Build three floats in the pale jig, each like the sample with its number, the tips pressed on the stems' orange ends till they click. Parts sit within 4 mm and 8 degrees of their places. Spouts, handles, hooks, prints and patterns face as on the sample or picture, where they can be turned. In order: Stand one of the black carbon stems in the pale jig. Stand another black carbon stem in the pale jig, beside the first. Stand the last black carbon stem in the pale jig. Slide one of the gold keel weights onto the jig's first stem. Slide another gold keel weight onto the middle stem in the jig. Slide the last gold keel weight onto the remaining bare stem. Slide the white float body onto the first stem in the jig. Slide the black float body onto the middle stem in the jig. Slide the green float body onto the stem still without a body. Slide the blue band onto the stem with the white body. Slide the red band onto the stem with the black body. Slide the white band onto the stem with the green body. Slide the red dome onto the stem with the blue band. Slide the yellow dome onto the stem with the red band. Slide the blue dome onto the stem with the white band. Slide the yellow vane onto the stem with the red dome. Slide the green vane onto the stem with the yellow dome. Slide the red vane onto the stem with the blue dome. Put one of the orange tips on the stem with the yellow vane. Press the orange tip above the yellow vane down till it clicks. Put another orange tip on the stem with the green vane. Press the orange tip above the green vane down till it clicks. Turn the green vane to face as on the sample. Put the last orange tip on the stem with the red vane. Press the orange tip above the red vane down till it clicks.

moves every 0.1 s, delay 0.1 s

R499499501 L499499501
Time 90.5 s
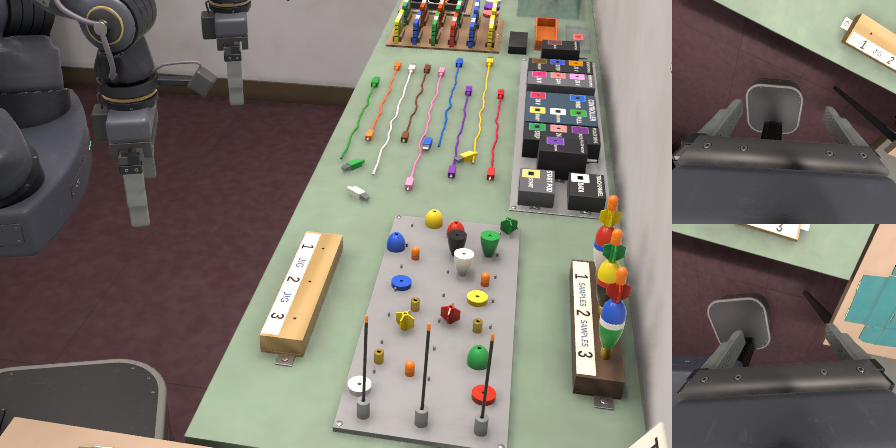C532 R439635479500600500512500401110e371540492 L458637570500600500512500401110e400548613

B503497505
B512491517
B523483534
B534475549
B542470559
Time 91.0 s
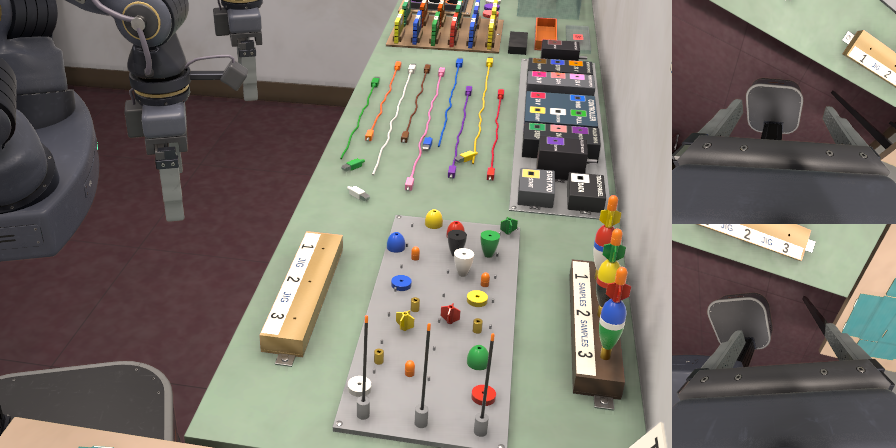C532 R449635481500600500517500401110e381540490 L463636573500600500517500401110e404548613

B548467566
B547468567
B545469565
B539472557
B531478544
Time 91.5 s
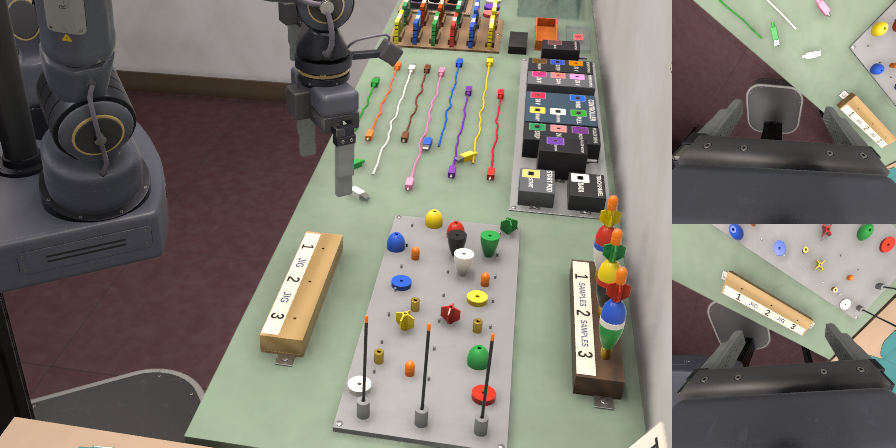C532 R495635496500600500540500408110e426540488 L487637588500600500540500408110e419548613

B521485530
B509493514
hold
hold
hold
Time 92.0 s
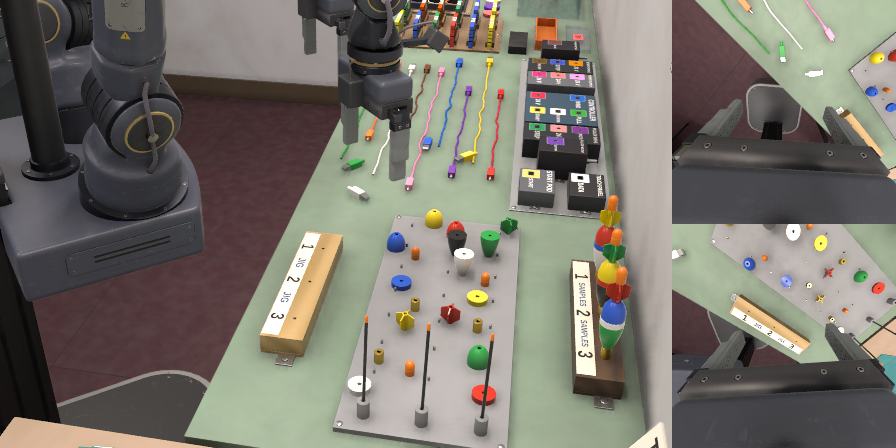C532 R511635505500600500549500413110e443540490 L494636595500600500549500413110e424547614

hold
hold
hold
hold
R498501488500502500460
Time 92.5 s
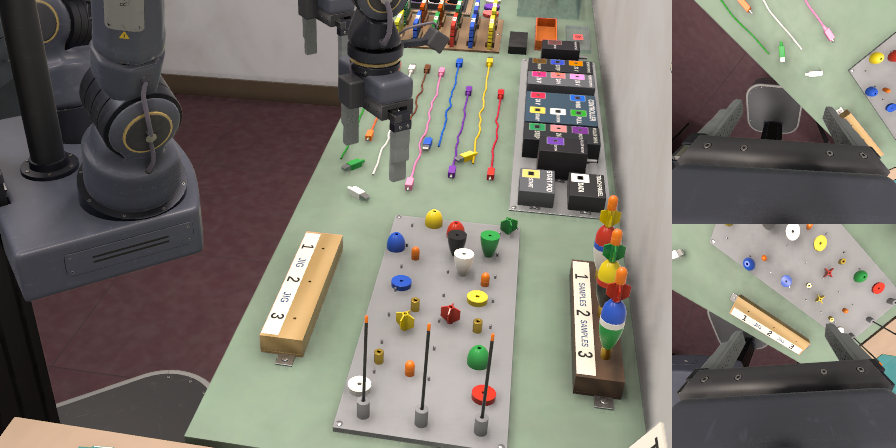C532 R511635505500600500549500413110e443540490 L494636595500600500548500413110e424548613

R498503476500506500460
R497504470500512500460
R496504470500516500500
R496504469500518500460
R497504470499518499460
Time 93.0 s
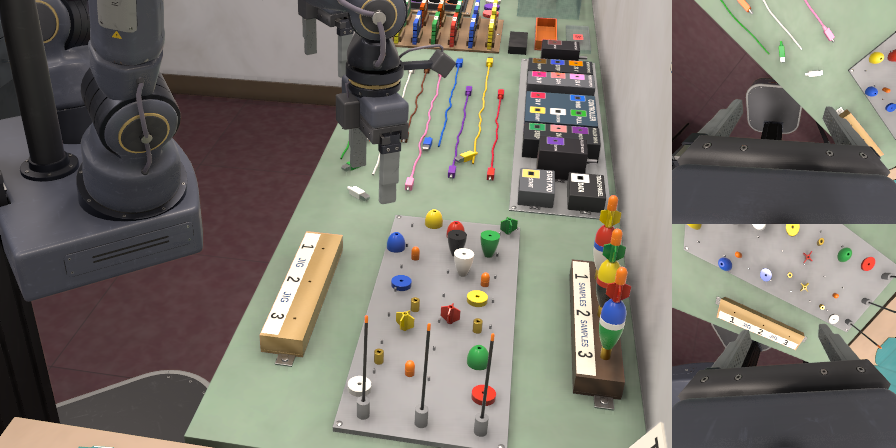C532 R510637493499600500534501406092e442540490 L494636595500600500548500413110e424548613

R497504471499518499460
R497503472500518500460
R497503472500518500469
R497504471500519500500
R497504471499518500500
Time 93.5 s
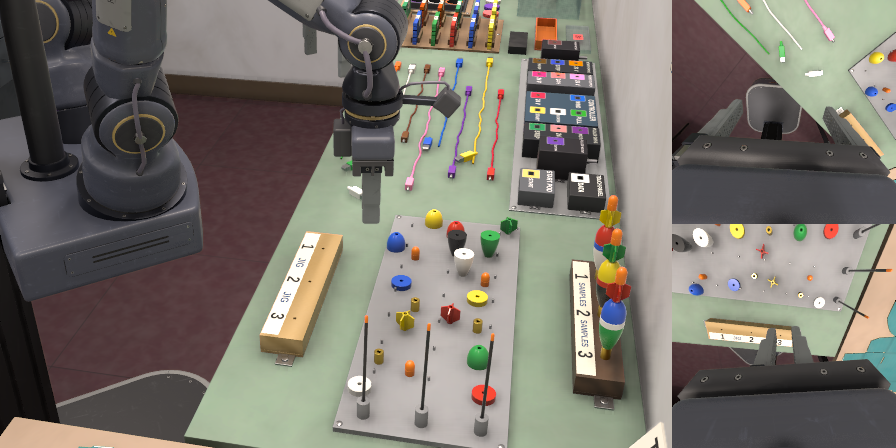C532 R509640475500600500496500400017e444540491 L494636595500600500548500413110e424548613

R497504471499518500500
R497504471500518500500
R496504471500518500500
R496504471500519499500
R497504471499518499500
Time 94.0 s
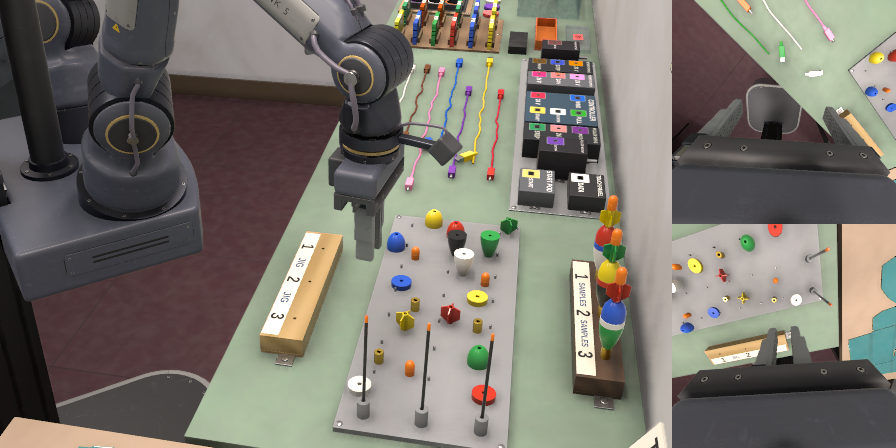C532 R508643458500600500462500408017e452541492 L494636595500600500548500413110e424548613

R497507468499516500500
R497509466500515500500
R497511473500510500500
R497510484
R498505493
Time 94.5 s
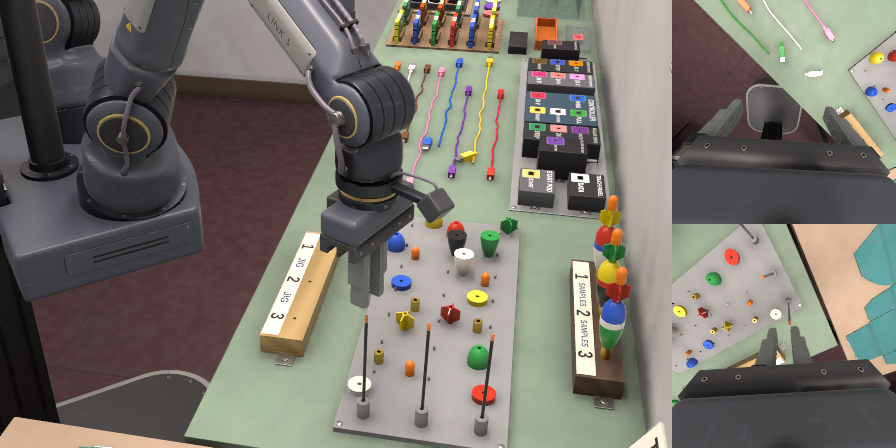C532 R508647444500600500440500420017e463545492 L495636595500600500548500413110e424548613

hold
hold
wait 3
R497498501
hold
hold
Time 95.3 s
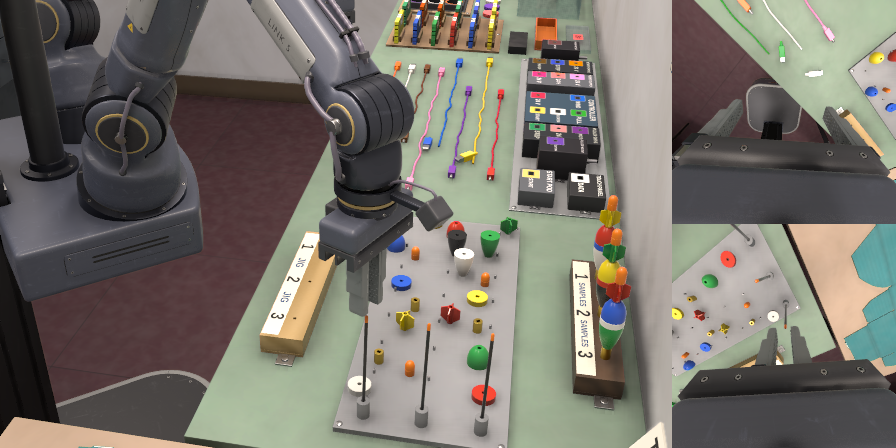C532 R507649442500600500440500420017e465546492 L494636595500600500548500413110e424548613

hold
R499507498
R498515496
R498523497
R499526500
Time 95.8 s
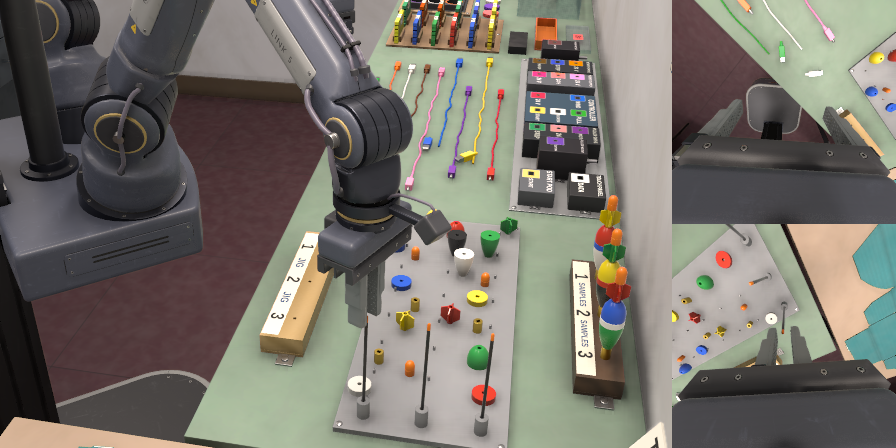C532 R507653441500600500440500420017e467548491 L494636595500600500548500413110e424548613

R499522501
R498513501
R498505501
hold
hold
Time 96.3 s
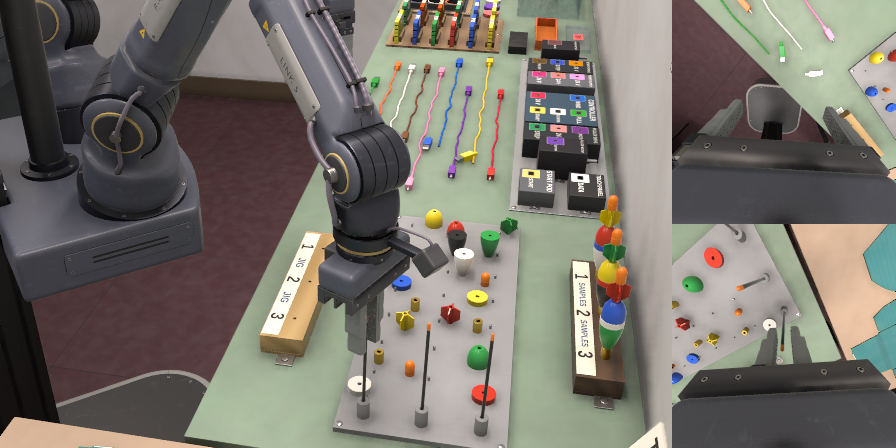C532 R507662441500600500440500420017e473552489 L494636595500600500548500413110e424548613

R499499500500500500482
hold
hold
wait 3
R499498501
R499492501
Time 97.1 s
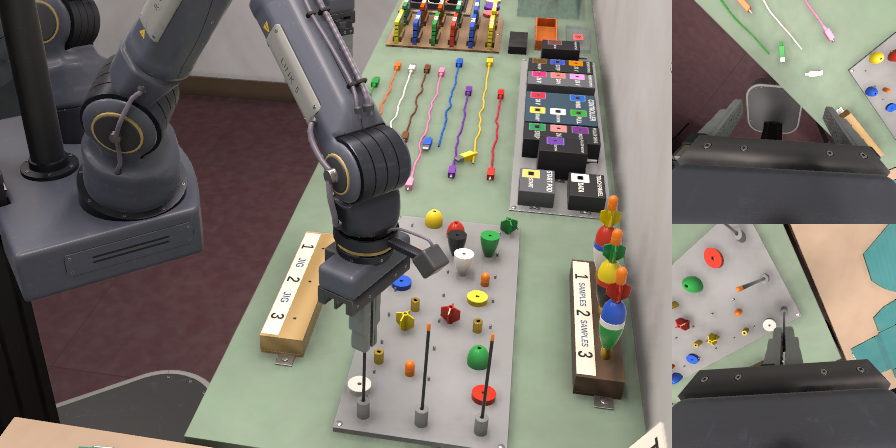C532 R507662441500600500440500420003e473552489 L494636595500600500548500413110e424548613

R499485500
R499477500500500499500
R499473503
R497476514
R494482528
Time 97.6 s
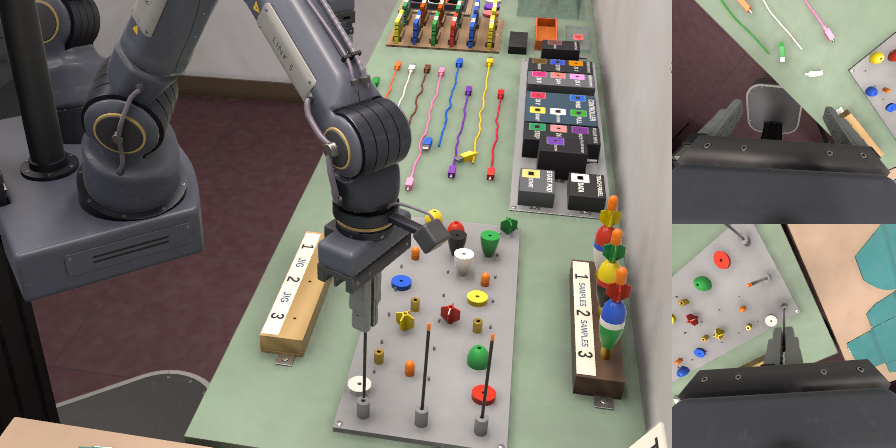C532 R507653441500600500440500420003e467548491 L494636595500600500548500413110e424548613

R492490540500501500500
R491494547500502500500
R491497549
R491498551501502500500
R491498549
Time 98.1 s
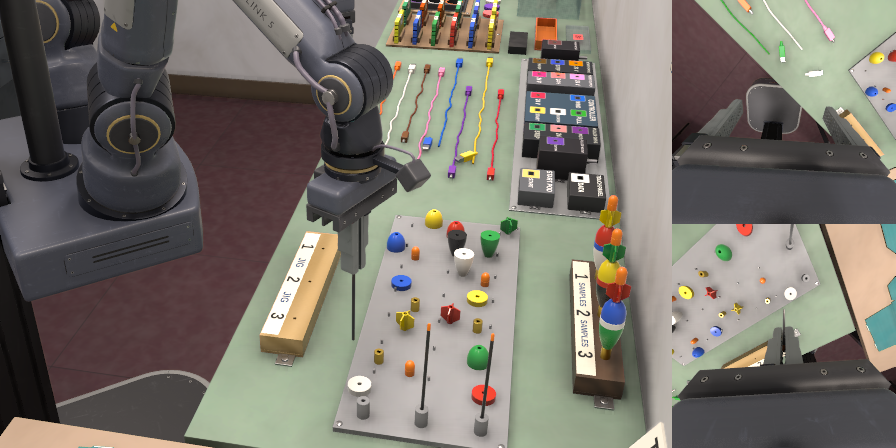C532 R503648462500600499439500421003e449540492 L494636595500600500548500413110e424548613

R491498549500502501500
R491499550500502501500
R491500551501502500500
R491501550501502500500
R491503549500502500500
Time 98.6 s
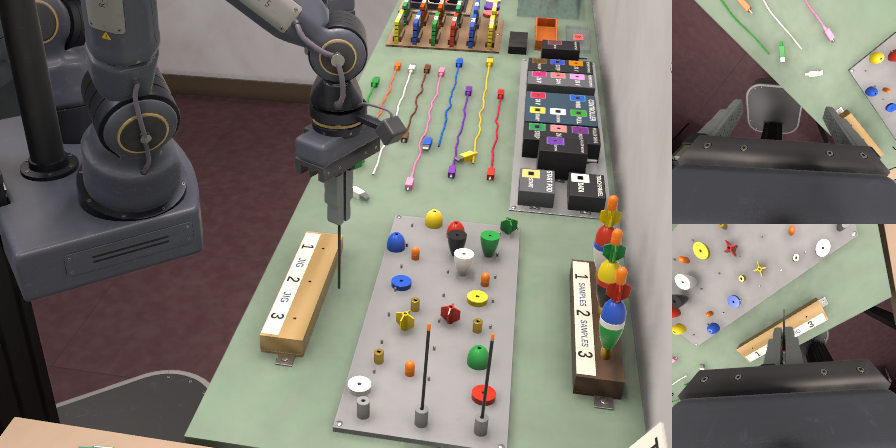C532 R499648490500600499436499423003e438540488 L494636595500600500548500413110e424548613

R491506550500502500500
R490508550501502500500
R491509545
R492510540501501500500
R494508529
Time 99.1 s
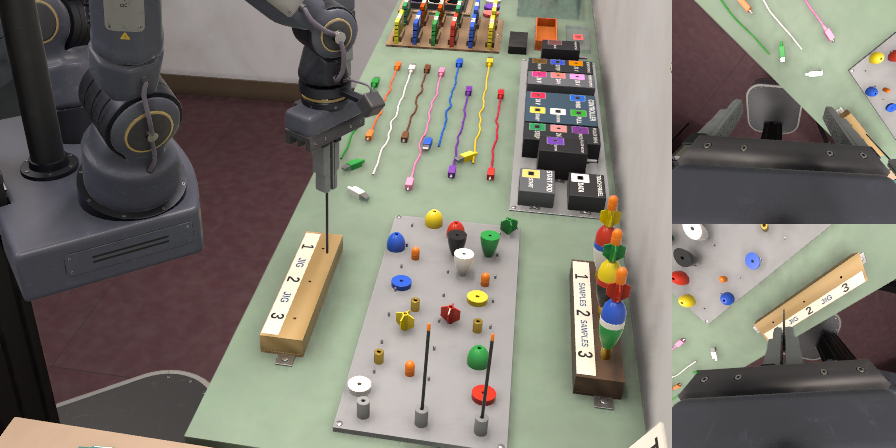C532 R495652516500600499434499425003e443540490 L494636595500600500548500413110e424548613

R496505518
R497502509
hold
hold
hold
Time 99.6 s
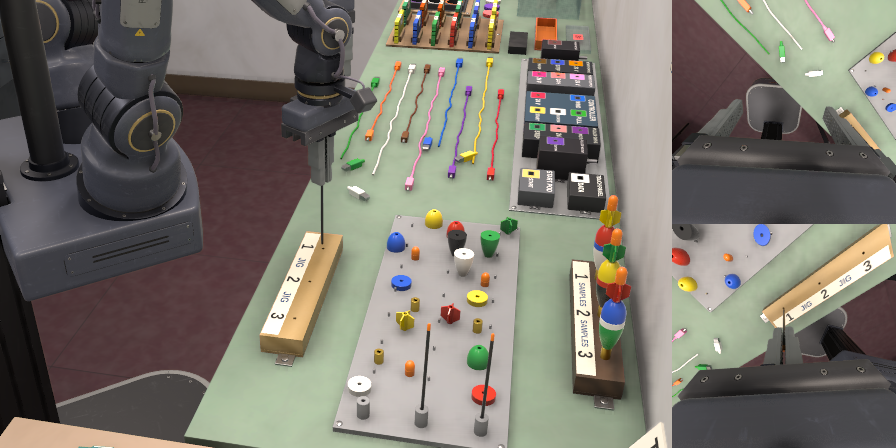C532 R493654525500600500434500425003e448540494 L494636595500600500548500413110e424548613

hold
R499500500
R500502500
R500503501
R499504501
R499504501
R499505500
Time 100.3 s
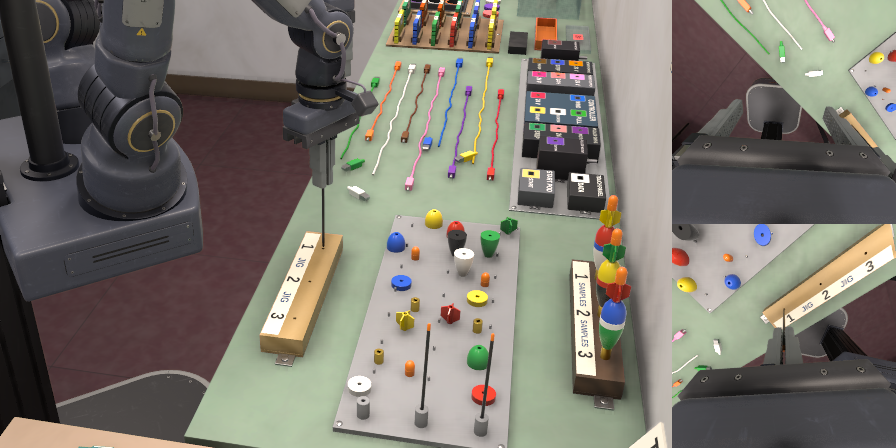C532 R494656525500600500434500425003e449540495 L494636595500600500548500413110e424548613

R499505500
R498505500
R498505500
R499505500
R499505500
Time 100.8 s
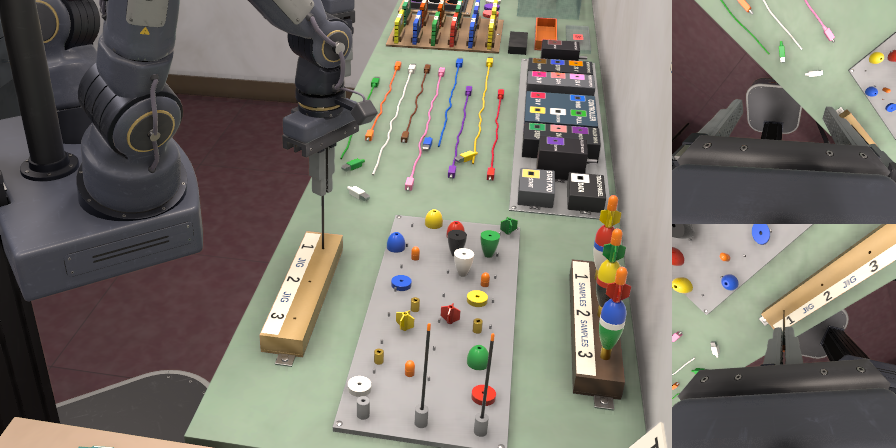C532 R493659525500600500434500425003e452540497 L494636595500600500548500413110e424548613

R499505500
R499505501
R498504501500500499515
R498503500
hold
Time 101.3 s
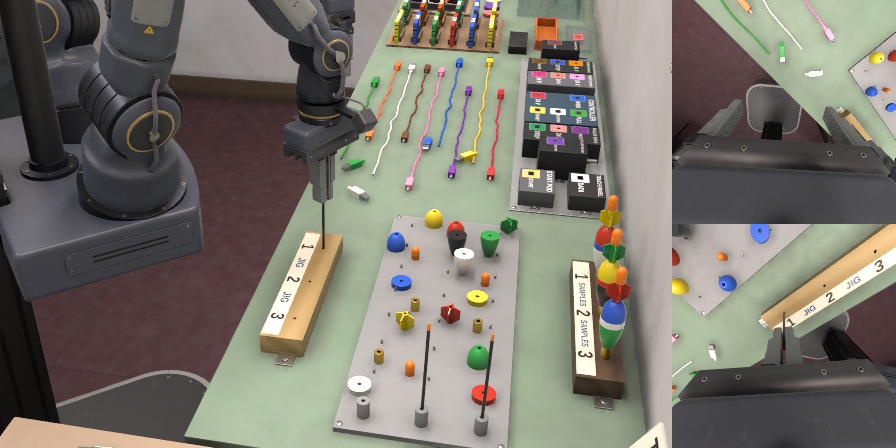C532 R493662525500600500434500425003e455540499 L494636595500600500548500413110e424548613

hold
hold
hold
hold
hold
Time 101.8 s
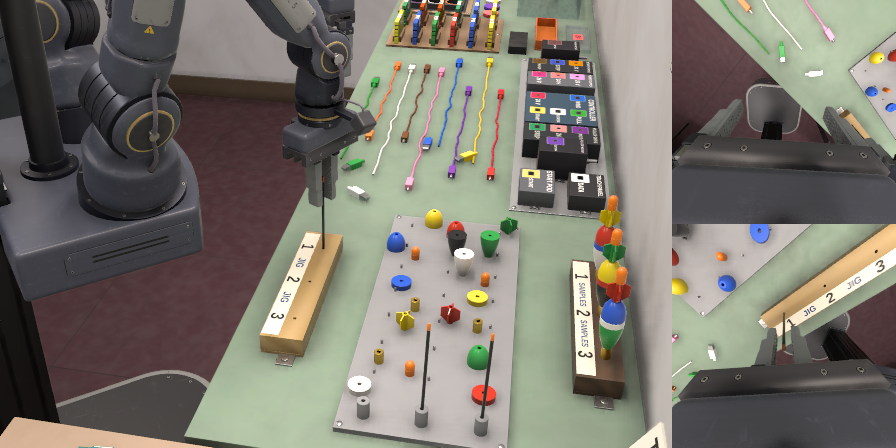C532 R493663525500600500434500425018e455540499 L494636595500600500548500413110e424548613

hold
R508498490
R516497478
R519495464500499500500
R519491454500497500500
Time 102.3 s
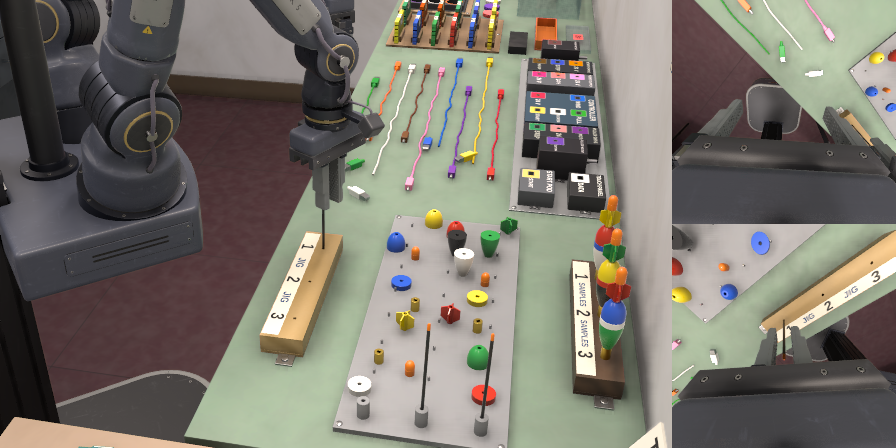C532 R497662520500600500434500425018e455541498 L494636595500600500548500413110e424548613

R517489449500495500500
R516489448499495500500
R515489447499495500500
R515488448500494500500
R515488448500494500500
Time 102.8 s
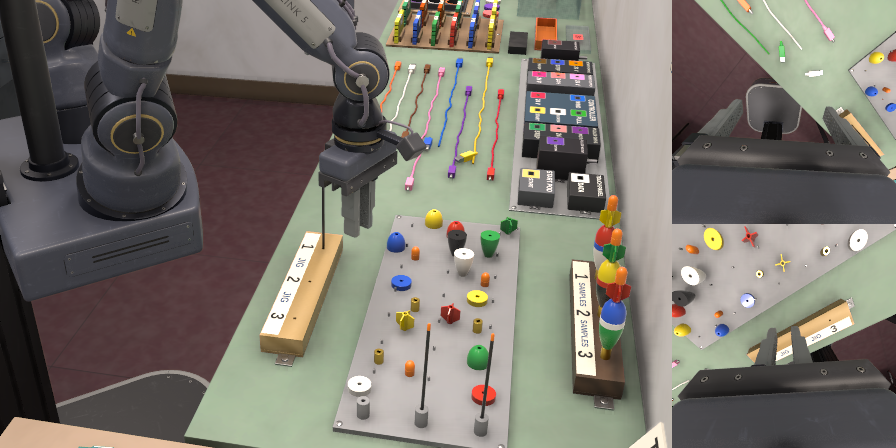C532 R507657494500600500439500420018e453541494 L494636595500600500548500413110e424548613

R515488448499494499500
R514488448499494499500
R514488448499494500500
R515489449500494500500
R515489449500494500500
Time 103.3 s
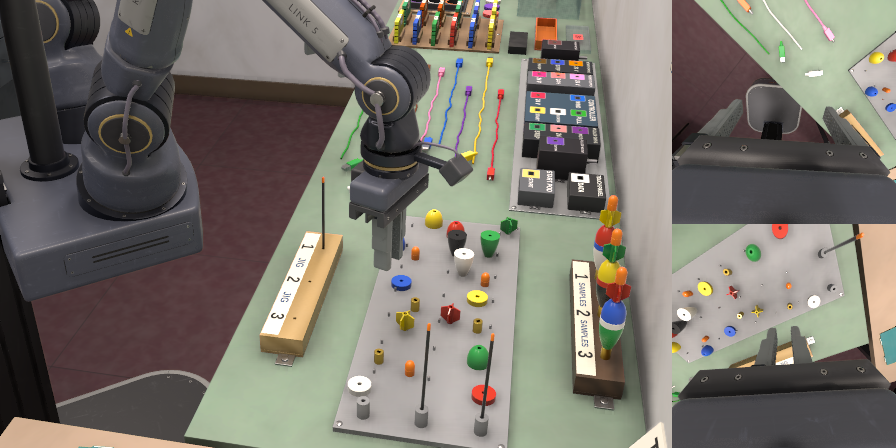C532 R516651465500600500448500414018e460544492 L494636595500600500548500413110e424548613

R514491449499495500500
R513494453499497499500
R509499465
R505503479
R502503492
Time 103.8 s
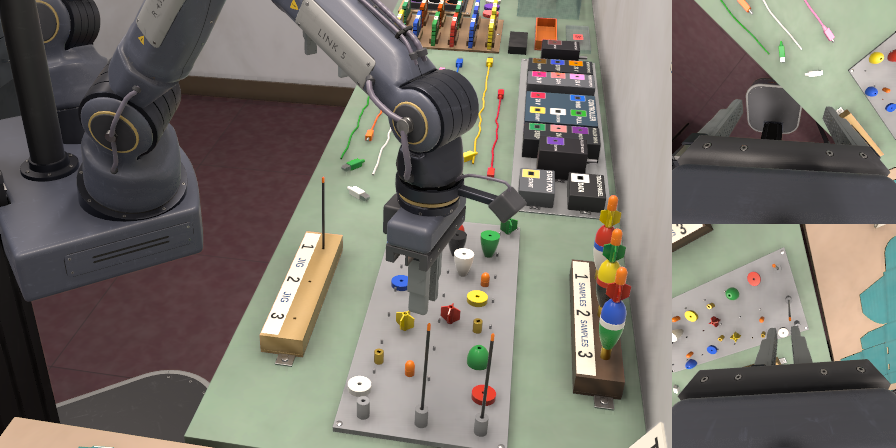C532 R524648439500600500455500411018e472552486 L494636595500600500548500413110e424548613

hold
hold
hold
R499507500
R500515500
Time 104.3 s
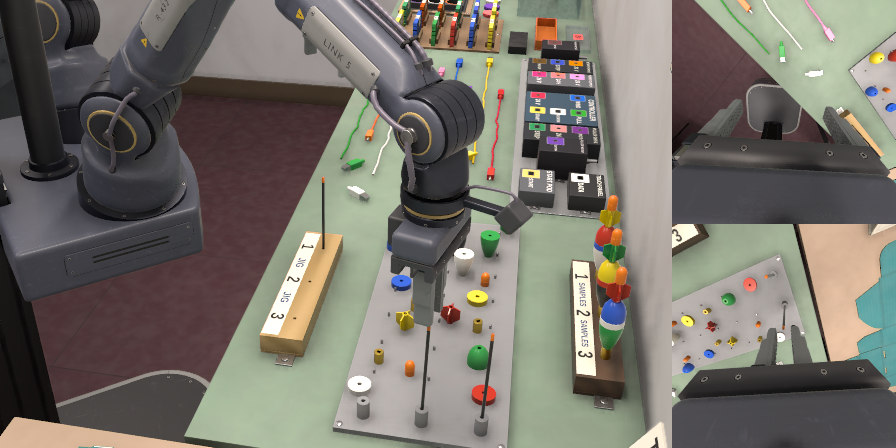C532 R524649437500600500455500411018e473554485 L494636595500600500548500413110e424548613

R500523500
R499527500
R498521500
R498513501
hold
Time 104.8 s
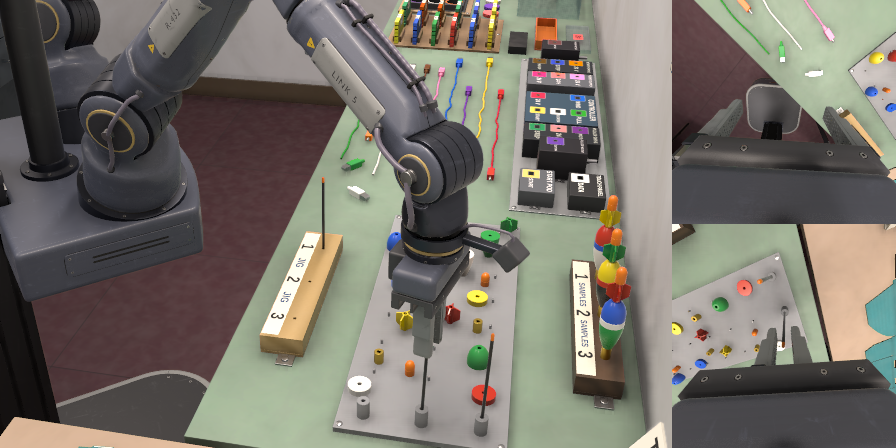C532 R525660437500600500455500411018e478558484 L495636595500600500548500413110e424548613

hold
R499499500500500500482
hold
hold
hold
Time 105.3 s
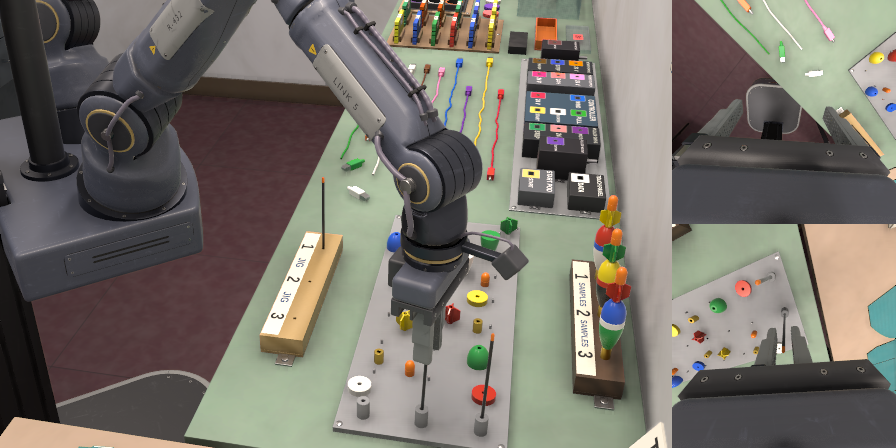C532 R525662437500600500455500411018e479559483 L494636595500600500548500413110e424548613

hold
hold
R499498501
R499492501
R499485501
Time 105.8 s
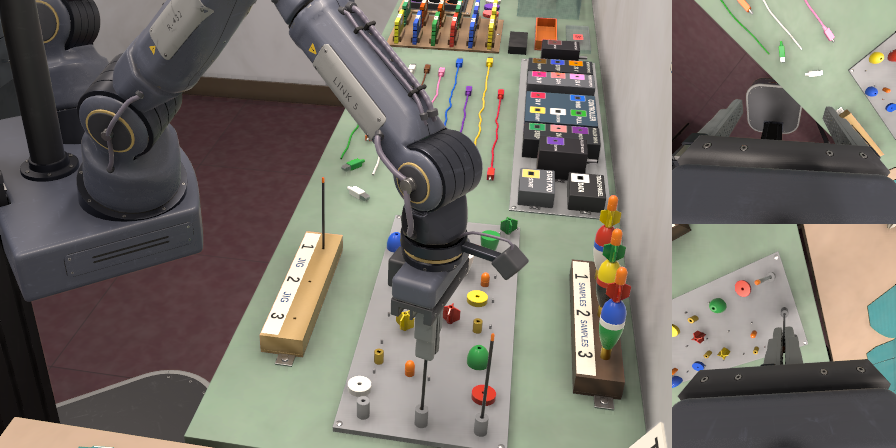C532 R525662437500600500455500411003e479559483 L494636595500600500548500413110e424548613

R499477501
R498472502
R492476513
R485483525
R480489536500501500500
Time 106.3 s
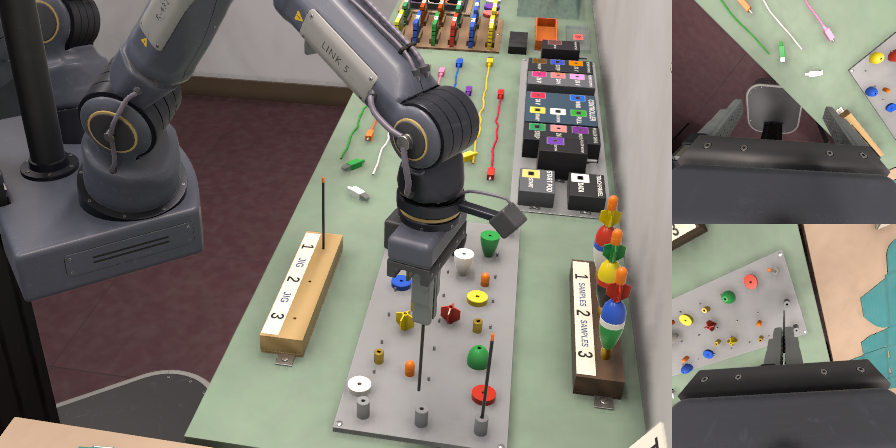C532 R523650441500600500455500411003e473553486 L494636595500600500548500413110e424548613

R476493543
R475496545500502500500
R474498545500502500500
R475499545500502500500
R475499545500502500500
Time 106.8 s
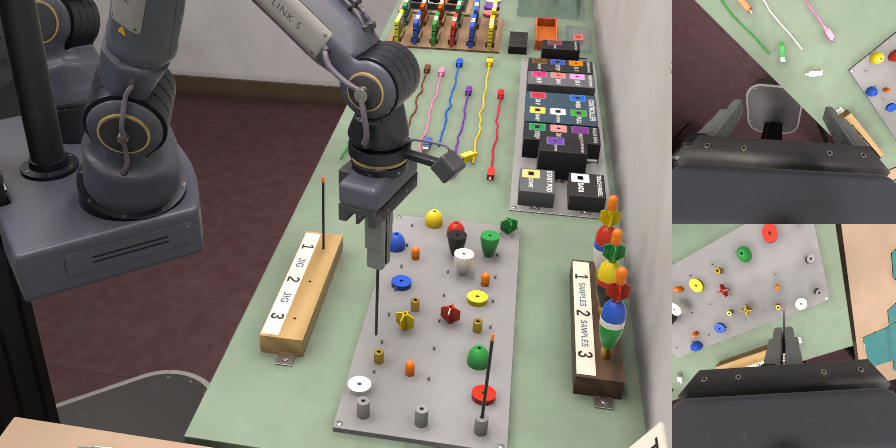C532 R510648464501600499452500412003e455542491 L494636595500600500548500413110e424548613

R475501545500502500500
R475503544501502500500
R475505544501502500500
R475507544500502500500
R477509542500502500500
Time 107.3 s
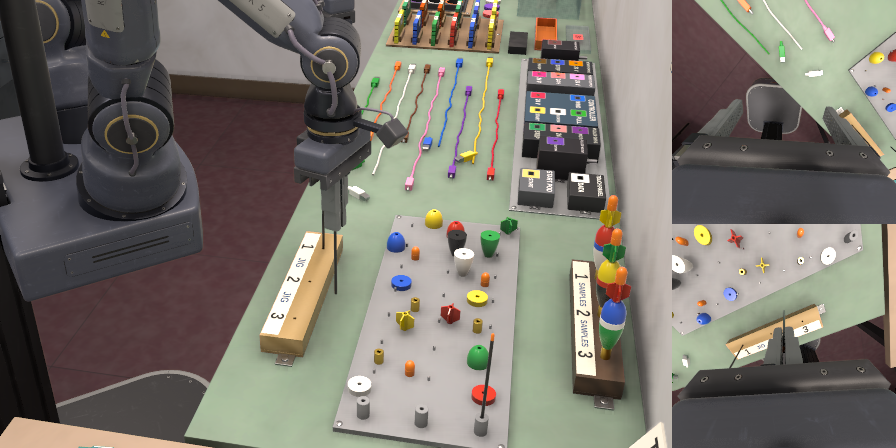C532 R497650488501600499449500414003e438539489 L494636595500600500548500413110e424548613

R480510537
R485509527
R490506517
R495502508
hold
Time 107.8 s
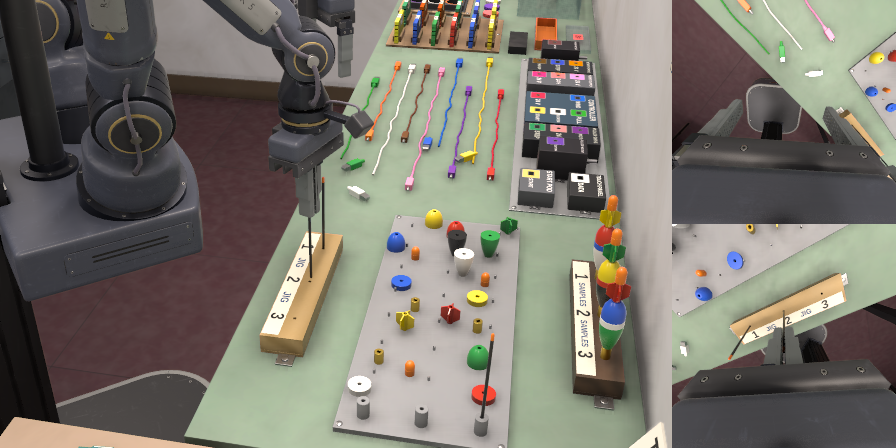C532 R489655503501600499448500415003e436539488 L494636595500600500548500413110e424548613

R498499500
hold
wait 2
R499500500
R499502501
R498504501
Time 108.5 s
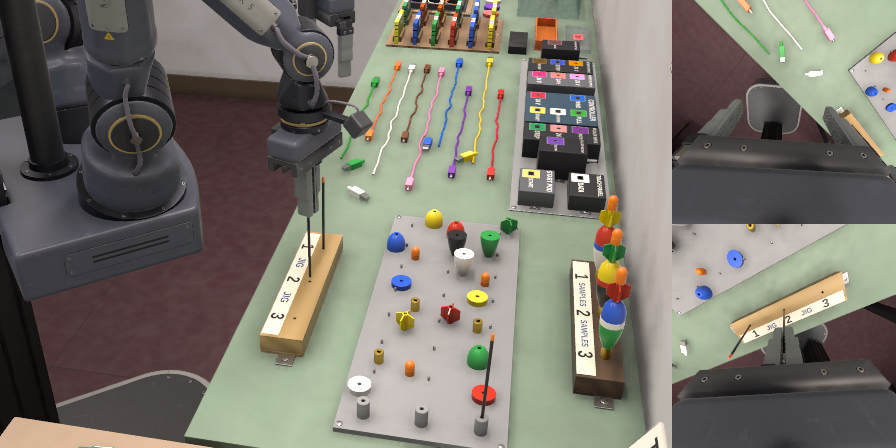C532 R489655503501600499448500415003e436539488 L494636595500600500548500413110e424548613

R498505501
R499505500
R499505500
R498505500
R499505501
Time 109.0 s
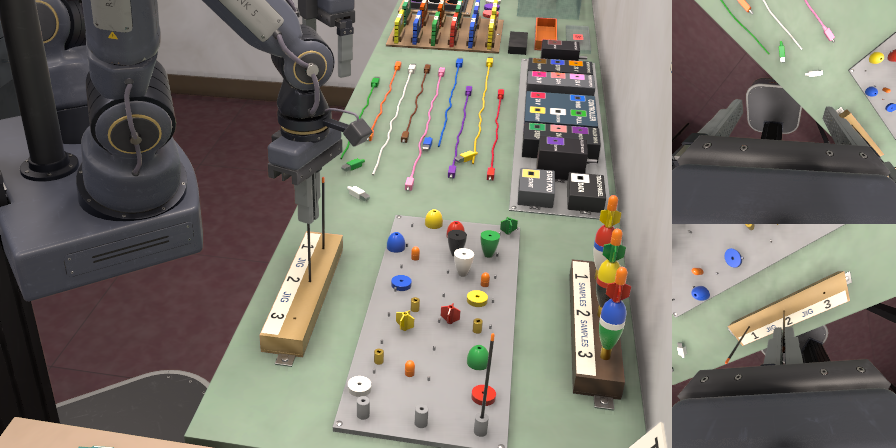C532 R489658503501600499448500415003e439539489 L494636595500600500548500413110e424548613

R499504501
R499504500
R499505500
R498505500
R498505500
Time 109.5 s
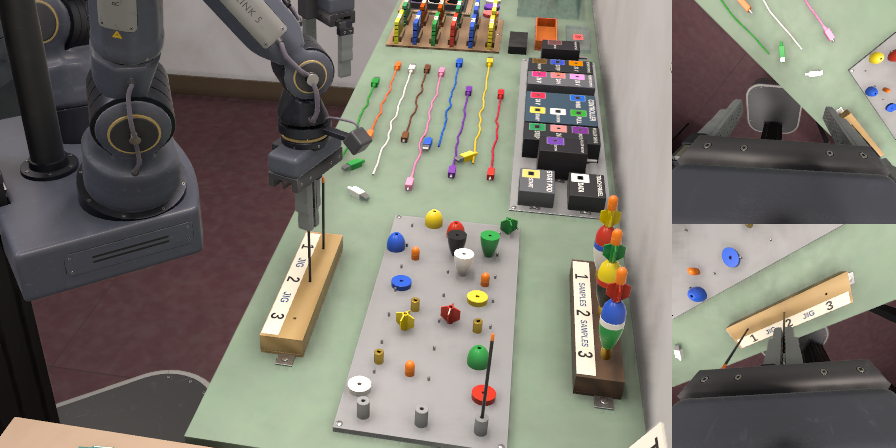C532 R489661503501600499448500415003e443540490 L494636595500600500548500413110e424548613

R499504500500500500515
hold
R499500501
hold
hold
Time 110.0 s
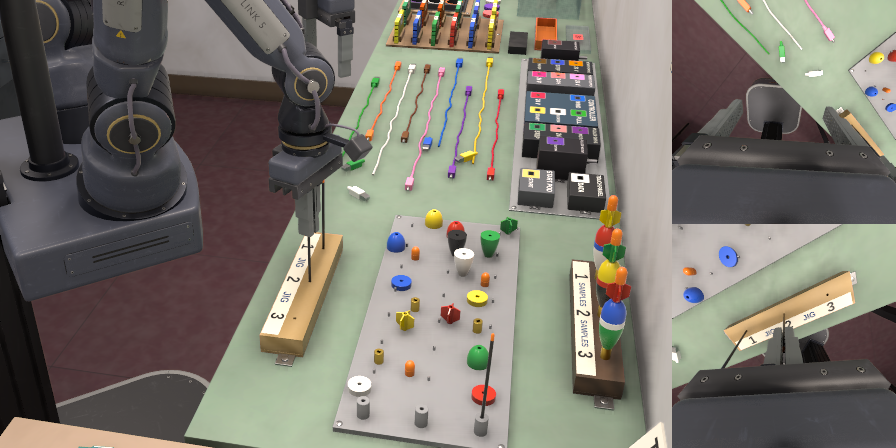C532 R489663503501600499448500415003e445540491 L494636595500600500548500413110e424548613

hold
hold
hold
hold
R508498492
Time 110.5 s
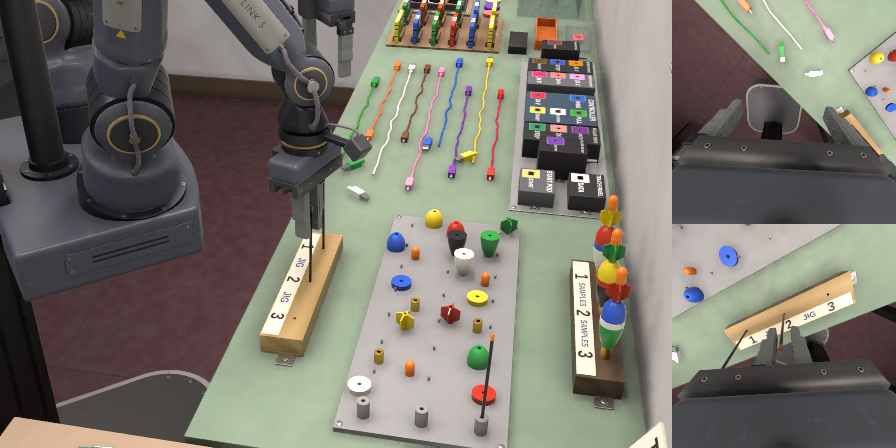C532 R489663503501600499448500415018e445540491 L494636595500600500548500413110e424548613

R519497483
R527495473
R529492465500498500500
R530489459500497500500
R529488458500497500500
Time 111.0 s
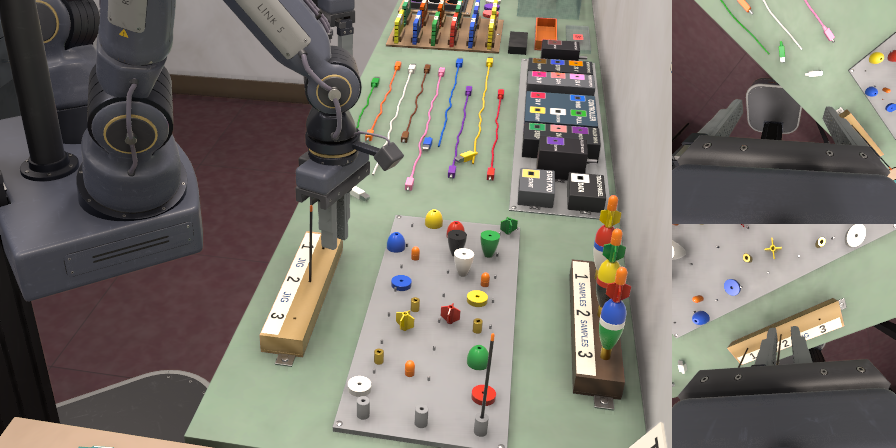C532 R500661492501600499449500414018e450541492 L494636595500600500548500413110e424548613

R529488457500496500500
R528489459500496499500
R528488458499496499500
R528488457499496500500
R528488458500496500500
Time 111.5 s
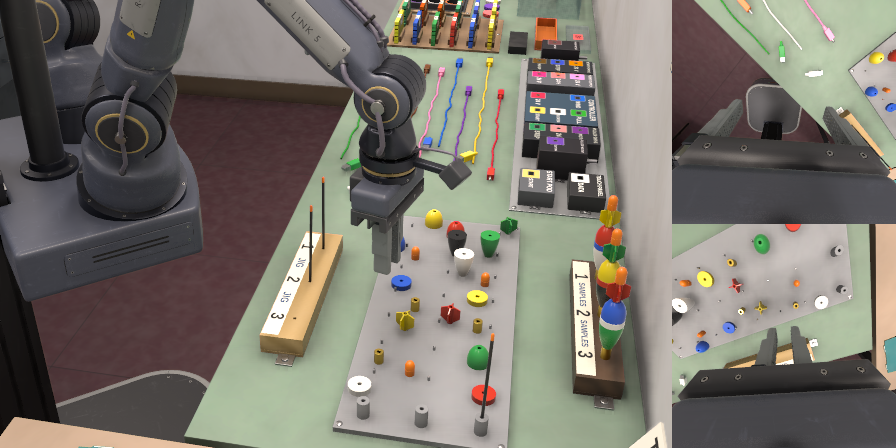C532 R515655471501600500454500411018e460545491 L494636595500600500548500413110e424548613

R529488458500496500500
R528488458500496500500
R528489458499497500500
R527491460499498499500
R526494462500498499500
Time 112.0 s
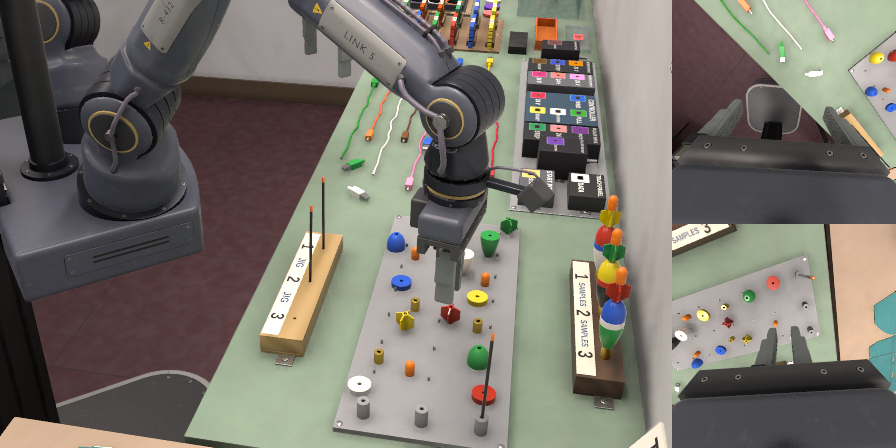C532 R531649448500600500461500408018e475555486 L494636595500600500548500413110e424548613

R519499471
R511503483
R504502493
hold
hold
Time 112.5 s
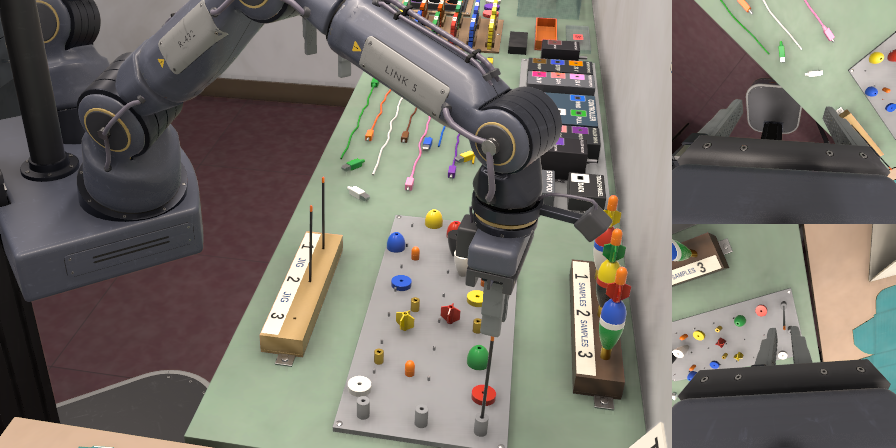C532 R542649433500600500463500407018e484565480 L494636595500600500548500413110e424547614

hold
R499506501
R499515501
R499523500
R498526500
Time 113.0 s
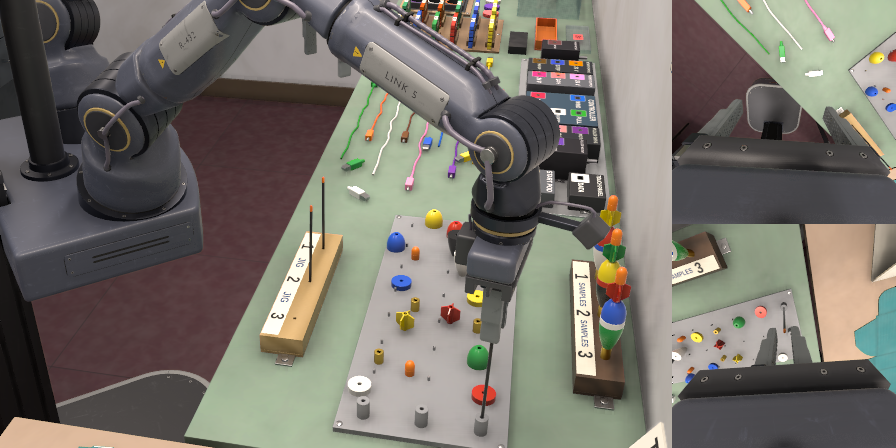C532 R542652433500600500463500407018e484566479 L494636595500600500548500413110e424548613

R498522501
R499513501
R499505500
hold
hold
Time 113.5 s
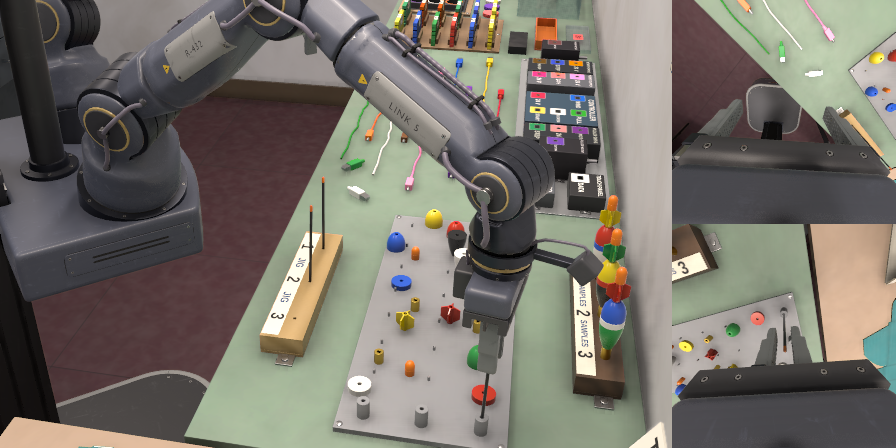C532 R542662433500600500463500407018e487570478 L494636595500600500548500413110e424548613

R498498500500500500482
hold
hold
R499499501
hold
hold
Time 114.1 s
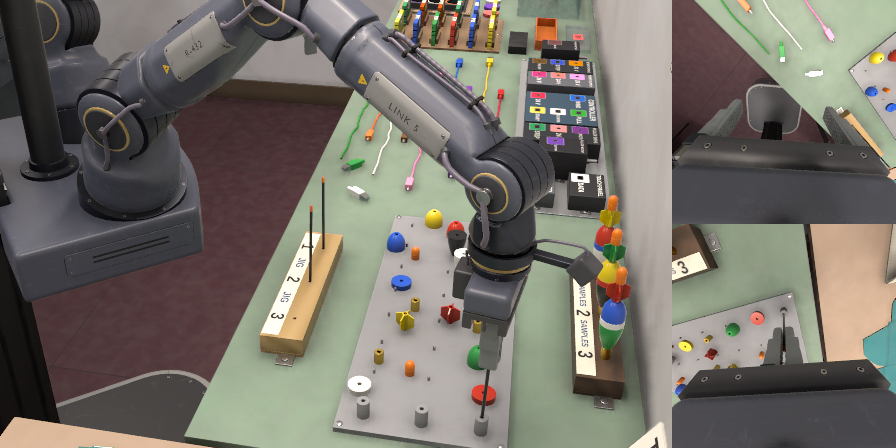C532 R542662433500600500463500407003e487570478 L494636595500600500548500413110e424548613

R499498500
R499492500
R499485500
R499477500
R497473502
R488475510499499500500
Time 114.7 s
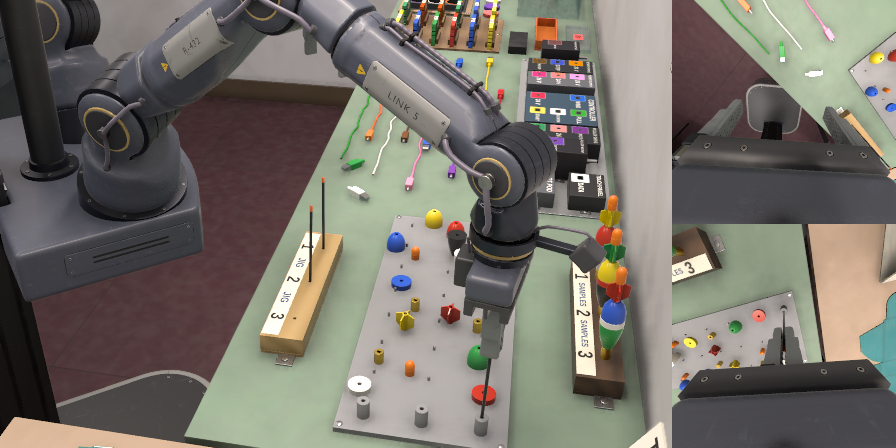C532 R542656433500600500463500407003e485568479 L494636595500600500548500413110e424548613

R478482519500497500500
R468489526500495500500
R463494531500494500500
R460496534500492500500
R460498534500492500500
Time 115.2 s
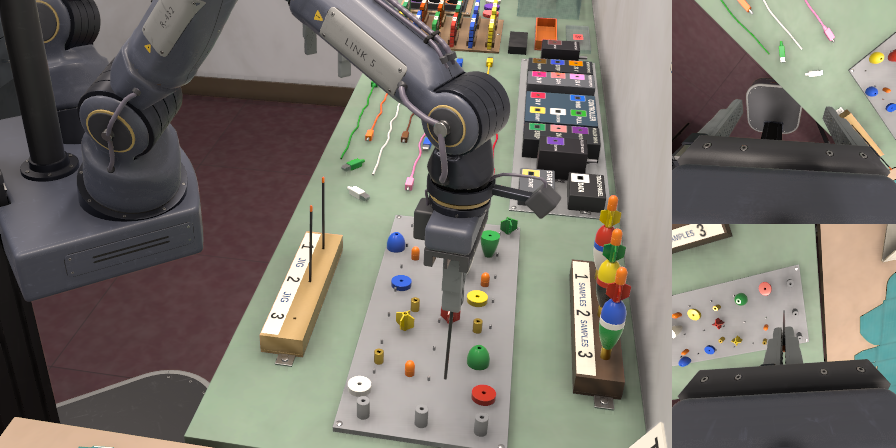C532 R529648443501600500469500405003e472553485 L494636595500600500548500413110e424548613

R459499534500492500500
R460499534500492500500
R461500534501492500500
R459503534501492500500
R460505533500492500500
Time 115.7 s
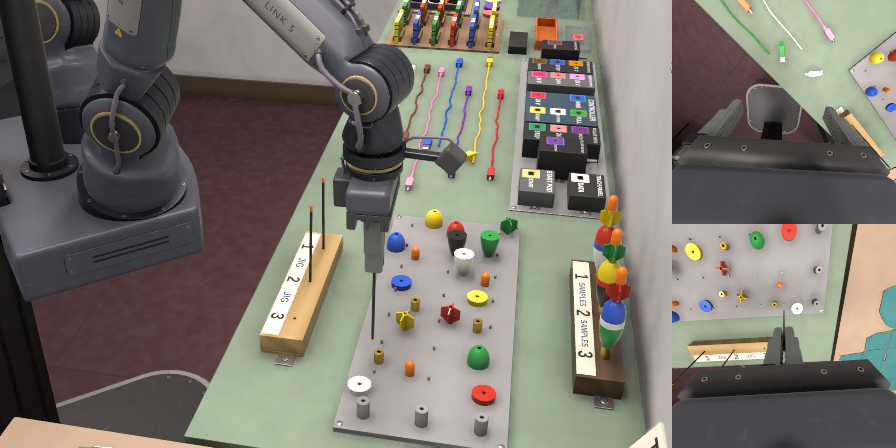C532 R510648460501600499483500402003e451542490 L494636595500600500548500413110e424548613

R461507533500492500500
R464509530500494500500
R467511528500496500500
R476509521
R485505512
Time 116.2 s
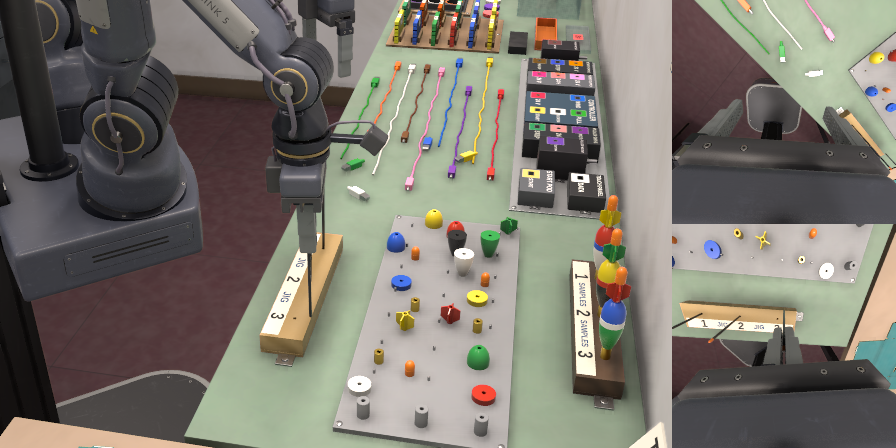C532 R488653478502600499496499400003e433538491 L494636595500600500548500413110e424548613

R493502505
hold
hold
hold
R498500500
R497502501
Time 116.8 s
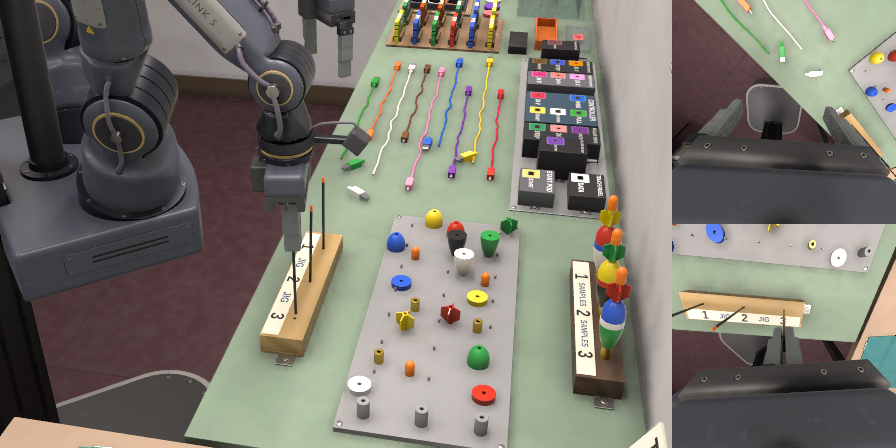C532 R485655482502600499497500400003e431538491 L494636595500600500548500413110e424548613

R497503501
R498504500
R499505500
R499505500
R498505500
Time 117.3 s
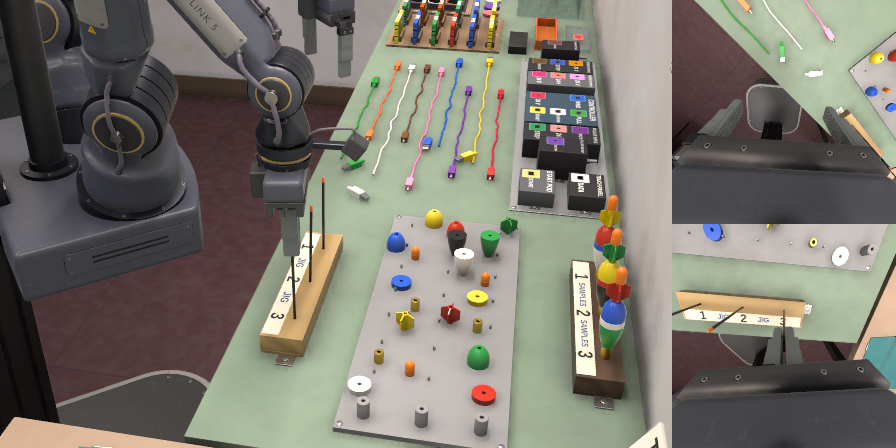C532 R484657482502600499497500400003e433538491 L494636595500600500548500413110e424548613

R498505501
R499504501
R499504500
R499505500
R498505500
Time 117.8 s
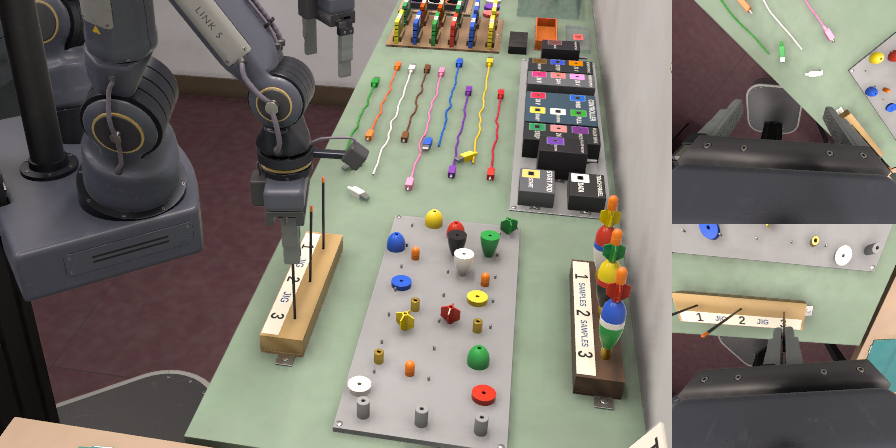C532 R484660482502600499497500400003e437539491 L494636595500600500548500413110e424548613

R498505500
R499503501500500500515
R499501501
hold
hold
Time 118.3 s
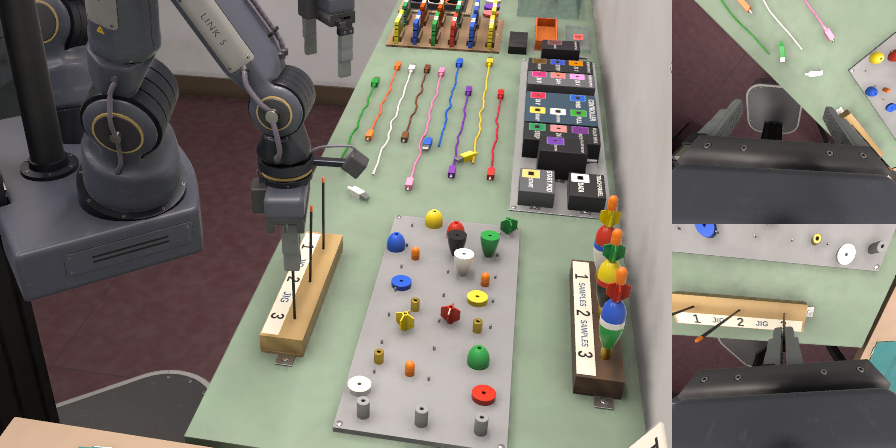C532 R484662482502600500497500400008e440539491 L494636595500600500548500413110e424548613

hold
hold
hold
hold
R501500500
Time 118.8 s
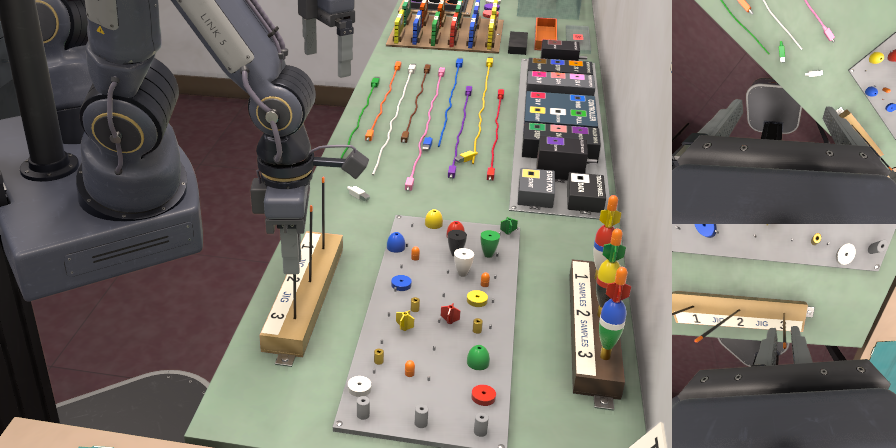C532 R484662482502600500497500400018e440539491 L494636595500600500548500413110e424548613

R511504501
R523509502501501501505
R531513505502505506500
R536514509502509512500
R537513512503510514500
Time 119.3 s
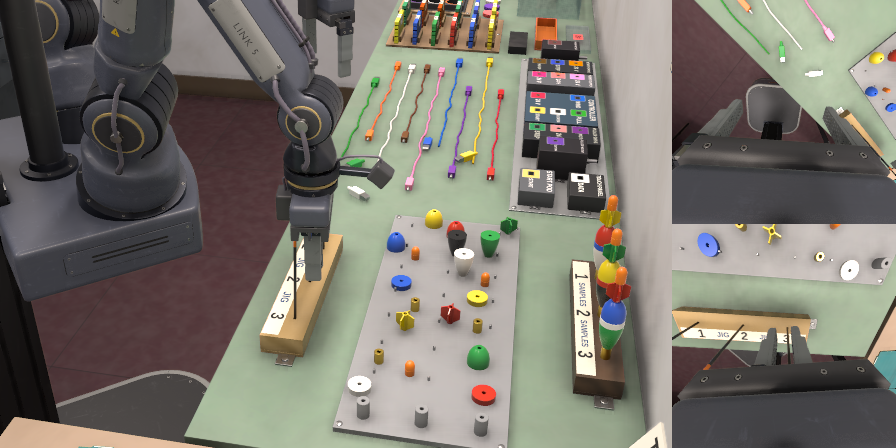C532 R493666483498600501493501400018e452542490 L494636595500600500548500413110e424548613

R536513513503511514500
R534513513503512514500
R535514513503512515500
R535515512503511514500
R534517512503509512500
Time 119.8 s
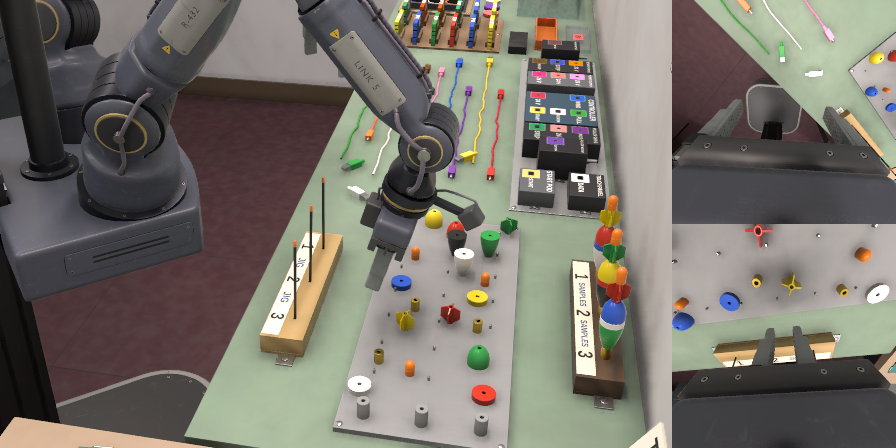C532 R512673489474596508474501403023e482557493 L494636595500600500548500413110e424548613

R524516509502506507500
R514513506
R506506503
hold
R499499500
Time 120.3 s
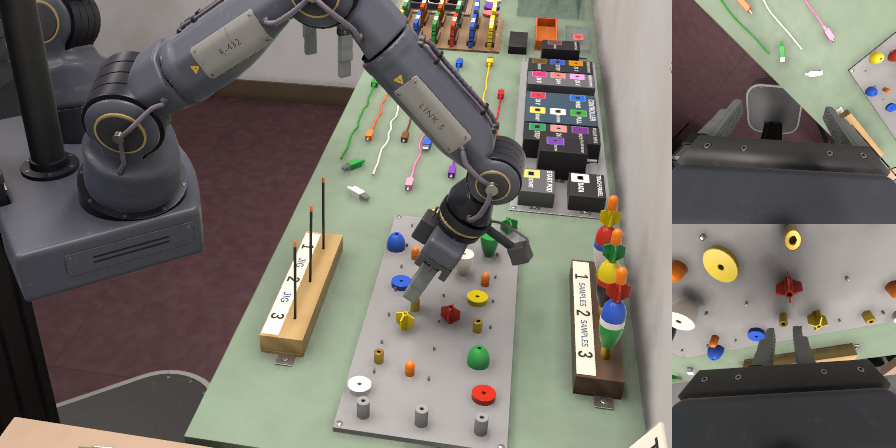C532 R525682494461591516463500407023e496571495 L494636595500600500548500413110e424547613

hold
R499500500
R499506500
R499512500
R499513500
R499510500
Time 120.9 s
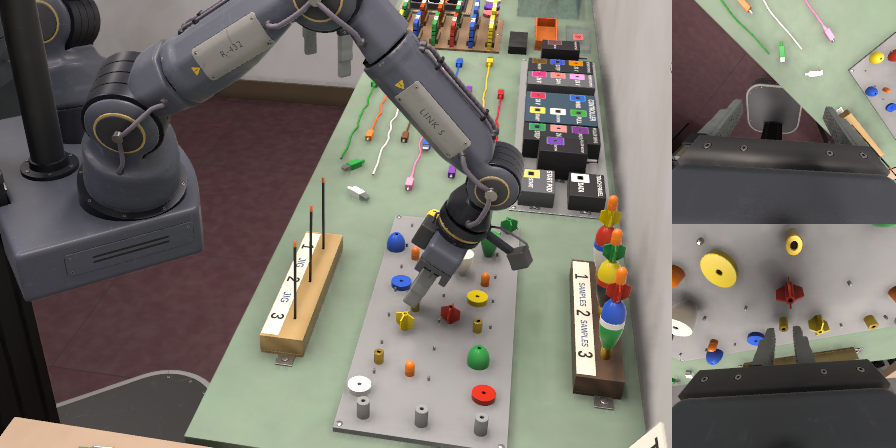C532 R526685494461591515463500407023e497573495 L494636595500600500548500413110e424548613

R499506500
hold
hold
R499498501500500500486
hold
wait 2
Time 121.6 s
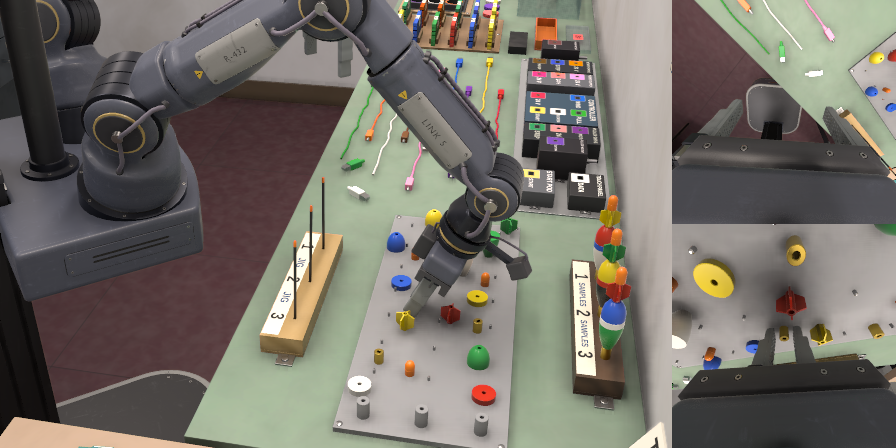C532 R526688494461591516463500407023e498575495 L494636595500600500548500413110e424547613

hold
hold
R498499500500500500497
hold
R499498500500500500497
R499492500500500500497
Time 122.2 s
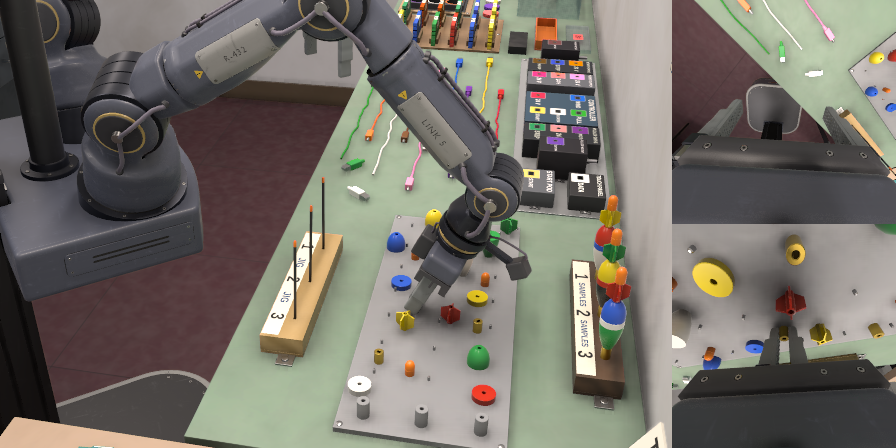C532 R525688493461591516463500407011e498575495 L494636595500600500548500413110e424547613

R498483502500500500497
R492472508500500500497
R484465515500500500497
R478462521500500500497
R475461524500500500497
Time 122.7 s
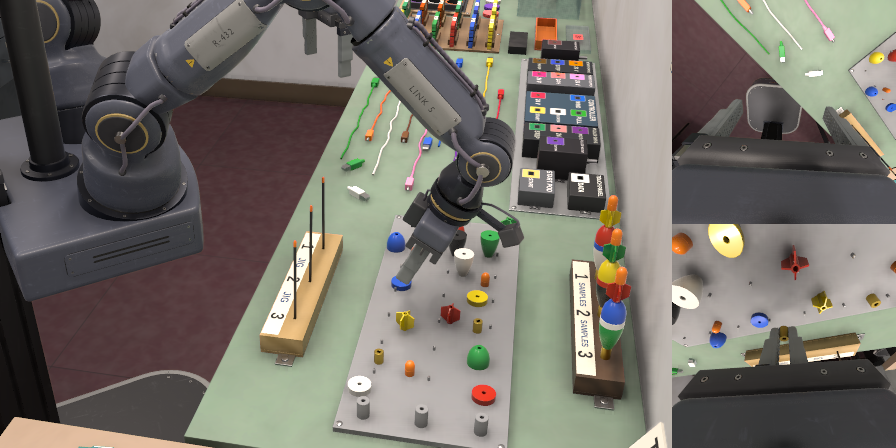C532 R521675498461591516463500407011e492566496 L494636595500600500548500413110e424547613

R474462525500500500497
R472463527500500500497
R471465528500500501497
R471468528500500501497
R471472529500500500497
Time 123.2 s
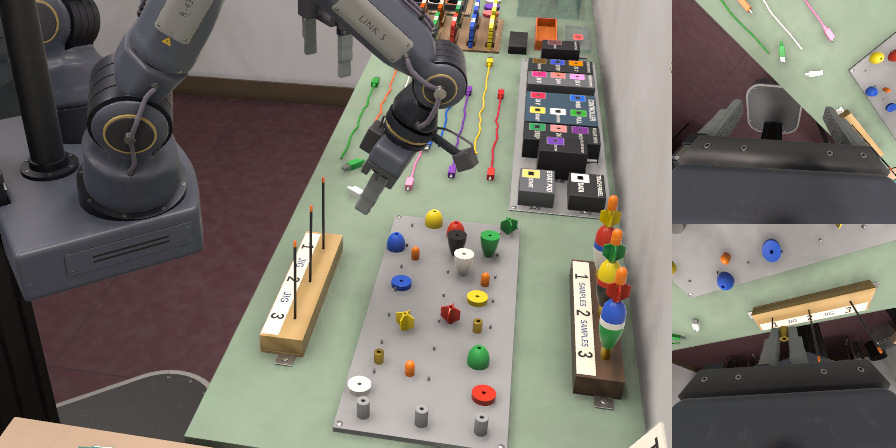C532 R507655512461591515463500407011e474550498 L494636595500600500548500413110e424548613

R472478528500500500497
R478487521500500501497
R485494513500500501497
R493498506501500500497
R497499503501500500497
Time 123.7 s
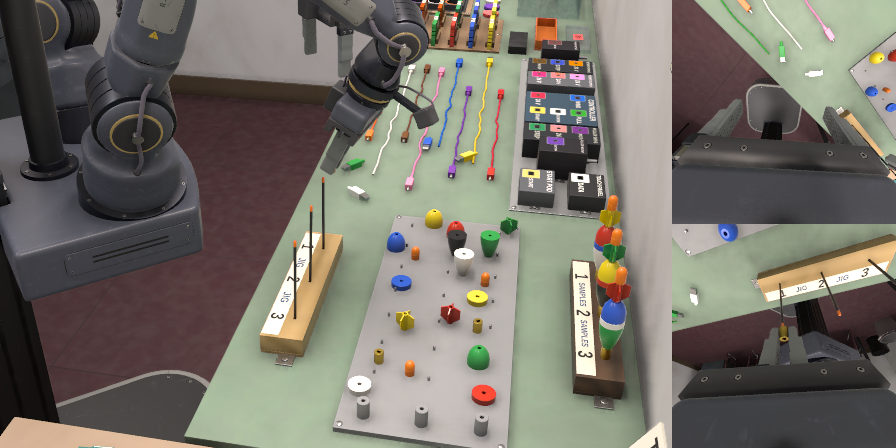C532 R496647523461591515463499407011e462543497 L494636595500600500548500413110e424548613

R499499501500500500497
R499499500500500500497
R498499500500500500497
R496500502500500500497
R493501503500500500497
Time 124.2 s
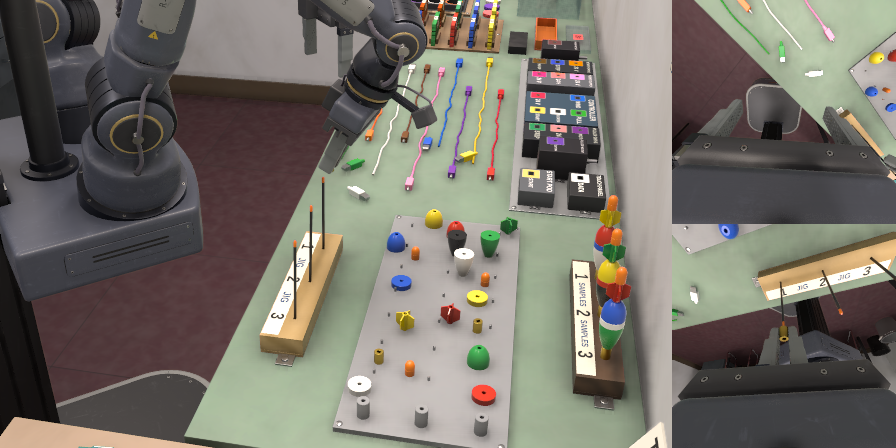C532 R495647523461591515463500407011e461543497 L494636595500600500548500413110e424548613

R493503503500500500497
R494505502500500500497
R497507501500500500497
R498510501500500500497
R498518501500500500497
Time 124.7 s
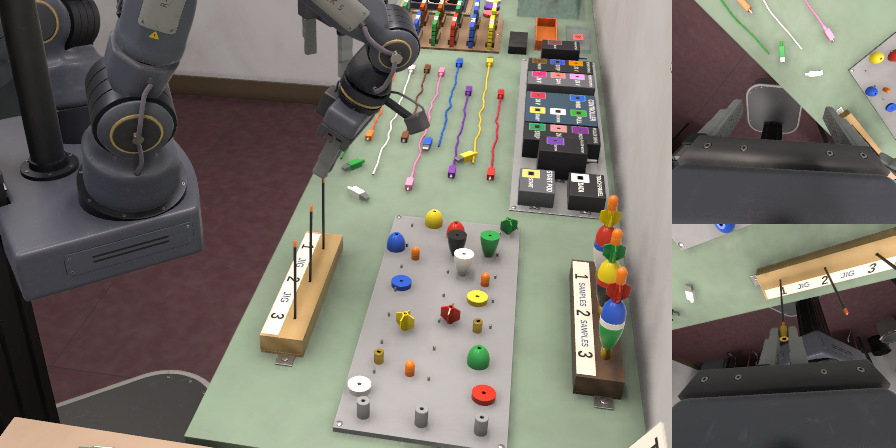C532 R493651524460590515463500407011e462543497 L494636595500600500548500413110e424548613

R498527501500500499497
R498538501500500499497
R498545502500500500497
R498545501500500500497
R498543501500500499504
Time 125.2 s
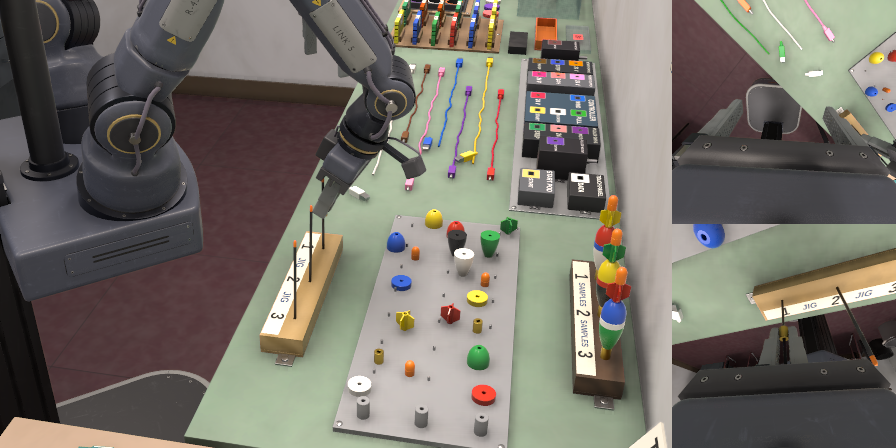C532 R493667525460590516463500407011e474549501 L494636595500600500548500413110e424548613

R498532500
R499518500500500499512
R499508500
hold
hold
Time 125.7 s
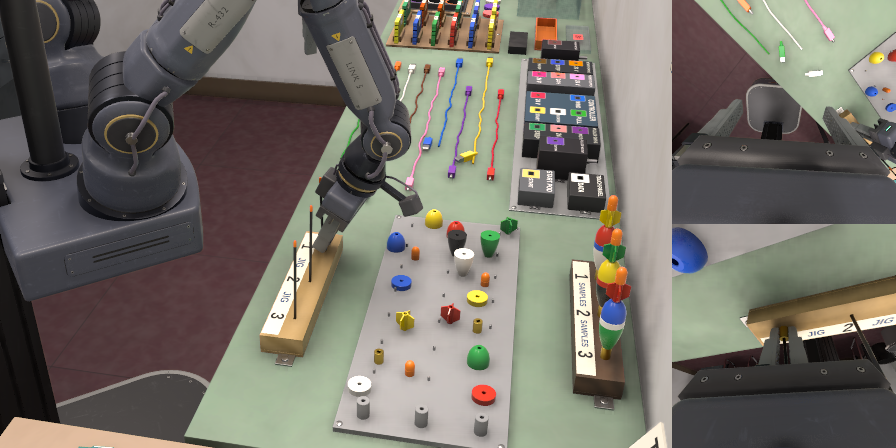C532 R493682525461591516463500407012e486557504 L494636595500600500548500413110e424548613

hold
hold
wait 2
R510495496
R523491489
R534491479
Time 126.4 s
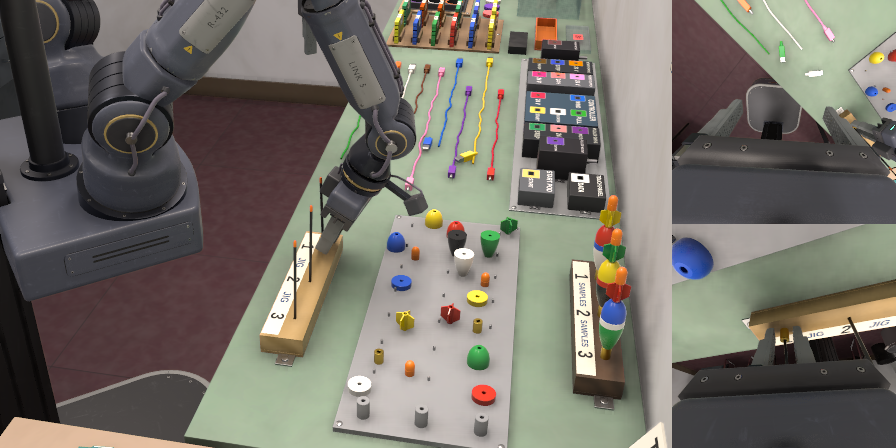C532 R494682524461591516463500407023e486557504 L494636595500600500548500413110e424548613

R539493471500499500500
R541495467500498500500
R540497465499497500500
R540499463499497500500
R540499463500497500500
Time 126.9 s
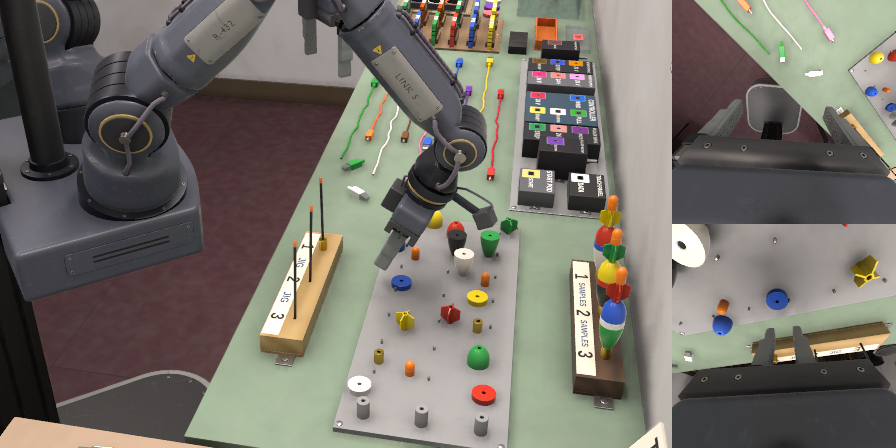C532 R518678507460591514467500406023e491563500 L494636595500600500548500413110e424548613

R539499463
R539500463500498499500
R538502464500497499500
R536504467
R525506477
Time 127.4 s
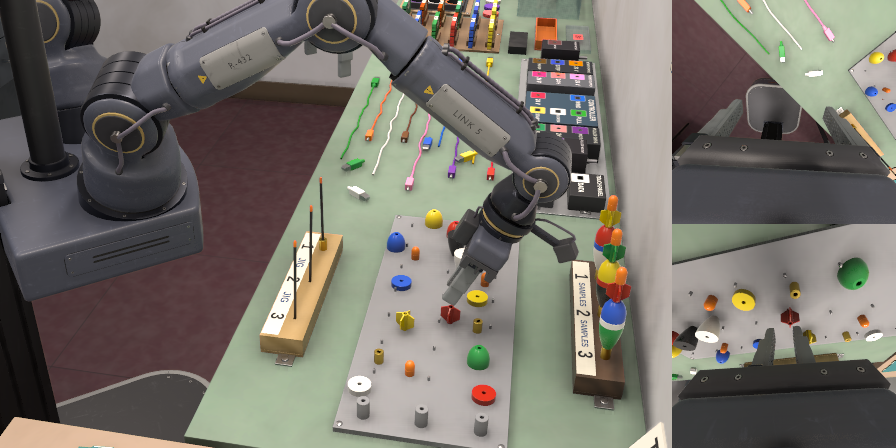C532 R540679487459590513471500404023e500578494 L494636595500600500548500413110e424547613

R514507487
R506504494
hold
hold
R499506500
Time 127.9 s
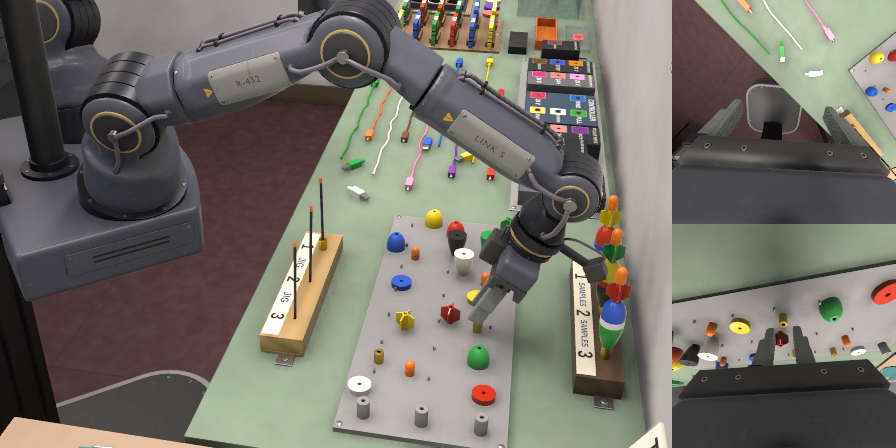C532 R546682481459591513471500404023e504588492 L494636595500600500548500413110e424547613

R499513500
R499514500
R499510501
R499505501
hold
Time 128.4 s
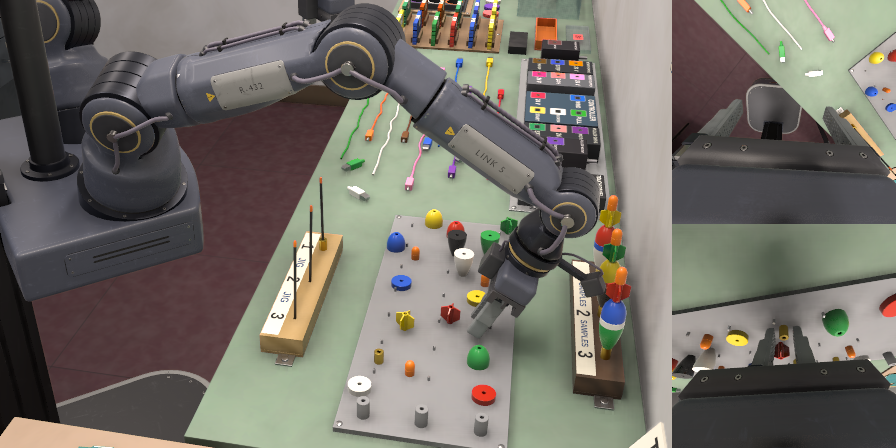C532 R546687481460591512471500404023e506592492 L494636595500600500548500413110e424547613

R499499500
R498499500500500500485
hold
hold
hold
R499497501
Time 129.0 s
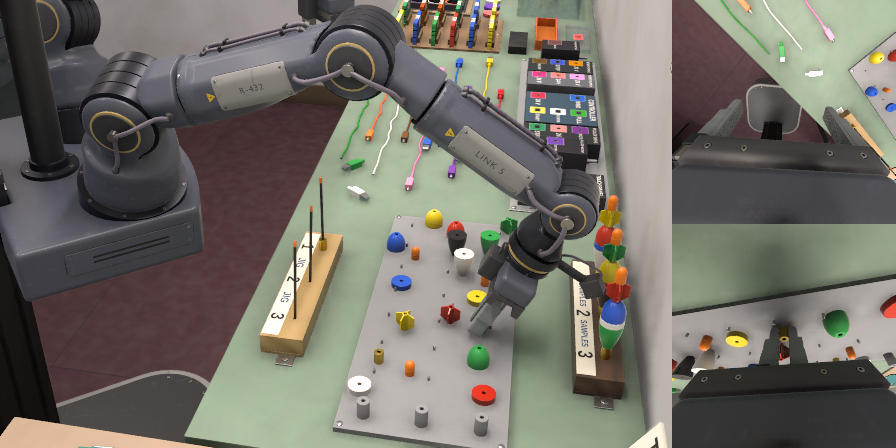C532 R546688481460591513471500404011e506592492 L494636595500600500548500413110e424547613

R499491501
R497483501500500500497
R487474504499501500497
R476468509499502500497
R467466514500504500497
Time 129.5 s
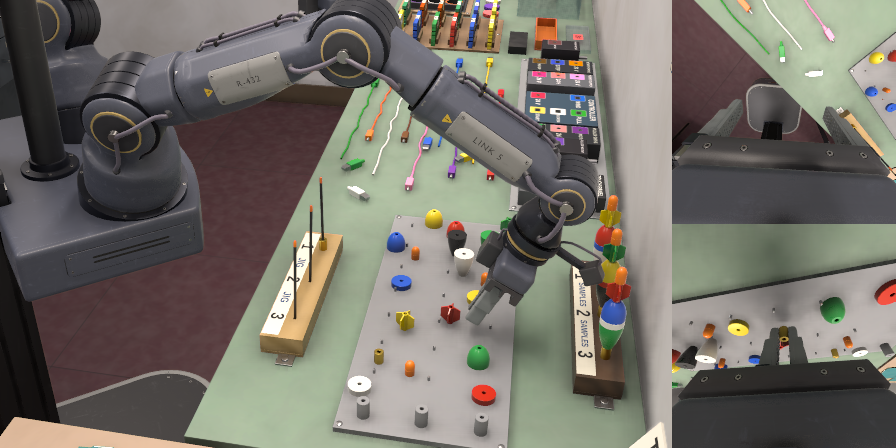C532 R544681482459591512470500404011e503586492 L495636595500600500548500413110e424547613

R461467516501506500497
R458468517500507500504
R457469517500507500500
R457470517500507500500
R458471516500507501500
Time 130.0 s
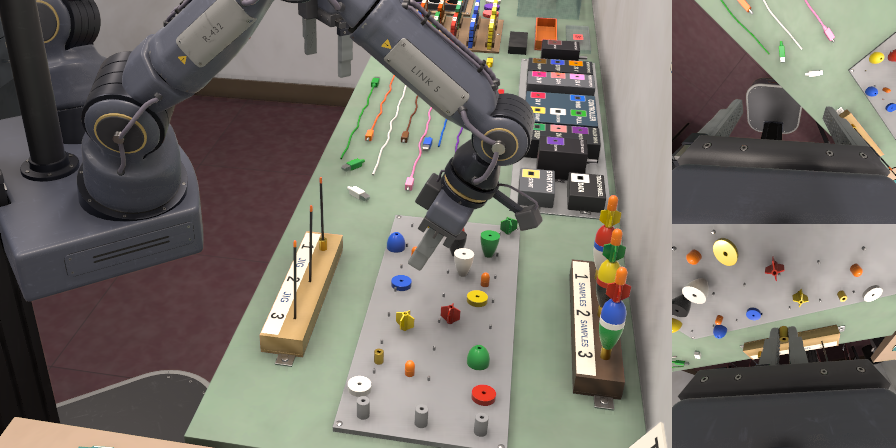C532 R524664490462591516460500408011e486561494 L494636595500600500548500413110e424548613

R458471517500507501500
R457473518501507501500
R457477517501506500500
R460482515500504500500
R470489512
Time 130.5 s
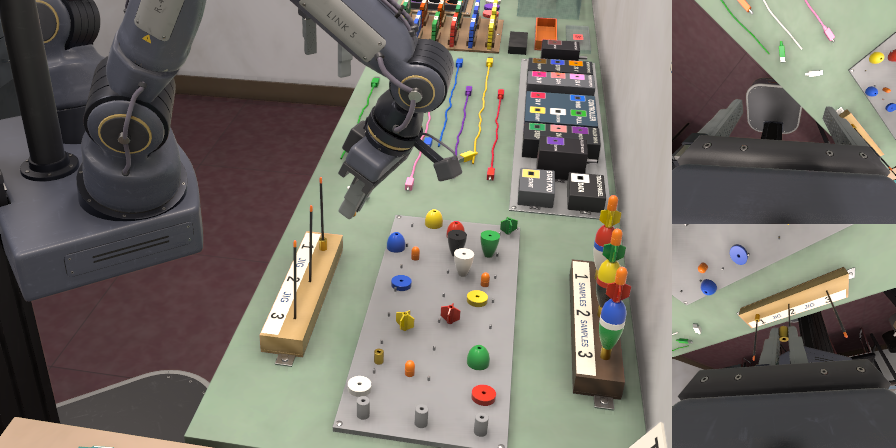C532 R501650499464591522449500414011e463545493 L494636595500600500548500413110e424548613

R481495508
R491498504
R496499501
hold
hold
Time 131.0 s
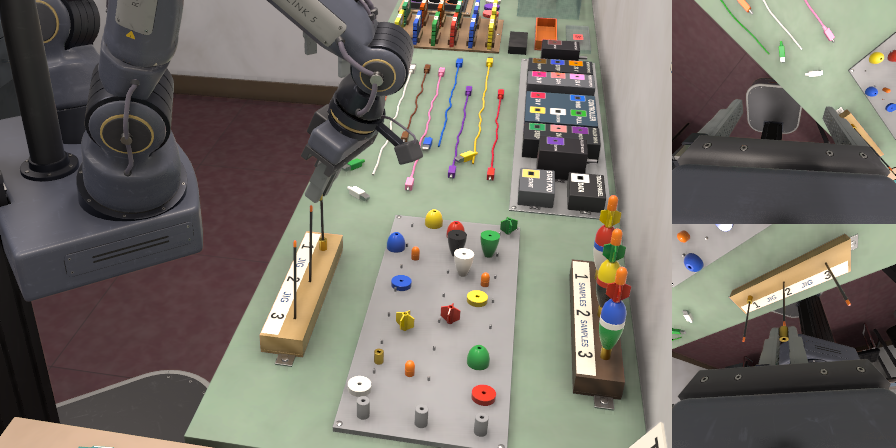C532 R492647503464591522448500415011e454542492 L494636595500600500548500413110e424548613

R496500502
R494502504
R493503504
R494505503
R497507502
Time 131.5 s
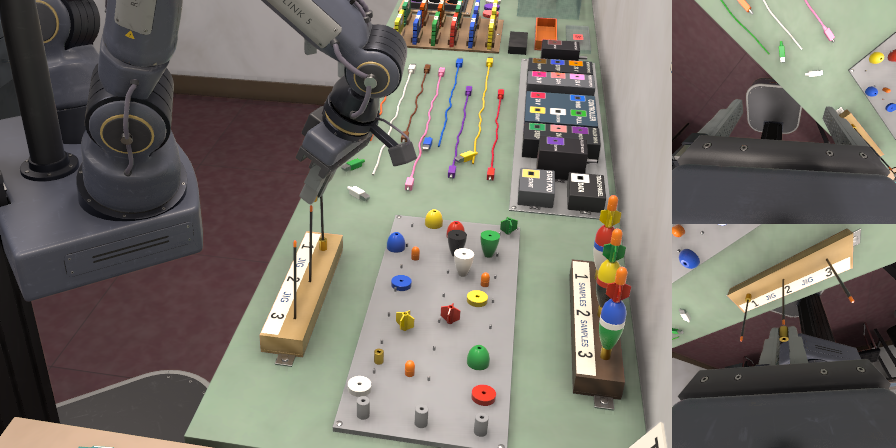C532 R490649504464591522448500415011e453542492 L494636595500600500548500413110e424548613

R498509501
R498517500
R497527499
R497538499
R496545500
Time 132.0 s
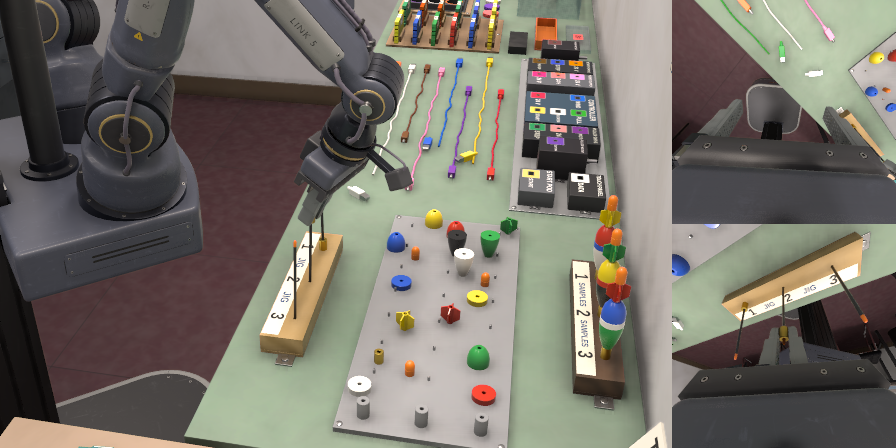C532 R489657504464591522448500415011e460544492 L494636595500600500548500413110e424548613

R496546500
R498543500
R499531500
R499518500500501499512
R499507500
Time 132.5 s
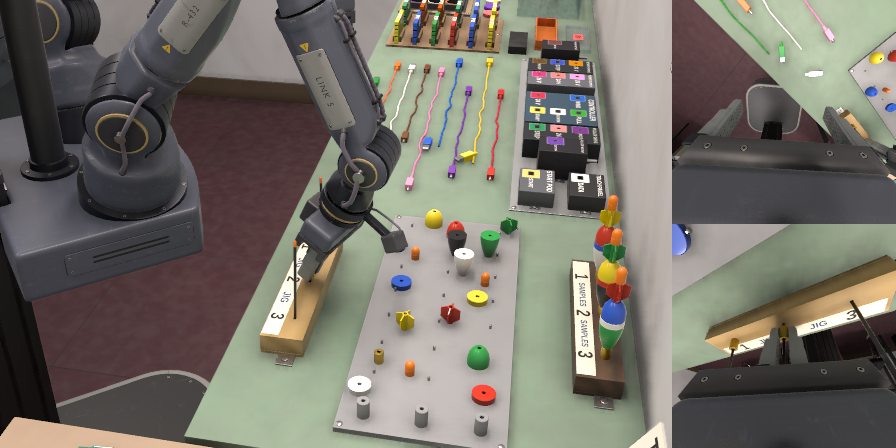C532 R488680504464591522448500415011e479555493 L495637595500600500548500413110e424548613

hold
hold
hold
hold
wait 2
R506499494
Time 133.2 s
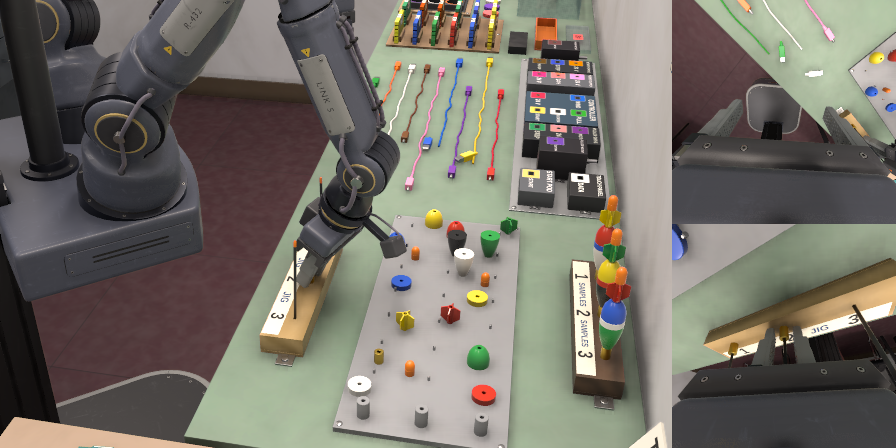C532 R488682504464591522447500415023e480556493 L494636595500600500548500413110e424548613

R515499486
R520498476500505500500
R523496468500511500500
R522495464500514500500
R520495462500516500500
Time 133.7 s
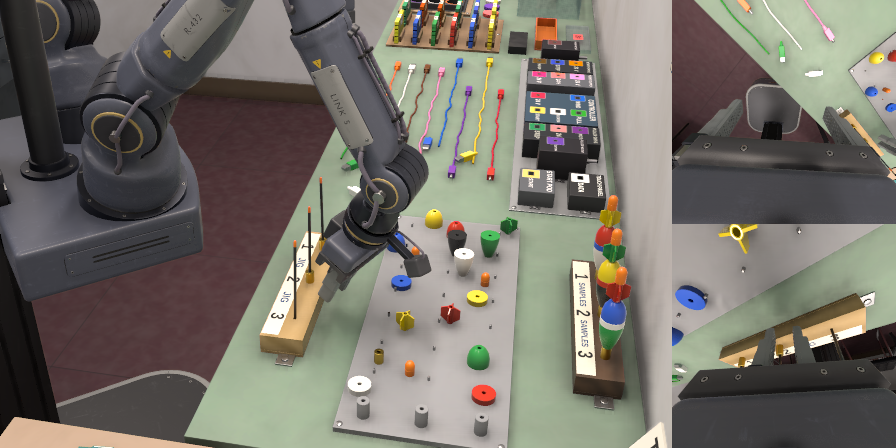C532 R498681492467591526438500421023e482558490 L494636595500600500548500413110e424548613

R519495462500516500500e502510483
R519496462499516500500e503512483
R518498464499514500500
R517500467500512499500
R511504477500506499500
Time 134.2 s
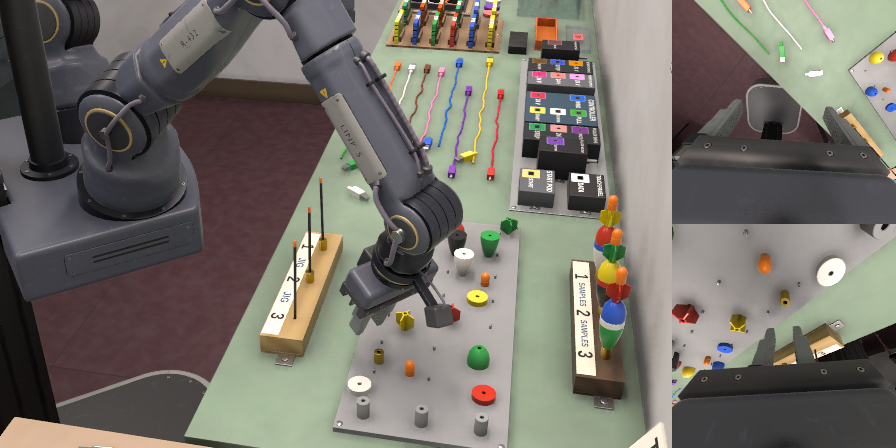C532 R509680471475591534419499442023e484564481 L494636595500600500548500413110e424547613

R506506487500502500500
R502504495
hold
hold
R499499500
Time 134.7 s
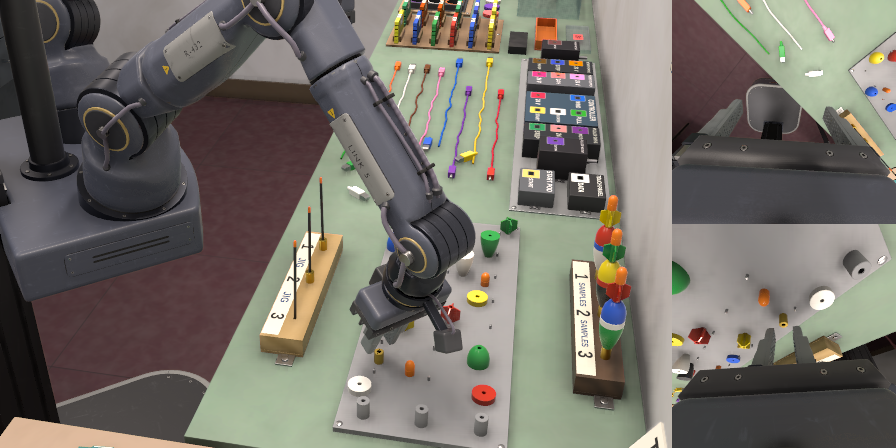C532 R512682466476590536416500445023e486569478 L494636595500600500548500413110e424547614

R499500500
R499506500
R499512500
R499513501
R498510501
R498505501
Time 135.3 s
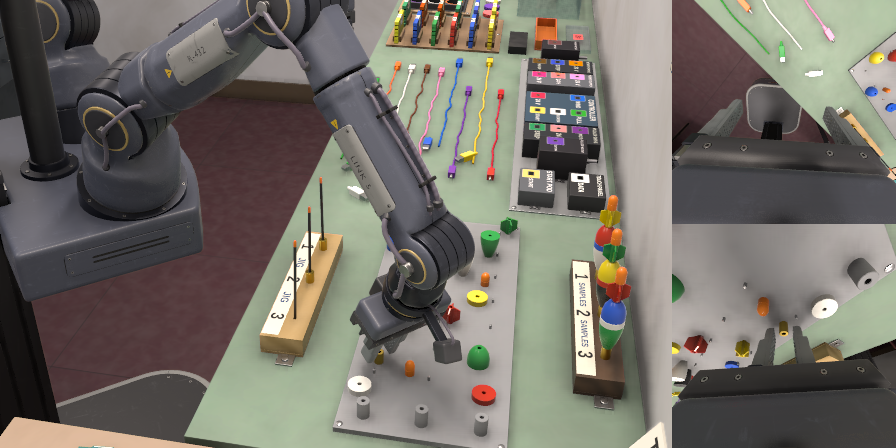C532 R512686466476591535416500445023e488572477 L494636595500600500548500413110e424547613

hold
hold
R499499500500500500486
hold
R499499500
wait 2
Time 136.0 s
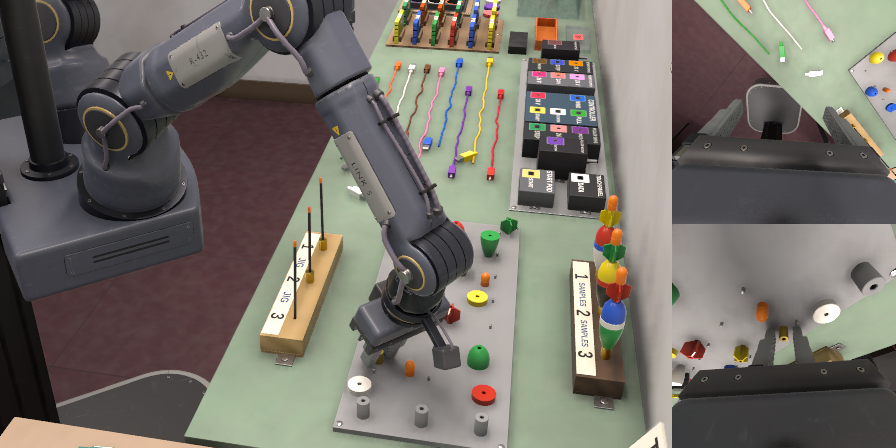C532 R512688466476591535416500445017e489573477 L494636595500600500548500413110e424547613

R499499501500500499496
hold
hold
R499495500
R499487500
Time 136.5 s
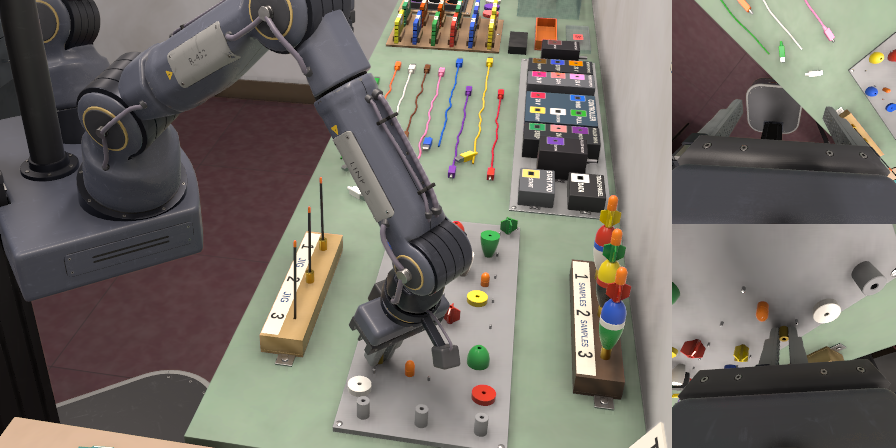C532 R512688466477591535416500445011e488573477 L494636595500600500548500413110e424547613

R496477502500497500500
R490467505500493500500
R486463508500488500500
R483462510500484501500
R481464510500482501500
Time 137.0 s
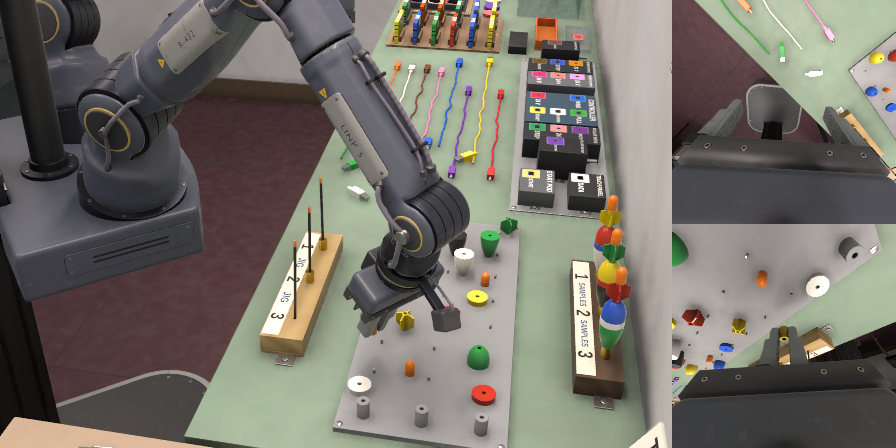C532 R509675468474591533422501437011e482563481 L494636595500600500548500413110e424547613

R481465510500482500500
R480466511500482500500
R478466513500481500500
R476470514500483501500
R472473516500484501500
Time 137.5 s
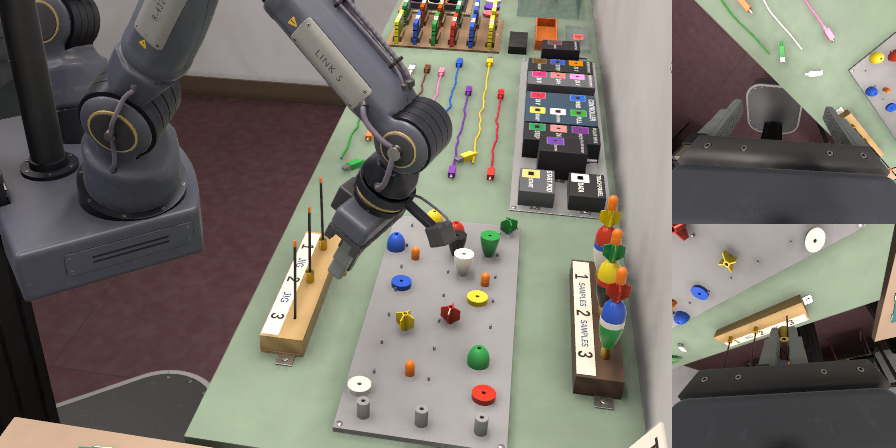C532 R499656474465591522448500414011e468549487 L494636595500600500548500413110e424548613

R474480516500489500500
R480488513500495500500
R487495508
hold
hold
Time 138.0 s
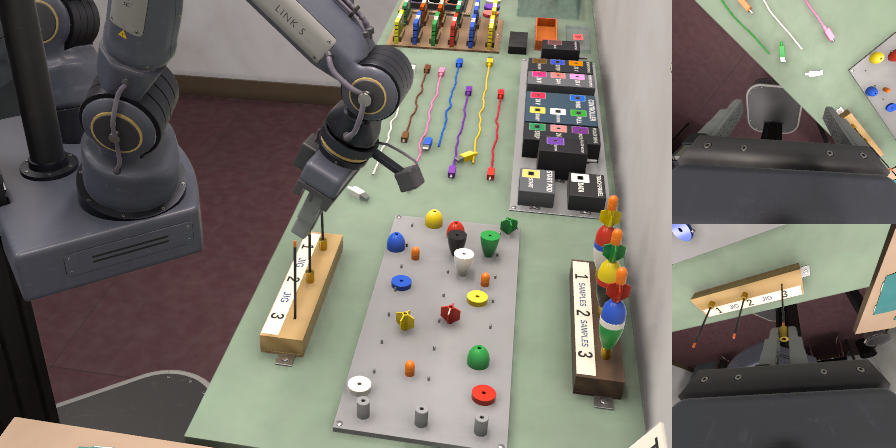C532 R487647480461591515463500407011e454542490 L494636595500600500548500413110e424548613

hold
hold
R495500502
R492502503
R492503503
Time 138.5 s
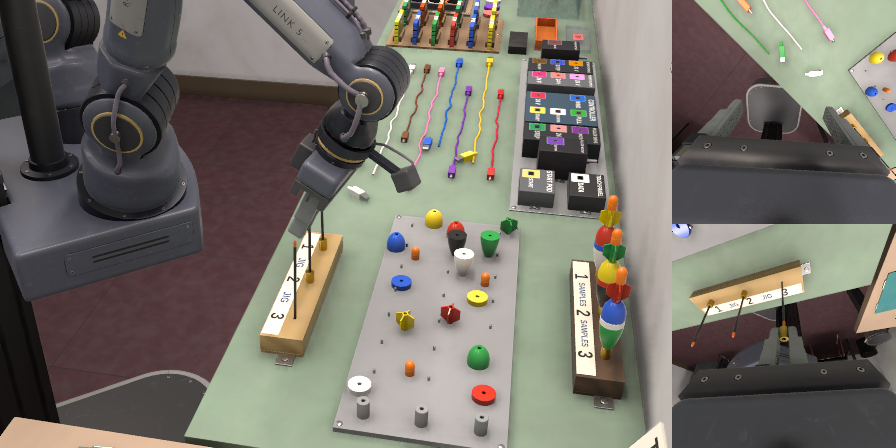C532 R487647481461591515463500407011e453542490 L494636595500600500548500413110e424548613

R495505502
R497507501
R498510500
R498517500
R497527501
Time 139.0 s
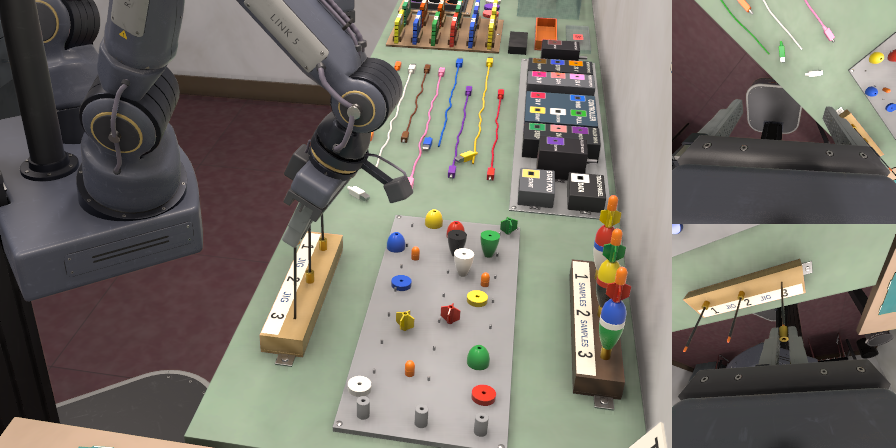C532 R485652481461591515463500407011e455543489 L494636595500600500548500413110e424548613

R496538501
R496545501
R497547501
R498543501
R499531500
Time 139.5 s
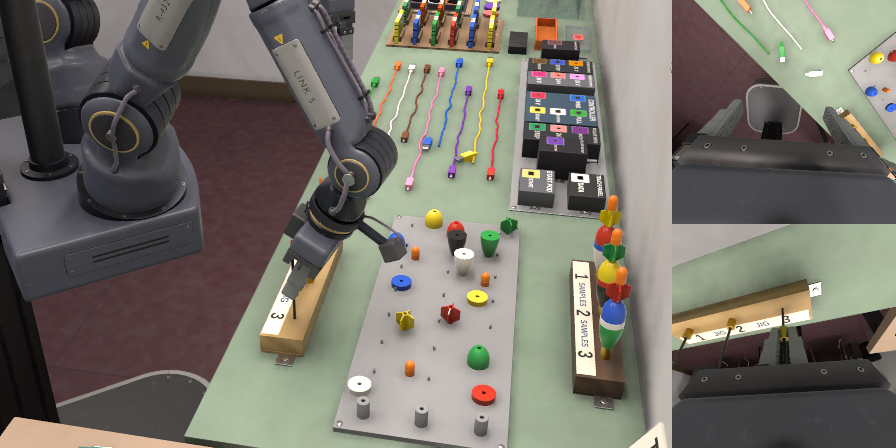C532 R484675482460590515463500407011e471551487 L494636595500600500548500413110e424548613

R499518500500500500512
R499507501
hold
R499499500500500499500
hold
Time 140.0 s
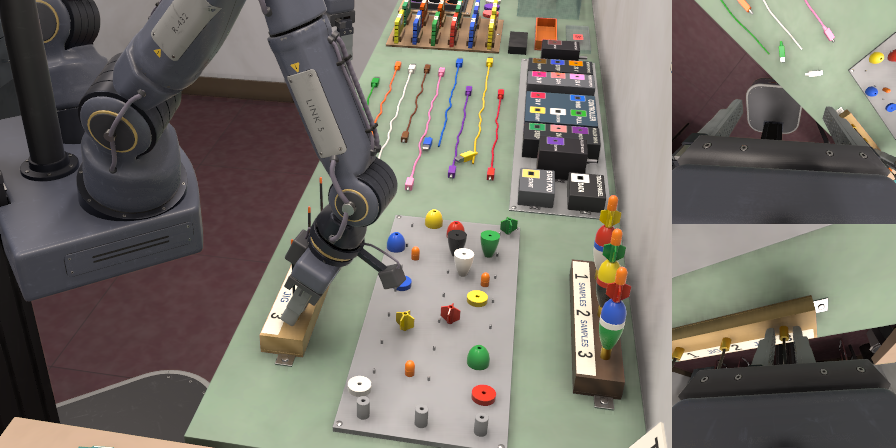C532 R484682482460590516463500407023e478557486 L494636595500600500548500413110e424547613

hold
hold
R509499497
R521498496500500500517
R534497502500499500500
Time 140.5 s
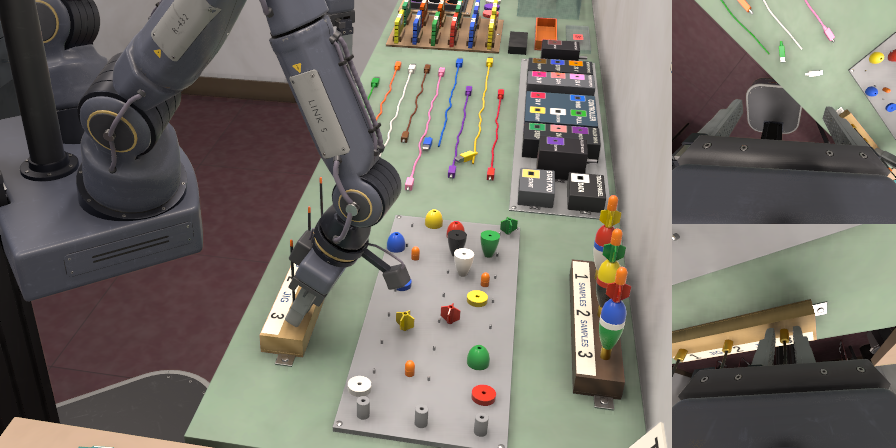C532 R487682481461591516463500407023e479557486 L494636595500600500548500413110e424548613

R541495511500498500500
R543494519500497499500
R541493525500496499500
R540492528500495499500
R539492529499495499500
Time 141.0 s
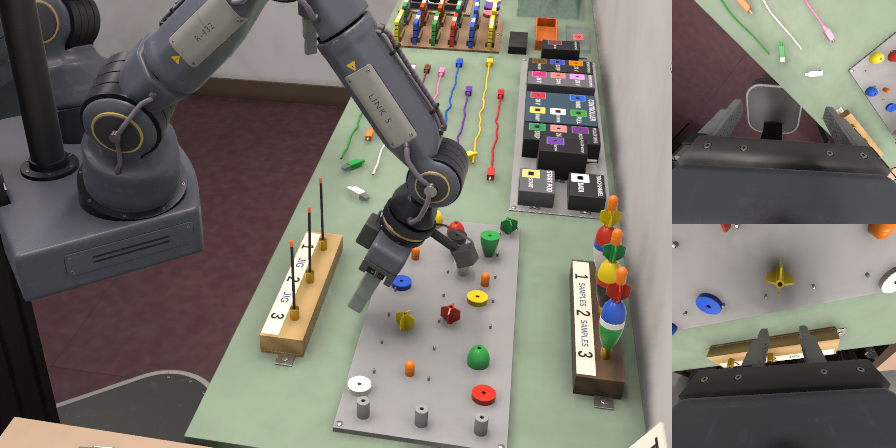C532 R509679490460591514468500405040e486562490 L494636595500600500548500413110e424547613

R539493529499496499500
R539493528500496499500
R539493528500495499500
R538494528500496499500
R537496528500497500500
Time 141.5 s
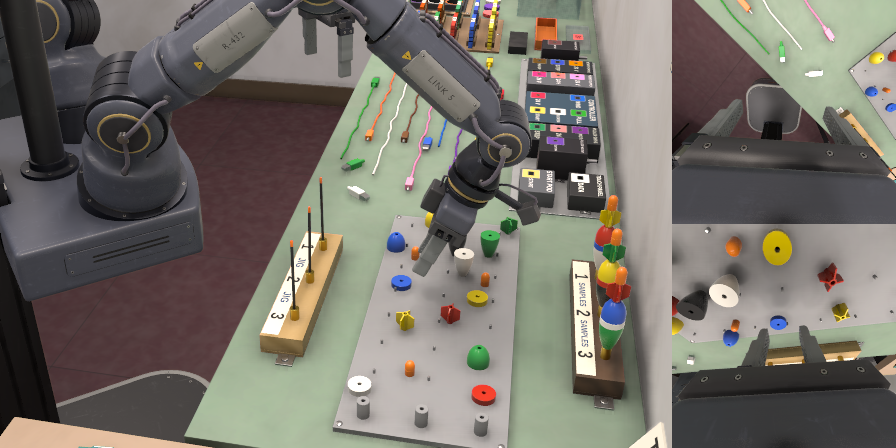C532 R531676505460591509477500403040e495568499 L494636595500600500548500413110e424547613

R533498525500497500500
R523502518
R513505510
R505503504
hold
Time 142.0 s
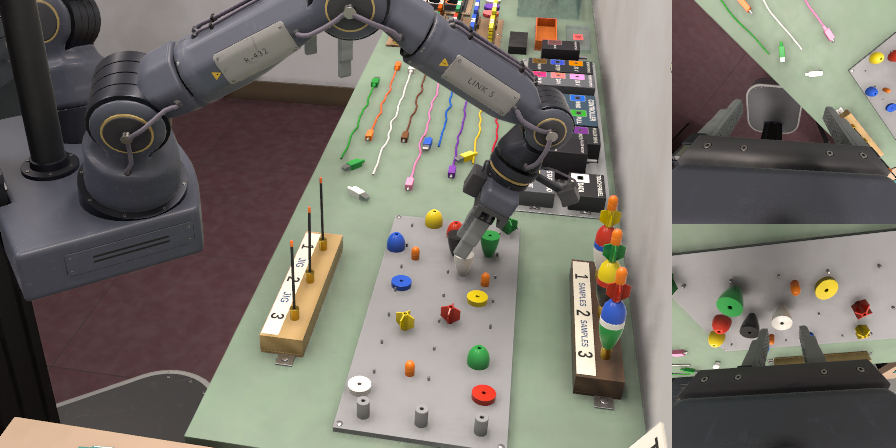C532 R545677515460591508480499402040e503579507 L494636595500600500548500413110e424547613

hold
R498506500
R499514500
R499514500
R499510500
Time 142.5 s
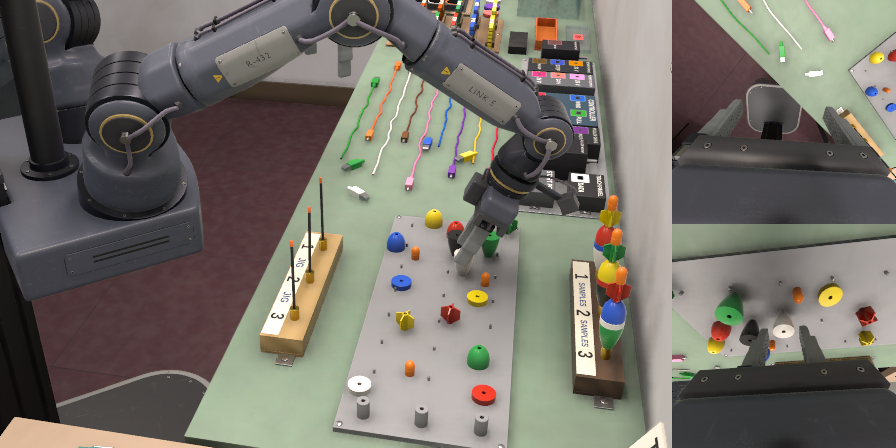C532 R545681515460591508480500402040e504581507 L494636595500600500548500413110e424547613

R498505501
hold
hold
R499499500500500499484
hold
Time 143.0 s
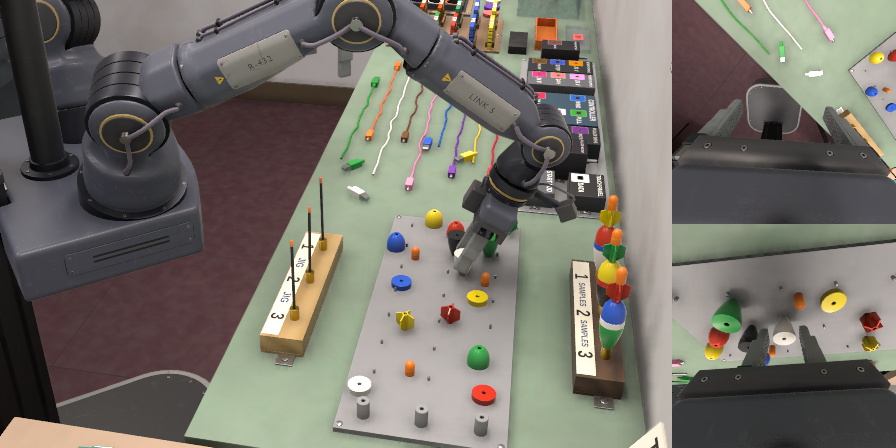C532 R545683515460591508480500402040e505583507 L494636595500600500548500413110e424547613

R499499500500500500500
hold
hold
hold
R499497500500500500494
R499491500
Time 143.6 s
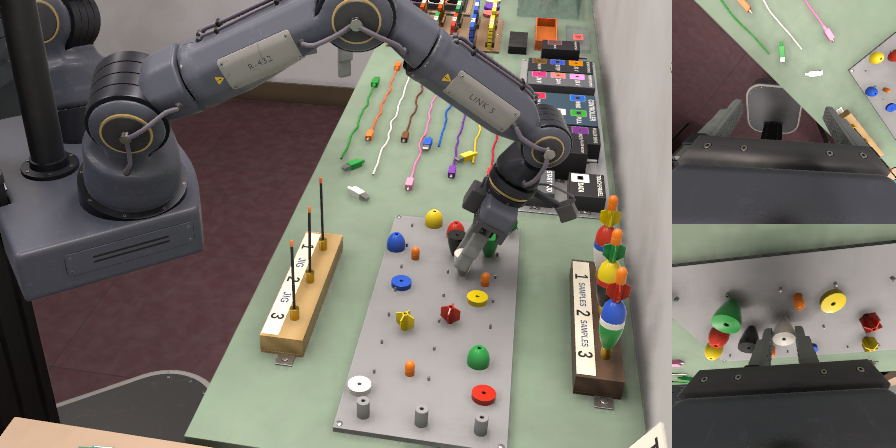C532 R545683515460591508480500402029e505583507 L494636595500600500548500413110e424547613

R497483501
R486472503500499500500
R474465505
R465461506500498500500
R459462507500497500500
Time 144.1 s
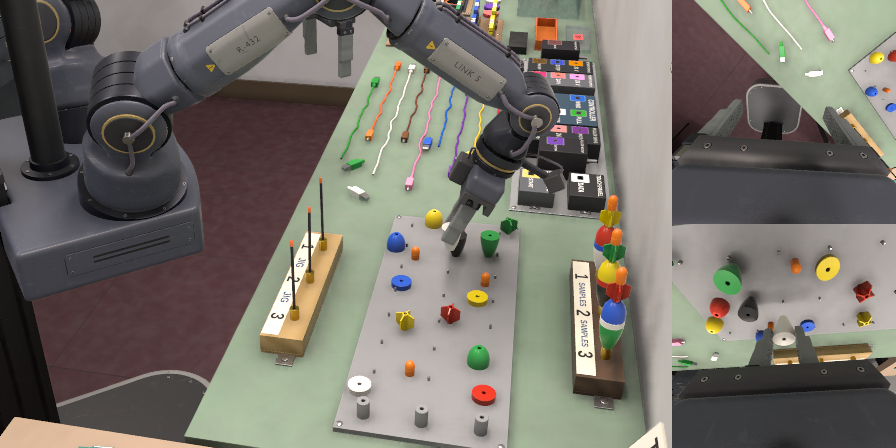C532 R538670517460592508481500402028e499572506 L494636595500600500548500413110e424547613

R458463507500497500500
R456463508500497501500
R454464508500497501500
R453467508500497501500
R453471508
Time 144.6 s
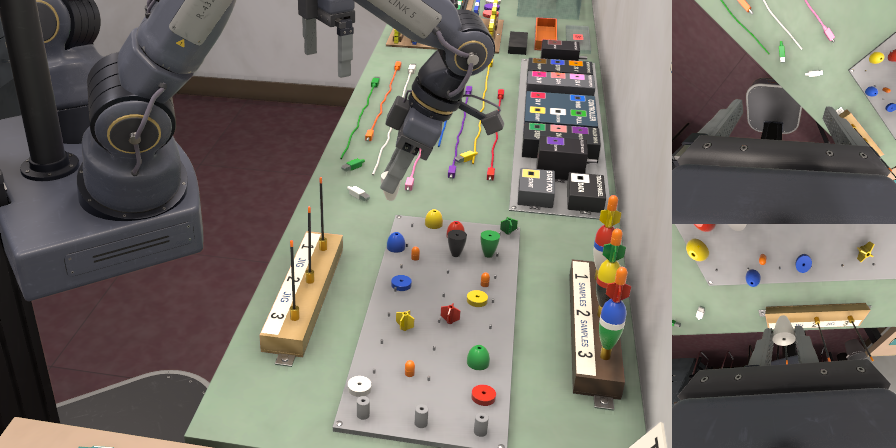C532 R517653520460592506486500401028e479552503 L494636595500600500548500413110e424547613

R456477508500498501500
R465485507
R477493505
R489498502
hold
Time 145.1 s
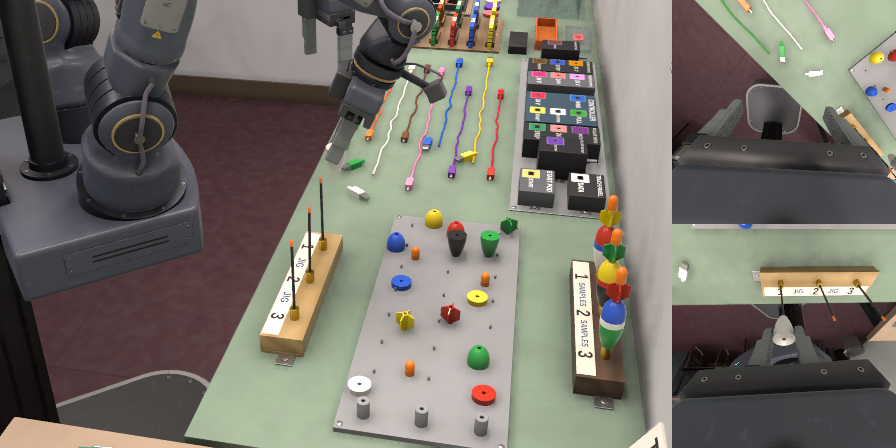C532 R497643523460591505489500401028e462543498 L494636595500600500548500413110e424548613

hold
hold
R492500501
R487501502
R486503502
R490505501
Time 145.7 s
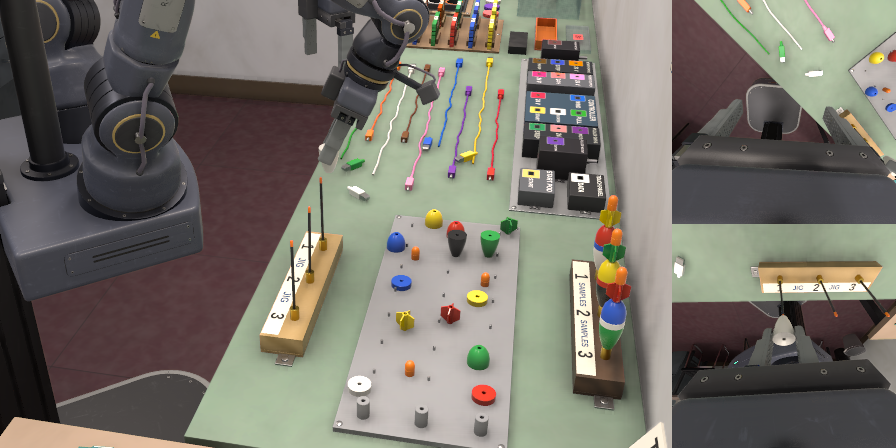C532 R494643524459591505489500401028e460542497 L494636595500600500548500413110e424548613

R494507501
R497509501
R499516501
R500523501
R500532502
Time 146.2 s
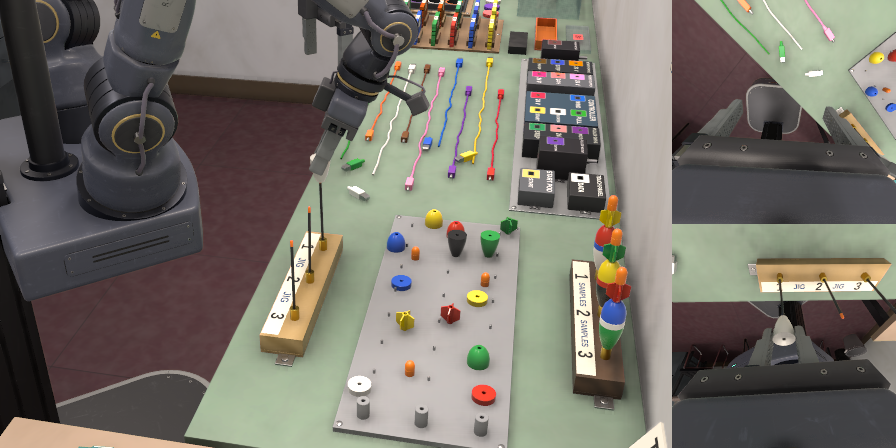C532 R492647524459591505489500401028e462543498 L494636595500600500548500413110e424548613

R499539503
R499541502e531516507
R499537501
R499526500
R499514501500500499512
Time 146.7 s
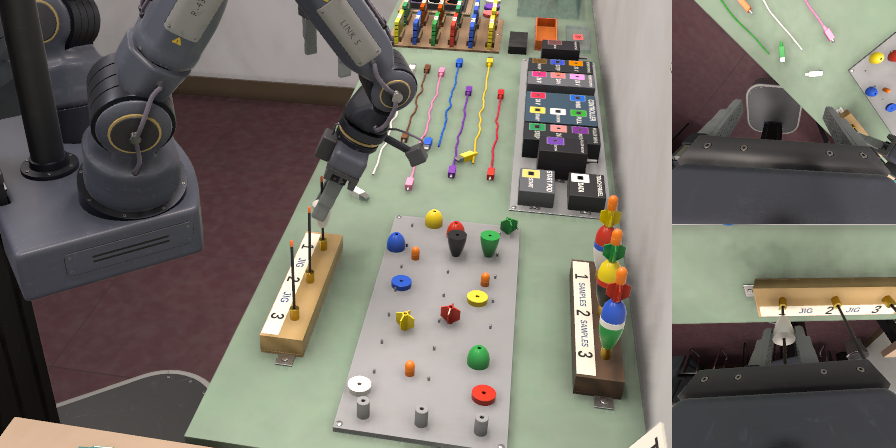C532 R492669525459591505488500401028e477550503 L494636595500600500548500413110e424547613

R499506501
R499501500
hold
hold
hold
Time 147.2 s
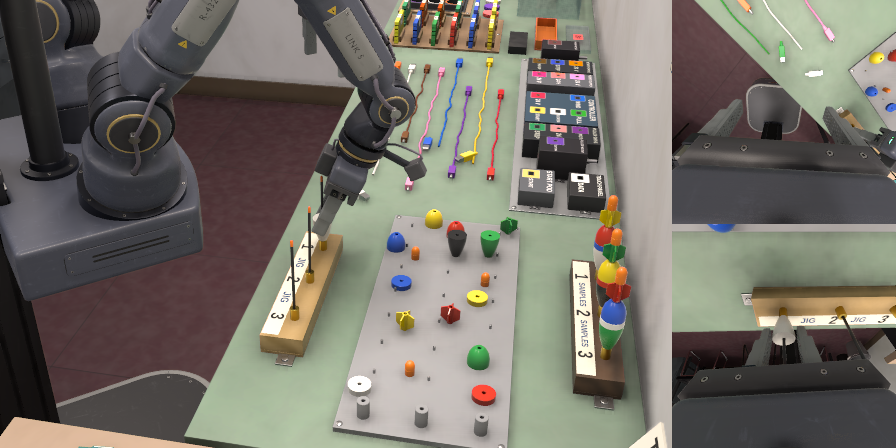C532 R492673525460591505488500401040e480552503 L494636595500600500548500413110e424547613

hold
hold
R510499500
R523499499
R536500500500499500500
R545500502500498500500
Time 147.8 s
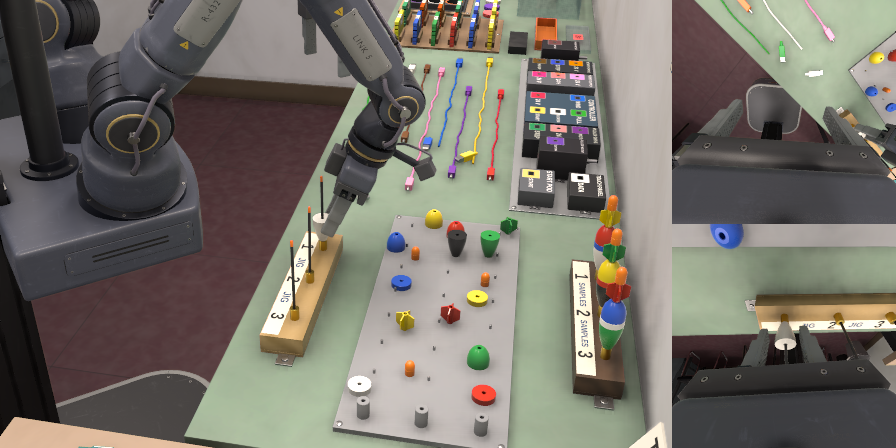C532 R497673525460591505489500401040e482554504 L494636595500600500548500413110e424547613

R549499504500497500500
R549499504500497499500
R549500504500497499500
R549501504500497500500
R547503505500497500500
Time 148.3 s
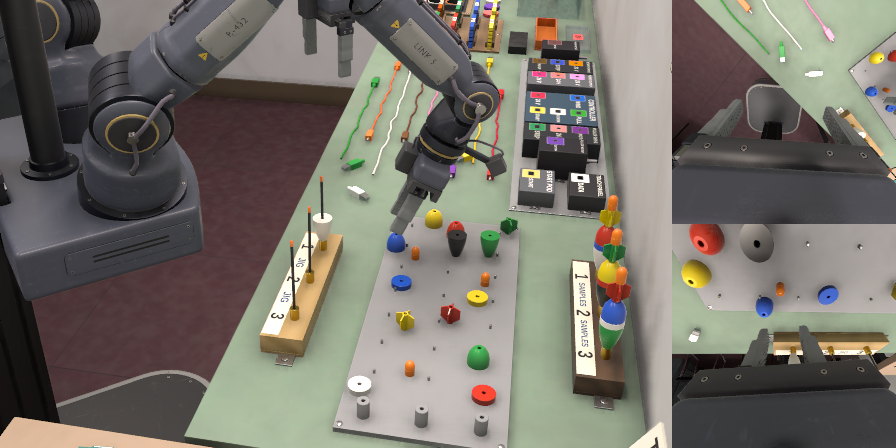C532 R524673526459591503494500400040e494565509 L494636595500600500548500413110e424547613

R544505505500497499500
R531506503
R517507502
R506504501
R501501500
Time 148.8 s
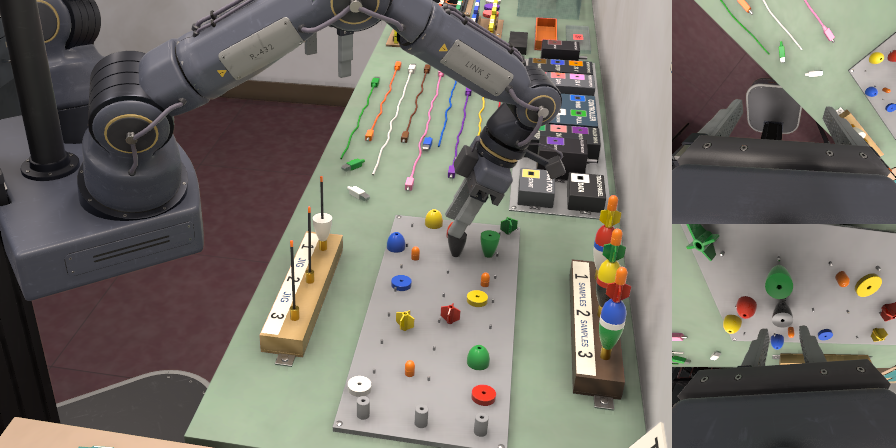C532 R543676528459591501497500400040e503579513 L494636595500600500548500413110e424547613

hold
R499499500
R499500500
R499506501
R499513501
R499513500
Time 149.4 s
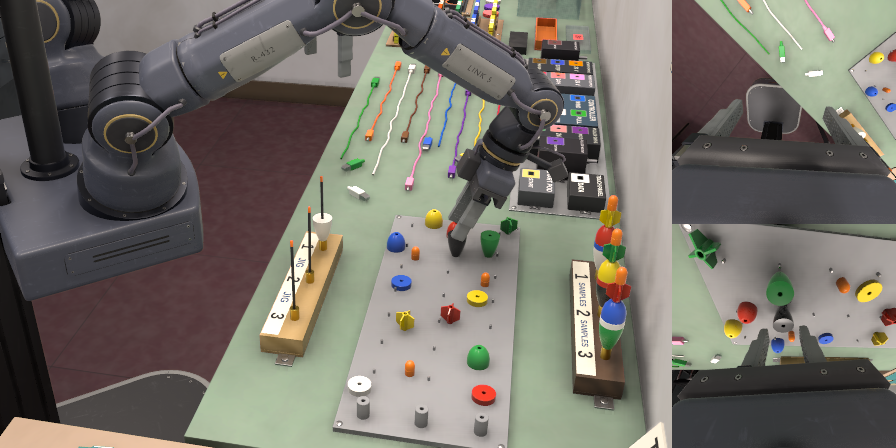C532 R544677528459591501497500400040e504580514 L494636595500600500548500413110e424547613

R498511500
hold
hold
R499499500500500500484
hold
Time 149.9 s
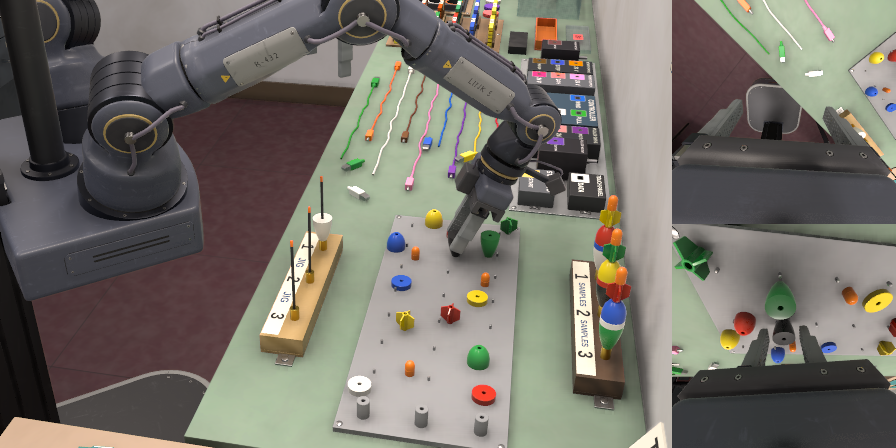C532 R544683528459591501497500400040e505583514 L494636595500600500548500413110e424547613

hold
hold
hold
hold
R499497501
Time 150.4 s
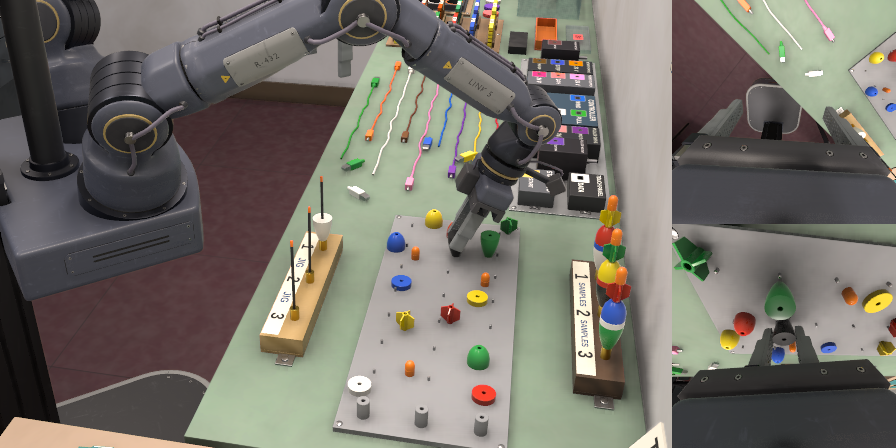C532 R544683528459591501497500400029e506583514 L494636595500600500548500413110e424547613

R499491501500500500494
R497483500
R488474495
R477468489499499500500
R469467485
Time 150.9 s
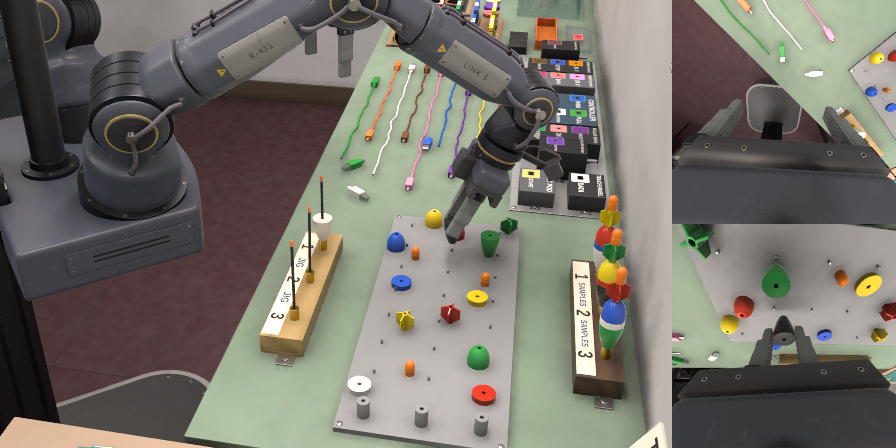C532 R541675527459591501497500400028e503577513 L495636595500600500548500413110e424547613

R464468483500498500500
R461468482500497500500
R461469482500497500500
R461470481500498501500
R460471481500498501500
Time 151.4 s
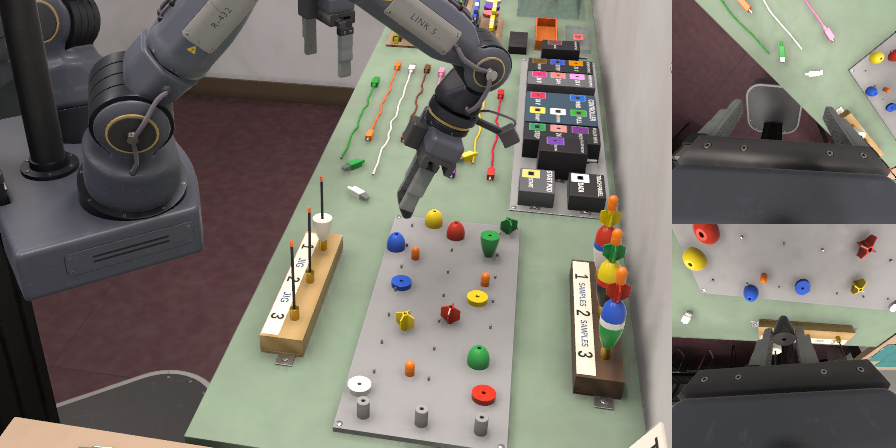C532 R521658517460592499502500400028e486557505 L494636595500600500548500413110e424547613

R459472481500498501500
R458473480500498501500
R459477480500498500500
R463483483499498500500
R471489487
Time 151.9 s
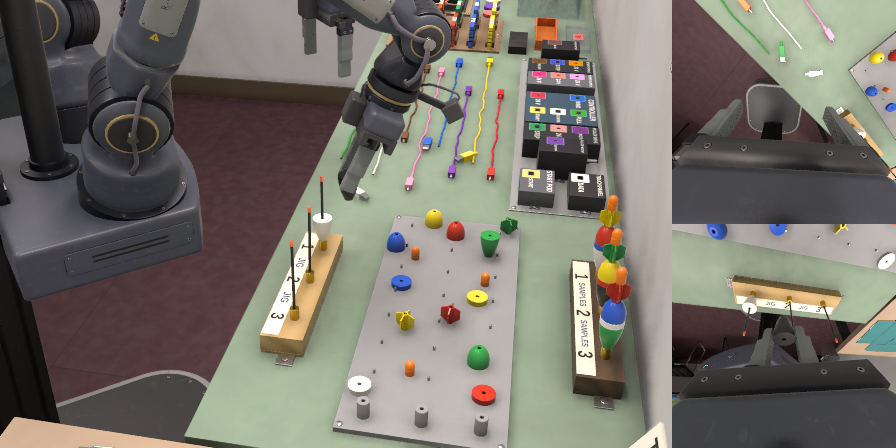C532 R502645507460592498505500400028e464544496 L494636595500600500548500413110e424547613

R483495492
R491498496
hold
hold
hold
R493500500
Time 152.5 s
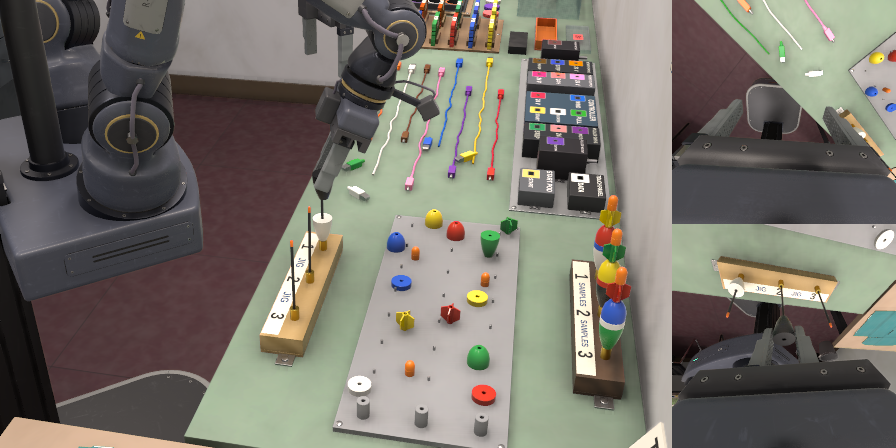C532 R493643503460591497506500400028e455542493 L494636595500600500548500413110e424548613

R487502500
R487504500
R490505500
R494506500
R497509500
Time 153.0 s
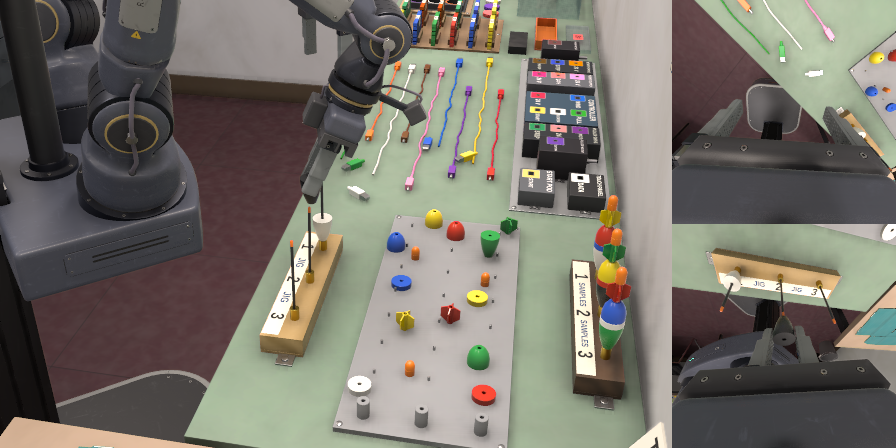C532 R489644503460591497506500400028e453541493 L494636595500600500548500413110e424547613

R498516500
R498524501
R498533502
R498539502
R498539501
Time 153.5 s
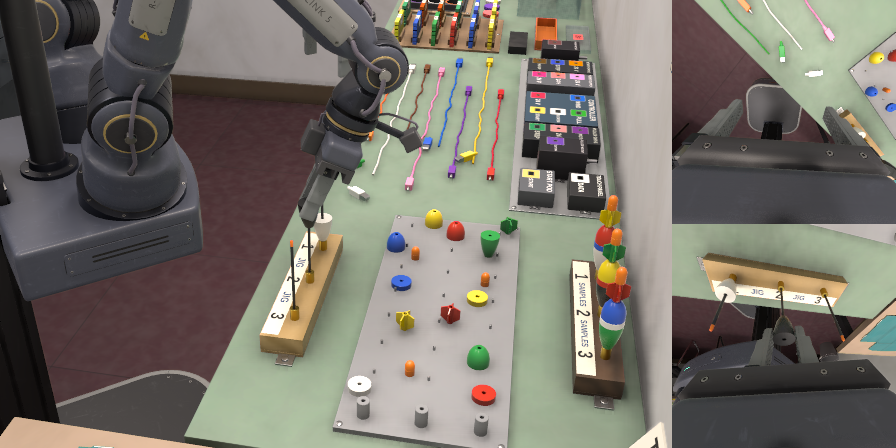C532 R488656503459591497506499400028e461544494 L494636595500600500548500413110e424548613

R498536500
R498525500
R498515501500500500512
R499506501
hold
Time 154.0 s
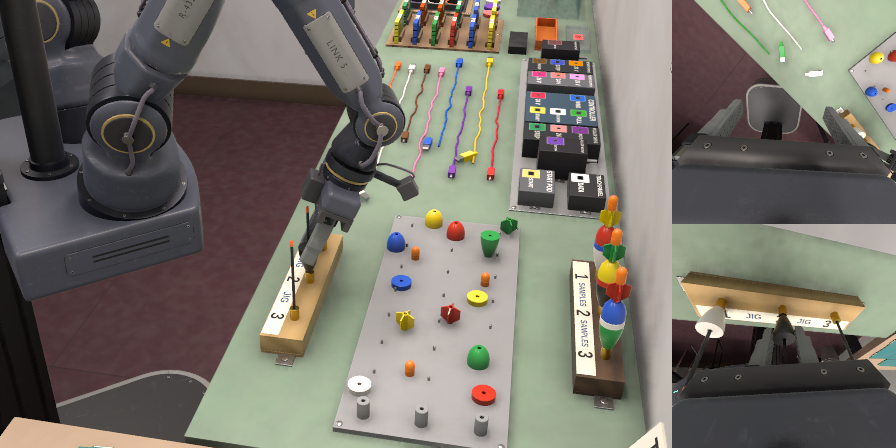C532 R488673503459591497506500400028e475550497 L494636595500600500548500413110e424547613

R499499500
hold
hold
R501499501
R510499502
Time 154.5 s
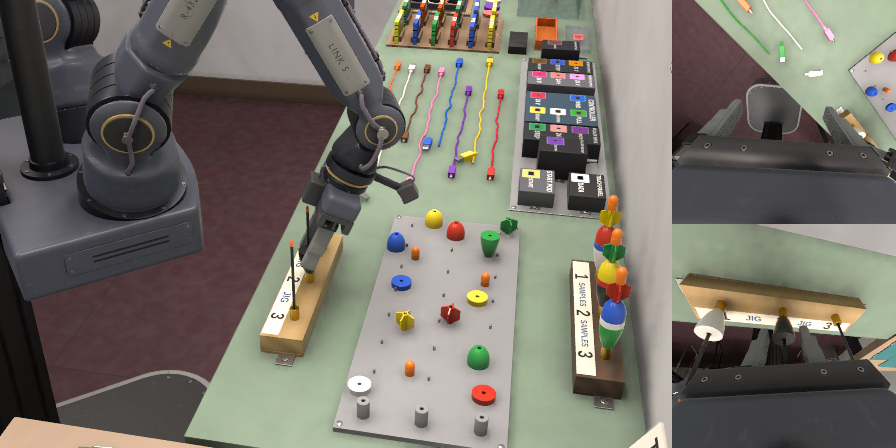C532 R488673503459591497506500400040e475551497 L494636595500600500548500413110e424547613

R521499504
R534499508
R542499513
R545500517
R545500517
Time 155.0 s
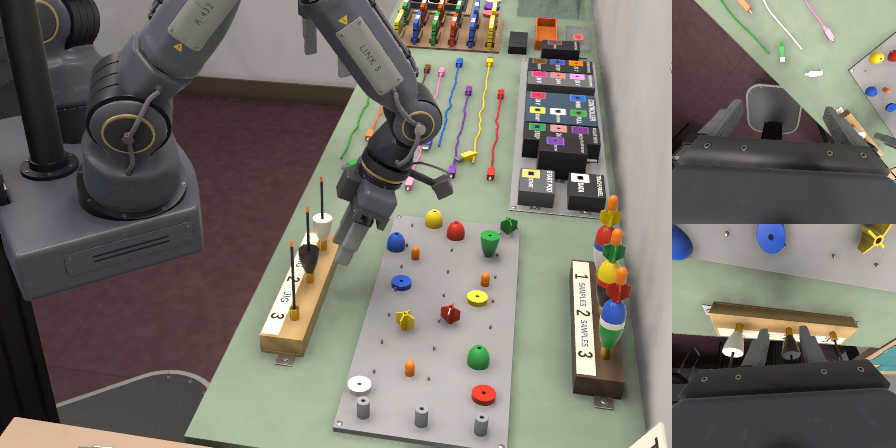C532 R502673507459591497506500400040e482555500 L494636595500600500548500413110e424547613

R545499517e522521508
R545499518e522523509
R545500518
R545500518
R545500518
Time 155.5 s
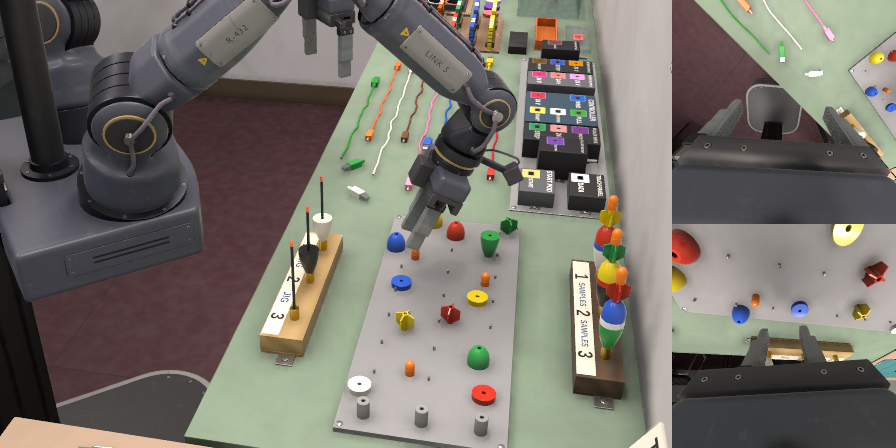C532 R528673516459591497506500400040e495567506 L494636595500600500548500413110e424548613

R545500518
R543502518
R539504516
R528507512
R515507506
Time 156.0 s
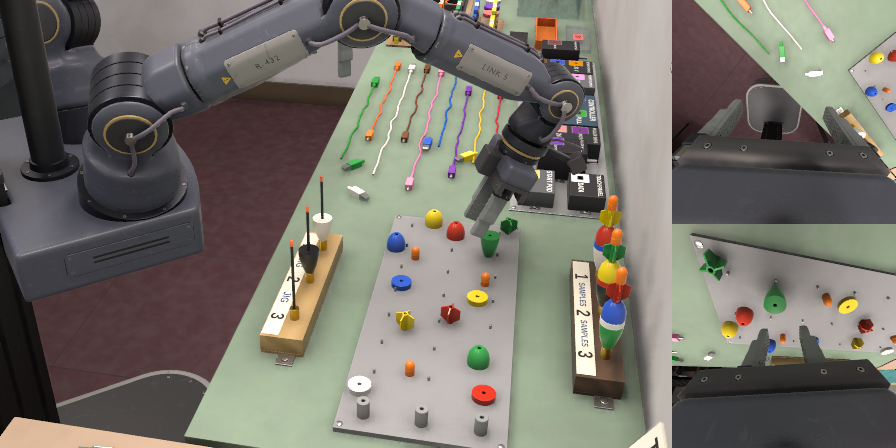C532 R550674525458591497506500400040e507586515 L494636595500600500548500413110e424548613

R506504502
hold
hold
R499498500500500499500
hold
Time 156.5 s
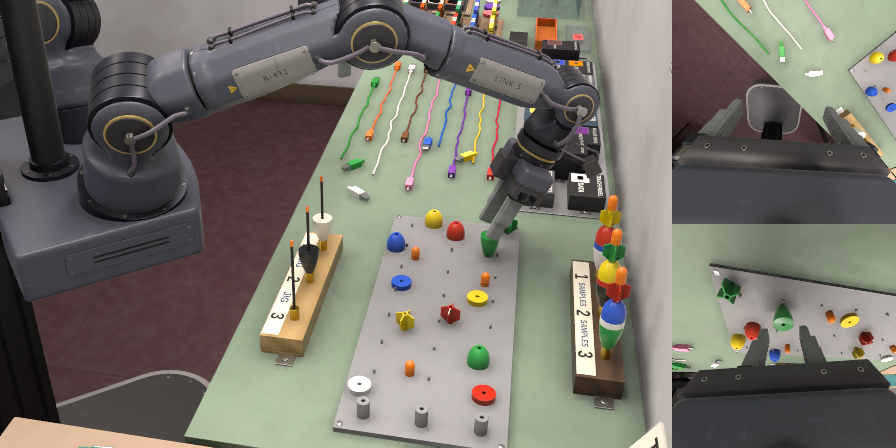C532 R556677528459591497506500400040e509592517 L494636595500600500548500413110e424548613

hold
R499507501
R499514501
R499514500
R499510500
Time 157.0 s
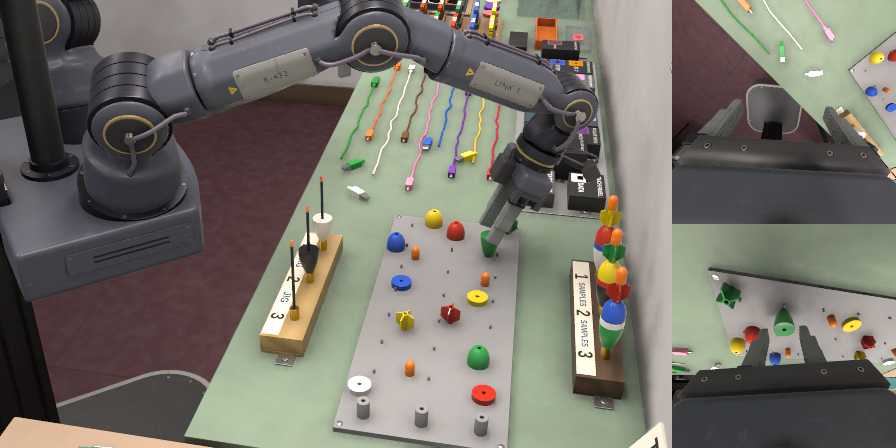C532 R556680528459591497506500400040e510594517 L494636595500600500548500413110e424548613

R498505500
hold
R499499500
R499499500500500500484
hold
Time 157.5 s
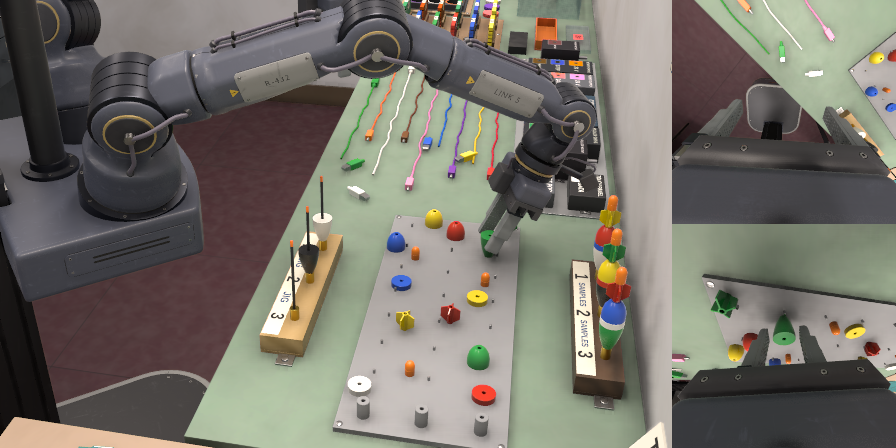C532 R556683528459591497506500400040e510595517 L494636595500600500548500413110e424548613

hold
hold
hold
hold
R499498500500500500494
R499491500
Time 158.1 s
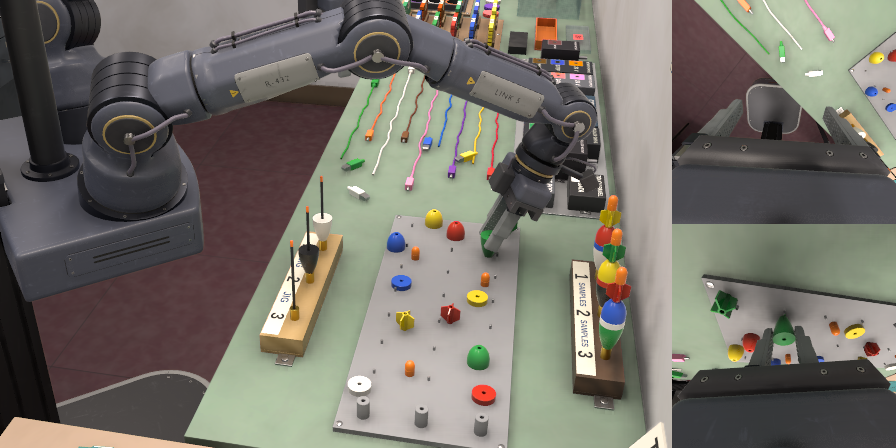C532 R556683528459591497506500400028e510596517 L494636595500600500548500413110e424548613

R497483499
R487476493
R476473486
R467472480500499500500
R462474476500498500500
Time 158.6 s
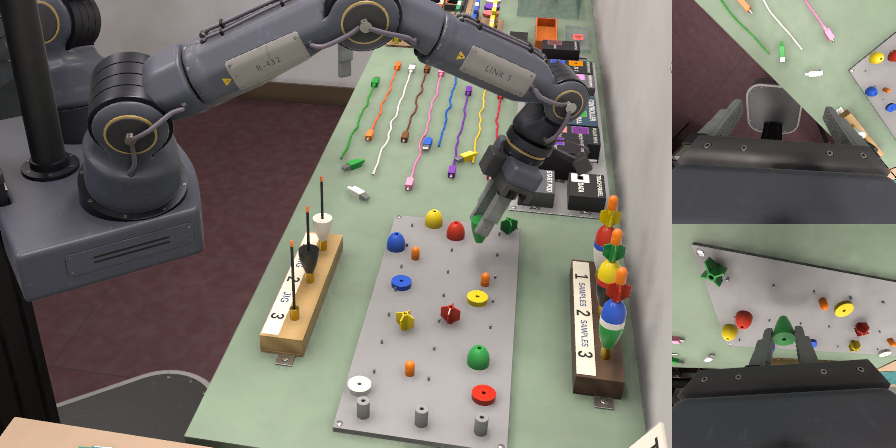C532 R550673523460591497506500400028e506585514 L494636595500600500548500413110e424548613

R460476475500498500500
R460477475
R459478474500498500500
R459478474
R459478474500498501500
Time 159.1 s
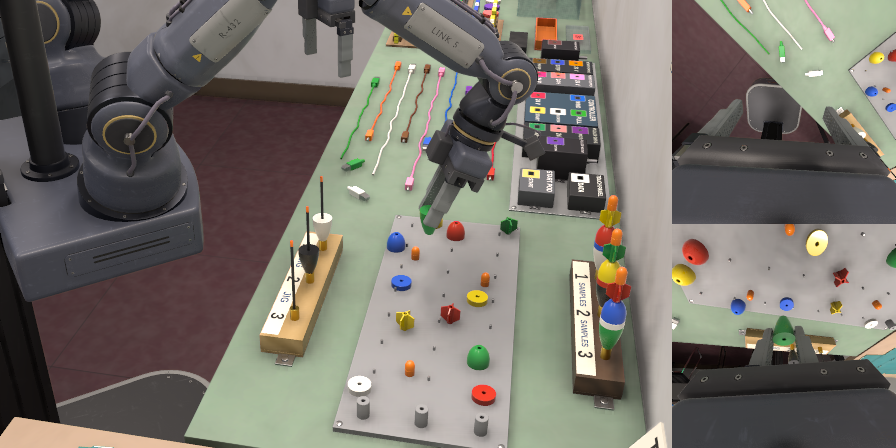C532 R529660509460592496510500400028e490562504 L494636595500600500548500413110e424548613

R460478474
R460478474500498501500
R460478474
R459479474500498500500
R459481474
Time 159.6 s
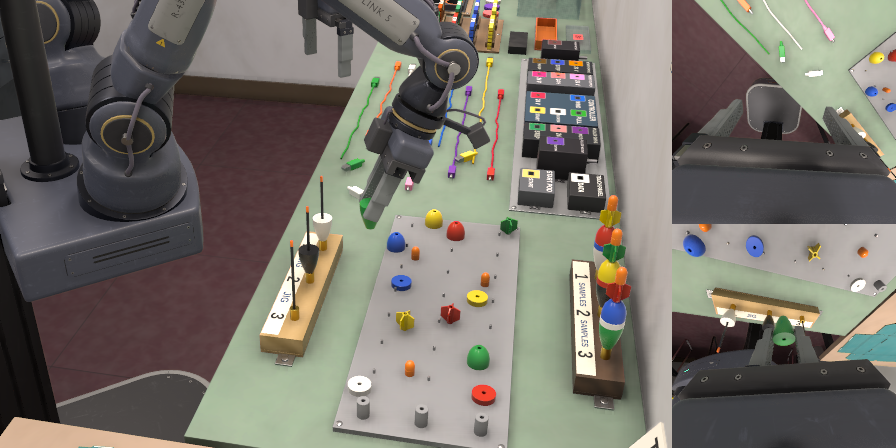C532 R507649494460591495513500401028e470548495 L494636595500600500548500413110e424548613

R460484475
R464488478499499501500
R473493484
R483496490
R492498495500500500500
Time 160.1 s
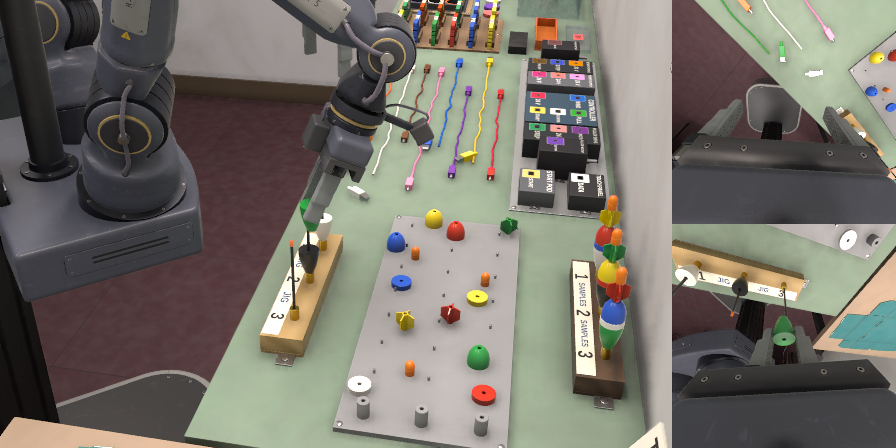C532 R489643483460591494515500401028e451542491 L494636595500600500548500413110e424548613

hold
hold
hold
R493500500
R487502499
R487503498
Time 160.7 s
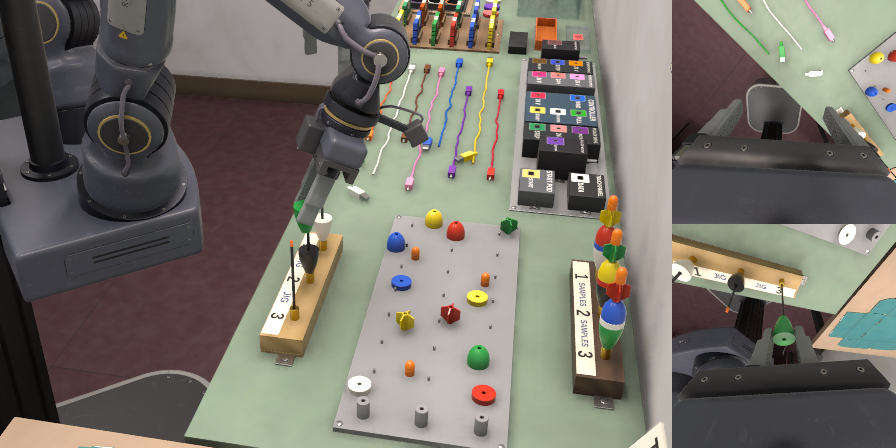C532 R487643482460591494515500401028e449541491 L495636595500600500548500413110e424548613

R490504499
R494507500
R497510501
R499516501
R499523500
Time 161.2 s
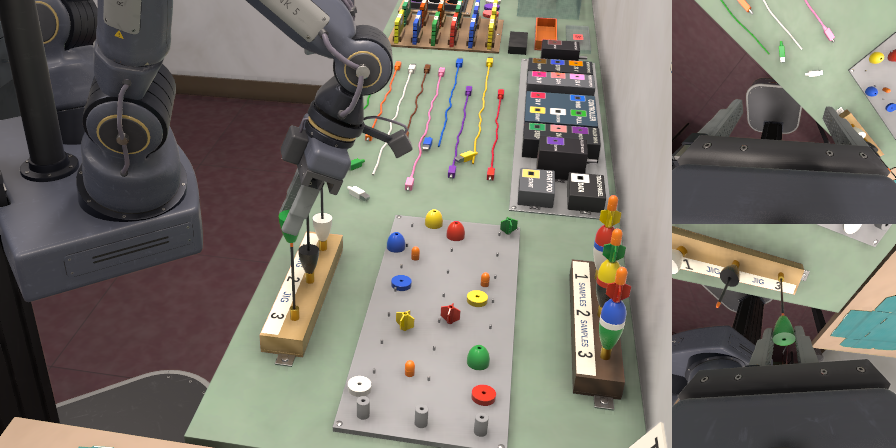C532 R483646481460591494515500401028e449541491 L494636595500600500548500413110e424548613

R499532500
R499540501
R499540501
R498536500
R498526500
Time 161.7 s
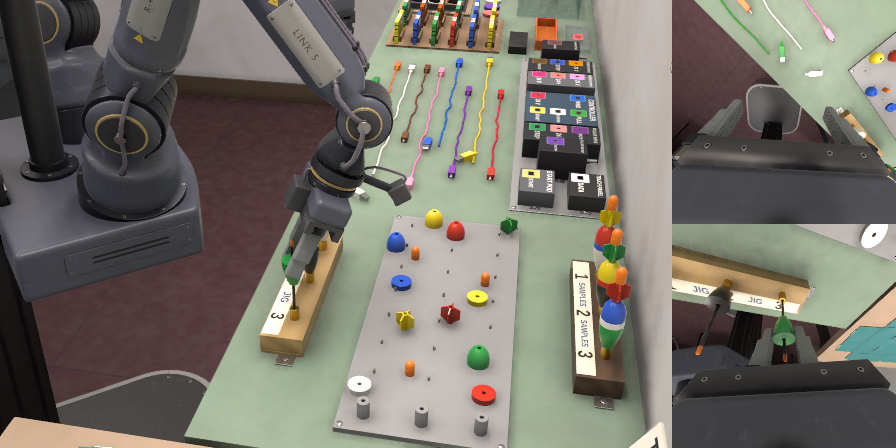C532 R483665481459591494515500401028e464546491 L495636595500600500548500413110e424548613

R499515501500500499512
R499506501
hold
hold
hold
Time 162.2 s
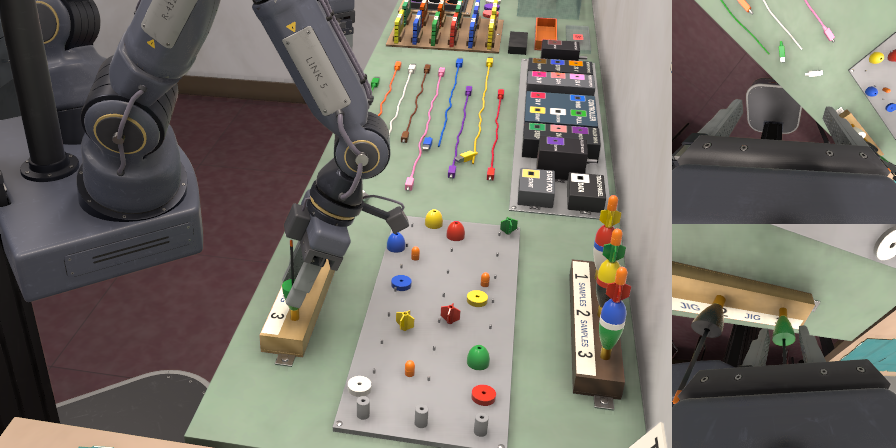C532 R483673481460591494514500401040e471550491 L494636595500600500548500413110e424548613

hold
hold
R501499501
R510500503
R521502507500501499500
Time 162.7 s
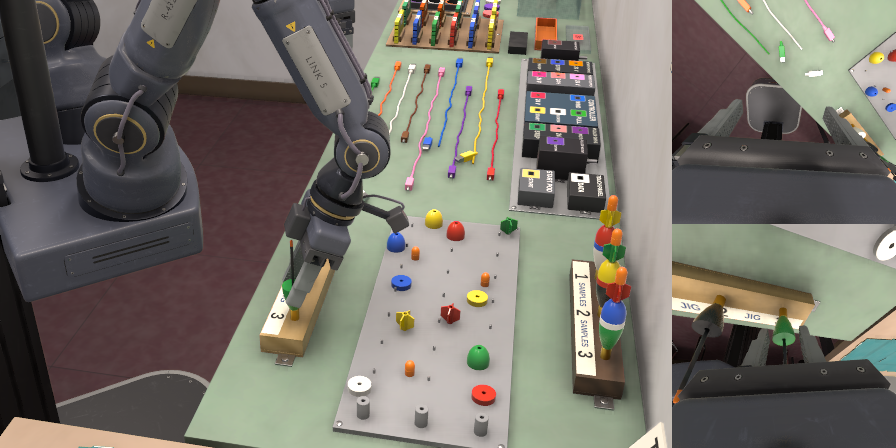C532 R484673482460591494514500401040e471550491 L494636595500600500548500413110e424548613

R530504515500504494500
R535505522500507489500
R537504526500508486500
R536504528500509485500
R534504528500509485500
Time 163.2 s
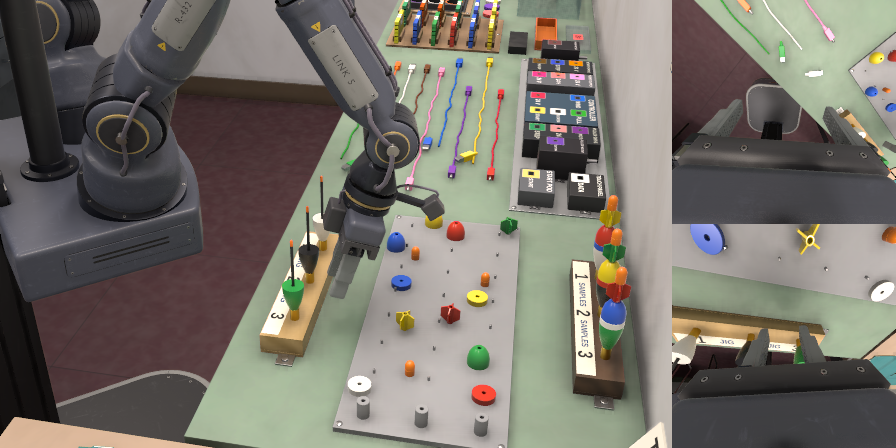C532 R500676490472596497506499400040e476552494 L494636595500600500548500413110e424548613

R533505527500509485500
R533507526500508486500
R531508525501507488500
R522509519501504492500
R512508511
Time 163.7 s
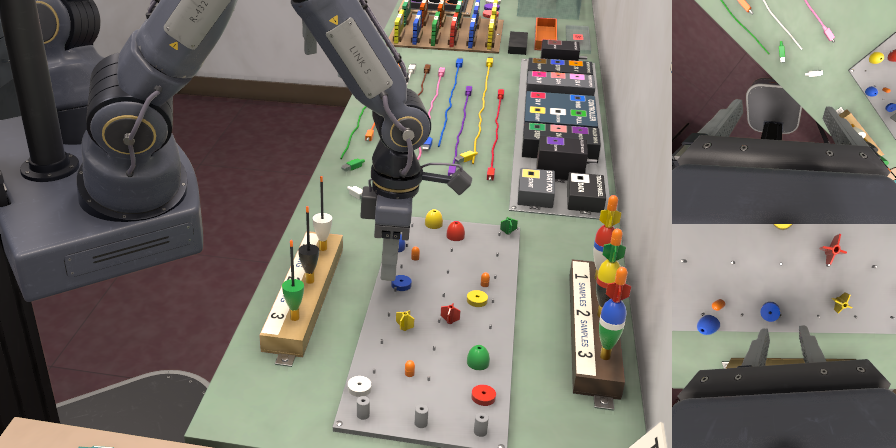C532 R517679504495600499491499400040e480554500 L494636595500600500548500413110e424548613

R504504505
R500501502
hold
hold
R498507500
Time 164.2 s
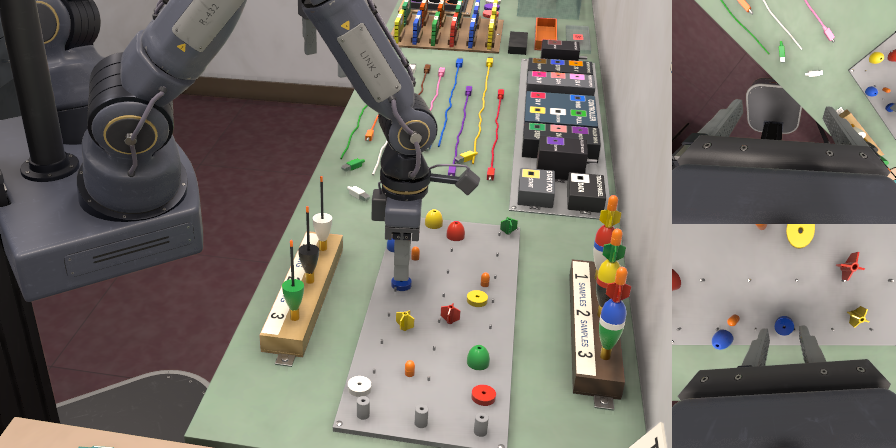C532 R522682508500600500489500401040e483556502 L494636595500600500548500413110e424548613

R499515500
R499515500
R499511500
R498506500
hold
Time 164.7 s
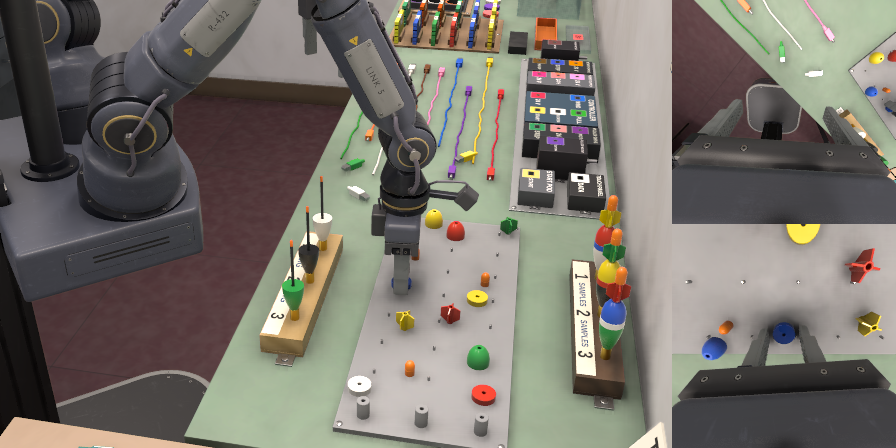C532 R522689508500600500489500401040e487559502 L494636595500600500548500413110e424548613

R499499500
R499498500500500500485
hold
R499499501
hold
hold
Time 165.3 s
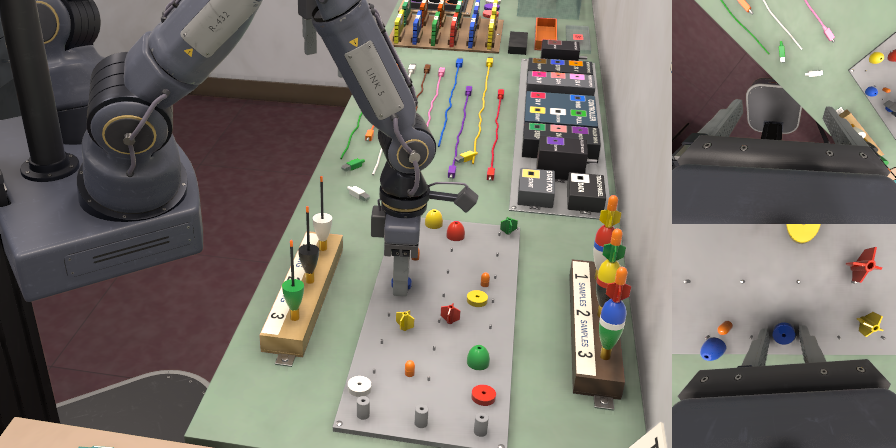C532 R522689508500600500489500401040e488560502 L494636595500600500548500413110e424548613

R499499500
hold
hold
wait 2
R499498503
R499491503500500500495
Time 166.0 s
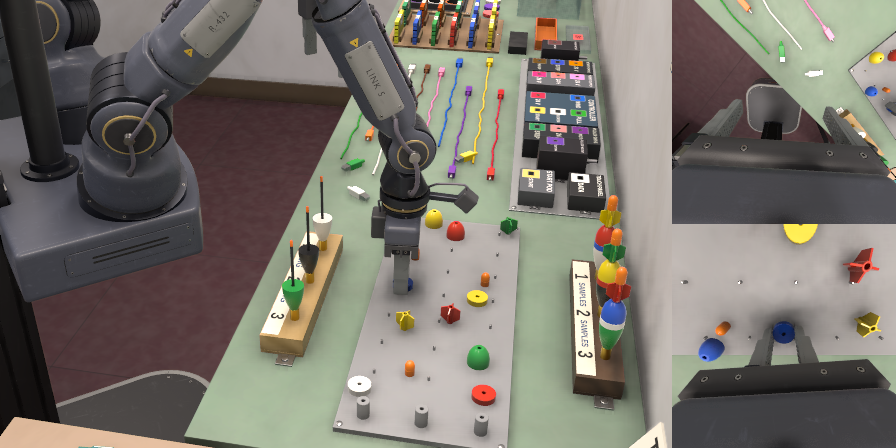C532 R522689507500600500489500401028e488560503 L494636595500600500548500412110e424548613

R498482503500501500500
R492469507500504499500e477480496
R485460509500508500500e467474497
R479454511500513500500e459471498
R475453514500516500500
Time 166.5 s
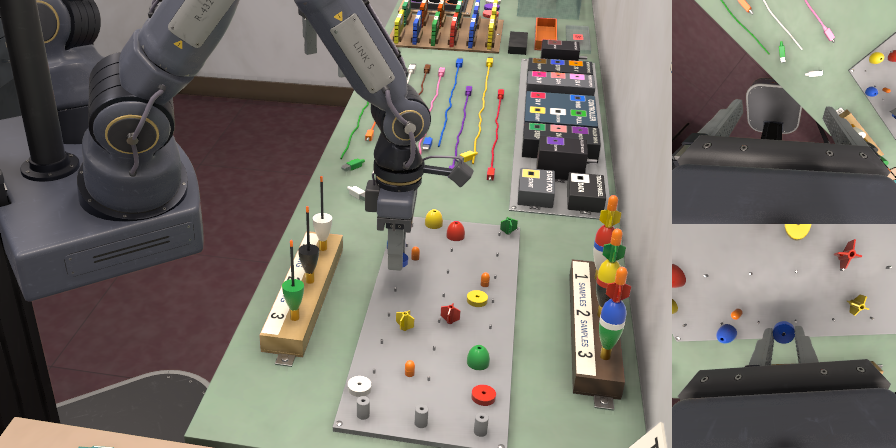C532 R519677510500600500483500402028e478552502 L494636595500600500548500413110e424548613

R472453516500518500500
R470457516500517501500
R468463518500515501500
R467470519500513500500
R473481515500508500500
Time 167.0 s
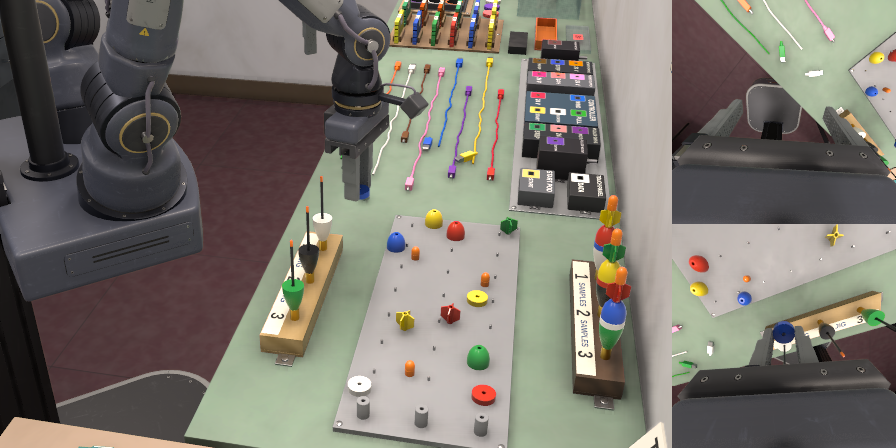C532 R504653518500600500453500412028e452540496 L494636595500600500548500413110e424548613

R482492510
R491498506
R496499502
hold
hold
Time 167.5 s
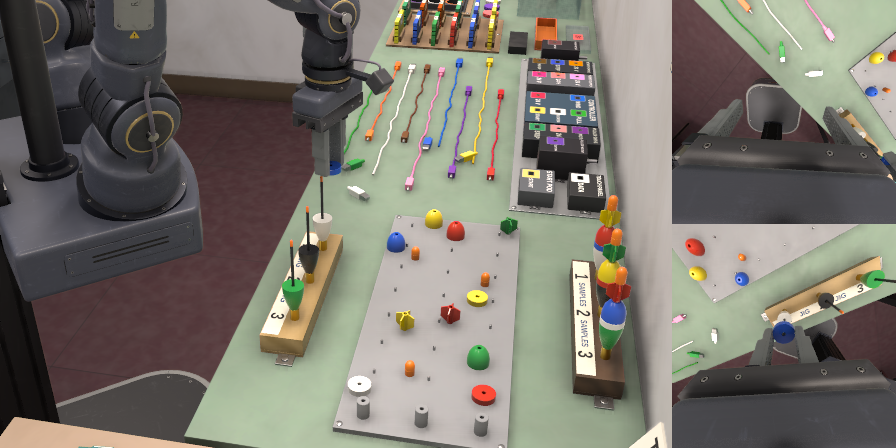C532 R496648523500600500447500415028e445540491 L494636595500600500548500413110e424548613

R495501503
R491502506
R490503506
R492505504
R495507502
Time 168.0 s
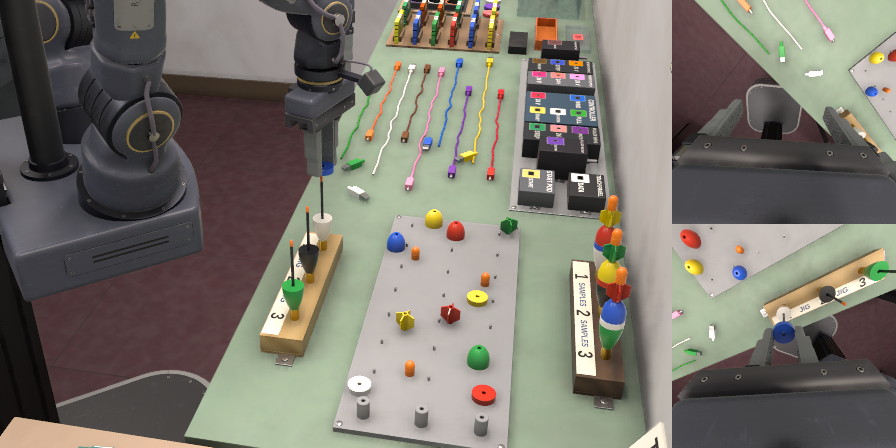C532 R493650525500600500447500415028e444540491 L494636595500600500548500413110e424548613

R498509501
R499516500
R499523500
R499530500
R499533501
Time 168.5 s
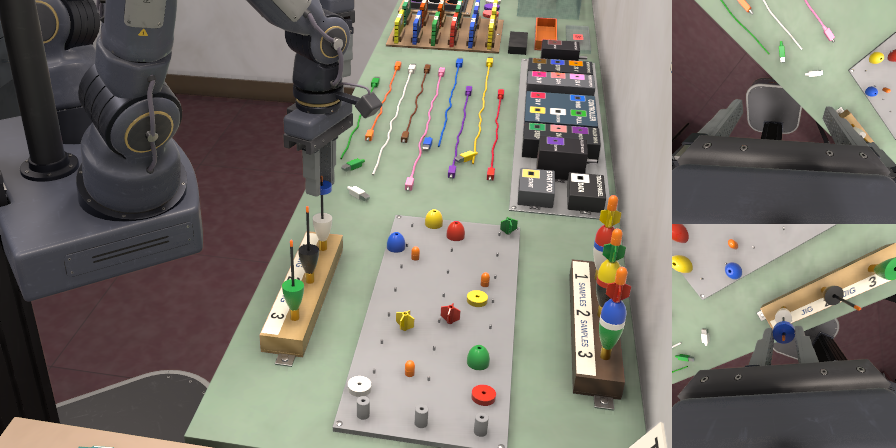C532 R493659525500600500447500415028e450540495 L494636595500600500548500413110e424548613

R499526501
R499516500500500499513
hold
R498501500
hold
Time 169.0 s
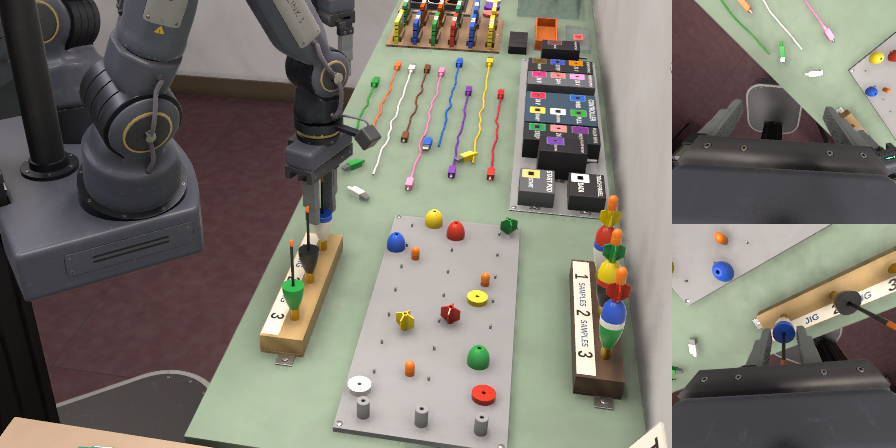C532 R493669525501600500447500415040e462542503 L494636595500600500548500413110e424548613

hold
hold
R509502492
R520504482
R527506470500502500500
R529505461500504500500
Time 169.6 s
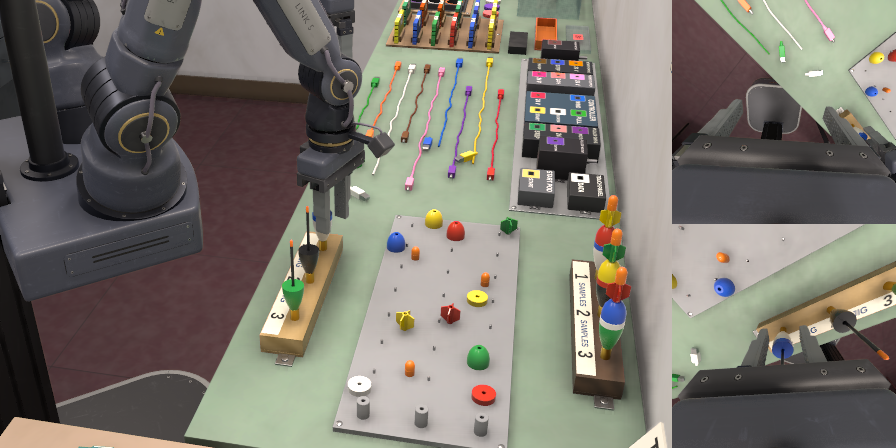C532 R498671520500600500447500415041e464543502 L494636595500600500548500413110e424548613

R530505455500506500500
R529504453500507500500
R528504453499507500500
R527503454499507499500
R527503454500508499500
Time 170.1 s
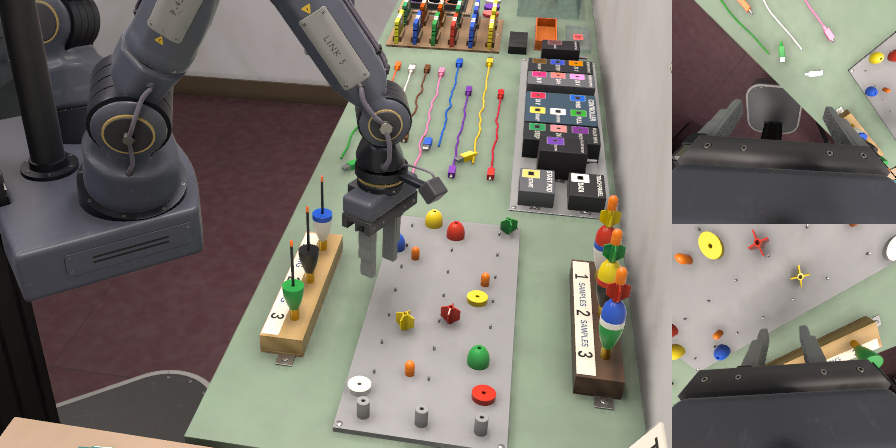C532 R515674495500600500438500422041e472549496 L494636595500600500548500413110e424548613

R528504453500508500500
R528504454500507500500
R527503454499507499500
R527503453499507499500
R528505454500507500500
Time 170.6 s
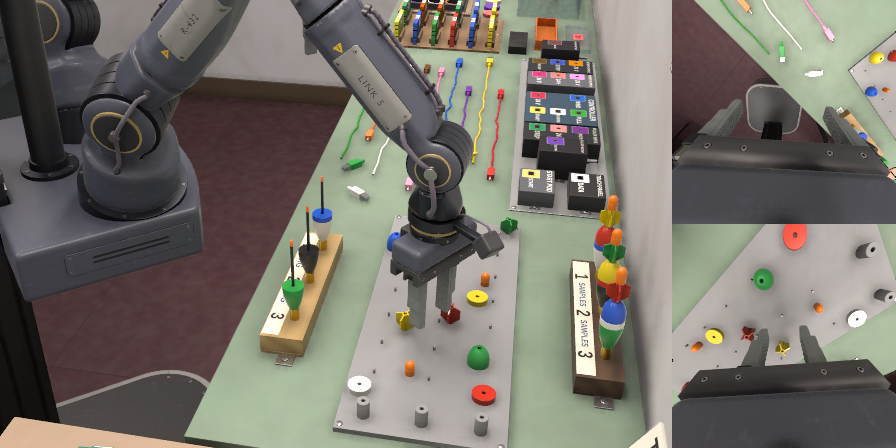C532 R531676470500600500427500432041e481558489 L494636595500600500548500413110e424548613

R528507455500506500500
R525508458500505499500
R517508471
R509508483
R504505493499500500500
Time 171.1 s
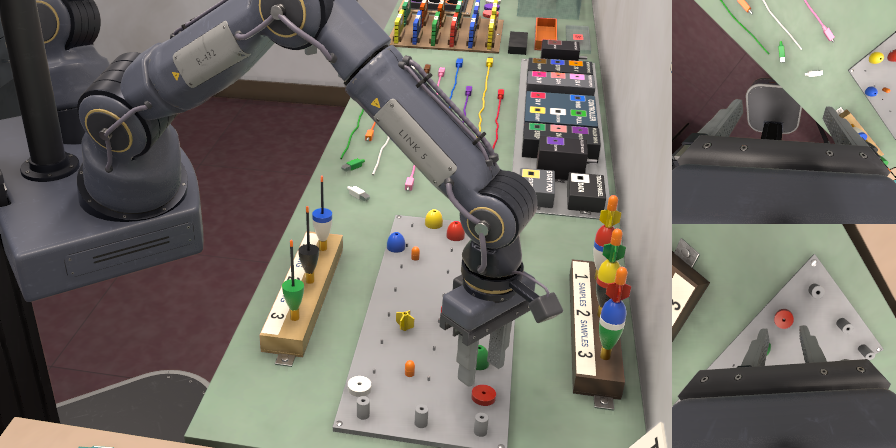C532 R544681449500600501422500438041e490572480 L494636595500600500548500413110e424548613

hold
hold
hold
R498507500
R498514501
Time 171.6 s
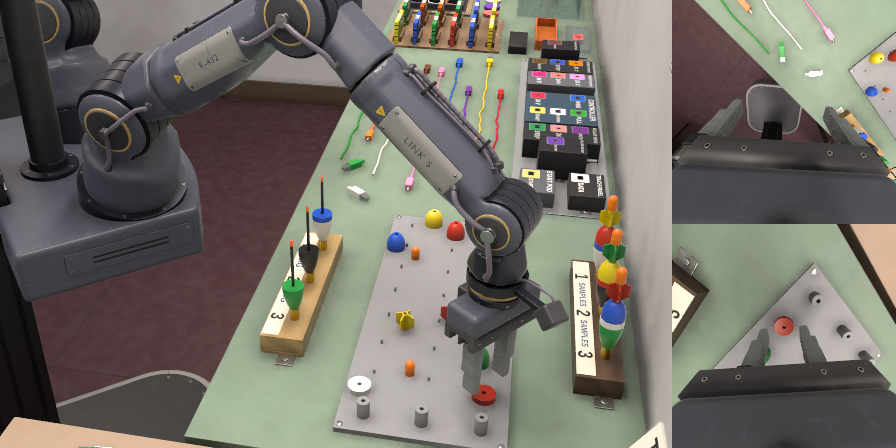C532 R544682448500600500422500438041e491575480 L494636595500600500548500413110e424548614

R499515501
R499511500
R499506500
hold
hold
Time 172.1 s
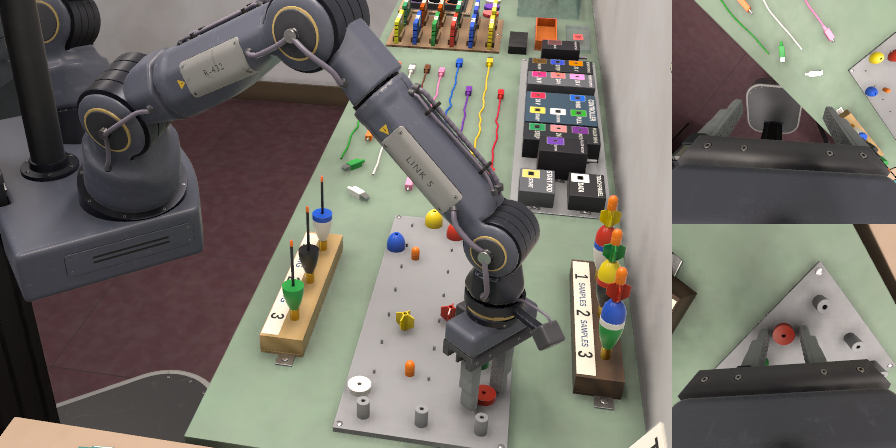C532 R544689448499600500422500438041e494579479 L494636595500600500548500413110e424548613

R499498500500500499484
hold
hold
hold
hold
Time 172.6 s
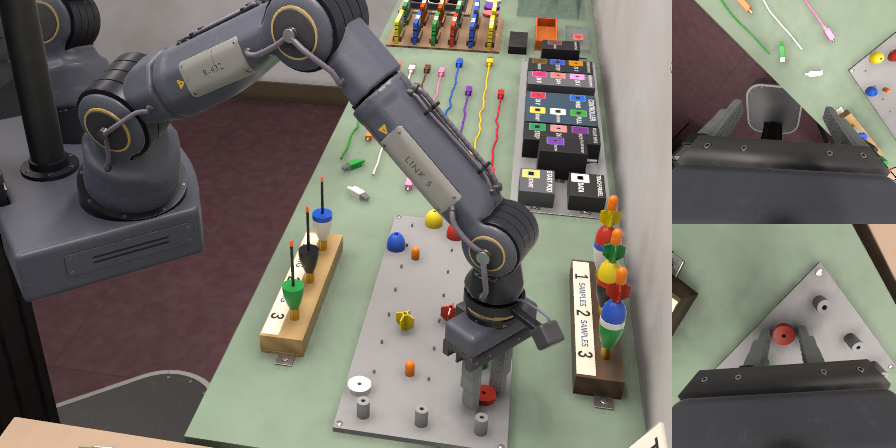C532 R544689448500600500422500438037e493578479 L494636595500600500548500413110e424548613

hold
R499498501
R499491501500500500496
R497483502
R488475510e487478504
R478471520500499500500e480468508
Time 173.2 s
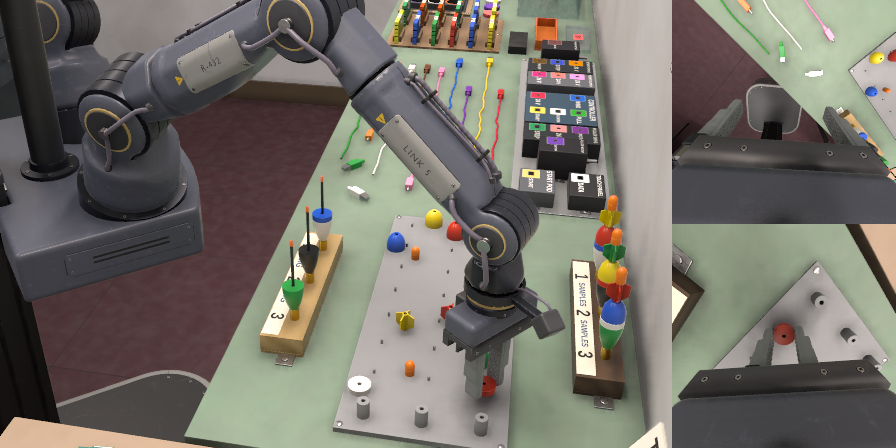C532 R544684449500600500422500438027e492576479 L495636595500600500548500413110e424548613

R472470528500497500500e476464513
R467472533500496501500e472464515
R465473535500496501500
R465475534500496500500
R464475535500496500500
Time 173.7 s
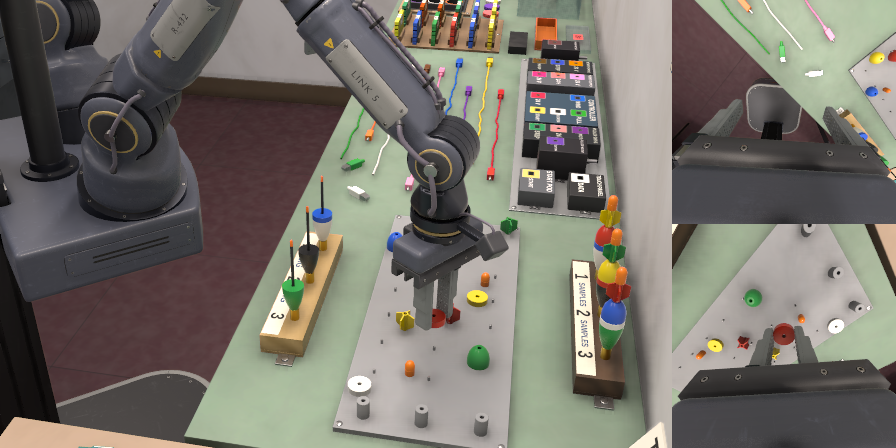C532 R527669465500600499425500433027e478557486 L494636595500600500548500413110e424548613

R464475535500497501500
R464475535501497501500
R464476534501496501500
R464476536500496500500
R465478535500496500500
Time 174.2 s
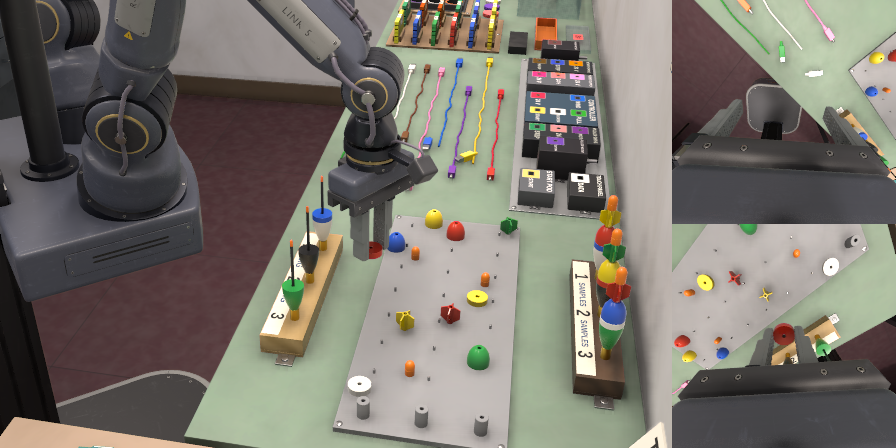C532 R508656484500600500430500428027e455543491 L494636595500600500548500413110e424548613

R464481535
R466485533500498501500
R475491524
R484496516
R493499507
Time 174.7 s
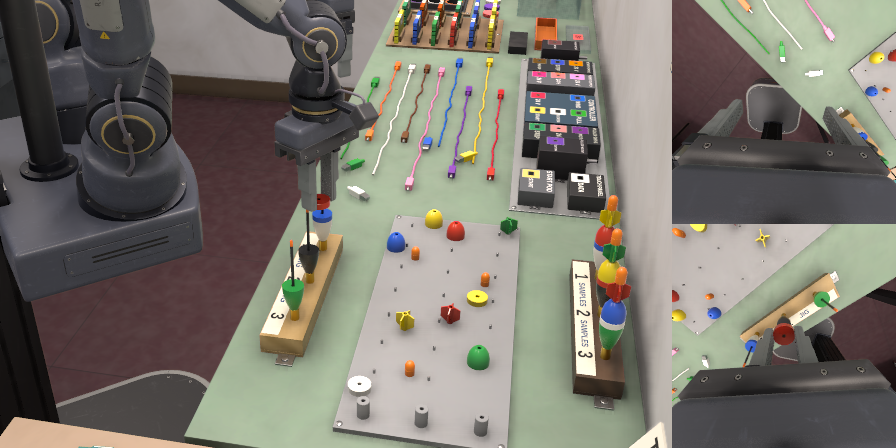C532 R492648500500600499433499425027e434539489 L494636595500600500548500413110e424548613

R497499502
hold
hold
R496500503
R493502506
R492503506
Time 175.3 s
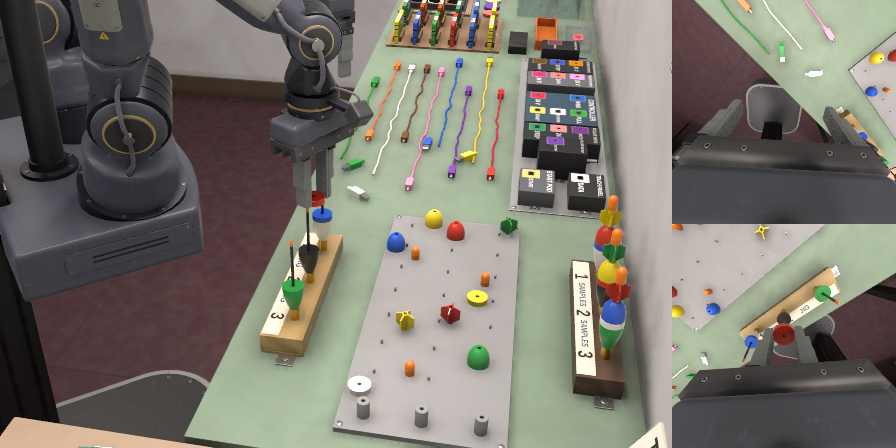C532 R491648501500600499433499426027e432539489 L494636595500600500548500413110e424548613

R494505505
R497507503
R498509501
R498515500500500499500
R498523500
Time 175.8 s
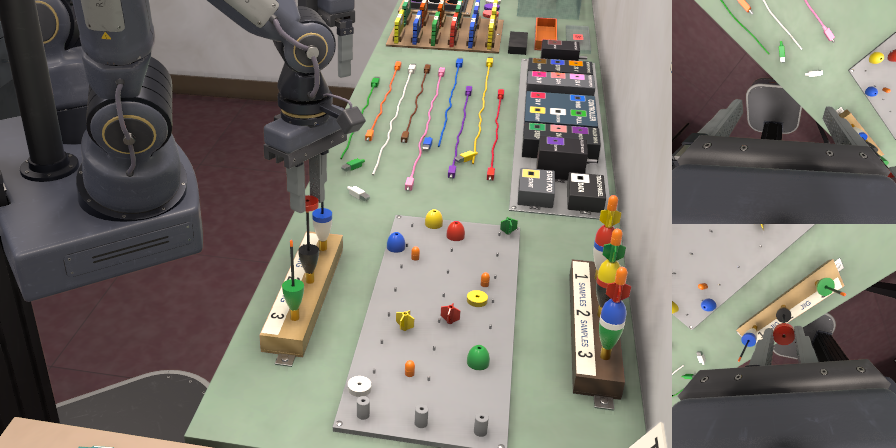C532 R489652503500600499433499426027e434539489 L494636595500600500548500413110e424548613

R499531501
R499535501
R499527501
R498515500500500500514
R498505500
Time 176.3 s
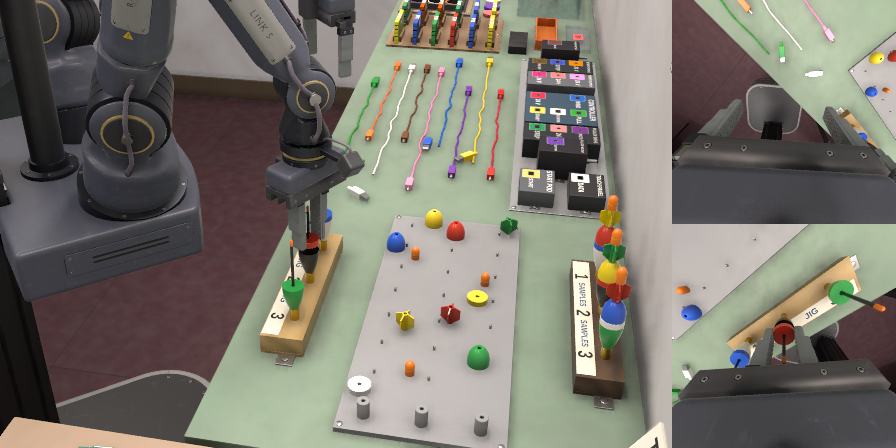C532 R489668503500600499433500425027e451541491 L495637595500600500548500413110e424548613

hold
hold
hold
hold
hold
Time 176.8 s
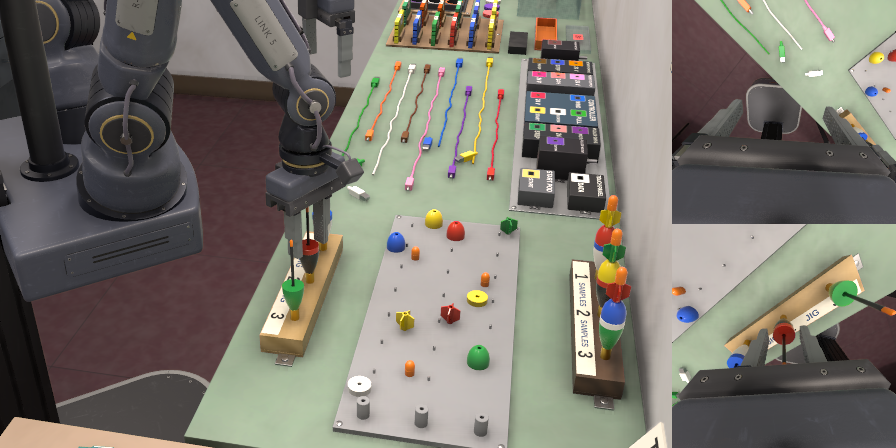C532 R489669503500600500433500426041e453542492 L494636595500600500548500413110e424548613

hold
R509500491
R518500480
R522502468500497500500
R522505458500495500497
R518507452500493500500
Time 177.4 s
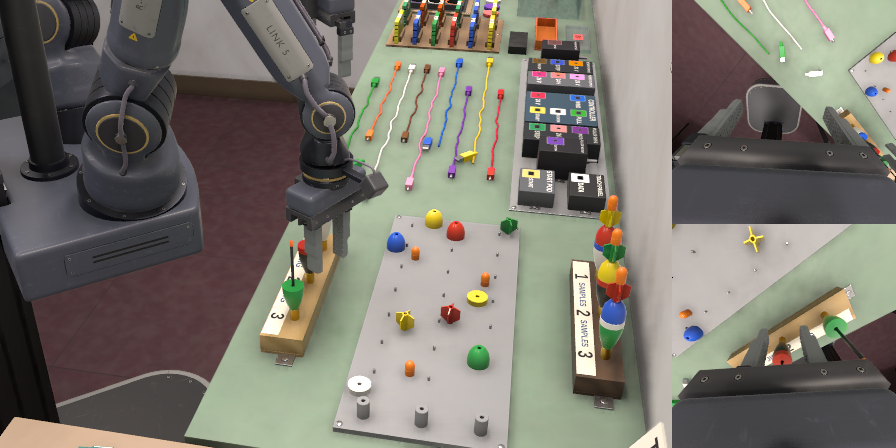C532 R497670493500600500436500424041e457543491 L494636595500600500548500413110e424548613

R513509448500491499500
R509510449500489499500
R508511449499489500500
R507513449499490500500
R506514455500492500500e511518476
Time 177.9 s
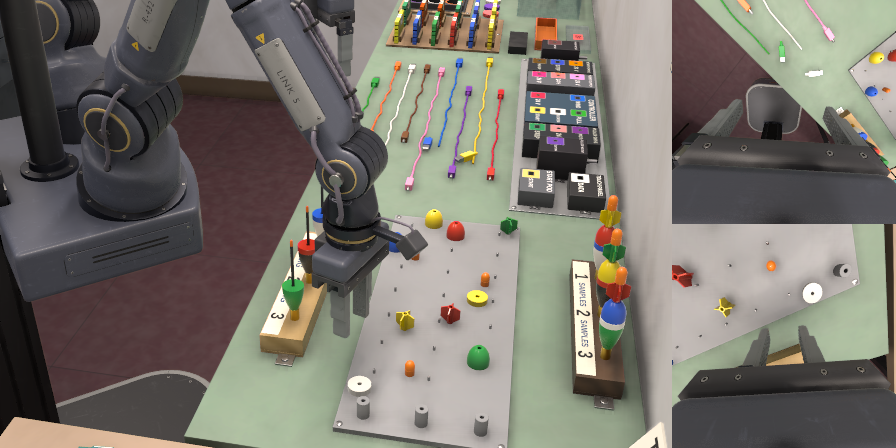C532 R504676465500600500450500414038e465550484 L494636595500600500548500413110e424548613

R503513467500495500500
R502511480
R501506493
R500501499499500499500
hold
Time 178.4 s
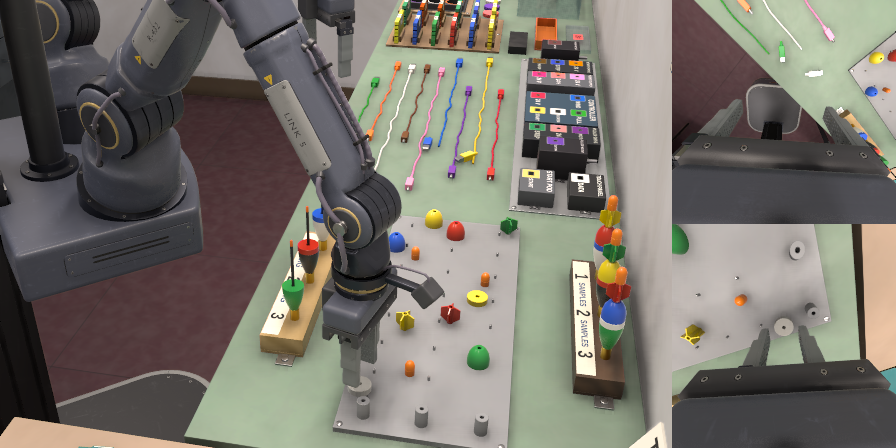C532 R506682452500600500455500411038e470557475 L494636595500600500548500413110e424548613

hold
R498507500
R498515500
R499515500
R499511501
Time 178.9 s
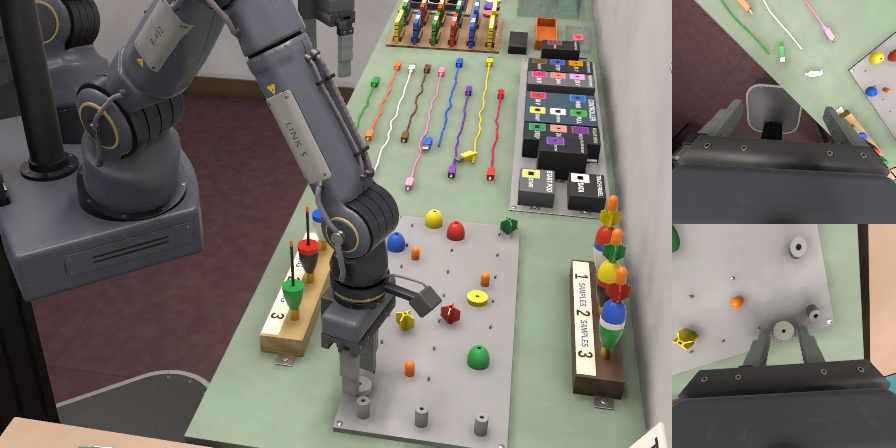C532 R506685452500600500455500411038e472559474 L494636595500600500548500413110e424548613

R499505501
hold
hold
R499499500500500500486
hold
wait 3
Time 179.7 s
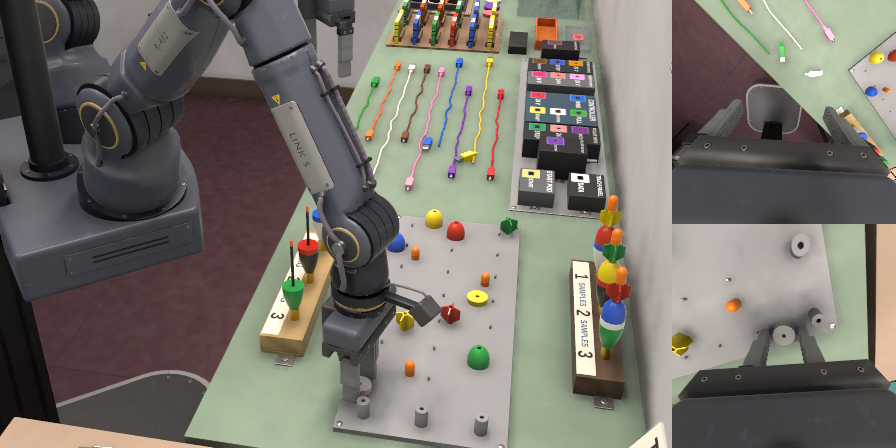C532 R506689452500600500455500411036e474561473 L494636595500600500548500413110e424548613

hold
R498498501
R498491501500500500494
R498483501500499500500
R495472507500495500500
R491464515500491500500
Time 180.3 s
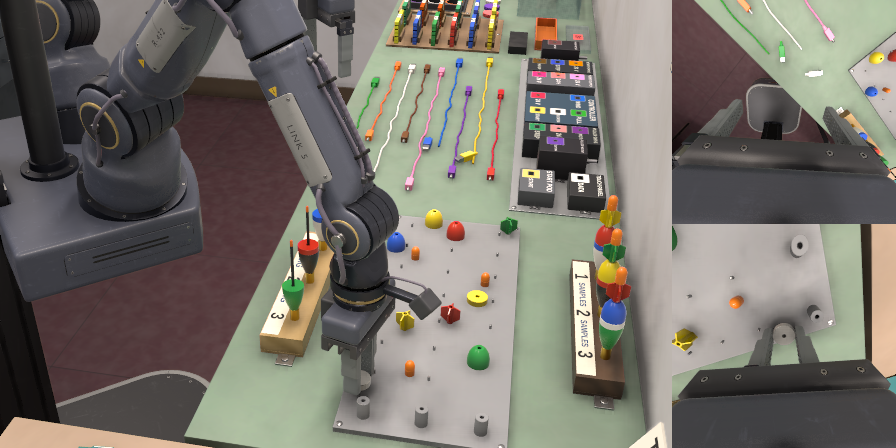C532 R506685452500600500455500410029e472559474 L494636595500600500548500413110e424548613

R488461520500486500500
R486463522500483500500
R484464523500482500500
R484465524500481500500
R484466526501481500500
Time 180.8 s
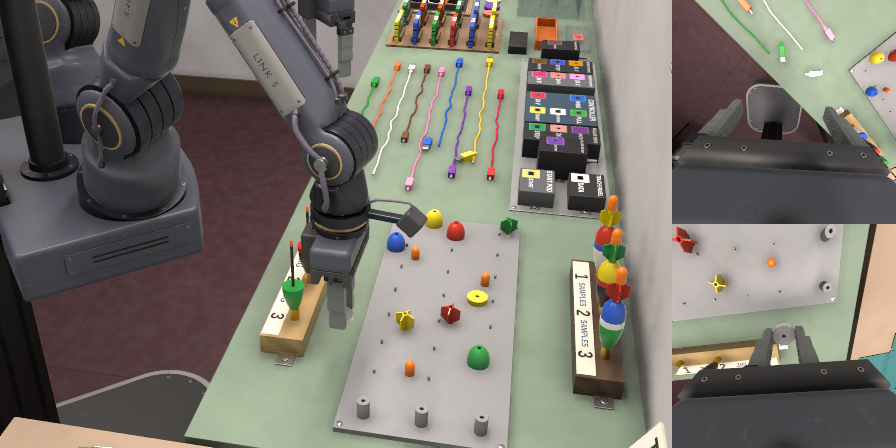C532 R500666463500600499480499402029e455545484 L494636595500600500548500413110e424548613

R483468528501482501500
R481472530500484501500
R481477530500486500500
R484485524500492500500
R489493517
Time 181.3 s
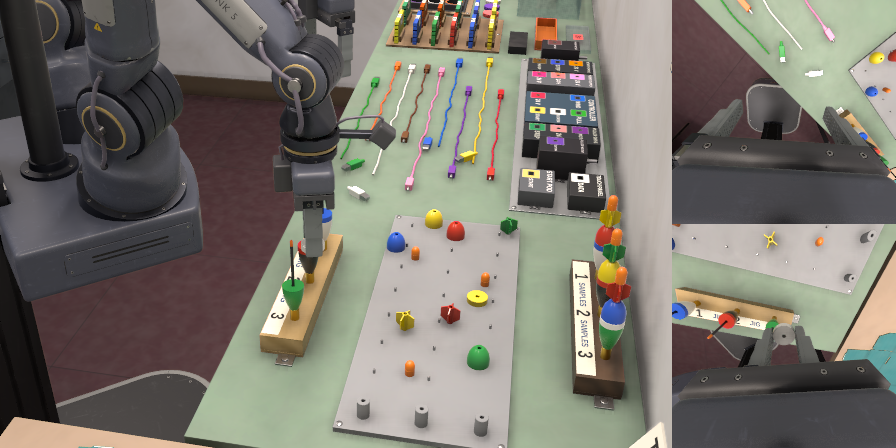C532 R491650478500600499512499401029e435538494 L494636595500600500548500413110e424548613

R494498509501500500500
hold
hold
hold
R494500500
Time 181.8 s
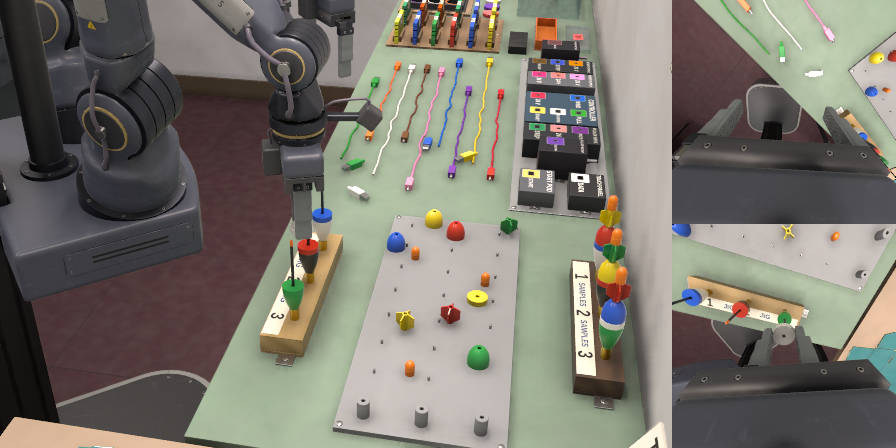C532 R488648482500600500514500401029e431537495 L494636595500600500548500413110e424548613

R491502499
R491503499
R492505499
R495507500
R497509500
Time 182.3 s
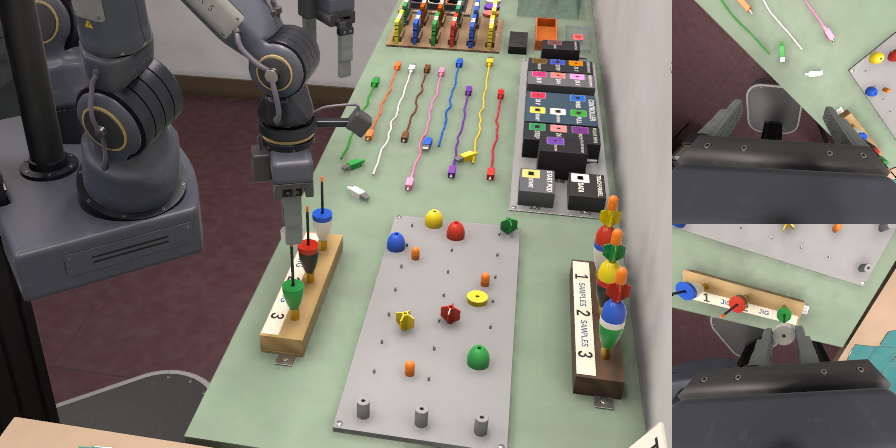C532 R484650482500600500514500401029e430537496 L494636595500600500548500413110e424548613

R498516500
R499524500
R499531500
R499533500
R498526501
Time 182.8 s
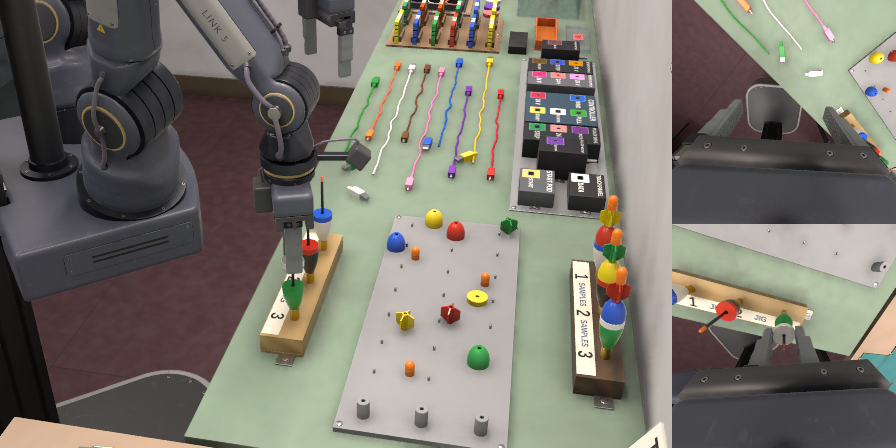C532 R484663482500600500514500401029e440539492 L494636595500600500548500413110e424548613

R499515501500500499512
R499506500
hold
hold
hold
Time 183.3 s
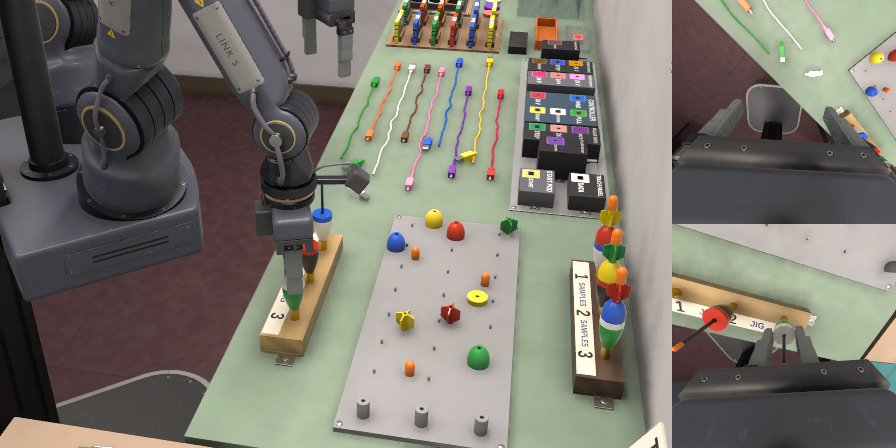C532 R484669482501600500514500401034e448541488 L494636595500600500548500413110e424548613

hold
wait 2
R510502504
R522504509499501500500
R531505519499504500500
R535504529500507500500
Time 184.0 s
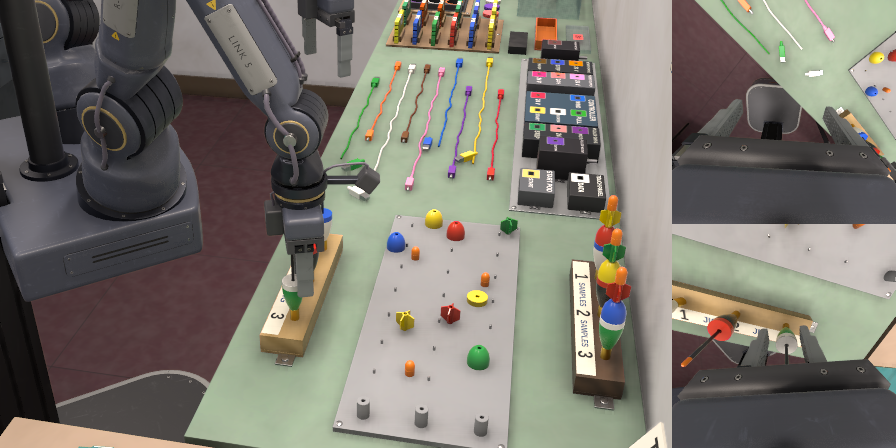C532 R489670483500600500514500401041e452543487 L494636595500600500548500413110e424548613

R536504536500511500500
R535504538500514500500
R535503538500515500500e531513507
R535503538501515499500
R534503538501516499500
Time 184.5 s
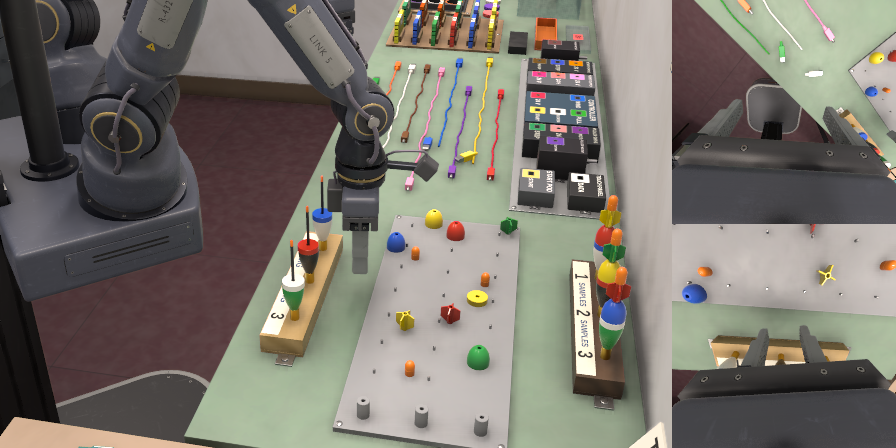C532 R509673502500600499493499400041e468549489 L494636595500600500548500413110e424548613

R533503537500515500500
R534503538500515500500
R534503538500515499500
R534503538500515499500
R534504538500514500500
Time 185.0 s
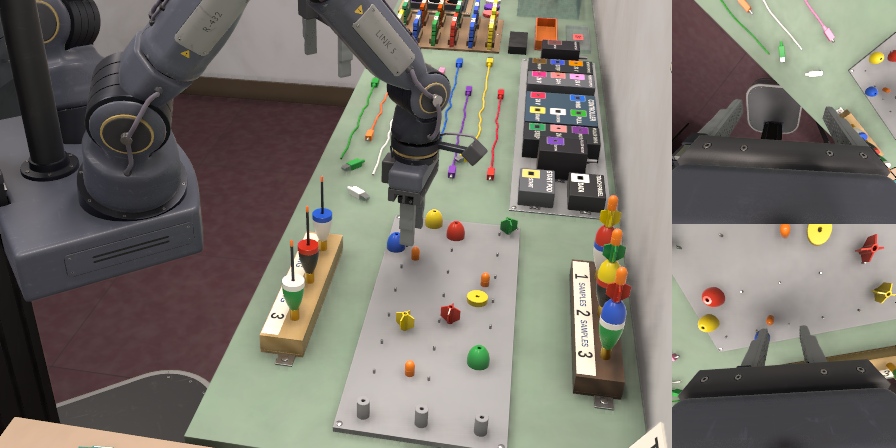C532 R528675522500600500465499406041e483556500 L494636595500600500548500413110e424548613

R532506536500512500500
R530508534500509499500
R521509523500504499500
R512508513
R504504505
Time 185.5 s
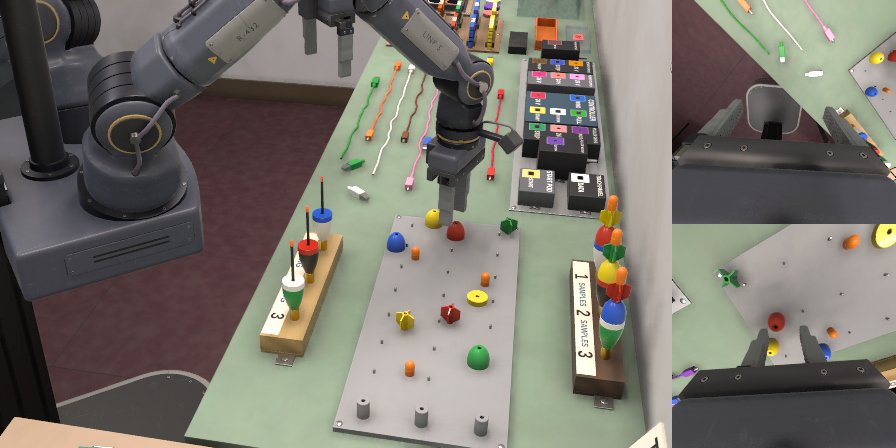C532 R545679540499600499448499415041e495567513 L495637595500600500548500413110e424548613

R500501502501500499500
hold
hold
R499508500e505507499
R499517500e509512500
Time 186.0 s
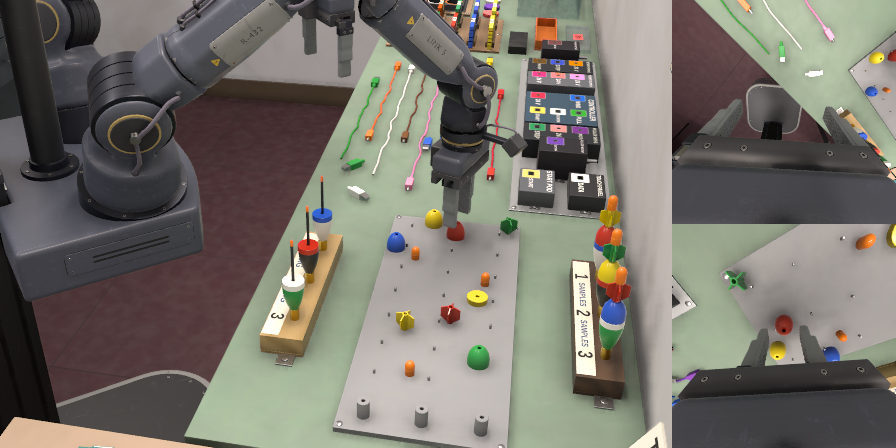C532 R546681542500600500448500415041e496568514 L494636595500600500548500413110e424548613

R499518500
R499513500
R498507500
hold
hold
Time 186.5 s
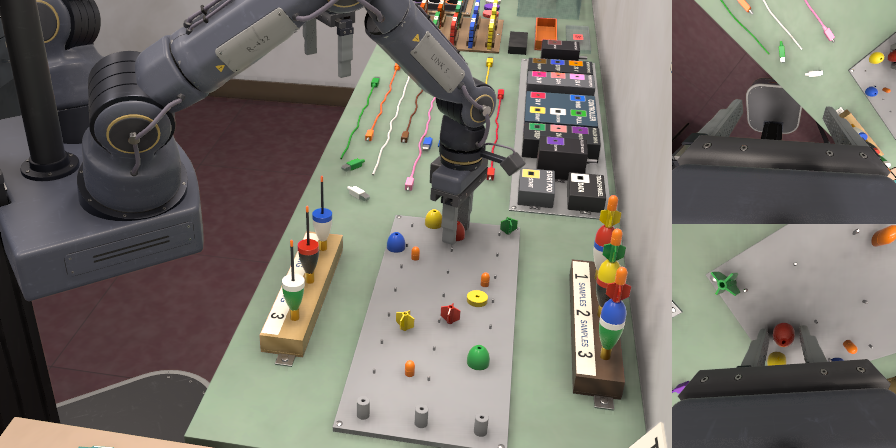C532 R546689542500600500448500415041e500573514 L494636595500600500548500413110e424547613

R499499501500500500483
hold
hold
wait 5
R498499499499500500504
hold
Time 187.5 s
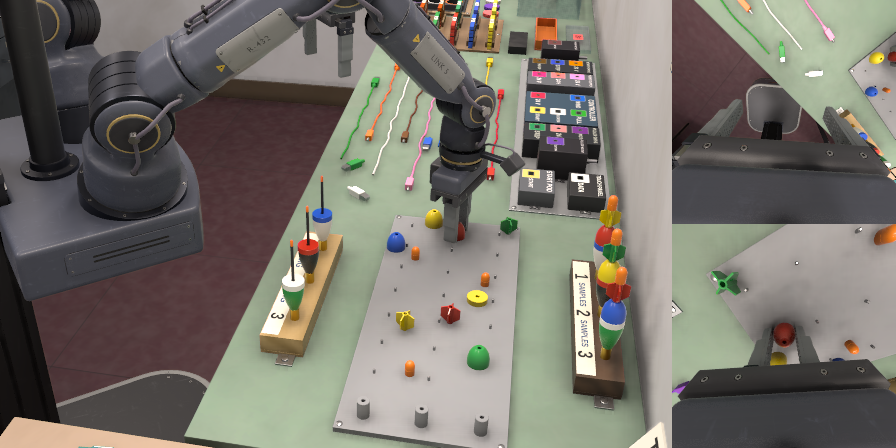C532 R546689542500600500448500415030e500573514 L494636595500600500548500413110e424547613

hold
hold
hold
hold
hold
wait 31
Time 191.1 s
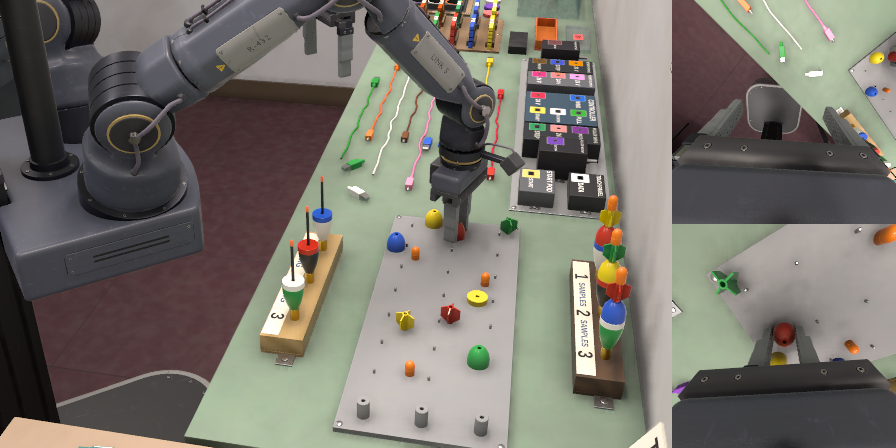C532 R546689542500600500448500415030e500573514 L494636595500600500548500413110e424547613

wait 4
R498497499
R498491499
R497482499
R488470496500497500500
R477462493501494500500
R470466491500490500492
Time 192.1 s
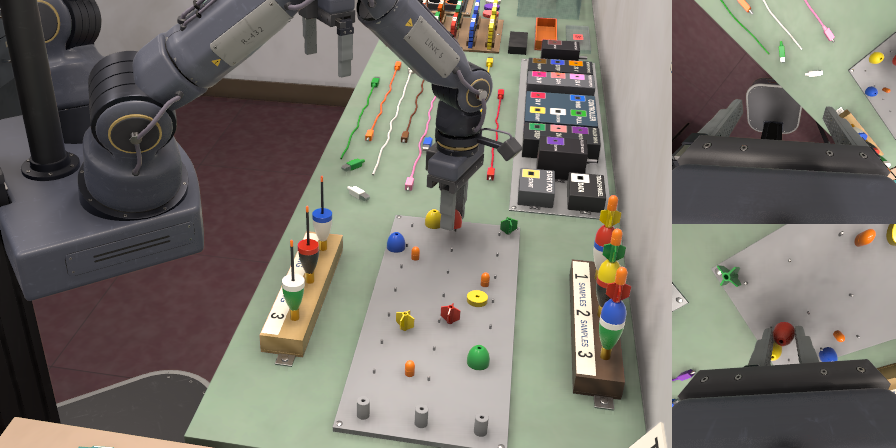C532 R543680541500600500450500413029e496568513 L494636595500600500548500413110e424547613

R465468490500485500500
R462469489500483501500
R461469487500483501500
R461470488500484500500
R461470488500484500500
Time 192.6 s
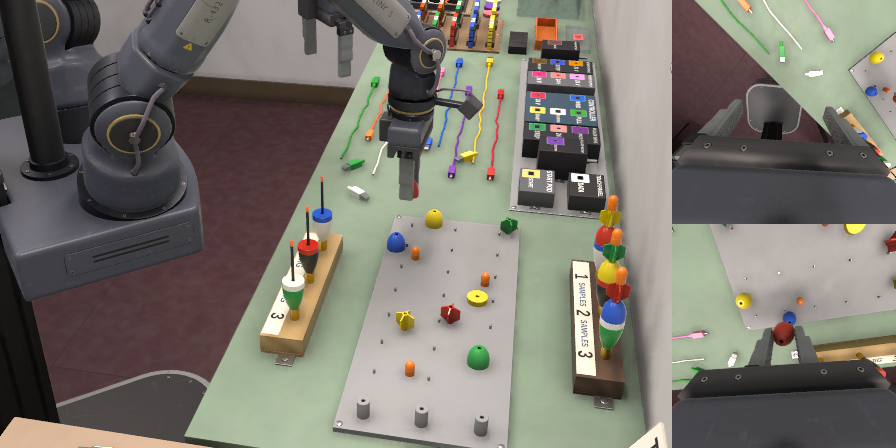C532 R526665535500600500473500404029e479552503 L494636595500600500548500413110e424548613

R460471487499483501504
R460474487499484501500
R460479487500487500500
R463484489500491500500
R472490492
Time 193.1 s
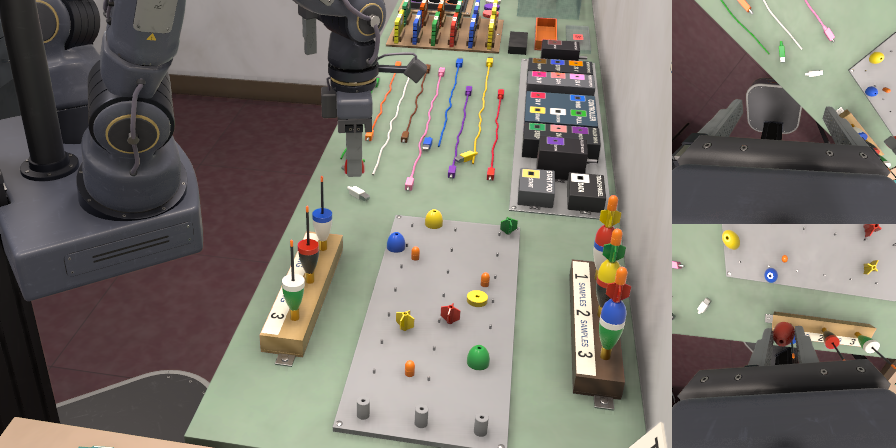C532 R503650527501600500504500400029e455542494 L494636595500600500548500413110e424548613

R482495495500499501500
R491498498
hold
hold
hold
R494500500504500501500
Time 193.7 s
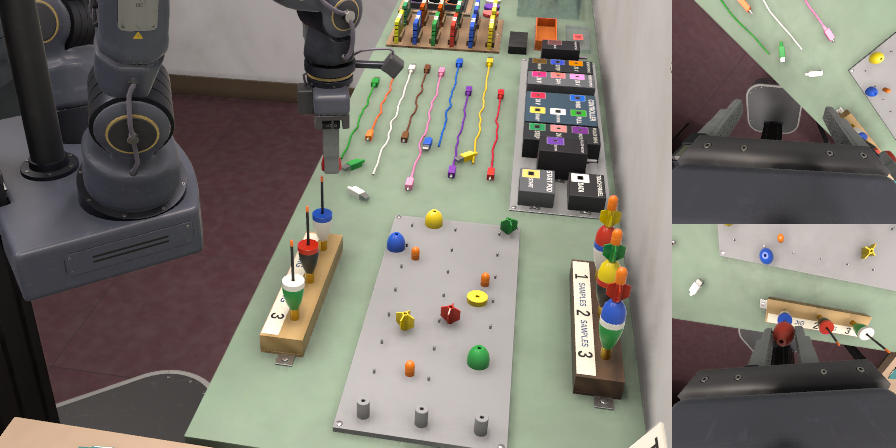C532 R497648525500600500506500400029e446540491 L494636595500600500548500413110e424548613

R490501499507500502500
R490502499507500502500
R493504500506500501500
R496506500503500501500
R498509500
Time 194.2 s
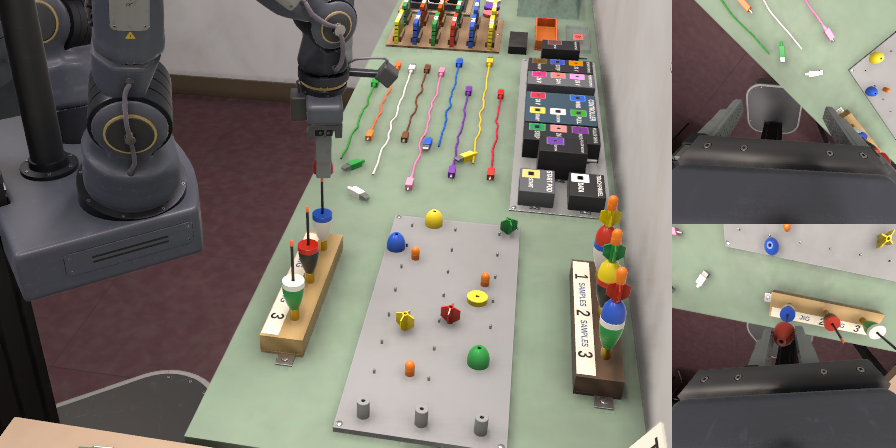C532 R494649525497600509506509401029e443540490 L494636595500600500548500413110e424548613

R498515501
R498521501
R499526500
R499529500
R499522500
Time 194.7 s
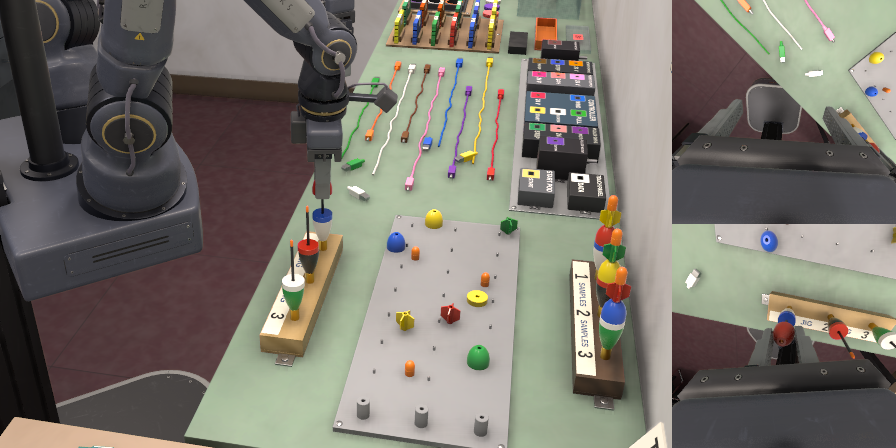C532 R493660525496599510506510401029e452541492 L494636595500600500548500413110e424548613

R498513500500500500511
R498505500
hold
hold
hold
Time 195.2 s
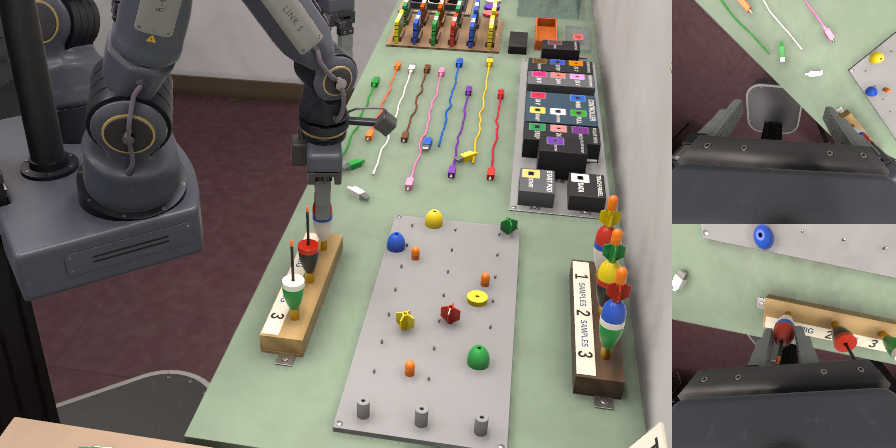C532 R493667525496599510506511401034e459543493 L494636595500600500548500413110e424548613

hold
hold
hold
R511500503
R524502506500500499500
R535505514499499499500
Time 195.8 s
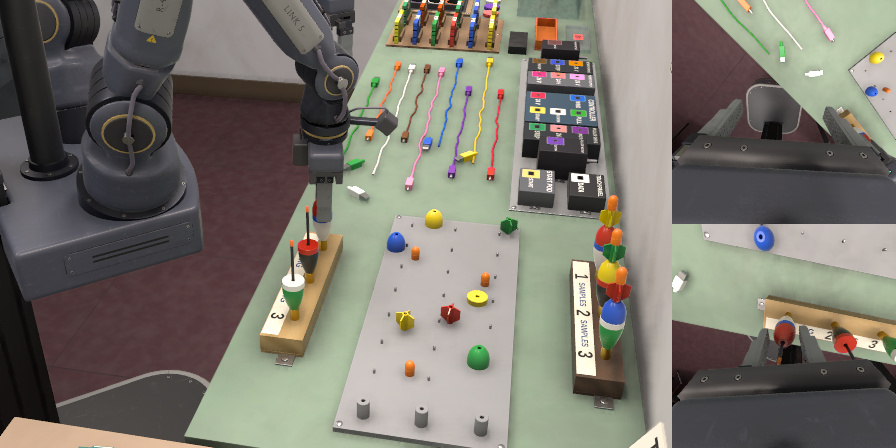C532 R495667525496599510506510401040e461544494 L494636595500600500548500413110e424548613

R540508521497498499500e537516513
R542509526497497498500
R542510528497497498500
R542511529496497498500
R541512528496497498500
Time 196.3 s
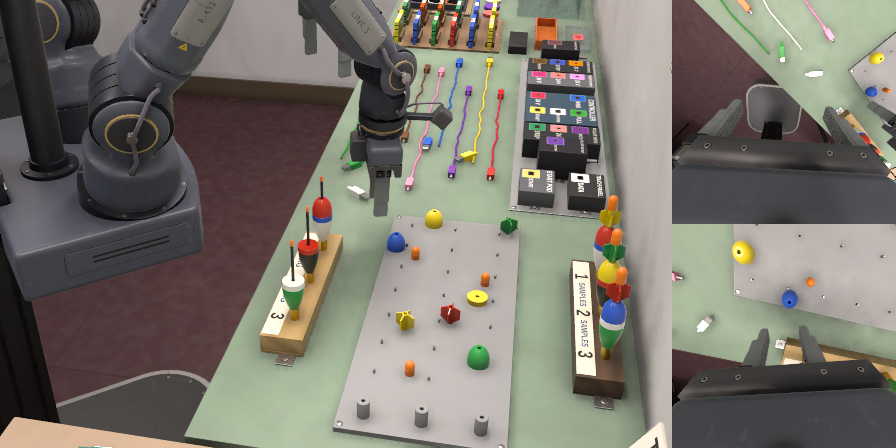C532 R517671537498600506510506401040e479552502 L494636595500600500548500413110e424548613

R540513527496497498500
R536514525497497498500
R524513518
R514511510
R505506504
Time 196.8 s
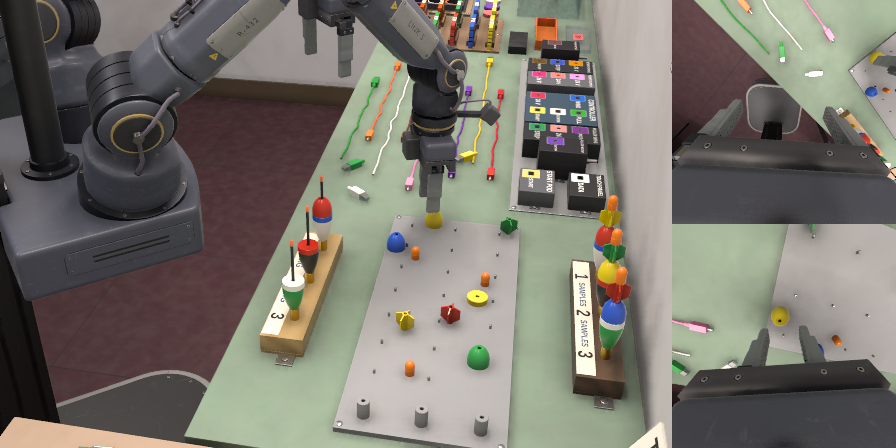C532 R537679550500600500515500401040e494564515 L495637595500600500548500413110e424547613

hold
R499499500
hold
R499500500
R499508500
R499516500
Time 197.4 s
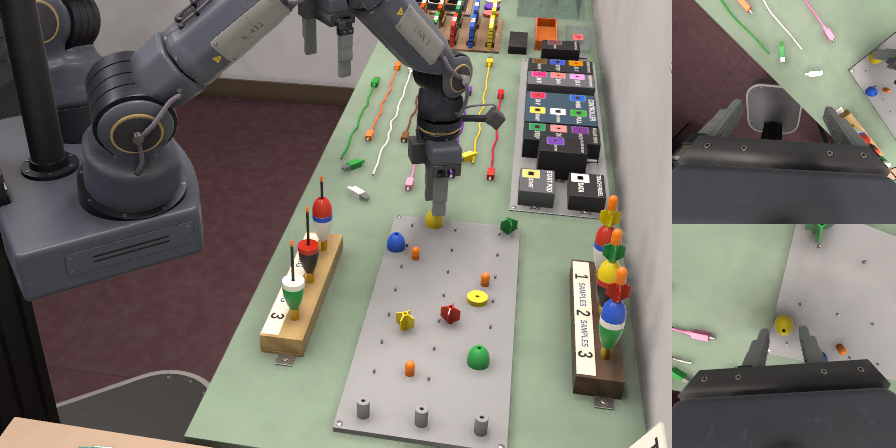C532 R538681551500600500515500401040e495566516 L494636595500600500548500413110e424547613

R499518501
R499514500
R499507500
hold
R498499500
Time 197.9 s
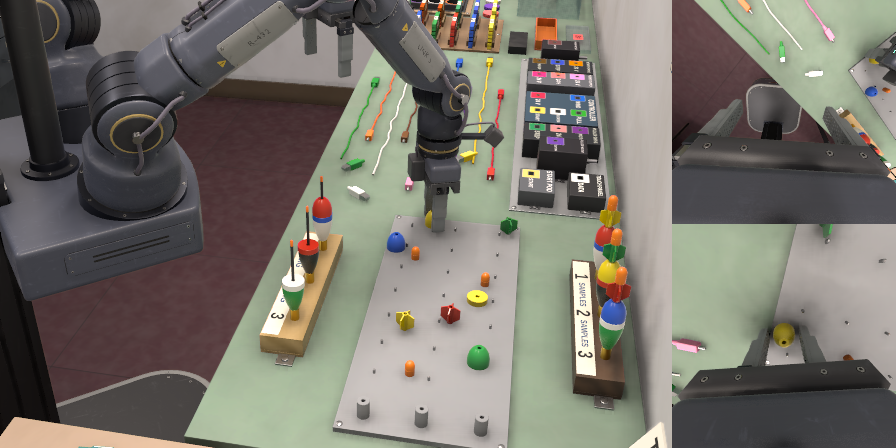C532 R538689551500600500515500401040e498571518 L494636595500600500548500413110e424547613

R498499500500500500484
R499499500
hold
hold
hold
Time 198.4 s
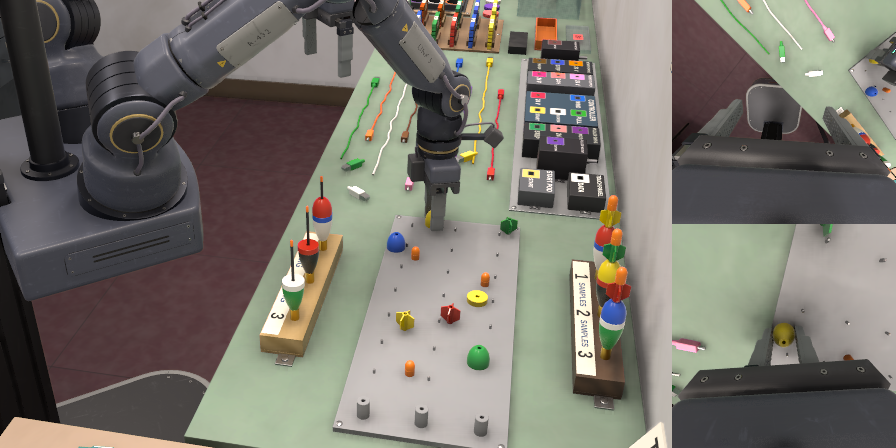C532 R538689551500600500515500401028e498571518 L494636595500600500548500413110e424547613

hold
R499498500500500500494
R499491500
R498483499
R490476492
R482471483
R475470476500499500500
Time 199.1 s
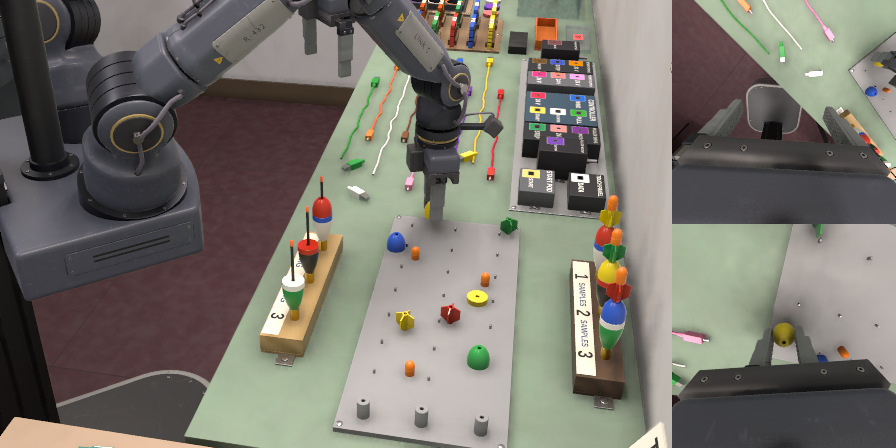C532 R537682549500600500515500401028e495566516 L495636595500600500548500413110e424547613

R470471472500498500500
R469474471499498500500
R469474470499498500500
R468475469500498501500
R467475468500498501500
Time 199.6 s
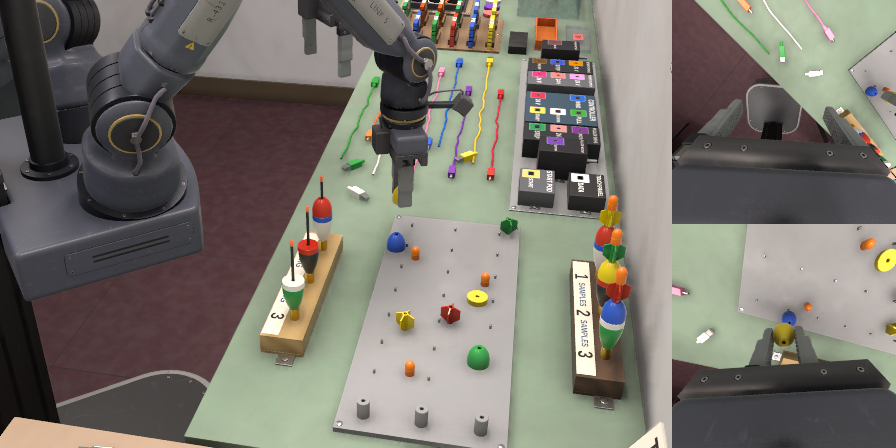C532 R522668535501600500518500402028e478551503 L494636595500600500548500413110e424548613

R468475469500498500500
R469475470499498500500
R468476470499498501500
R467478469500498501500
R468482470
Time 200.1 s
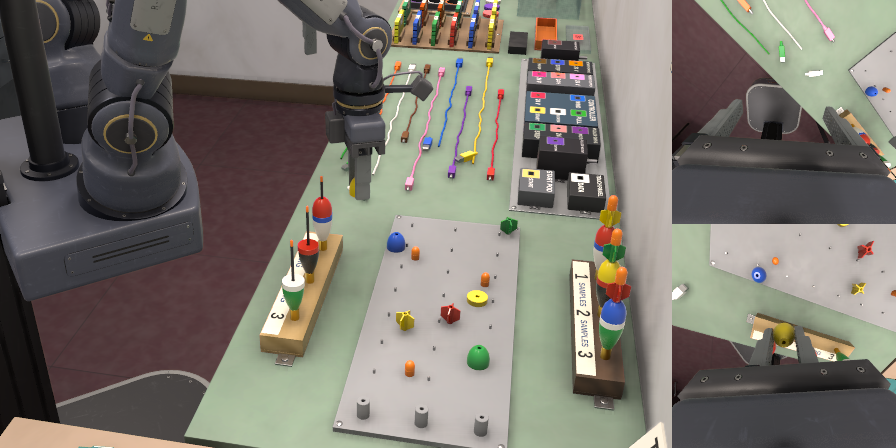C532 R507655519501600500521500402028e453541492 L494636595500600500548500413110e424548613

R471486473500499500500
R479492480
R487497488
R493499494
hold
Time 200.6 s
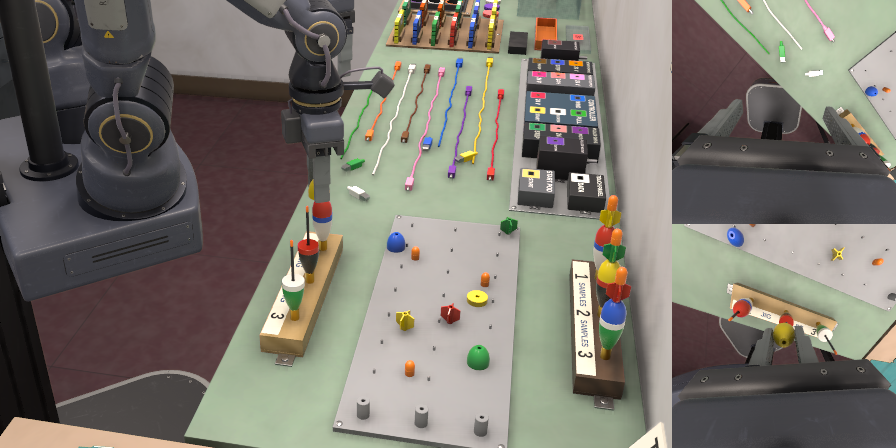C532 R492648505500600500523500403028e434539489 L494636595500600500548500413110e424548613

hold
hold
R495500499
R491502499
R490504499
R493505499
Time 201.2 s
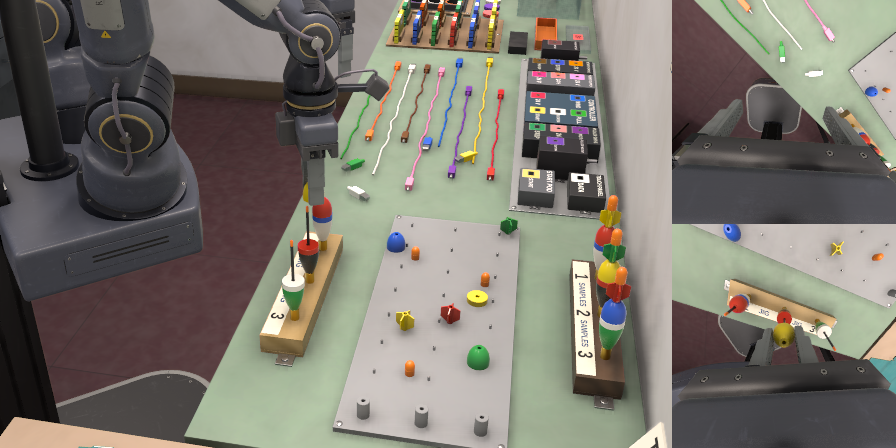C532 R490649504500600500523500403028e433539489 L494636595500600500548500413110e424548613

R496506499
R498509500
R498515500
R498520500
R499526500
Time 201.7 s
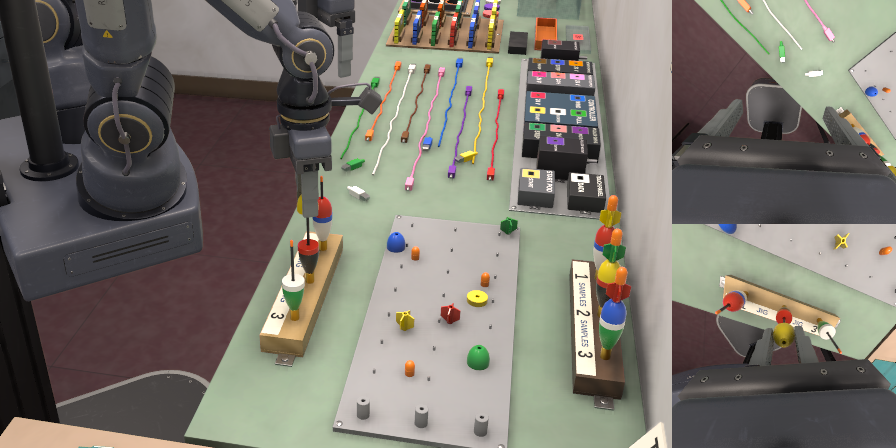C532 R489654503500600500523500403028e436539490 L494636595500600500548500413110e424548613

R499529500
R499523500
R499513501500500499512
R498505501
R498501500500500500500
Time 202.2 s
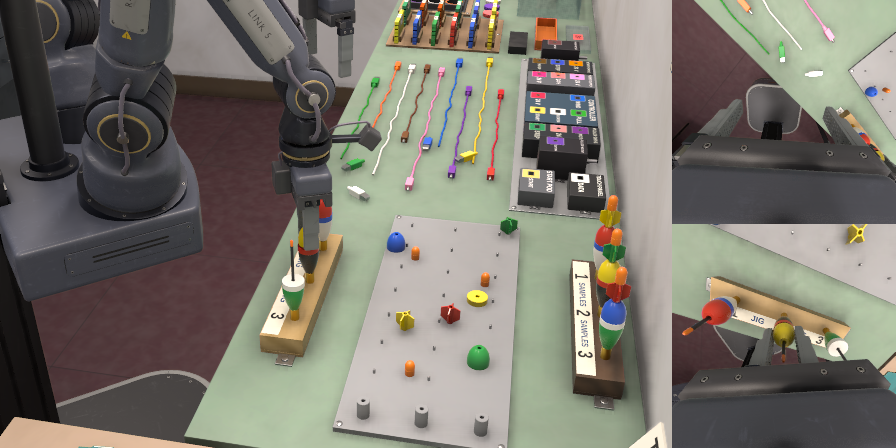C532 R489666503500600500523500403028e450541491 L495637595500600500548500413110e424548613

R499499500
hold
hold
hold
R508500503
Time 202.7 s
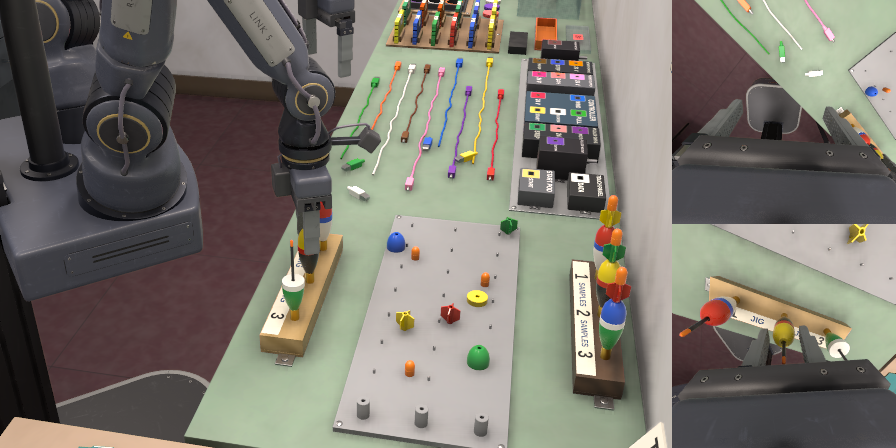C532 R489667503500600500523500403040e450541491 L494636595500600500548500413110e424548613

R519501508
R528504518500501500500
R531507526500502500500
R532509531500503500500e536513510
R531510533500503499500e536515512
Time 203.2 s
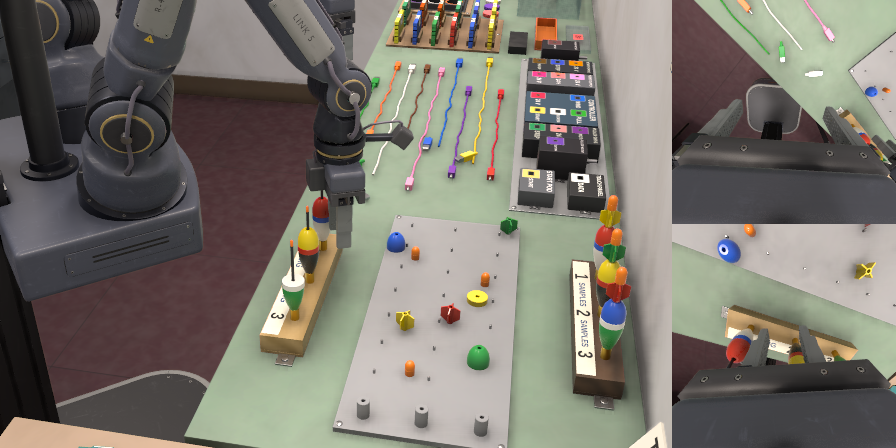C532 R502670512500600500521500402040e461544493 L495636595500600500548500413110e424548613

R529511533500503499500
R529512533500503499500
R528513531500503500500
R524514528500503500500
R516513519
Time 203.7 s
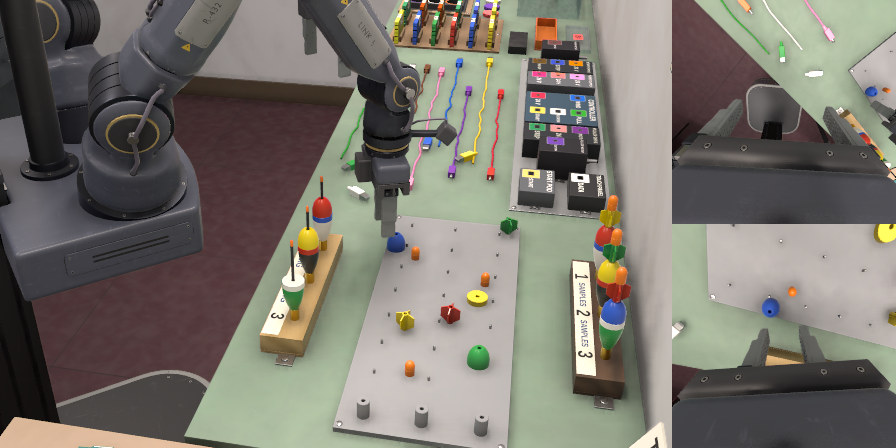C532 R518677529500600500515500401040e480553503 L494636595500600500548500413110e424548613

R508510510
R503505504
hold
hold
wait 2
R499508500
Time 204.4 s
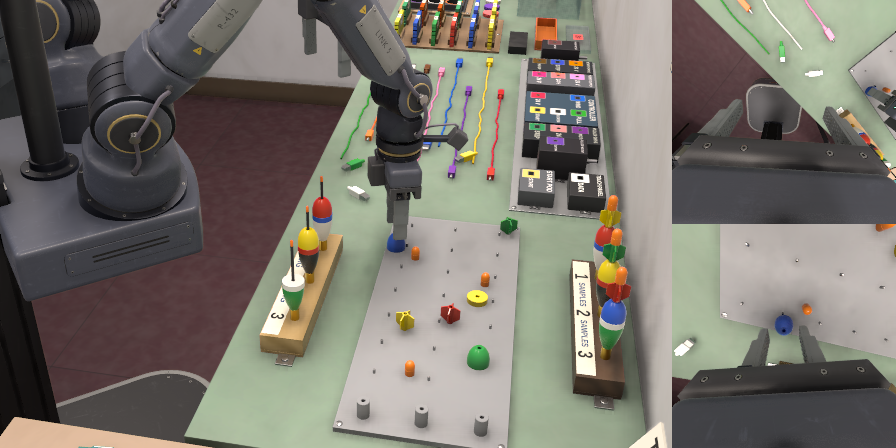C532 R522681534500600500514500401040e486557507 L494636595500600500548500413110e424547613

R499517500
R499518500
R499513501
R498507501
hold
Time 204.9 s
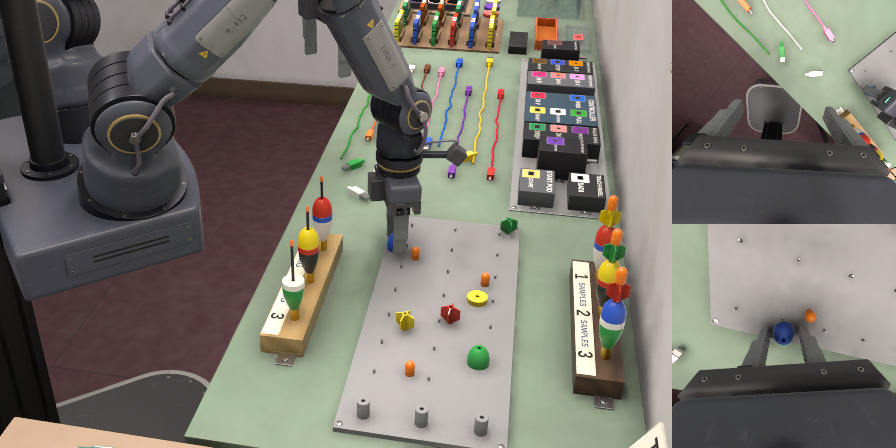C532 R522687534500600500514500401040e491561509 L495636595500600500548500413110e424548613

hold
R499499500500500500484
hold
hold
hold
hold
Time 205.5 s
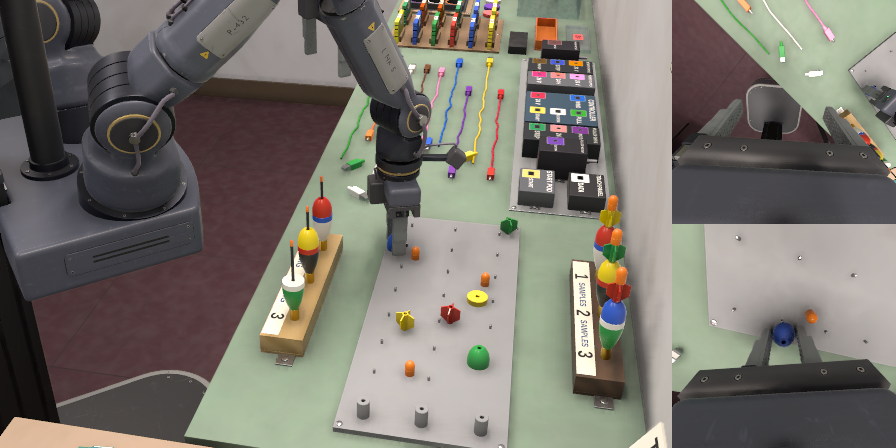C532 R522689534500600500514500401029e491562510 L494636595500600500548500413110e424547613

hold
R499498500
R499491500500500500493
R498483499500500500504
R491474489
R484468478500501500500
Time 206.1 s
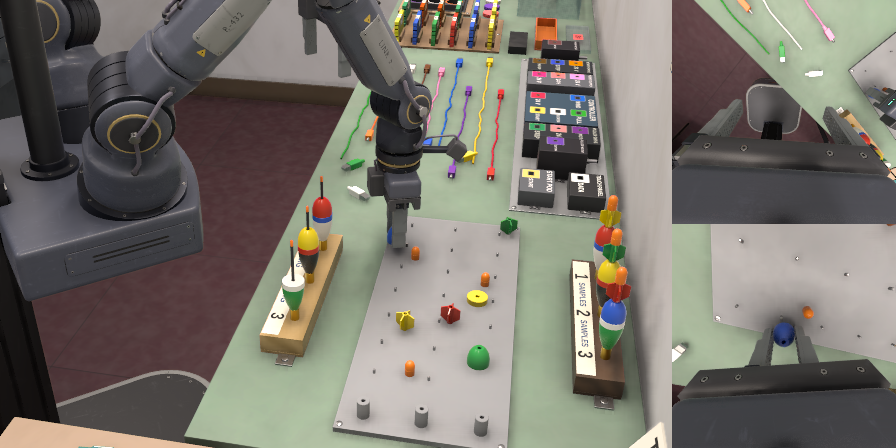C532 R521684533500600500514500401028e489560508 L494636595500600500548500413110e424547613

R478467469500503500500
R475468464500505500500
R473470461500505500500
R473471462499504500500
R473471462499504500500
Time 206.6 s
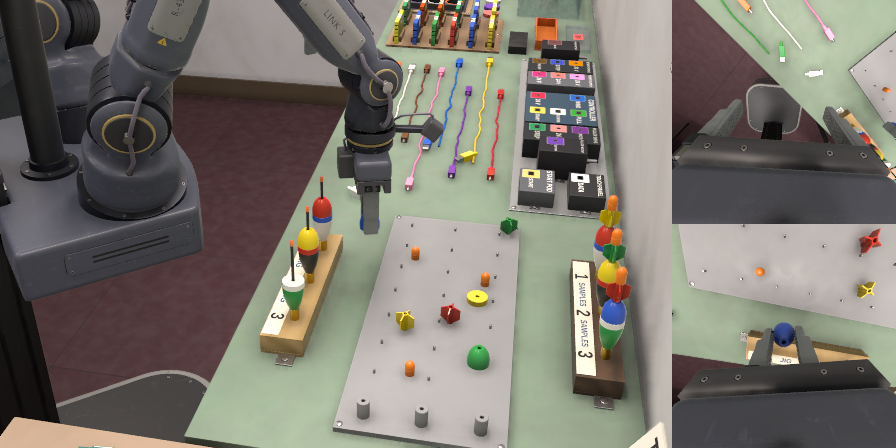C532 R509667514501600500508500400028e468547496 L494636595500600500548500413110e424548613

R473471461500505500500
R473472460500505501500
R473474461500504501500
R473478461500504500500
R474483463499503500500
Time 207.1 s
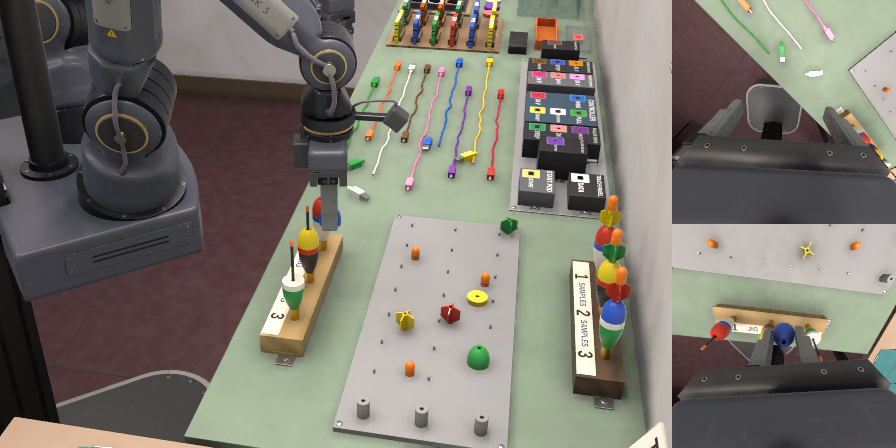C532 R495652493500600501499501400028e441539490 L494636595500600500548500413110e424548613

R480489471
R487495482
R494498492
R497499498
hold
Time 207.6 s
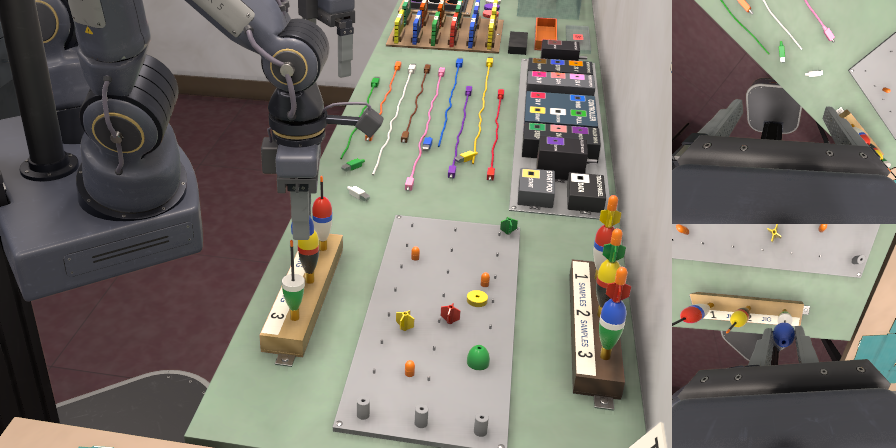C532 R488648482500600500497500400028e429538491 L494636595500600500548500413110e424548613

hold
R494500500
R490502500
R490503501
R492505501
R495507500
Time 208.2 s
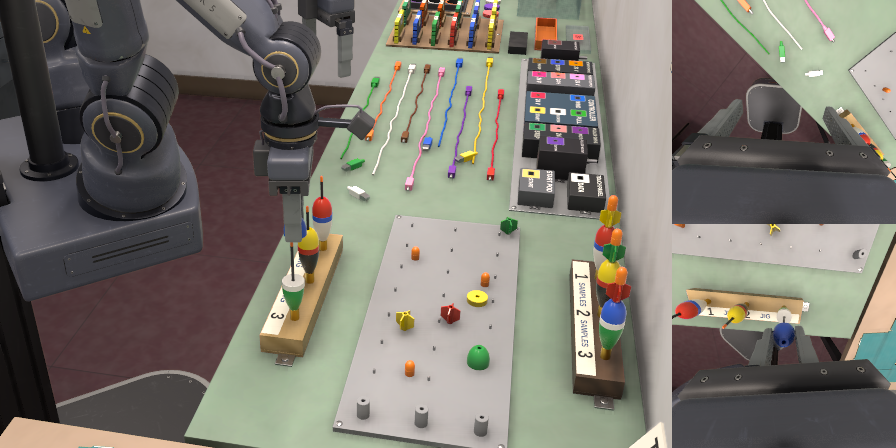C532 R485649482500600500498500400028e428538492 L494636595500600500548500413110e424548613

R498509500
R499515500
R499521500
R498526500
R498529500
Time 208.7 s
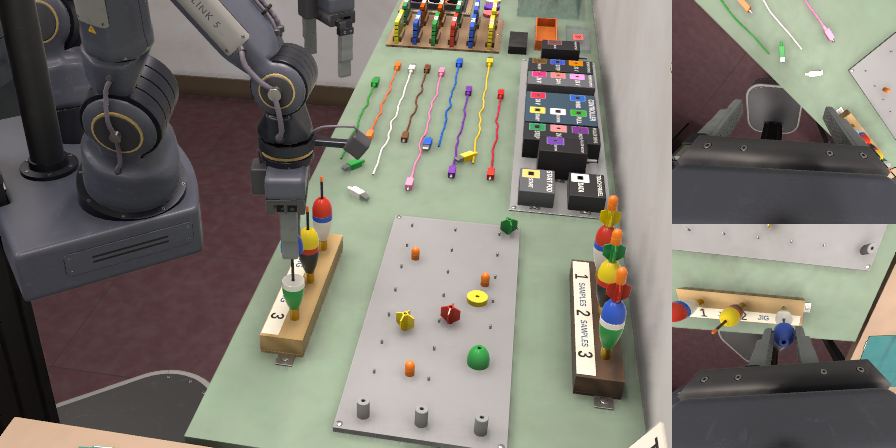C532 R484657482500600500498500400028e434538491 L494636595500600500548500413110e424548613

R498523501
R499513500500500500512
R499505500
hold
hold
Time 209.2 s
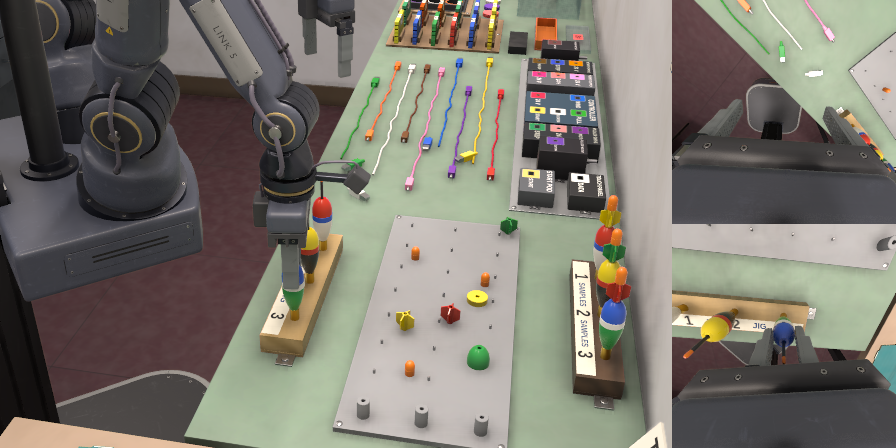C532 R484667481500600500497500400028e446540490 L494636595500600500548500413110e424548613

hold
hold
hold
hold
R512502500
R526505500500501499500
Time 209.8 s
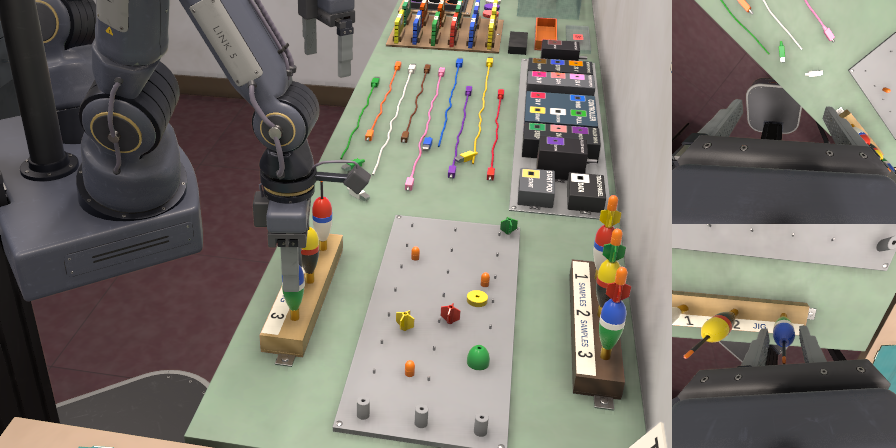C532 R485667481500600500497500400040e446540490 L494636595500600500548500413110e424548613

R536508500500504500500
R539508499500508500500
R536508500500513500500
R530507501500517499500
R529506501500519499500
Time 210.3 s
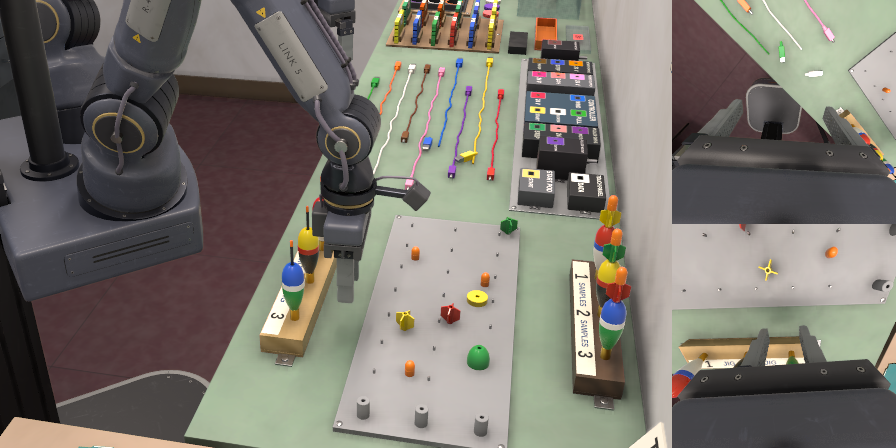C532 R504672481499600500482500402040e463546490 L495636595500600500548500413110e424548613

R528507501500519500500
R528509502500519500500
R526511502500518499500
R519512502500512499500
R512512501
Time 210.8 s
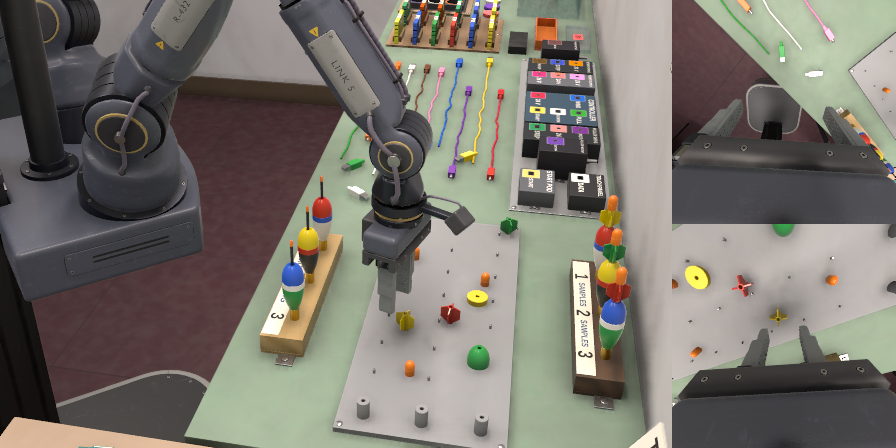C532 R518677482500600500452500412040e476553492 L494636595500600500548500413110e424548613

R505507500
R501502500500500500500
hold
hold
R499506501
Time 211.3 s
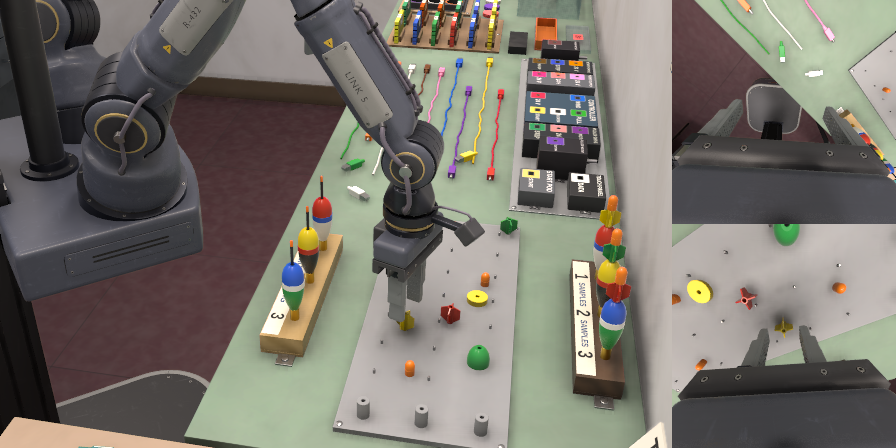C532 R522680482500600500448500414040e480556493 L494636595500600500548500413110e424547613

R499514501
R499514500
R498510500
R498505500500501499500
hold
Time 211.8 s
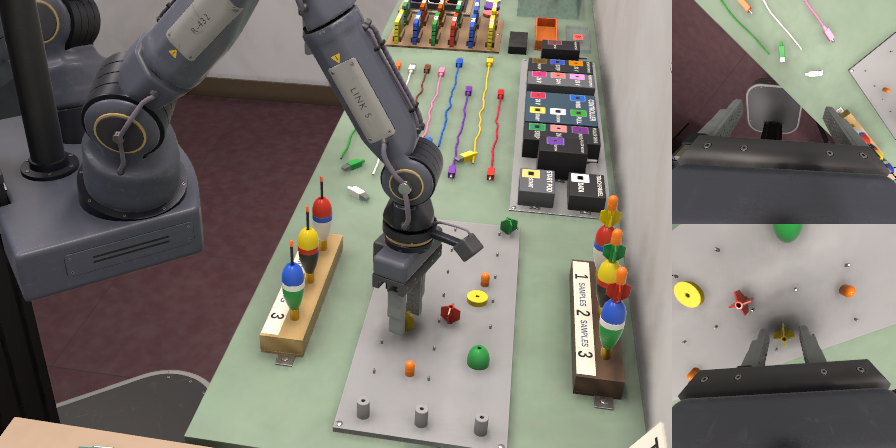C532 R522686482500600500448500414040e484559492 L494636595500600500548500413110e424548613

hold
R499499501500500500483
hold
R499499500
hold
R499498500
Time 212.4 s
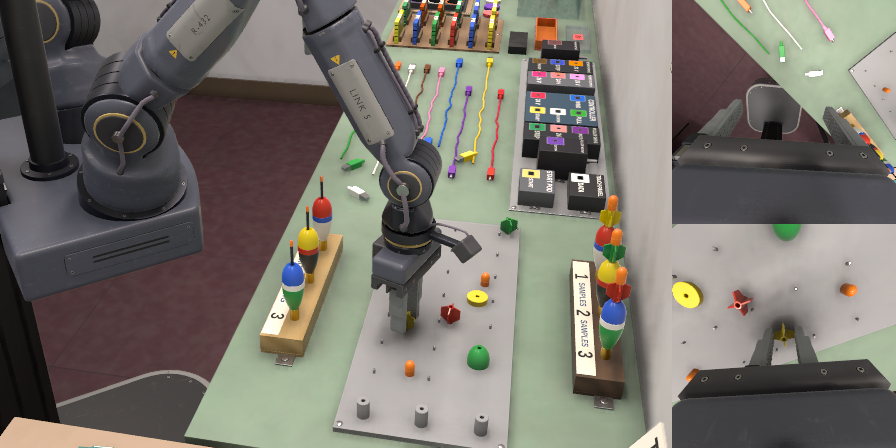C532 R522687482500600500448500415027e484559492 L494636595500600500548500413110e424548613

R499491500
R498483502499500500495
R493475509500498500500
R488469518500496500500
R483466525500494500500
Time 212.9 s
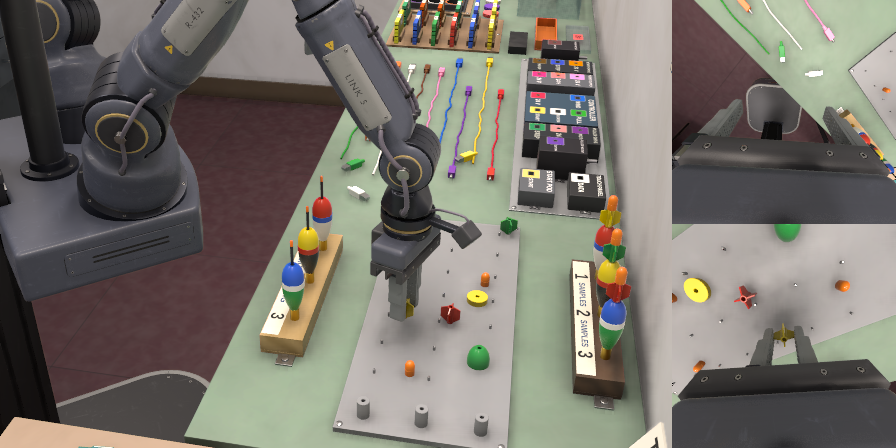C532 R521680484500600500449500414027e480555494 L494636595500600500548500413110e424548613

R480467530500492500500
R479468531500491500500
R480469531500491501500
R479470533500490501500
R478471533500490500500
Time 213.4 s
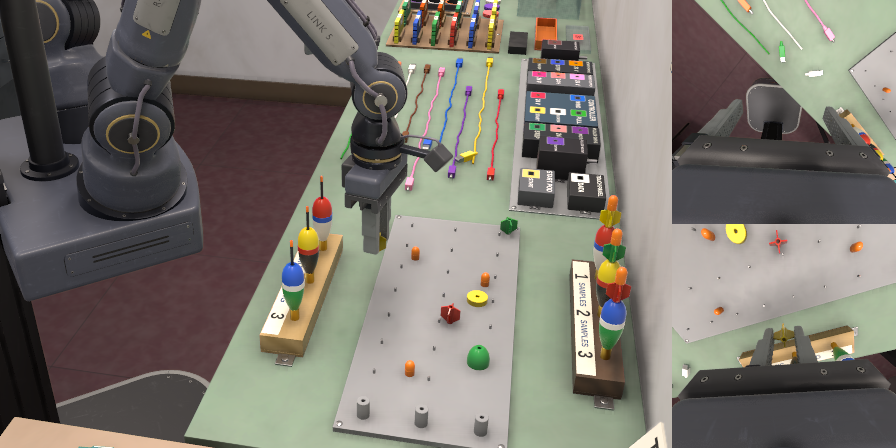C532 R511663499500600500462500408027e461543496 L494636595500600500548500413110e424548613

R477472534500491500500
R478474534500491500500
R479479533500493500500
R480484531501495501500
R485490523501498501500
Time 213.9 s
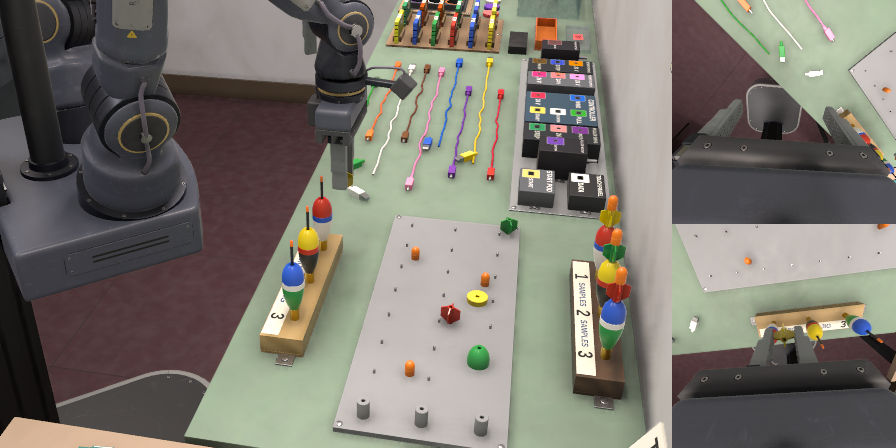C532 R501650515501600499477499403027e445540491 L494636595500600500548500413110e424548613

R490495515
R494499507
hold
hold
R499499500
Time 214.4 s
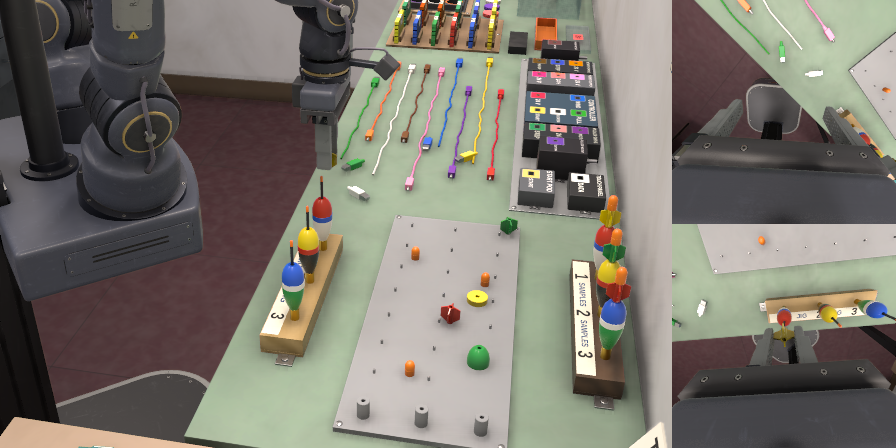C532 R495646524500600500479500402027e443540490 L494636595500600500548500413110e424548613

hold
R496500501
R493502502
R493503502500500499500
R495505501
R497507501
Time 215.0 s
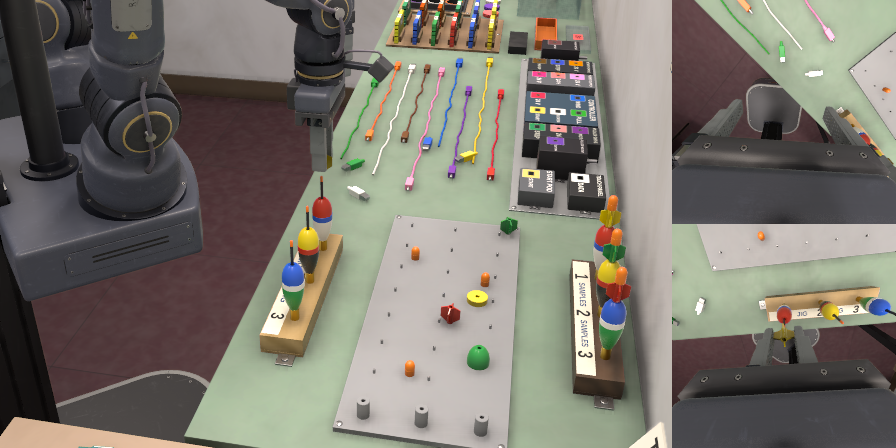C532 R493648525501600500479500402027e443540490 L494636595500600500548500413110e424548613

R498509500
R499515500
R499521500
R499519500
R498513500500500500512
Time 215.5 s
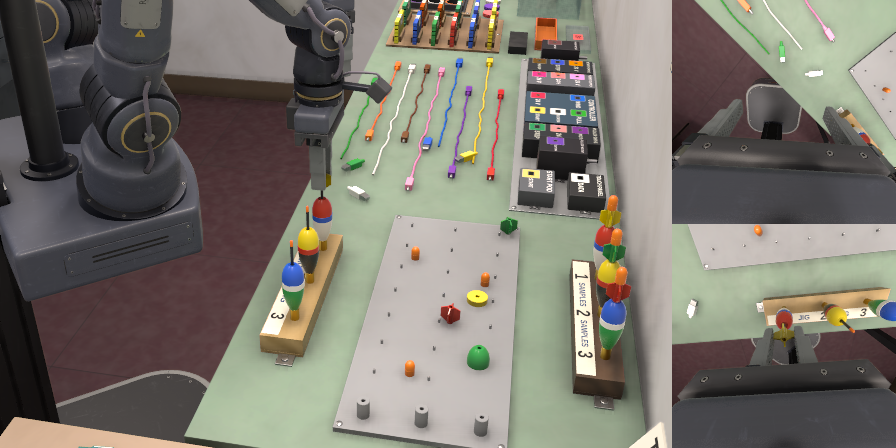C532 R493656525500600500479500402027e448540493 L494636595500600500548500413110e424548613

R498507500
hold
hold
hold
R499499501
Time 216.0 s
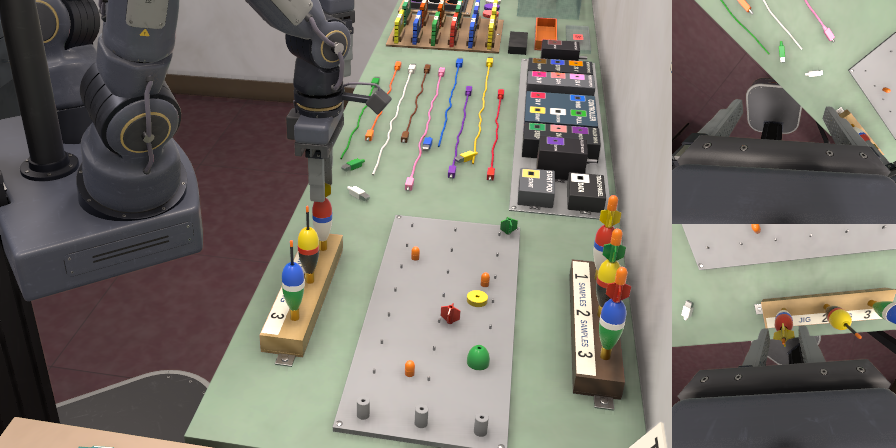C532 R493659525500600500479500402039e452540495 L494636595500600500548500413110e424548613

hold
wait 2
R511504499
R524510499
R537513503500498500500e535510514
R545512508500495499500
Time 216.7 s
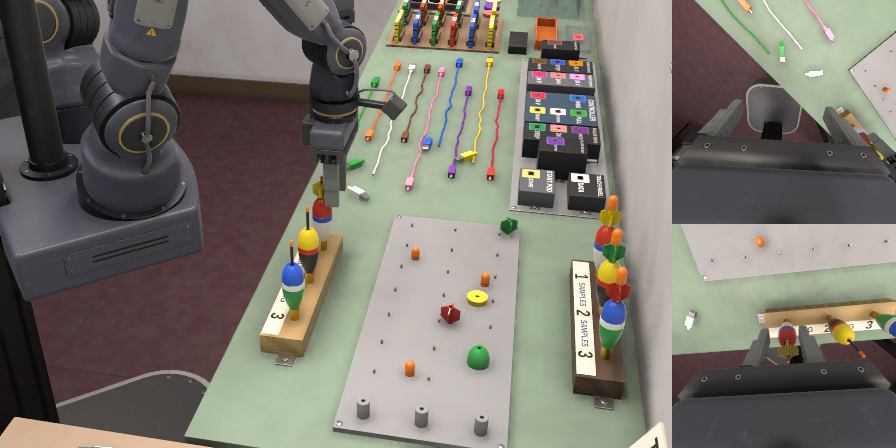C532 R500662525500600500480500402039e457541498 L494636595500600500548500413110e424548613

R549511511500494499500
R550511514500493500500
R550510515500492500500
R550510516500492499500
R550510516500493499500
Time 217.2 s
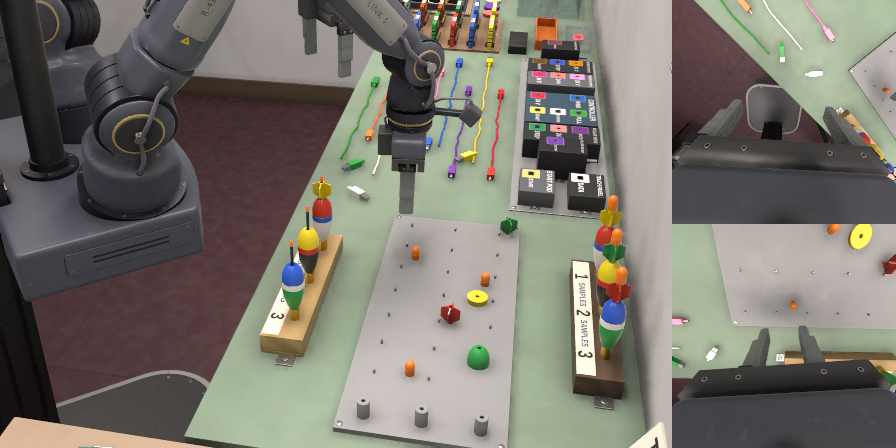C532 R528668532500600500493500400039e478551507 L494636595500600500548500413110e424548613

R549510515500493499500
R549510515500492499500
R549510515500492499500
R549512515500494500500
R544513513500495500500
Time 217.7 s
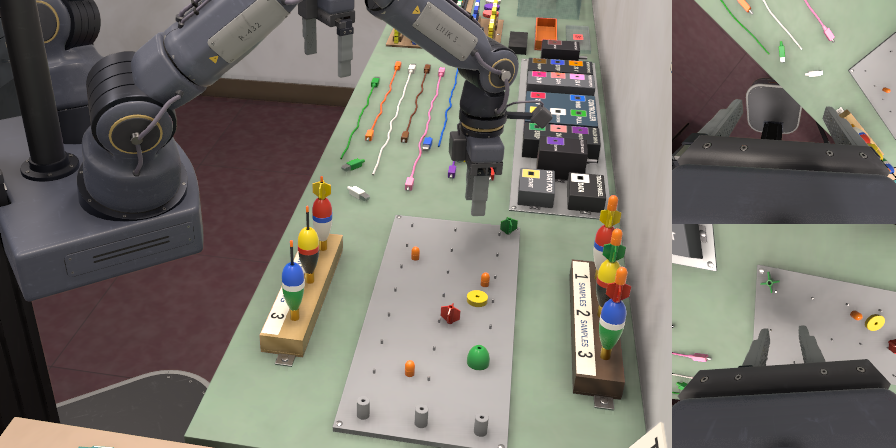C532 R555675540500600500507500400039e496567515 L494636595500600500548500413110e424548613

R532513510
R517510505
R507505502
hold
R499499501500500499500
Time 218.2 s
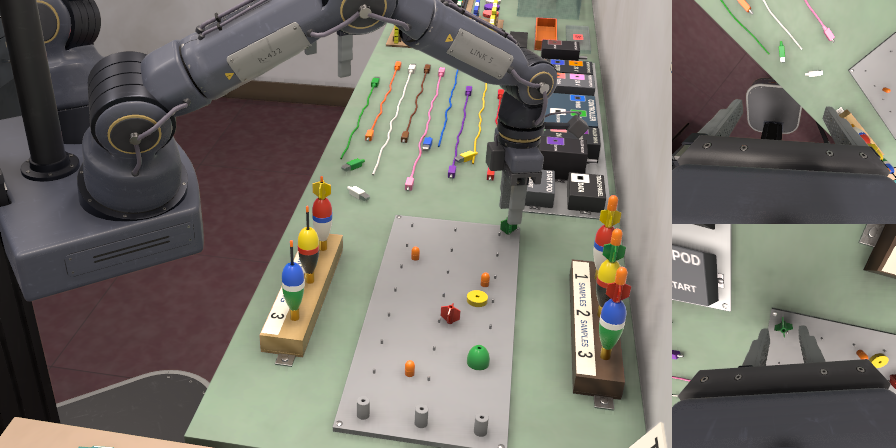C532 R568680544499600500510500400039e505581520 L494636595500600500548500413110e424548613

hold
hold
R499506500
R499513500500501500500
R499514500
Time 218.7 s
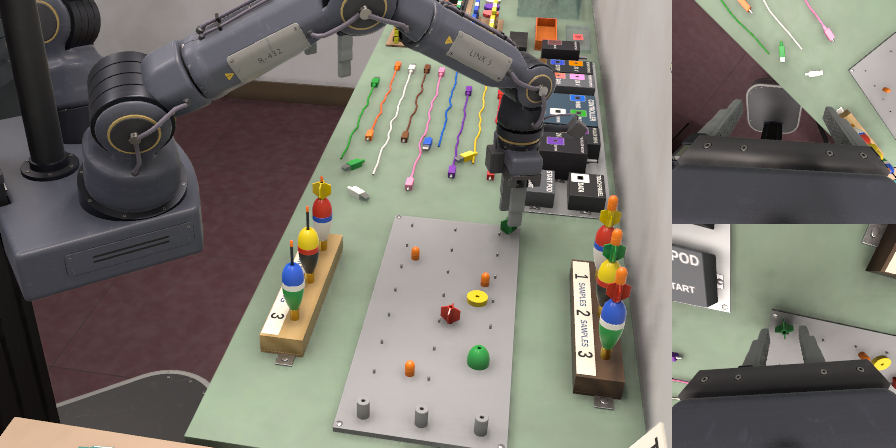C532 R568682544500600500510500401039e505582520 L494636595500600500548500413110e424548613

R499510500
R498505500
hold
hold
R499499500500500499485
hold
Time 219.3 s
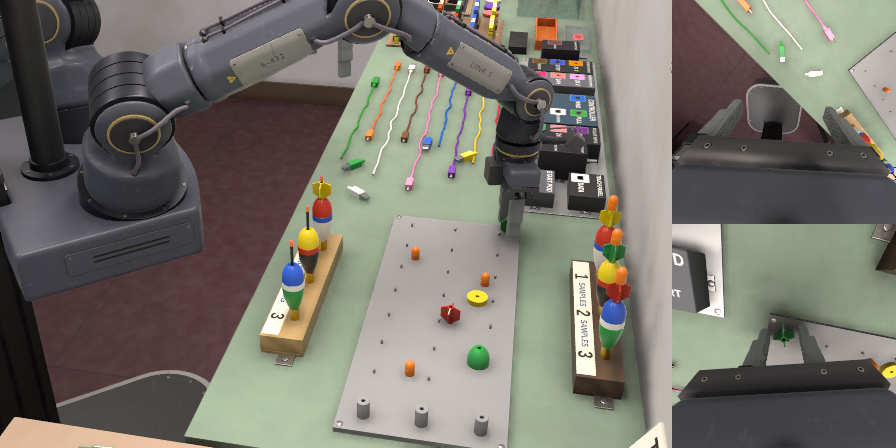C532 R568687544500600500509500400039e506585520 L494636595500600500548500413110e424548613

R499498501500500500500
R499498501
hold
R498499500500500500495
R498498500
R499491500
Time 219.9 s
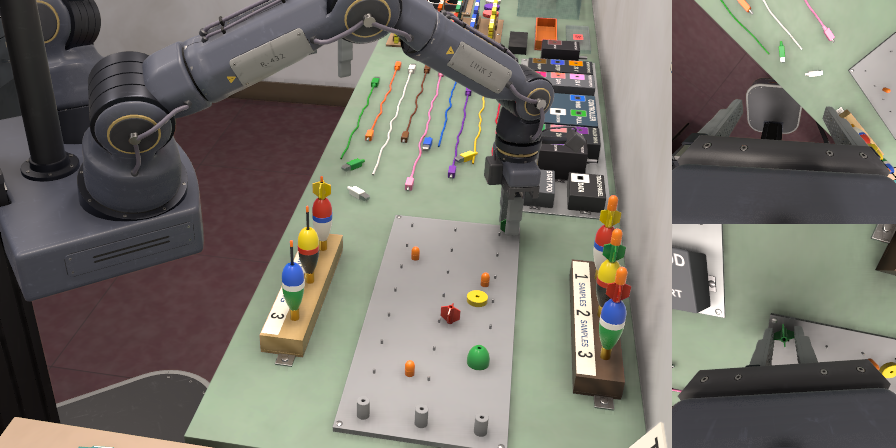C532 R568687544500600500509500400027e506584520 L494636595500600500548500413110e424548613

R497483499
R486476494500501500500
R473472487500502500500
R463472482500503500500
R458475479500504500500
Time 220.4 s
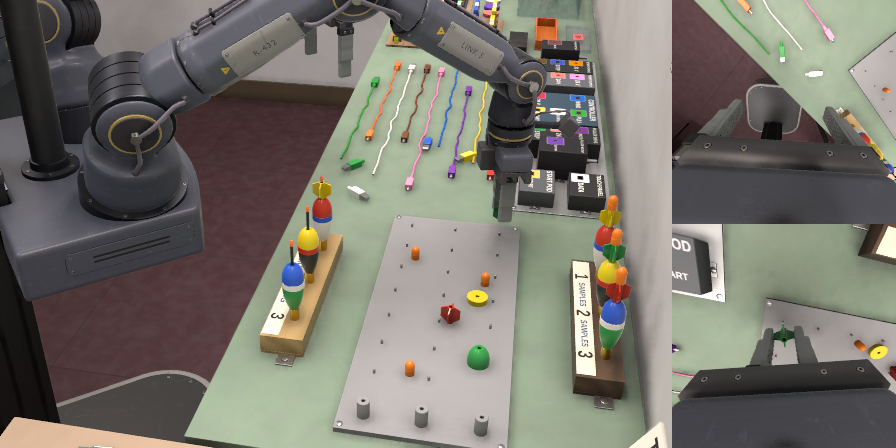C532 R562677541500600500508500400027e501574517 L495636595500600500548500413110e424548613

R455477477500506500500e470464478
R455478477500506501500
R455478477500506501500
R455479477499506501500
R454478477499506500500
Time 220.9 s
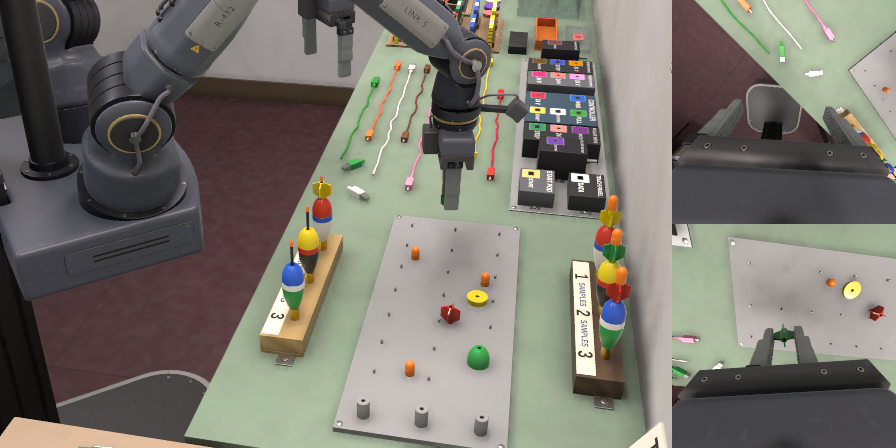C532 R539665528500600500498500400027e483555506 L494636595500600500548500413110e424547613

R455478477500506500500
R454478476500506501500
R454479476500506501500
R456480477500505501500
R454480477500505500500
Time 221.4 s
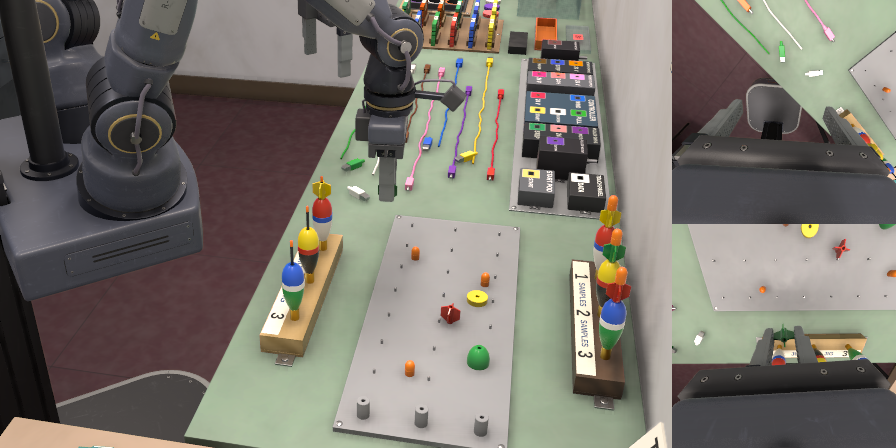C532 R517655517500600500487500401027e459543496 L494636595500600500548500413110e424547613

R456484477499504500500
R459487479499503501500
R469492484500502501500
R481496491
R490499496
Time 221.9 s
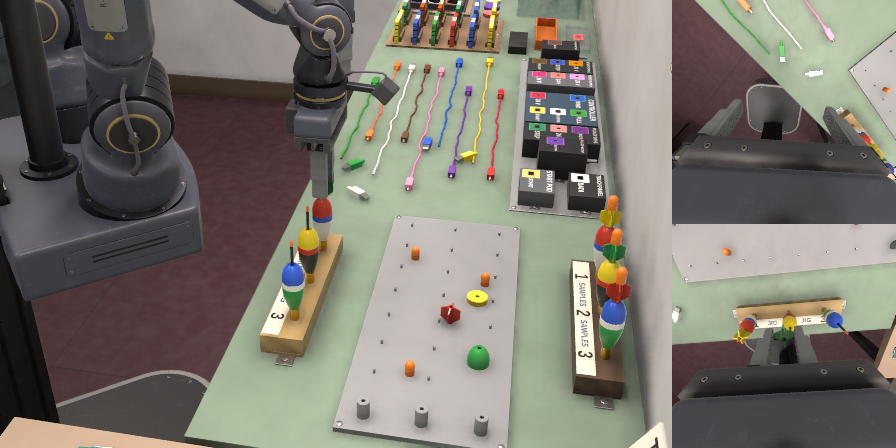C532 R493646504500600500480500402027e433539488 L494636595500600500548500413110e424548613

hold
R499499500
hold
hold
R496500501
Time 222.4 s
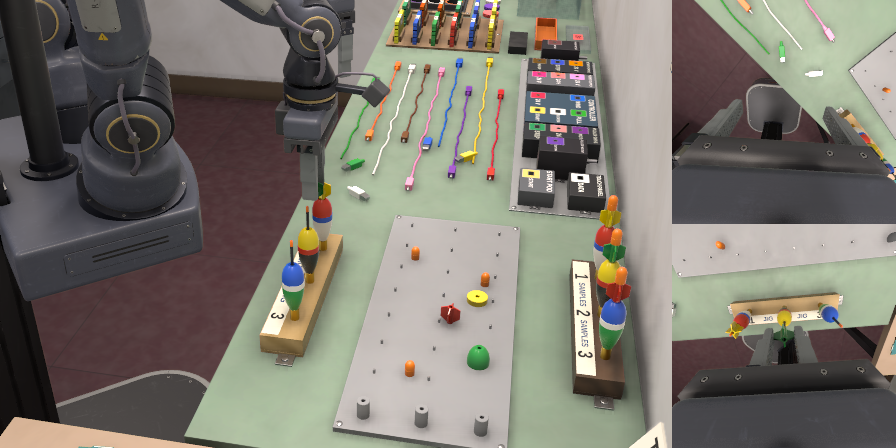C532 R491646503500600500480500402027e431539487 L494636595500600500548500413110e424548613

R494501501
R494503501499500499500
R495505501
R496507501
R498509501
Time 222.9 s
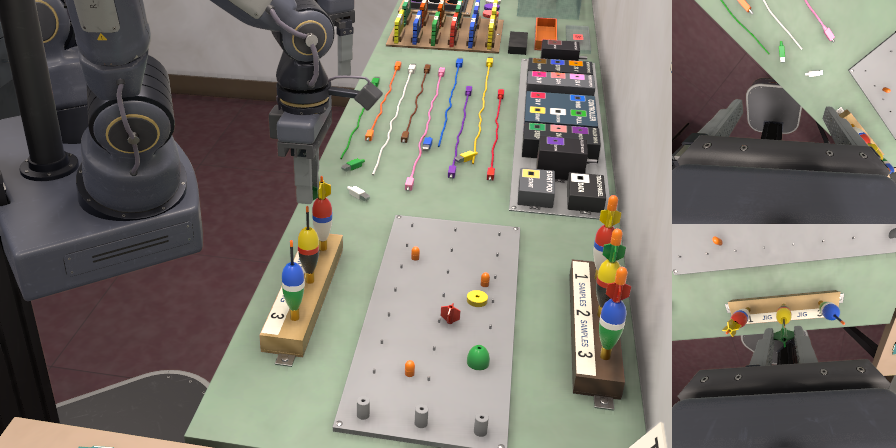C532 R489648503501600499480499402027e430539487 L494636595500600500548500413110e424548613

R499515500
R498521500
R498519500
R499514500500500500512
R499507500
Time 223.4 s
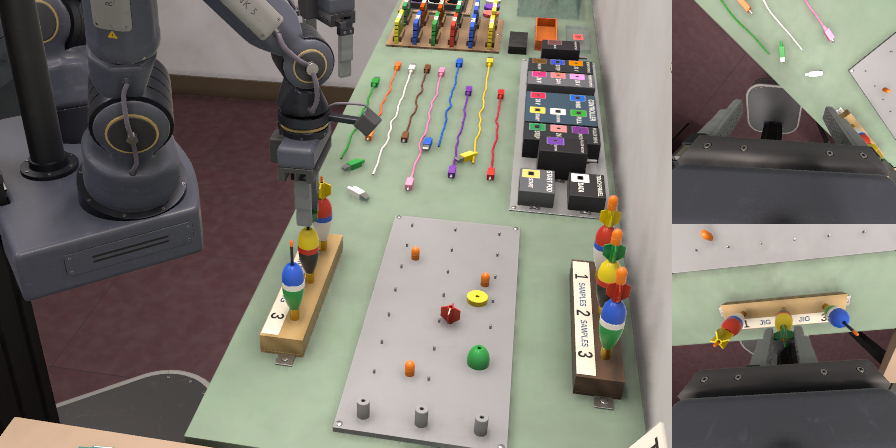C532 R489658503500600499480499402027e439539489 L494637595500600500548500413110e424548613

hold
hold
hold
hold
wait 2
R510504498
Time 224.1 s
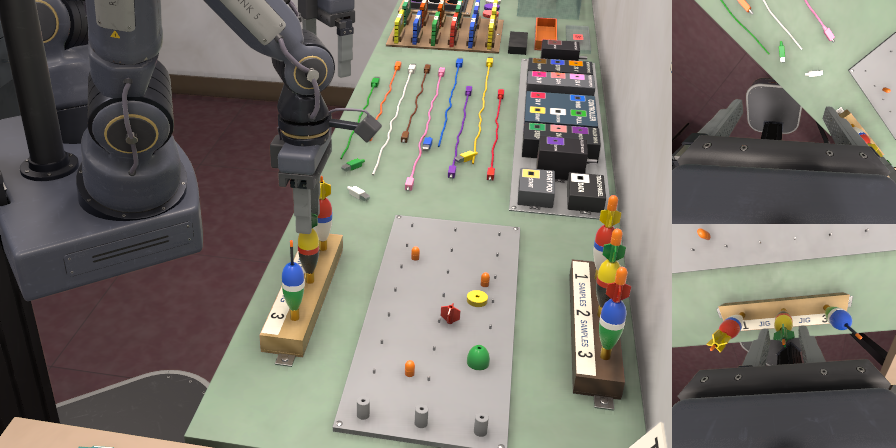C532 R489659503500600499480499402039e441539490 L494636595500600500548500413110e424548613

R523510494
R535515490500502500500
R542516486500504500500
R546516483500505499500
R546516482500505499500
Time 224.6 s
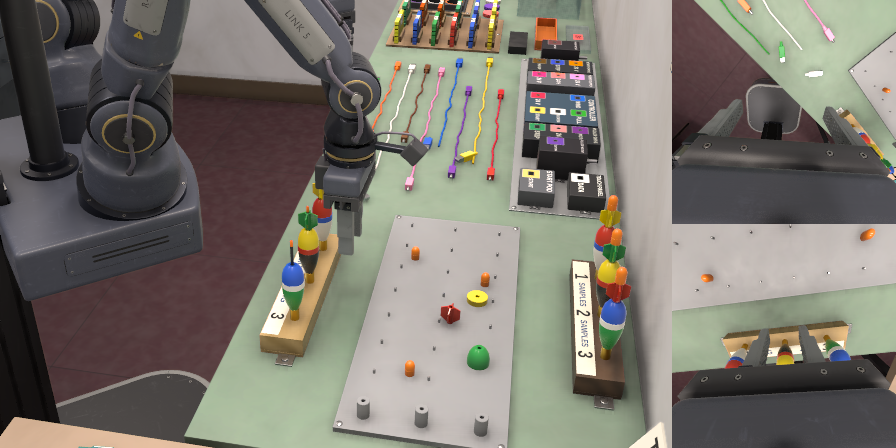C532 R506666498500600499476499403039e458543493 L495637595500600500548500413110e424548613

R547516481500506500500
R547516482500506500500
R545517483500505499500
R540518485500504499500
R527516490
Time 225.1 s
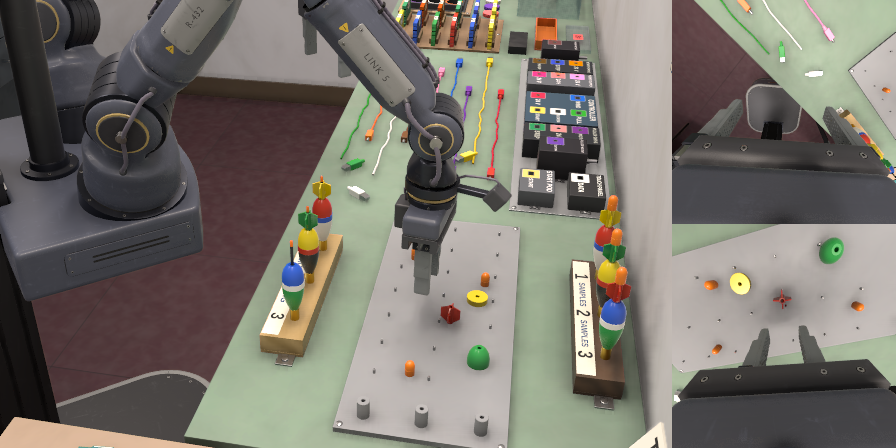C532 R532676488500600500466500406039e480555494 L495636595500600500548500413110e424547613

R515512494
R506506497
hold
hold
hold
R499506501
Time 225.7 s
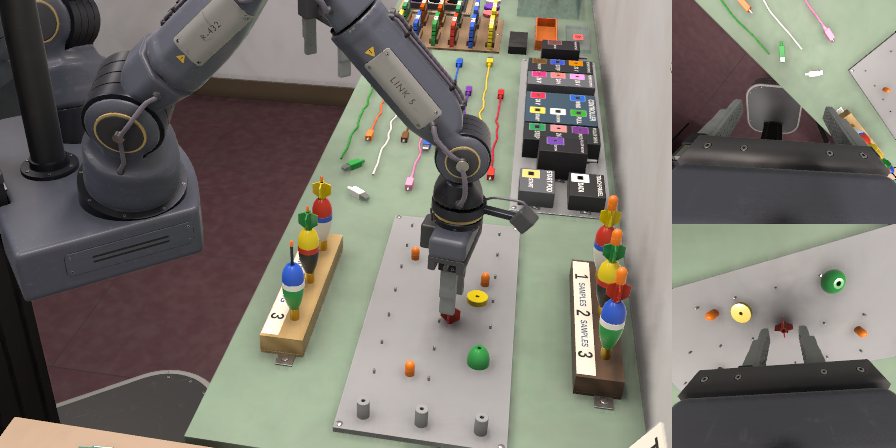C532 R538680486500600500465500406039e487562493 L494636595500600500548500413110e424547613

R499514501
R499514500
R499510500
R499505500
hold
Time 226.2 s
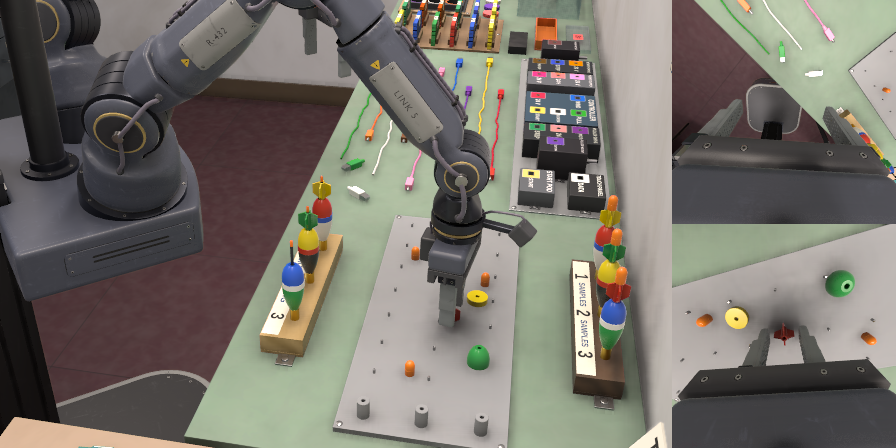C532 R538686486500600500465500406039e490565493 L494636595500600500548500413110e424547613

hold
R498499501500500500485
hold
hold
hold
R499499500
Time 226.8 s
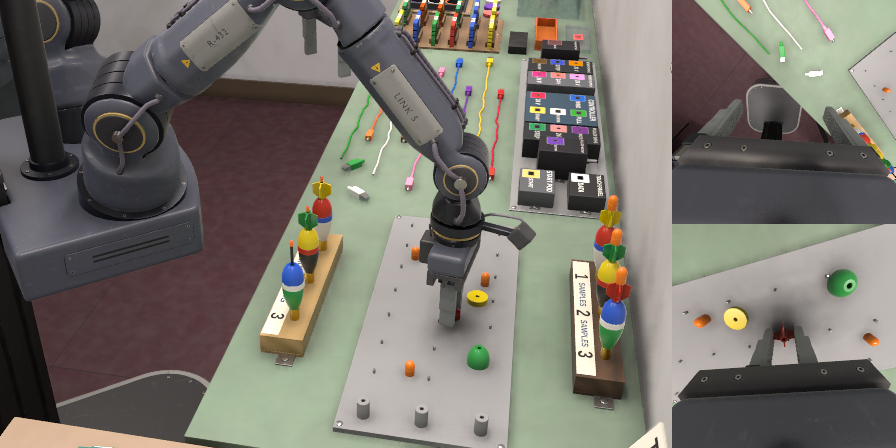C532 R538687486500600500465500406027e491565493 L494636595500600500548500413110e424547613

R499499500500500500495
R499498500
R499491500
R497483500
R488475500
R478468499500499500500
R468465498500497500500
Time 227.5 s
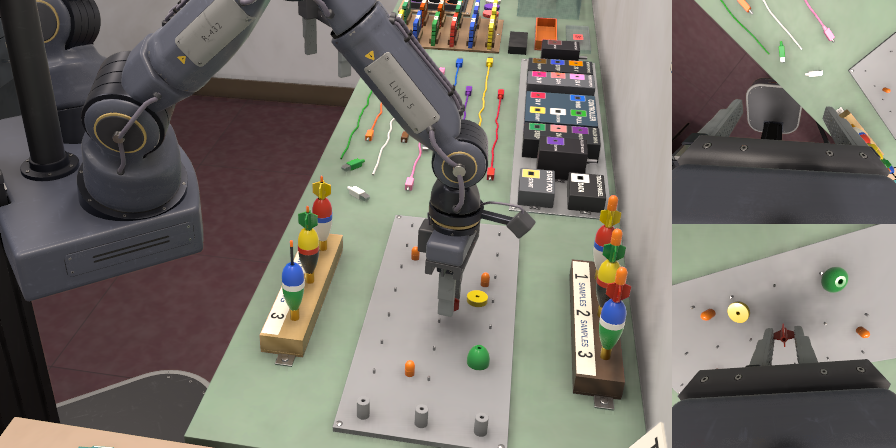C532 R537682486500600500465500406027e486561493 L494636595500600500548500413110e424547613

R463467497500496500500
R461468497500496500500
R460469497500496500500
R459470497500496501500
R459471496500496501500
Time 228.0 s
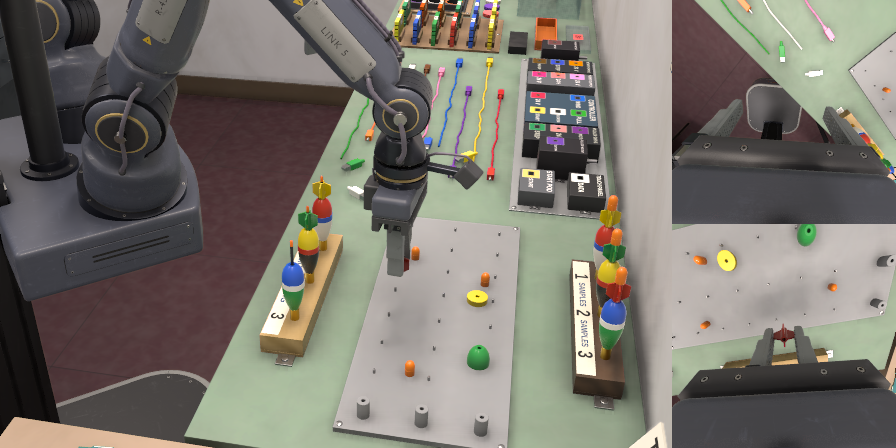C532 R519664484501600500471500404027e464546491 L494636595500600500548500413110e424547613

R458471496500496500500
R459474497500496500500
R460479497500497501500
R462484497500498501500
R471490498
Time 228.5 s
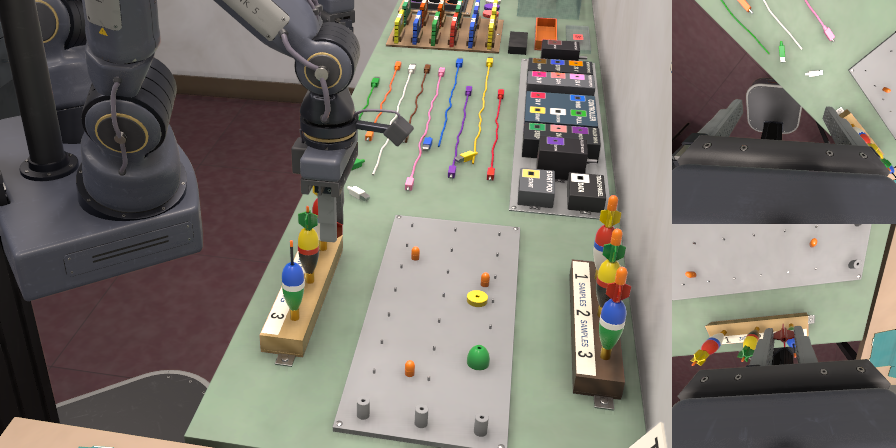C532 R495649482501600500479500402027e436539490 L494636595500600500548500413110e424548613

R481495499
R490499499
hold
hold
hold
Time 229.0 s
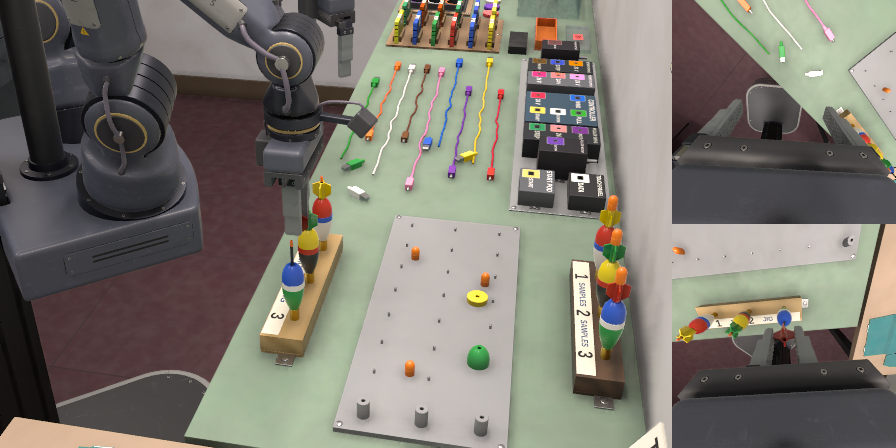C532 R486646481500600500479500402027e426538491 L494636595500600500548500413110e424548613

R496500501500499500500
R493501502
R493503502500499499500
R495505501
R496507501
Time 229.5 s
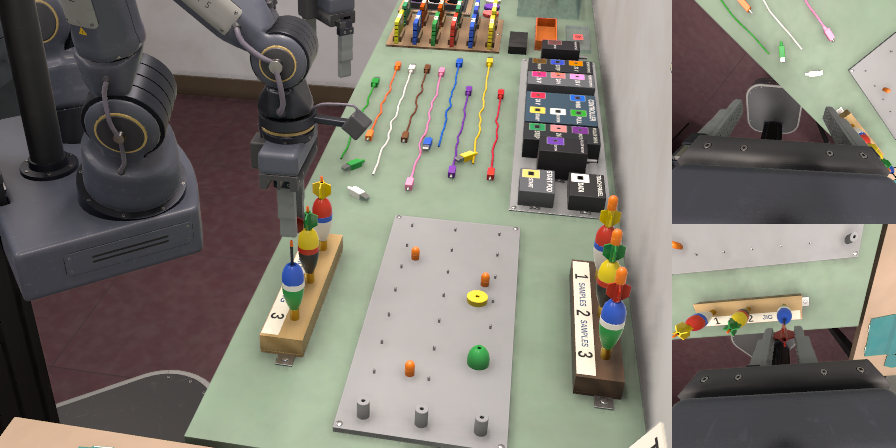C532 R485648481500600500481500402027e425538491 L494636595500600500548500413110e424548613

R498509500
R499515500
R499521500
R498519501
R498513501500500500512
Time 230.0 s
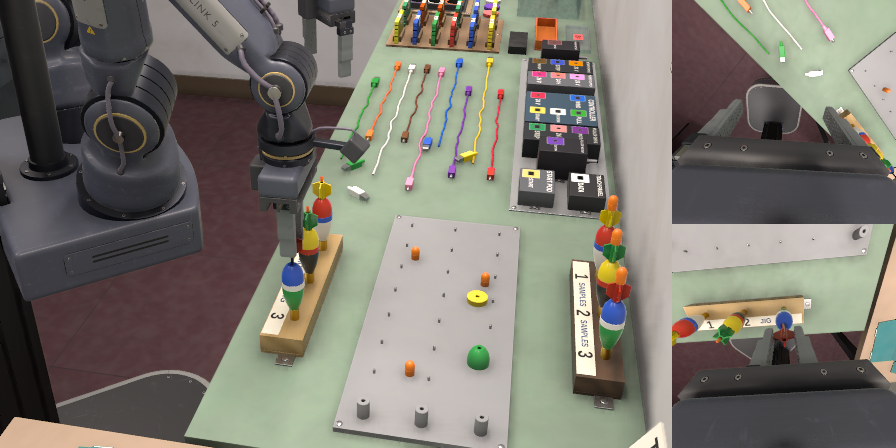C532 R484656482500600500481500402027e432538491 L494636595500600500548500413110e424548613

R498507500
hold
hold
hold
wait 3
R511504499
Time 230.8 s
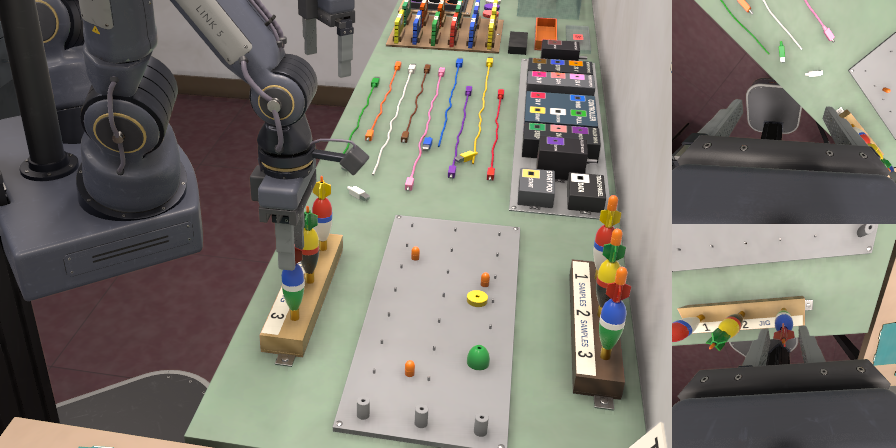C532 R484659482500600500481500402039e436539491 L494636595500600500548500413110e424548613

R524509500500500499485
R534514511
R538516524500499500500
R537515535500498500500
R534514540500498499500
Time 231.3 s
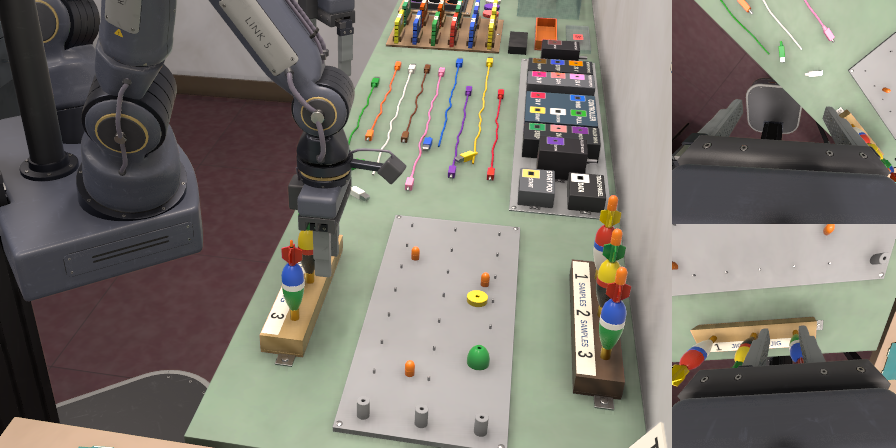C532 R496664485500600500481500402039e453542491 L494636595500600500548500413110e424548613

R531513542500498499500
R531513543500497500500e536515514
R530513542500497500500
R530514542500498500500
R529515540500498499500
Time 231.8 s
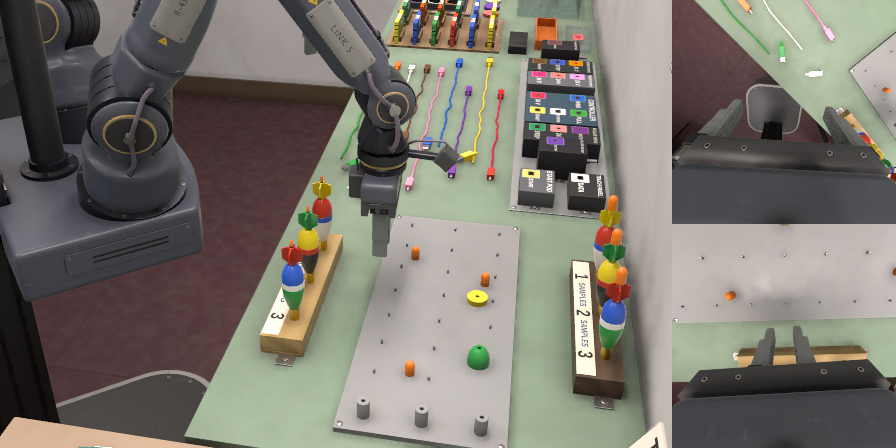C532 R516673509500600500486500401024e473549498 L494637595500600500548500413110e424548613

R527517537
R519516527
R510512515
R504506506
hold
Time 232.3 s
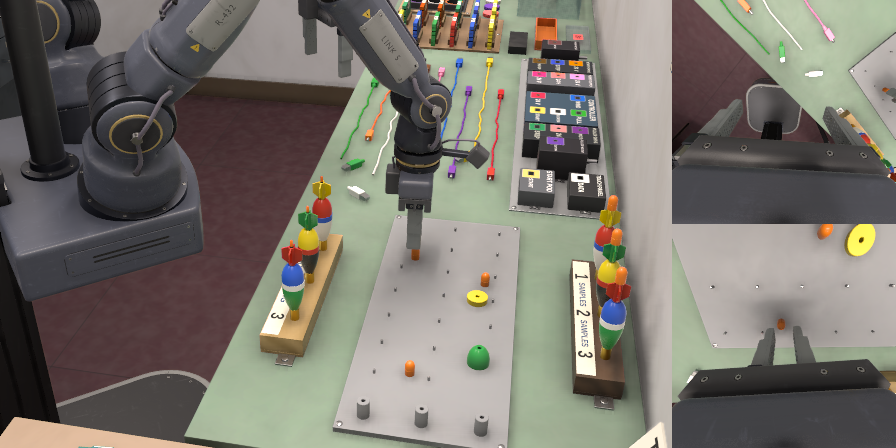C532 R528681525500600499488499401024e487558509 L495637595500600500548500413110e424548613

R499499500500499500500
hold
hold
R499504501
R499510501
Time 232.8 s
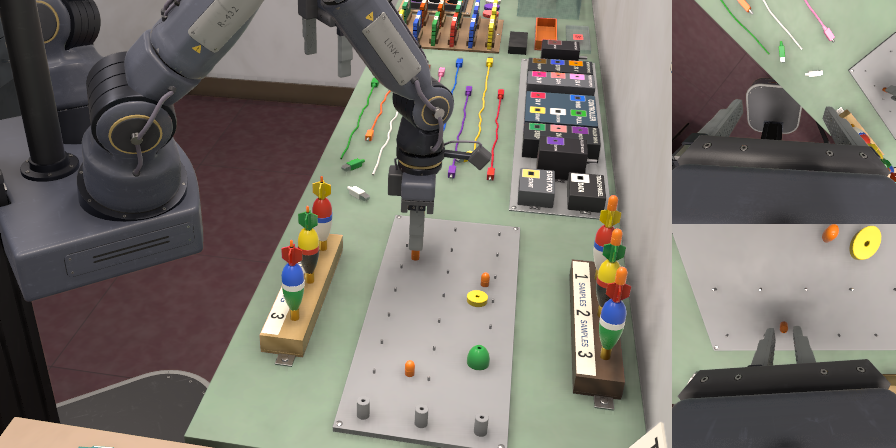C532 R529682526500600499489499401024e488559509 L494636595500600500548500413110e424548613

R499511500
R499507500
R498503500
hold
hold
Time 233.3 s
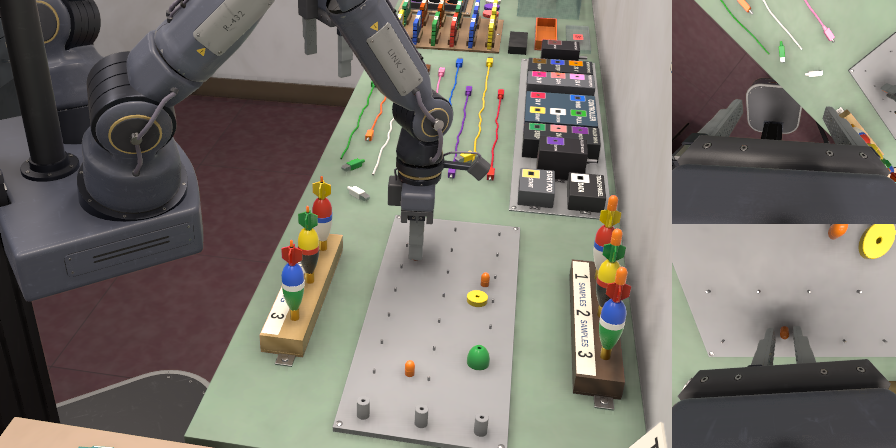C532 R529686526500600500489500401024e490561510 L494636595500600500548500413110e424548613

R499499500500500500476
hold
hold
hold
hold
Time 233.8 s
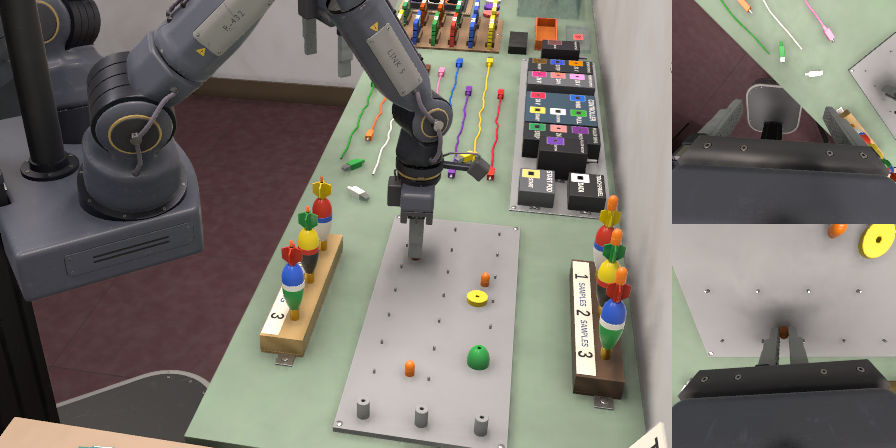C532 R529687526500600500489500401011e490561510 L494636595500600500548500413110e424548613

hold
R499498500
R499492500
R498483500
R491473501500501500500
R483466500
R477461500500502500500
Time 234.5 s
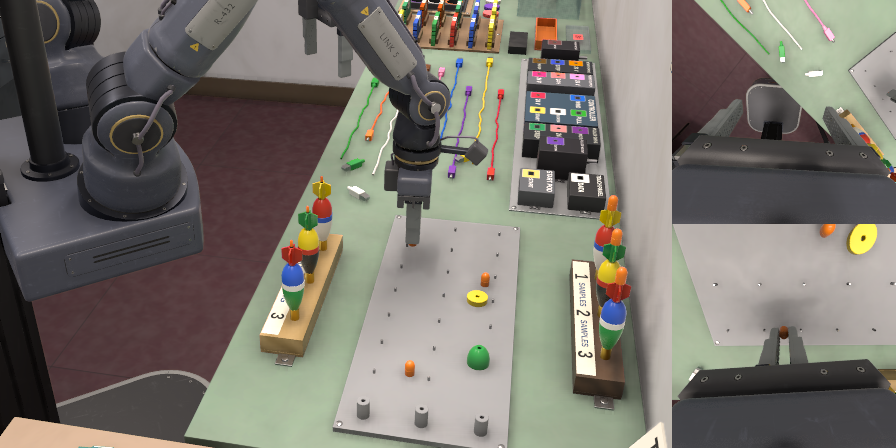C532 R527678526500600500488500401011e486557509 L494636595500600500548500413110e424548613

R473460499500503500500
R471462499500503500500
R469462500500503500500
R466464500500503500500
R465466499500503501500
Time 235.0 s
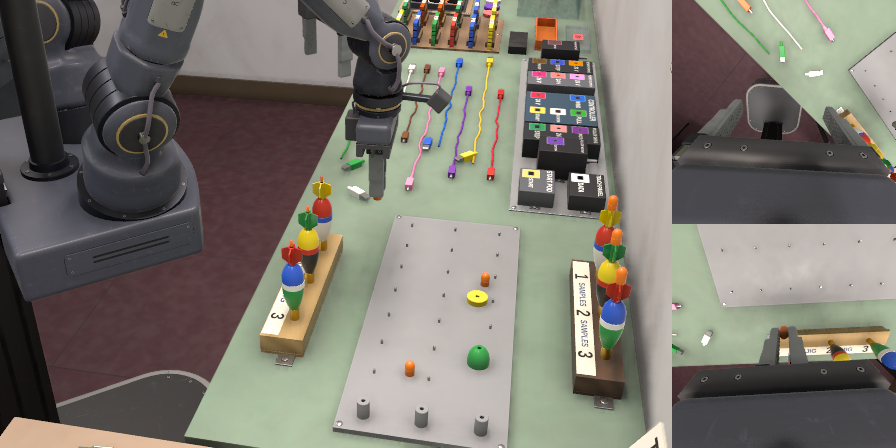C532 R512657525501600500483500402011e464544502 L494636595500600500548500413110e424548613

R465473499500502501500
R467479499
R475488499500501500500
R483495500
R491499501
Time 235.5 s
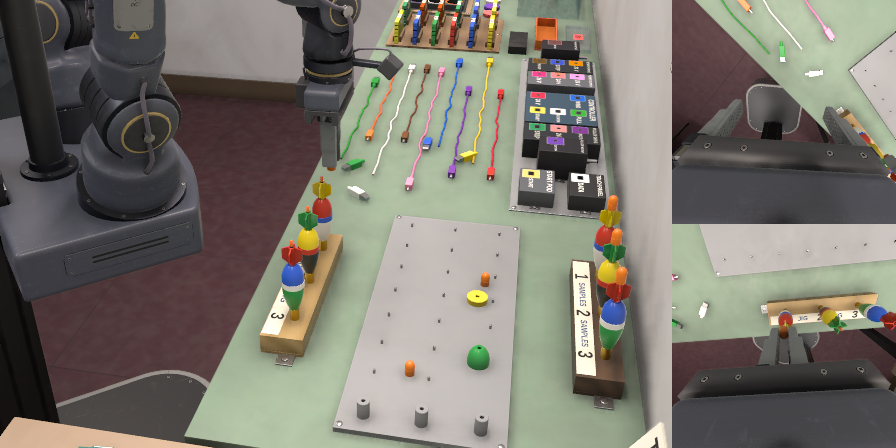C532 R496646524501600500480500402011e444540491 L494636595500600500548500413110e424548613

hold
R499499500
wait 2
R497500501
R495501501
R495503501
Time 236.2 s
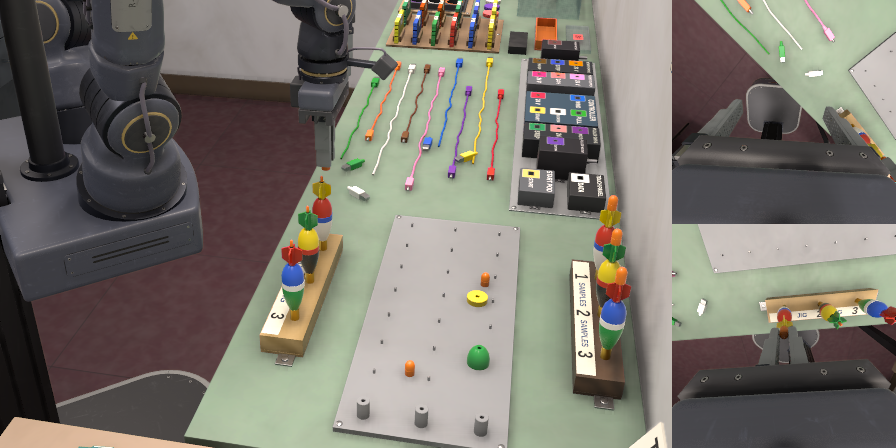C532 R495646525500600500479500402011e443540490 L494636595500600500548500413110e424548613

R496505501
R497507501
R498508500
R499507500
R499506500
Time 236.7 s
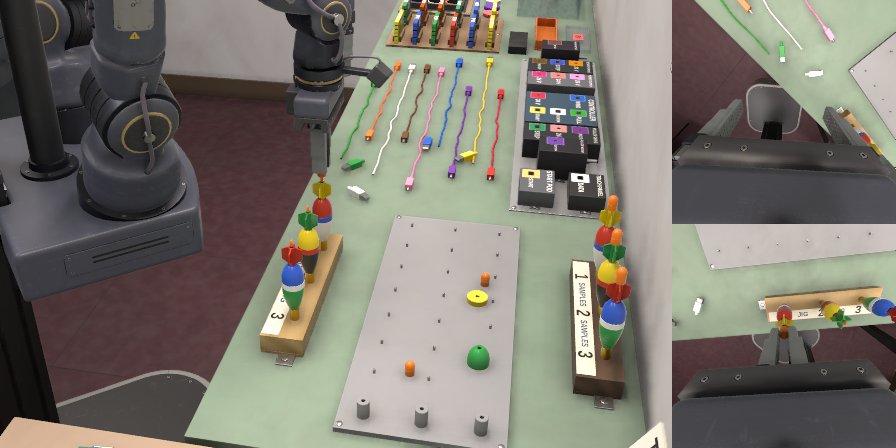C532 R493650525500600500479500402011e444540491 L494636595500600500548500413110e424548613

R498507500
R498508500
R498509500
R498510499
R498510499
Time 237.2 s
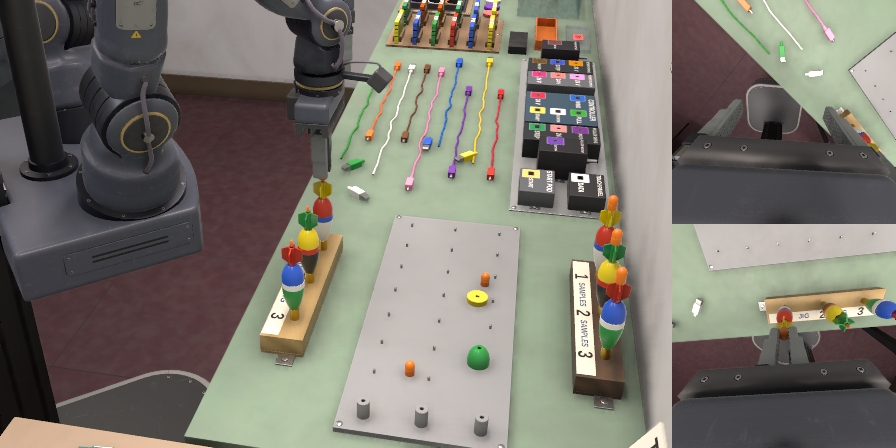C532 R494652525501600500480500402012e446540492 L494637595500600500548500413110e424548613

R497509499
hold
R498505500
hold
hold
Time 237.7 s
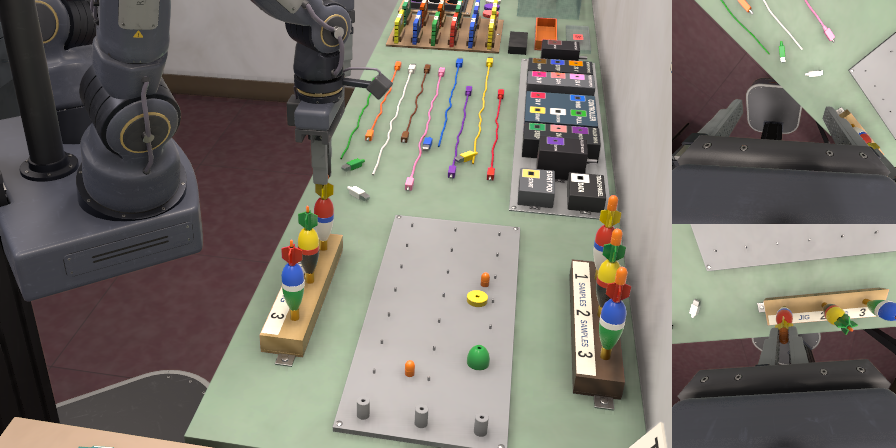C532 R494654525501600500479500402012e447540493 L494636595500600500548500413110e424548613

R497500499
R497497499
R498497500
R499497501500500500510
R499498501500500500508
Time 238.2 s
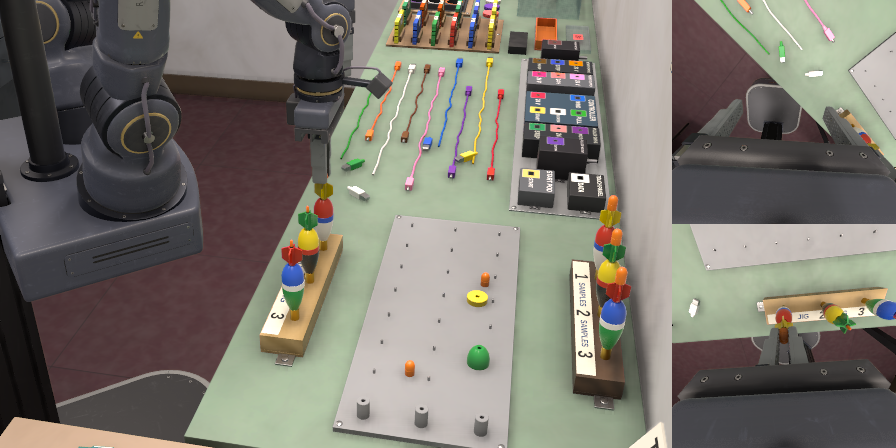C532 R493653525500600500479500402012e447540492 L494636595500600500548500413110e424548613

hold
hold
R499498500
R499492500
R499486501
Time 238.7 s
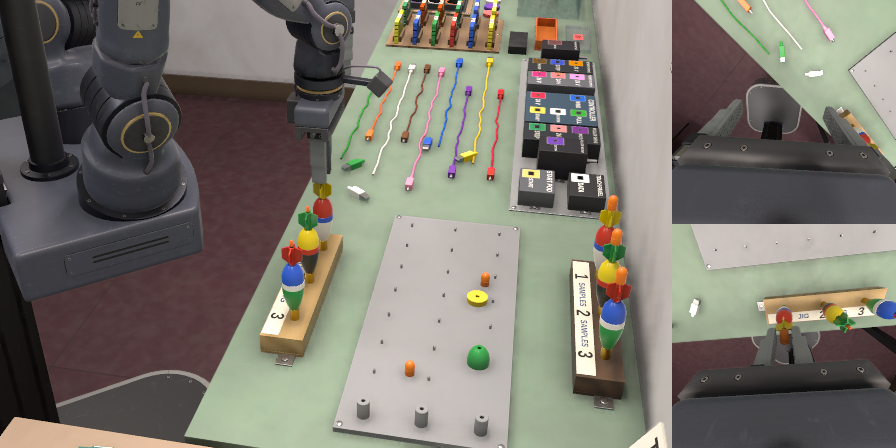C532 R493652525500600500479500402020e446540492 L494636595500600500548500413110e424548613

R499489501
hold
R499499500
hold
R498499500500500500507
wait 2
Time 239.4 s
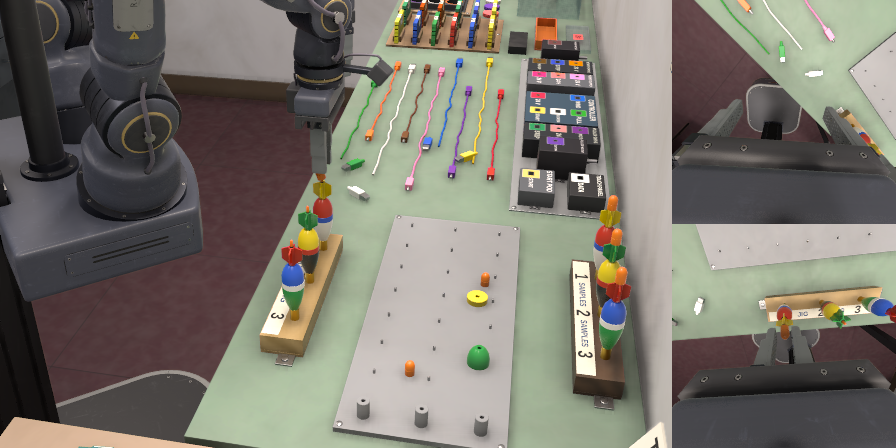C532 R493649525500600500479500402020e444540490 L494636595500600500548500413110e424548613

hold
R499500500500498500500
R499499500500492500500
R499499500500485500500
R499498500500482500500
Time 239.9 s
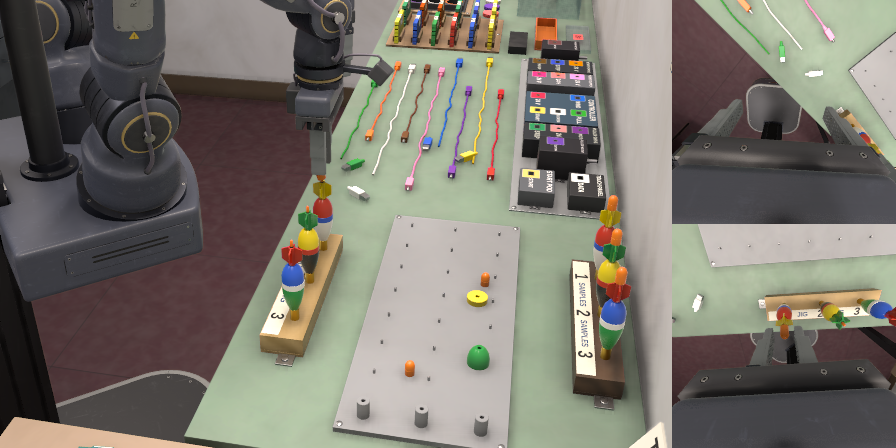C532 R493649525500600500482500402027e444540491 L494636595500600500548500413110e424548613

R499499500500481500500
R499499501500481499500
R499499501500481499500
R499498500500481500500
R499499500500482500500
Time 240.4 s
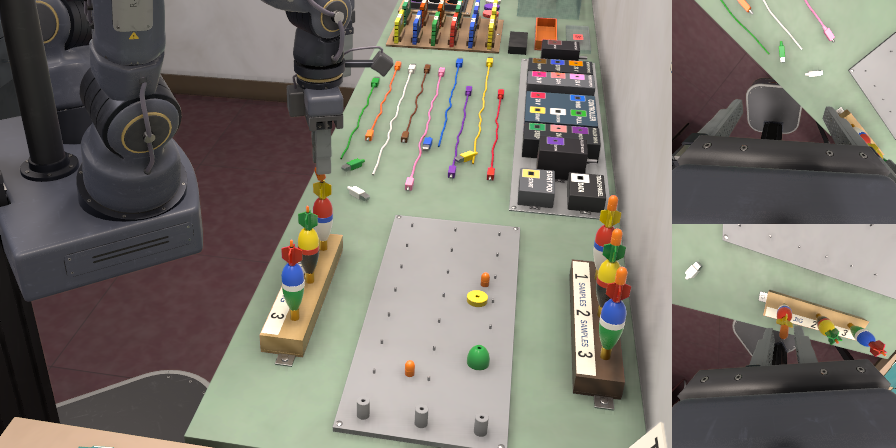C532 R493648525500600500520500402027e443540490 L494636595500600500548500413110e424548613

R498499500500482500500
R498499500500481500500
R499499500500481500500
R499499501500481500500
R499499501500481500500
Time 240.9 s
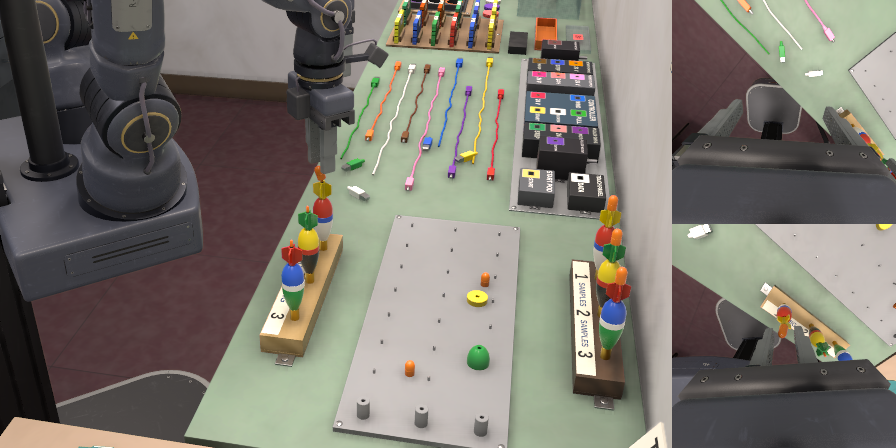C532 R493648525500600500553500415027e443540490 L494636595500600500548500413110e424548613

R499498500500482499500
R498498500500482499500
R498499500500482500500
R499499501499481500500
R499499500500481500500
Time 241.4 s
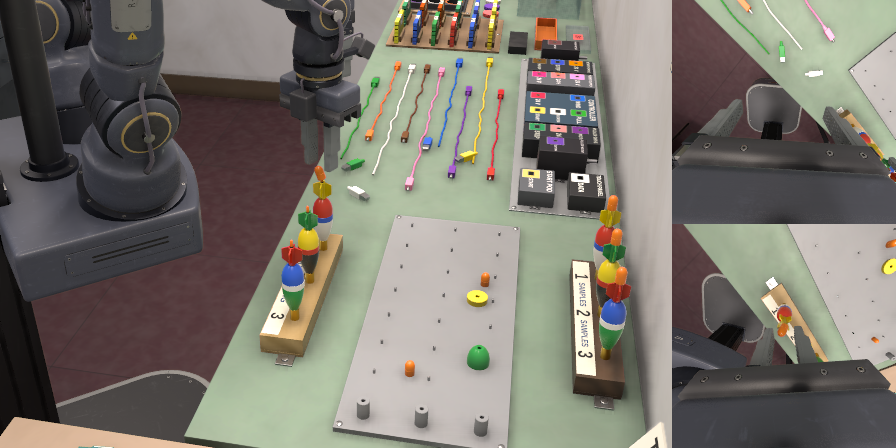C532 R493648525500600501579500439027e443540490 L494636595500600500548500413110e424548613

R499499500500481500500
R499500500500482500500
R499503501500485500500
R499506500500490500500
R498510500500494500500
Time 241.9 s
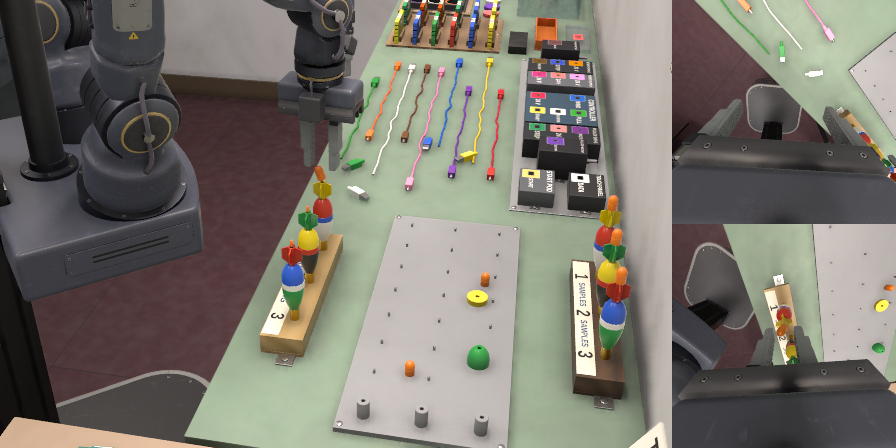C532 R493648525500600500595500469027e444540490 L494636595500600500548500413110e424548613

R498512500
R499508500
hold
hold
R498499500500500499473
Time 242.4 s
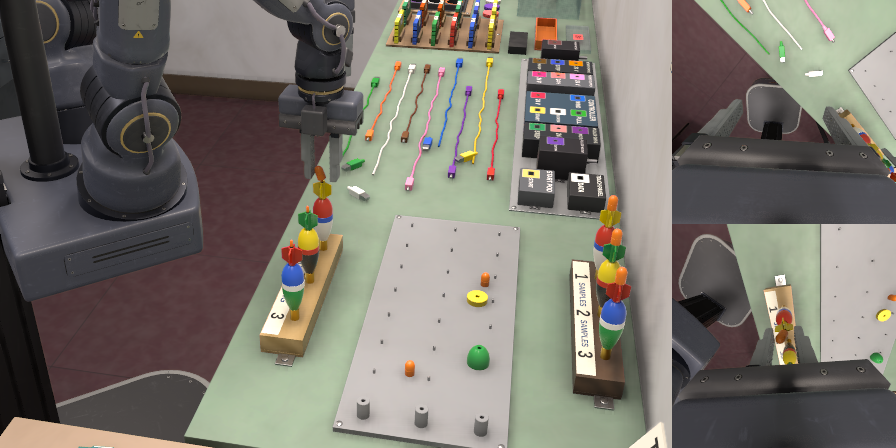C532 R493653525500600500597500474027e447540492 L494636595500600500548500413110e424548613

hold
hold
hold
hold
hold
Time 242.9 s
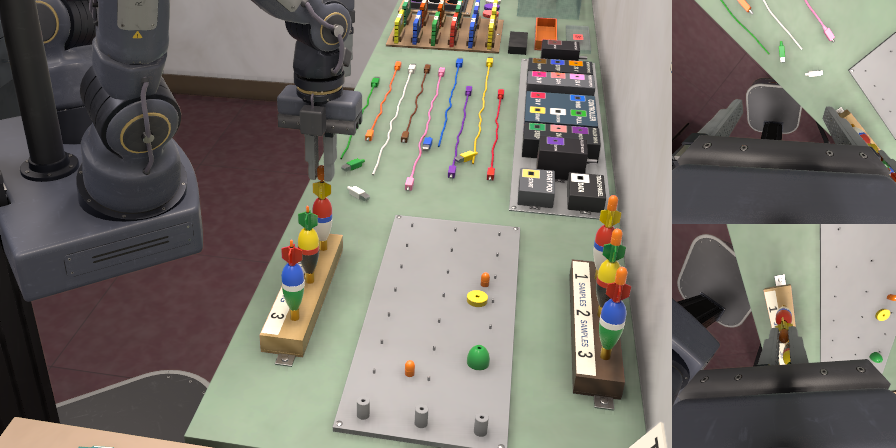C532 R493653525500600500597500474012e446540492 L494636595500600500548500413110e424548613

hold
R499500501
R499500501500500500510
R499500500500500500508
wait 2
R499498501
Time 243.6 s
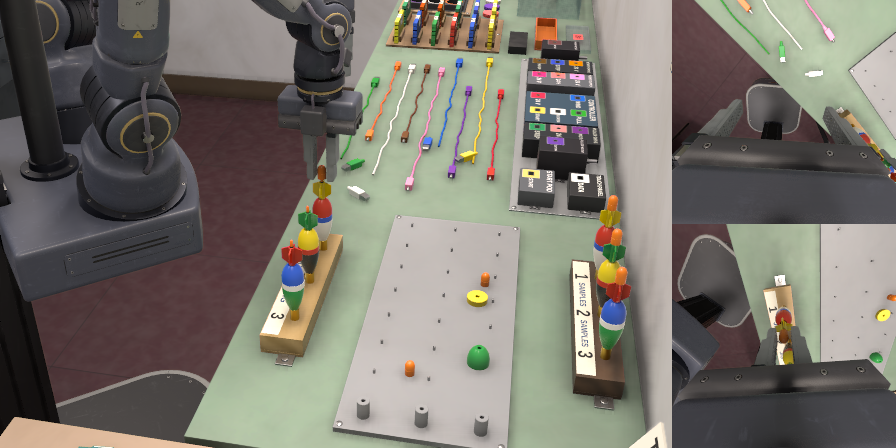C532 R493653525500600500597500474021e447540492 L494636595500600500548500413110e424548613

R499494501
R498490500
R498489500
R499490500
R499494500
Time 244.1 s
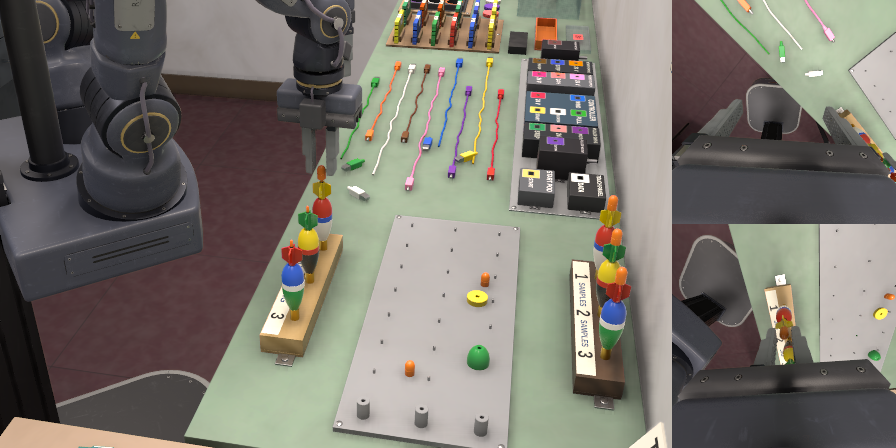C532 R493650525500600500596500474019e444540491 L494636595500600500548500413110e424548613

hold
R499499501
hold
hold
R498500500
R498501500500500500490
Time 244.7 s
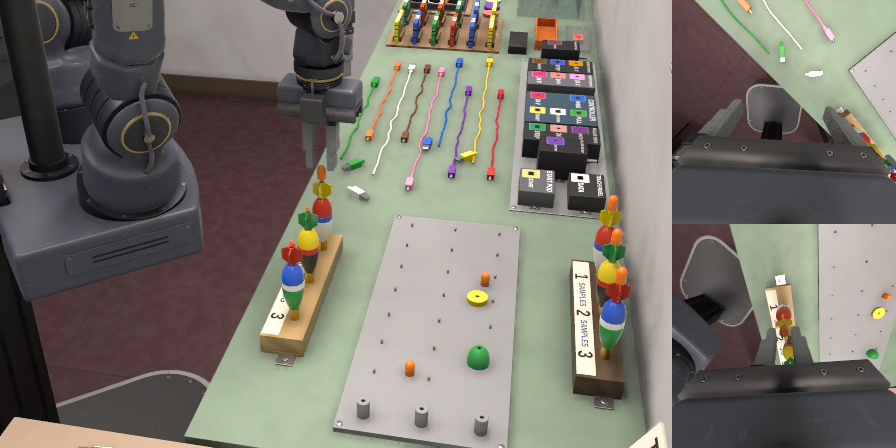C532 R493648525500600500597500474019e443540490 L494636595500600500548500413110e424548613

hold
hold
R499499500
hold
R499499500500500500497
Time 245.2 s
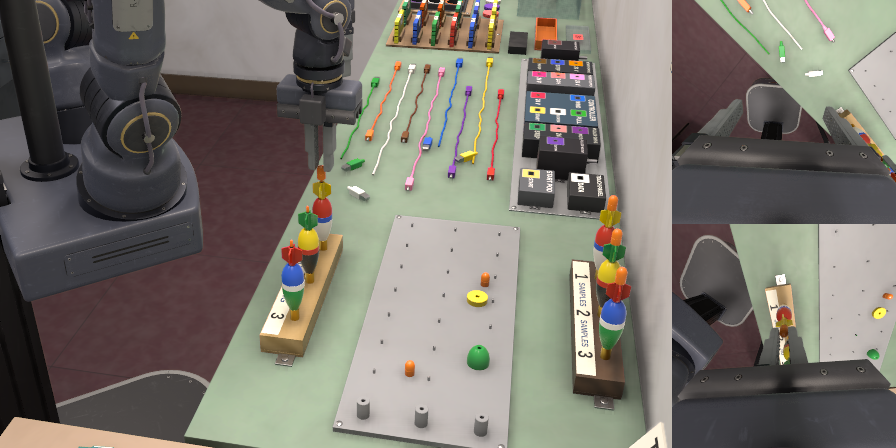C532 R493649525500600500597500474011e443540490 L494636595500600500548500413110e424548613

hold
hold
hold
R499503500500500500496
R499505500
R498505500
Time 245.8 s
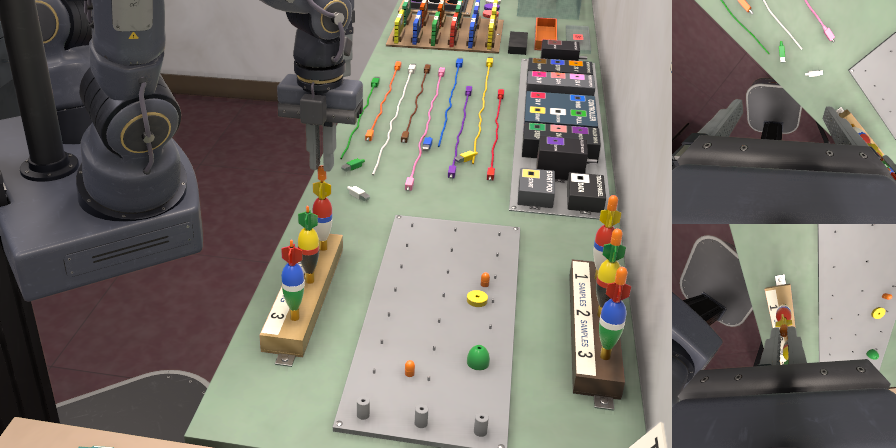C532 R493649525500600501597500474009e444540490 L494636595500600500548500413110e424548613

hold
R498507500
R498510500
R498511500
R497513499
R497514499
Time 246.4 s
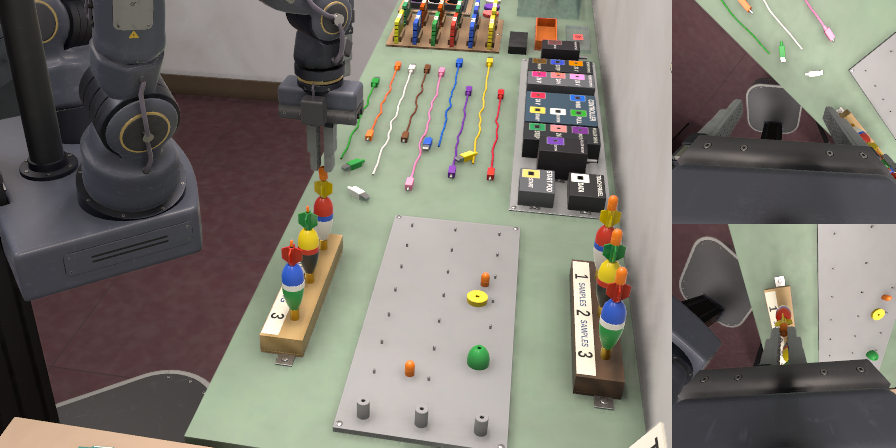C532 R494649525501600501597499474009e444540491 L494636595500600500548500413110e424548613

R497515498
hold
hold
R496515498
R496516498
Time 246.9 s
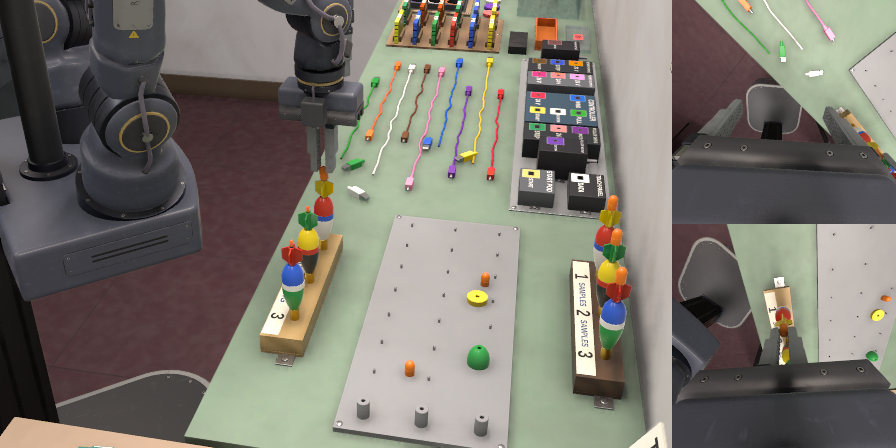C532 R494650525501600501597499474011e445540491 L494637595500600500548500413110e424548613

R498513499499500501494
R498506499499500500494
R497504499500500500494
hold
hold
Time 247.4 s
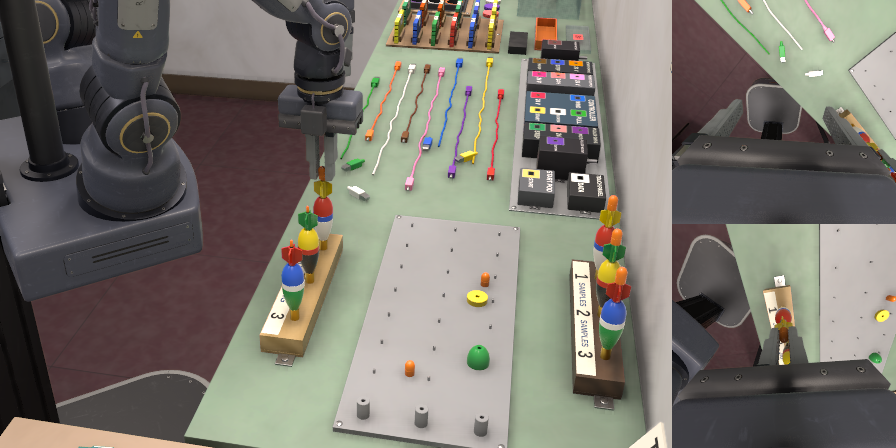C532 R494653525501600501597499474012e447540492 L494636595500600500548500413110e424548613

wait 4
R498500500
R498497499
R498497500
R498498500500500500510
R499499500500500500508
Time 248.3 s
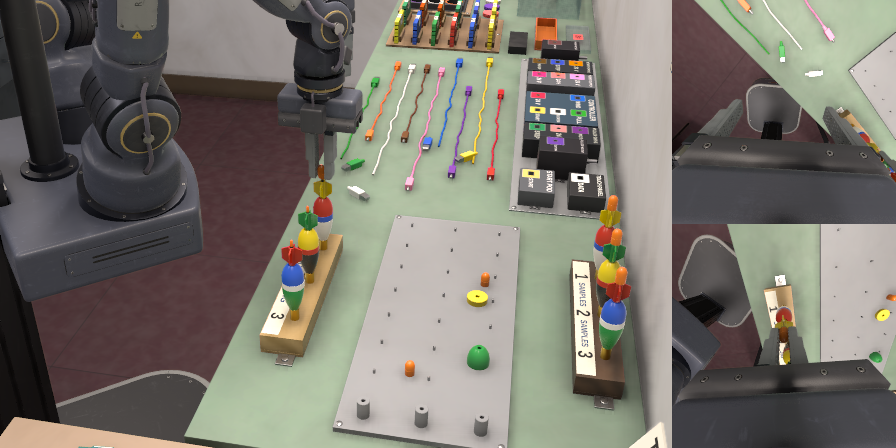C532 R493652525500600500597500474012e446540492 L494636595500600500548500413110e424548613

R499499500
hold
hold
hold
R499498500
R499493500
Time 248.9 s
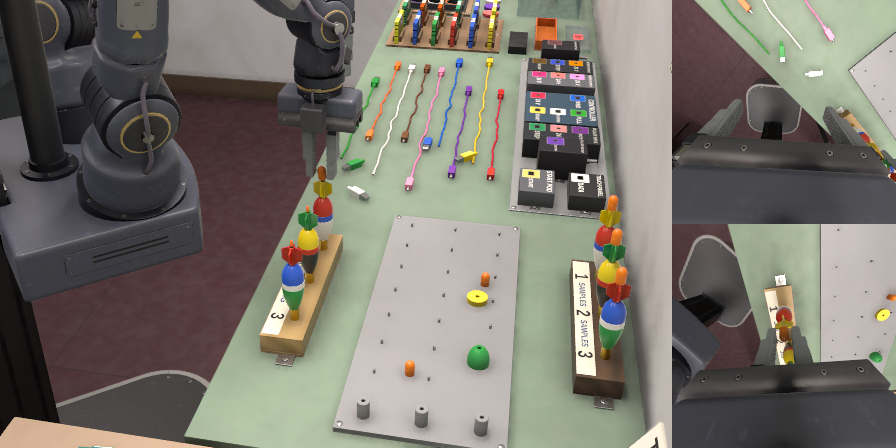C532 R493652525500600501597500474020e446540492 L494636595500600500548500413110e424548613

R499488501
R499491501
hold
hold
hold
hold
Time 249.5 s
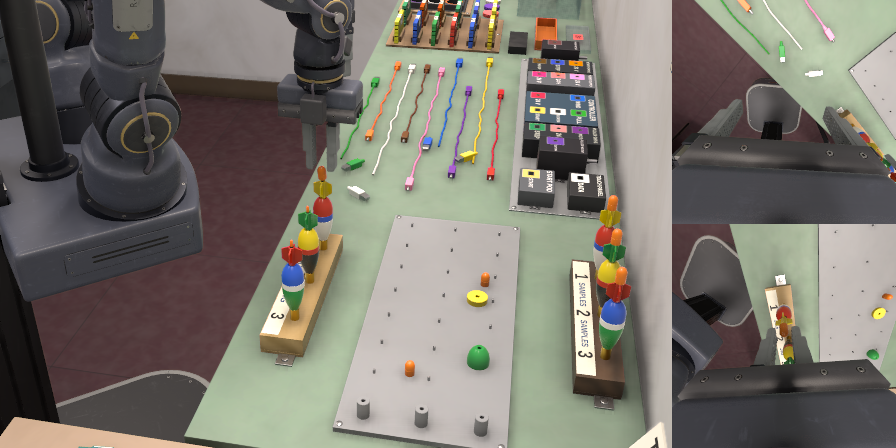C532 R493649525500600501597500474020e444540490 L494636595500600500548500413110e424548613

R498499500500500500507
hold
hold
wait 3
R499499500500505500500
R499499500500513500500
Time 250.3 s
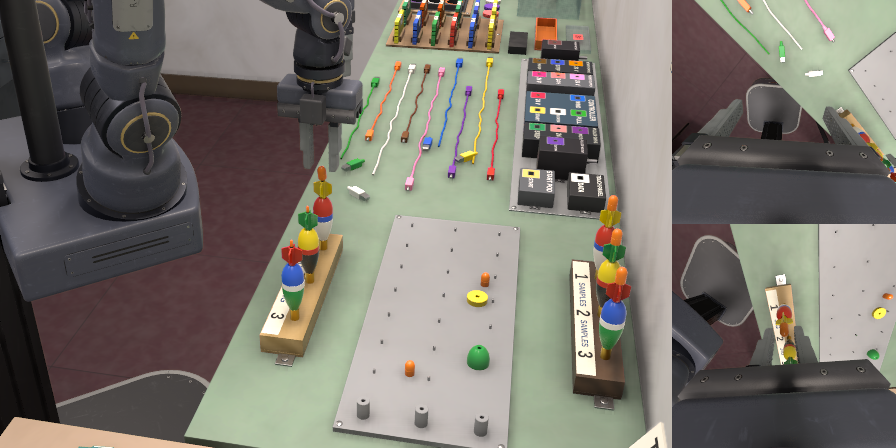C532 R493649525500600501596500473027e443540490 L494636595500600500548500413110e424548613

R499499500500518500500
R499499501499519500500
R499499501499519500500
R499499501500520500500
R499499500500519499500
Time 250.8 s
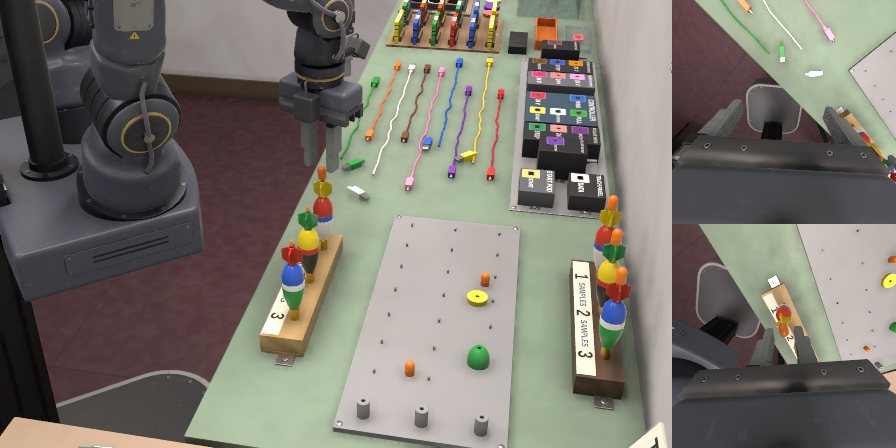C532 R493648525500600500582500443027e444540491 L494636595500600500548500413110e424548613

R499499500500519499500
R498499500500519500500
R499498500500519500500
R499498500500519500500
R499499501500519500500
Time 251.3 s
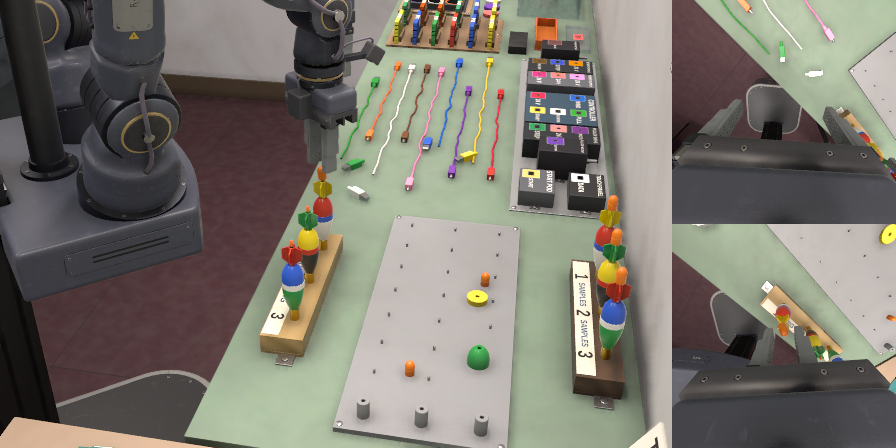C532 R493648525500600500559500419027e443540490 L494636595500600500548500413110e424548613

R499499501500519500500
R499499500500519500500
R498499500500520500500
R498499500500519500500
R499499501500519500500
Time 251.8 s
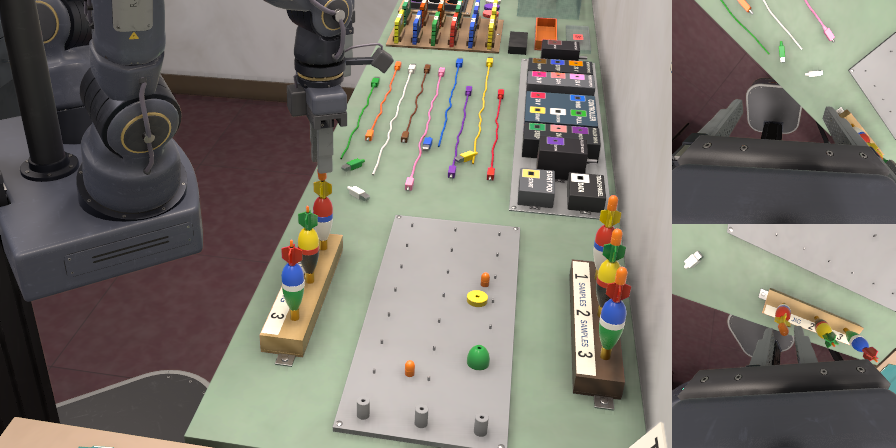C532 R493648525500600500526500403027e443540490 L494636595500600500548500413110e424548613

R499499501500519499500
R499499501500519499500
R498499500500519500500
R499501500500517500500
R499504500500515500500
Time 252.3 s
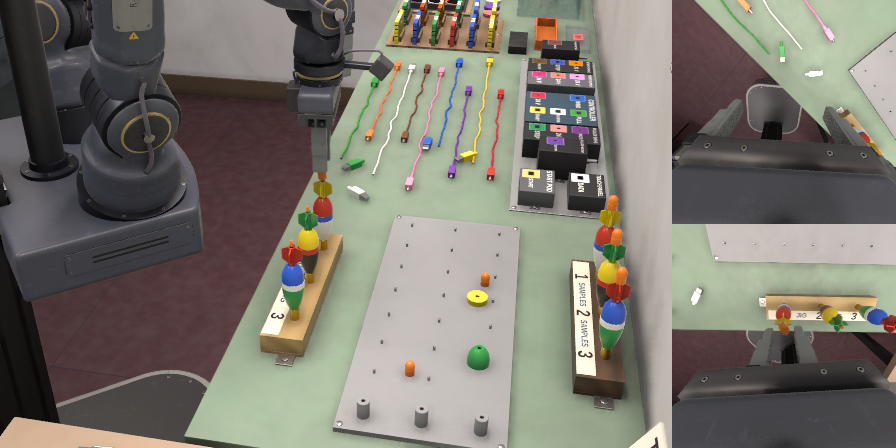C532 R493648525500600500486500401027e443540490 L494636595500600500548500413110e424548613

R499508500500509500500
R499512500500504500500
R499510500
R498504500
hold
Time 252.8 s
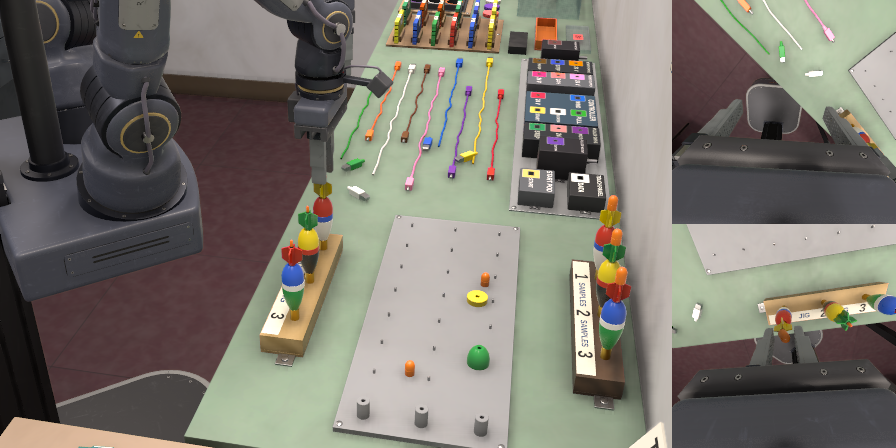C532 R494653525500600500475500403027e447540492 L494636595500600500548500413110e424548613

hold
R499499501500500500473
hold
hold
hold
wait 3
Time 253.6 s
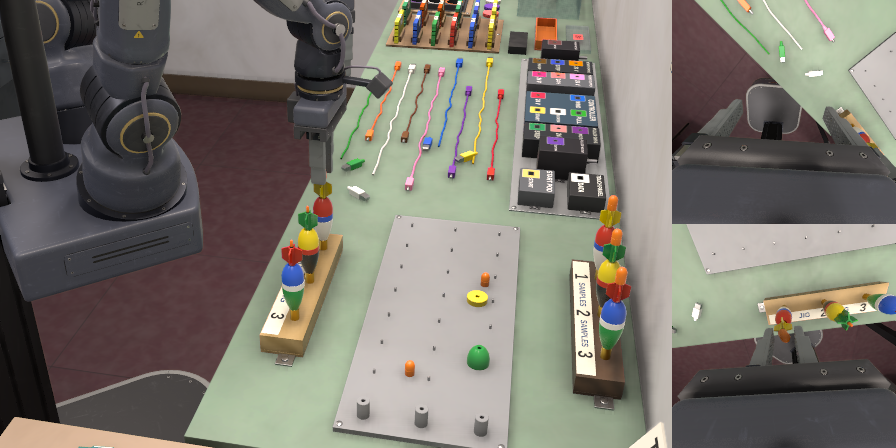C532 R493653525500600500475500403027e447540492 L494636595500600500548500413110e424548613

hold
hold
hold
R499500500
R499500499
R498500499500500500510
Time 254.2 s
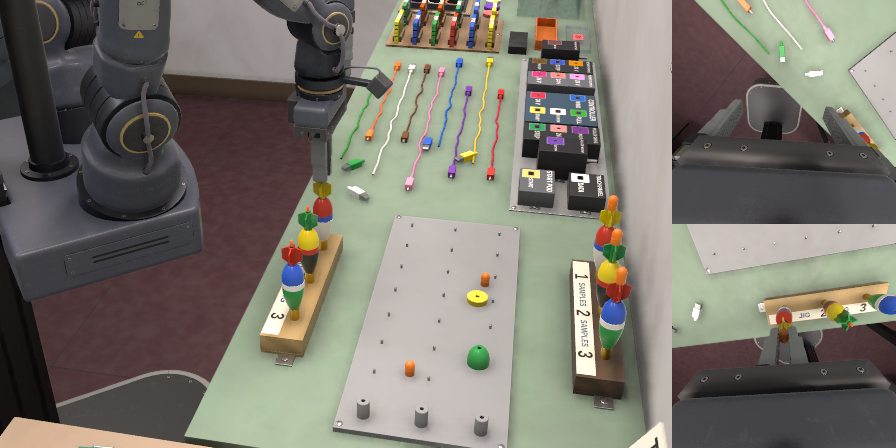C532 R493653525500600500475500403011e447540492 L494636595500600500548500413110e424548613

R498500500500500500508
hold
hold
hold
hold
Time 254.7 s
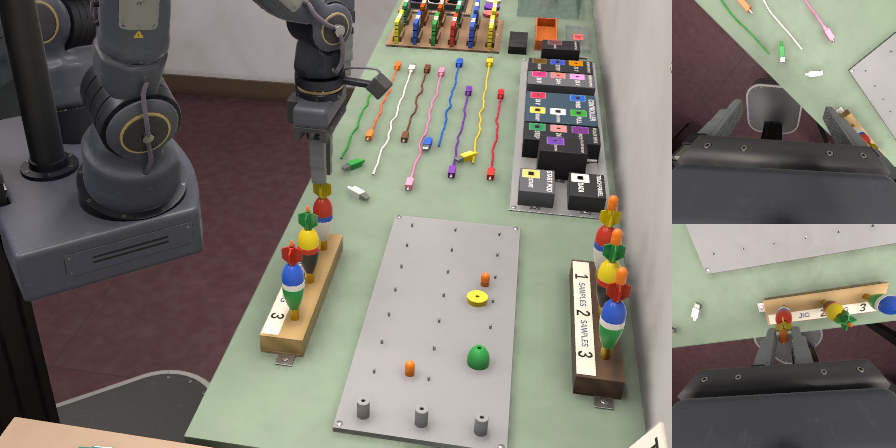C532 R493653525500600500475500403019e447540492 L494636595500600500548500413110e424548613

R499497500
R499492500
R499489500
R499489500
R499491500
hold
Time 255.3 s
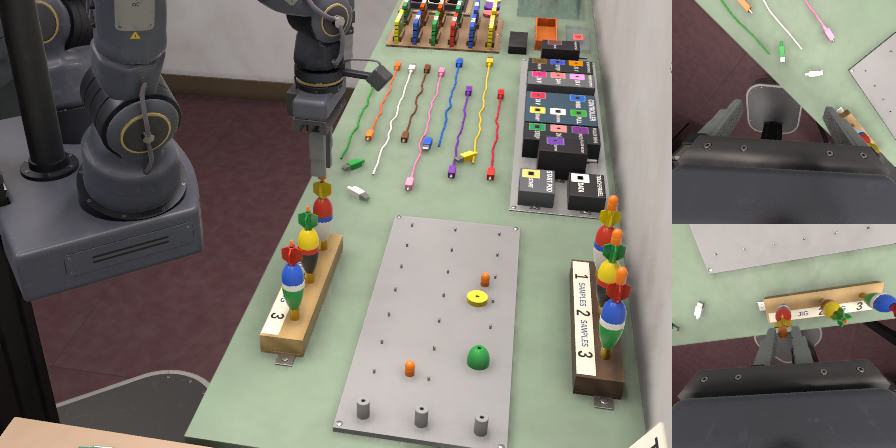C532 R493649525500600500475500403019e444540491 L494636595500600500548500413110e424548613

hold
hold
R499501501
R499501502500500500490
hold
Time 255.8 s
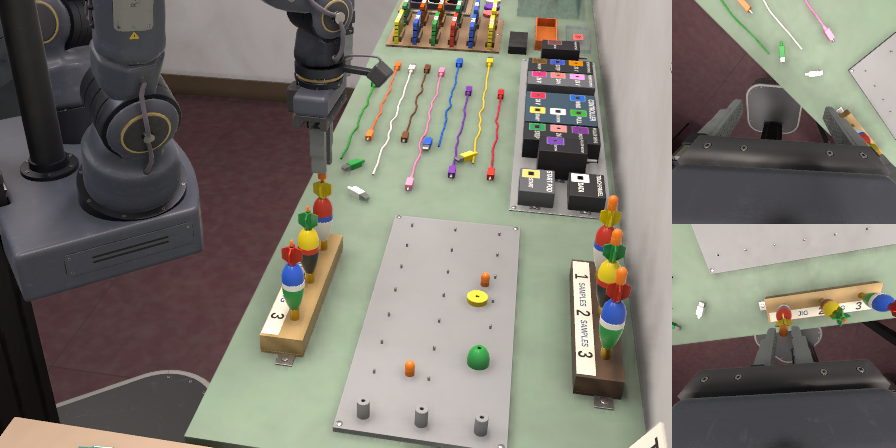C532 R493649525500600500475500403019e444540491 L494636595500600500548500413110e424548613

hold
hold
R498500500500500500497
R498502500
R499505500500500500495
R499505500
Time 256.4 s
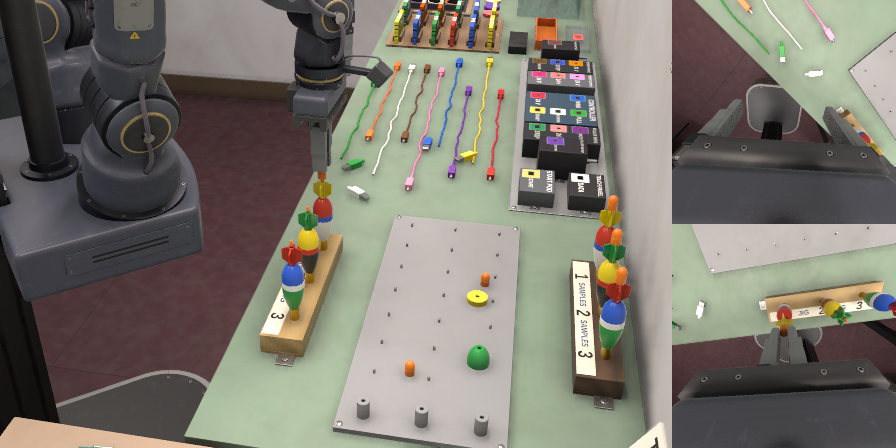C532 R493649525500600500475500403010e444540491 L494636595500600500548500413110e424548613

R498505500
R498507499
R497510499
R497511499
R497513498
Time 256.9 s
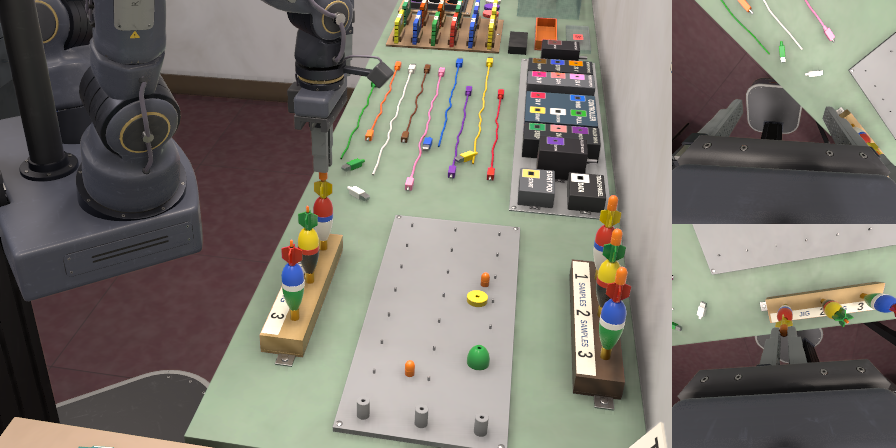C532 R494649526500600500475501403009e445540491 L494636595500600500548500413110e424548613

R497514498
R497515498
hold
hold
R497507498499500500510
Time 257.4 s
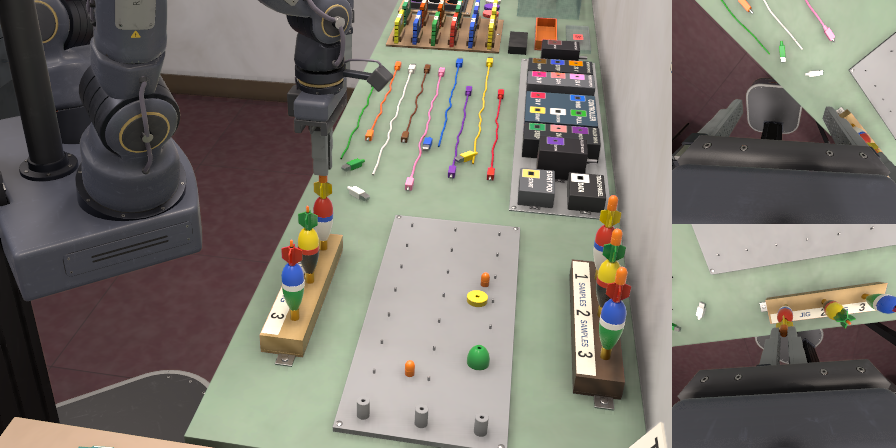C532 R494650526501600500475501403010e446540492 L494636595500600500548500413110e424548613

R497502498499500500504
R498499499
R499494500
R498492500
R498494500
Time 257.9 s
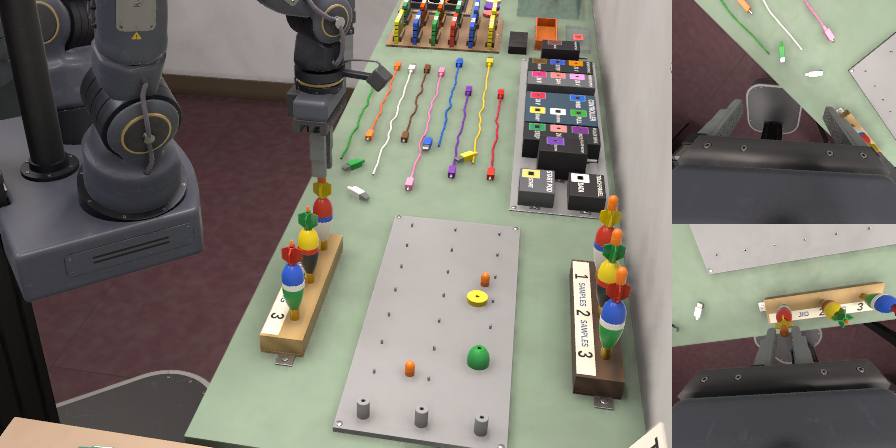C532 R493650525500600500475500403020e445540491 L495637595500600500548500413110e424548613

R499496501500500500506
hold
hold
hold
hold
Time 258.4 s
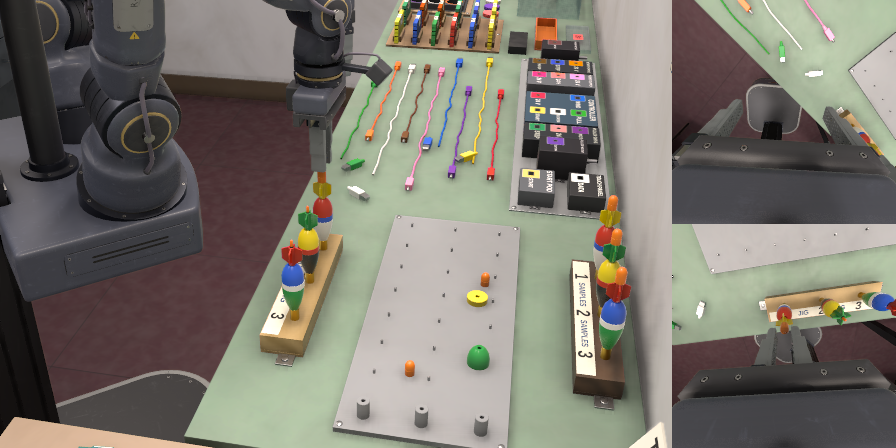C532 R493648525500600500475500403020e443540490 L494636595500600500548500413110e424548613

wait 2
R504499498
R511500496500500500504
R523508493
R535516490
R541521488500501500500
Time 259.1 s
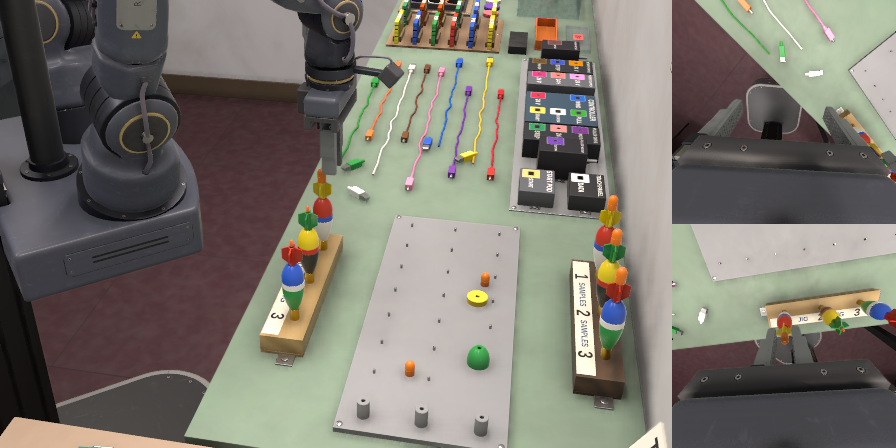C532 R499650523500600500475500403020e448540493 L494636595500600500548500413110e424548613

R543523488
R542522488500501499500
R542522488500501499500
R541522488500501499500
R542522488500501499500
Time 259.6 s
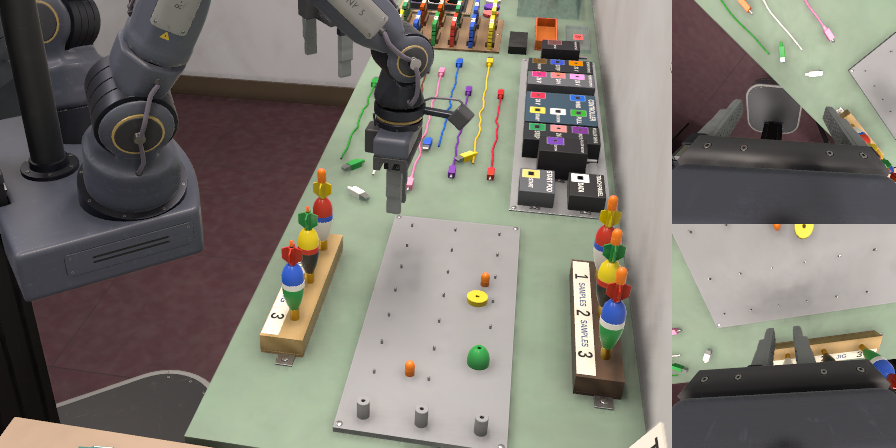C532 R523662517500600500473500404024e470547502 L494636595500600500548500413110e424548613

R543522488
R542523488500501499500
R539524488
R535523490500501500500
R524519494
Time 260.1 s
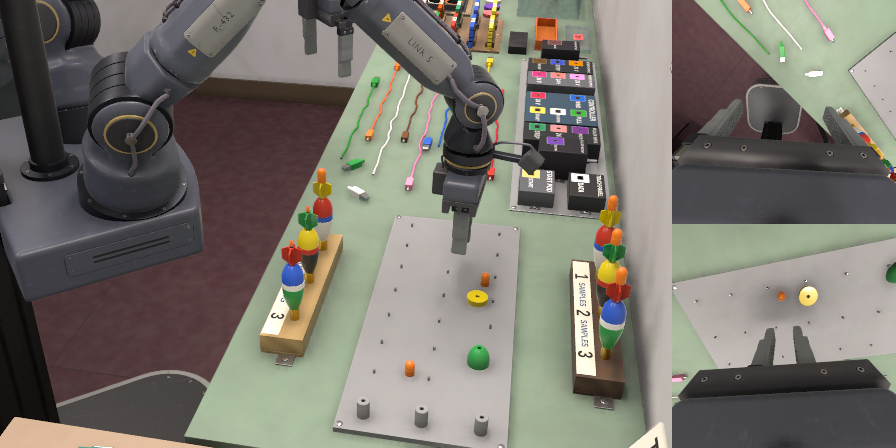C532 R544674511500600500472500404024e490562504 L494636595500600500548500413110e424548613

R513514497
R504506499
hold
hold
R499504500
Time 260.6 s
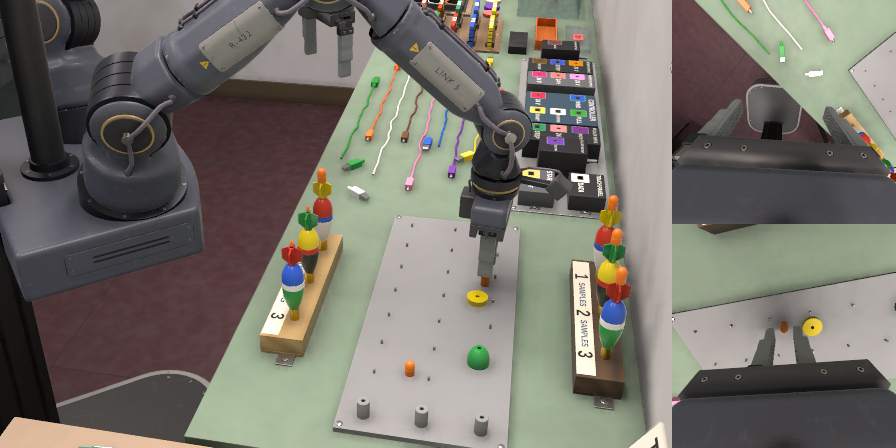C532 R553682508499600500471500404024e496569504 L494636595500600500548500413110e424548613

R499509500
R499510500
R499508501
hold
hold
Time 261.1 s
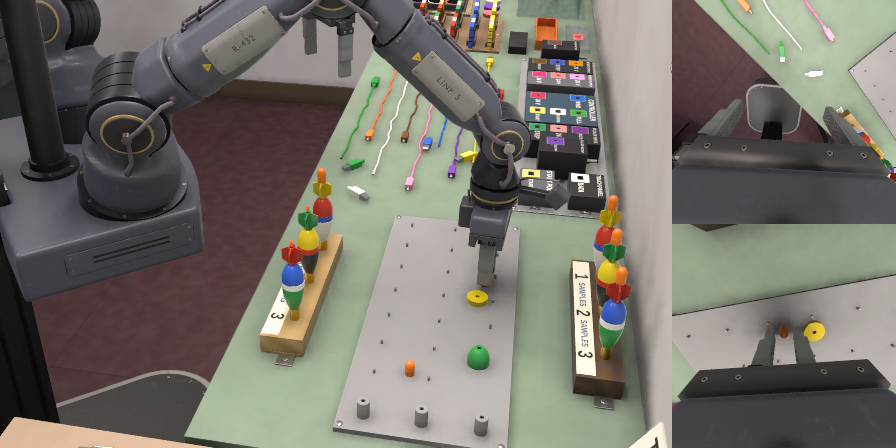C532 R553686508500600500471500404024e498572504 L494636595500600500548500413110e424548613

R499499500500500499476
hold
hold
hold
hold
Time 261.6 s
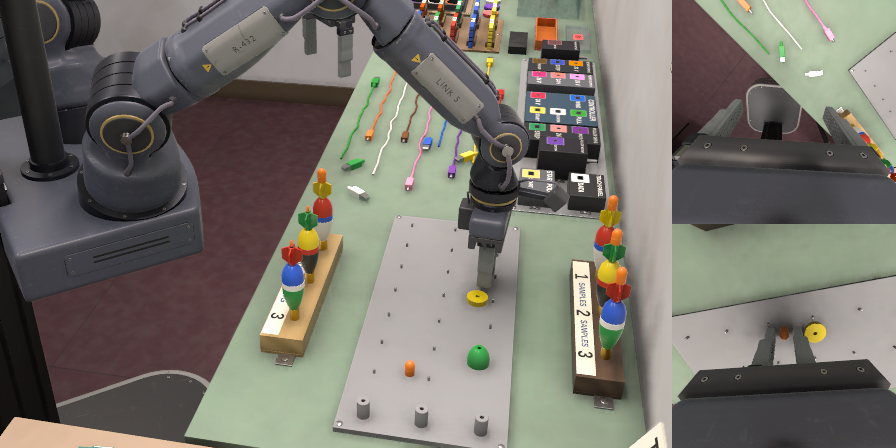C532 R553687508500600500471500404017e498572504 L494636595500600500548500413110e424548613

hold
R498497500
R498491500
R496483500
R485474499500501500500
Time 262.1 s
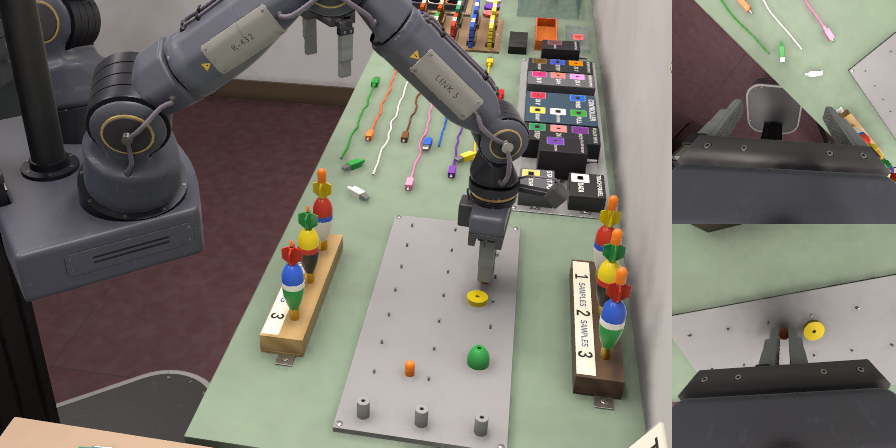C532 R553685508500600500471500404011e497571504 L494636595500600500548500413110e424548613

R471468498500503500500
R461467497500505500500
R455467497500506501500
R452469496500507501500
R451471497500507501500
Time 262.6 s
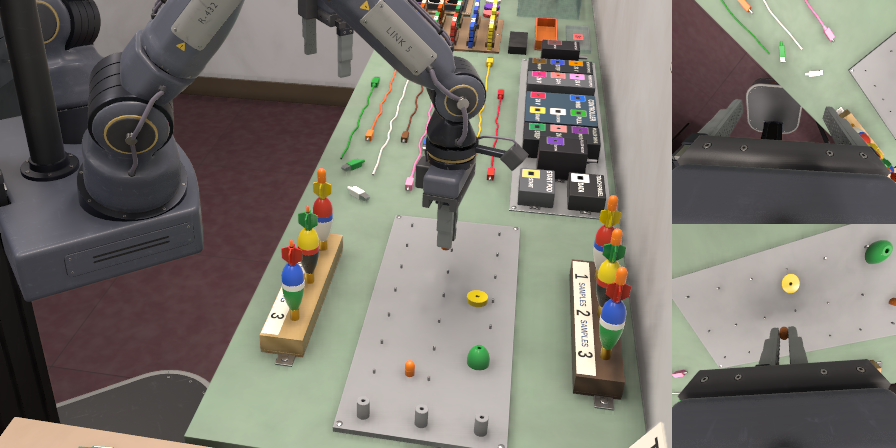C532 R535668506501600500464500407011e482555502 L494636595500600500548500413110e424548613

R450471496500507501500
R451471496500507501500
R451472496500506500500
R450474496499506500500
R451478496499506501500
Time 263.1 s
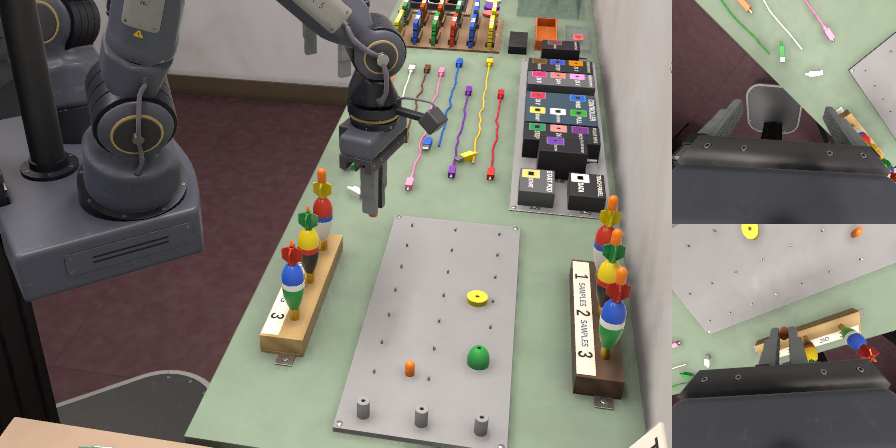C532 R509653504501600500452501412011e455541494 L494636595500600500548500413110e424548613

R454482497500505501500
R464488498
R476494498
R489498499
hold
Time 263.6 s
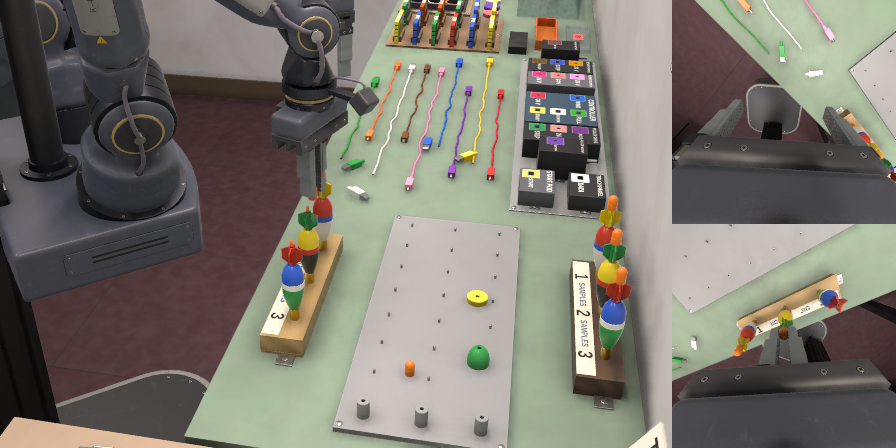C532 R490646502500600500447500415011e430540486 L494636595500600500548500413110e424548613

hold
hold
R497501501
R495502502
R495503503
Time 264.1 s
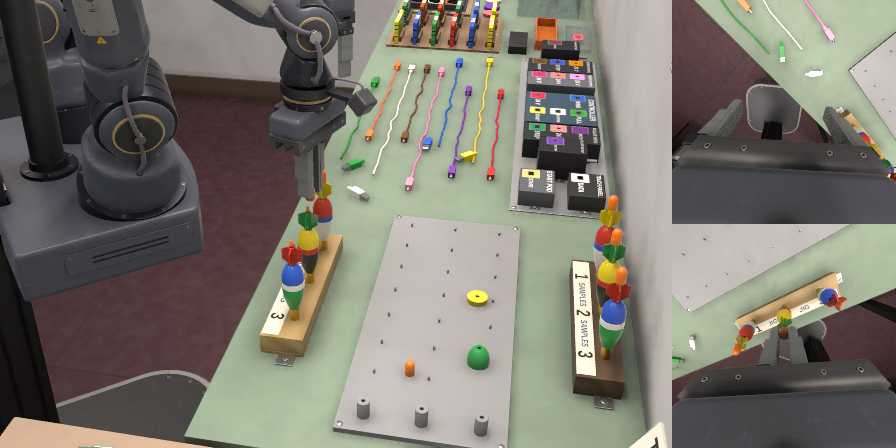C532 R490647503500600500447500415011e430540486 L494636595500600500548500413110e424548613

R496505502
R498507501
R499507501
R498506500
R498505500
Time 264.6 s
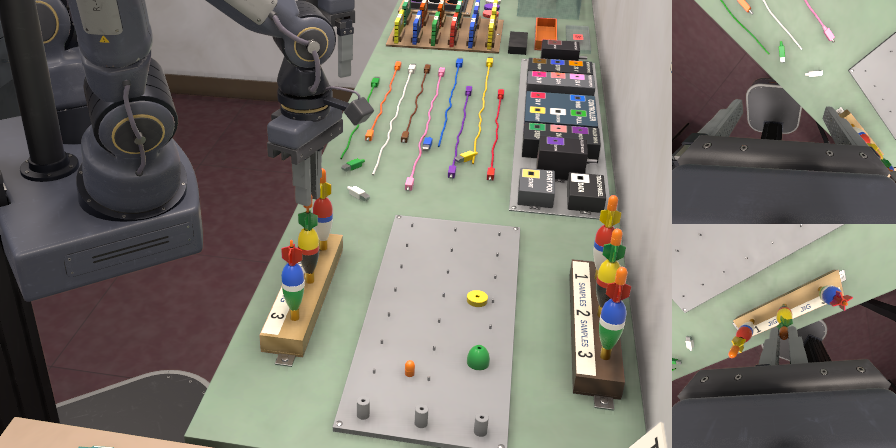C532 R489650503500600500447500415011e432540486 L494636595500600500548500413110e424548613

R498503500
R498501500
R498500500
R498500500499500500510
R499500500499500499508
hold
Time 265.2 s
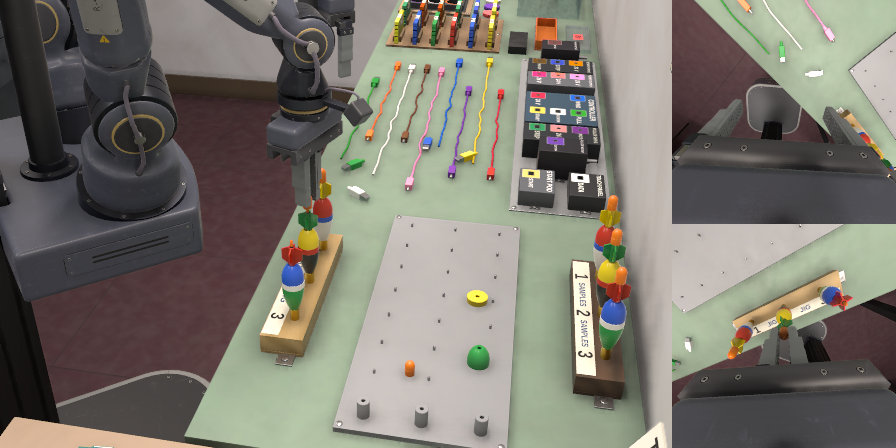C532 R489650503500600499447500415011e432540486 L494637595500600500548500413110e424548613

R498501500500500500500
hold
hold
R499498501
R499495501
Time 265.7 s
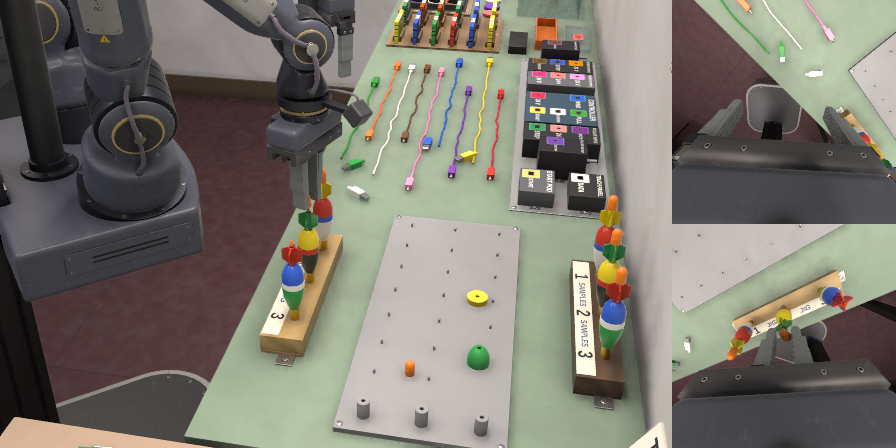C532 R489651503500600499447500415019e432540486 L494636595500600500548500413110e424548613

R499492500501500500500
hold
hold
R498499501
hold
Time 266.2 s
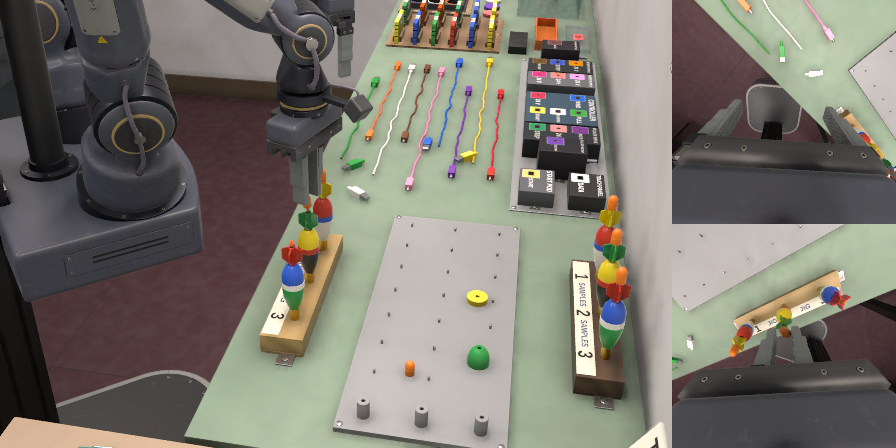C532 R489649503500600500447500415019e431540486 L494636595500600500548500413110e424548613

hold
hold
R499499500500500500507
hold
hold
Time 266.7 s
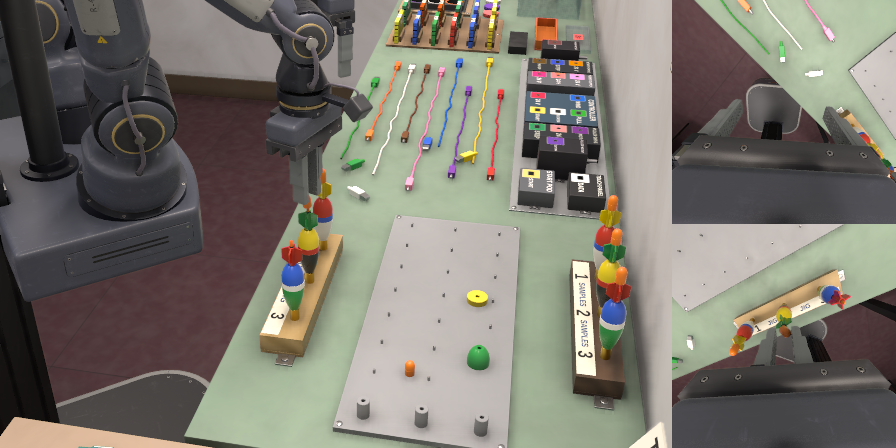C532 R489649503500600500447500415020e430540486 L494636595500600500548500413110e424548613

hold
hold
R499499501500494500500
R499498501500487500500
R499498500500484500500
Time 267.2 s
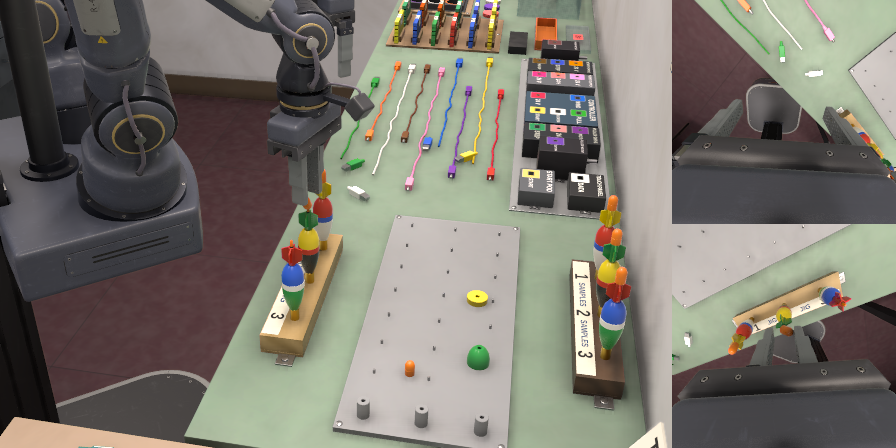C532 R489649503500600500450500413026e431540486 L494636595500600500548500413110e424548613

R499498500500484500500
R499498500500484500500
R499498501500484500500
R499502501500487499500
R499508500500491499500
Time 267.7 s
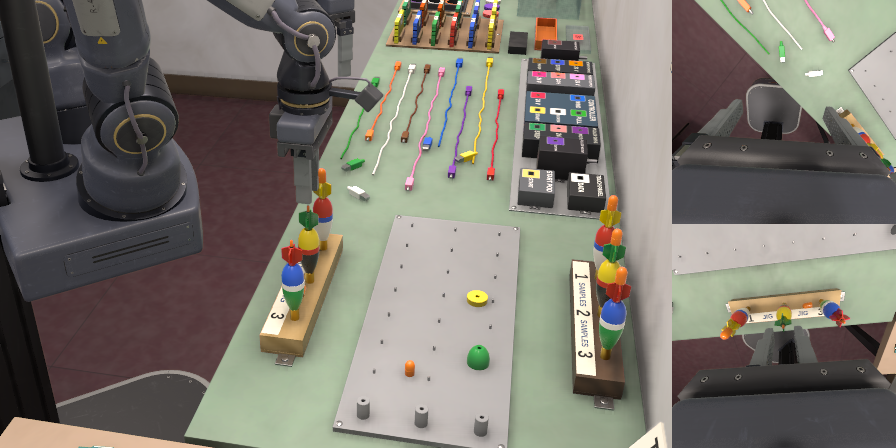C532 R489648503500600500481500402026e430540485 L494636595500600500548500413110e424548613

R498511500499496500500
R498510500
R498506500500500500500
R499502500
hold
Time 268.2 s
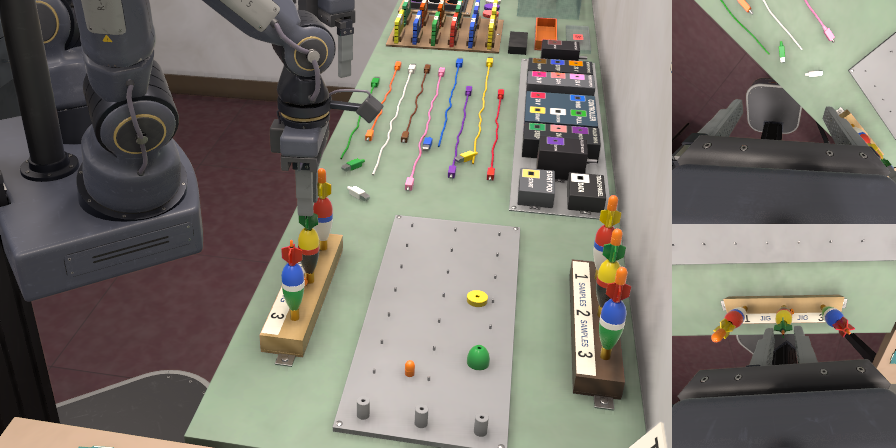C532 R489653503500600500487500401026e434540487 L494636595500600500548500413110e424548613

R499499501500500500473
hold
hold
hold
hold
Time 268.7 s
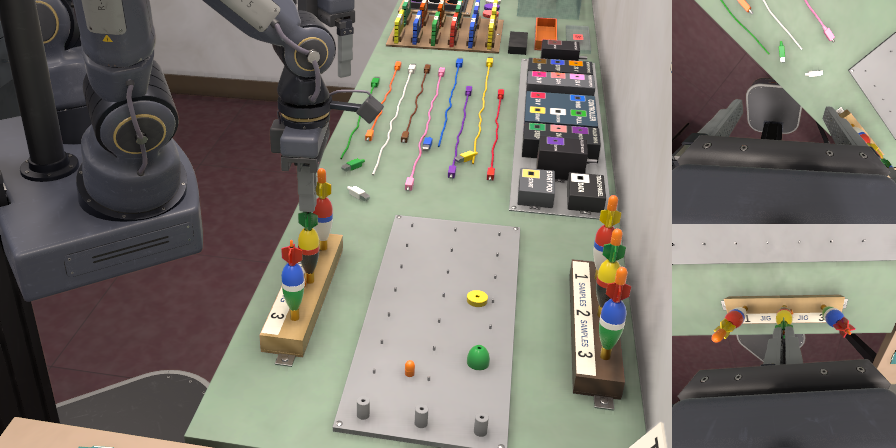C532 R489653503500600500487500401003e435540487 L494636595500600500548500413110e424548613

hold
hold
hold
R498500500500500500517
hold
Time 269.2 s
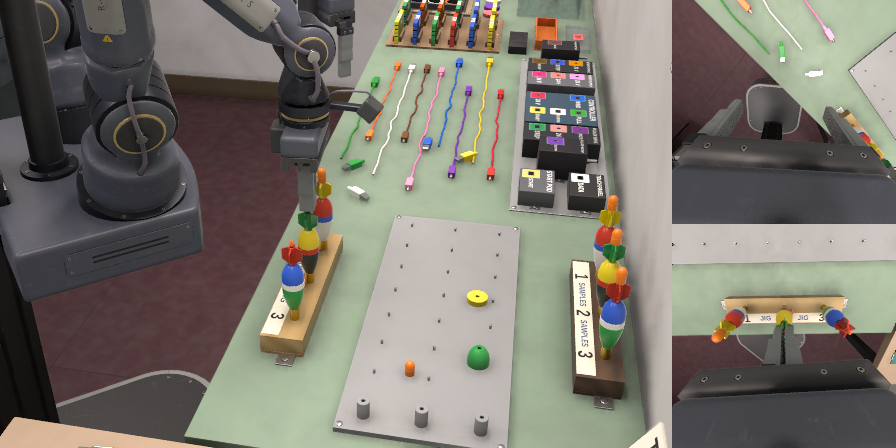C532 R489653503500600500487500401003e435540487 L494636595500600500548500413110e424548613

hold
hold
hold
R499499500
hold
R499495500
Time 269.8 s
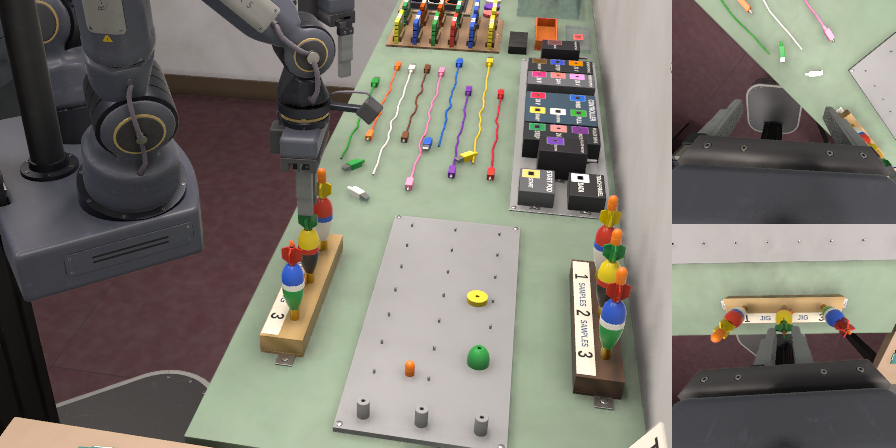C532 R489653503500600500487500401020e435540487 L494636595500600500548500413110e424548613

R499491500
R499489501
R498489501
R498493500
hold
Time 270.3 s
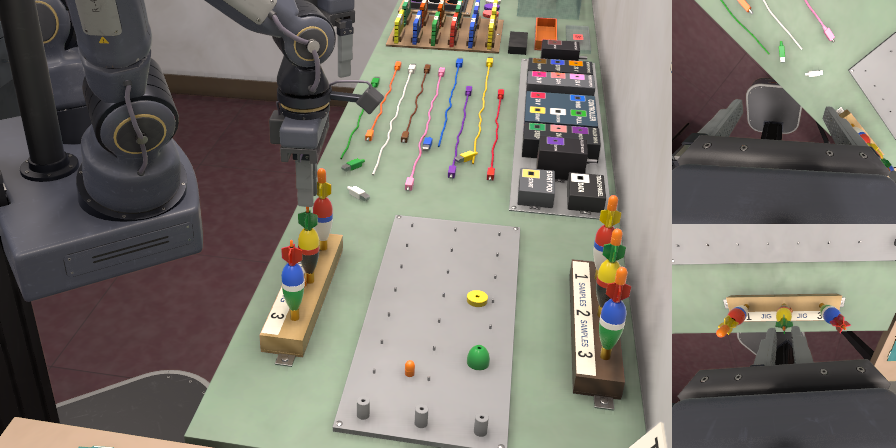C532 R489649503500600500487500401020e431540485 L494636595500600500548500413110e424548613

hold
hold
hold
B498502500
R499499501 B490509500
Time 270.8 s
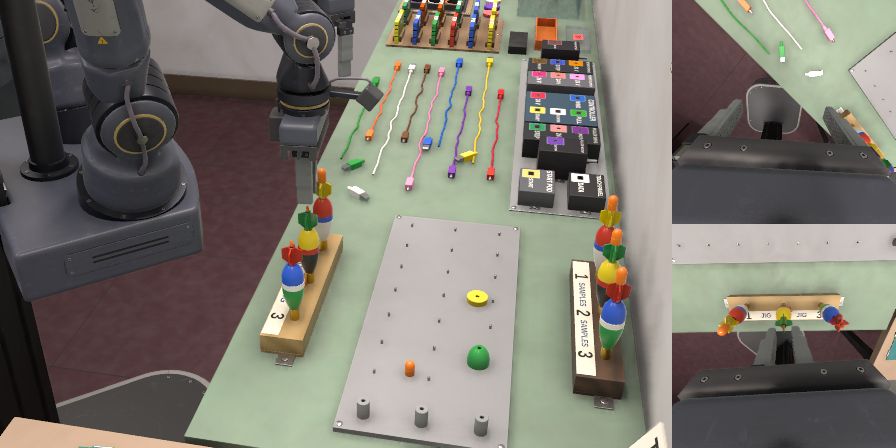C532 R489648503500600500487500401020e431540485 L494636595500600500548500413110e424548613

B478519500
B467528500
B463532500
B465530500
L503501500 B472524500
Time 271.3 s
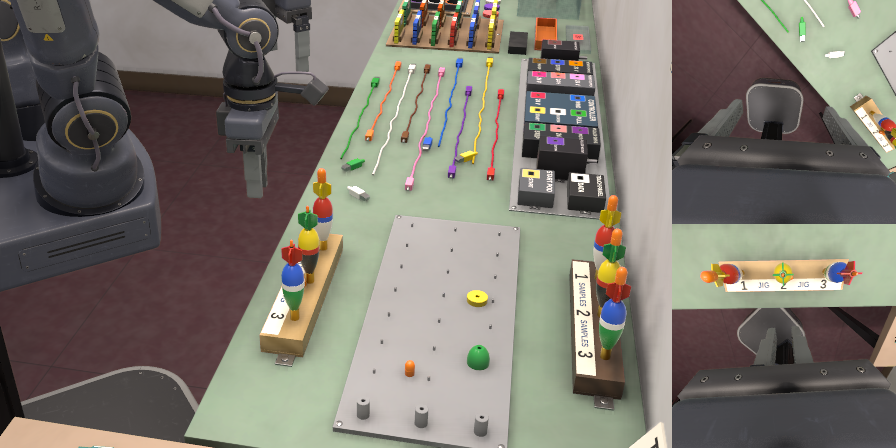C532 R472648507500600500487500401020e413540488 L477636599500600500548500413110e407547617

B483515500
hold
hold
hold
hold
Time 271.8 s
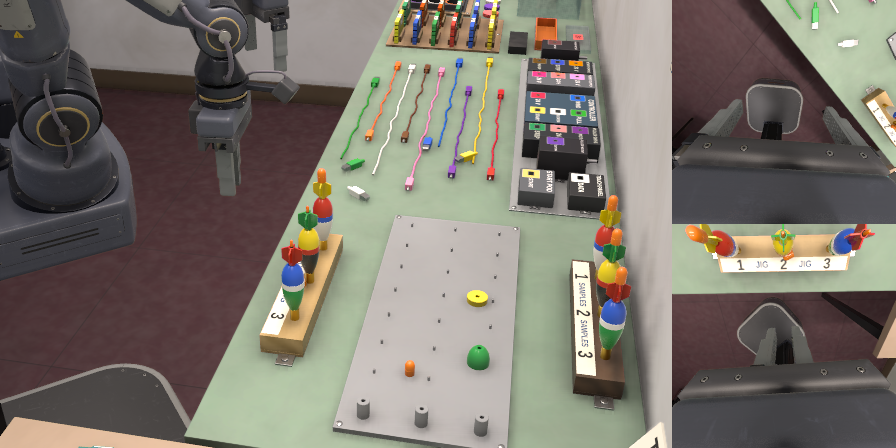C532 R462648509500600500487500401020e404540491 L468636601500600500548500413110e398548619

hold
hold
hold
hold
hold
Re500498505
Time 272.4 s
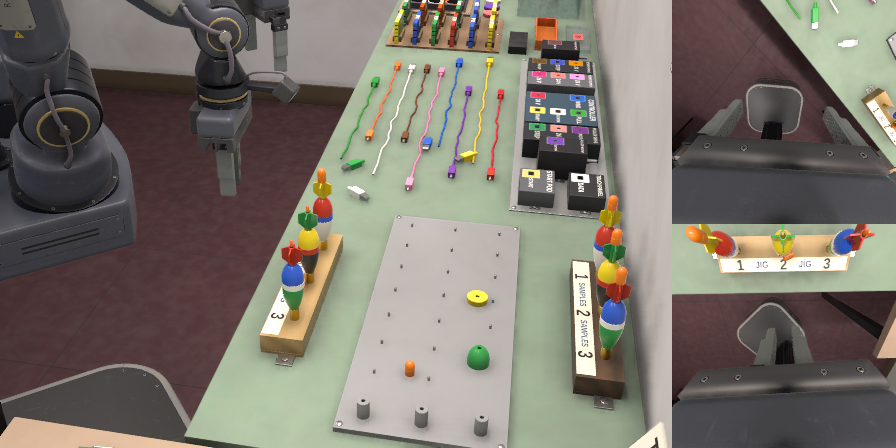C532 R462648509500600500487500401020e404540491 L468637601500600500548500413110e398548619

hold
Re500497508
hold
Re501497509
hold
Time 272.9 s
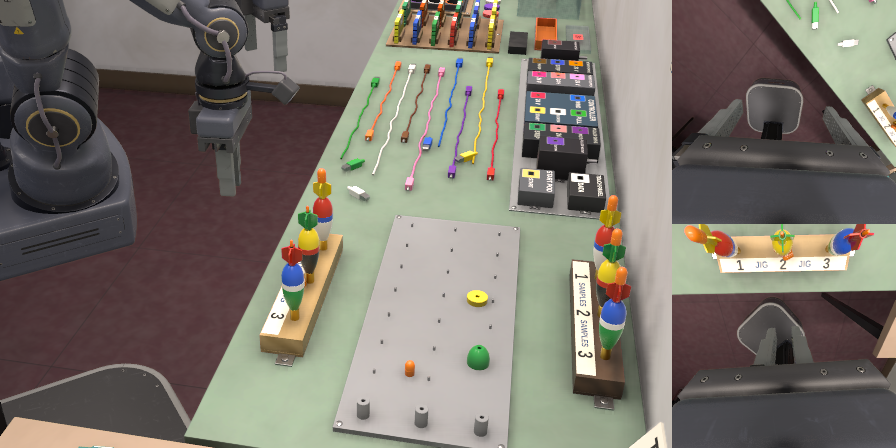C532 R462648509500600500487500401020e404539494 L468637601500600500548500413110e398548619

Re501497509
hold
Re501497509
hold
Re501498509
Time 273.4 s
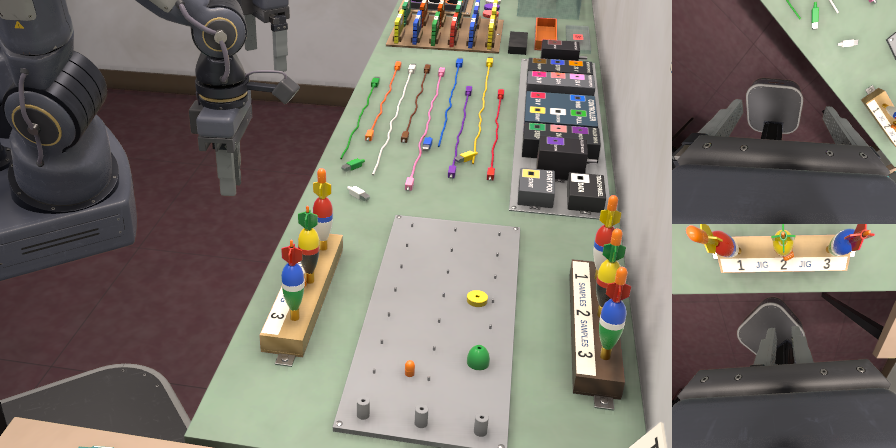C532 R462648509500600500487500401020e404538498 L468636601500600500548500413110e398548619

Re500498511
Re501498510
Re501497509
Re501497510
Re501498511
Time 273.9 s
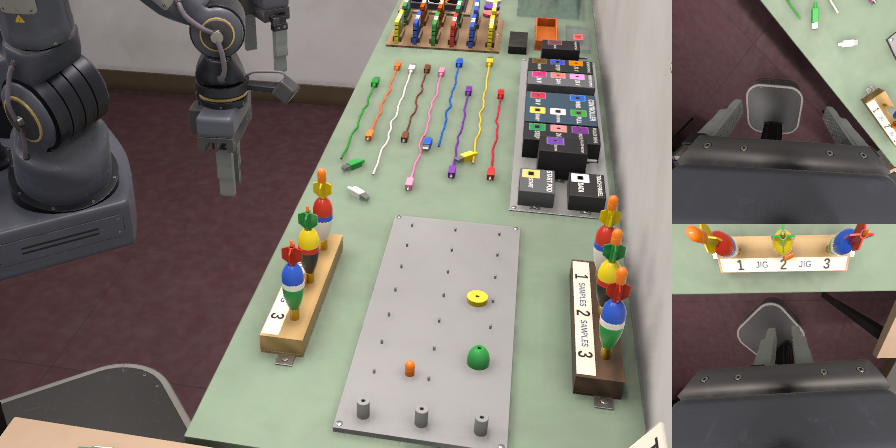C532 R462648509500600500487500401020e405537503 L468636601500600500548500413110e398548619

R501503499500499498512
R507510496500498495500
R511516494501496492500
R513518493501493488500
R513518493500492485500
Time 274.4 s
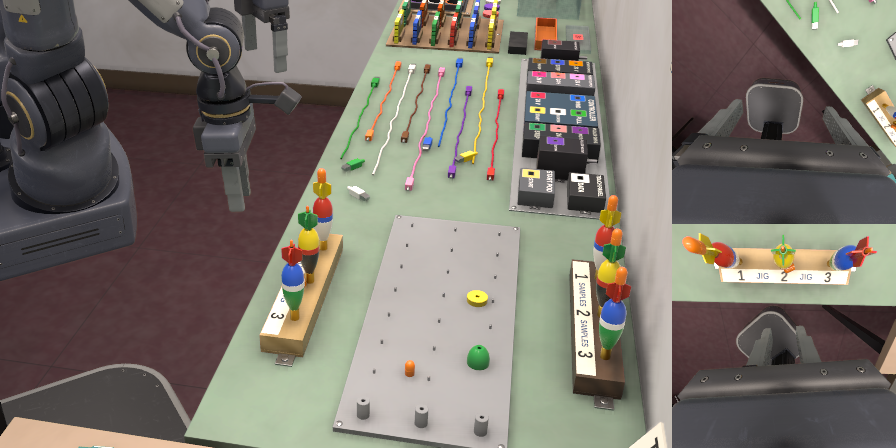C532 R466654507509600501492502400032e408537504 L468636601500600500548500413110e398548619

R513518493500491483500
R513518494501491483500
R513517494501492484500
R513517493500492484500
R513518492500491483500e523517465
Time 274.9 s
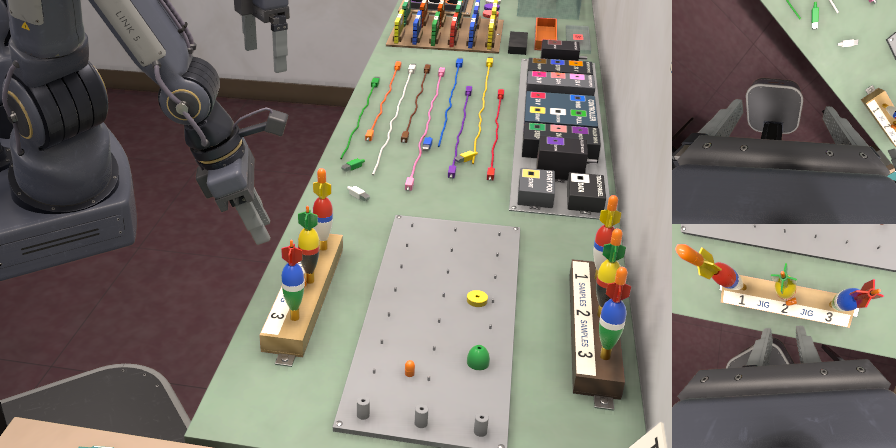C532 R474664503537593506509503400032e415539497 L468636601500600500548500413110e398548619

R514518494501492484500e522523457
R517520496501493485500e526531454
R515520499500495490500e527530464
R511516501500498495500e522523478
R507510501e514514490
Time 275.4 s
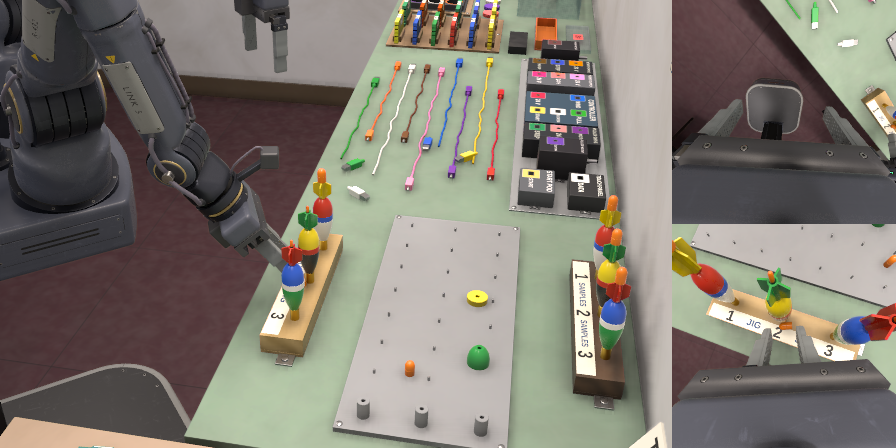C532 R482675501557581513522500402032e429553476 L468636601500600500548500413110e398548619

hold
R499500500
hold
hold
R503504501
R506509502
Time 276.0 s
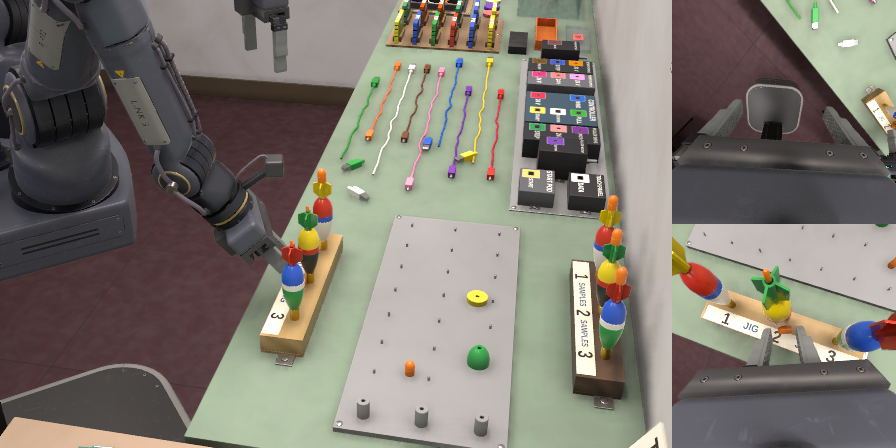C532 R484677501558581513522500402032e433556474 L468636601500600500548500413110e398548619

R506509502
R504505501
R502503501
R501503502
R501502501
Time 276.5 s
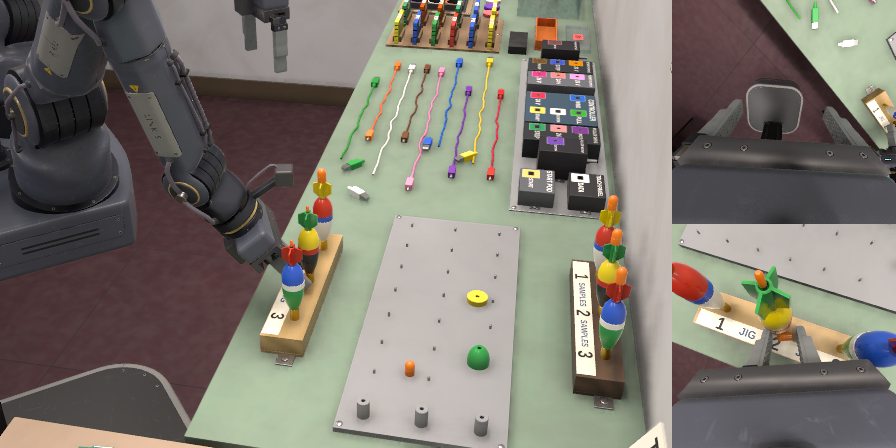C532 R487681502557581513522500402032e438561472 L468636601500600500548500413110e398548619

R500500500
hold
R498499500500499500484
hold
hold
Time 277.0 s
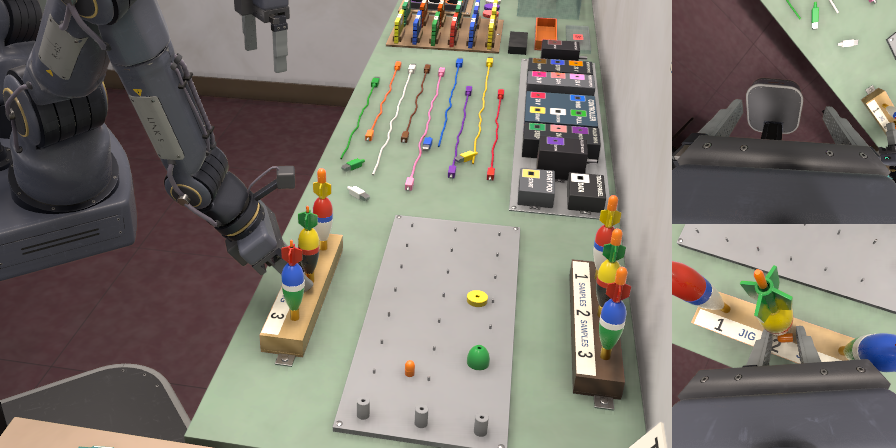C532 R487682502557581513522500402032e439561471 L468636601500600500548500413110e398548619

hold
hold
hold
hold
R498497500500500500493
R496495500500500500504
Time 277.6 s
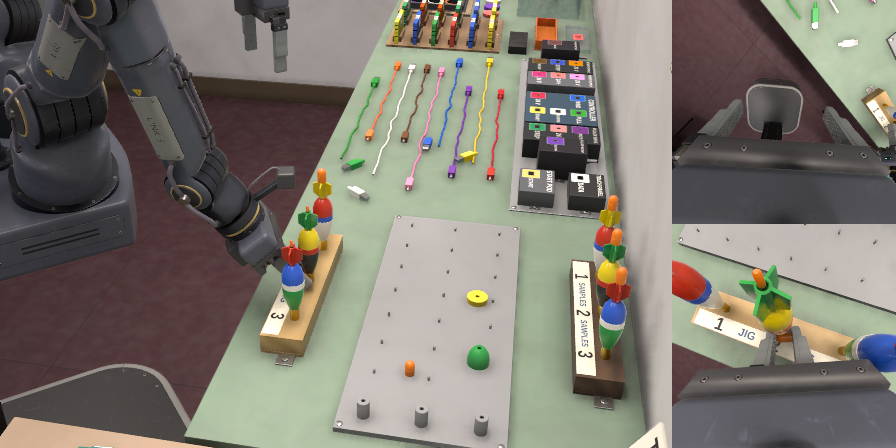C532 R487682502557581514523500403020e439561471 L468636601500600500548500413110e398548619

hold
hold
hold
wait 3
Re508496510
Re512493518
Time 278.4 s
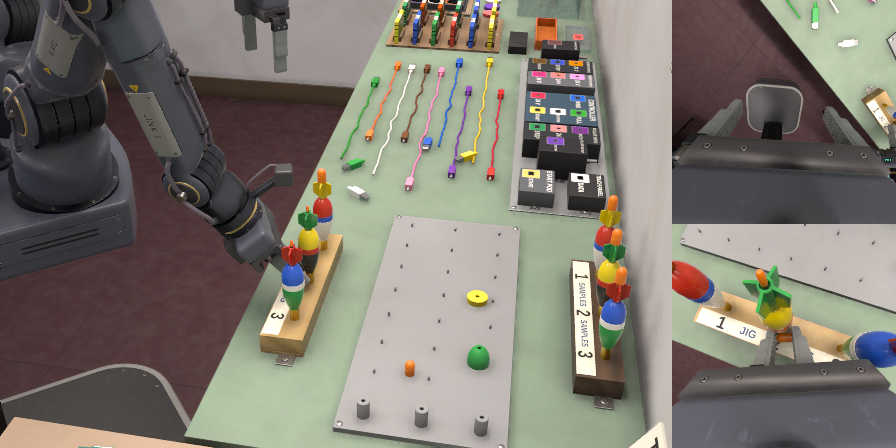C532 R486681502557581514523500403020e437560472 L468636601500600500548500413110e398548619

Re512494518
Re510495517
Re511495517
Re511496518
R499499500499501500500e511496518
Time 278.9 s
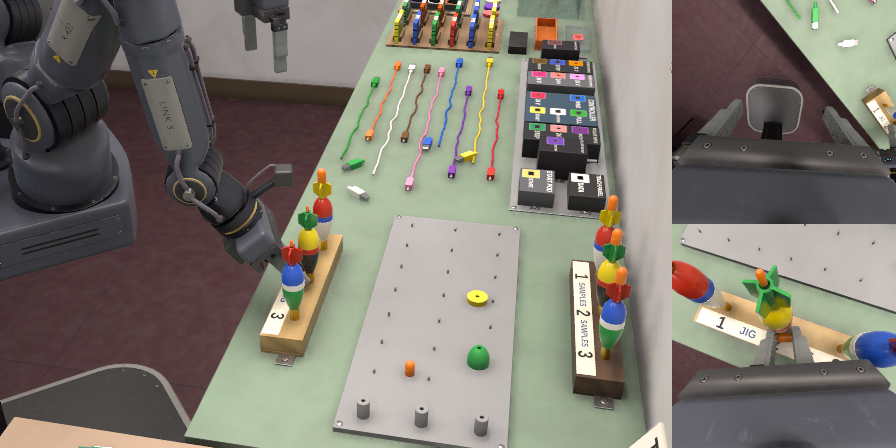C532 R486681502557581514523501403020e443557481 L468636601500600500548500413110e398548619

Re511497519
Re512498519
Re512498520
Re512499521
Re512500523
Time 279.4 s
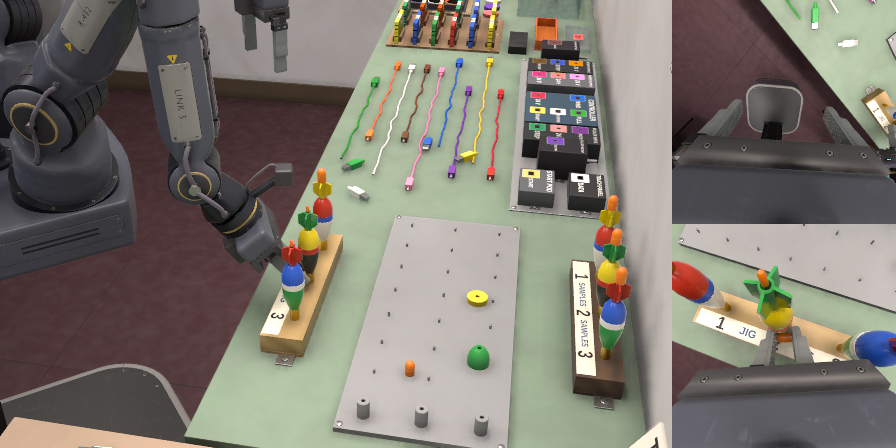C532 R486681502557581513522500402020e449555491 L468636601500600500548500413110e398548619

Re513501524
Re514502525
Re514504527
R498498500e513504527
R493490499e496494514
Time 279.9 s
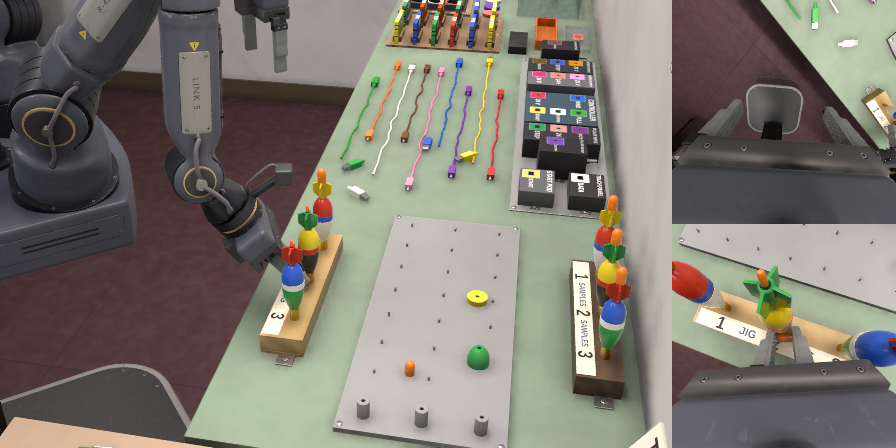C532 R486681502557581513522500402020e456556504 L468636601500600500548500413110e398548619

R486479497e474481499
R480468496
R477461496e427463481
R482464497e424471480
R492474500
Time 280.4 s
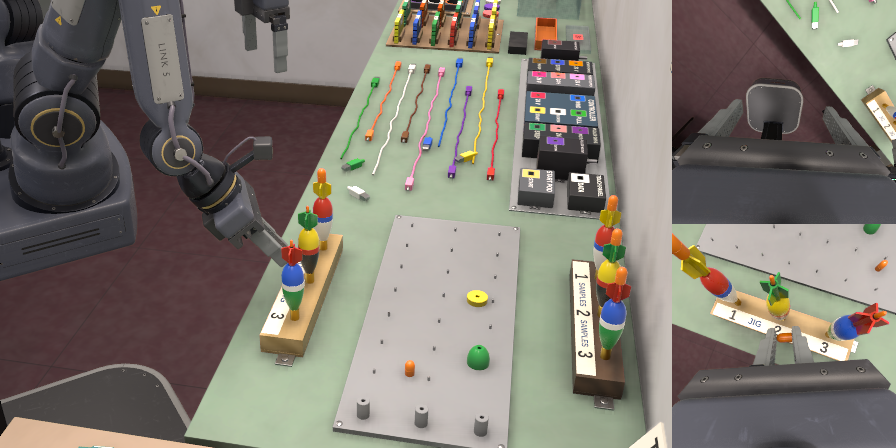C532 R479668500557581513522500402020e436544503 L468636601500600500548500413110e398548619

R498480501500499501500
R500479500e443502470
R501477497498501499500e435514455
R501476499499500500500e432532438
R499473502501498504500e442543439
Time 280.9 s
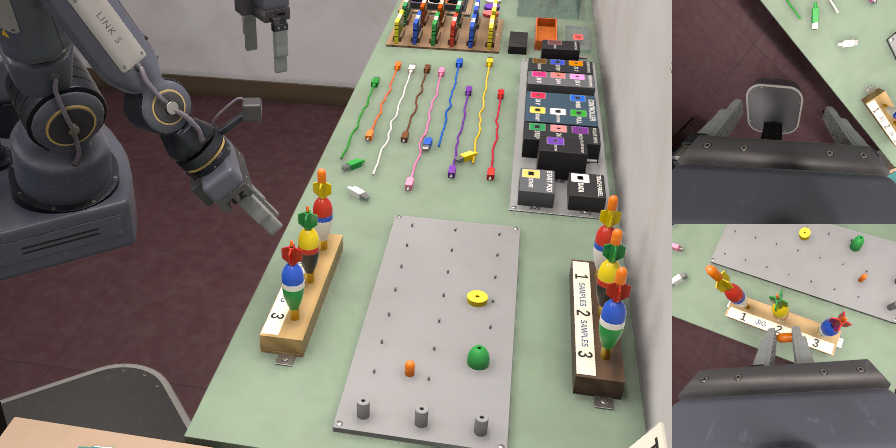C532 R478656499558581511522498402020e402542486 L468637601500600500548500413110e398548619

R502468499499499505500e460539456
R510470500498498505500e489521477
R526475499498497506500
R538484498498497507500
R543493497498498507500
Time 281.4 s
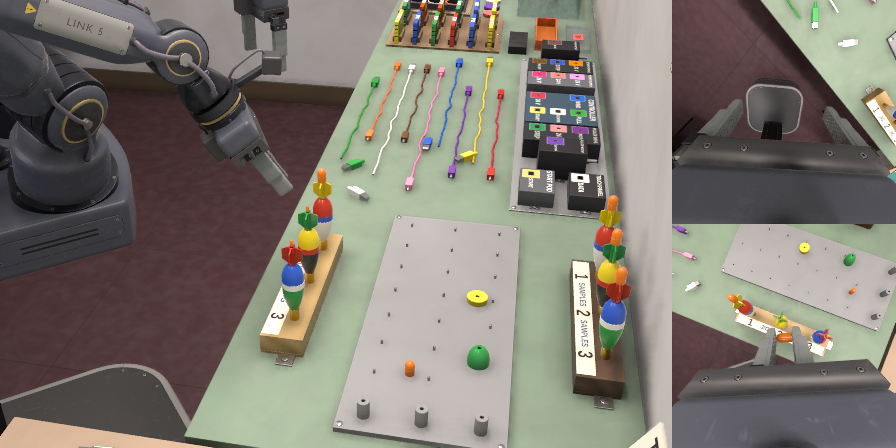C532 R481642499551585513525499403020e389557466 L468636601500600500548500413110e398548619

R543498497498498506500e553488512
R539499497497497505500e547495509
R536498497498497504500e542502504
R534499497498498504500e539515491
R537506497498498505500e545530480
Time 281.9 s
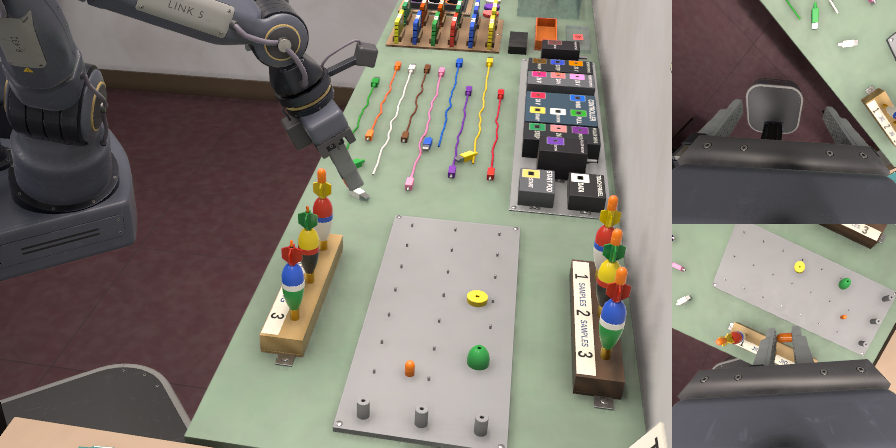C532 R506639497539591512531499405020e415553470 L468637601500600500548500413110e398548619

R541514497498498507500e552538482
R537526498497497507500
R530538500497497507500
R518547500497497507500
R507550501497496507500
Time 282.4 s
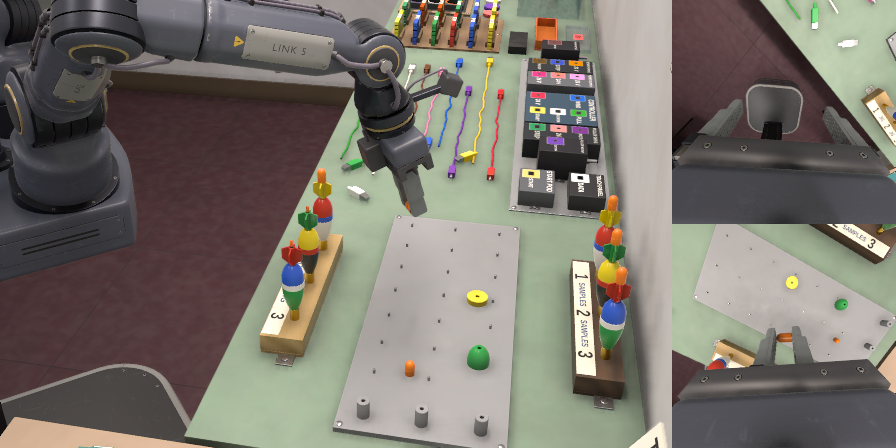C532 R526651496526596510535500406020e441572463 L468636601500600500548500413110e397548619

R501551501498497505500
R499553501499498504500
R499547501499499502500
R498542501
R498528501
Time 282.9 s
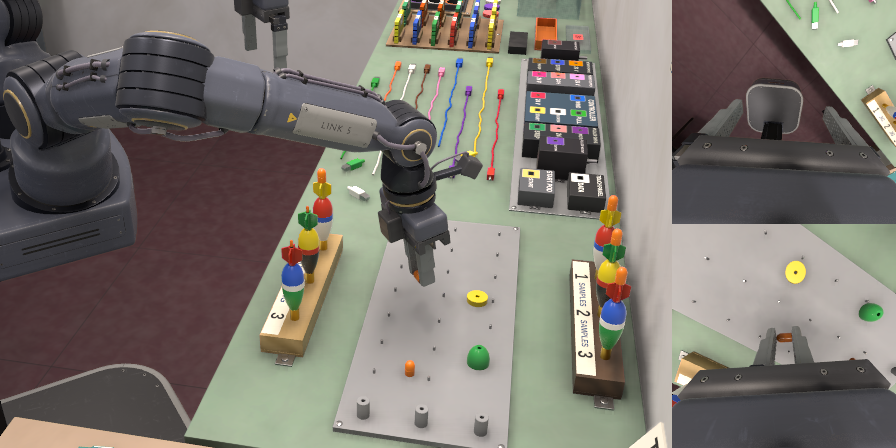C532 R529679496515599507540500408020e454590461 L468636601500600500548500413110e397548619

R498516500
R499506500
R499501500500500500510
R499499501500500500507
hold
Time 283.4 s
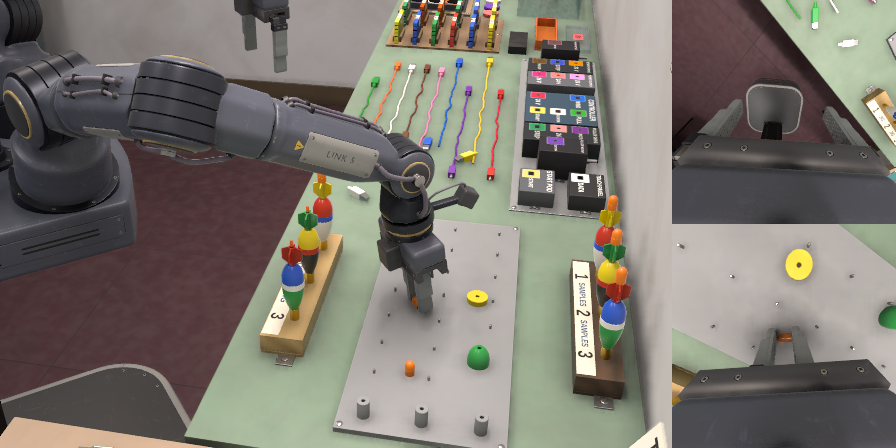C532 R529688496516599507540500408020e456595461 L468636601500600500548500413110e397548619

hold
hold
R499493500
R499486500500501499500
R498486500499506497500
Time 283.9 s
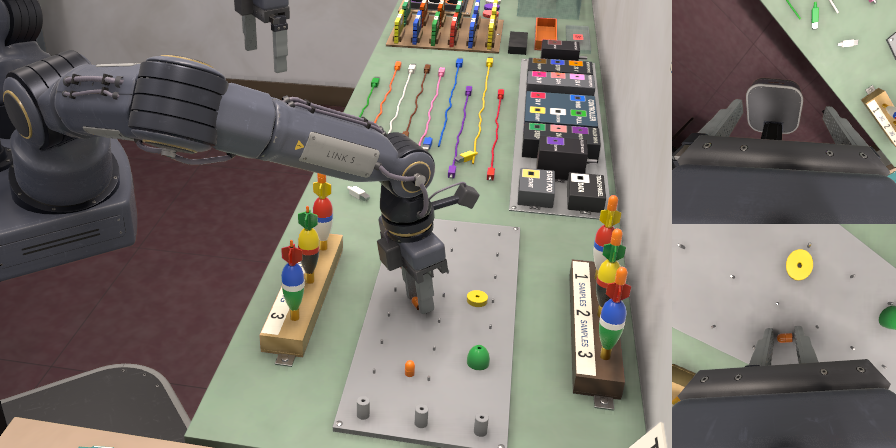C532 R529688496516599507540500408027e456595461 L468636601500600500548500413110e397548619

R498492500498512495500e495492499
R499497499497516493500e496497498
R500498499497517493500
R500497500497517493500e500495502
R499497500497517493500e500500500
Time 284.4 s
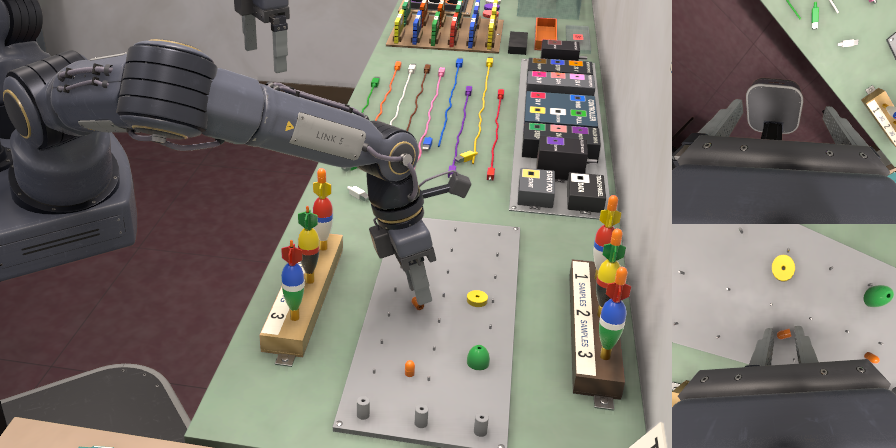C532 R529684495525597499518494402027e454590461 L468637601500600500548500413110e397548619

R498498500498516493500e501504499
R498498500498517493500e502506499
R499497500497517492500
R499498499497517493500
R499498500497517493500e507506503
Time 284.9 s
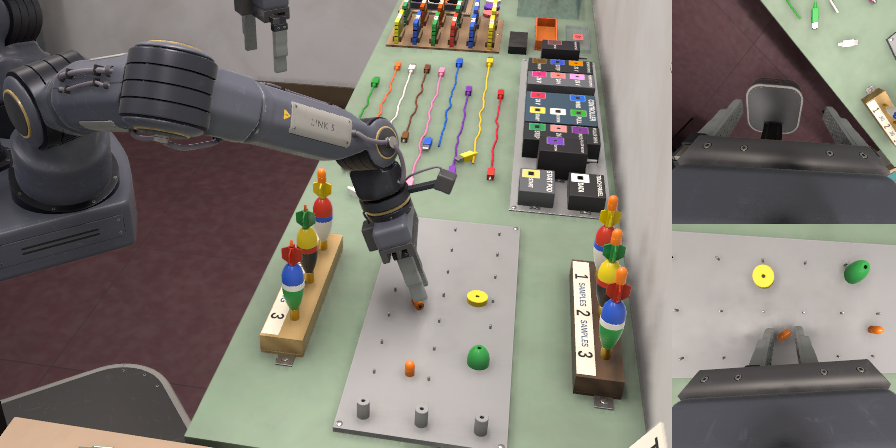C532 R529683495535592484486489402027e455591461 L468636601500600500548500413110e397548619

R499498499497517493500e506514499
R499498500497517492500
R498498500497517493500
R498497500497516493500e510511505
R498497499497516493500e509520501
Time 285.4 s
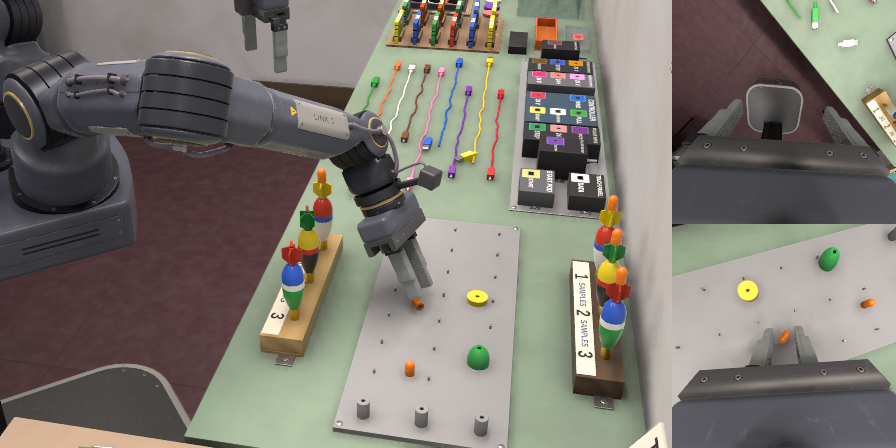C532 R529683495539586467454488412027e459594463 L468636601500600500548500413110e397548619

R498498499497517493500
R499498499497517493500
R499498500497516493500
R498497500497516493500e511514508
R498497500497517493500e510520506
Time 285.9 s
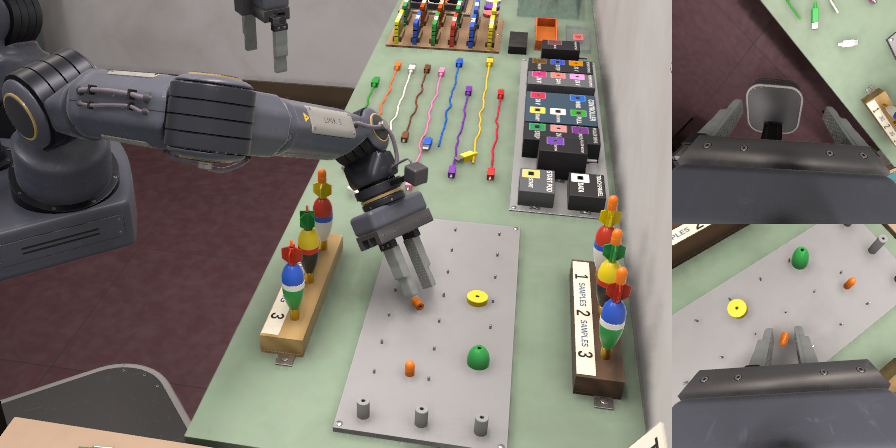C532 R528682494537579451428491431027e464602466 L468637601500600500548500413110e397548619

R498498499497517493500
R498498499497516493500
R498497500497515493500
R498497500498510496500
hold
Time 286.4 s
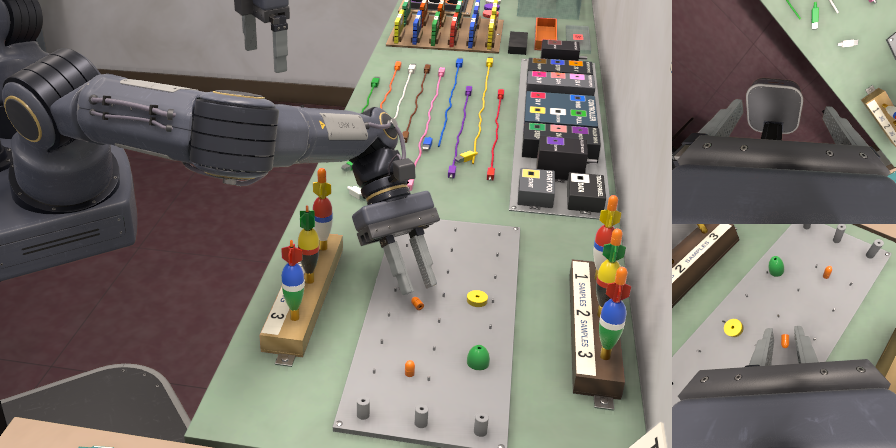C532 R528681494530571436410499457027e470609471 L468636601500600500548500413110e397548619

R499499500500501500500
hold
hold
R499506500
R499514500500501500500
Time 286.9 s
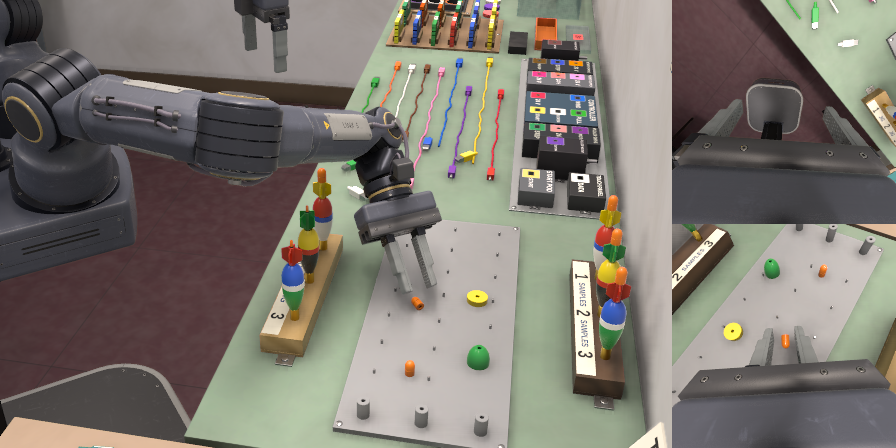C532 R528681494528571435408500460027e471610472 L468636601500600500548500413110e397548619

R499514500
R498510501
R498504500
R499501500
hold
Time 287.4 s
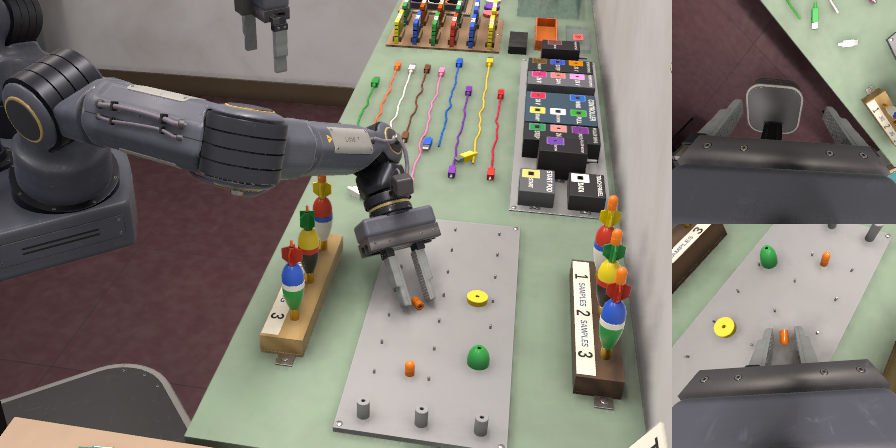C532 R528687494527571435408500461027e472614473 L468636601500600500548500413110e397548619

R499499501500500500472
hold
hold
hold
hold
hold
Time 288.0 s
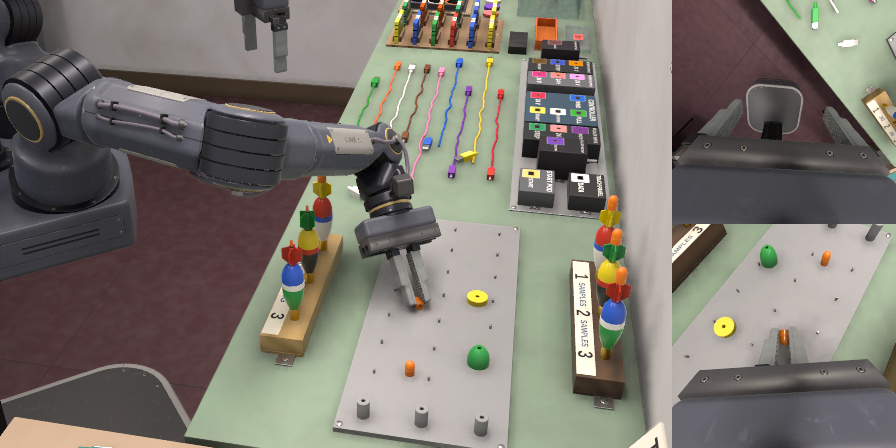C532 R528687494527571435408500461012e472614473 L468636601500600500548500413110e397548619

R499498500
R499488500
R499475500
R499461500
R498451500
R498448500502500501500
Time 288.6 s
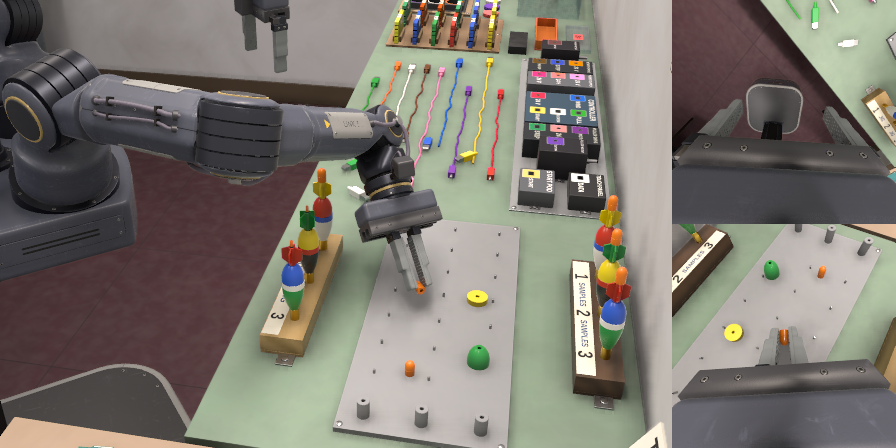C532 R528680494527571435408500461012e470608472 L468636601500600500548500413110e397548619

R499451500504499503500
R499462501508497507500
R499475500511495510500
R498483500513495511500
R496484500514495511500
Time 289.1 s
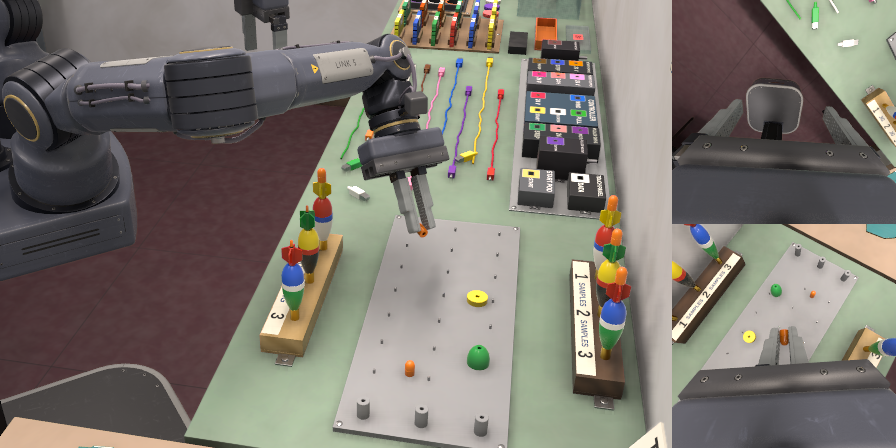C532 R528656494523580445410495457012e464594468 L468636601500600500548500413110e397548619

R493485501514494512500
R491486501514494512500
R489489501514495512500
R486492501514495512500
R484495501514494511500
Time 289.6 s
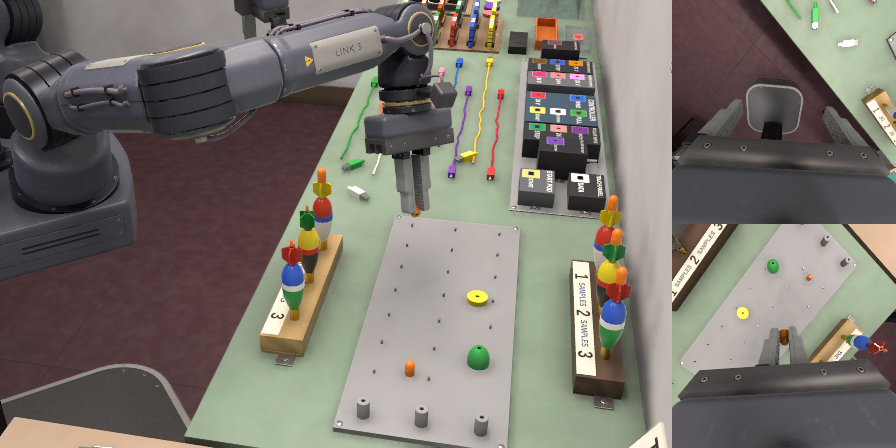C532 R524648494507595470417489446012e458593464 L468636601500600500548500413110e397548619

R484497501513494511500e494501494
R484498501513495512500e496500496
R483498502514495512500e496500496
R483500502514495512500e496500497
R483500501514494512500e498499499
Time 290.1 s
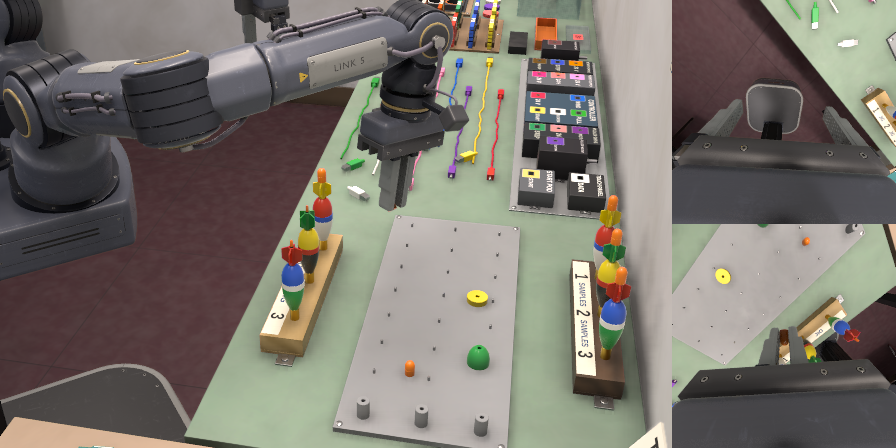C532 R517647494490599492425487435012e455593460 L468636601500600500548500413110e397547619

R483500501513494512500e499499500
R483499502513495512500e500501500
R483499503514495511500e502500501
R483500503514494512500e502498503
R483500504514495512500e504501503
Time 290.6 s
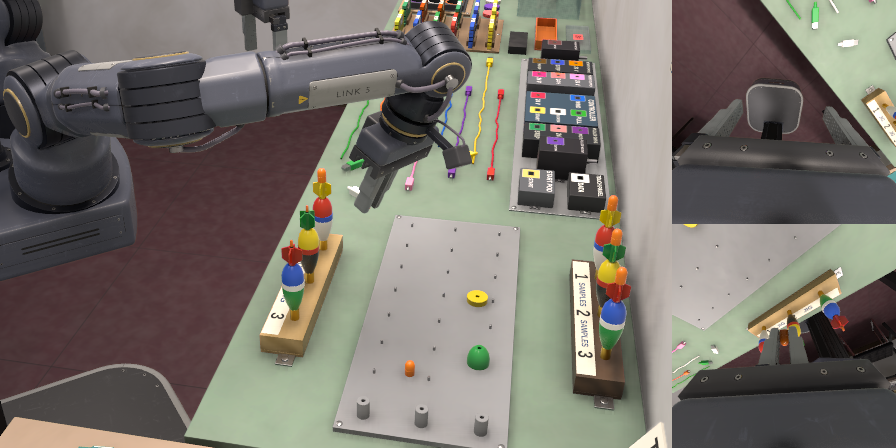C532 R508648495465592518436491424012e454593460 L468636601500600500548500413110e397548619

R483499505514495512500e505503503
R481499506513494511500
R479499508513494511500e503509499
R480499508509496508500e499501499
R483499508505498504500e496495499
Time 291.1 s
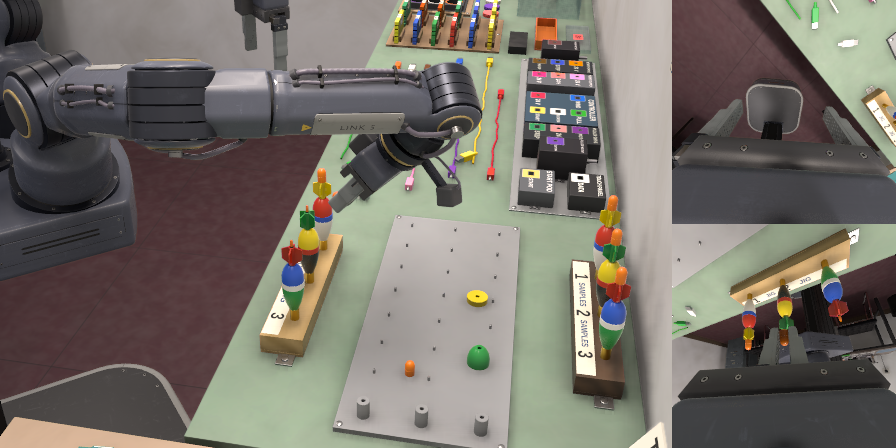C532 R498648498444575535446498416012e455595460 L468636601500600500548500413110e397548619

R489499506
hold
hold
hold
R492500504500500501500
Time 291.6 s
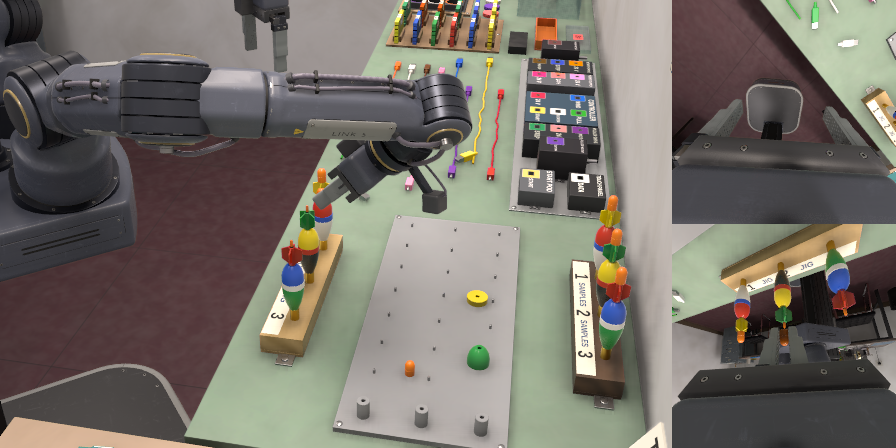C532 R494648500440571537448500415012e454593460 L468636601500600500548500413110e397548619

R486501508
R487503508
R490504506
R494505503
R498505501
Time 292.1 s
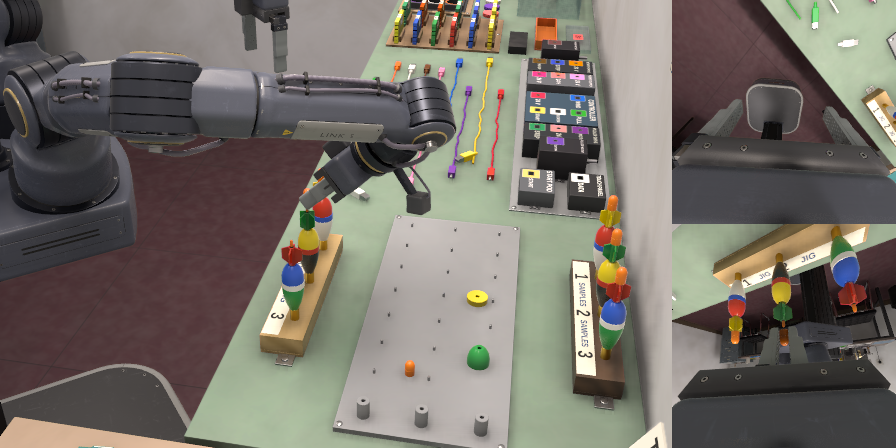C532 R489650503440571537448500415012e452592458 L468636601500600500548500413110e397548619

R499504500
R499503500
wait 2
R498501501
R498502501
hold
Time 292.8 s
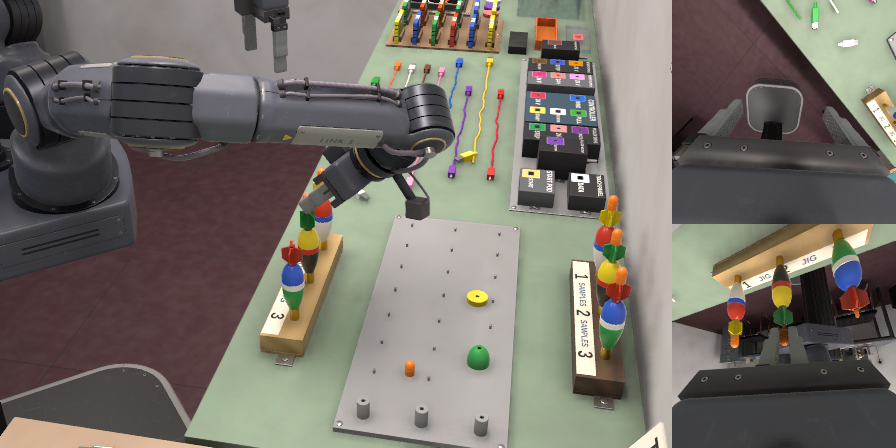C532 R489651503439570537448500415012e452593458 L468636601500600500548500413110e397548619

R499503500
hold
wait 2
R498504500
R498505499
R498505499
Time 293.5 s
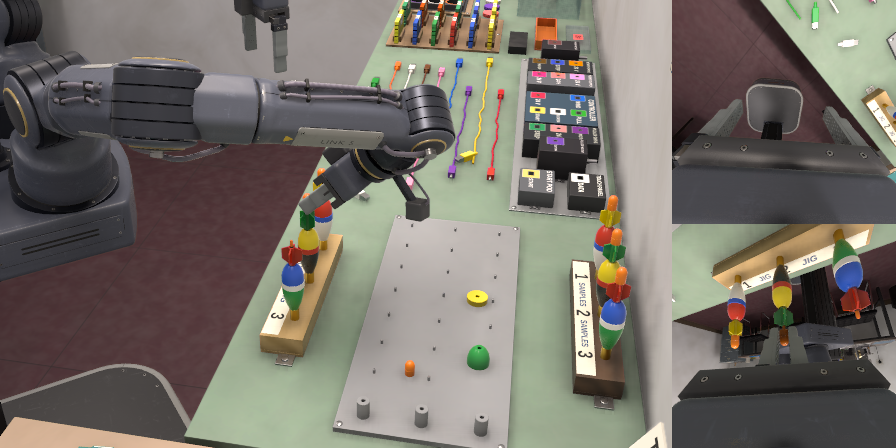C532 R489652503439570537448500415012e452594458 L468636601500600500548500413110e397548619

hold
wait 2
R499501500
R499499500
hold
hold
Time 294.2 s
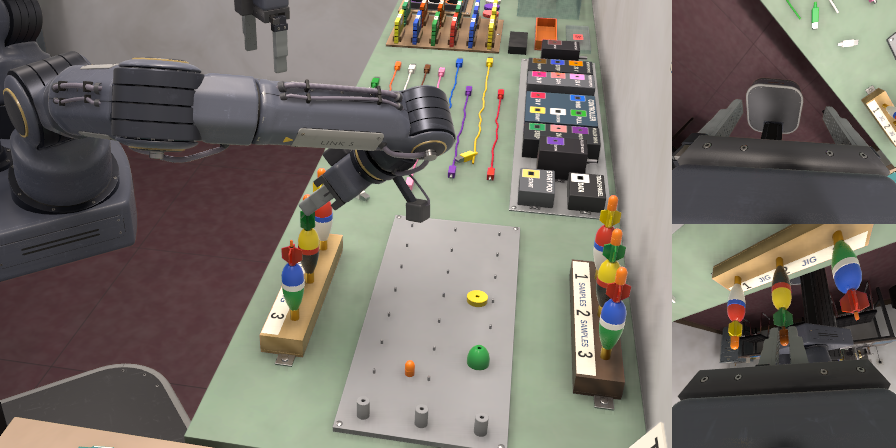C532 R489652503439570537448500415012e452594458 L468637601500600500548500413110e397548619

hold
hold
hold
R499499500500500500510
R499499500500500500506
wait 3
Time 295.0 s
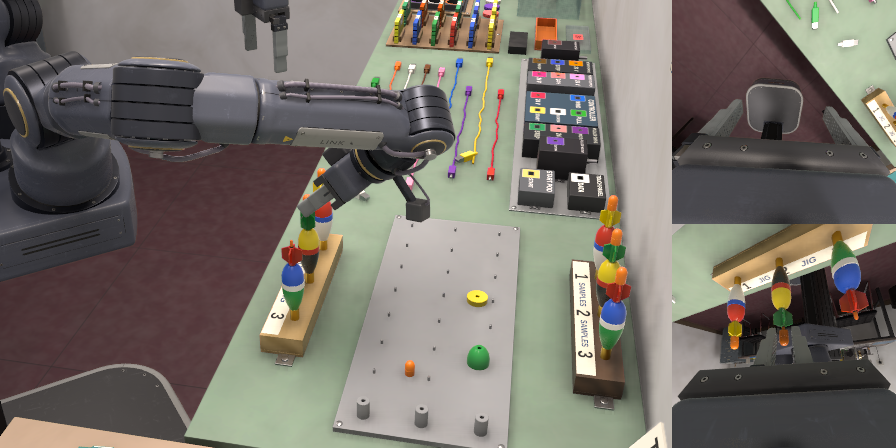C532 R489652503439570537448500415022e452593458 L468636601500600500548500413110e397548619

hold
hold
hold
R498493501499500498506
R498488501498500496500
R498490501495500492500
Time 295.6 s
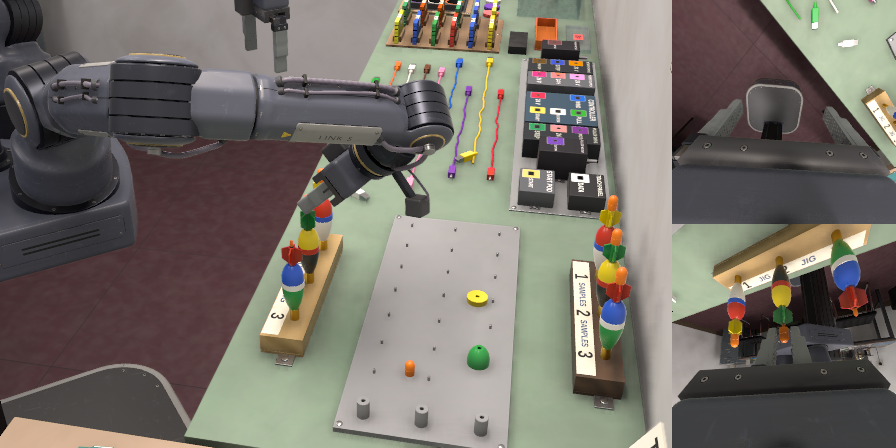C532 R489650503441572536448500415018e451592458 L468636601500600500548500413110e397548619

R499494500493500488500
R499496500491500486500
R498496501491500485500
R498496501491500485500
R499496500491500486500
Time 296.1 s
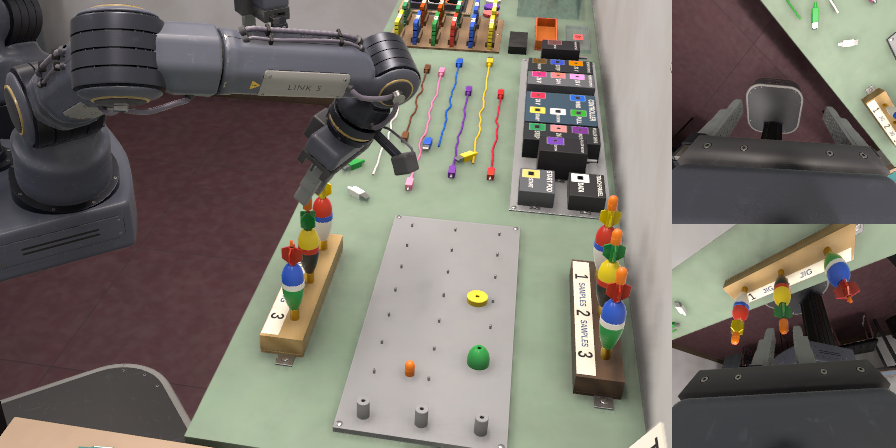C532 R489648503460588524448500415024e443580458 L468636601500600500548500413110e397548619

R499498500492500486500
R499499500492500485500
R498500500491501485500
R498501501491500486500
R499503501491500486500
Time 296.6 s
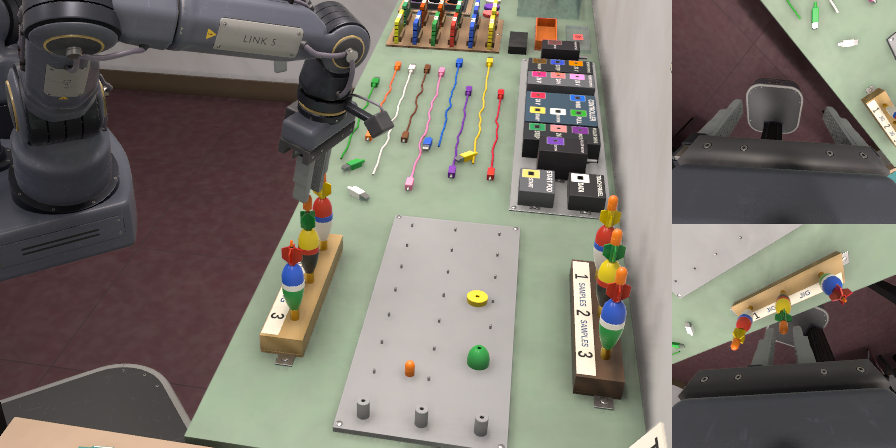C532 R489647503486599509447500415024e432567462 L468636601500600500548500413110e397548619

R499503500493500488500
R498501500496500492500
hold
hold
hold
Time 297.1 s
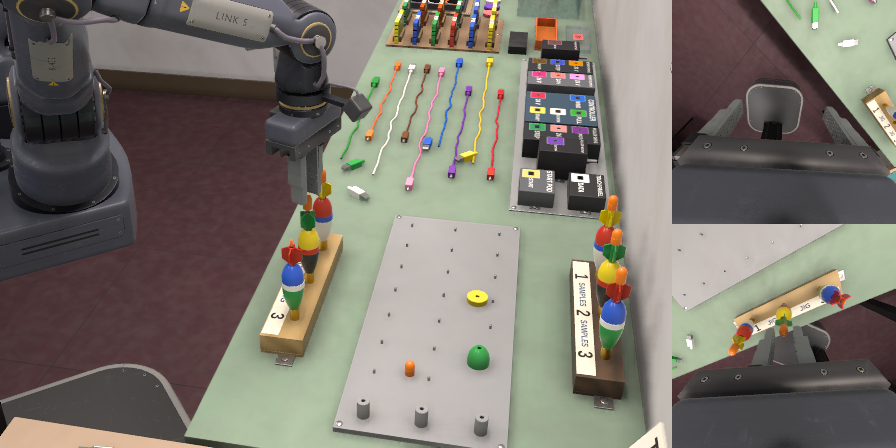C532 R489649503500600500448500415024e426560466 L468636601500600500548500413110e397548619

hold
hold
R499499500499500500485
hold
hold
hold
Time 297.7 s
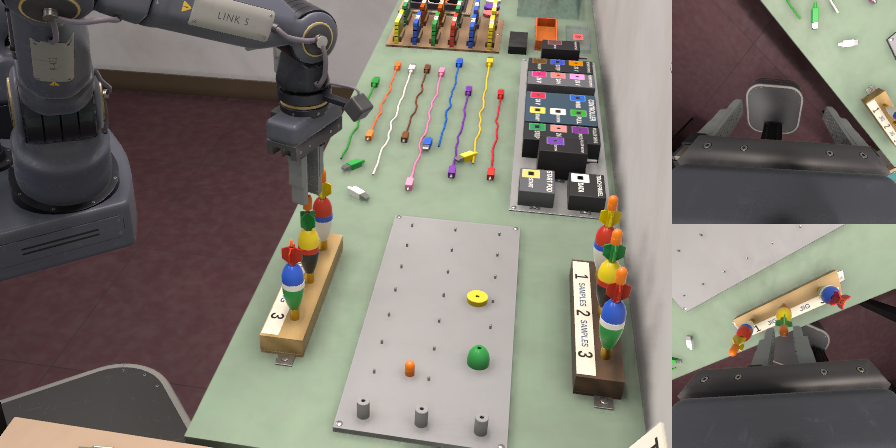C532 R489649503500600500448500415022e426560466 L468636601500600500548500413110e397548619

hold
hold
R499500501
R499502501
R499504500
hold
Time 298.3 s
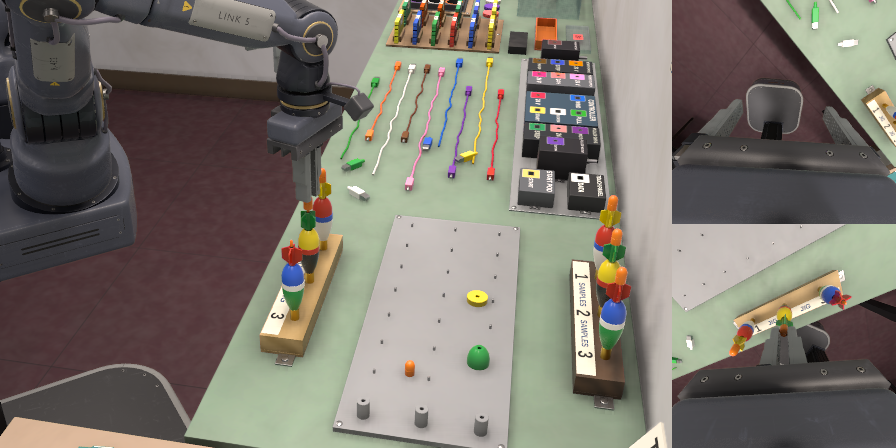C532 R489649504500600500448500415010e427560466 L468636601500600500548500413110e397548619

R498504499500500500495
R498503500500500500495
R497503500500500500495
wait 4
R498504499
R498506499
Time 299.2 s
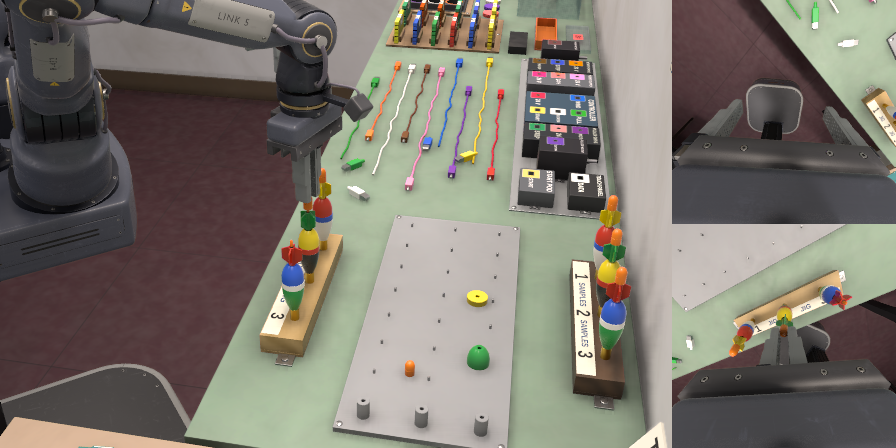C532 R489649504501600500448500415010e427560466 L468637601500600500548500413110e398548619

hold
hold
hold
R497508499
R496510498
R496512497
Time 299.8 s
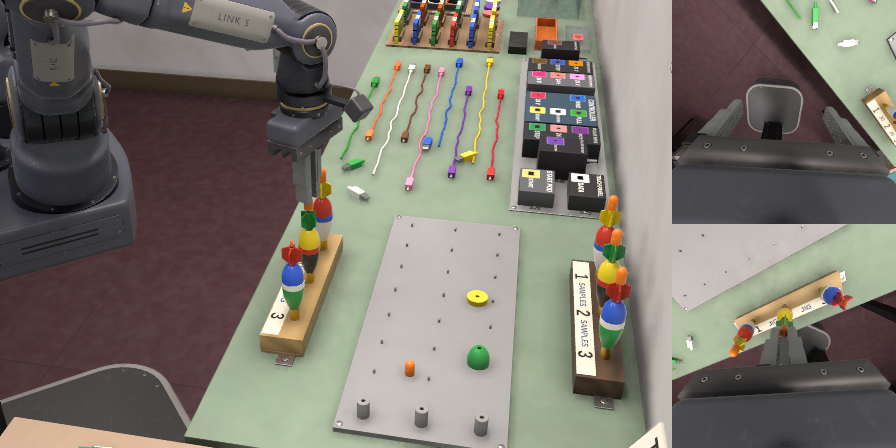C532 R489649504501600500448500415010e427560466 L468636601500600500548500413110e398548619

R496513497500501501500
R496515498
R496516497
R498512498
hold
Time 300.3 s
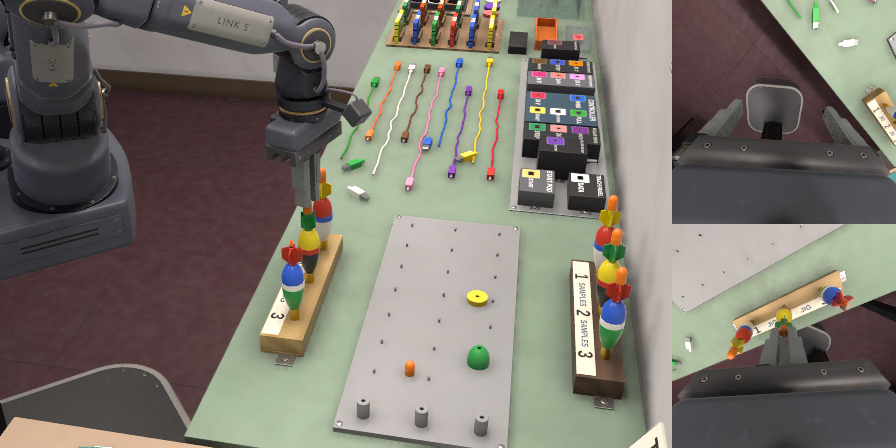C532 R489651503501600500447500415010e427561466 L468636601500600500548500413110e398548619

hold
R497507499500500501510
R498502500500500501503
R499499500
R499496500500500500531
R498493501
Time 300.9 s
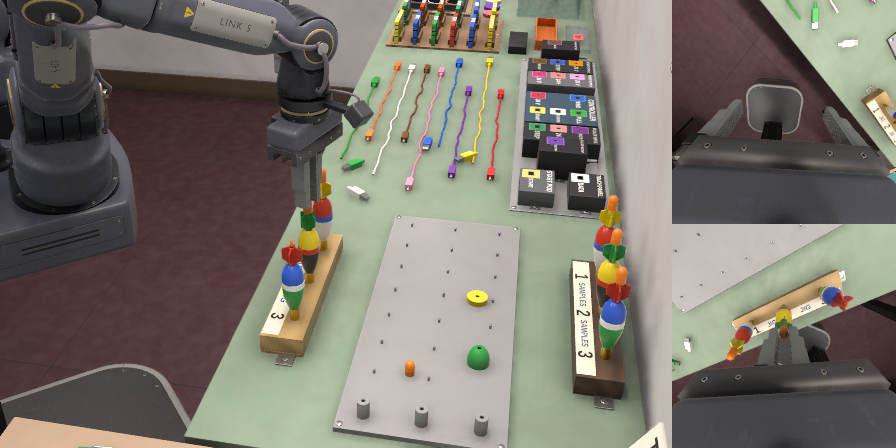C532 R489651503500600500447500415014e427561466 L468637601500600500548500413110e398548619

R498493501
hold
R499498500
hold
hold
hold
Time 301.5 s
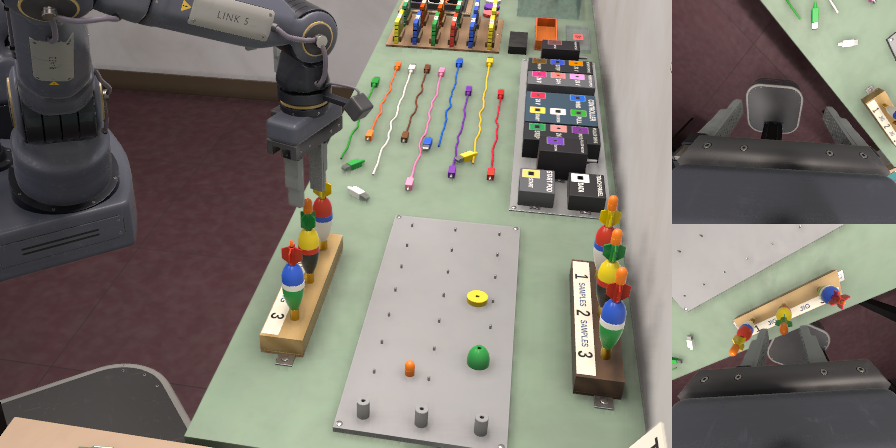C532 R489648503500600500447500415041e426560466 L468636601500600500548500413110e397548619

hold
R499505501500504500500
R498511501500509500500
R498514500500512500500
R499515500500512500500
R499515500500508500500
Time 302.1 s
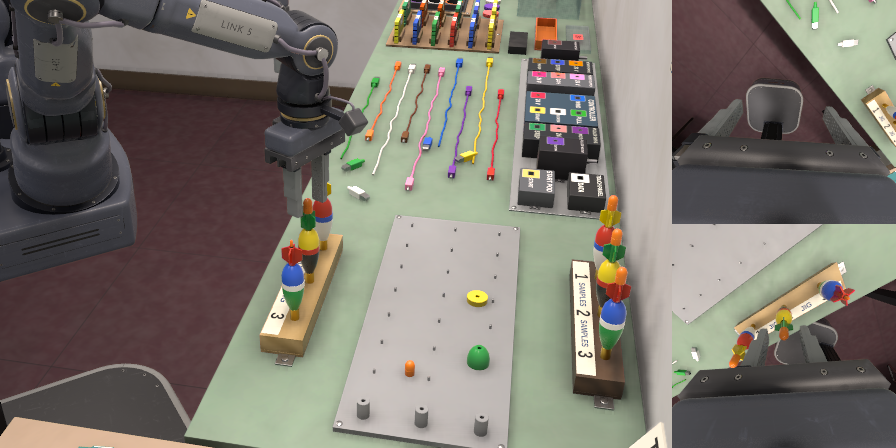C532 R489653503500600500436500423041e428560466 L468636601500600500548500413110e397548619

R498513501
R498507501
hold
R499499500
R499499500500500500483
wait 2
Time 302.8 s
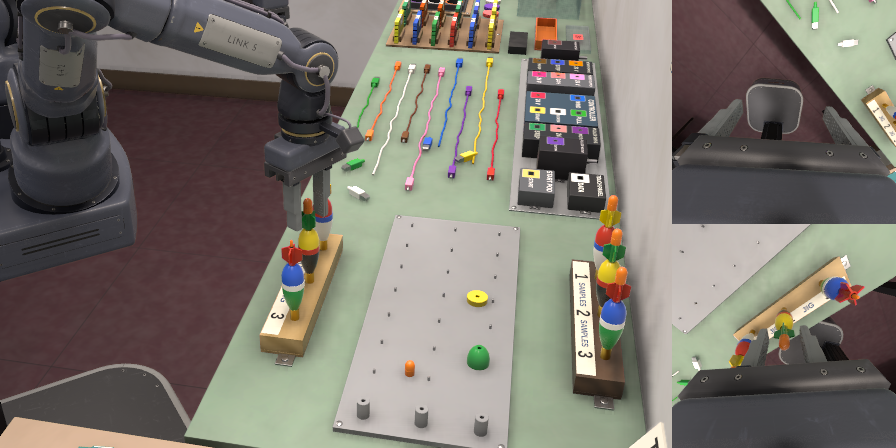C532 R489658503500600500433500426041e431563465 L468636601500600500548500413110e397548619

hold
hold
hold
R499499500500499499500
R499499500500493499496
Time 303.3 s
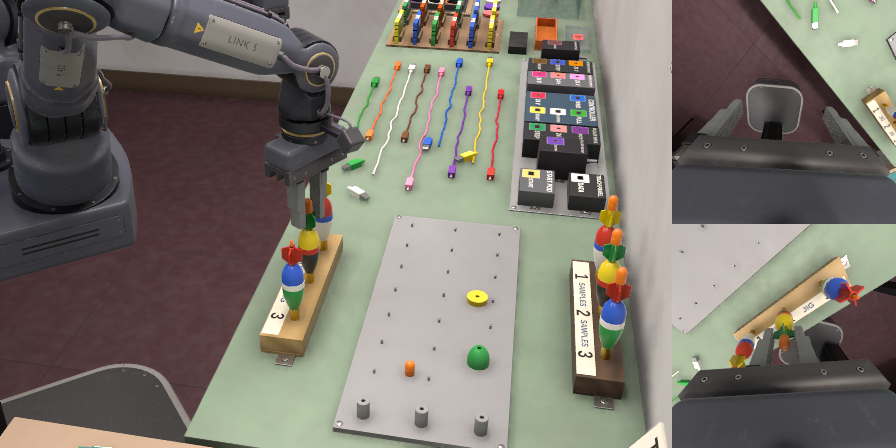C532 R489658503500600500433500426027e431563465 L468636601500600500548500413110e397548619

R499499500500486500500
R499499500500483500500
R498499500500482500500
R498499501500482500500
R499499501500482500500
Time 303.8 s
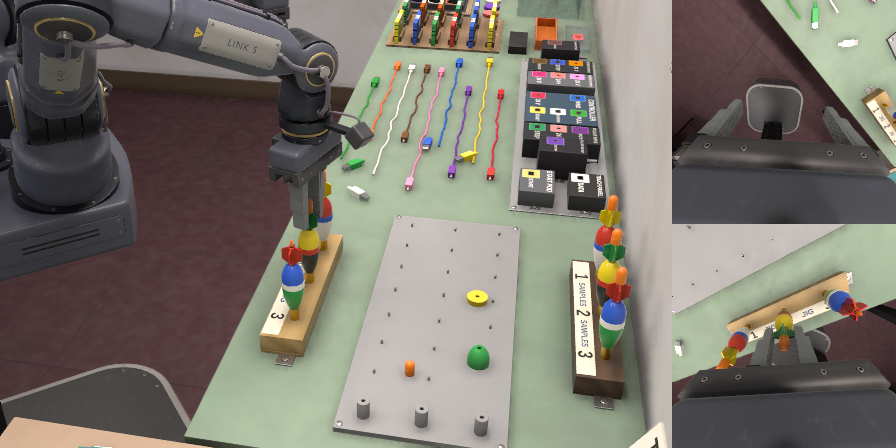C532 R489658503500600500452500412027e431565463 L468636601500600500548500413110e397548619

R499500500500483500500
R499500500500484500500
R499499500500490500500
R498499500500497500513
hold
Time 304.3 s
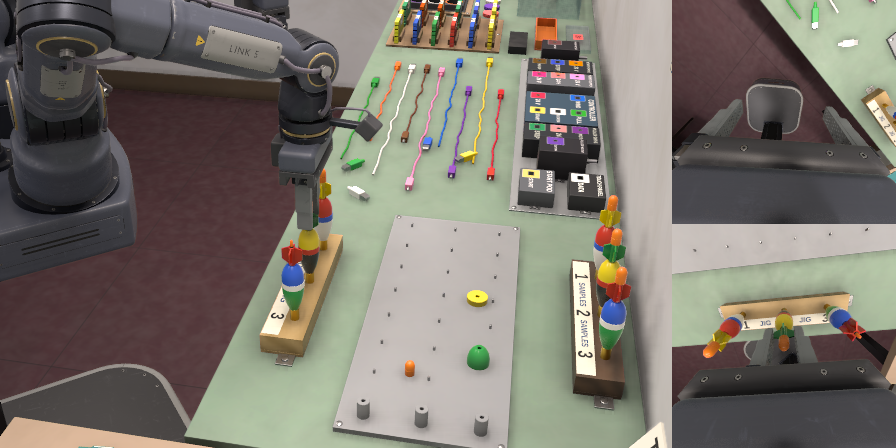C532 R489658503500600500480500402027e431568461 L468636601500600500548500413110e397548619

hold
hold
hold
hold
hold
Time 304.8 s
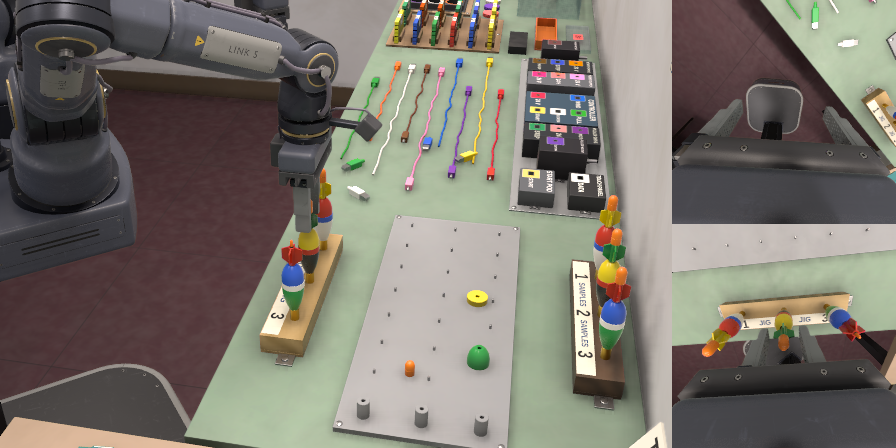C532 R489658503500600500480500402040e431568461 L468636601500600500548500413110e397548619

hold
R508504498
R517510493500500500484
R524515482500501500500
R527516471500502499500
R526516465500502499500
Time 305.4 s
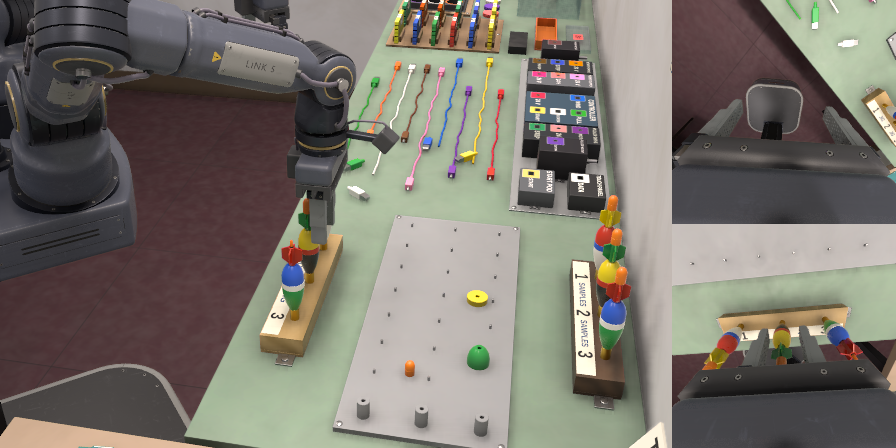C532 R496662499499600500479500402038e436573459 L468637601500600500548500413110e397548619

R525515462499502500500
R524514461499503500500
R523514461500503499500
R523515460500502499500
R523516460499502499500
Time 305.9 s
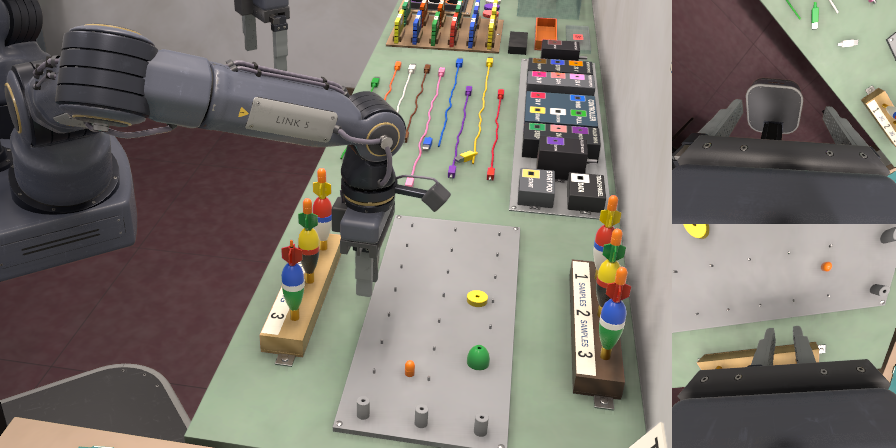C532 R510671479500600501475500403024e441585454 L468636601500600500548500413110e397548619

R521516465499502499500
R519517467500502500500
R513514477
R507511488
R502505496499500499500
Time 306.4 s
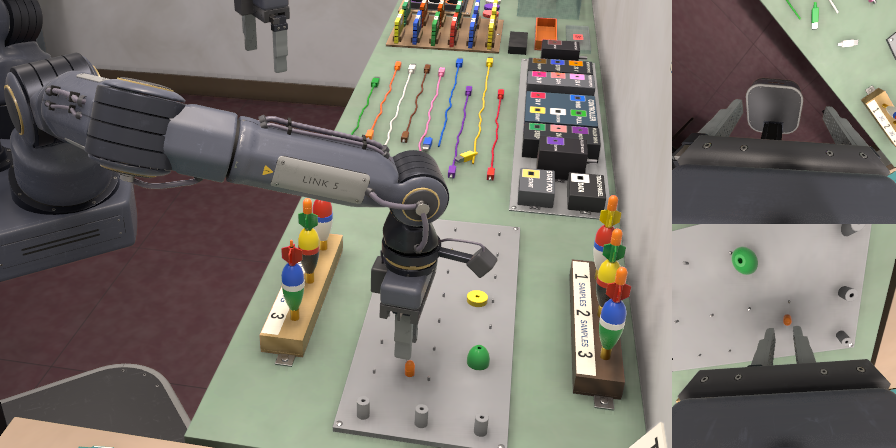C532 R521681460499600501471501404024e447598453 L468636601500600500548500413110e397548619

hold
hold
hold
R499506500
R499512500
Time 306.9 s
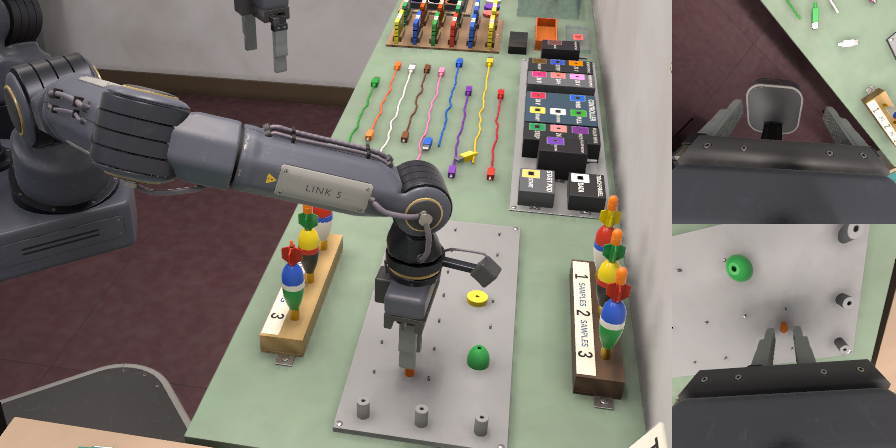C532 R522682459500600500471500404024e448600452 L468636601500600500548500413110e397548619

R499513501
R499510501
R499505501
hold
hold
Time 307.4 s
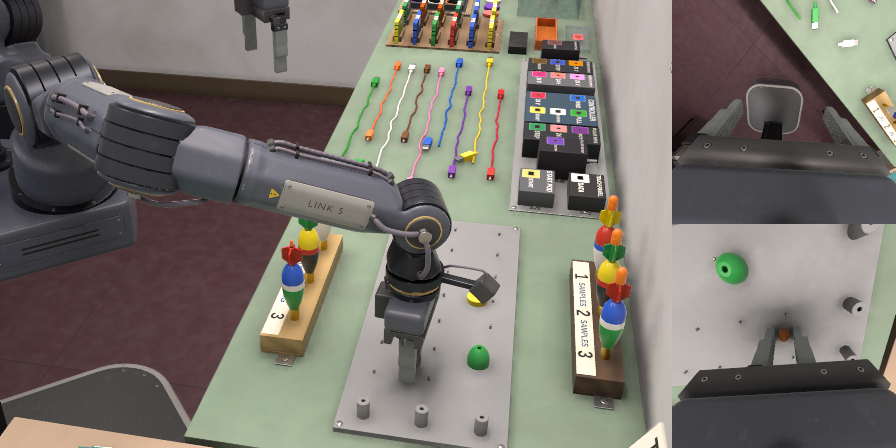C532 R522688459500600500471500404024e448603452 L468636601500600500548500413110e397548619

R499499500500500500476
hold
hold
hold
hold
hold
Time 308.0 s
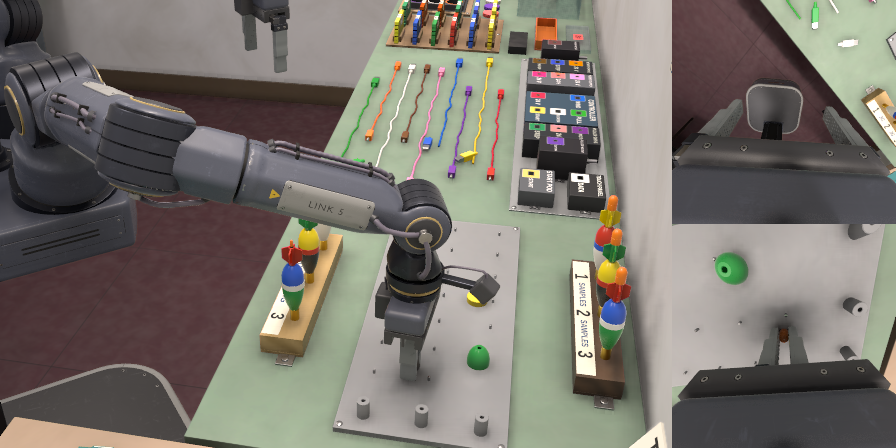C532 R522688459500600500472500404012e449603452 L468636601500600500548500413110e397548619

R499497500
R499490500
R497482501
R490473506500502500500
R481466511500504500500
R474462514500507500500
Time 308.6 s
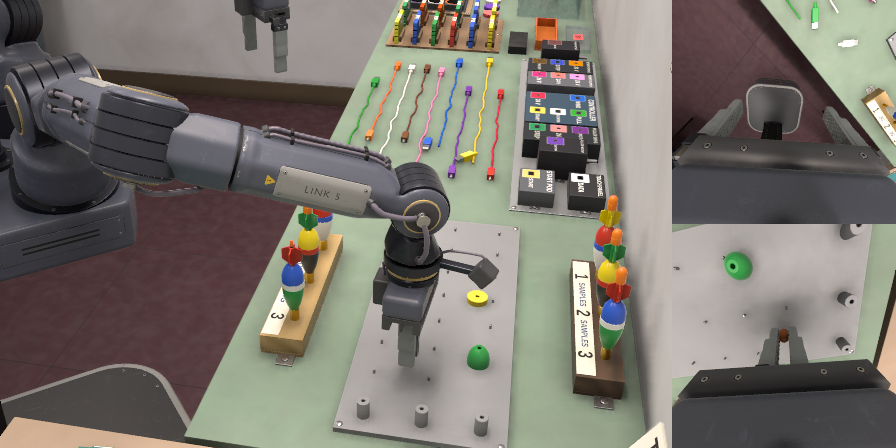C532 R521681460500600500470500404012e446598452 L468636601500600500548500413110e397548619

R470462517500509500500
R468462519500510500500
R466462520501510500500
R466465520501509501500
R464466521501509501500
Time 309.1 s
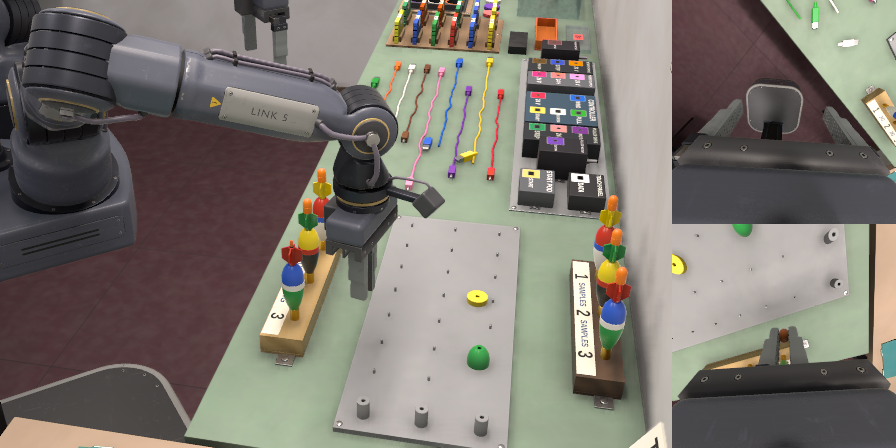C532 R505661469501600499456500410012e432578454 L468636601500600500548500413110e397548619

R465472521500508500500
R466478520500506500500
R473487516
R483494510501501500500
R492498504
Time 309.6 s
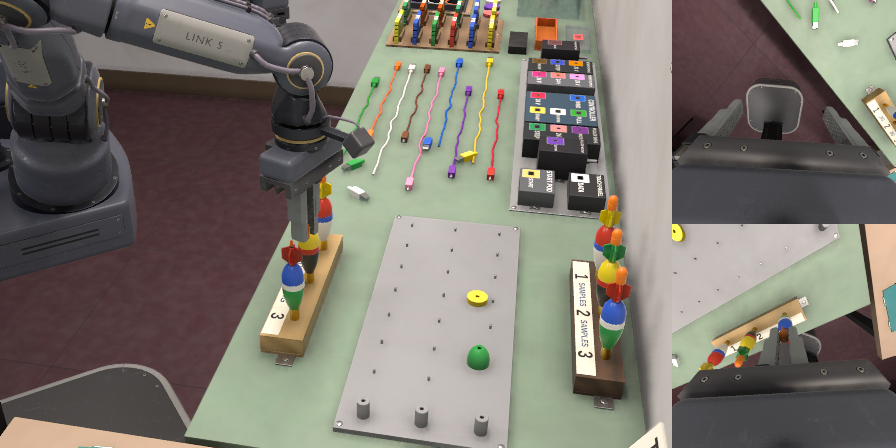C532 R488648479500600499445500416012e417560463 L468636601500600500548500413110e397548619

hold
hold
hold
R496500502
R494501504
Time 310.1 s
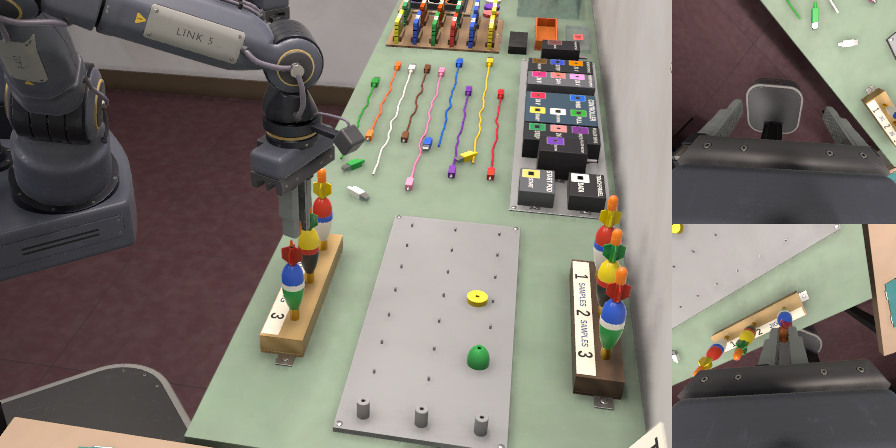C532 R486648480500600500445500417012e416559464 L468636601500600500548500413110e397548619

R494503504
R495504502
R497505501
R498505500
R499504500
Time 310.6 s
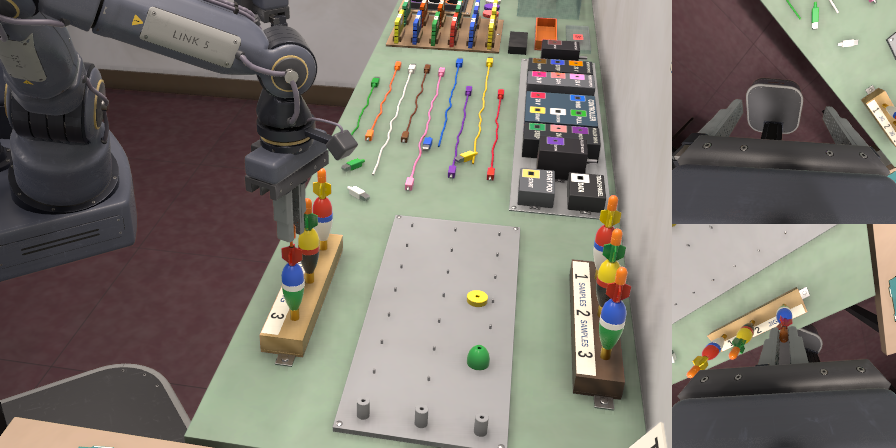C532 R484650482500600500445500417012e415558464 L468636601500600500548500413110e397548619

R499503500
R499504501
R498505501
R498504500
hold
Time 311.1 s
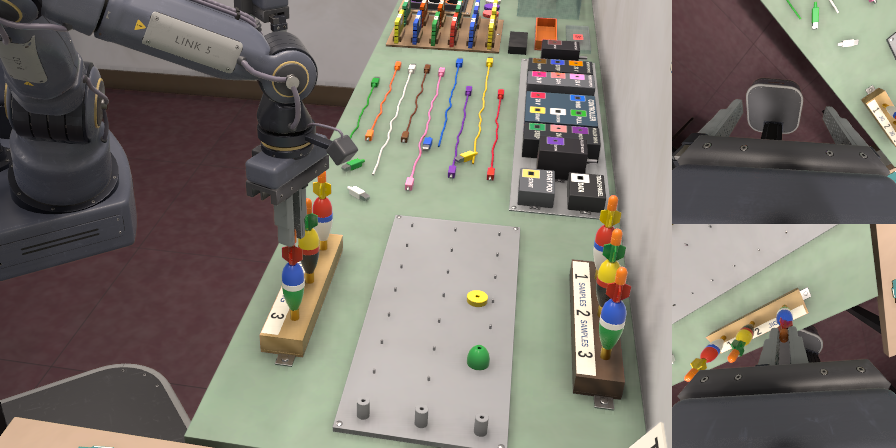C532 R484652482501600500445500417012e416559464 L468636601500600500548500413110e398548619

hold
R498501500
R498499500
hold
R498499500
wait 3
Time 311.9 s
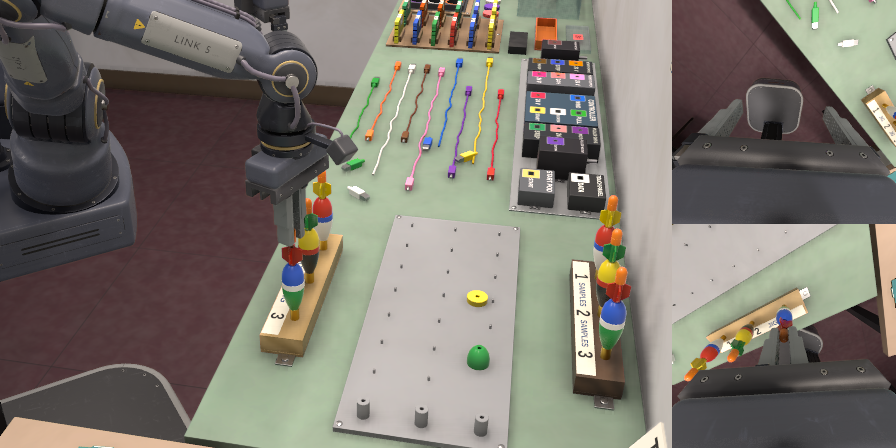C532 R484652482500600500445500417012e416559464 L468636601500600500548500413110e398548619

R499502500
R499504500
R498505500
R498506499
hold
hold
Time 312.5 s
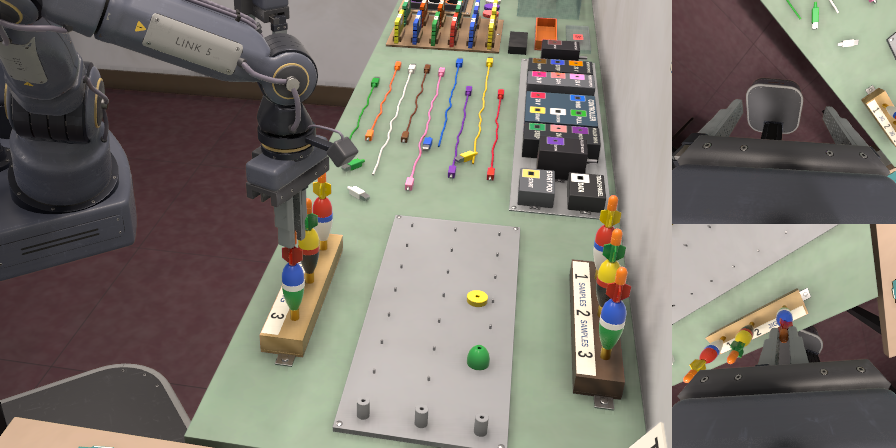C532 R484652482501600500445500417012e416559463 L468636601500600500548500413110e398548619

hold
R498501500
R498499501
R498498501
hold
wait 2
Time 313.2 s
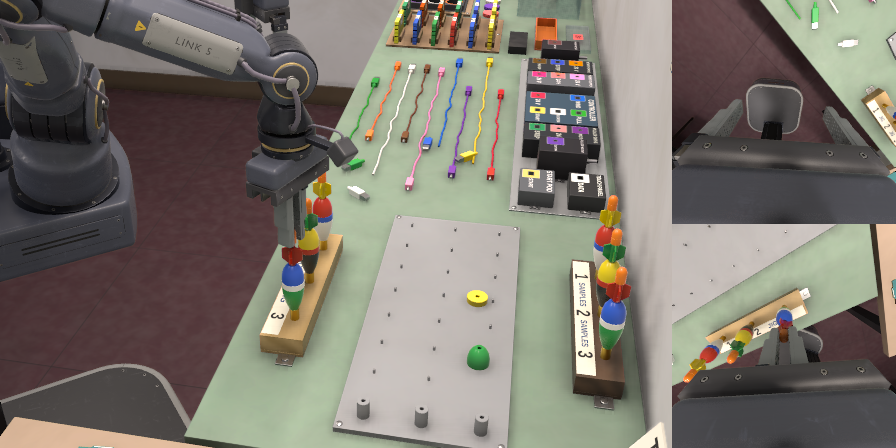C532 R484652482500600500445500417012e416559464 L468636601500600500548500413110e397548619

hold
R499499500499500500510
R499499500499500500508
hold
hold
hold
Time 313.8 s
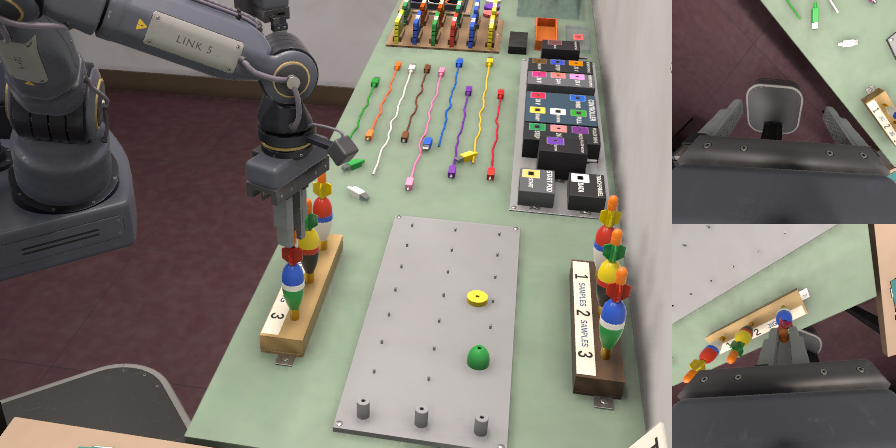C532 R484652482500600499445499417014e416559464 L468636601500600500548500413110e397548619

hold
R499495500
R499489501501500500500
R498488501
R498493500
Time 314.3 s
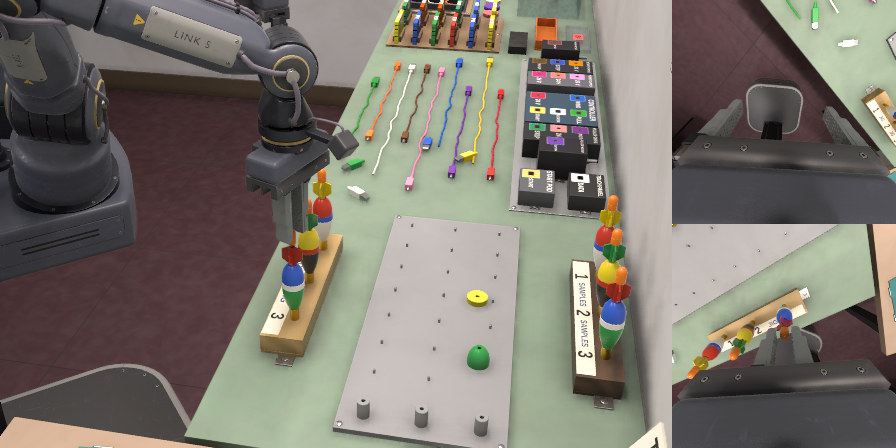C532 R484650482500600500445500417020e415558464 L468636601500600500548500413110e397548619

hold
hold
hold
R498499501
R498499501500500500489
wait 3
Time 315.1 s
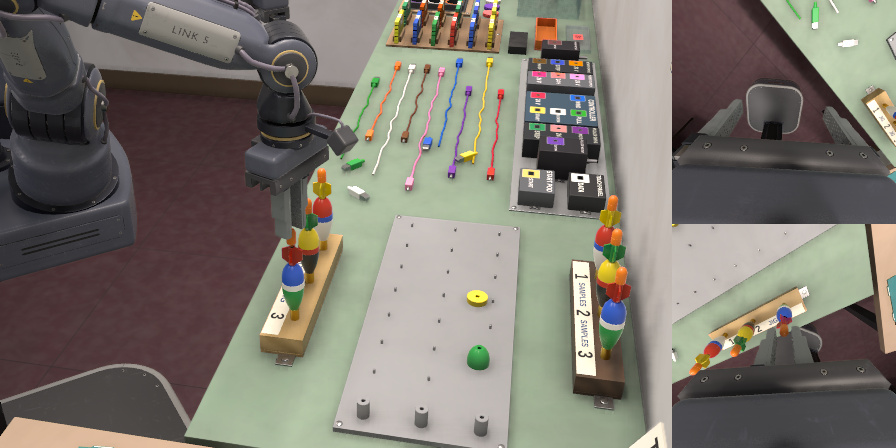C532 R484649482500600500445500417020e415557465 L468636601500600500548500413110e397548619

hold
hold
hold
R499502501
R499504501500500500495
R498504500500500500495
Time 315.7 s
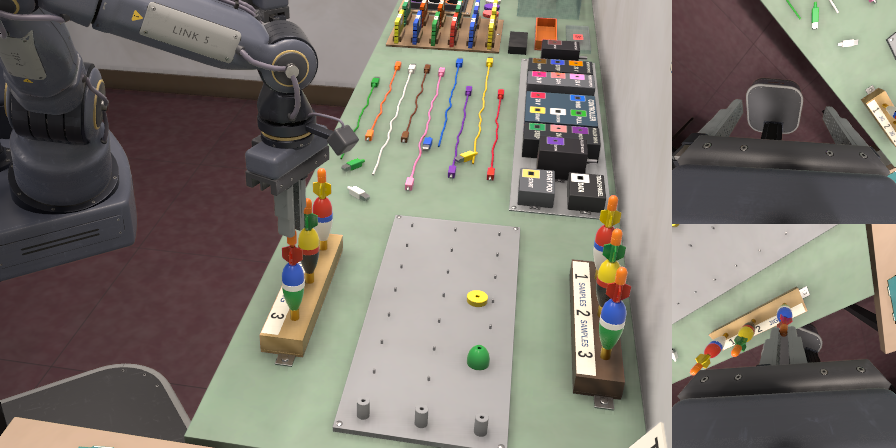C532 R484649482500600500445500417010e415558465 L468636601500600500548500413110e397548619

R498503499500501500495
hold
R498503500500500500500
R497504501
R497506501
R498506500
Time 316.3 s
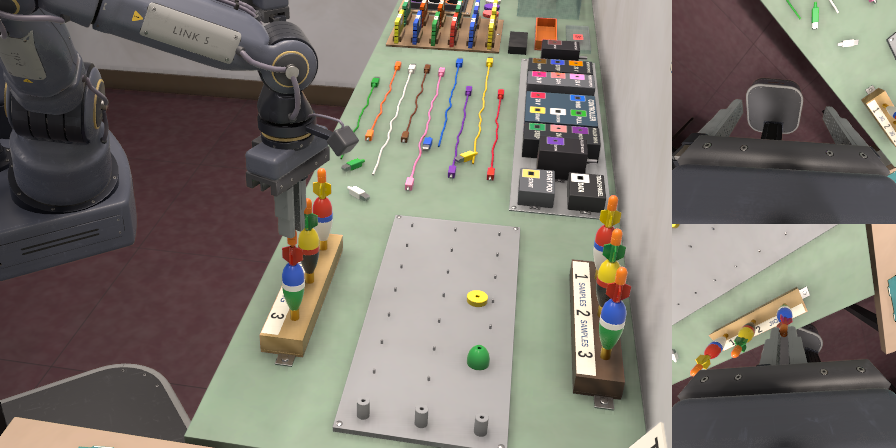C532 R484649482500600500445500417010e415558465 L468637601500600500548500413110e398548619

hold
hold
hold
R496508499
R495510499
R495512499
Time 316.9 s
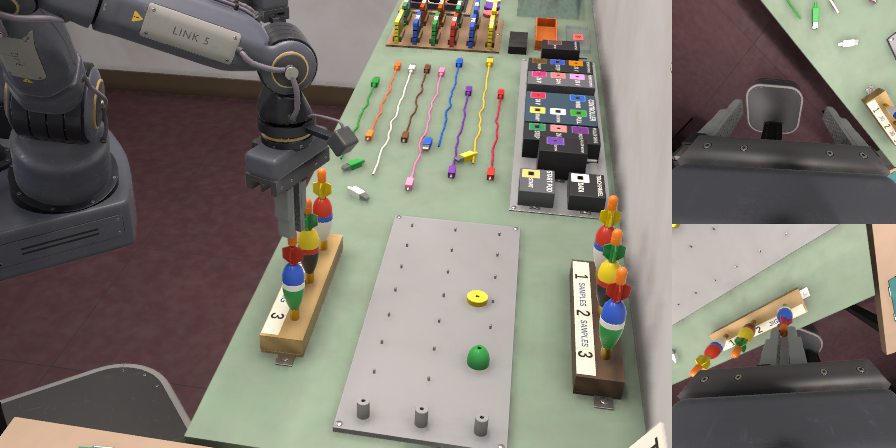C532 R484649482501600500445500417010e415558465 L468636601500600500548500413110e398548619

R496513498
R496514498
R496512499
hold
hold
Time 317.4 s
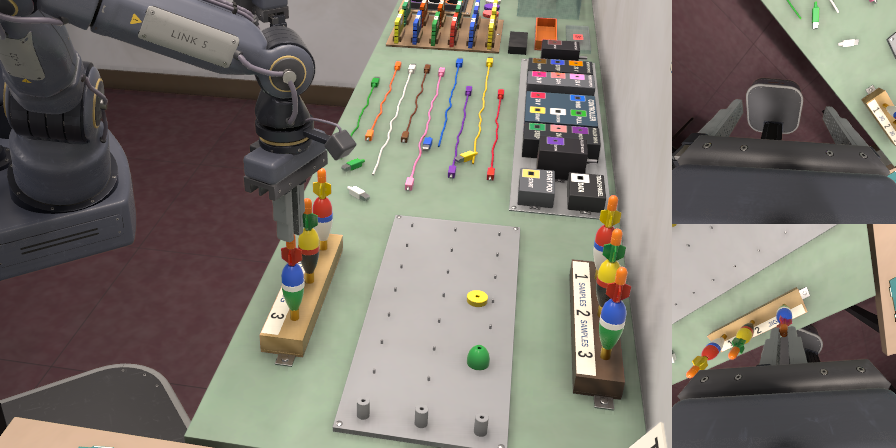C532 R484650482501600500445500417010e415558464 L467636601500600500548500413110e398548619

hold
R498507499500500501510
R499503500500500501504
R500499500
R499496500500501500514
R499494501
R498493501500500500500
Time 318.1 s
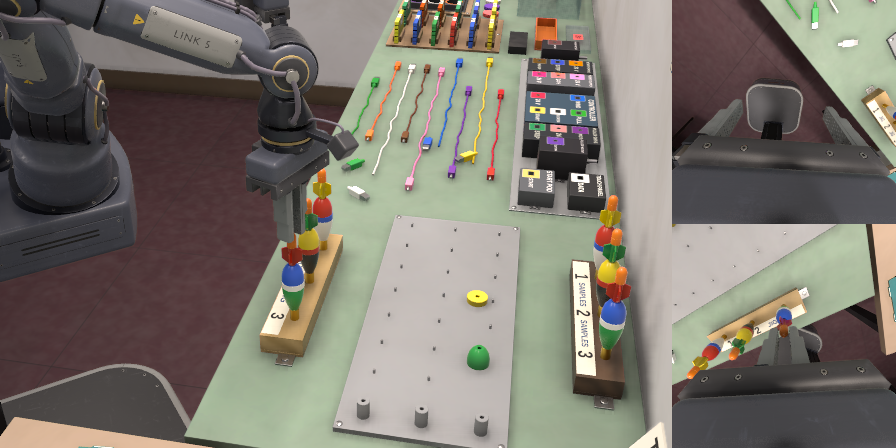C532 R484650481500600500445500417014e415558465 L468637601500600500548500413110e398548619

hold
hold
hold
hold
hold
R499487501
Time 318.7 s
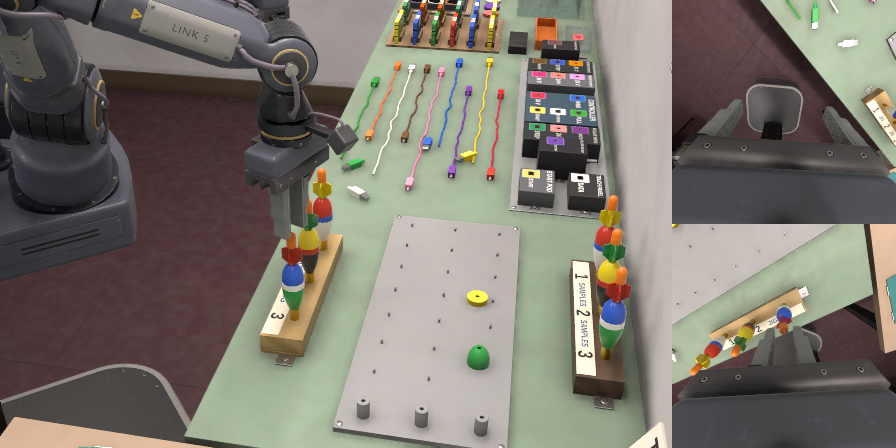C532 R484648482500600500444500417024e415557466 L468636601500600500548500413110e397548619

R500474500500500500536
R505462496e493493506
R510458492e498496504
R513464490e503498503
R511475492e506500501
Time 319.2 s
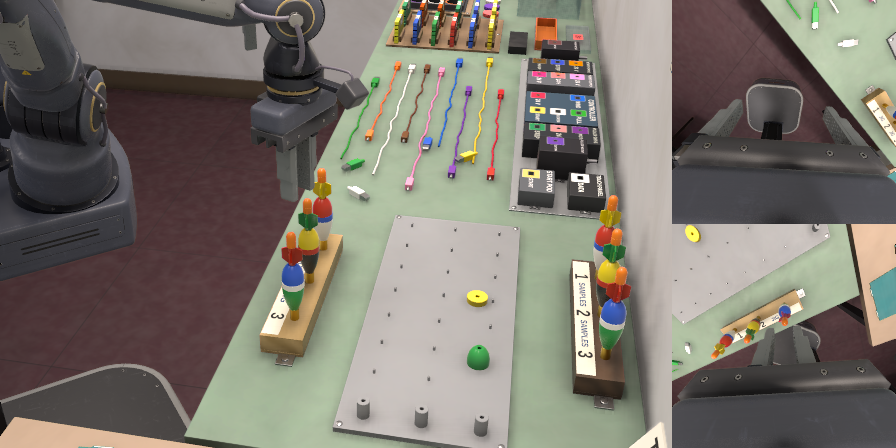C532 R488632479500600500444500417026e412554469 L468636601500600500548500413110e397548619

R506487496
R501495499
hold
hold
hold
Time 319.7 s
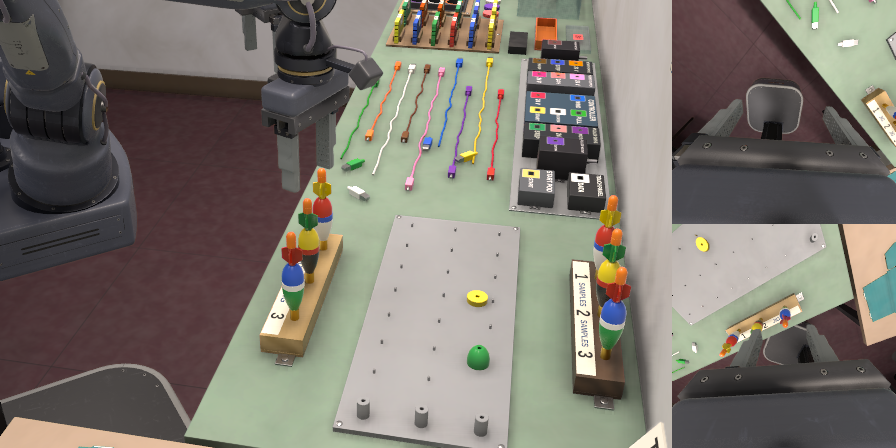C532 R491627477500600500444500417060e414554469 L468636601500600500548500413110e398548619

hold
hold
hold
hold
hold
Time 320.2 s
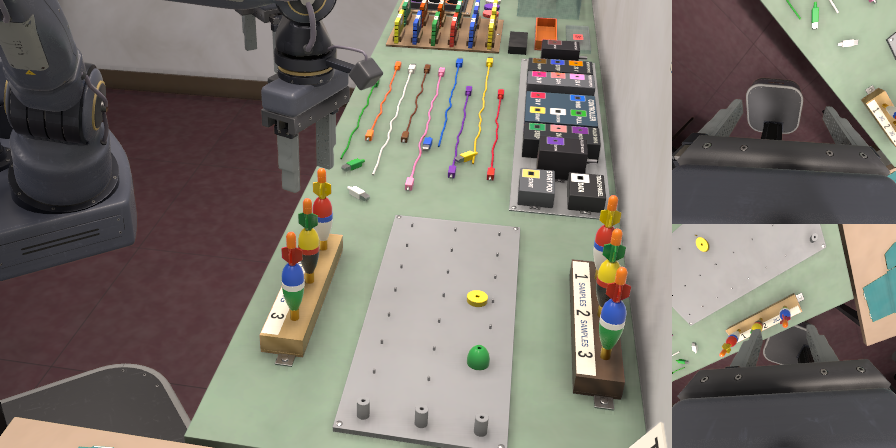C532 R491627477500600500444500417060e414554469 L468636601500600500548500413110e398548619

done
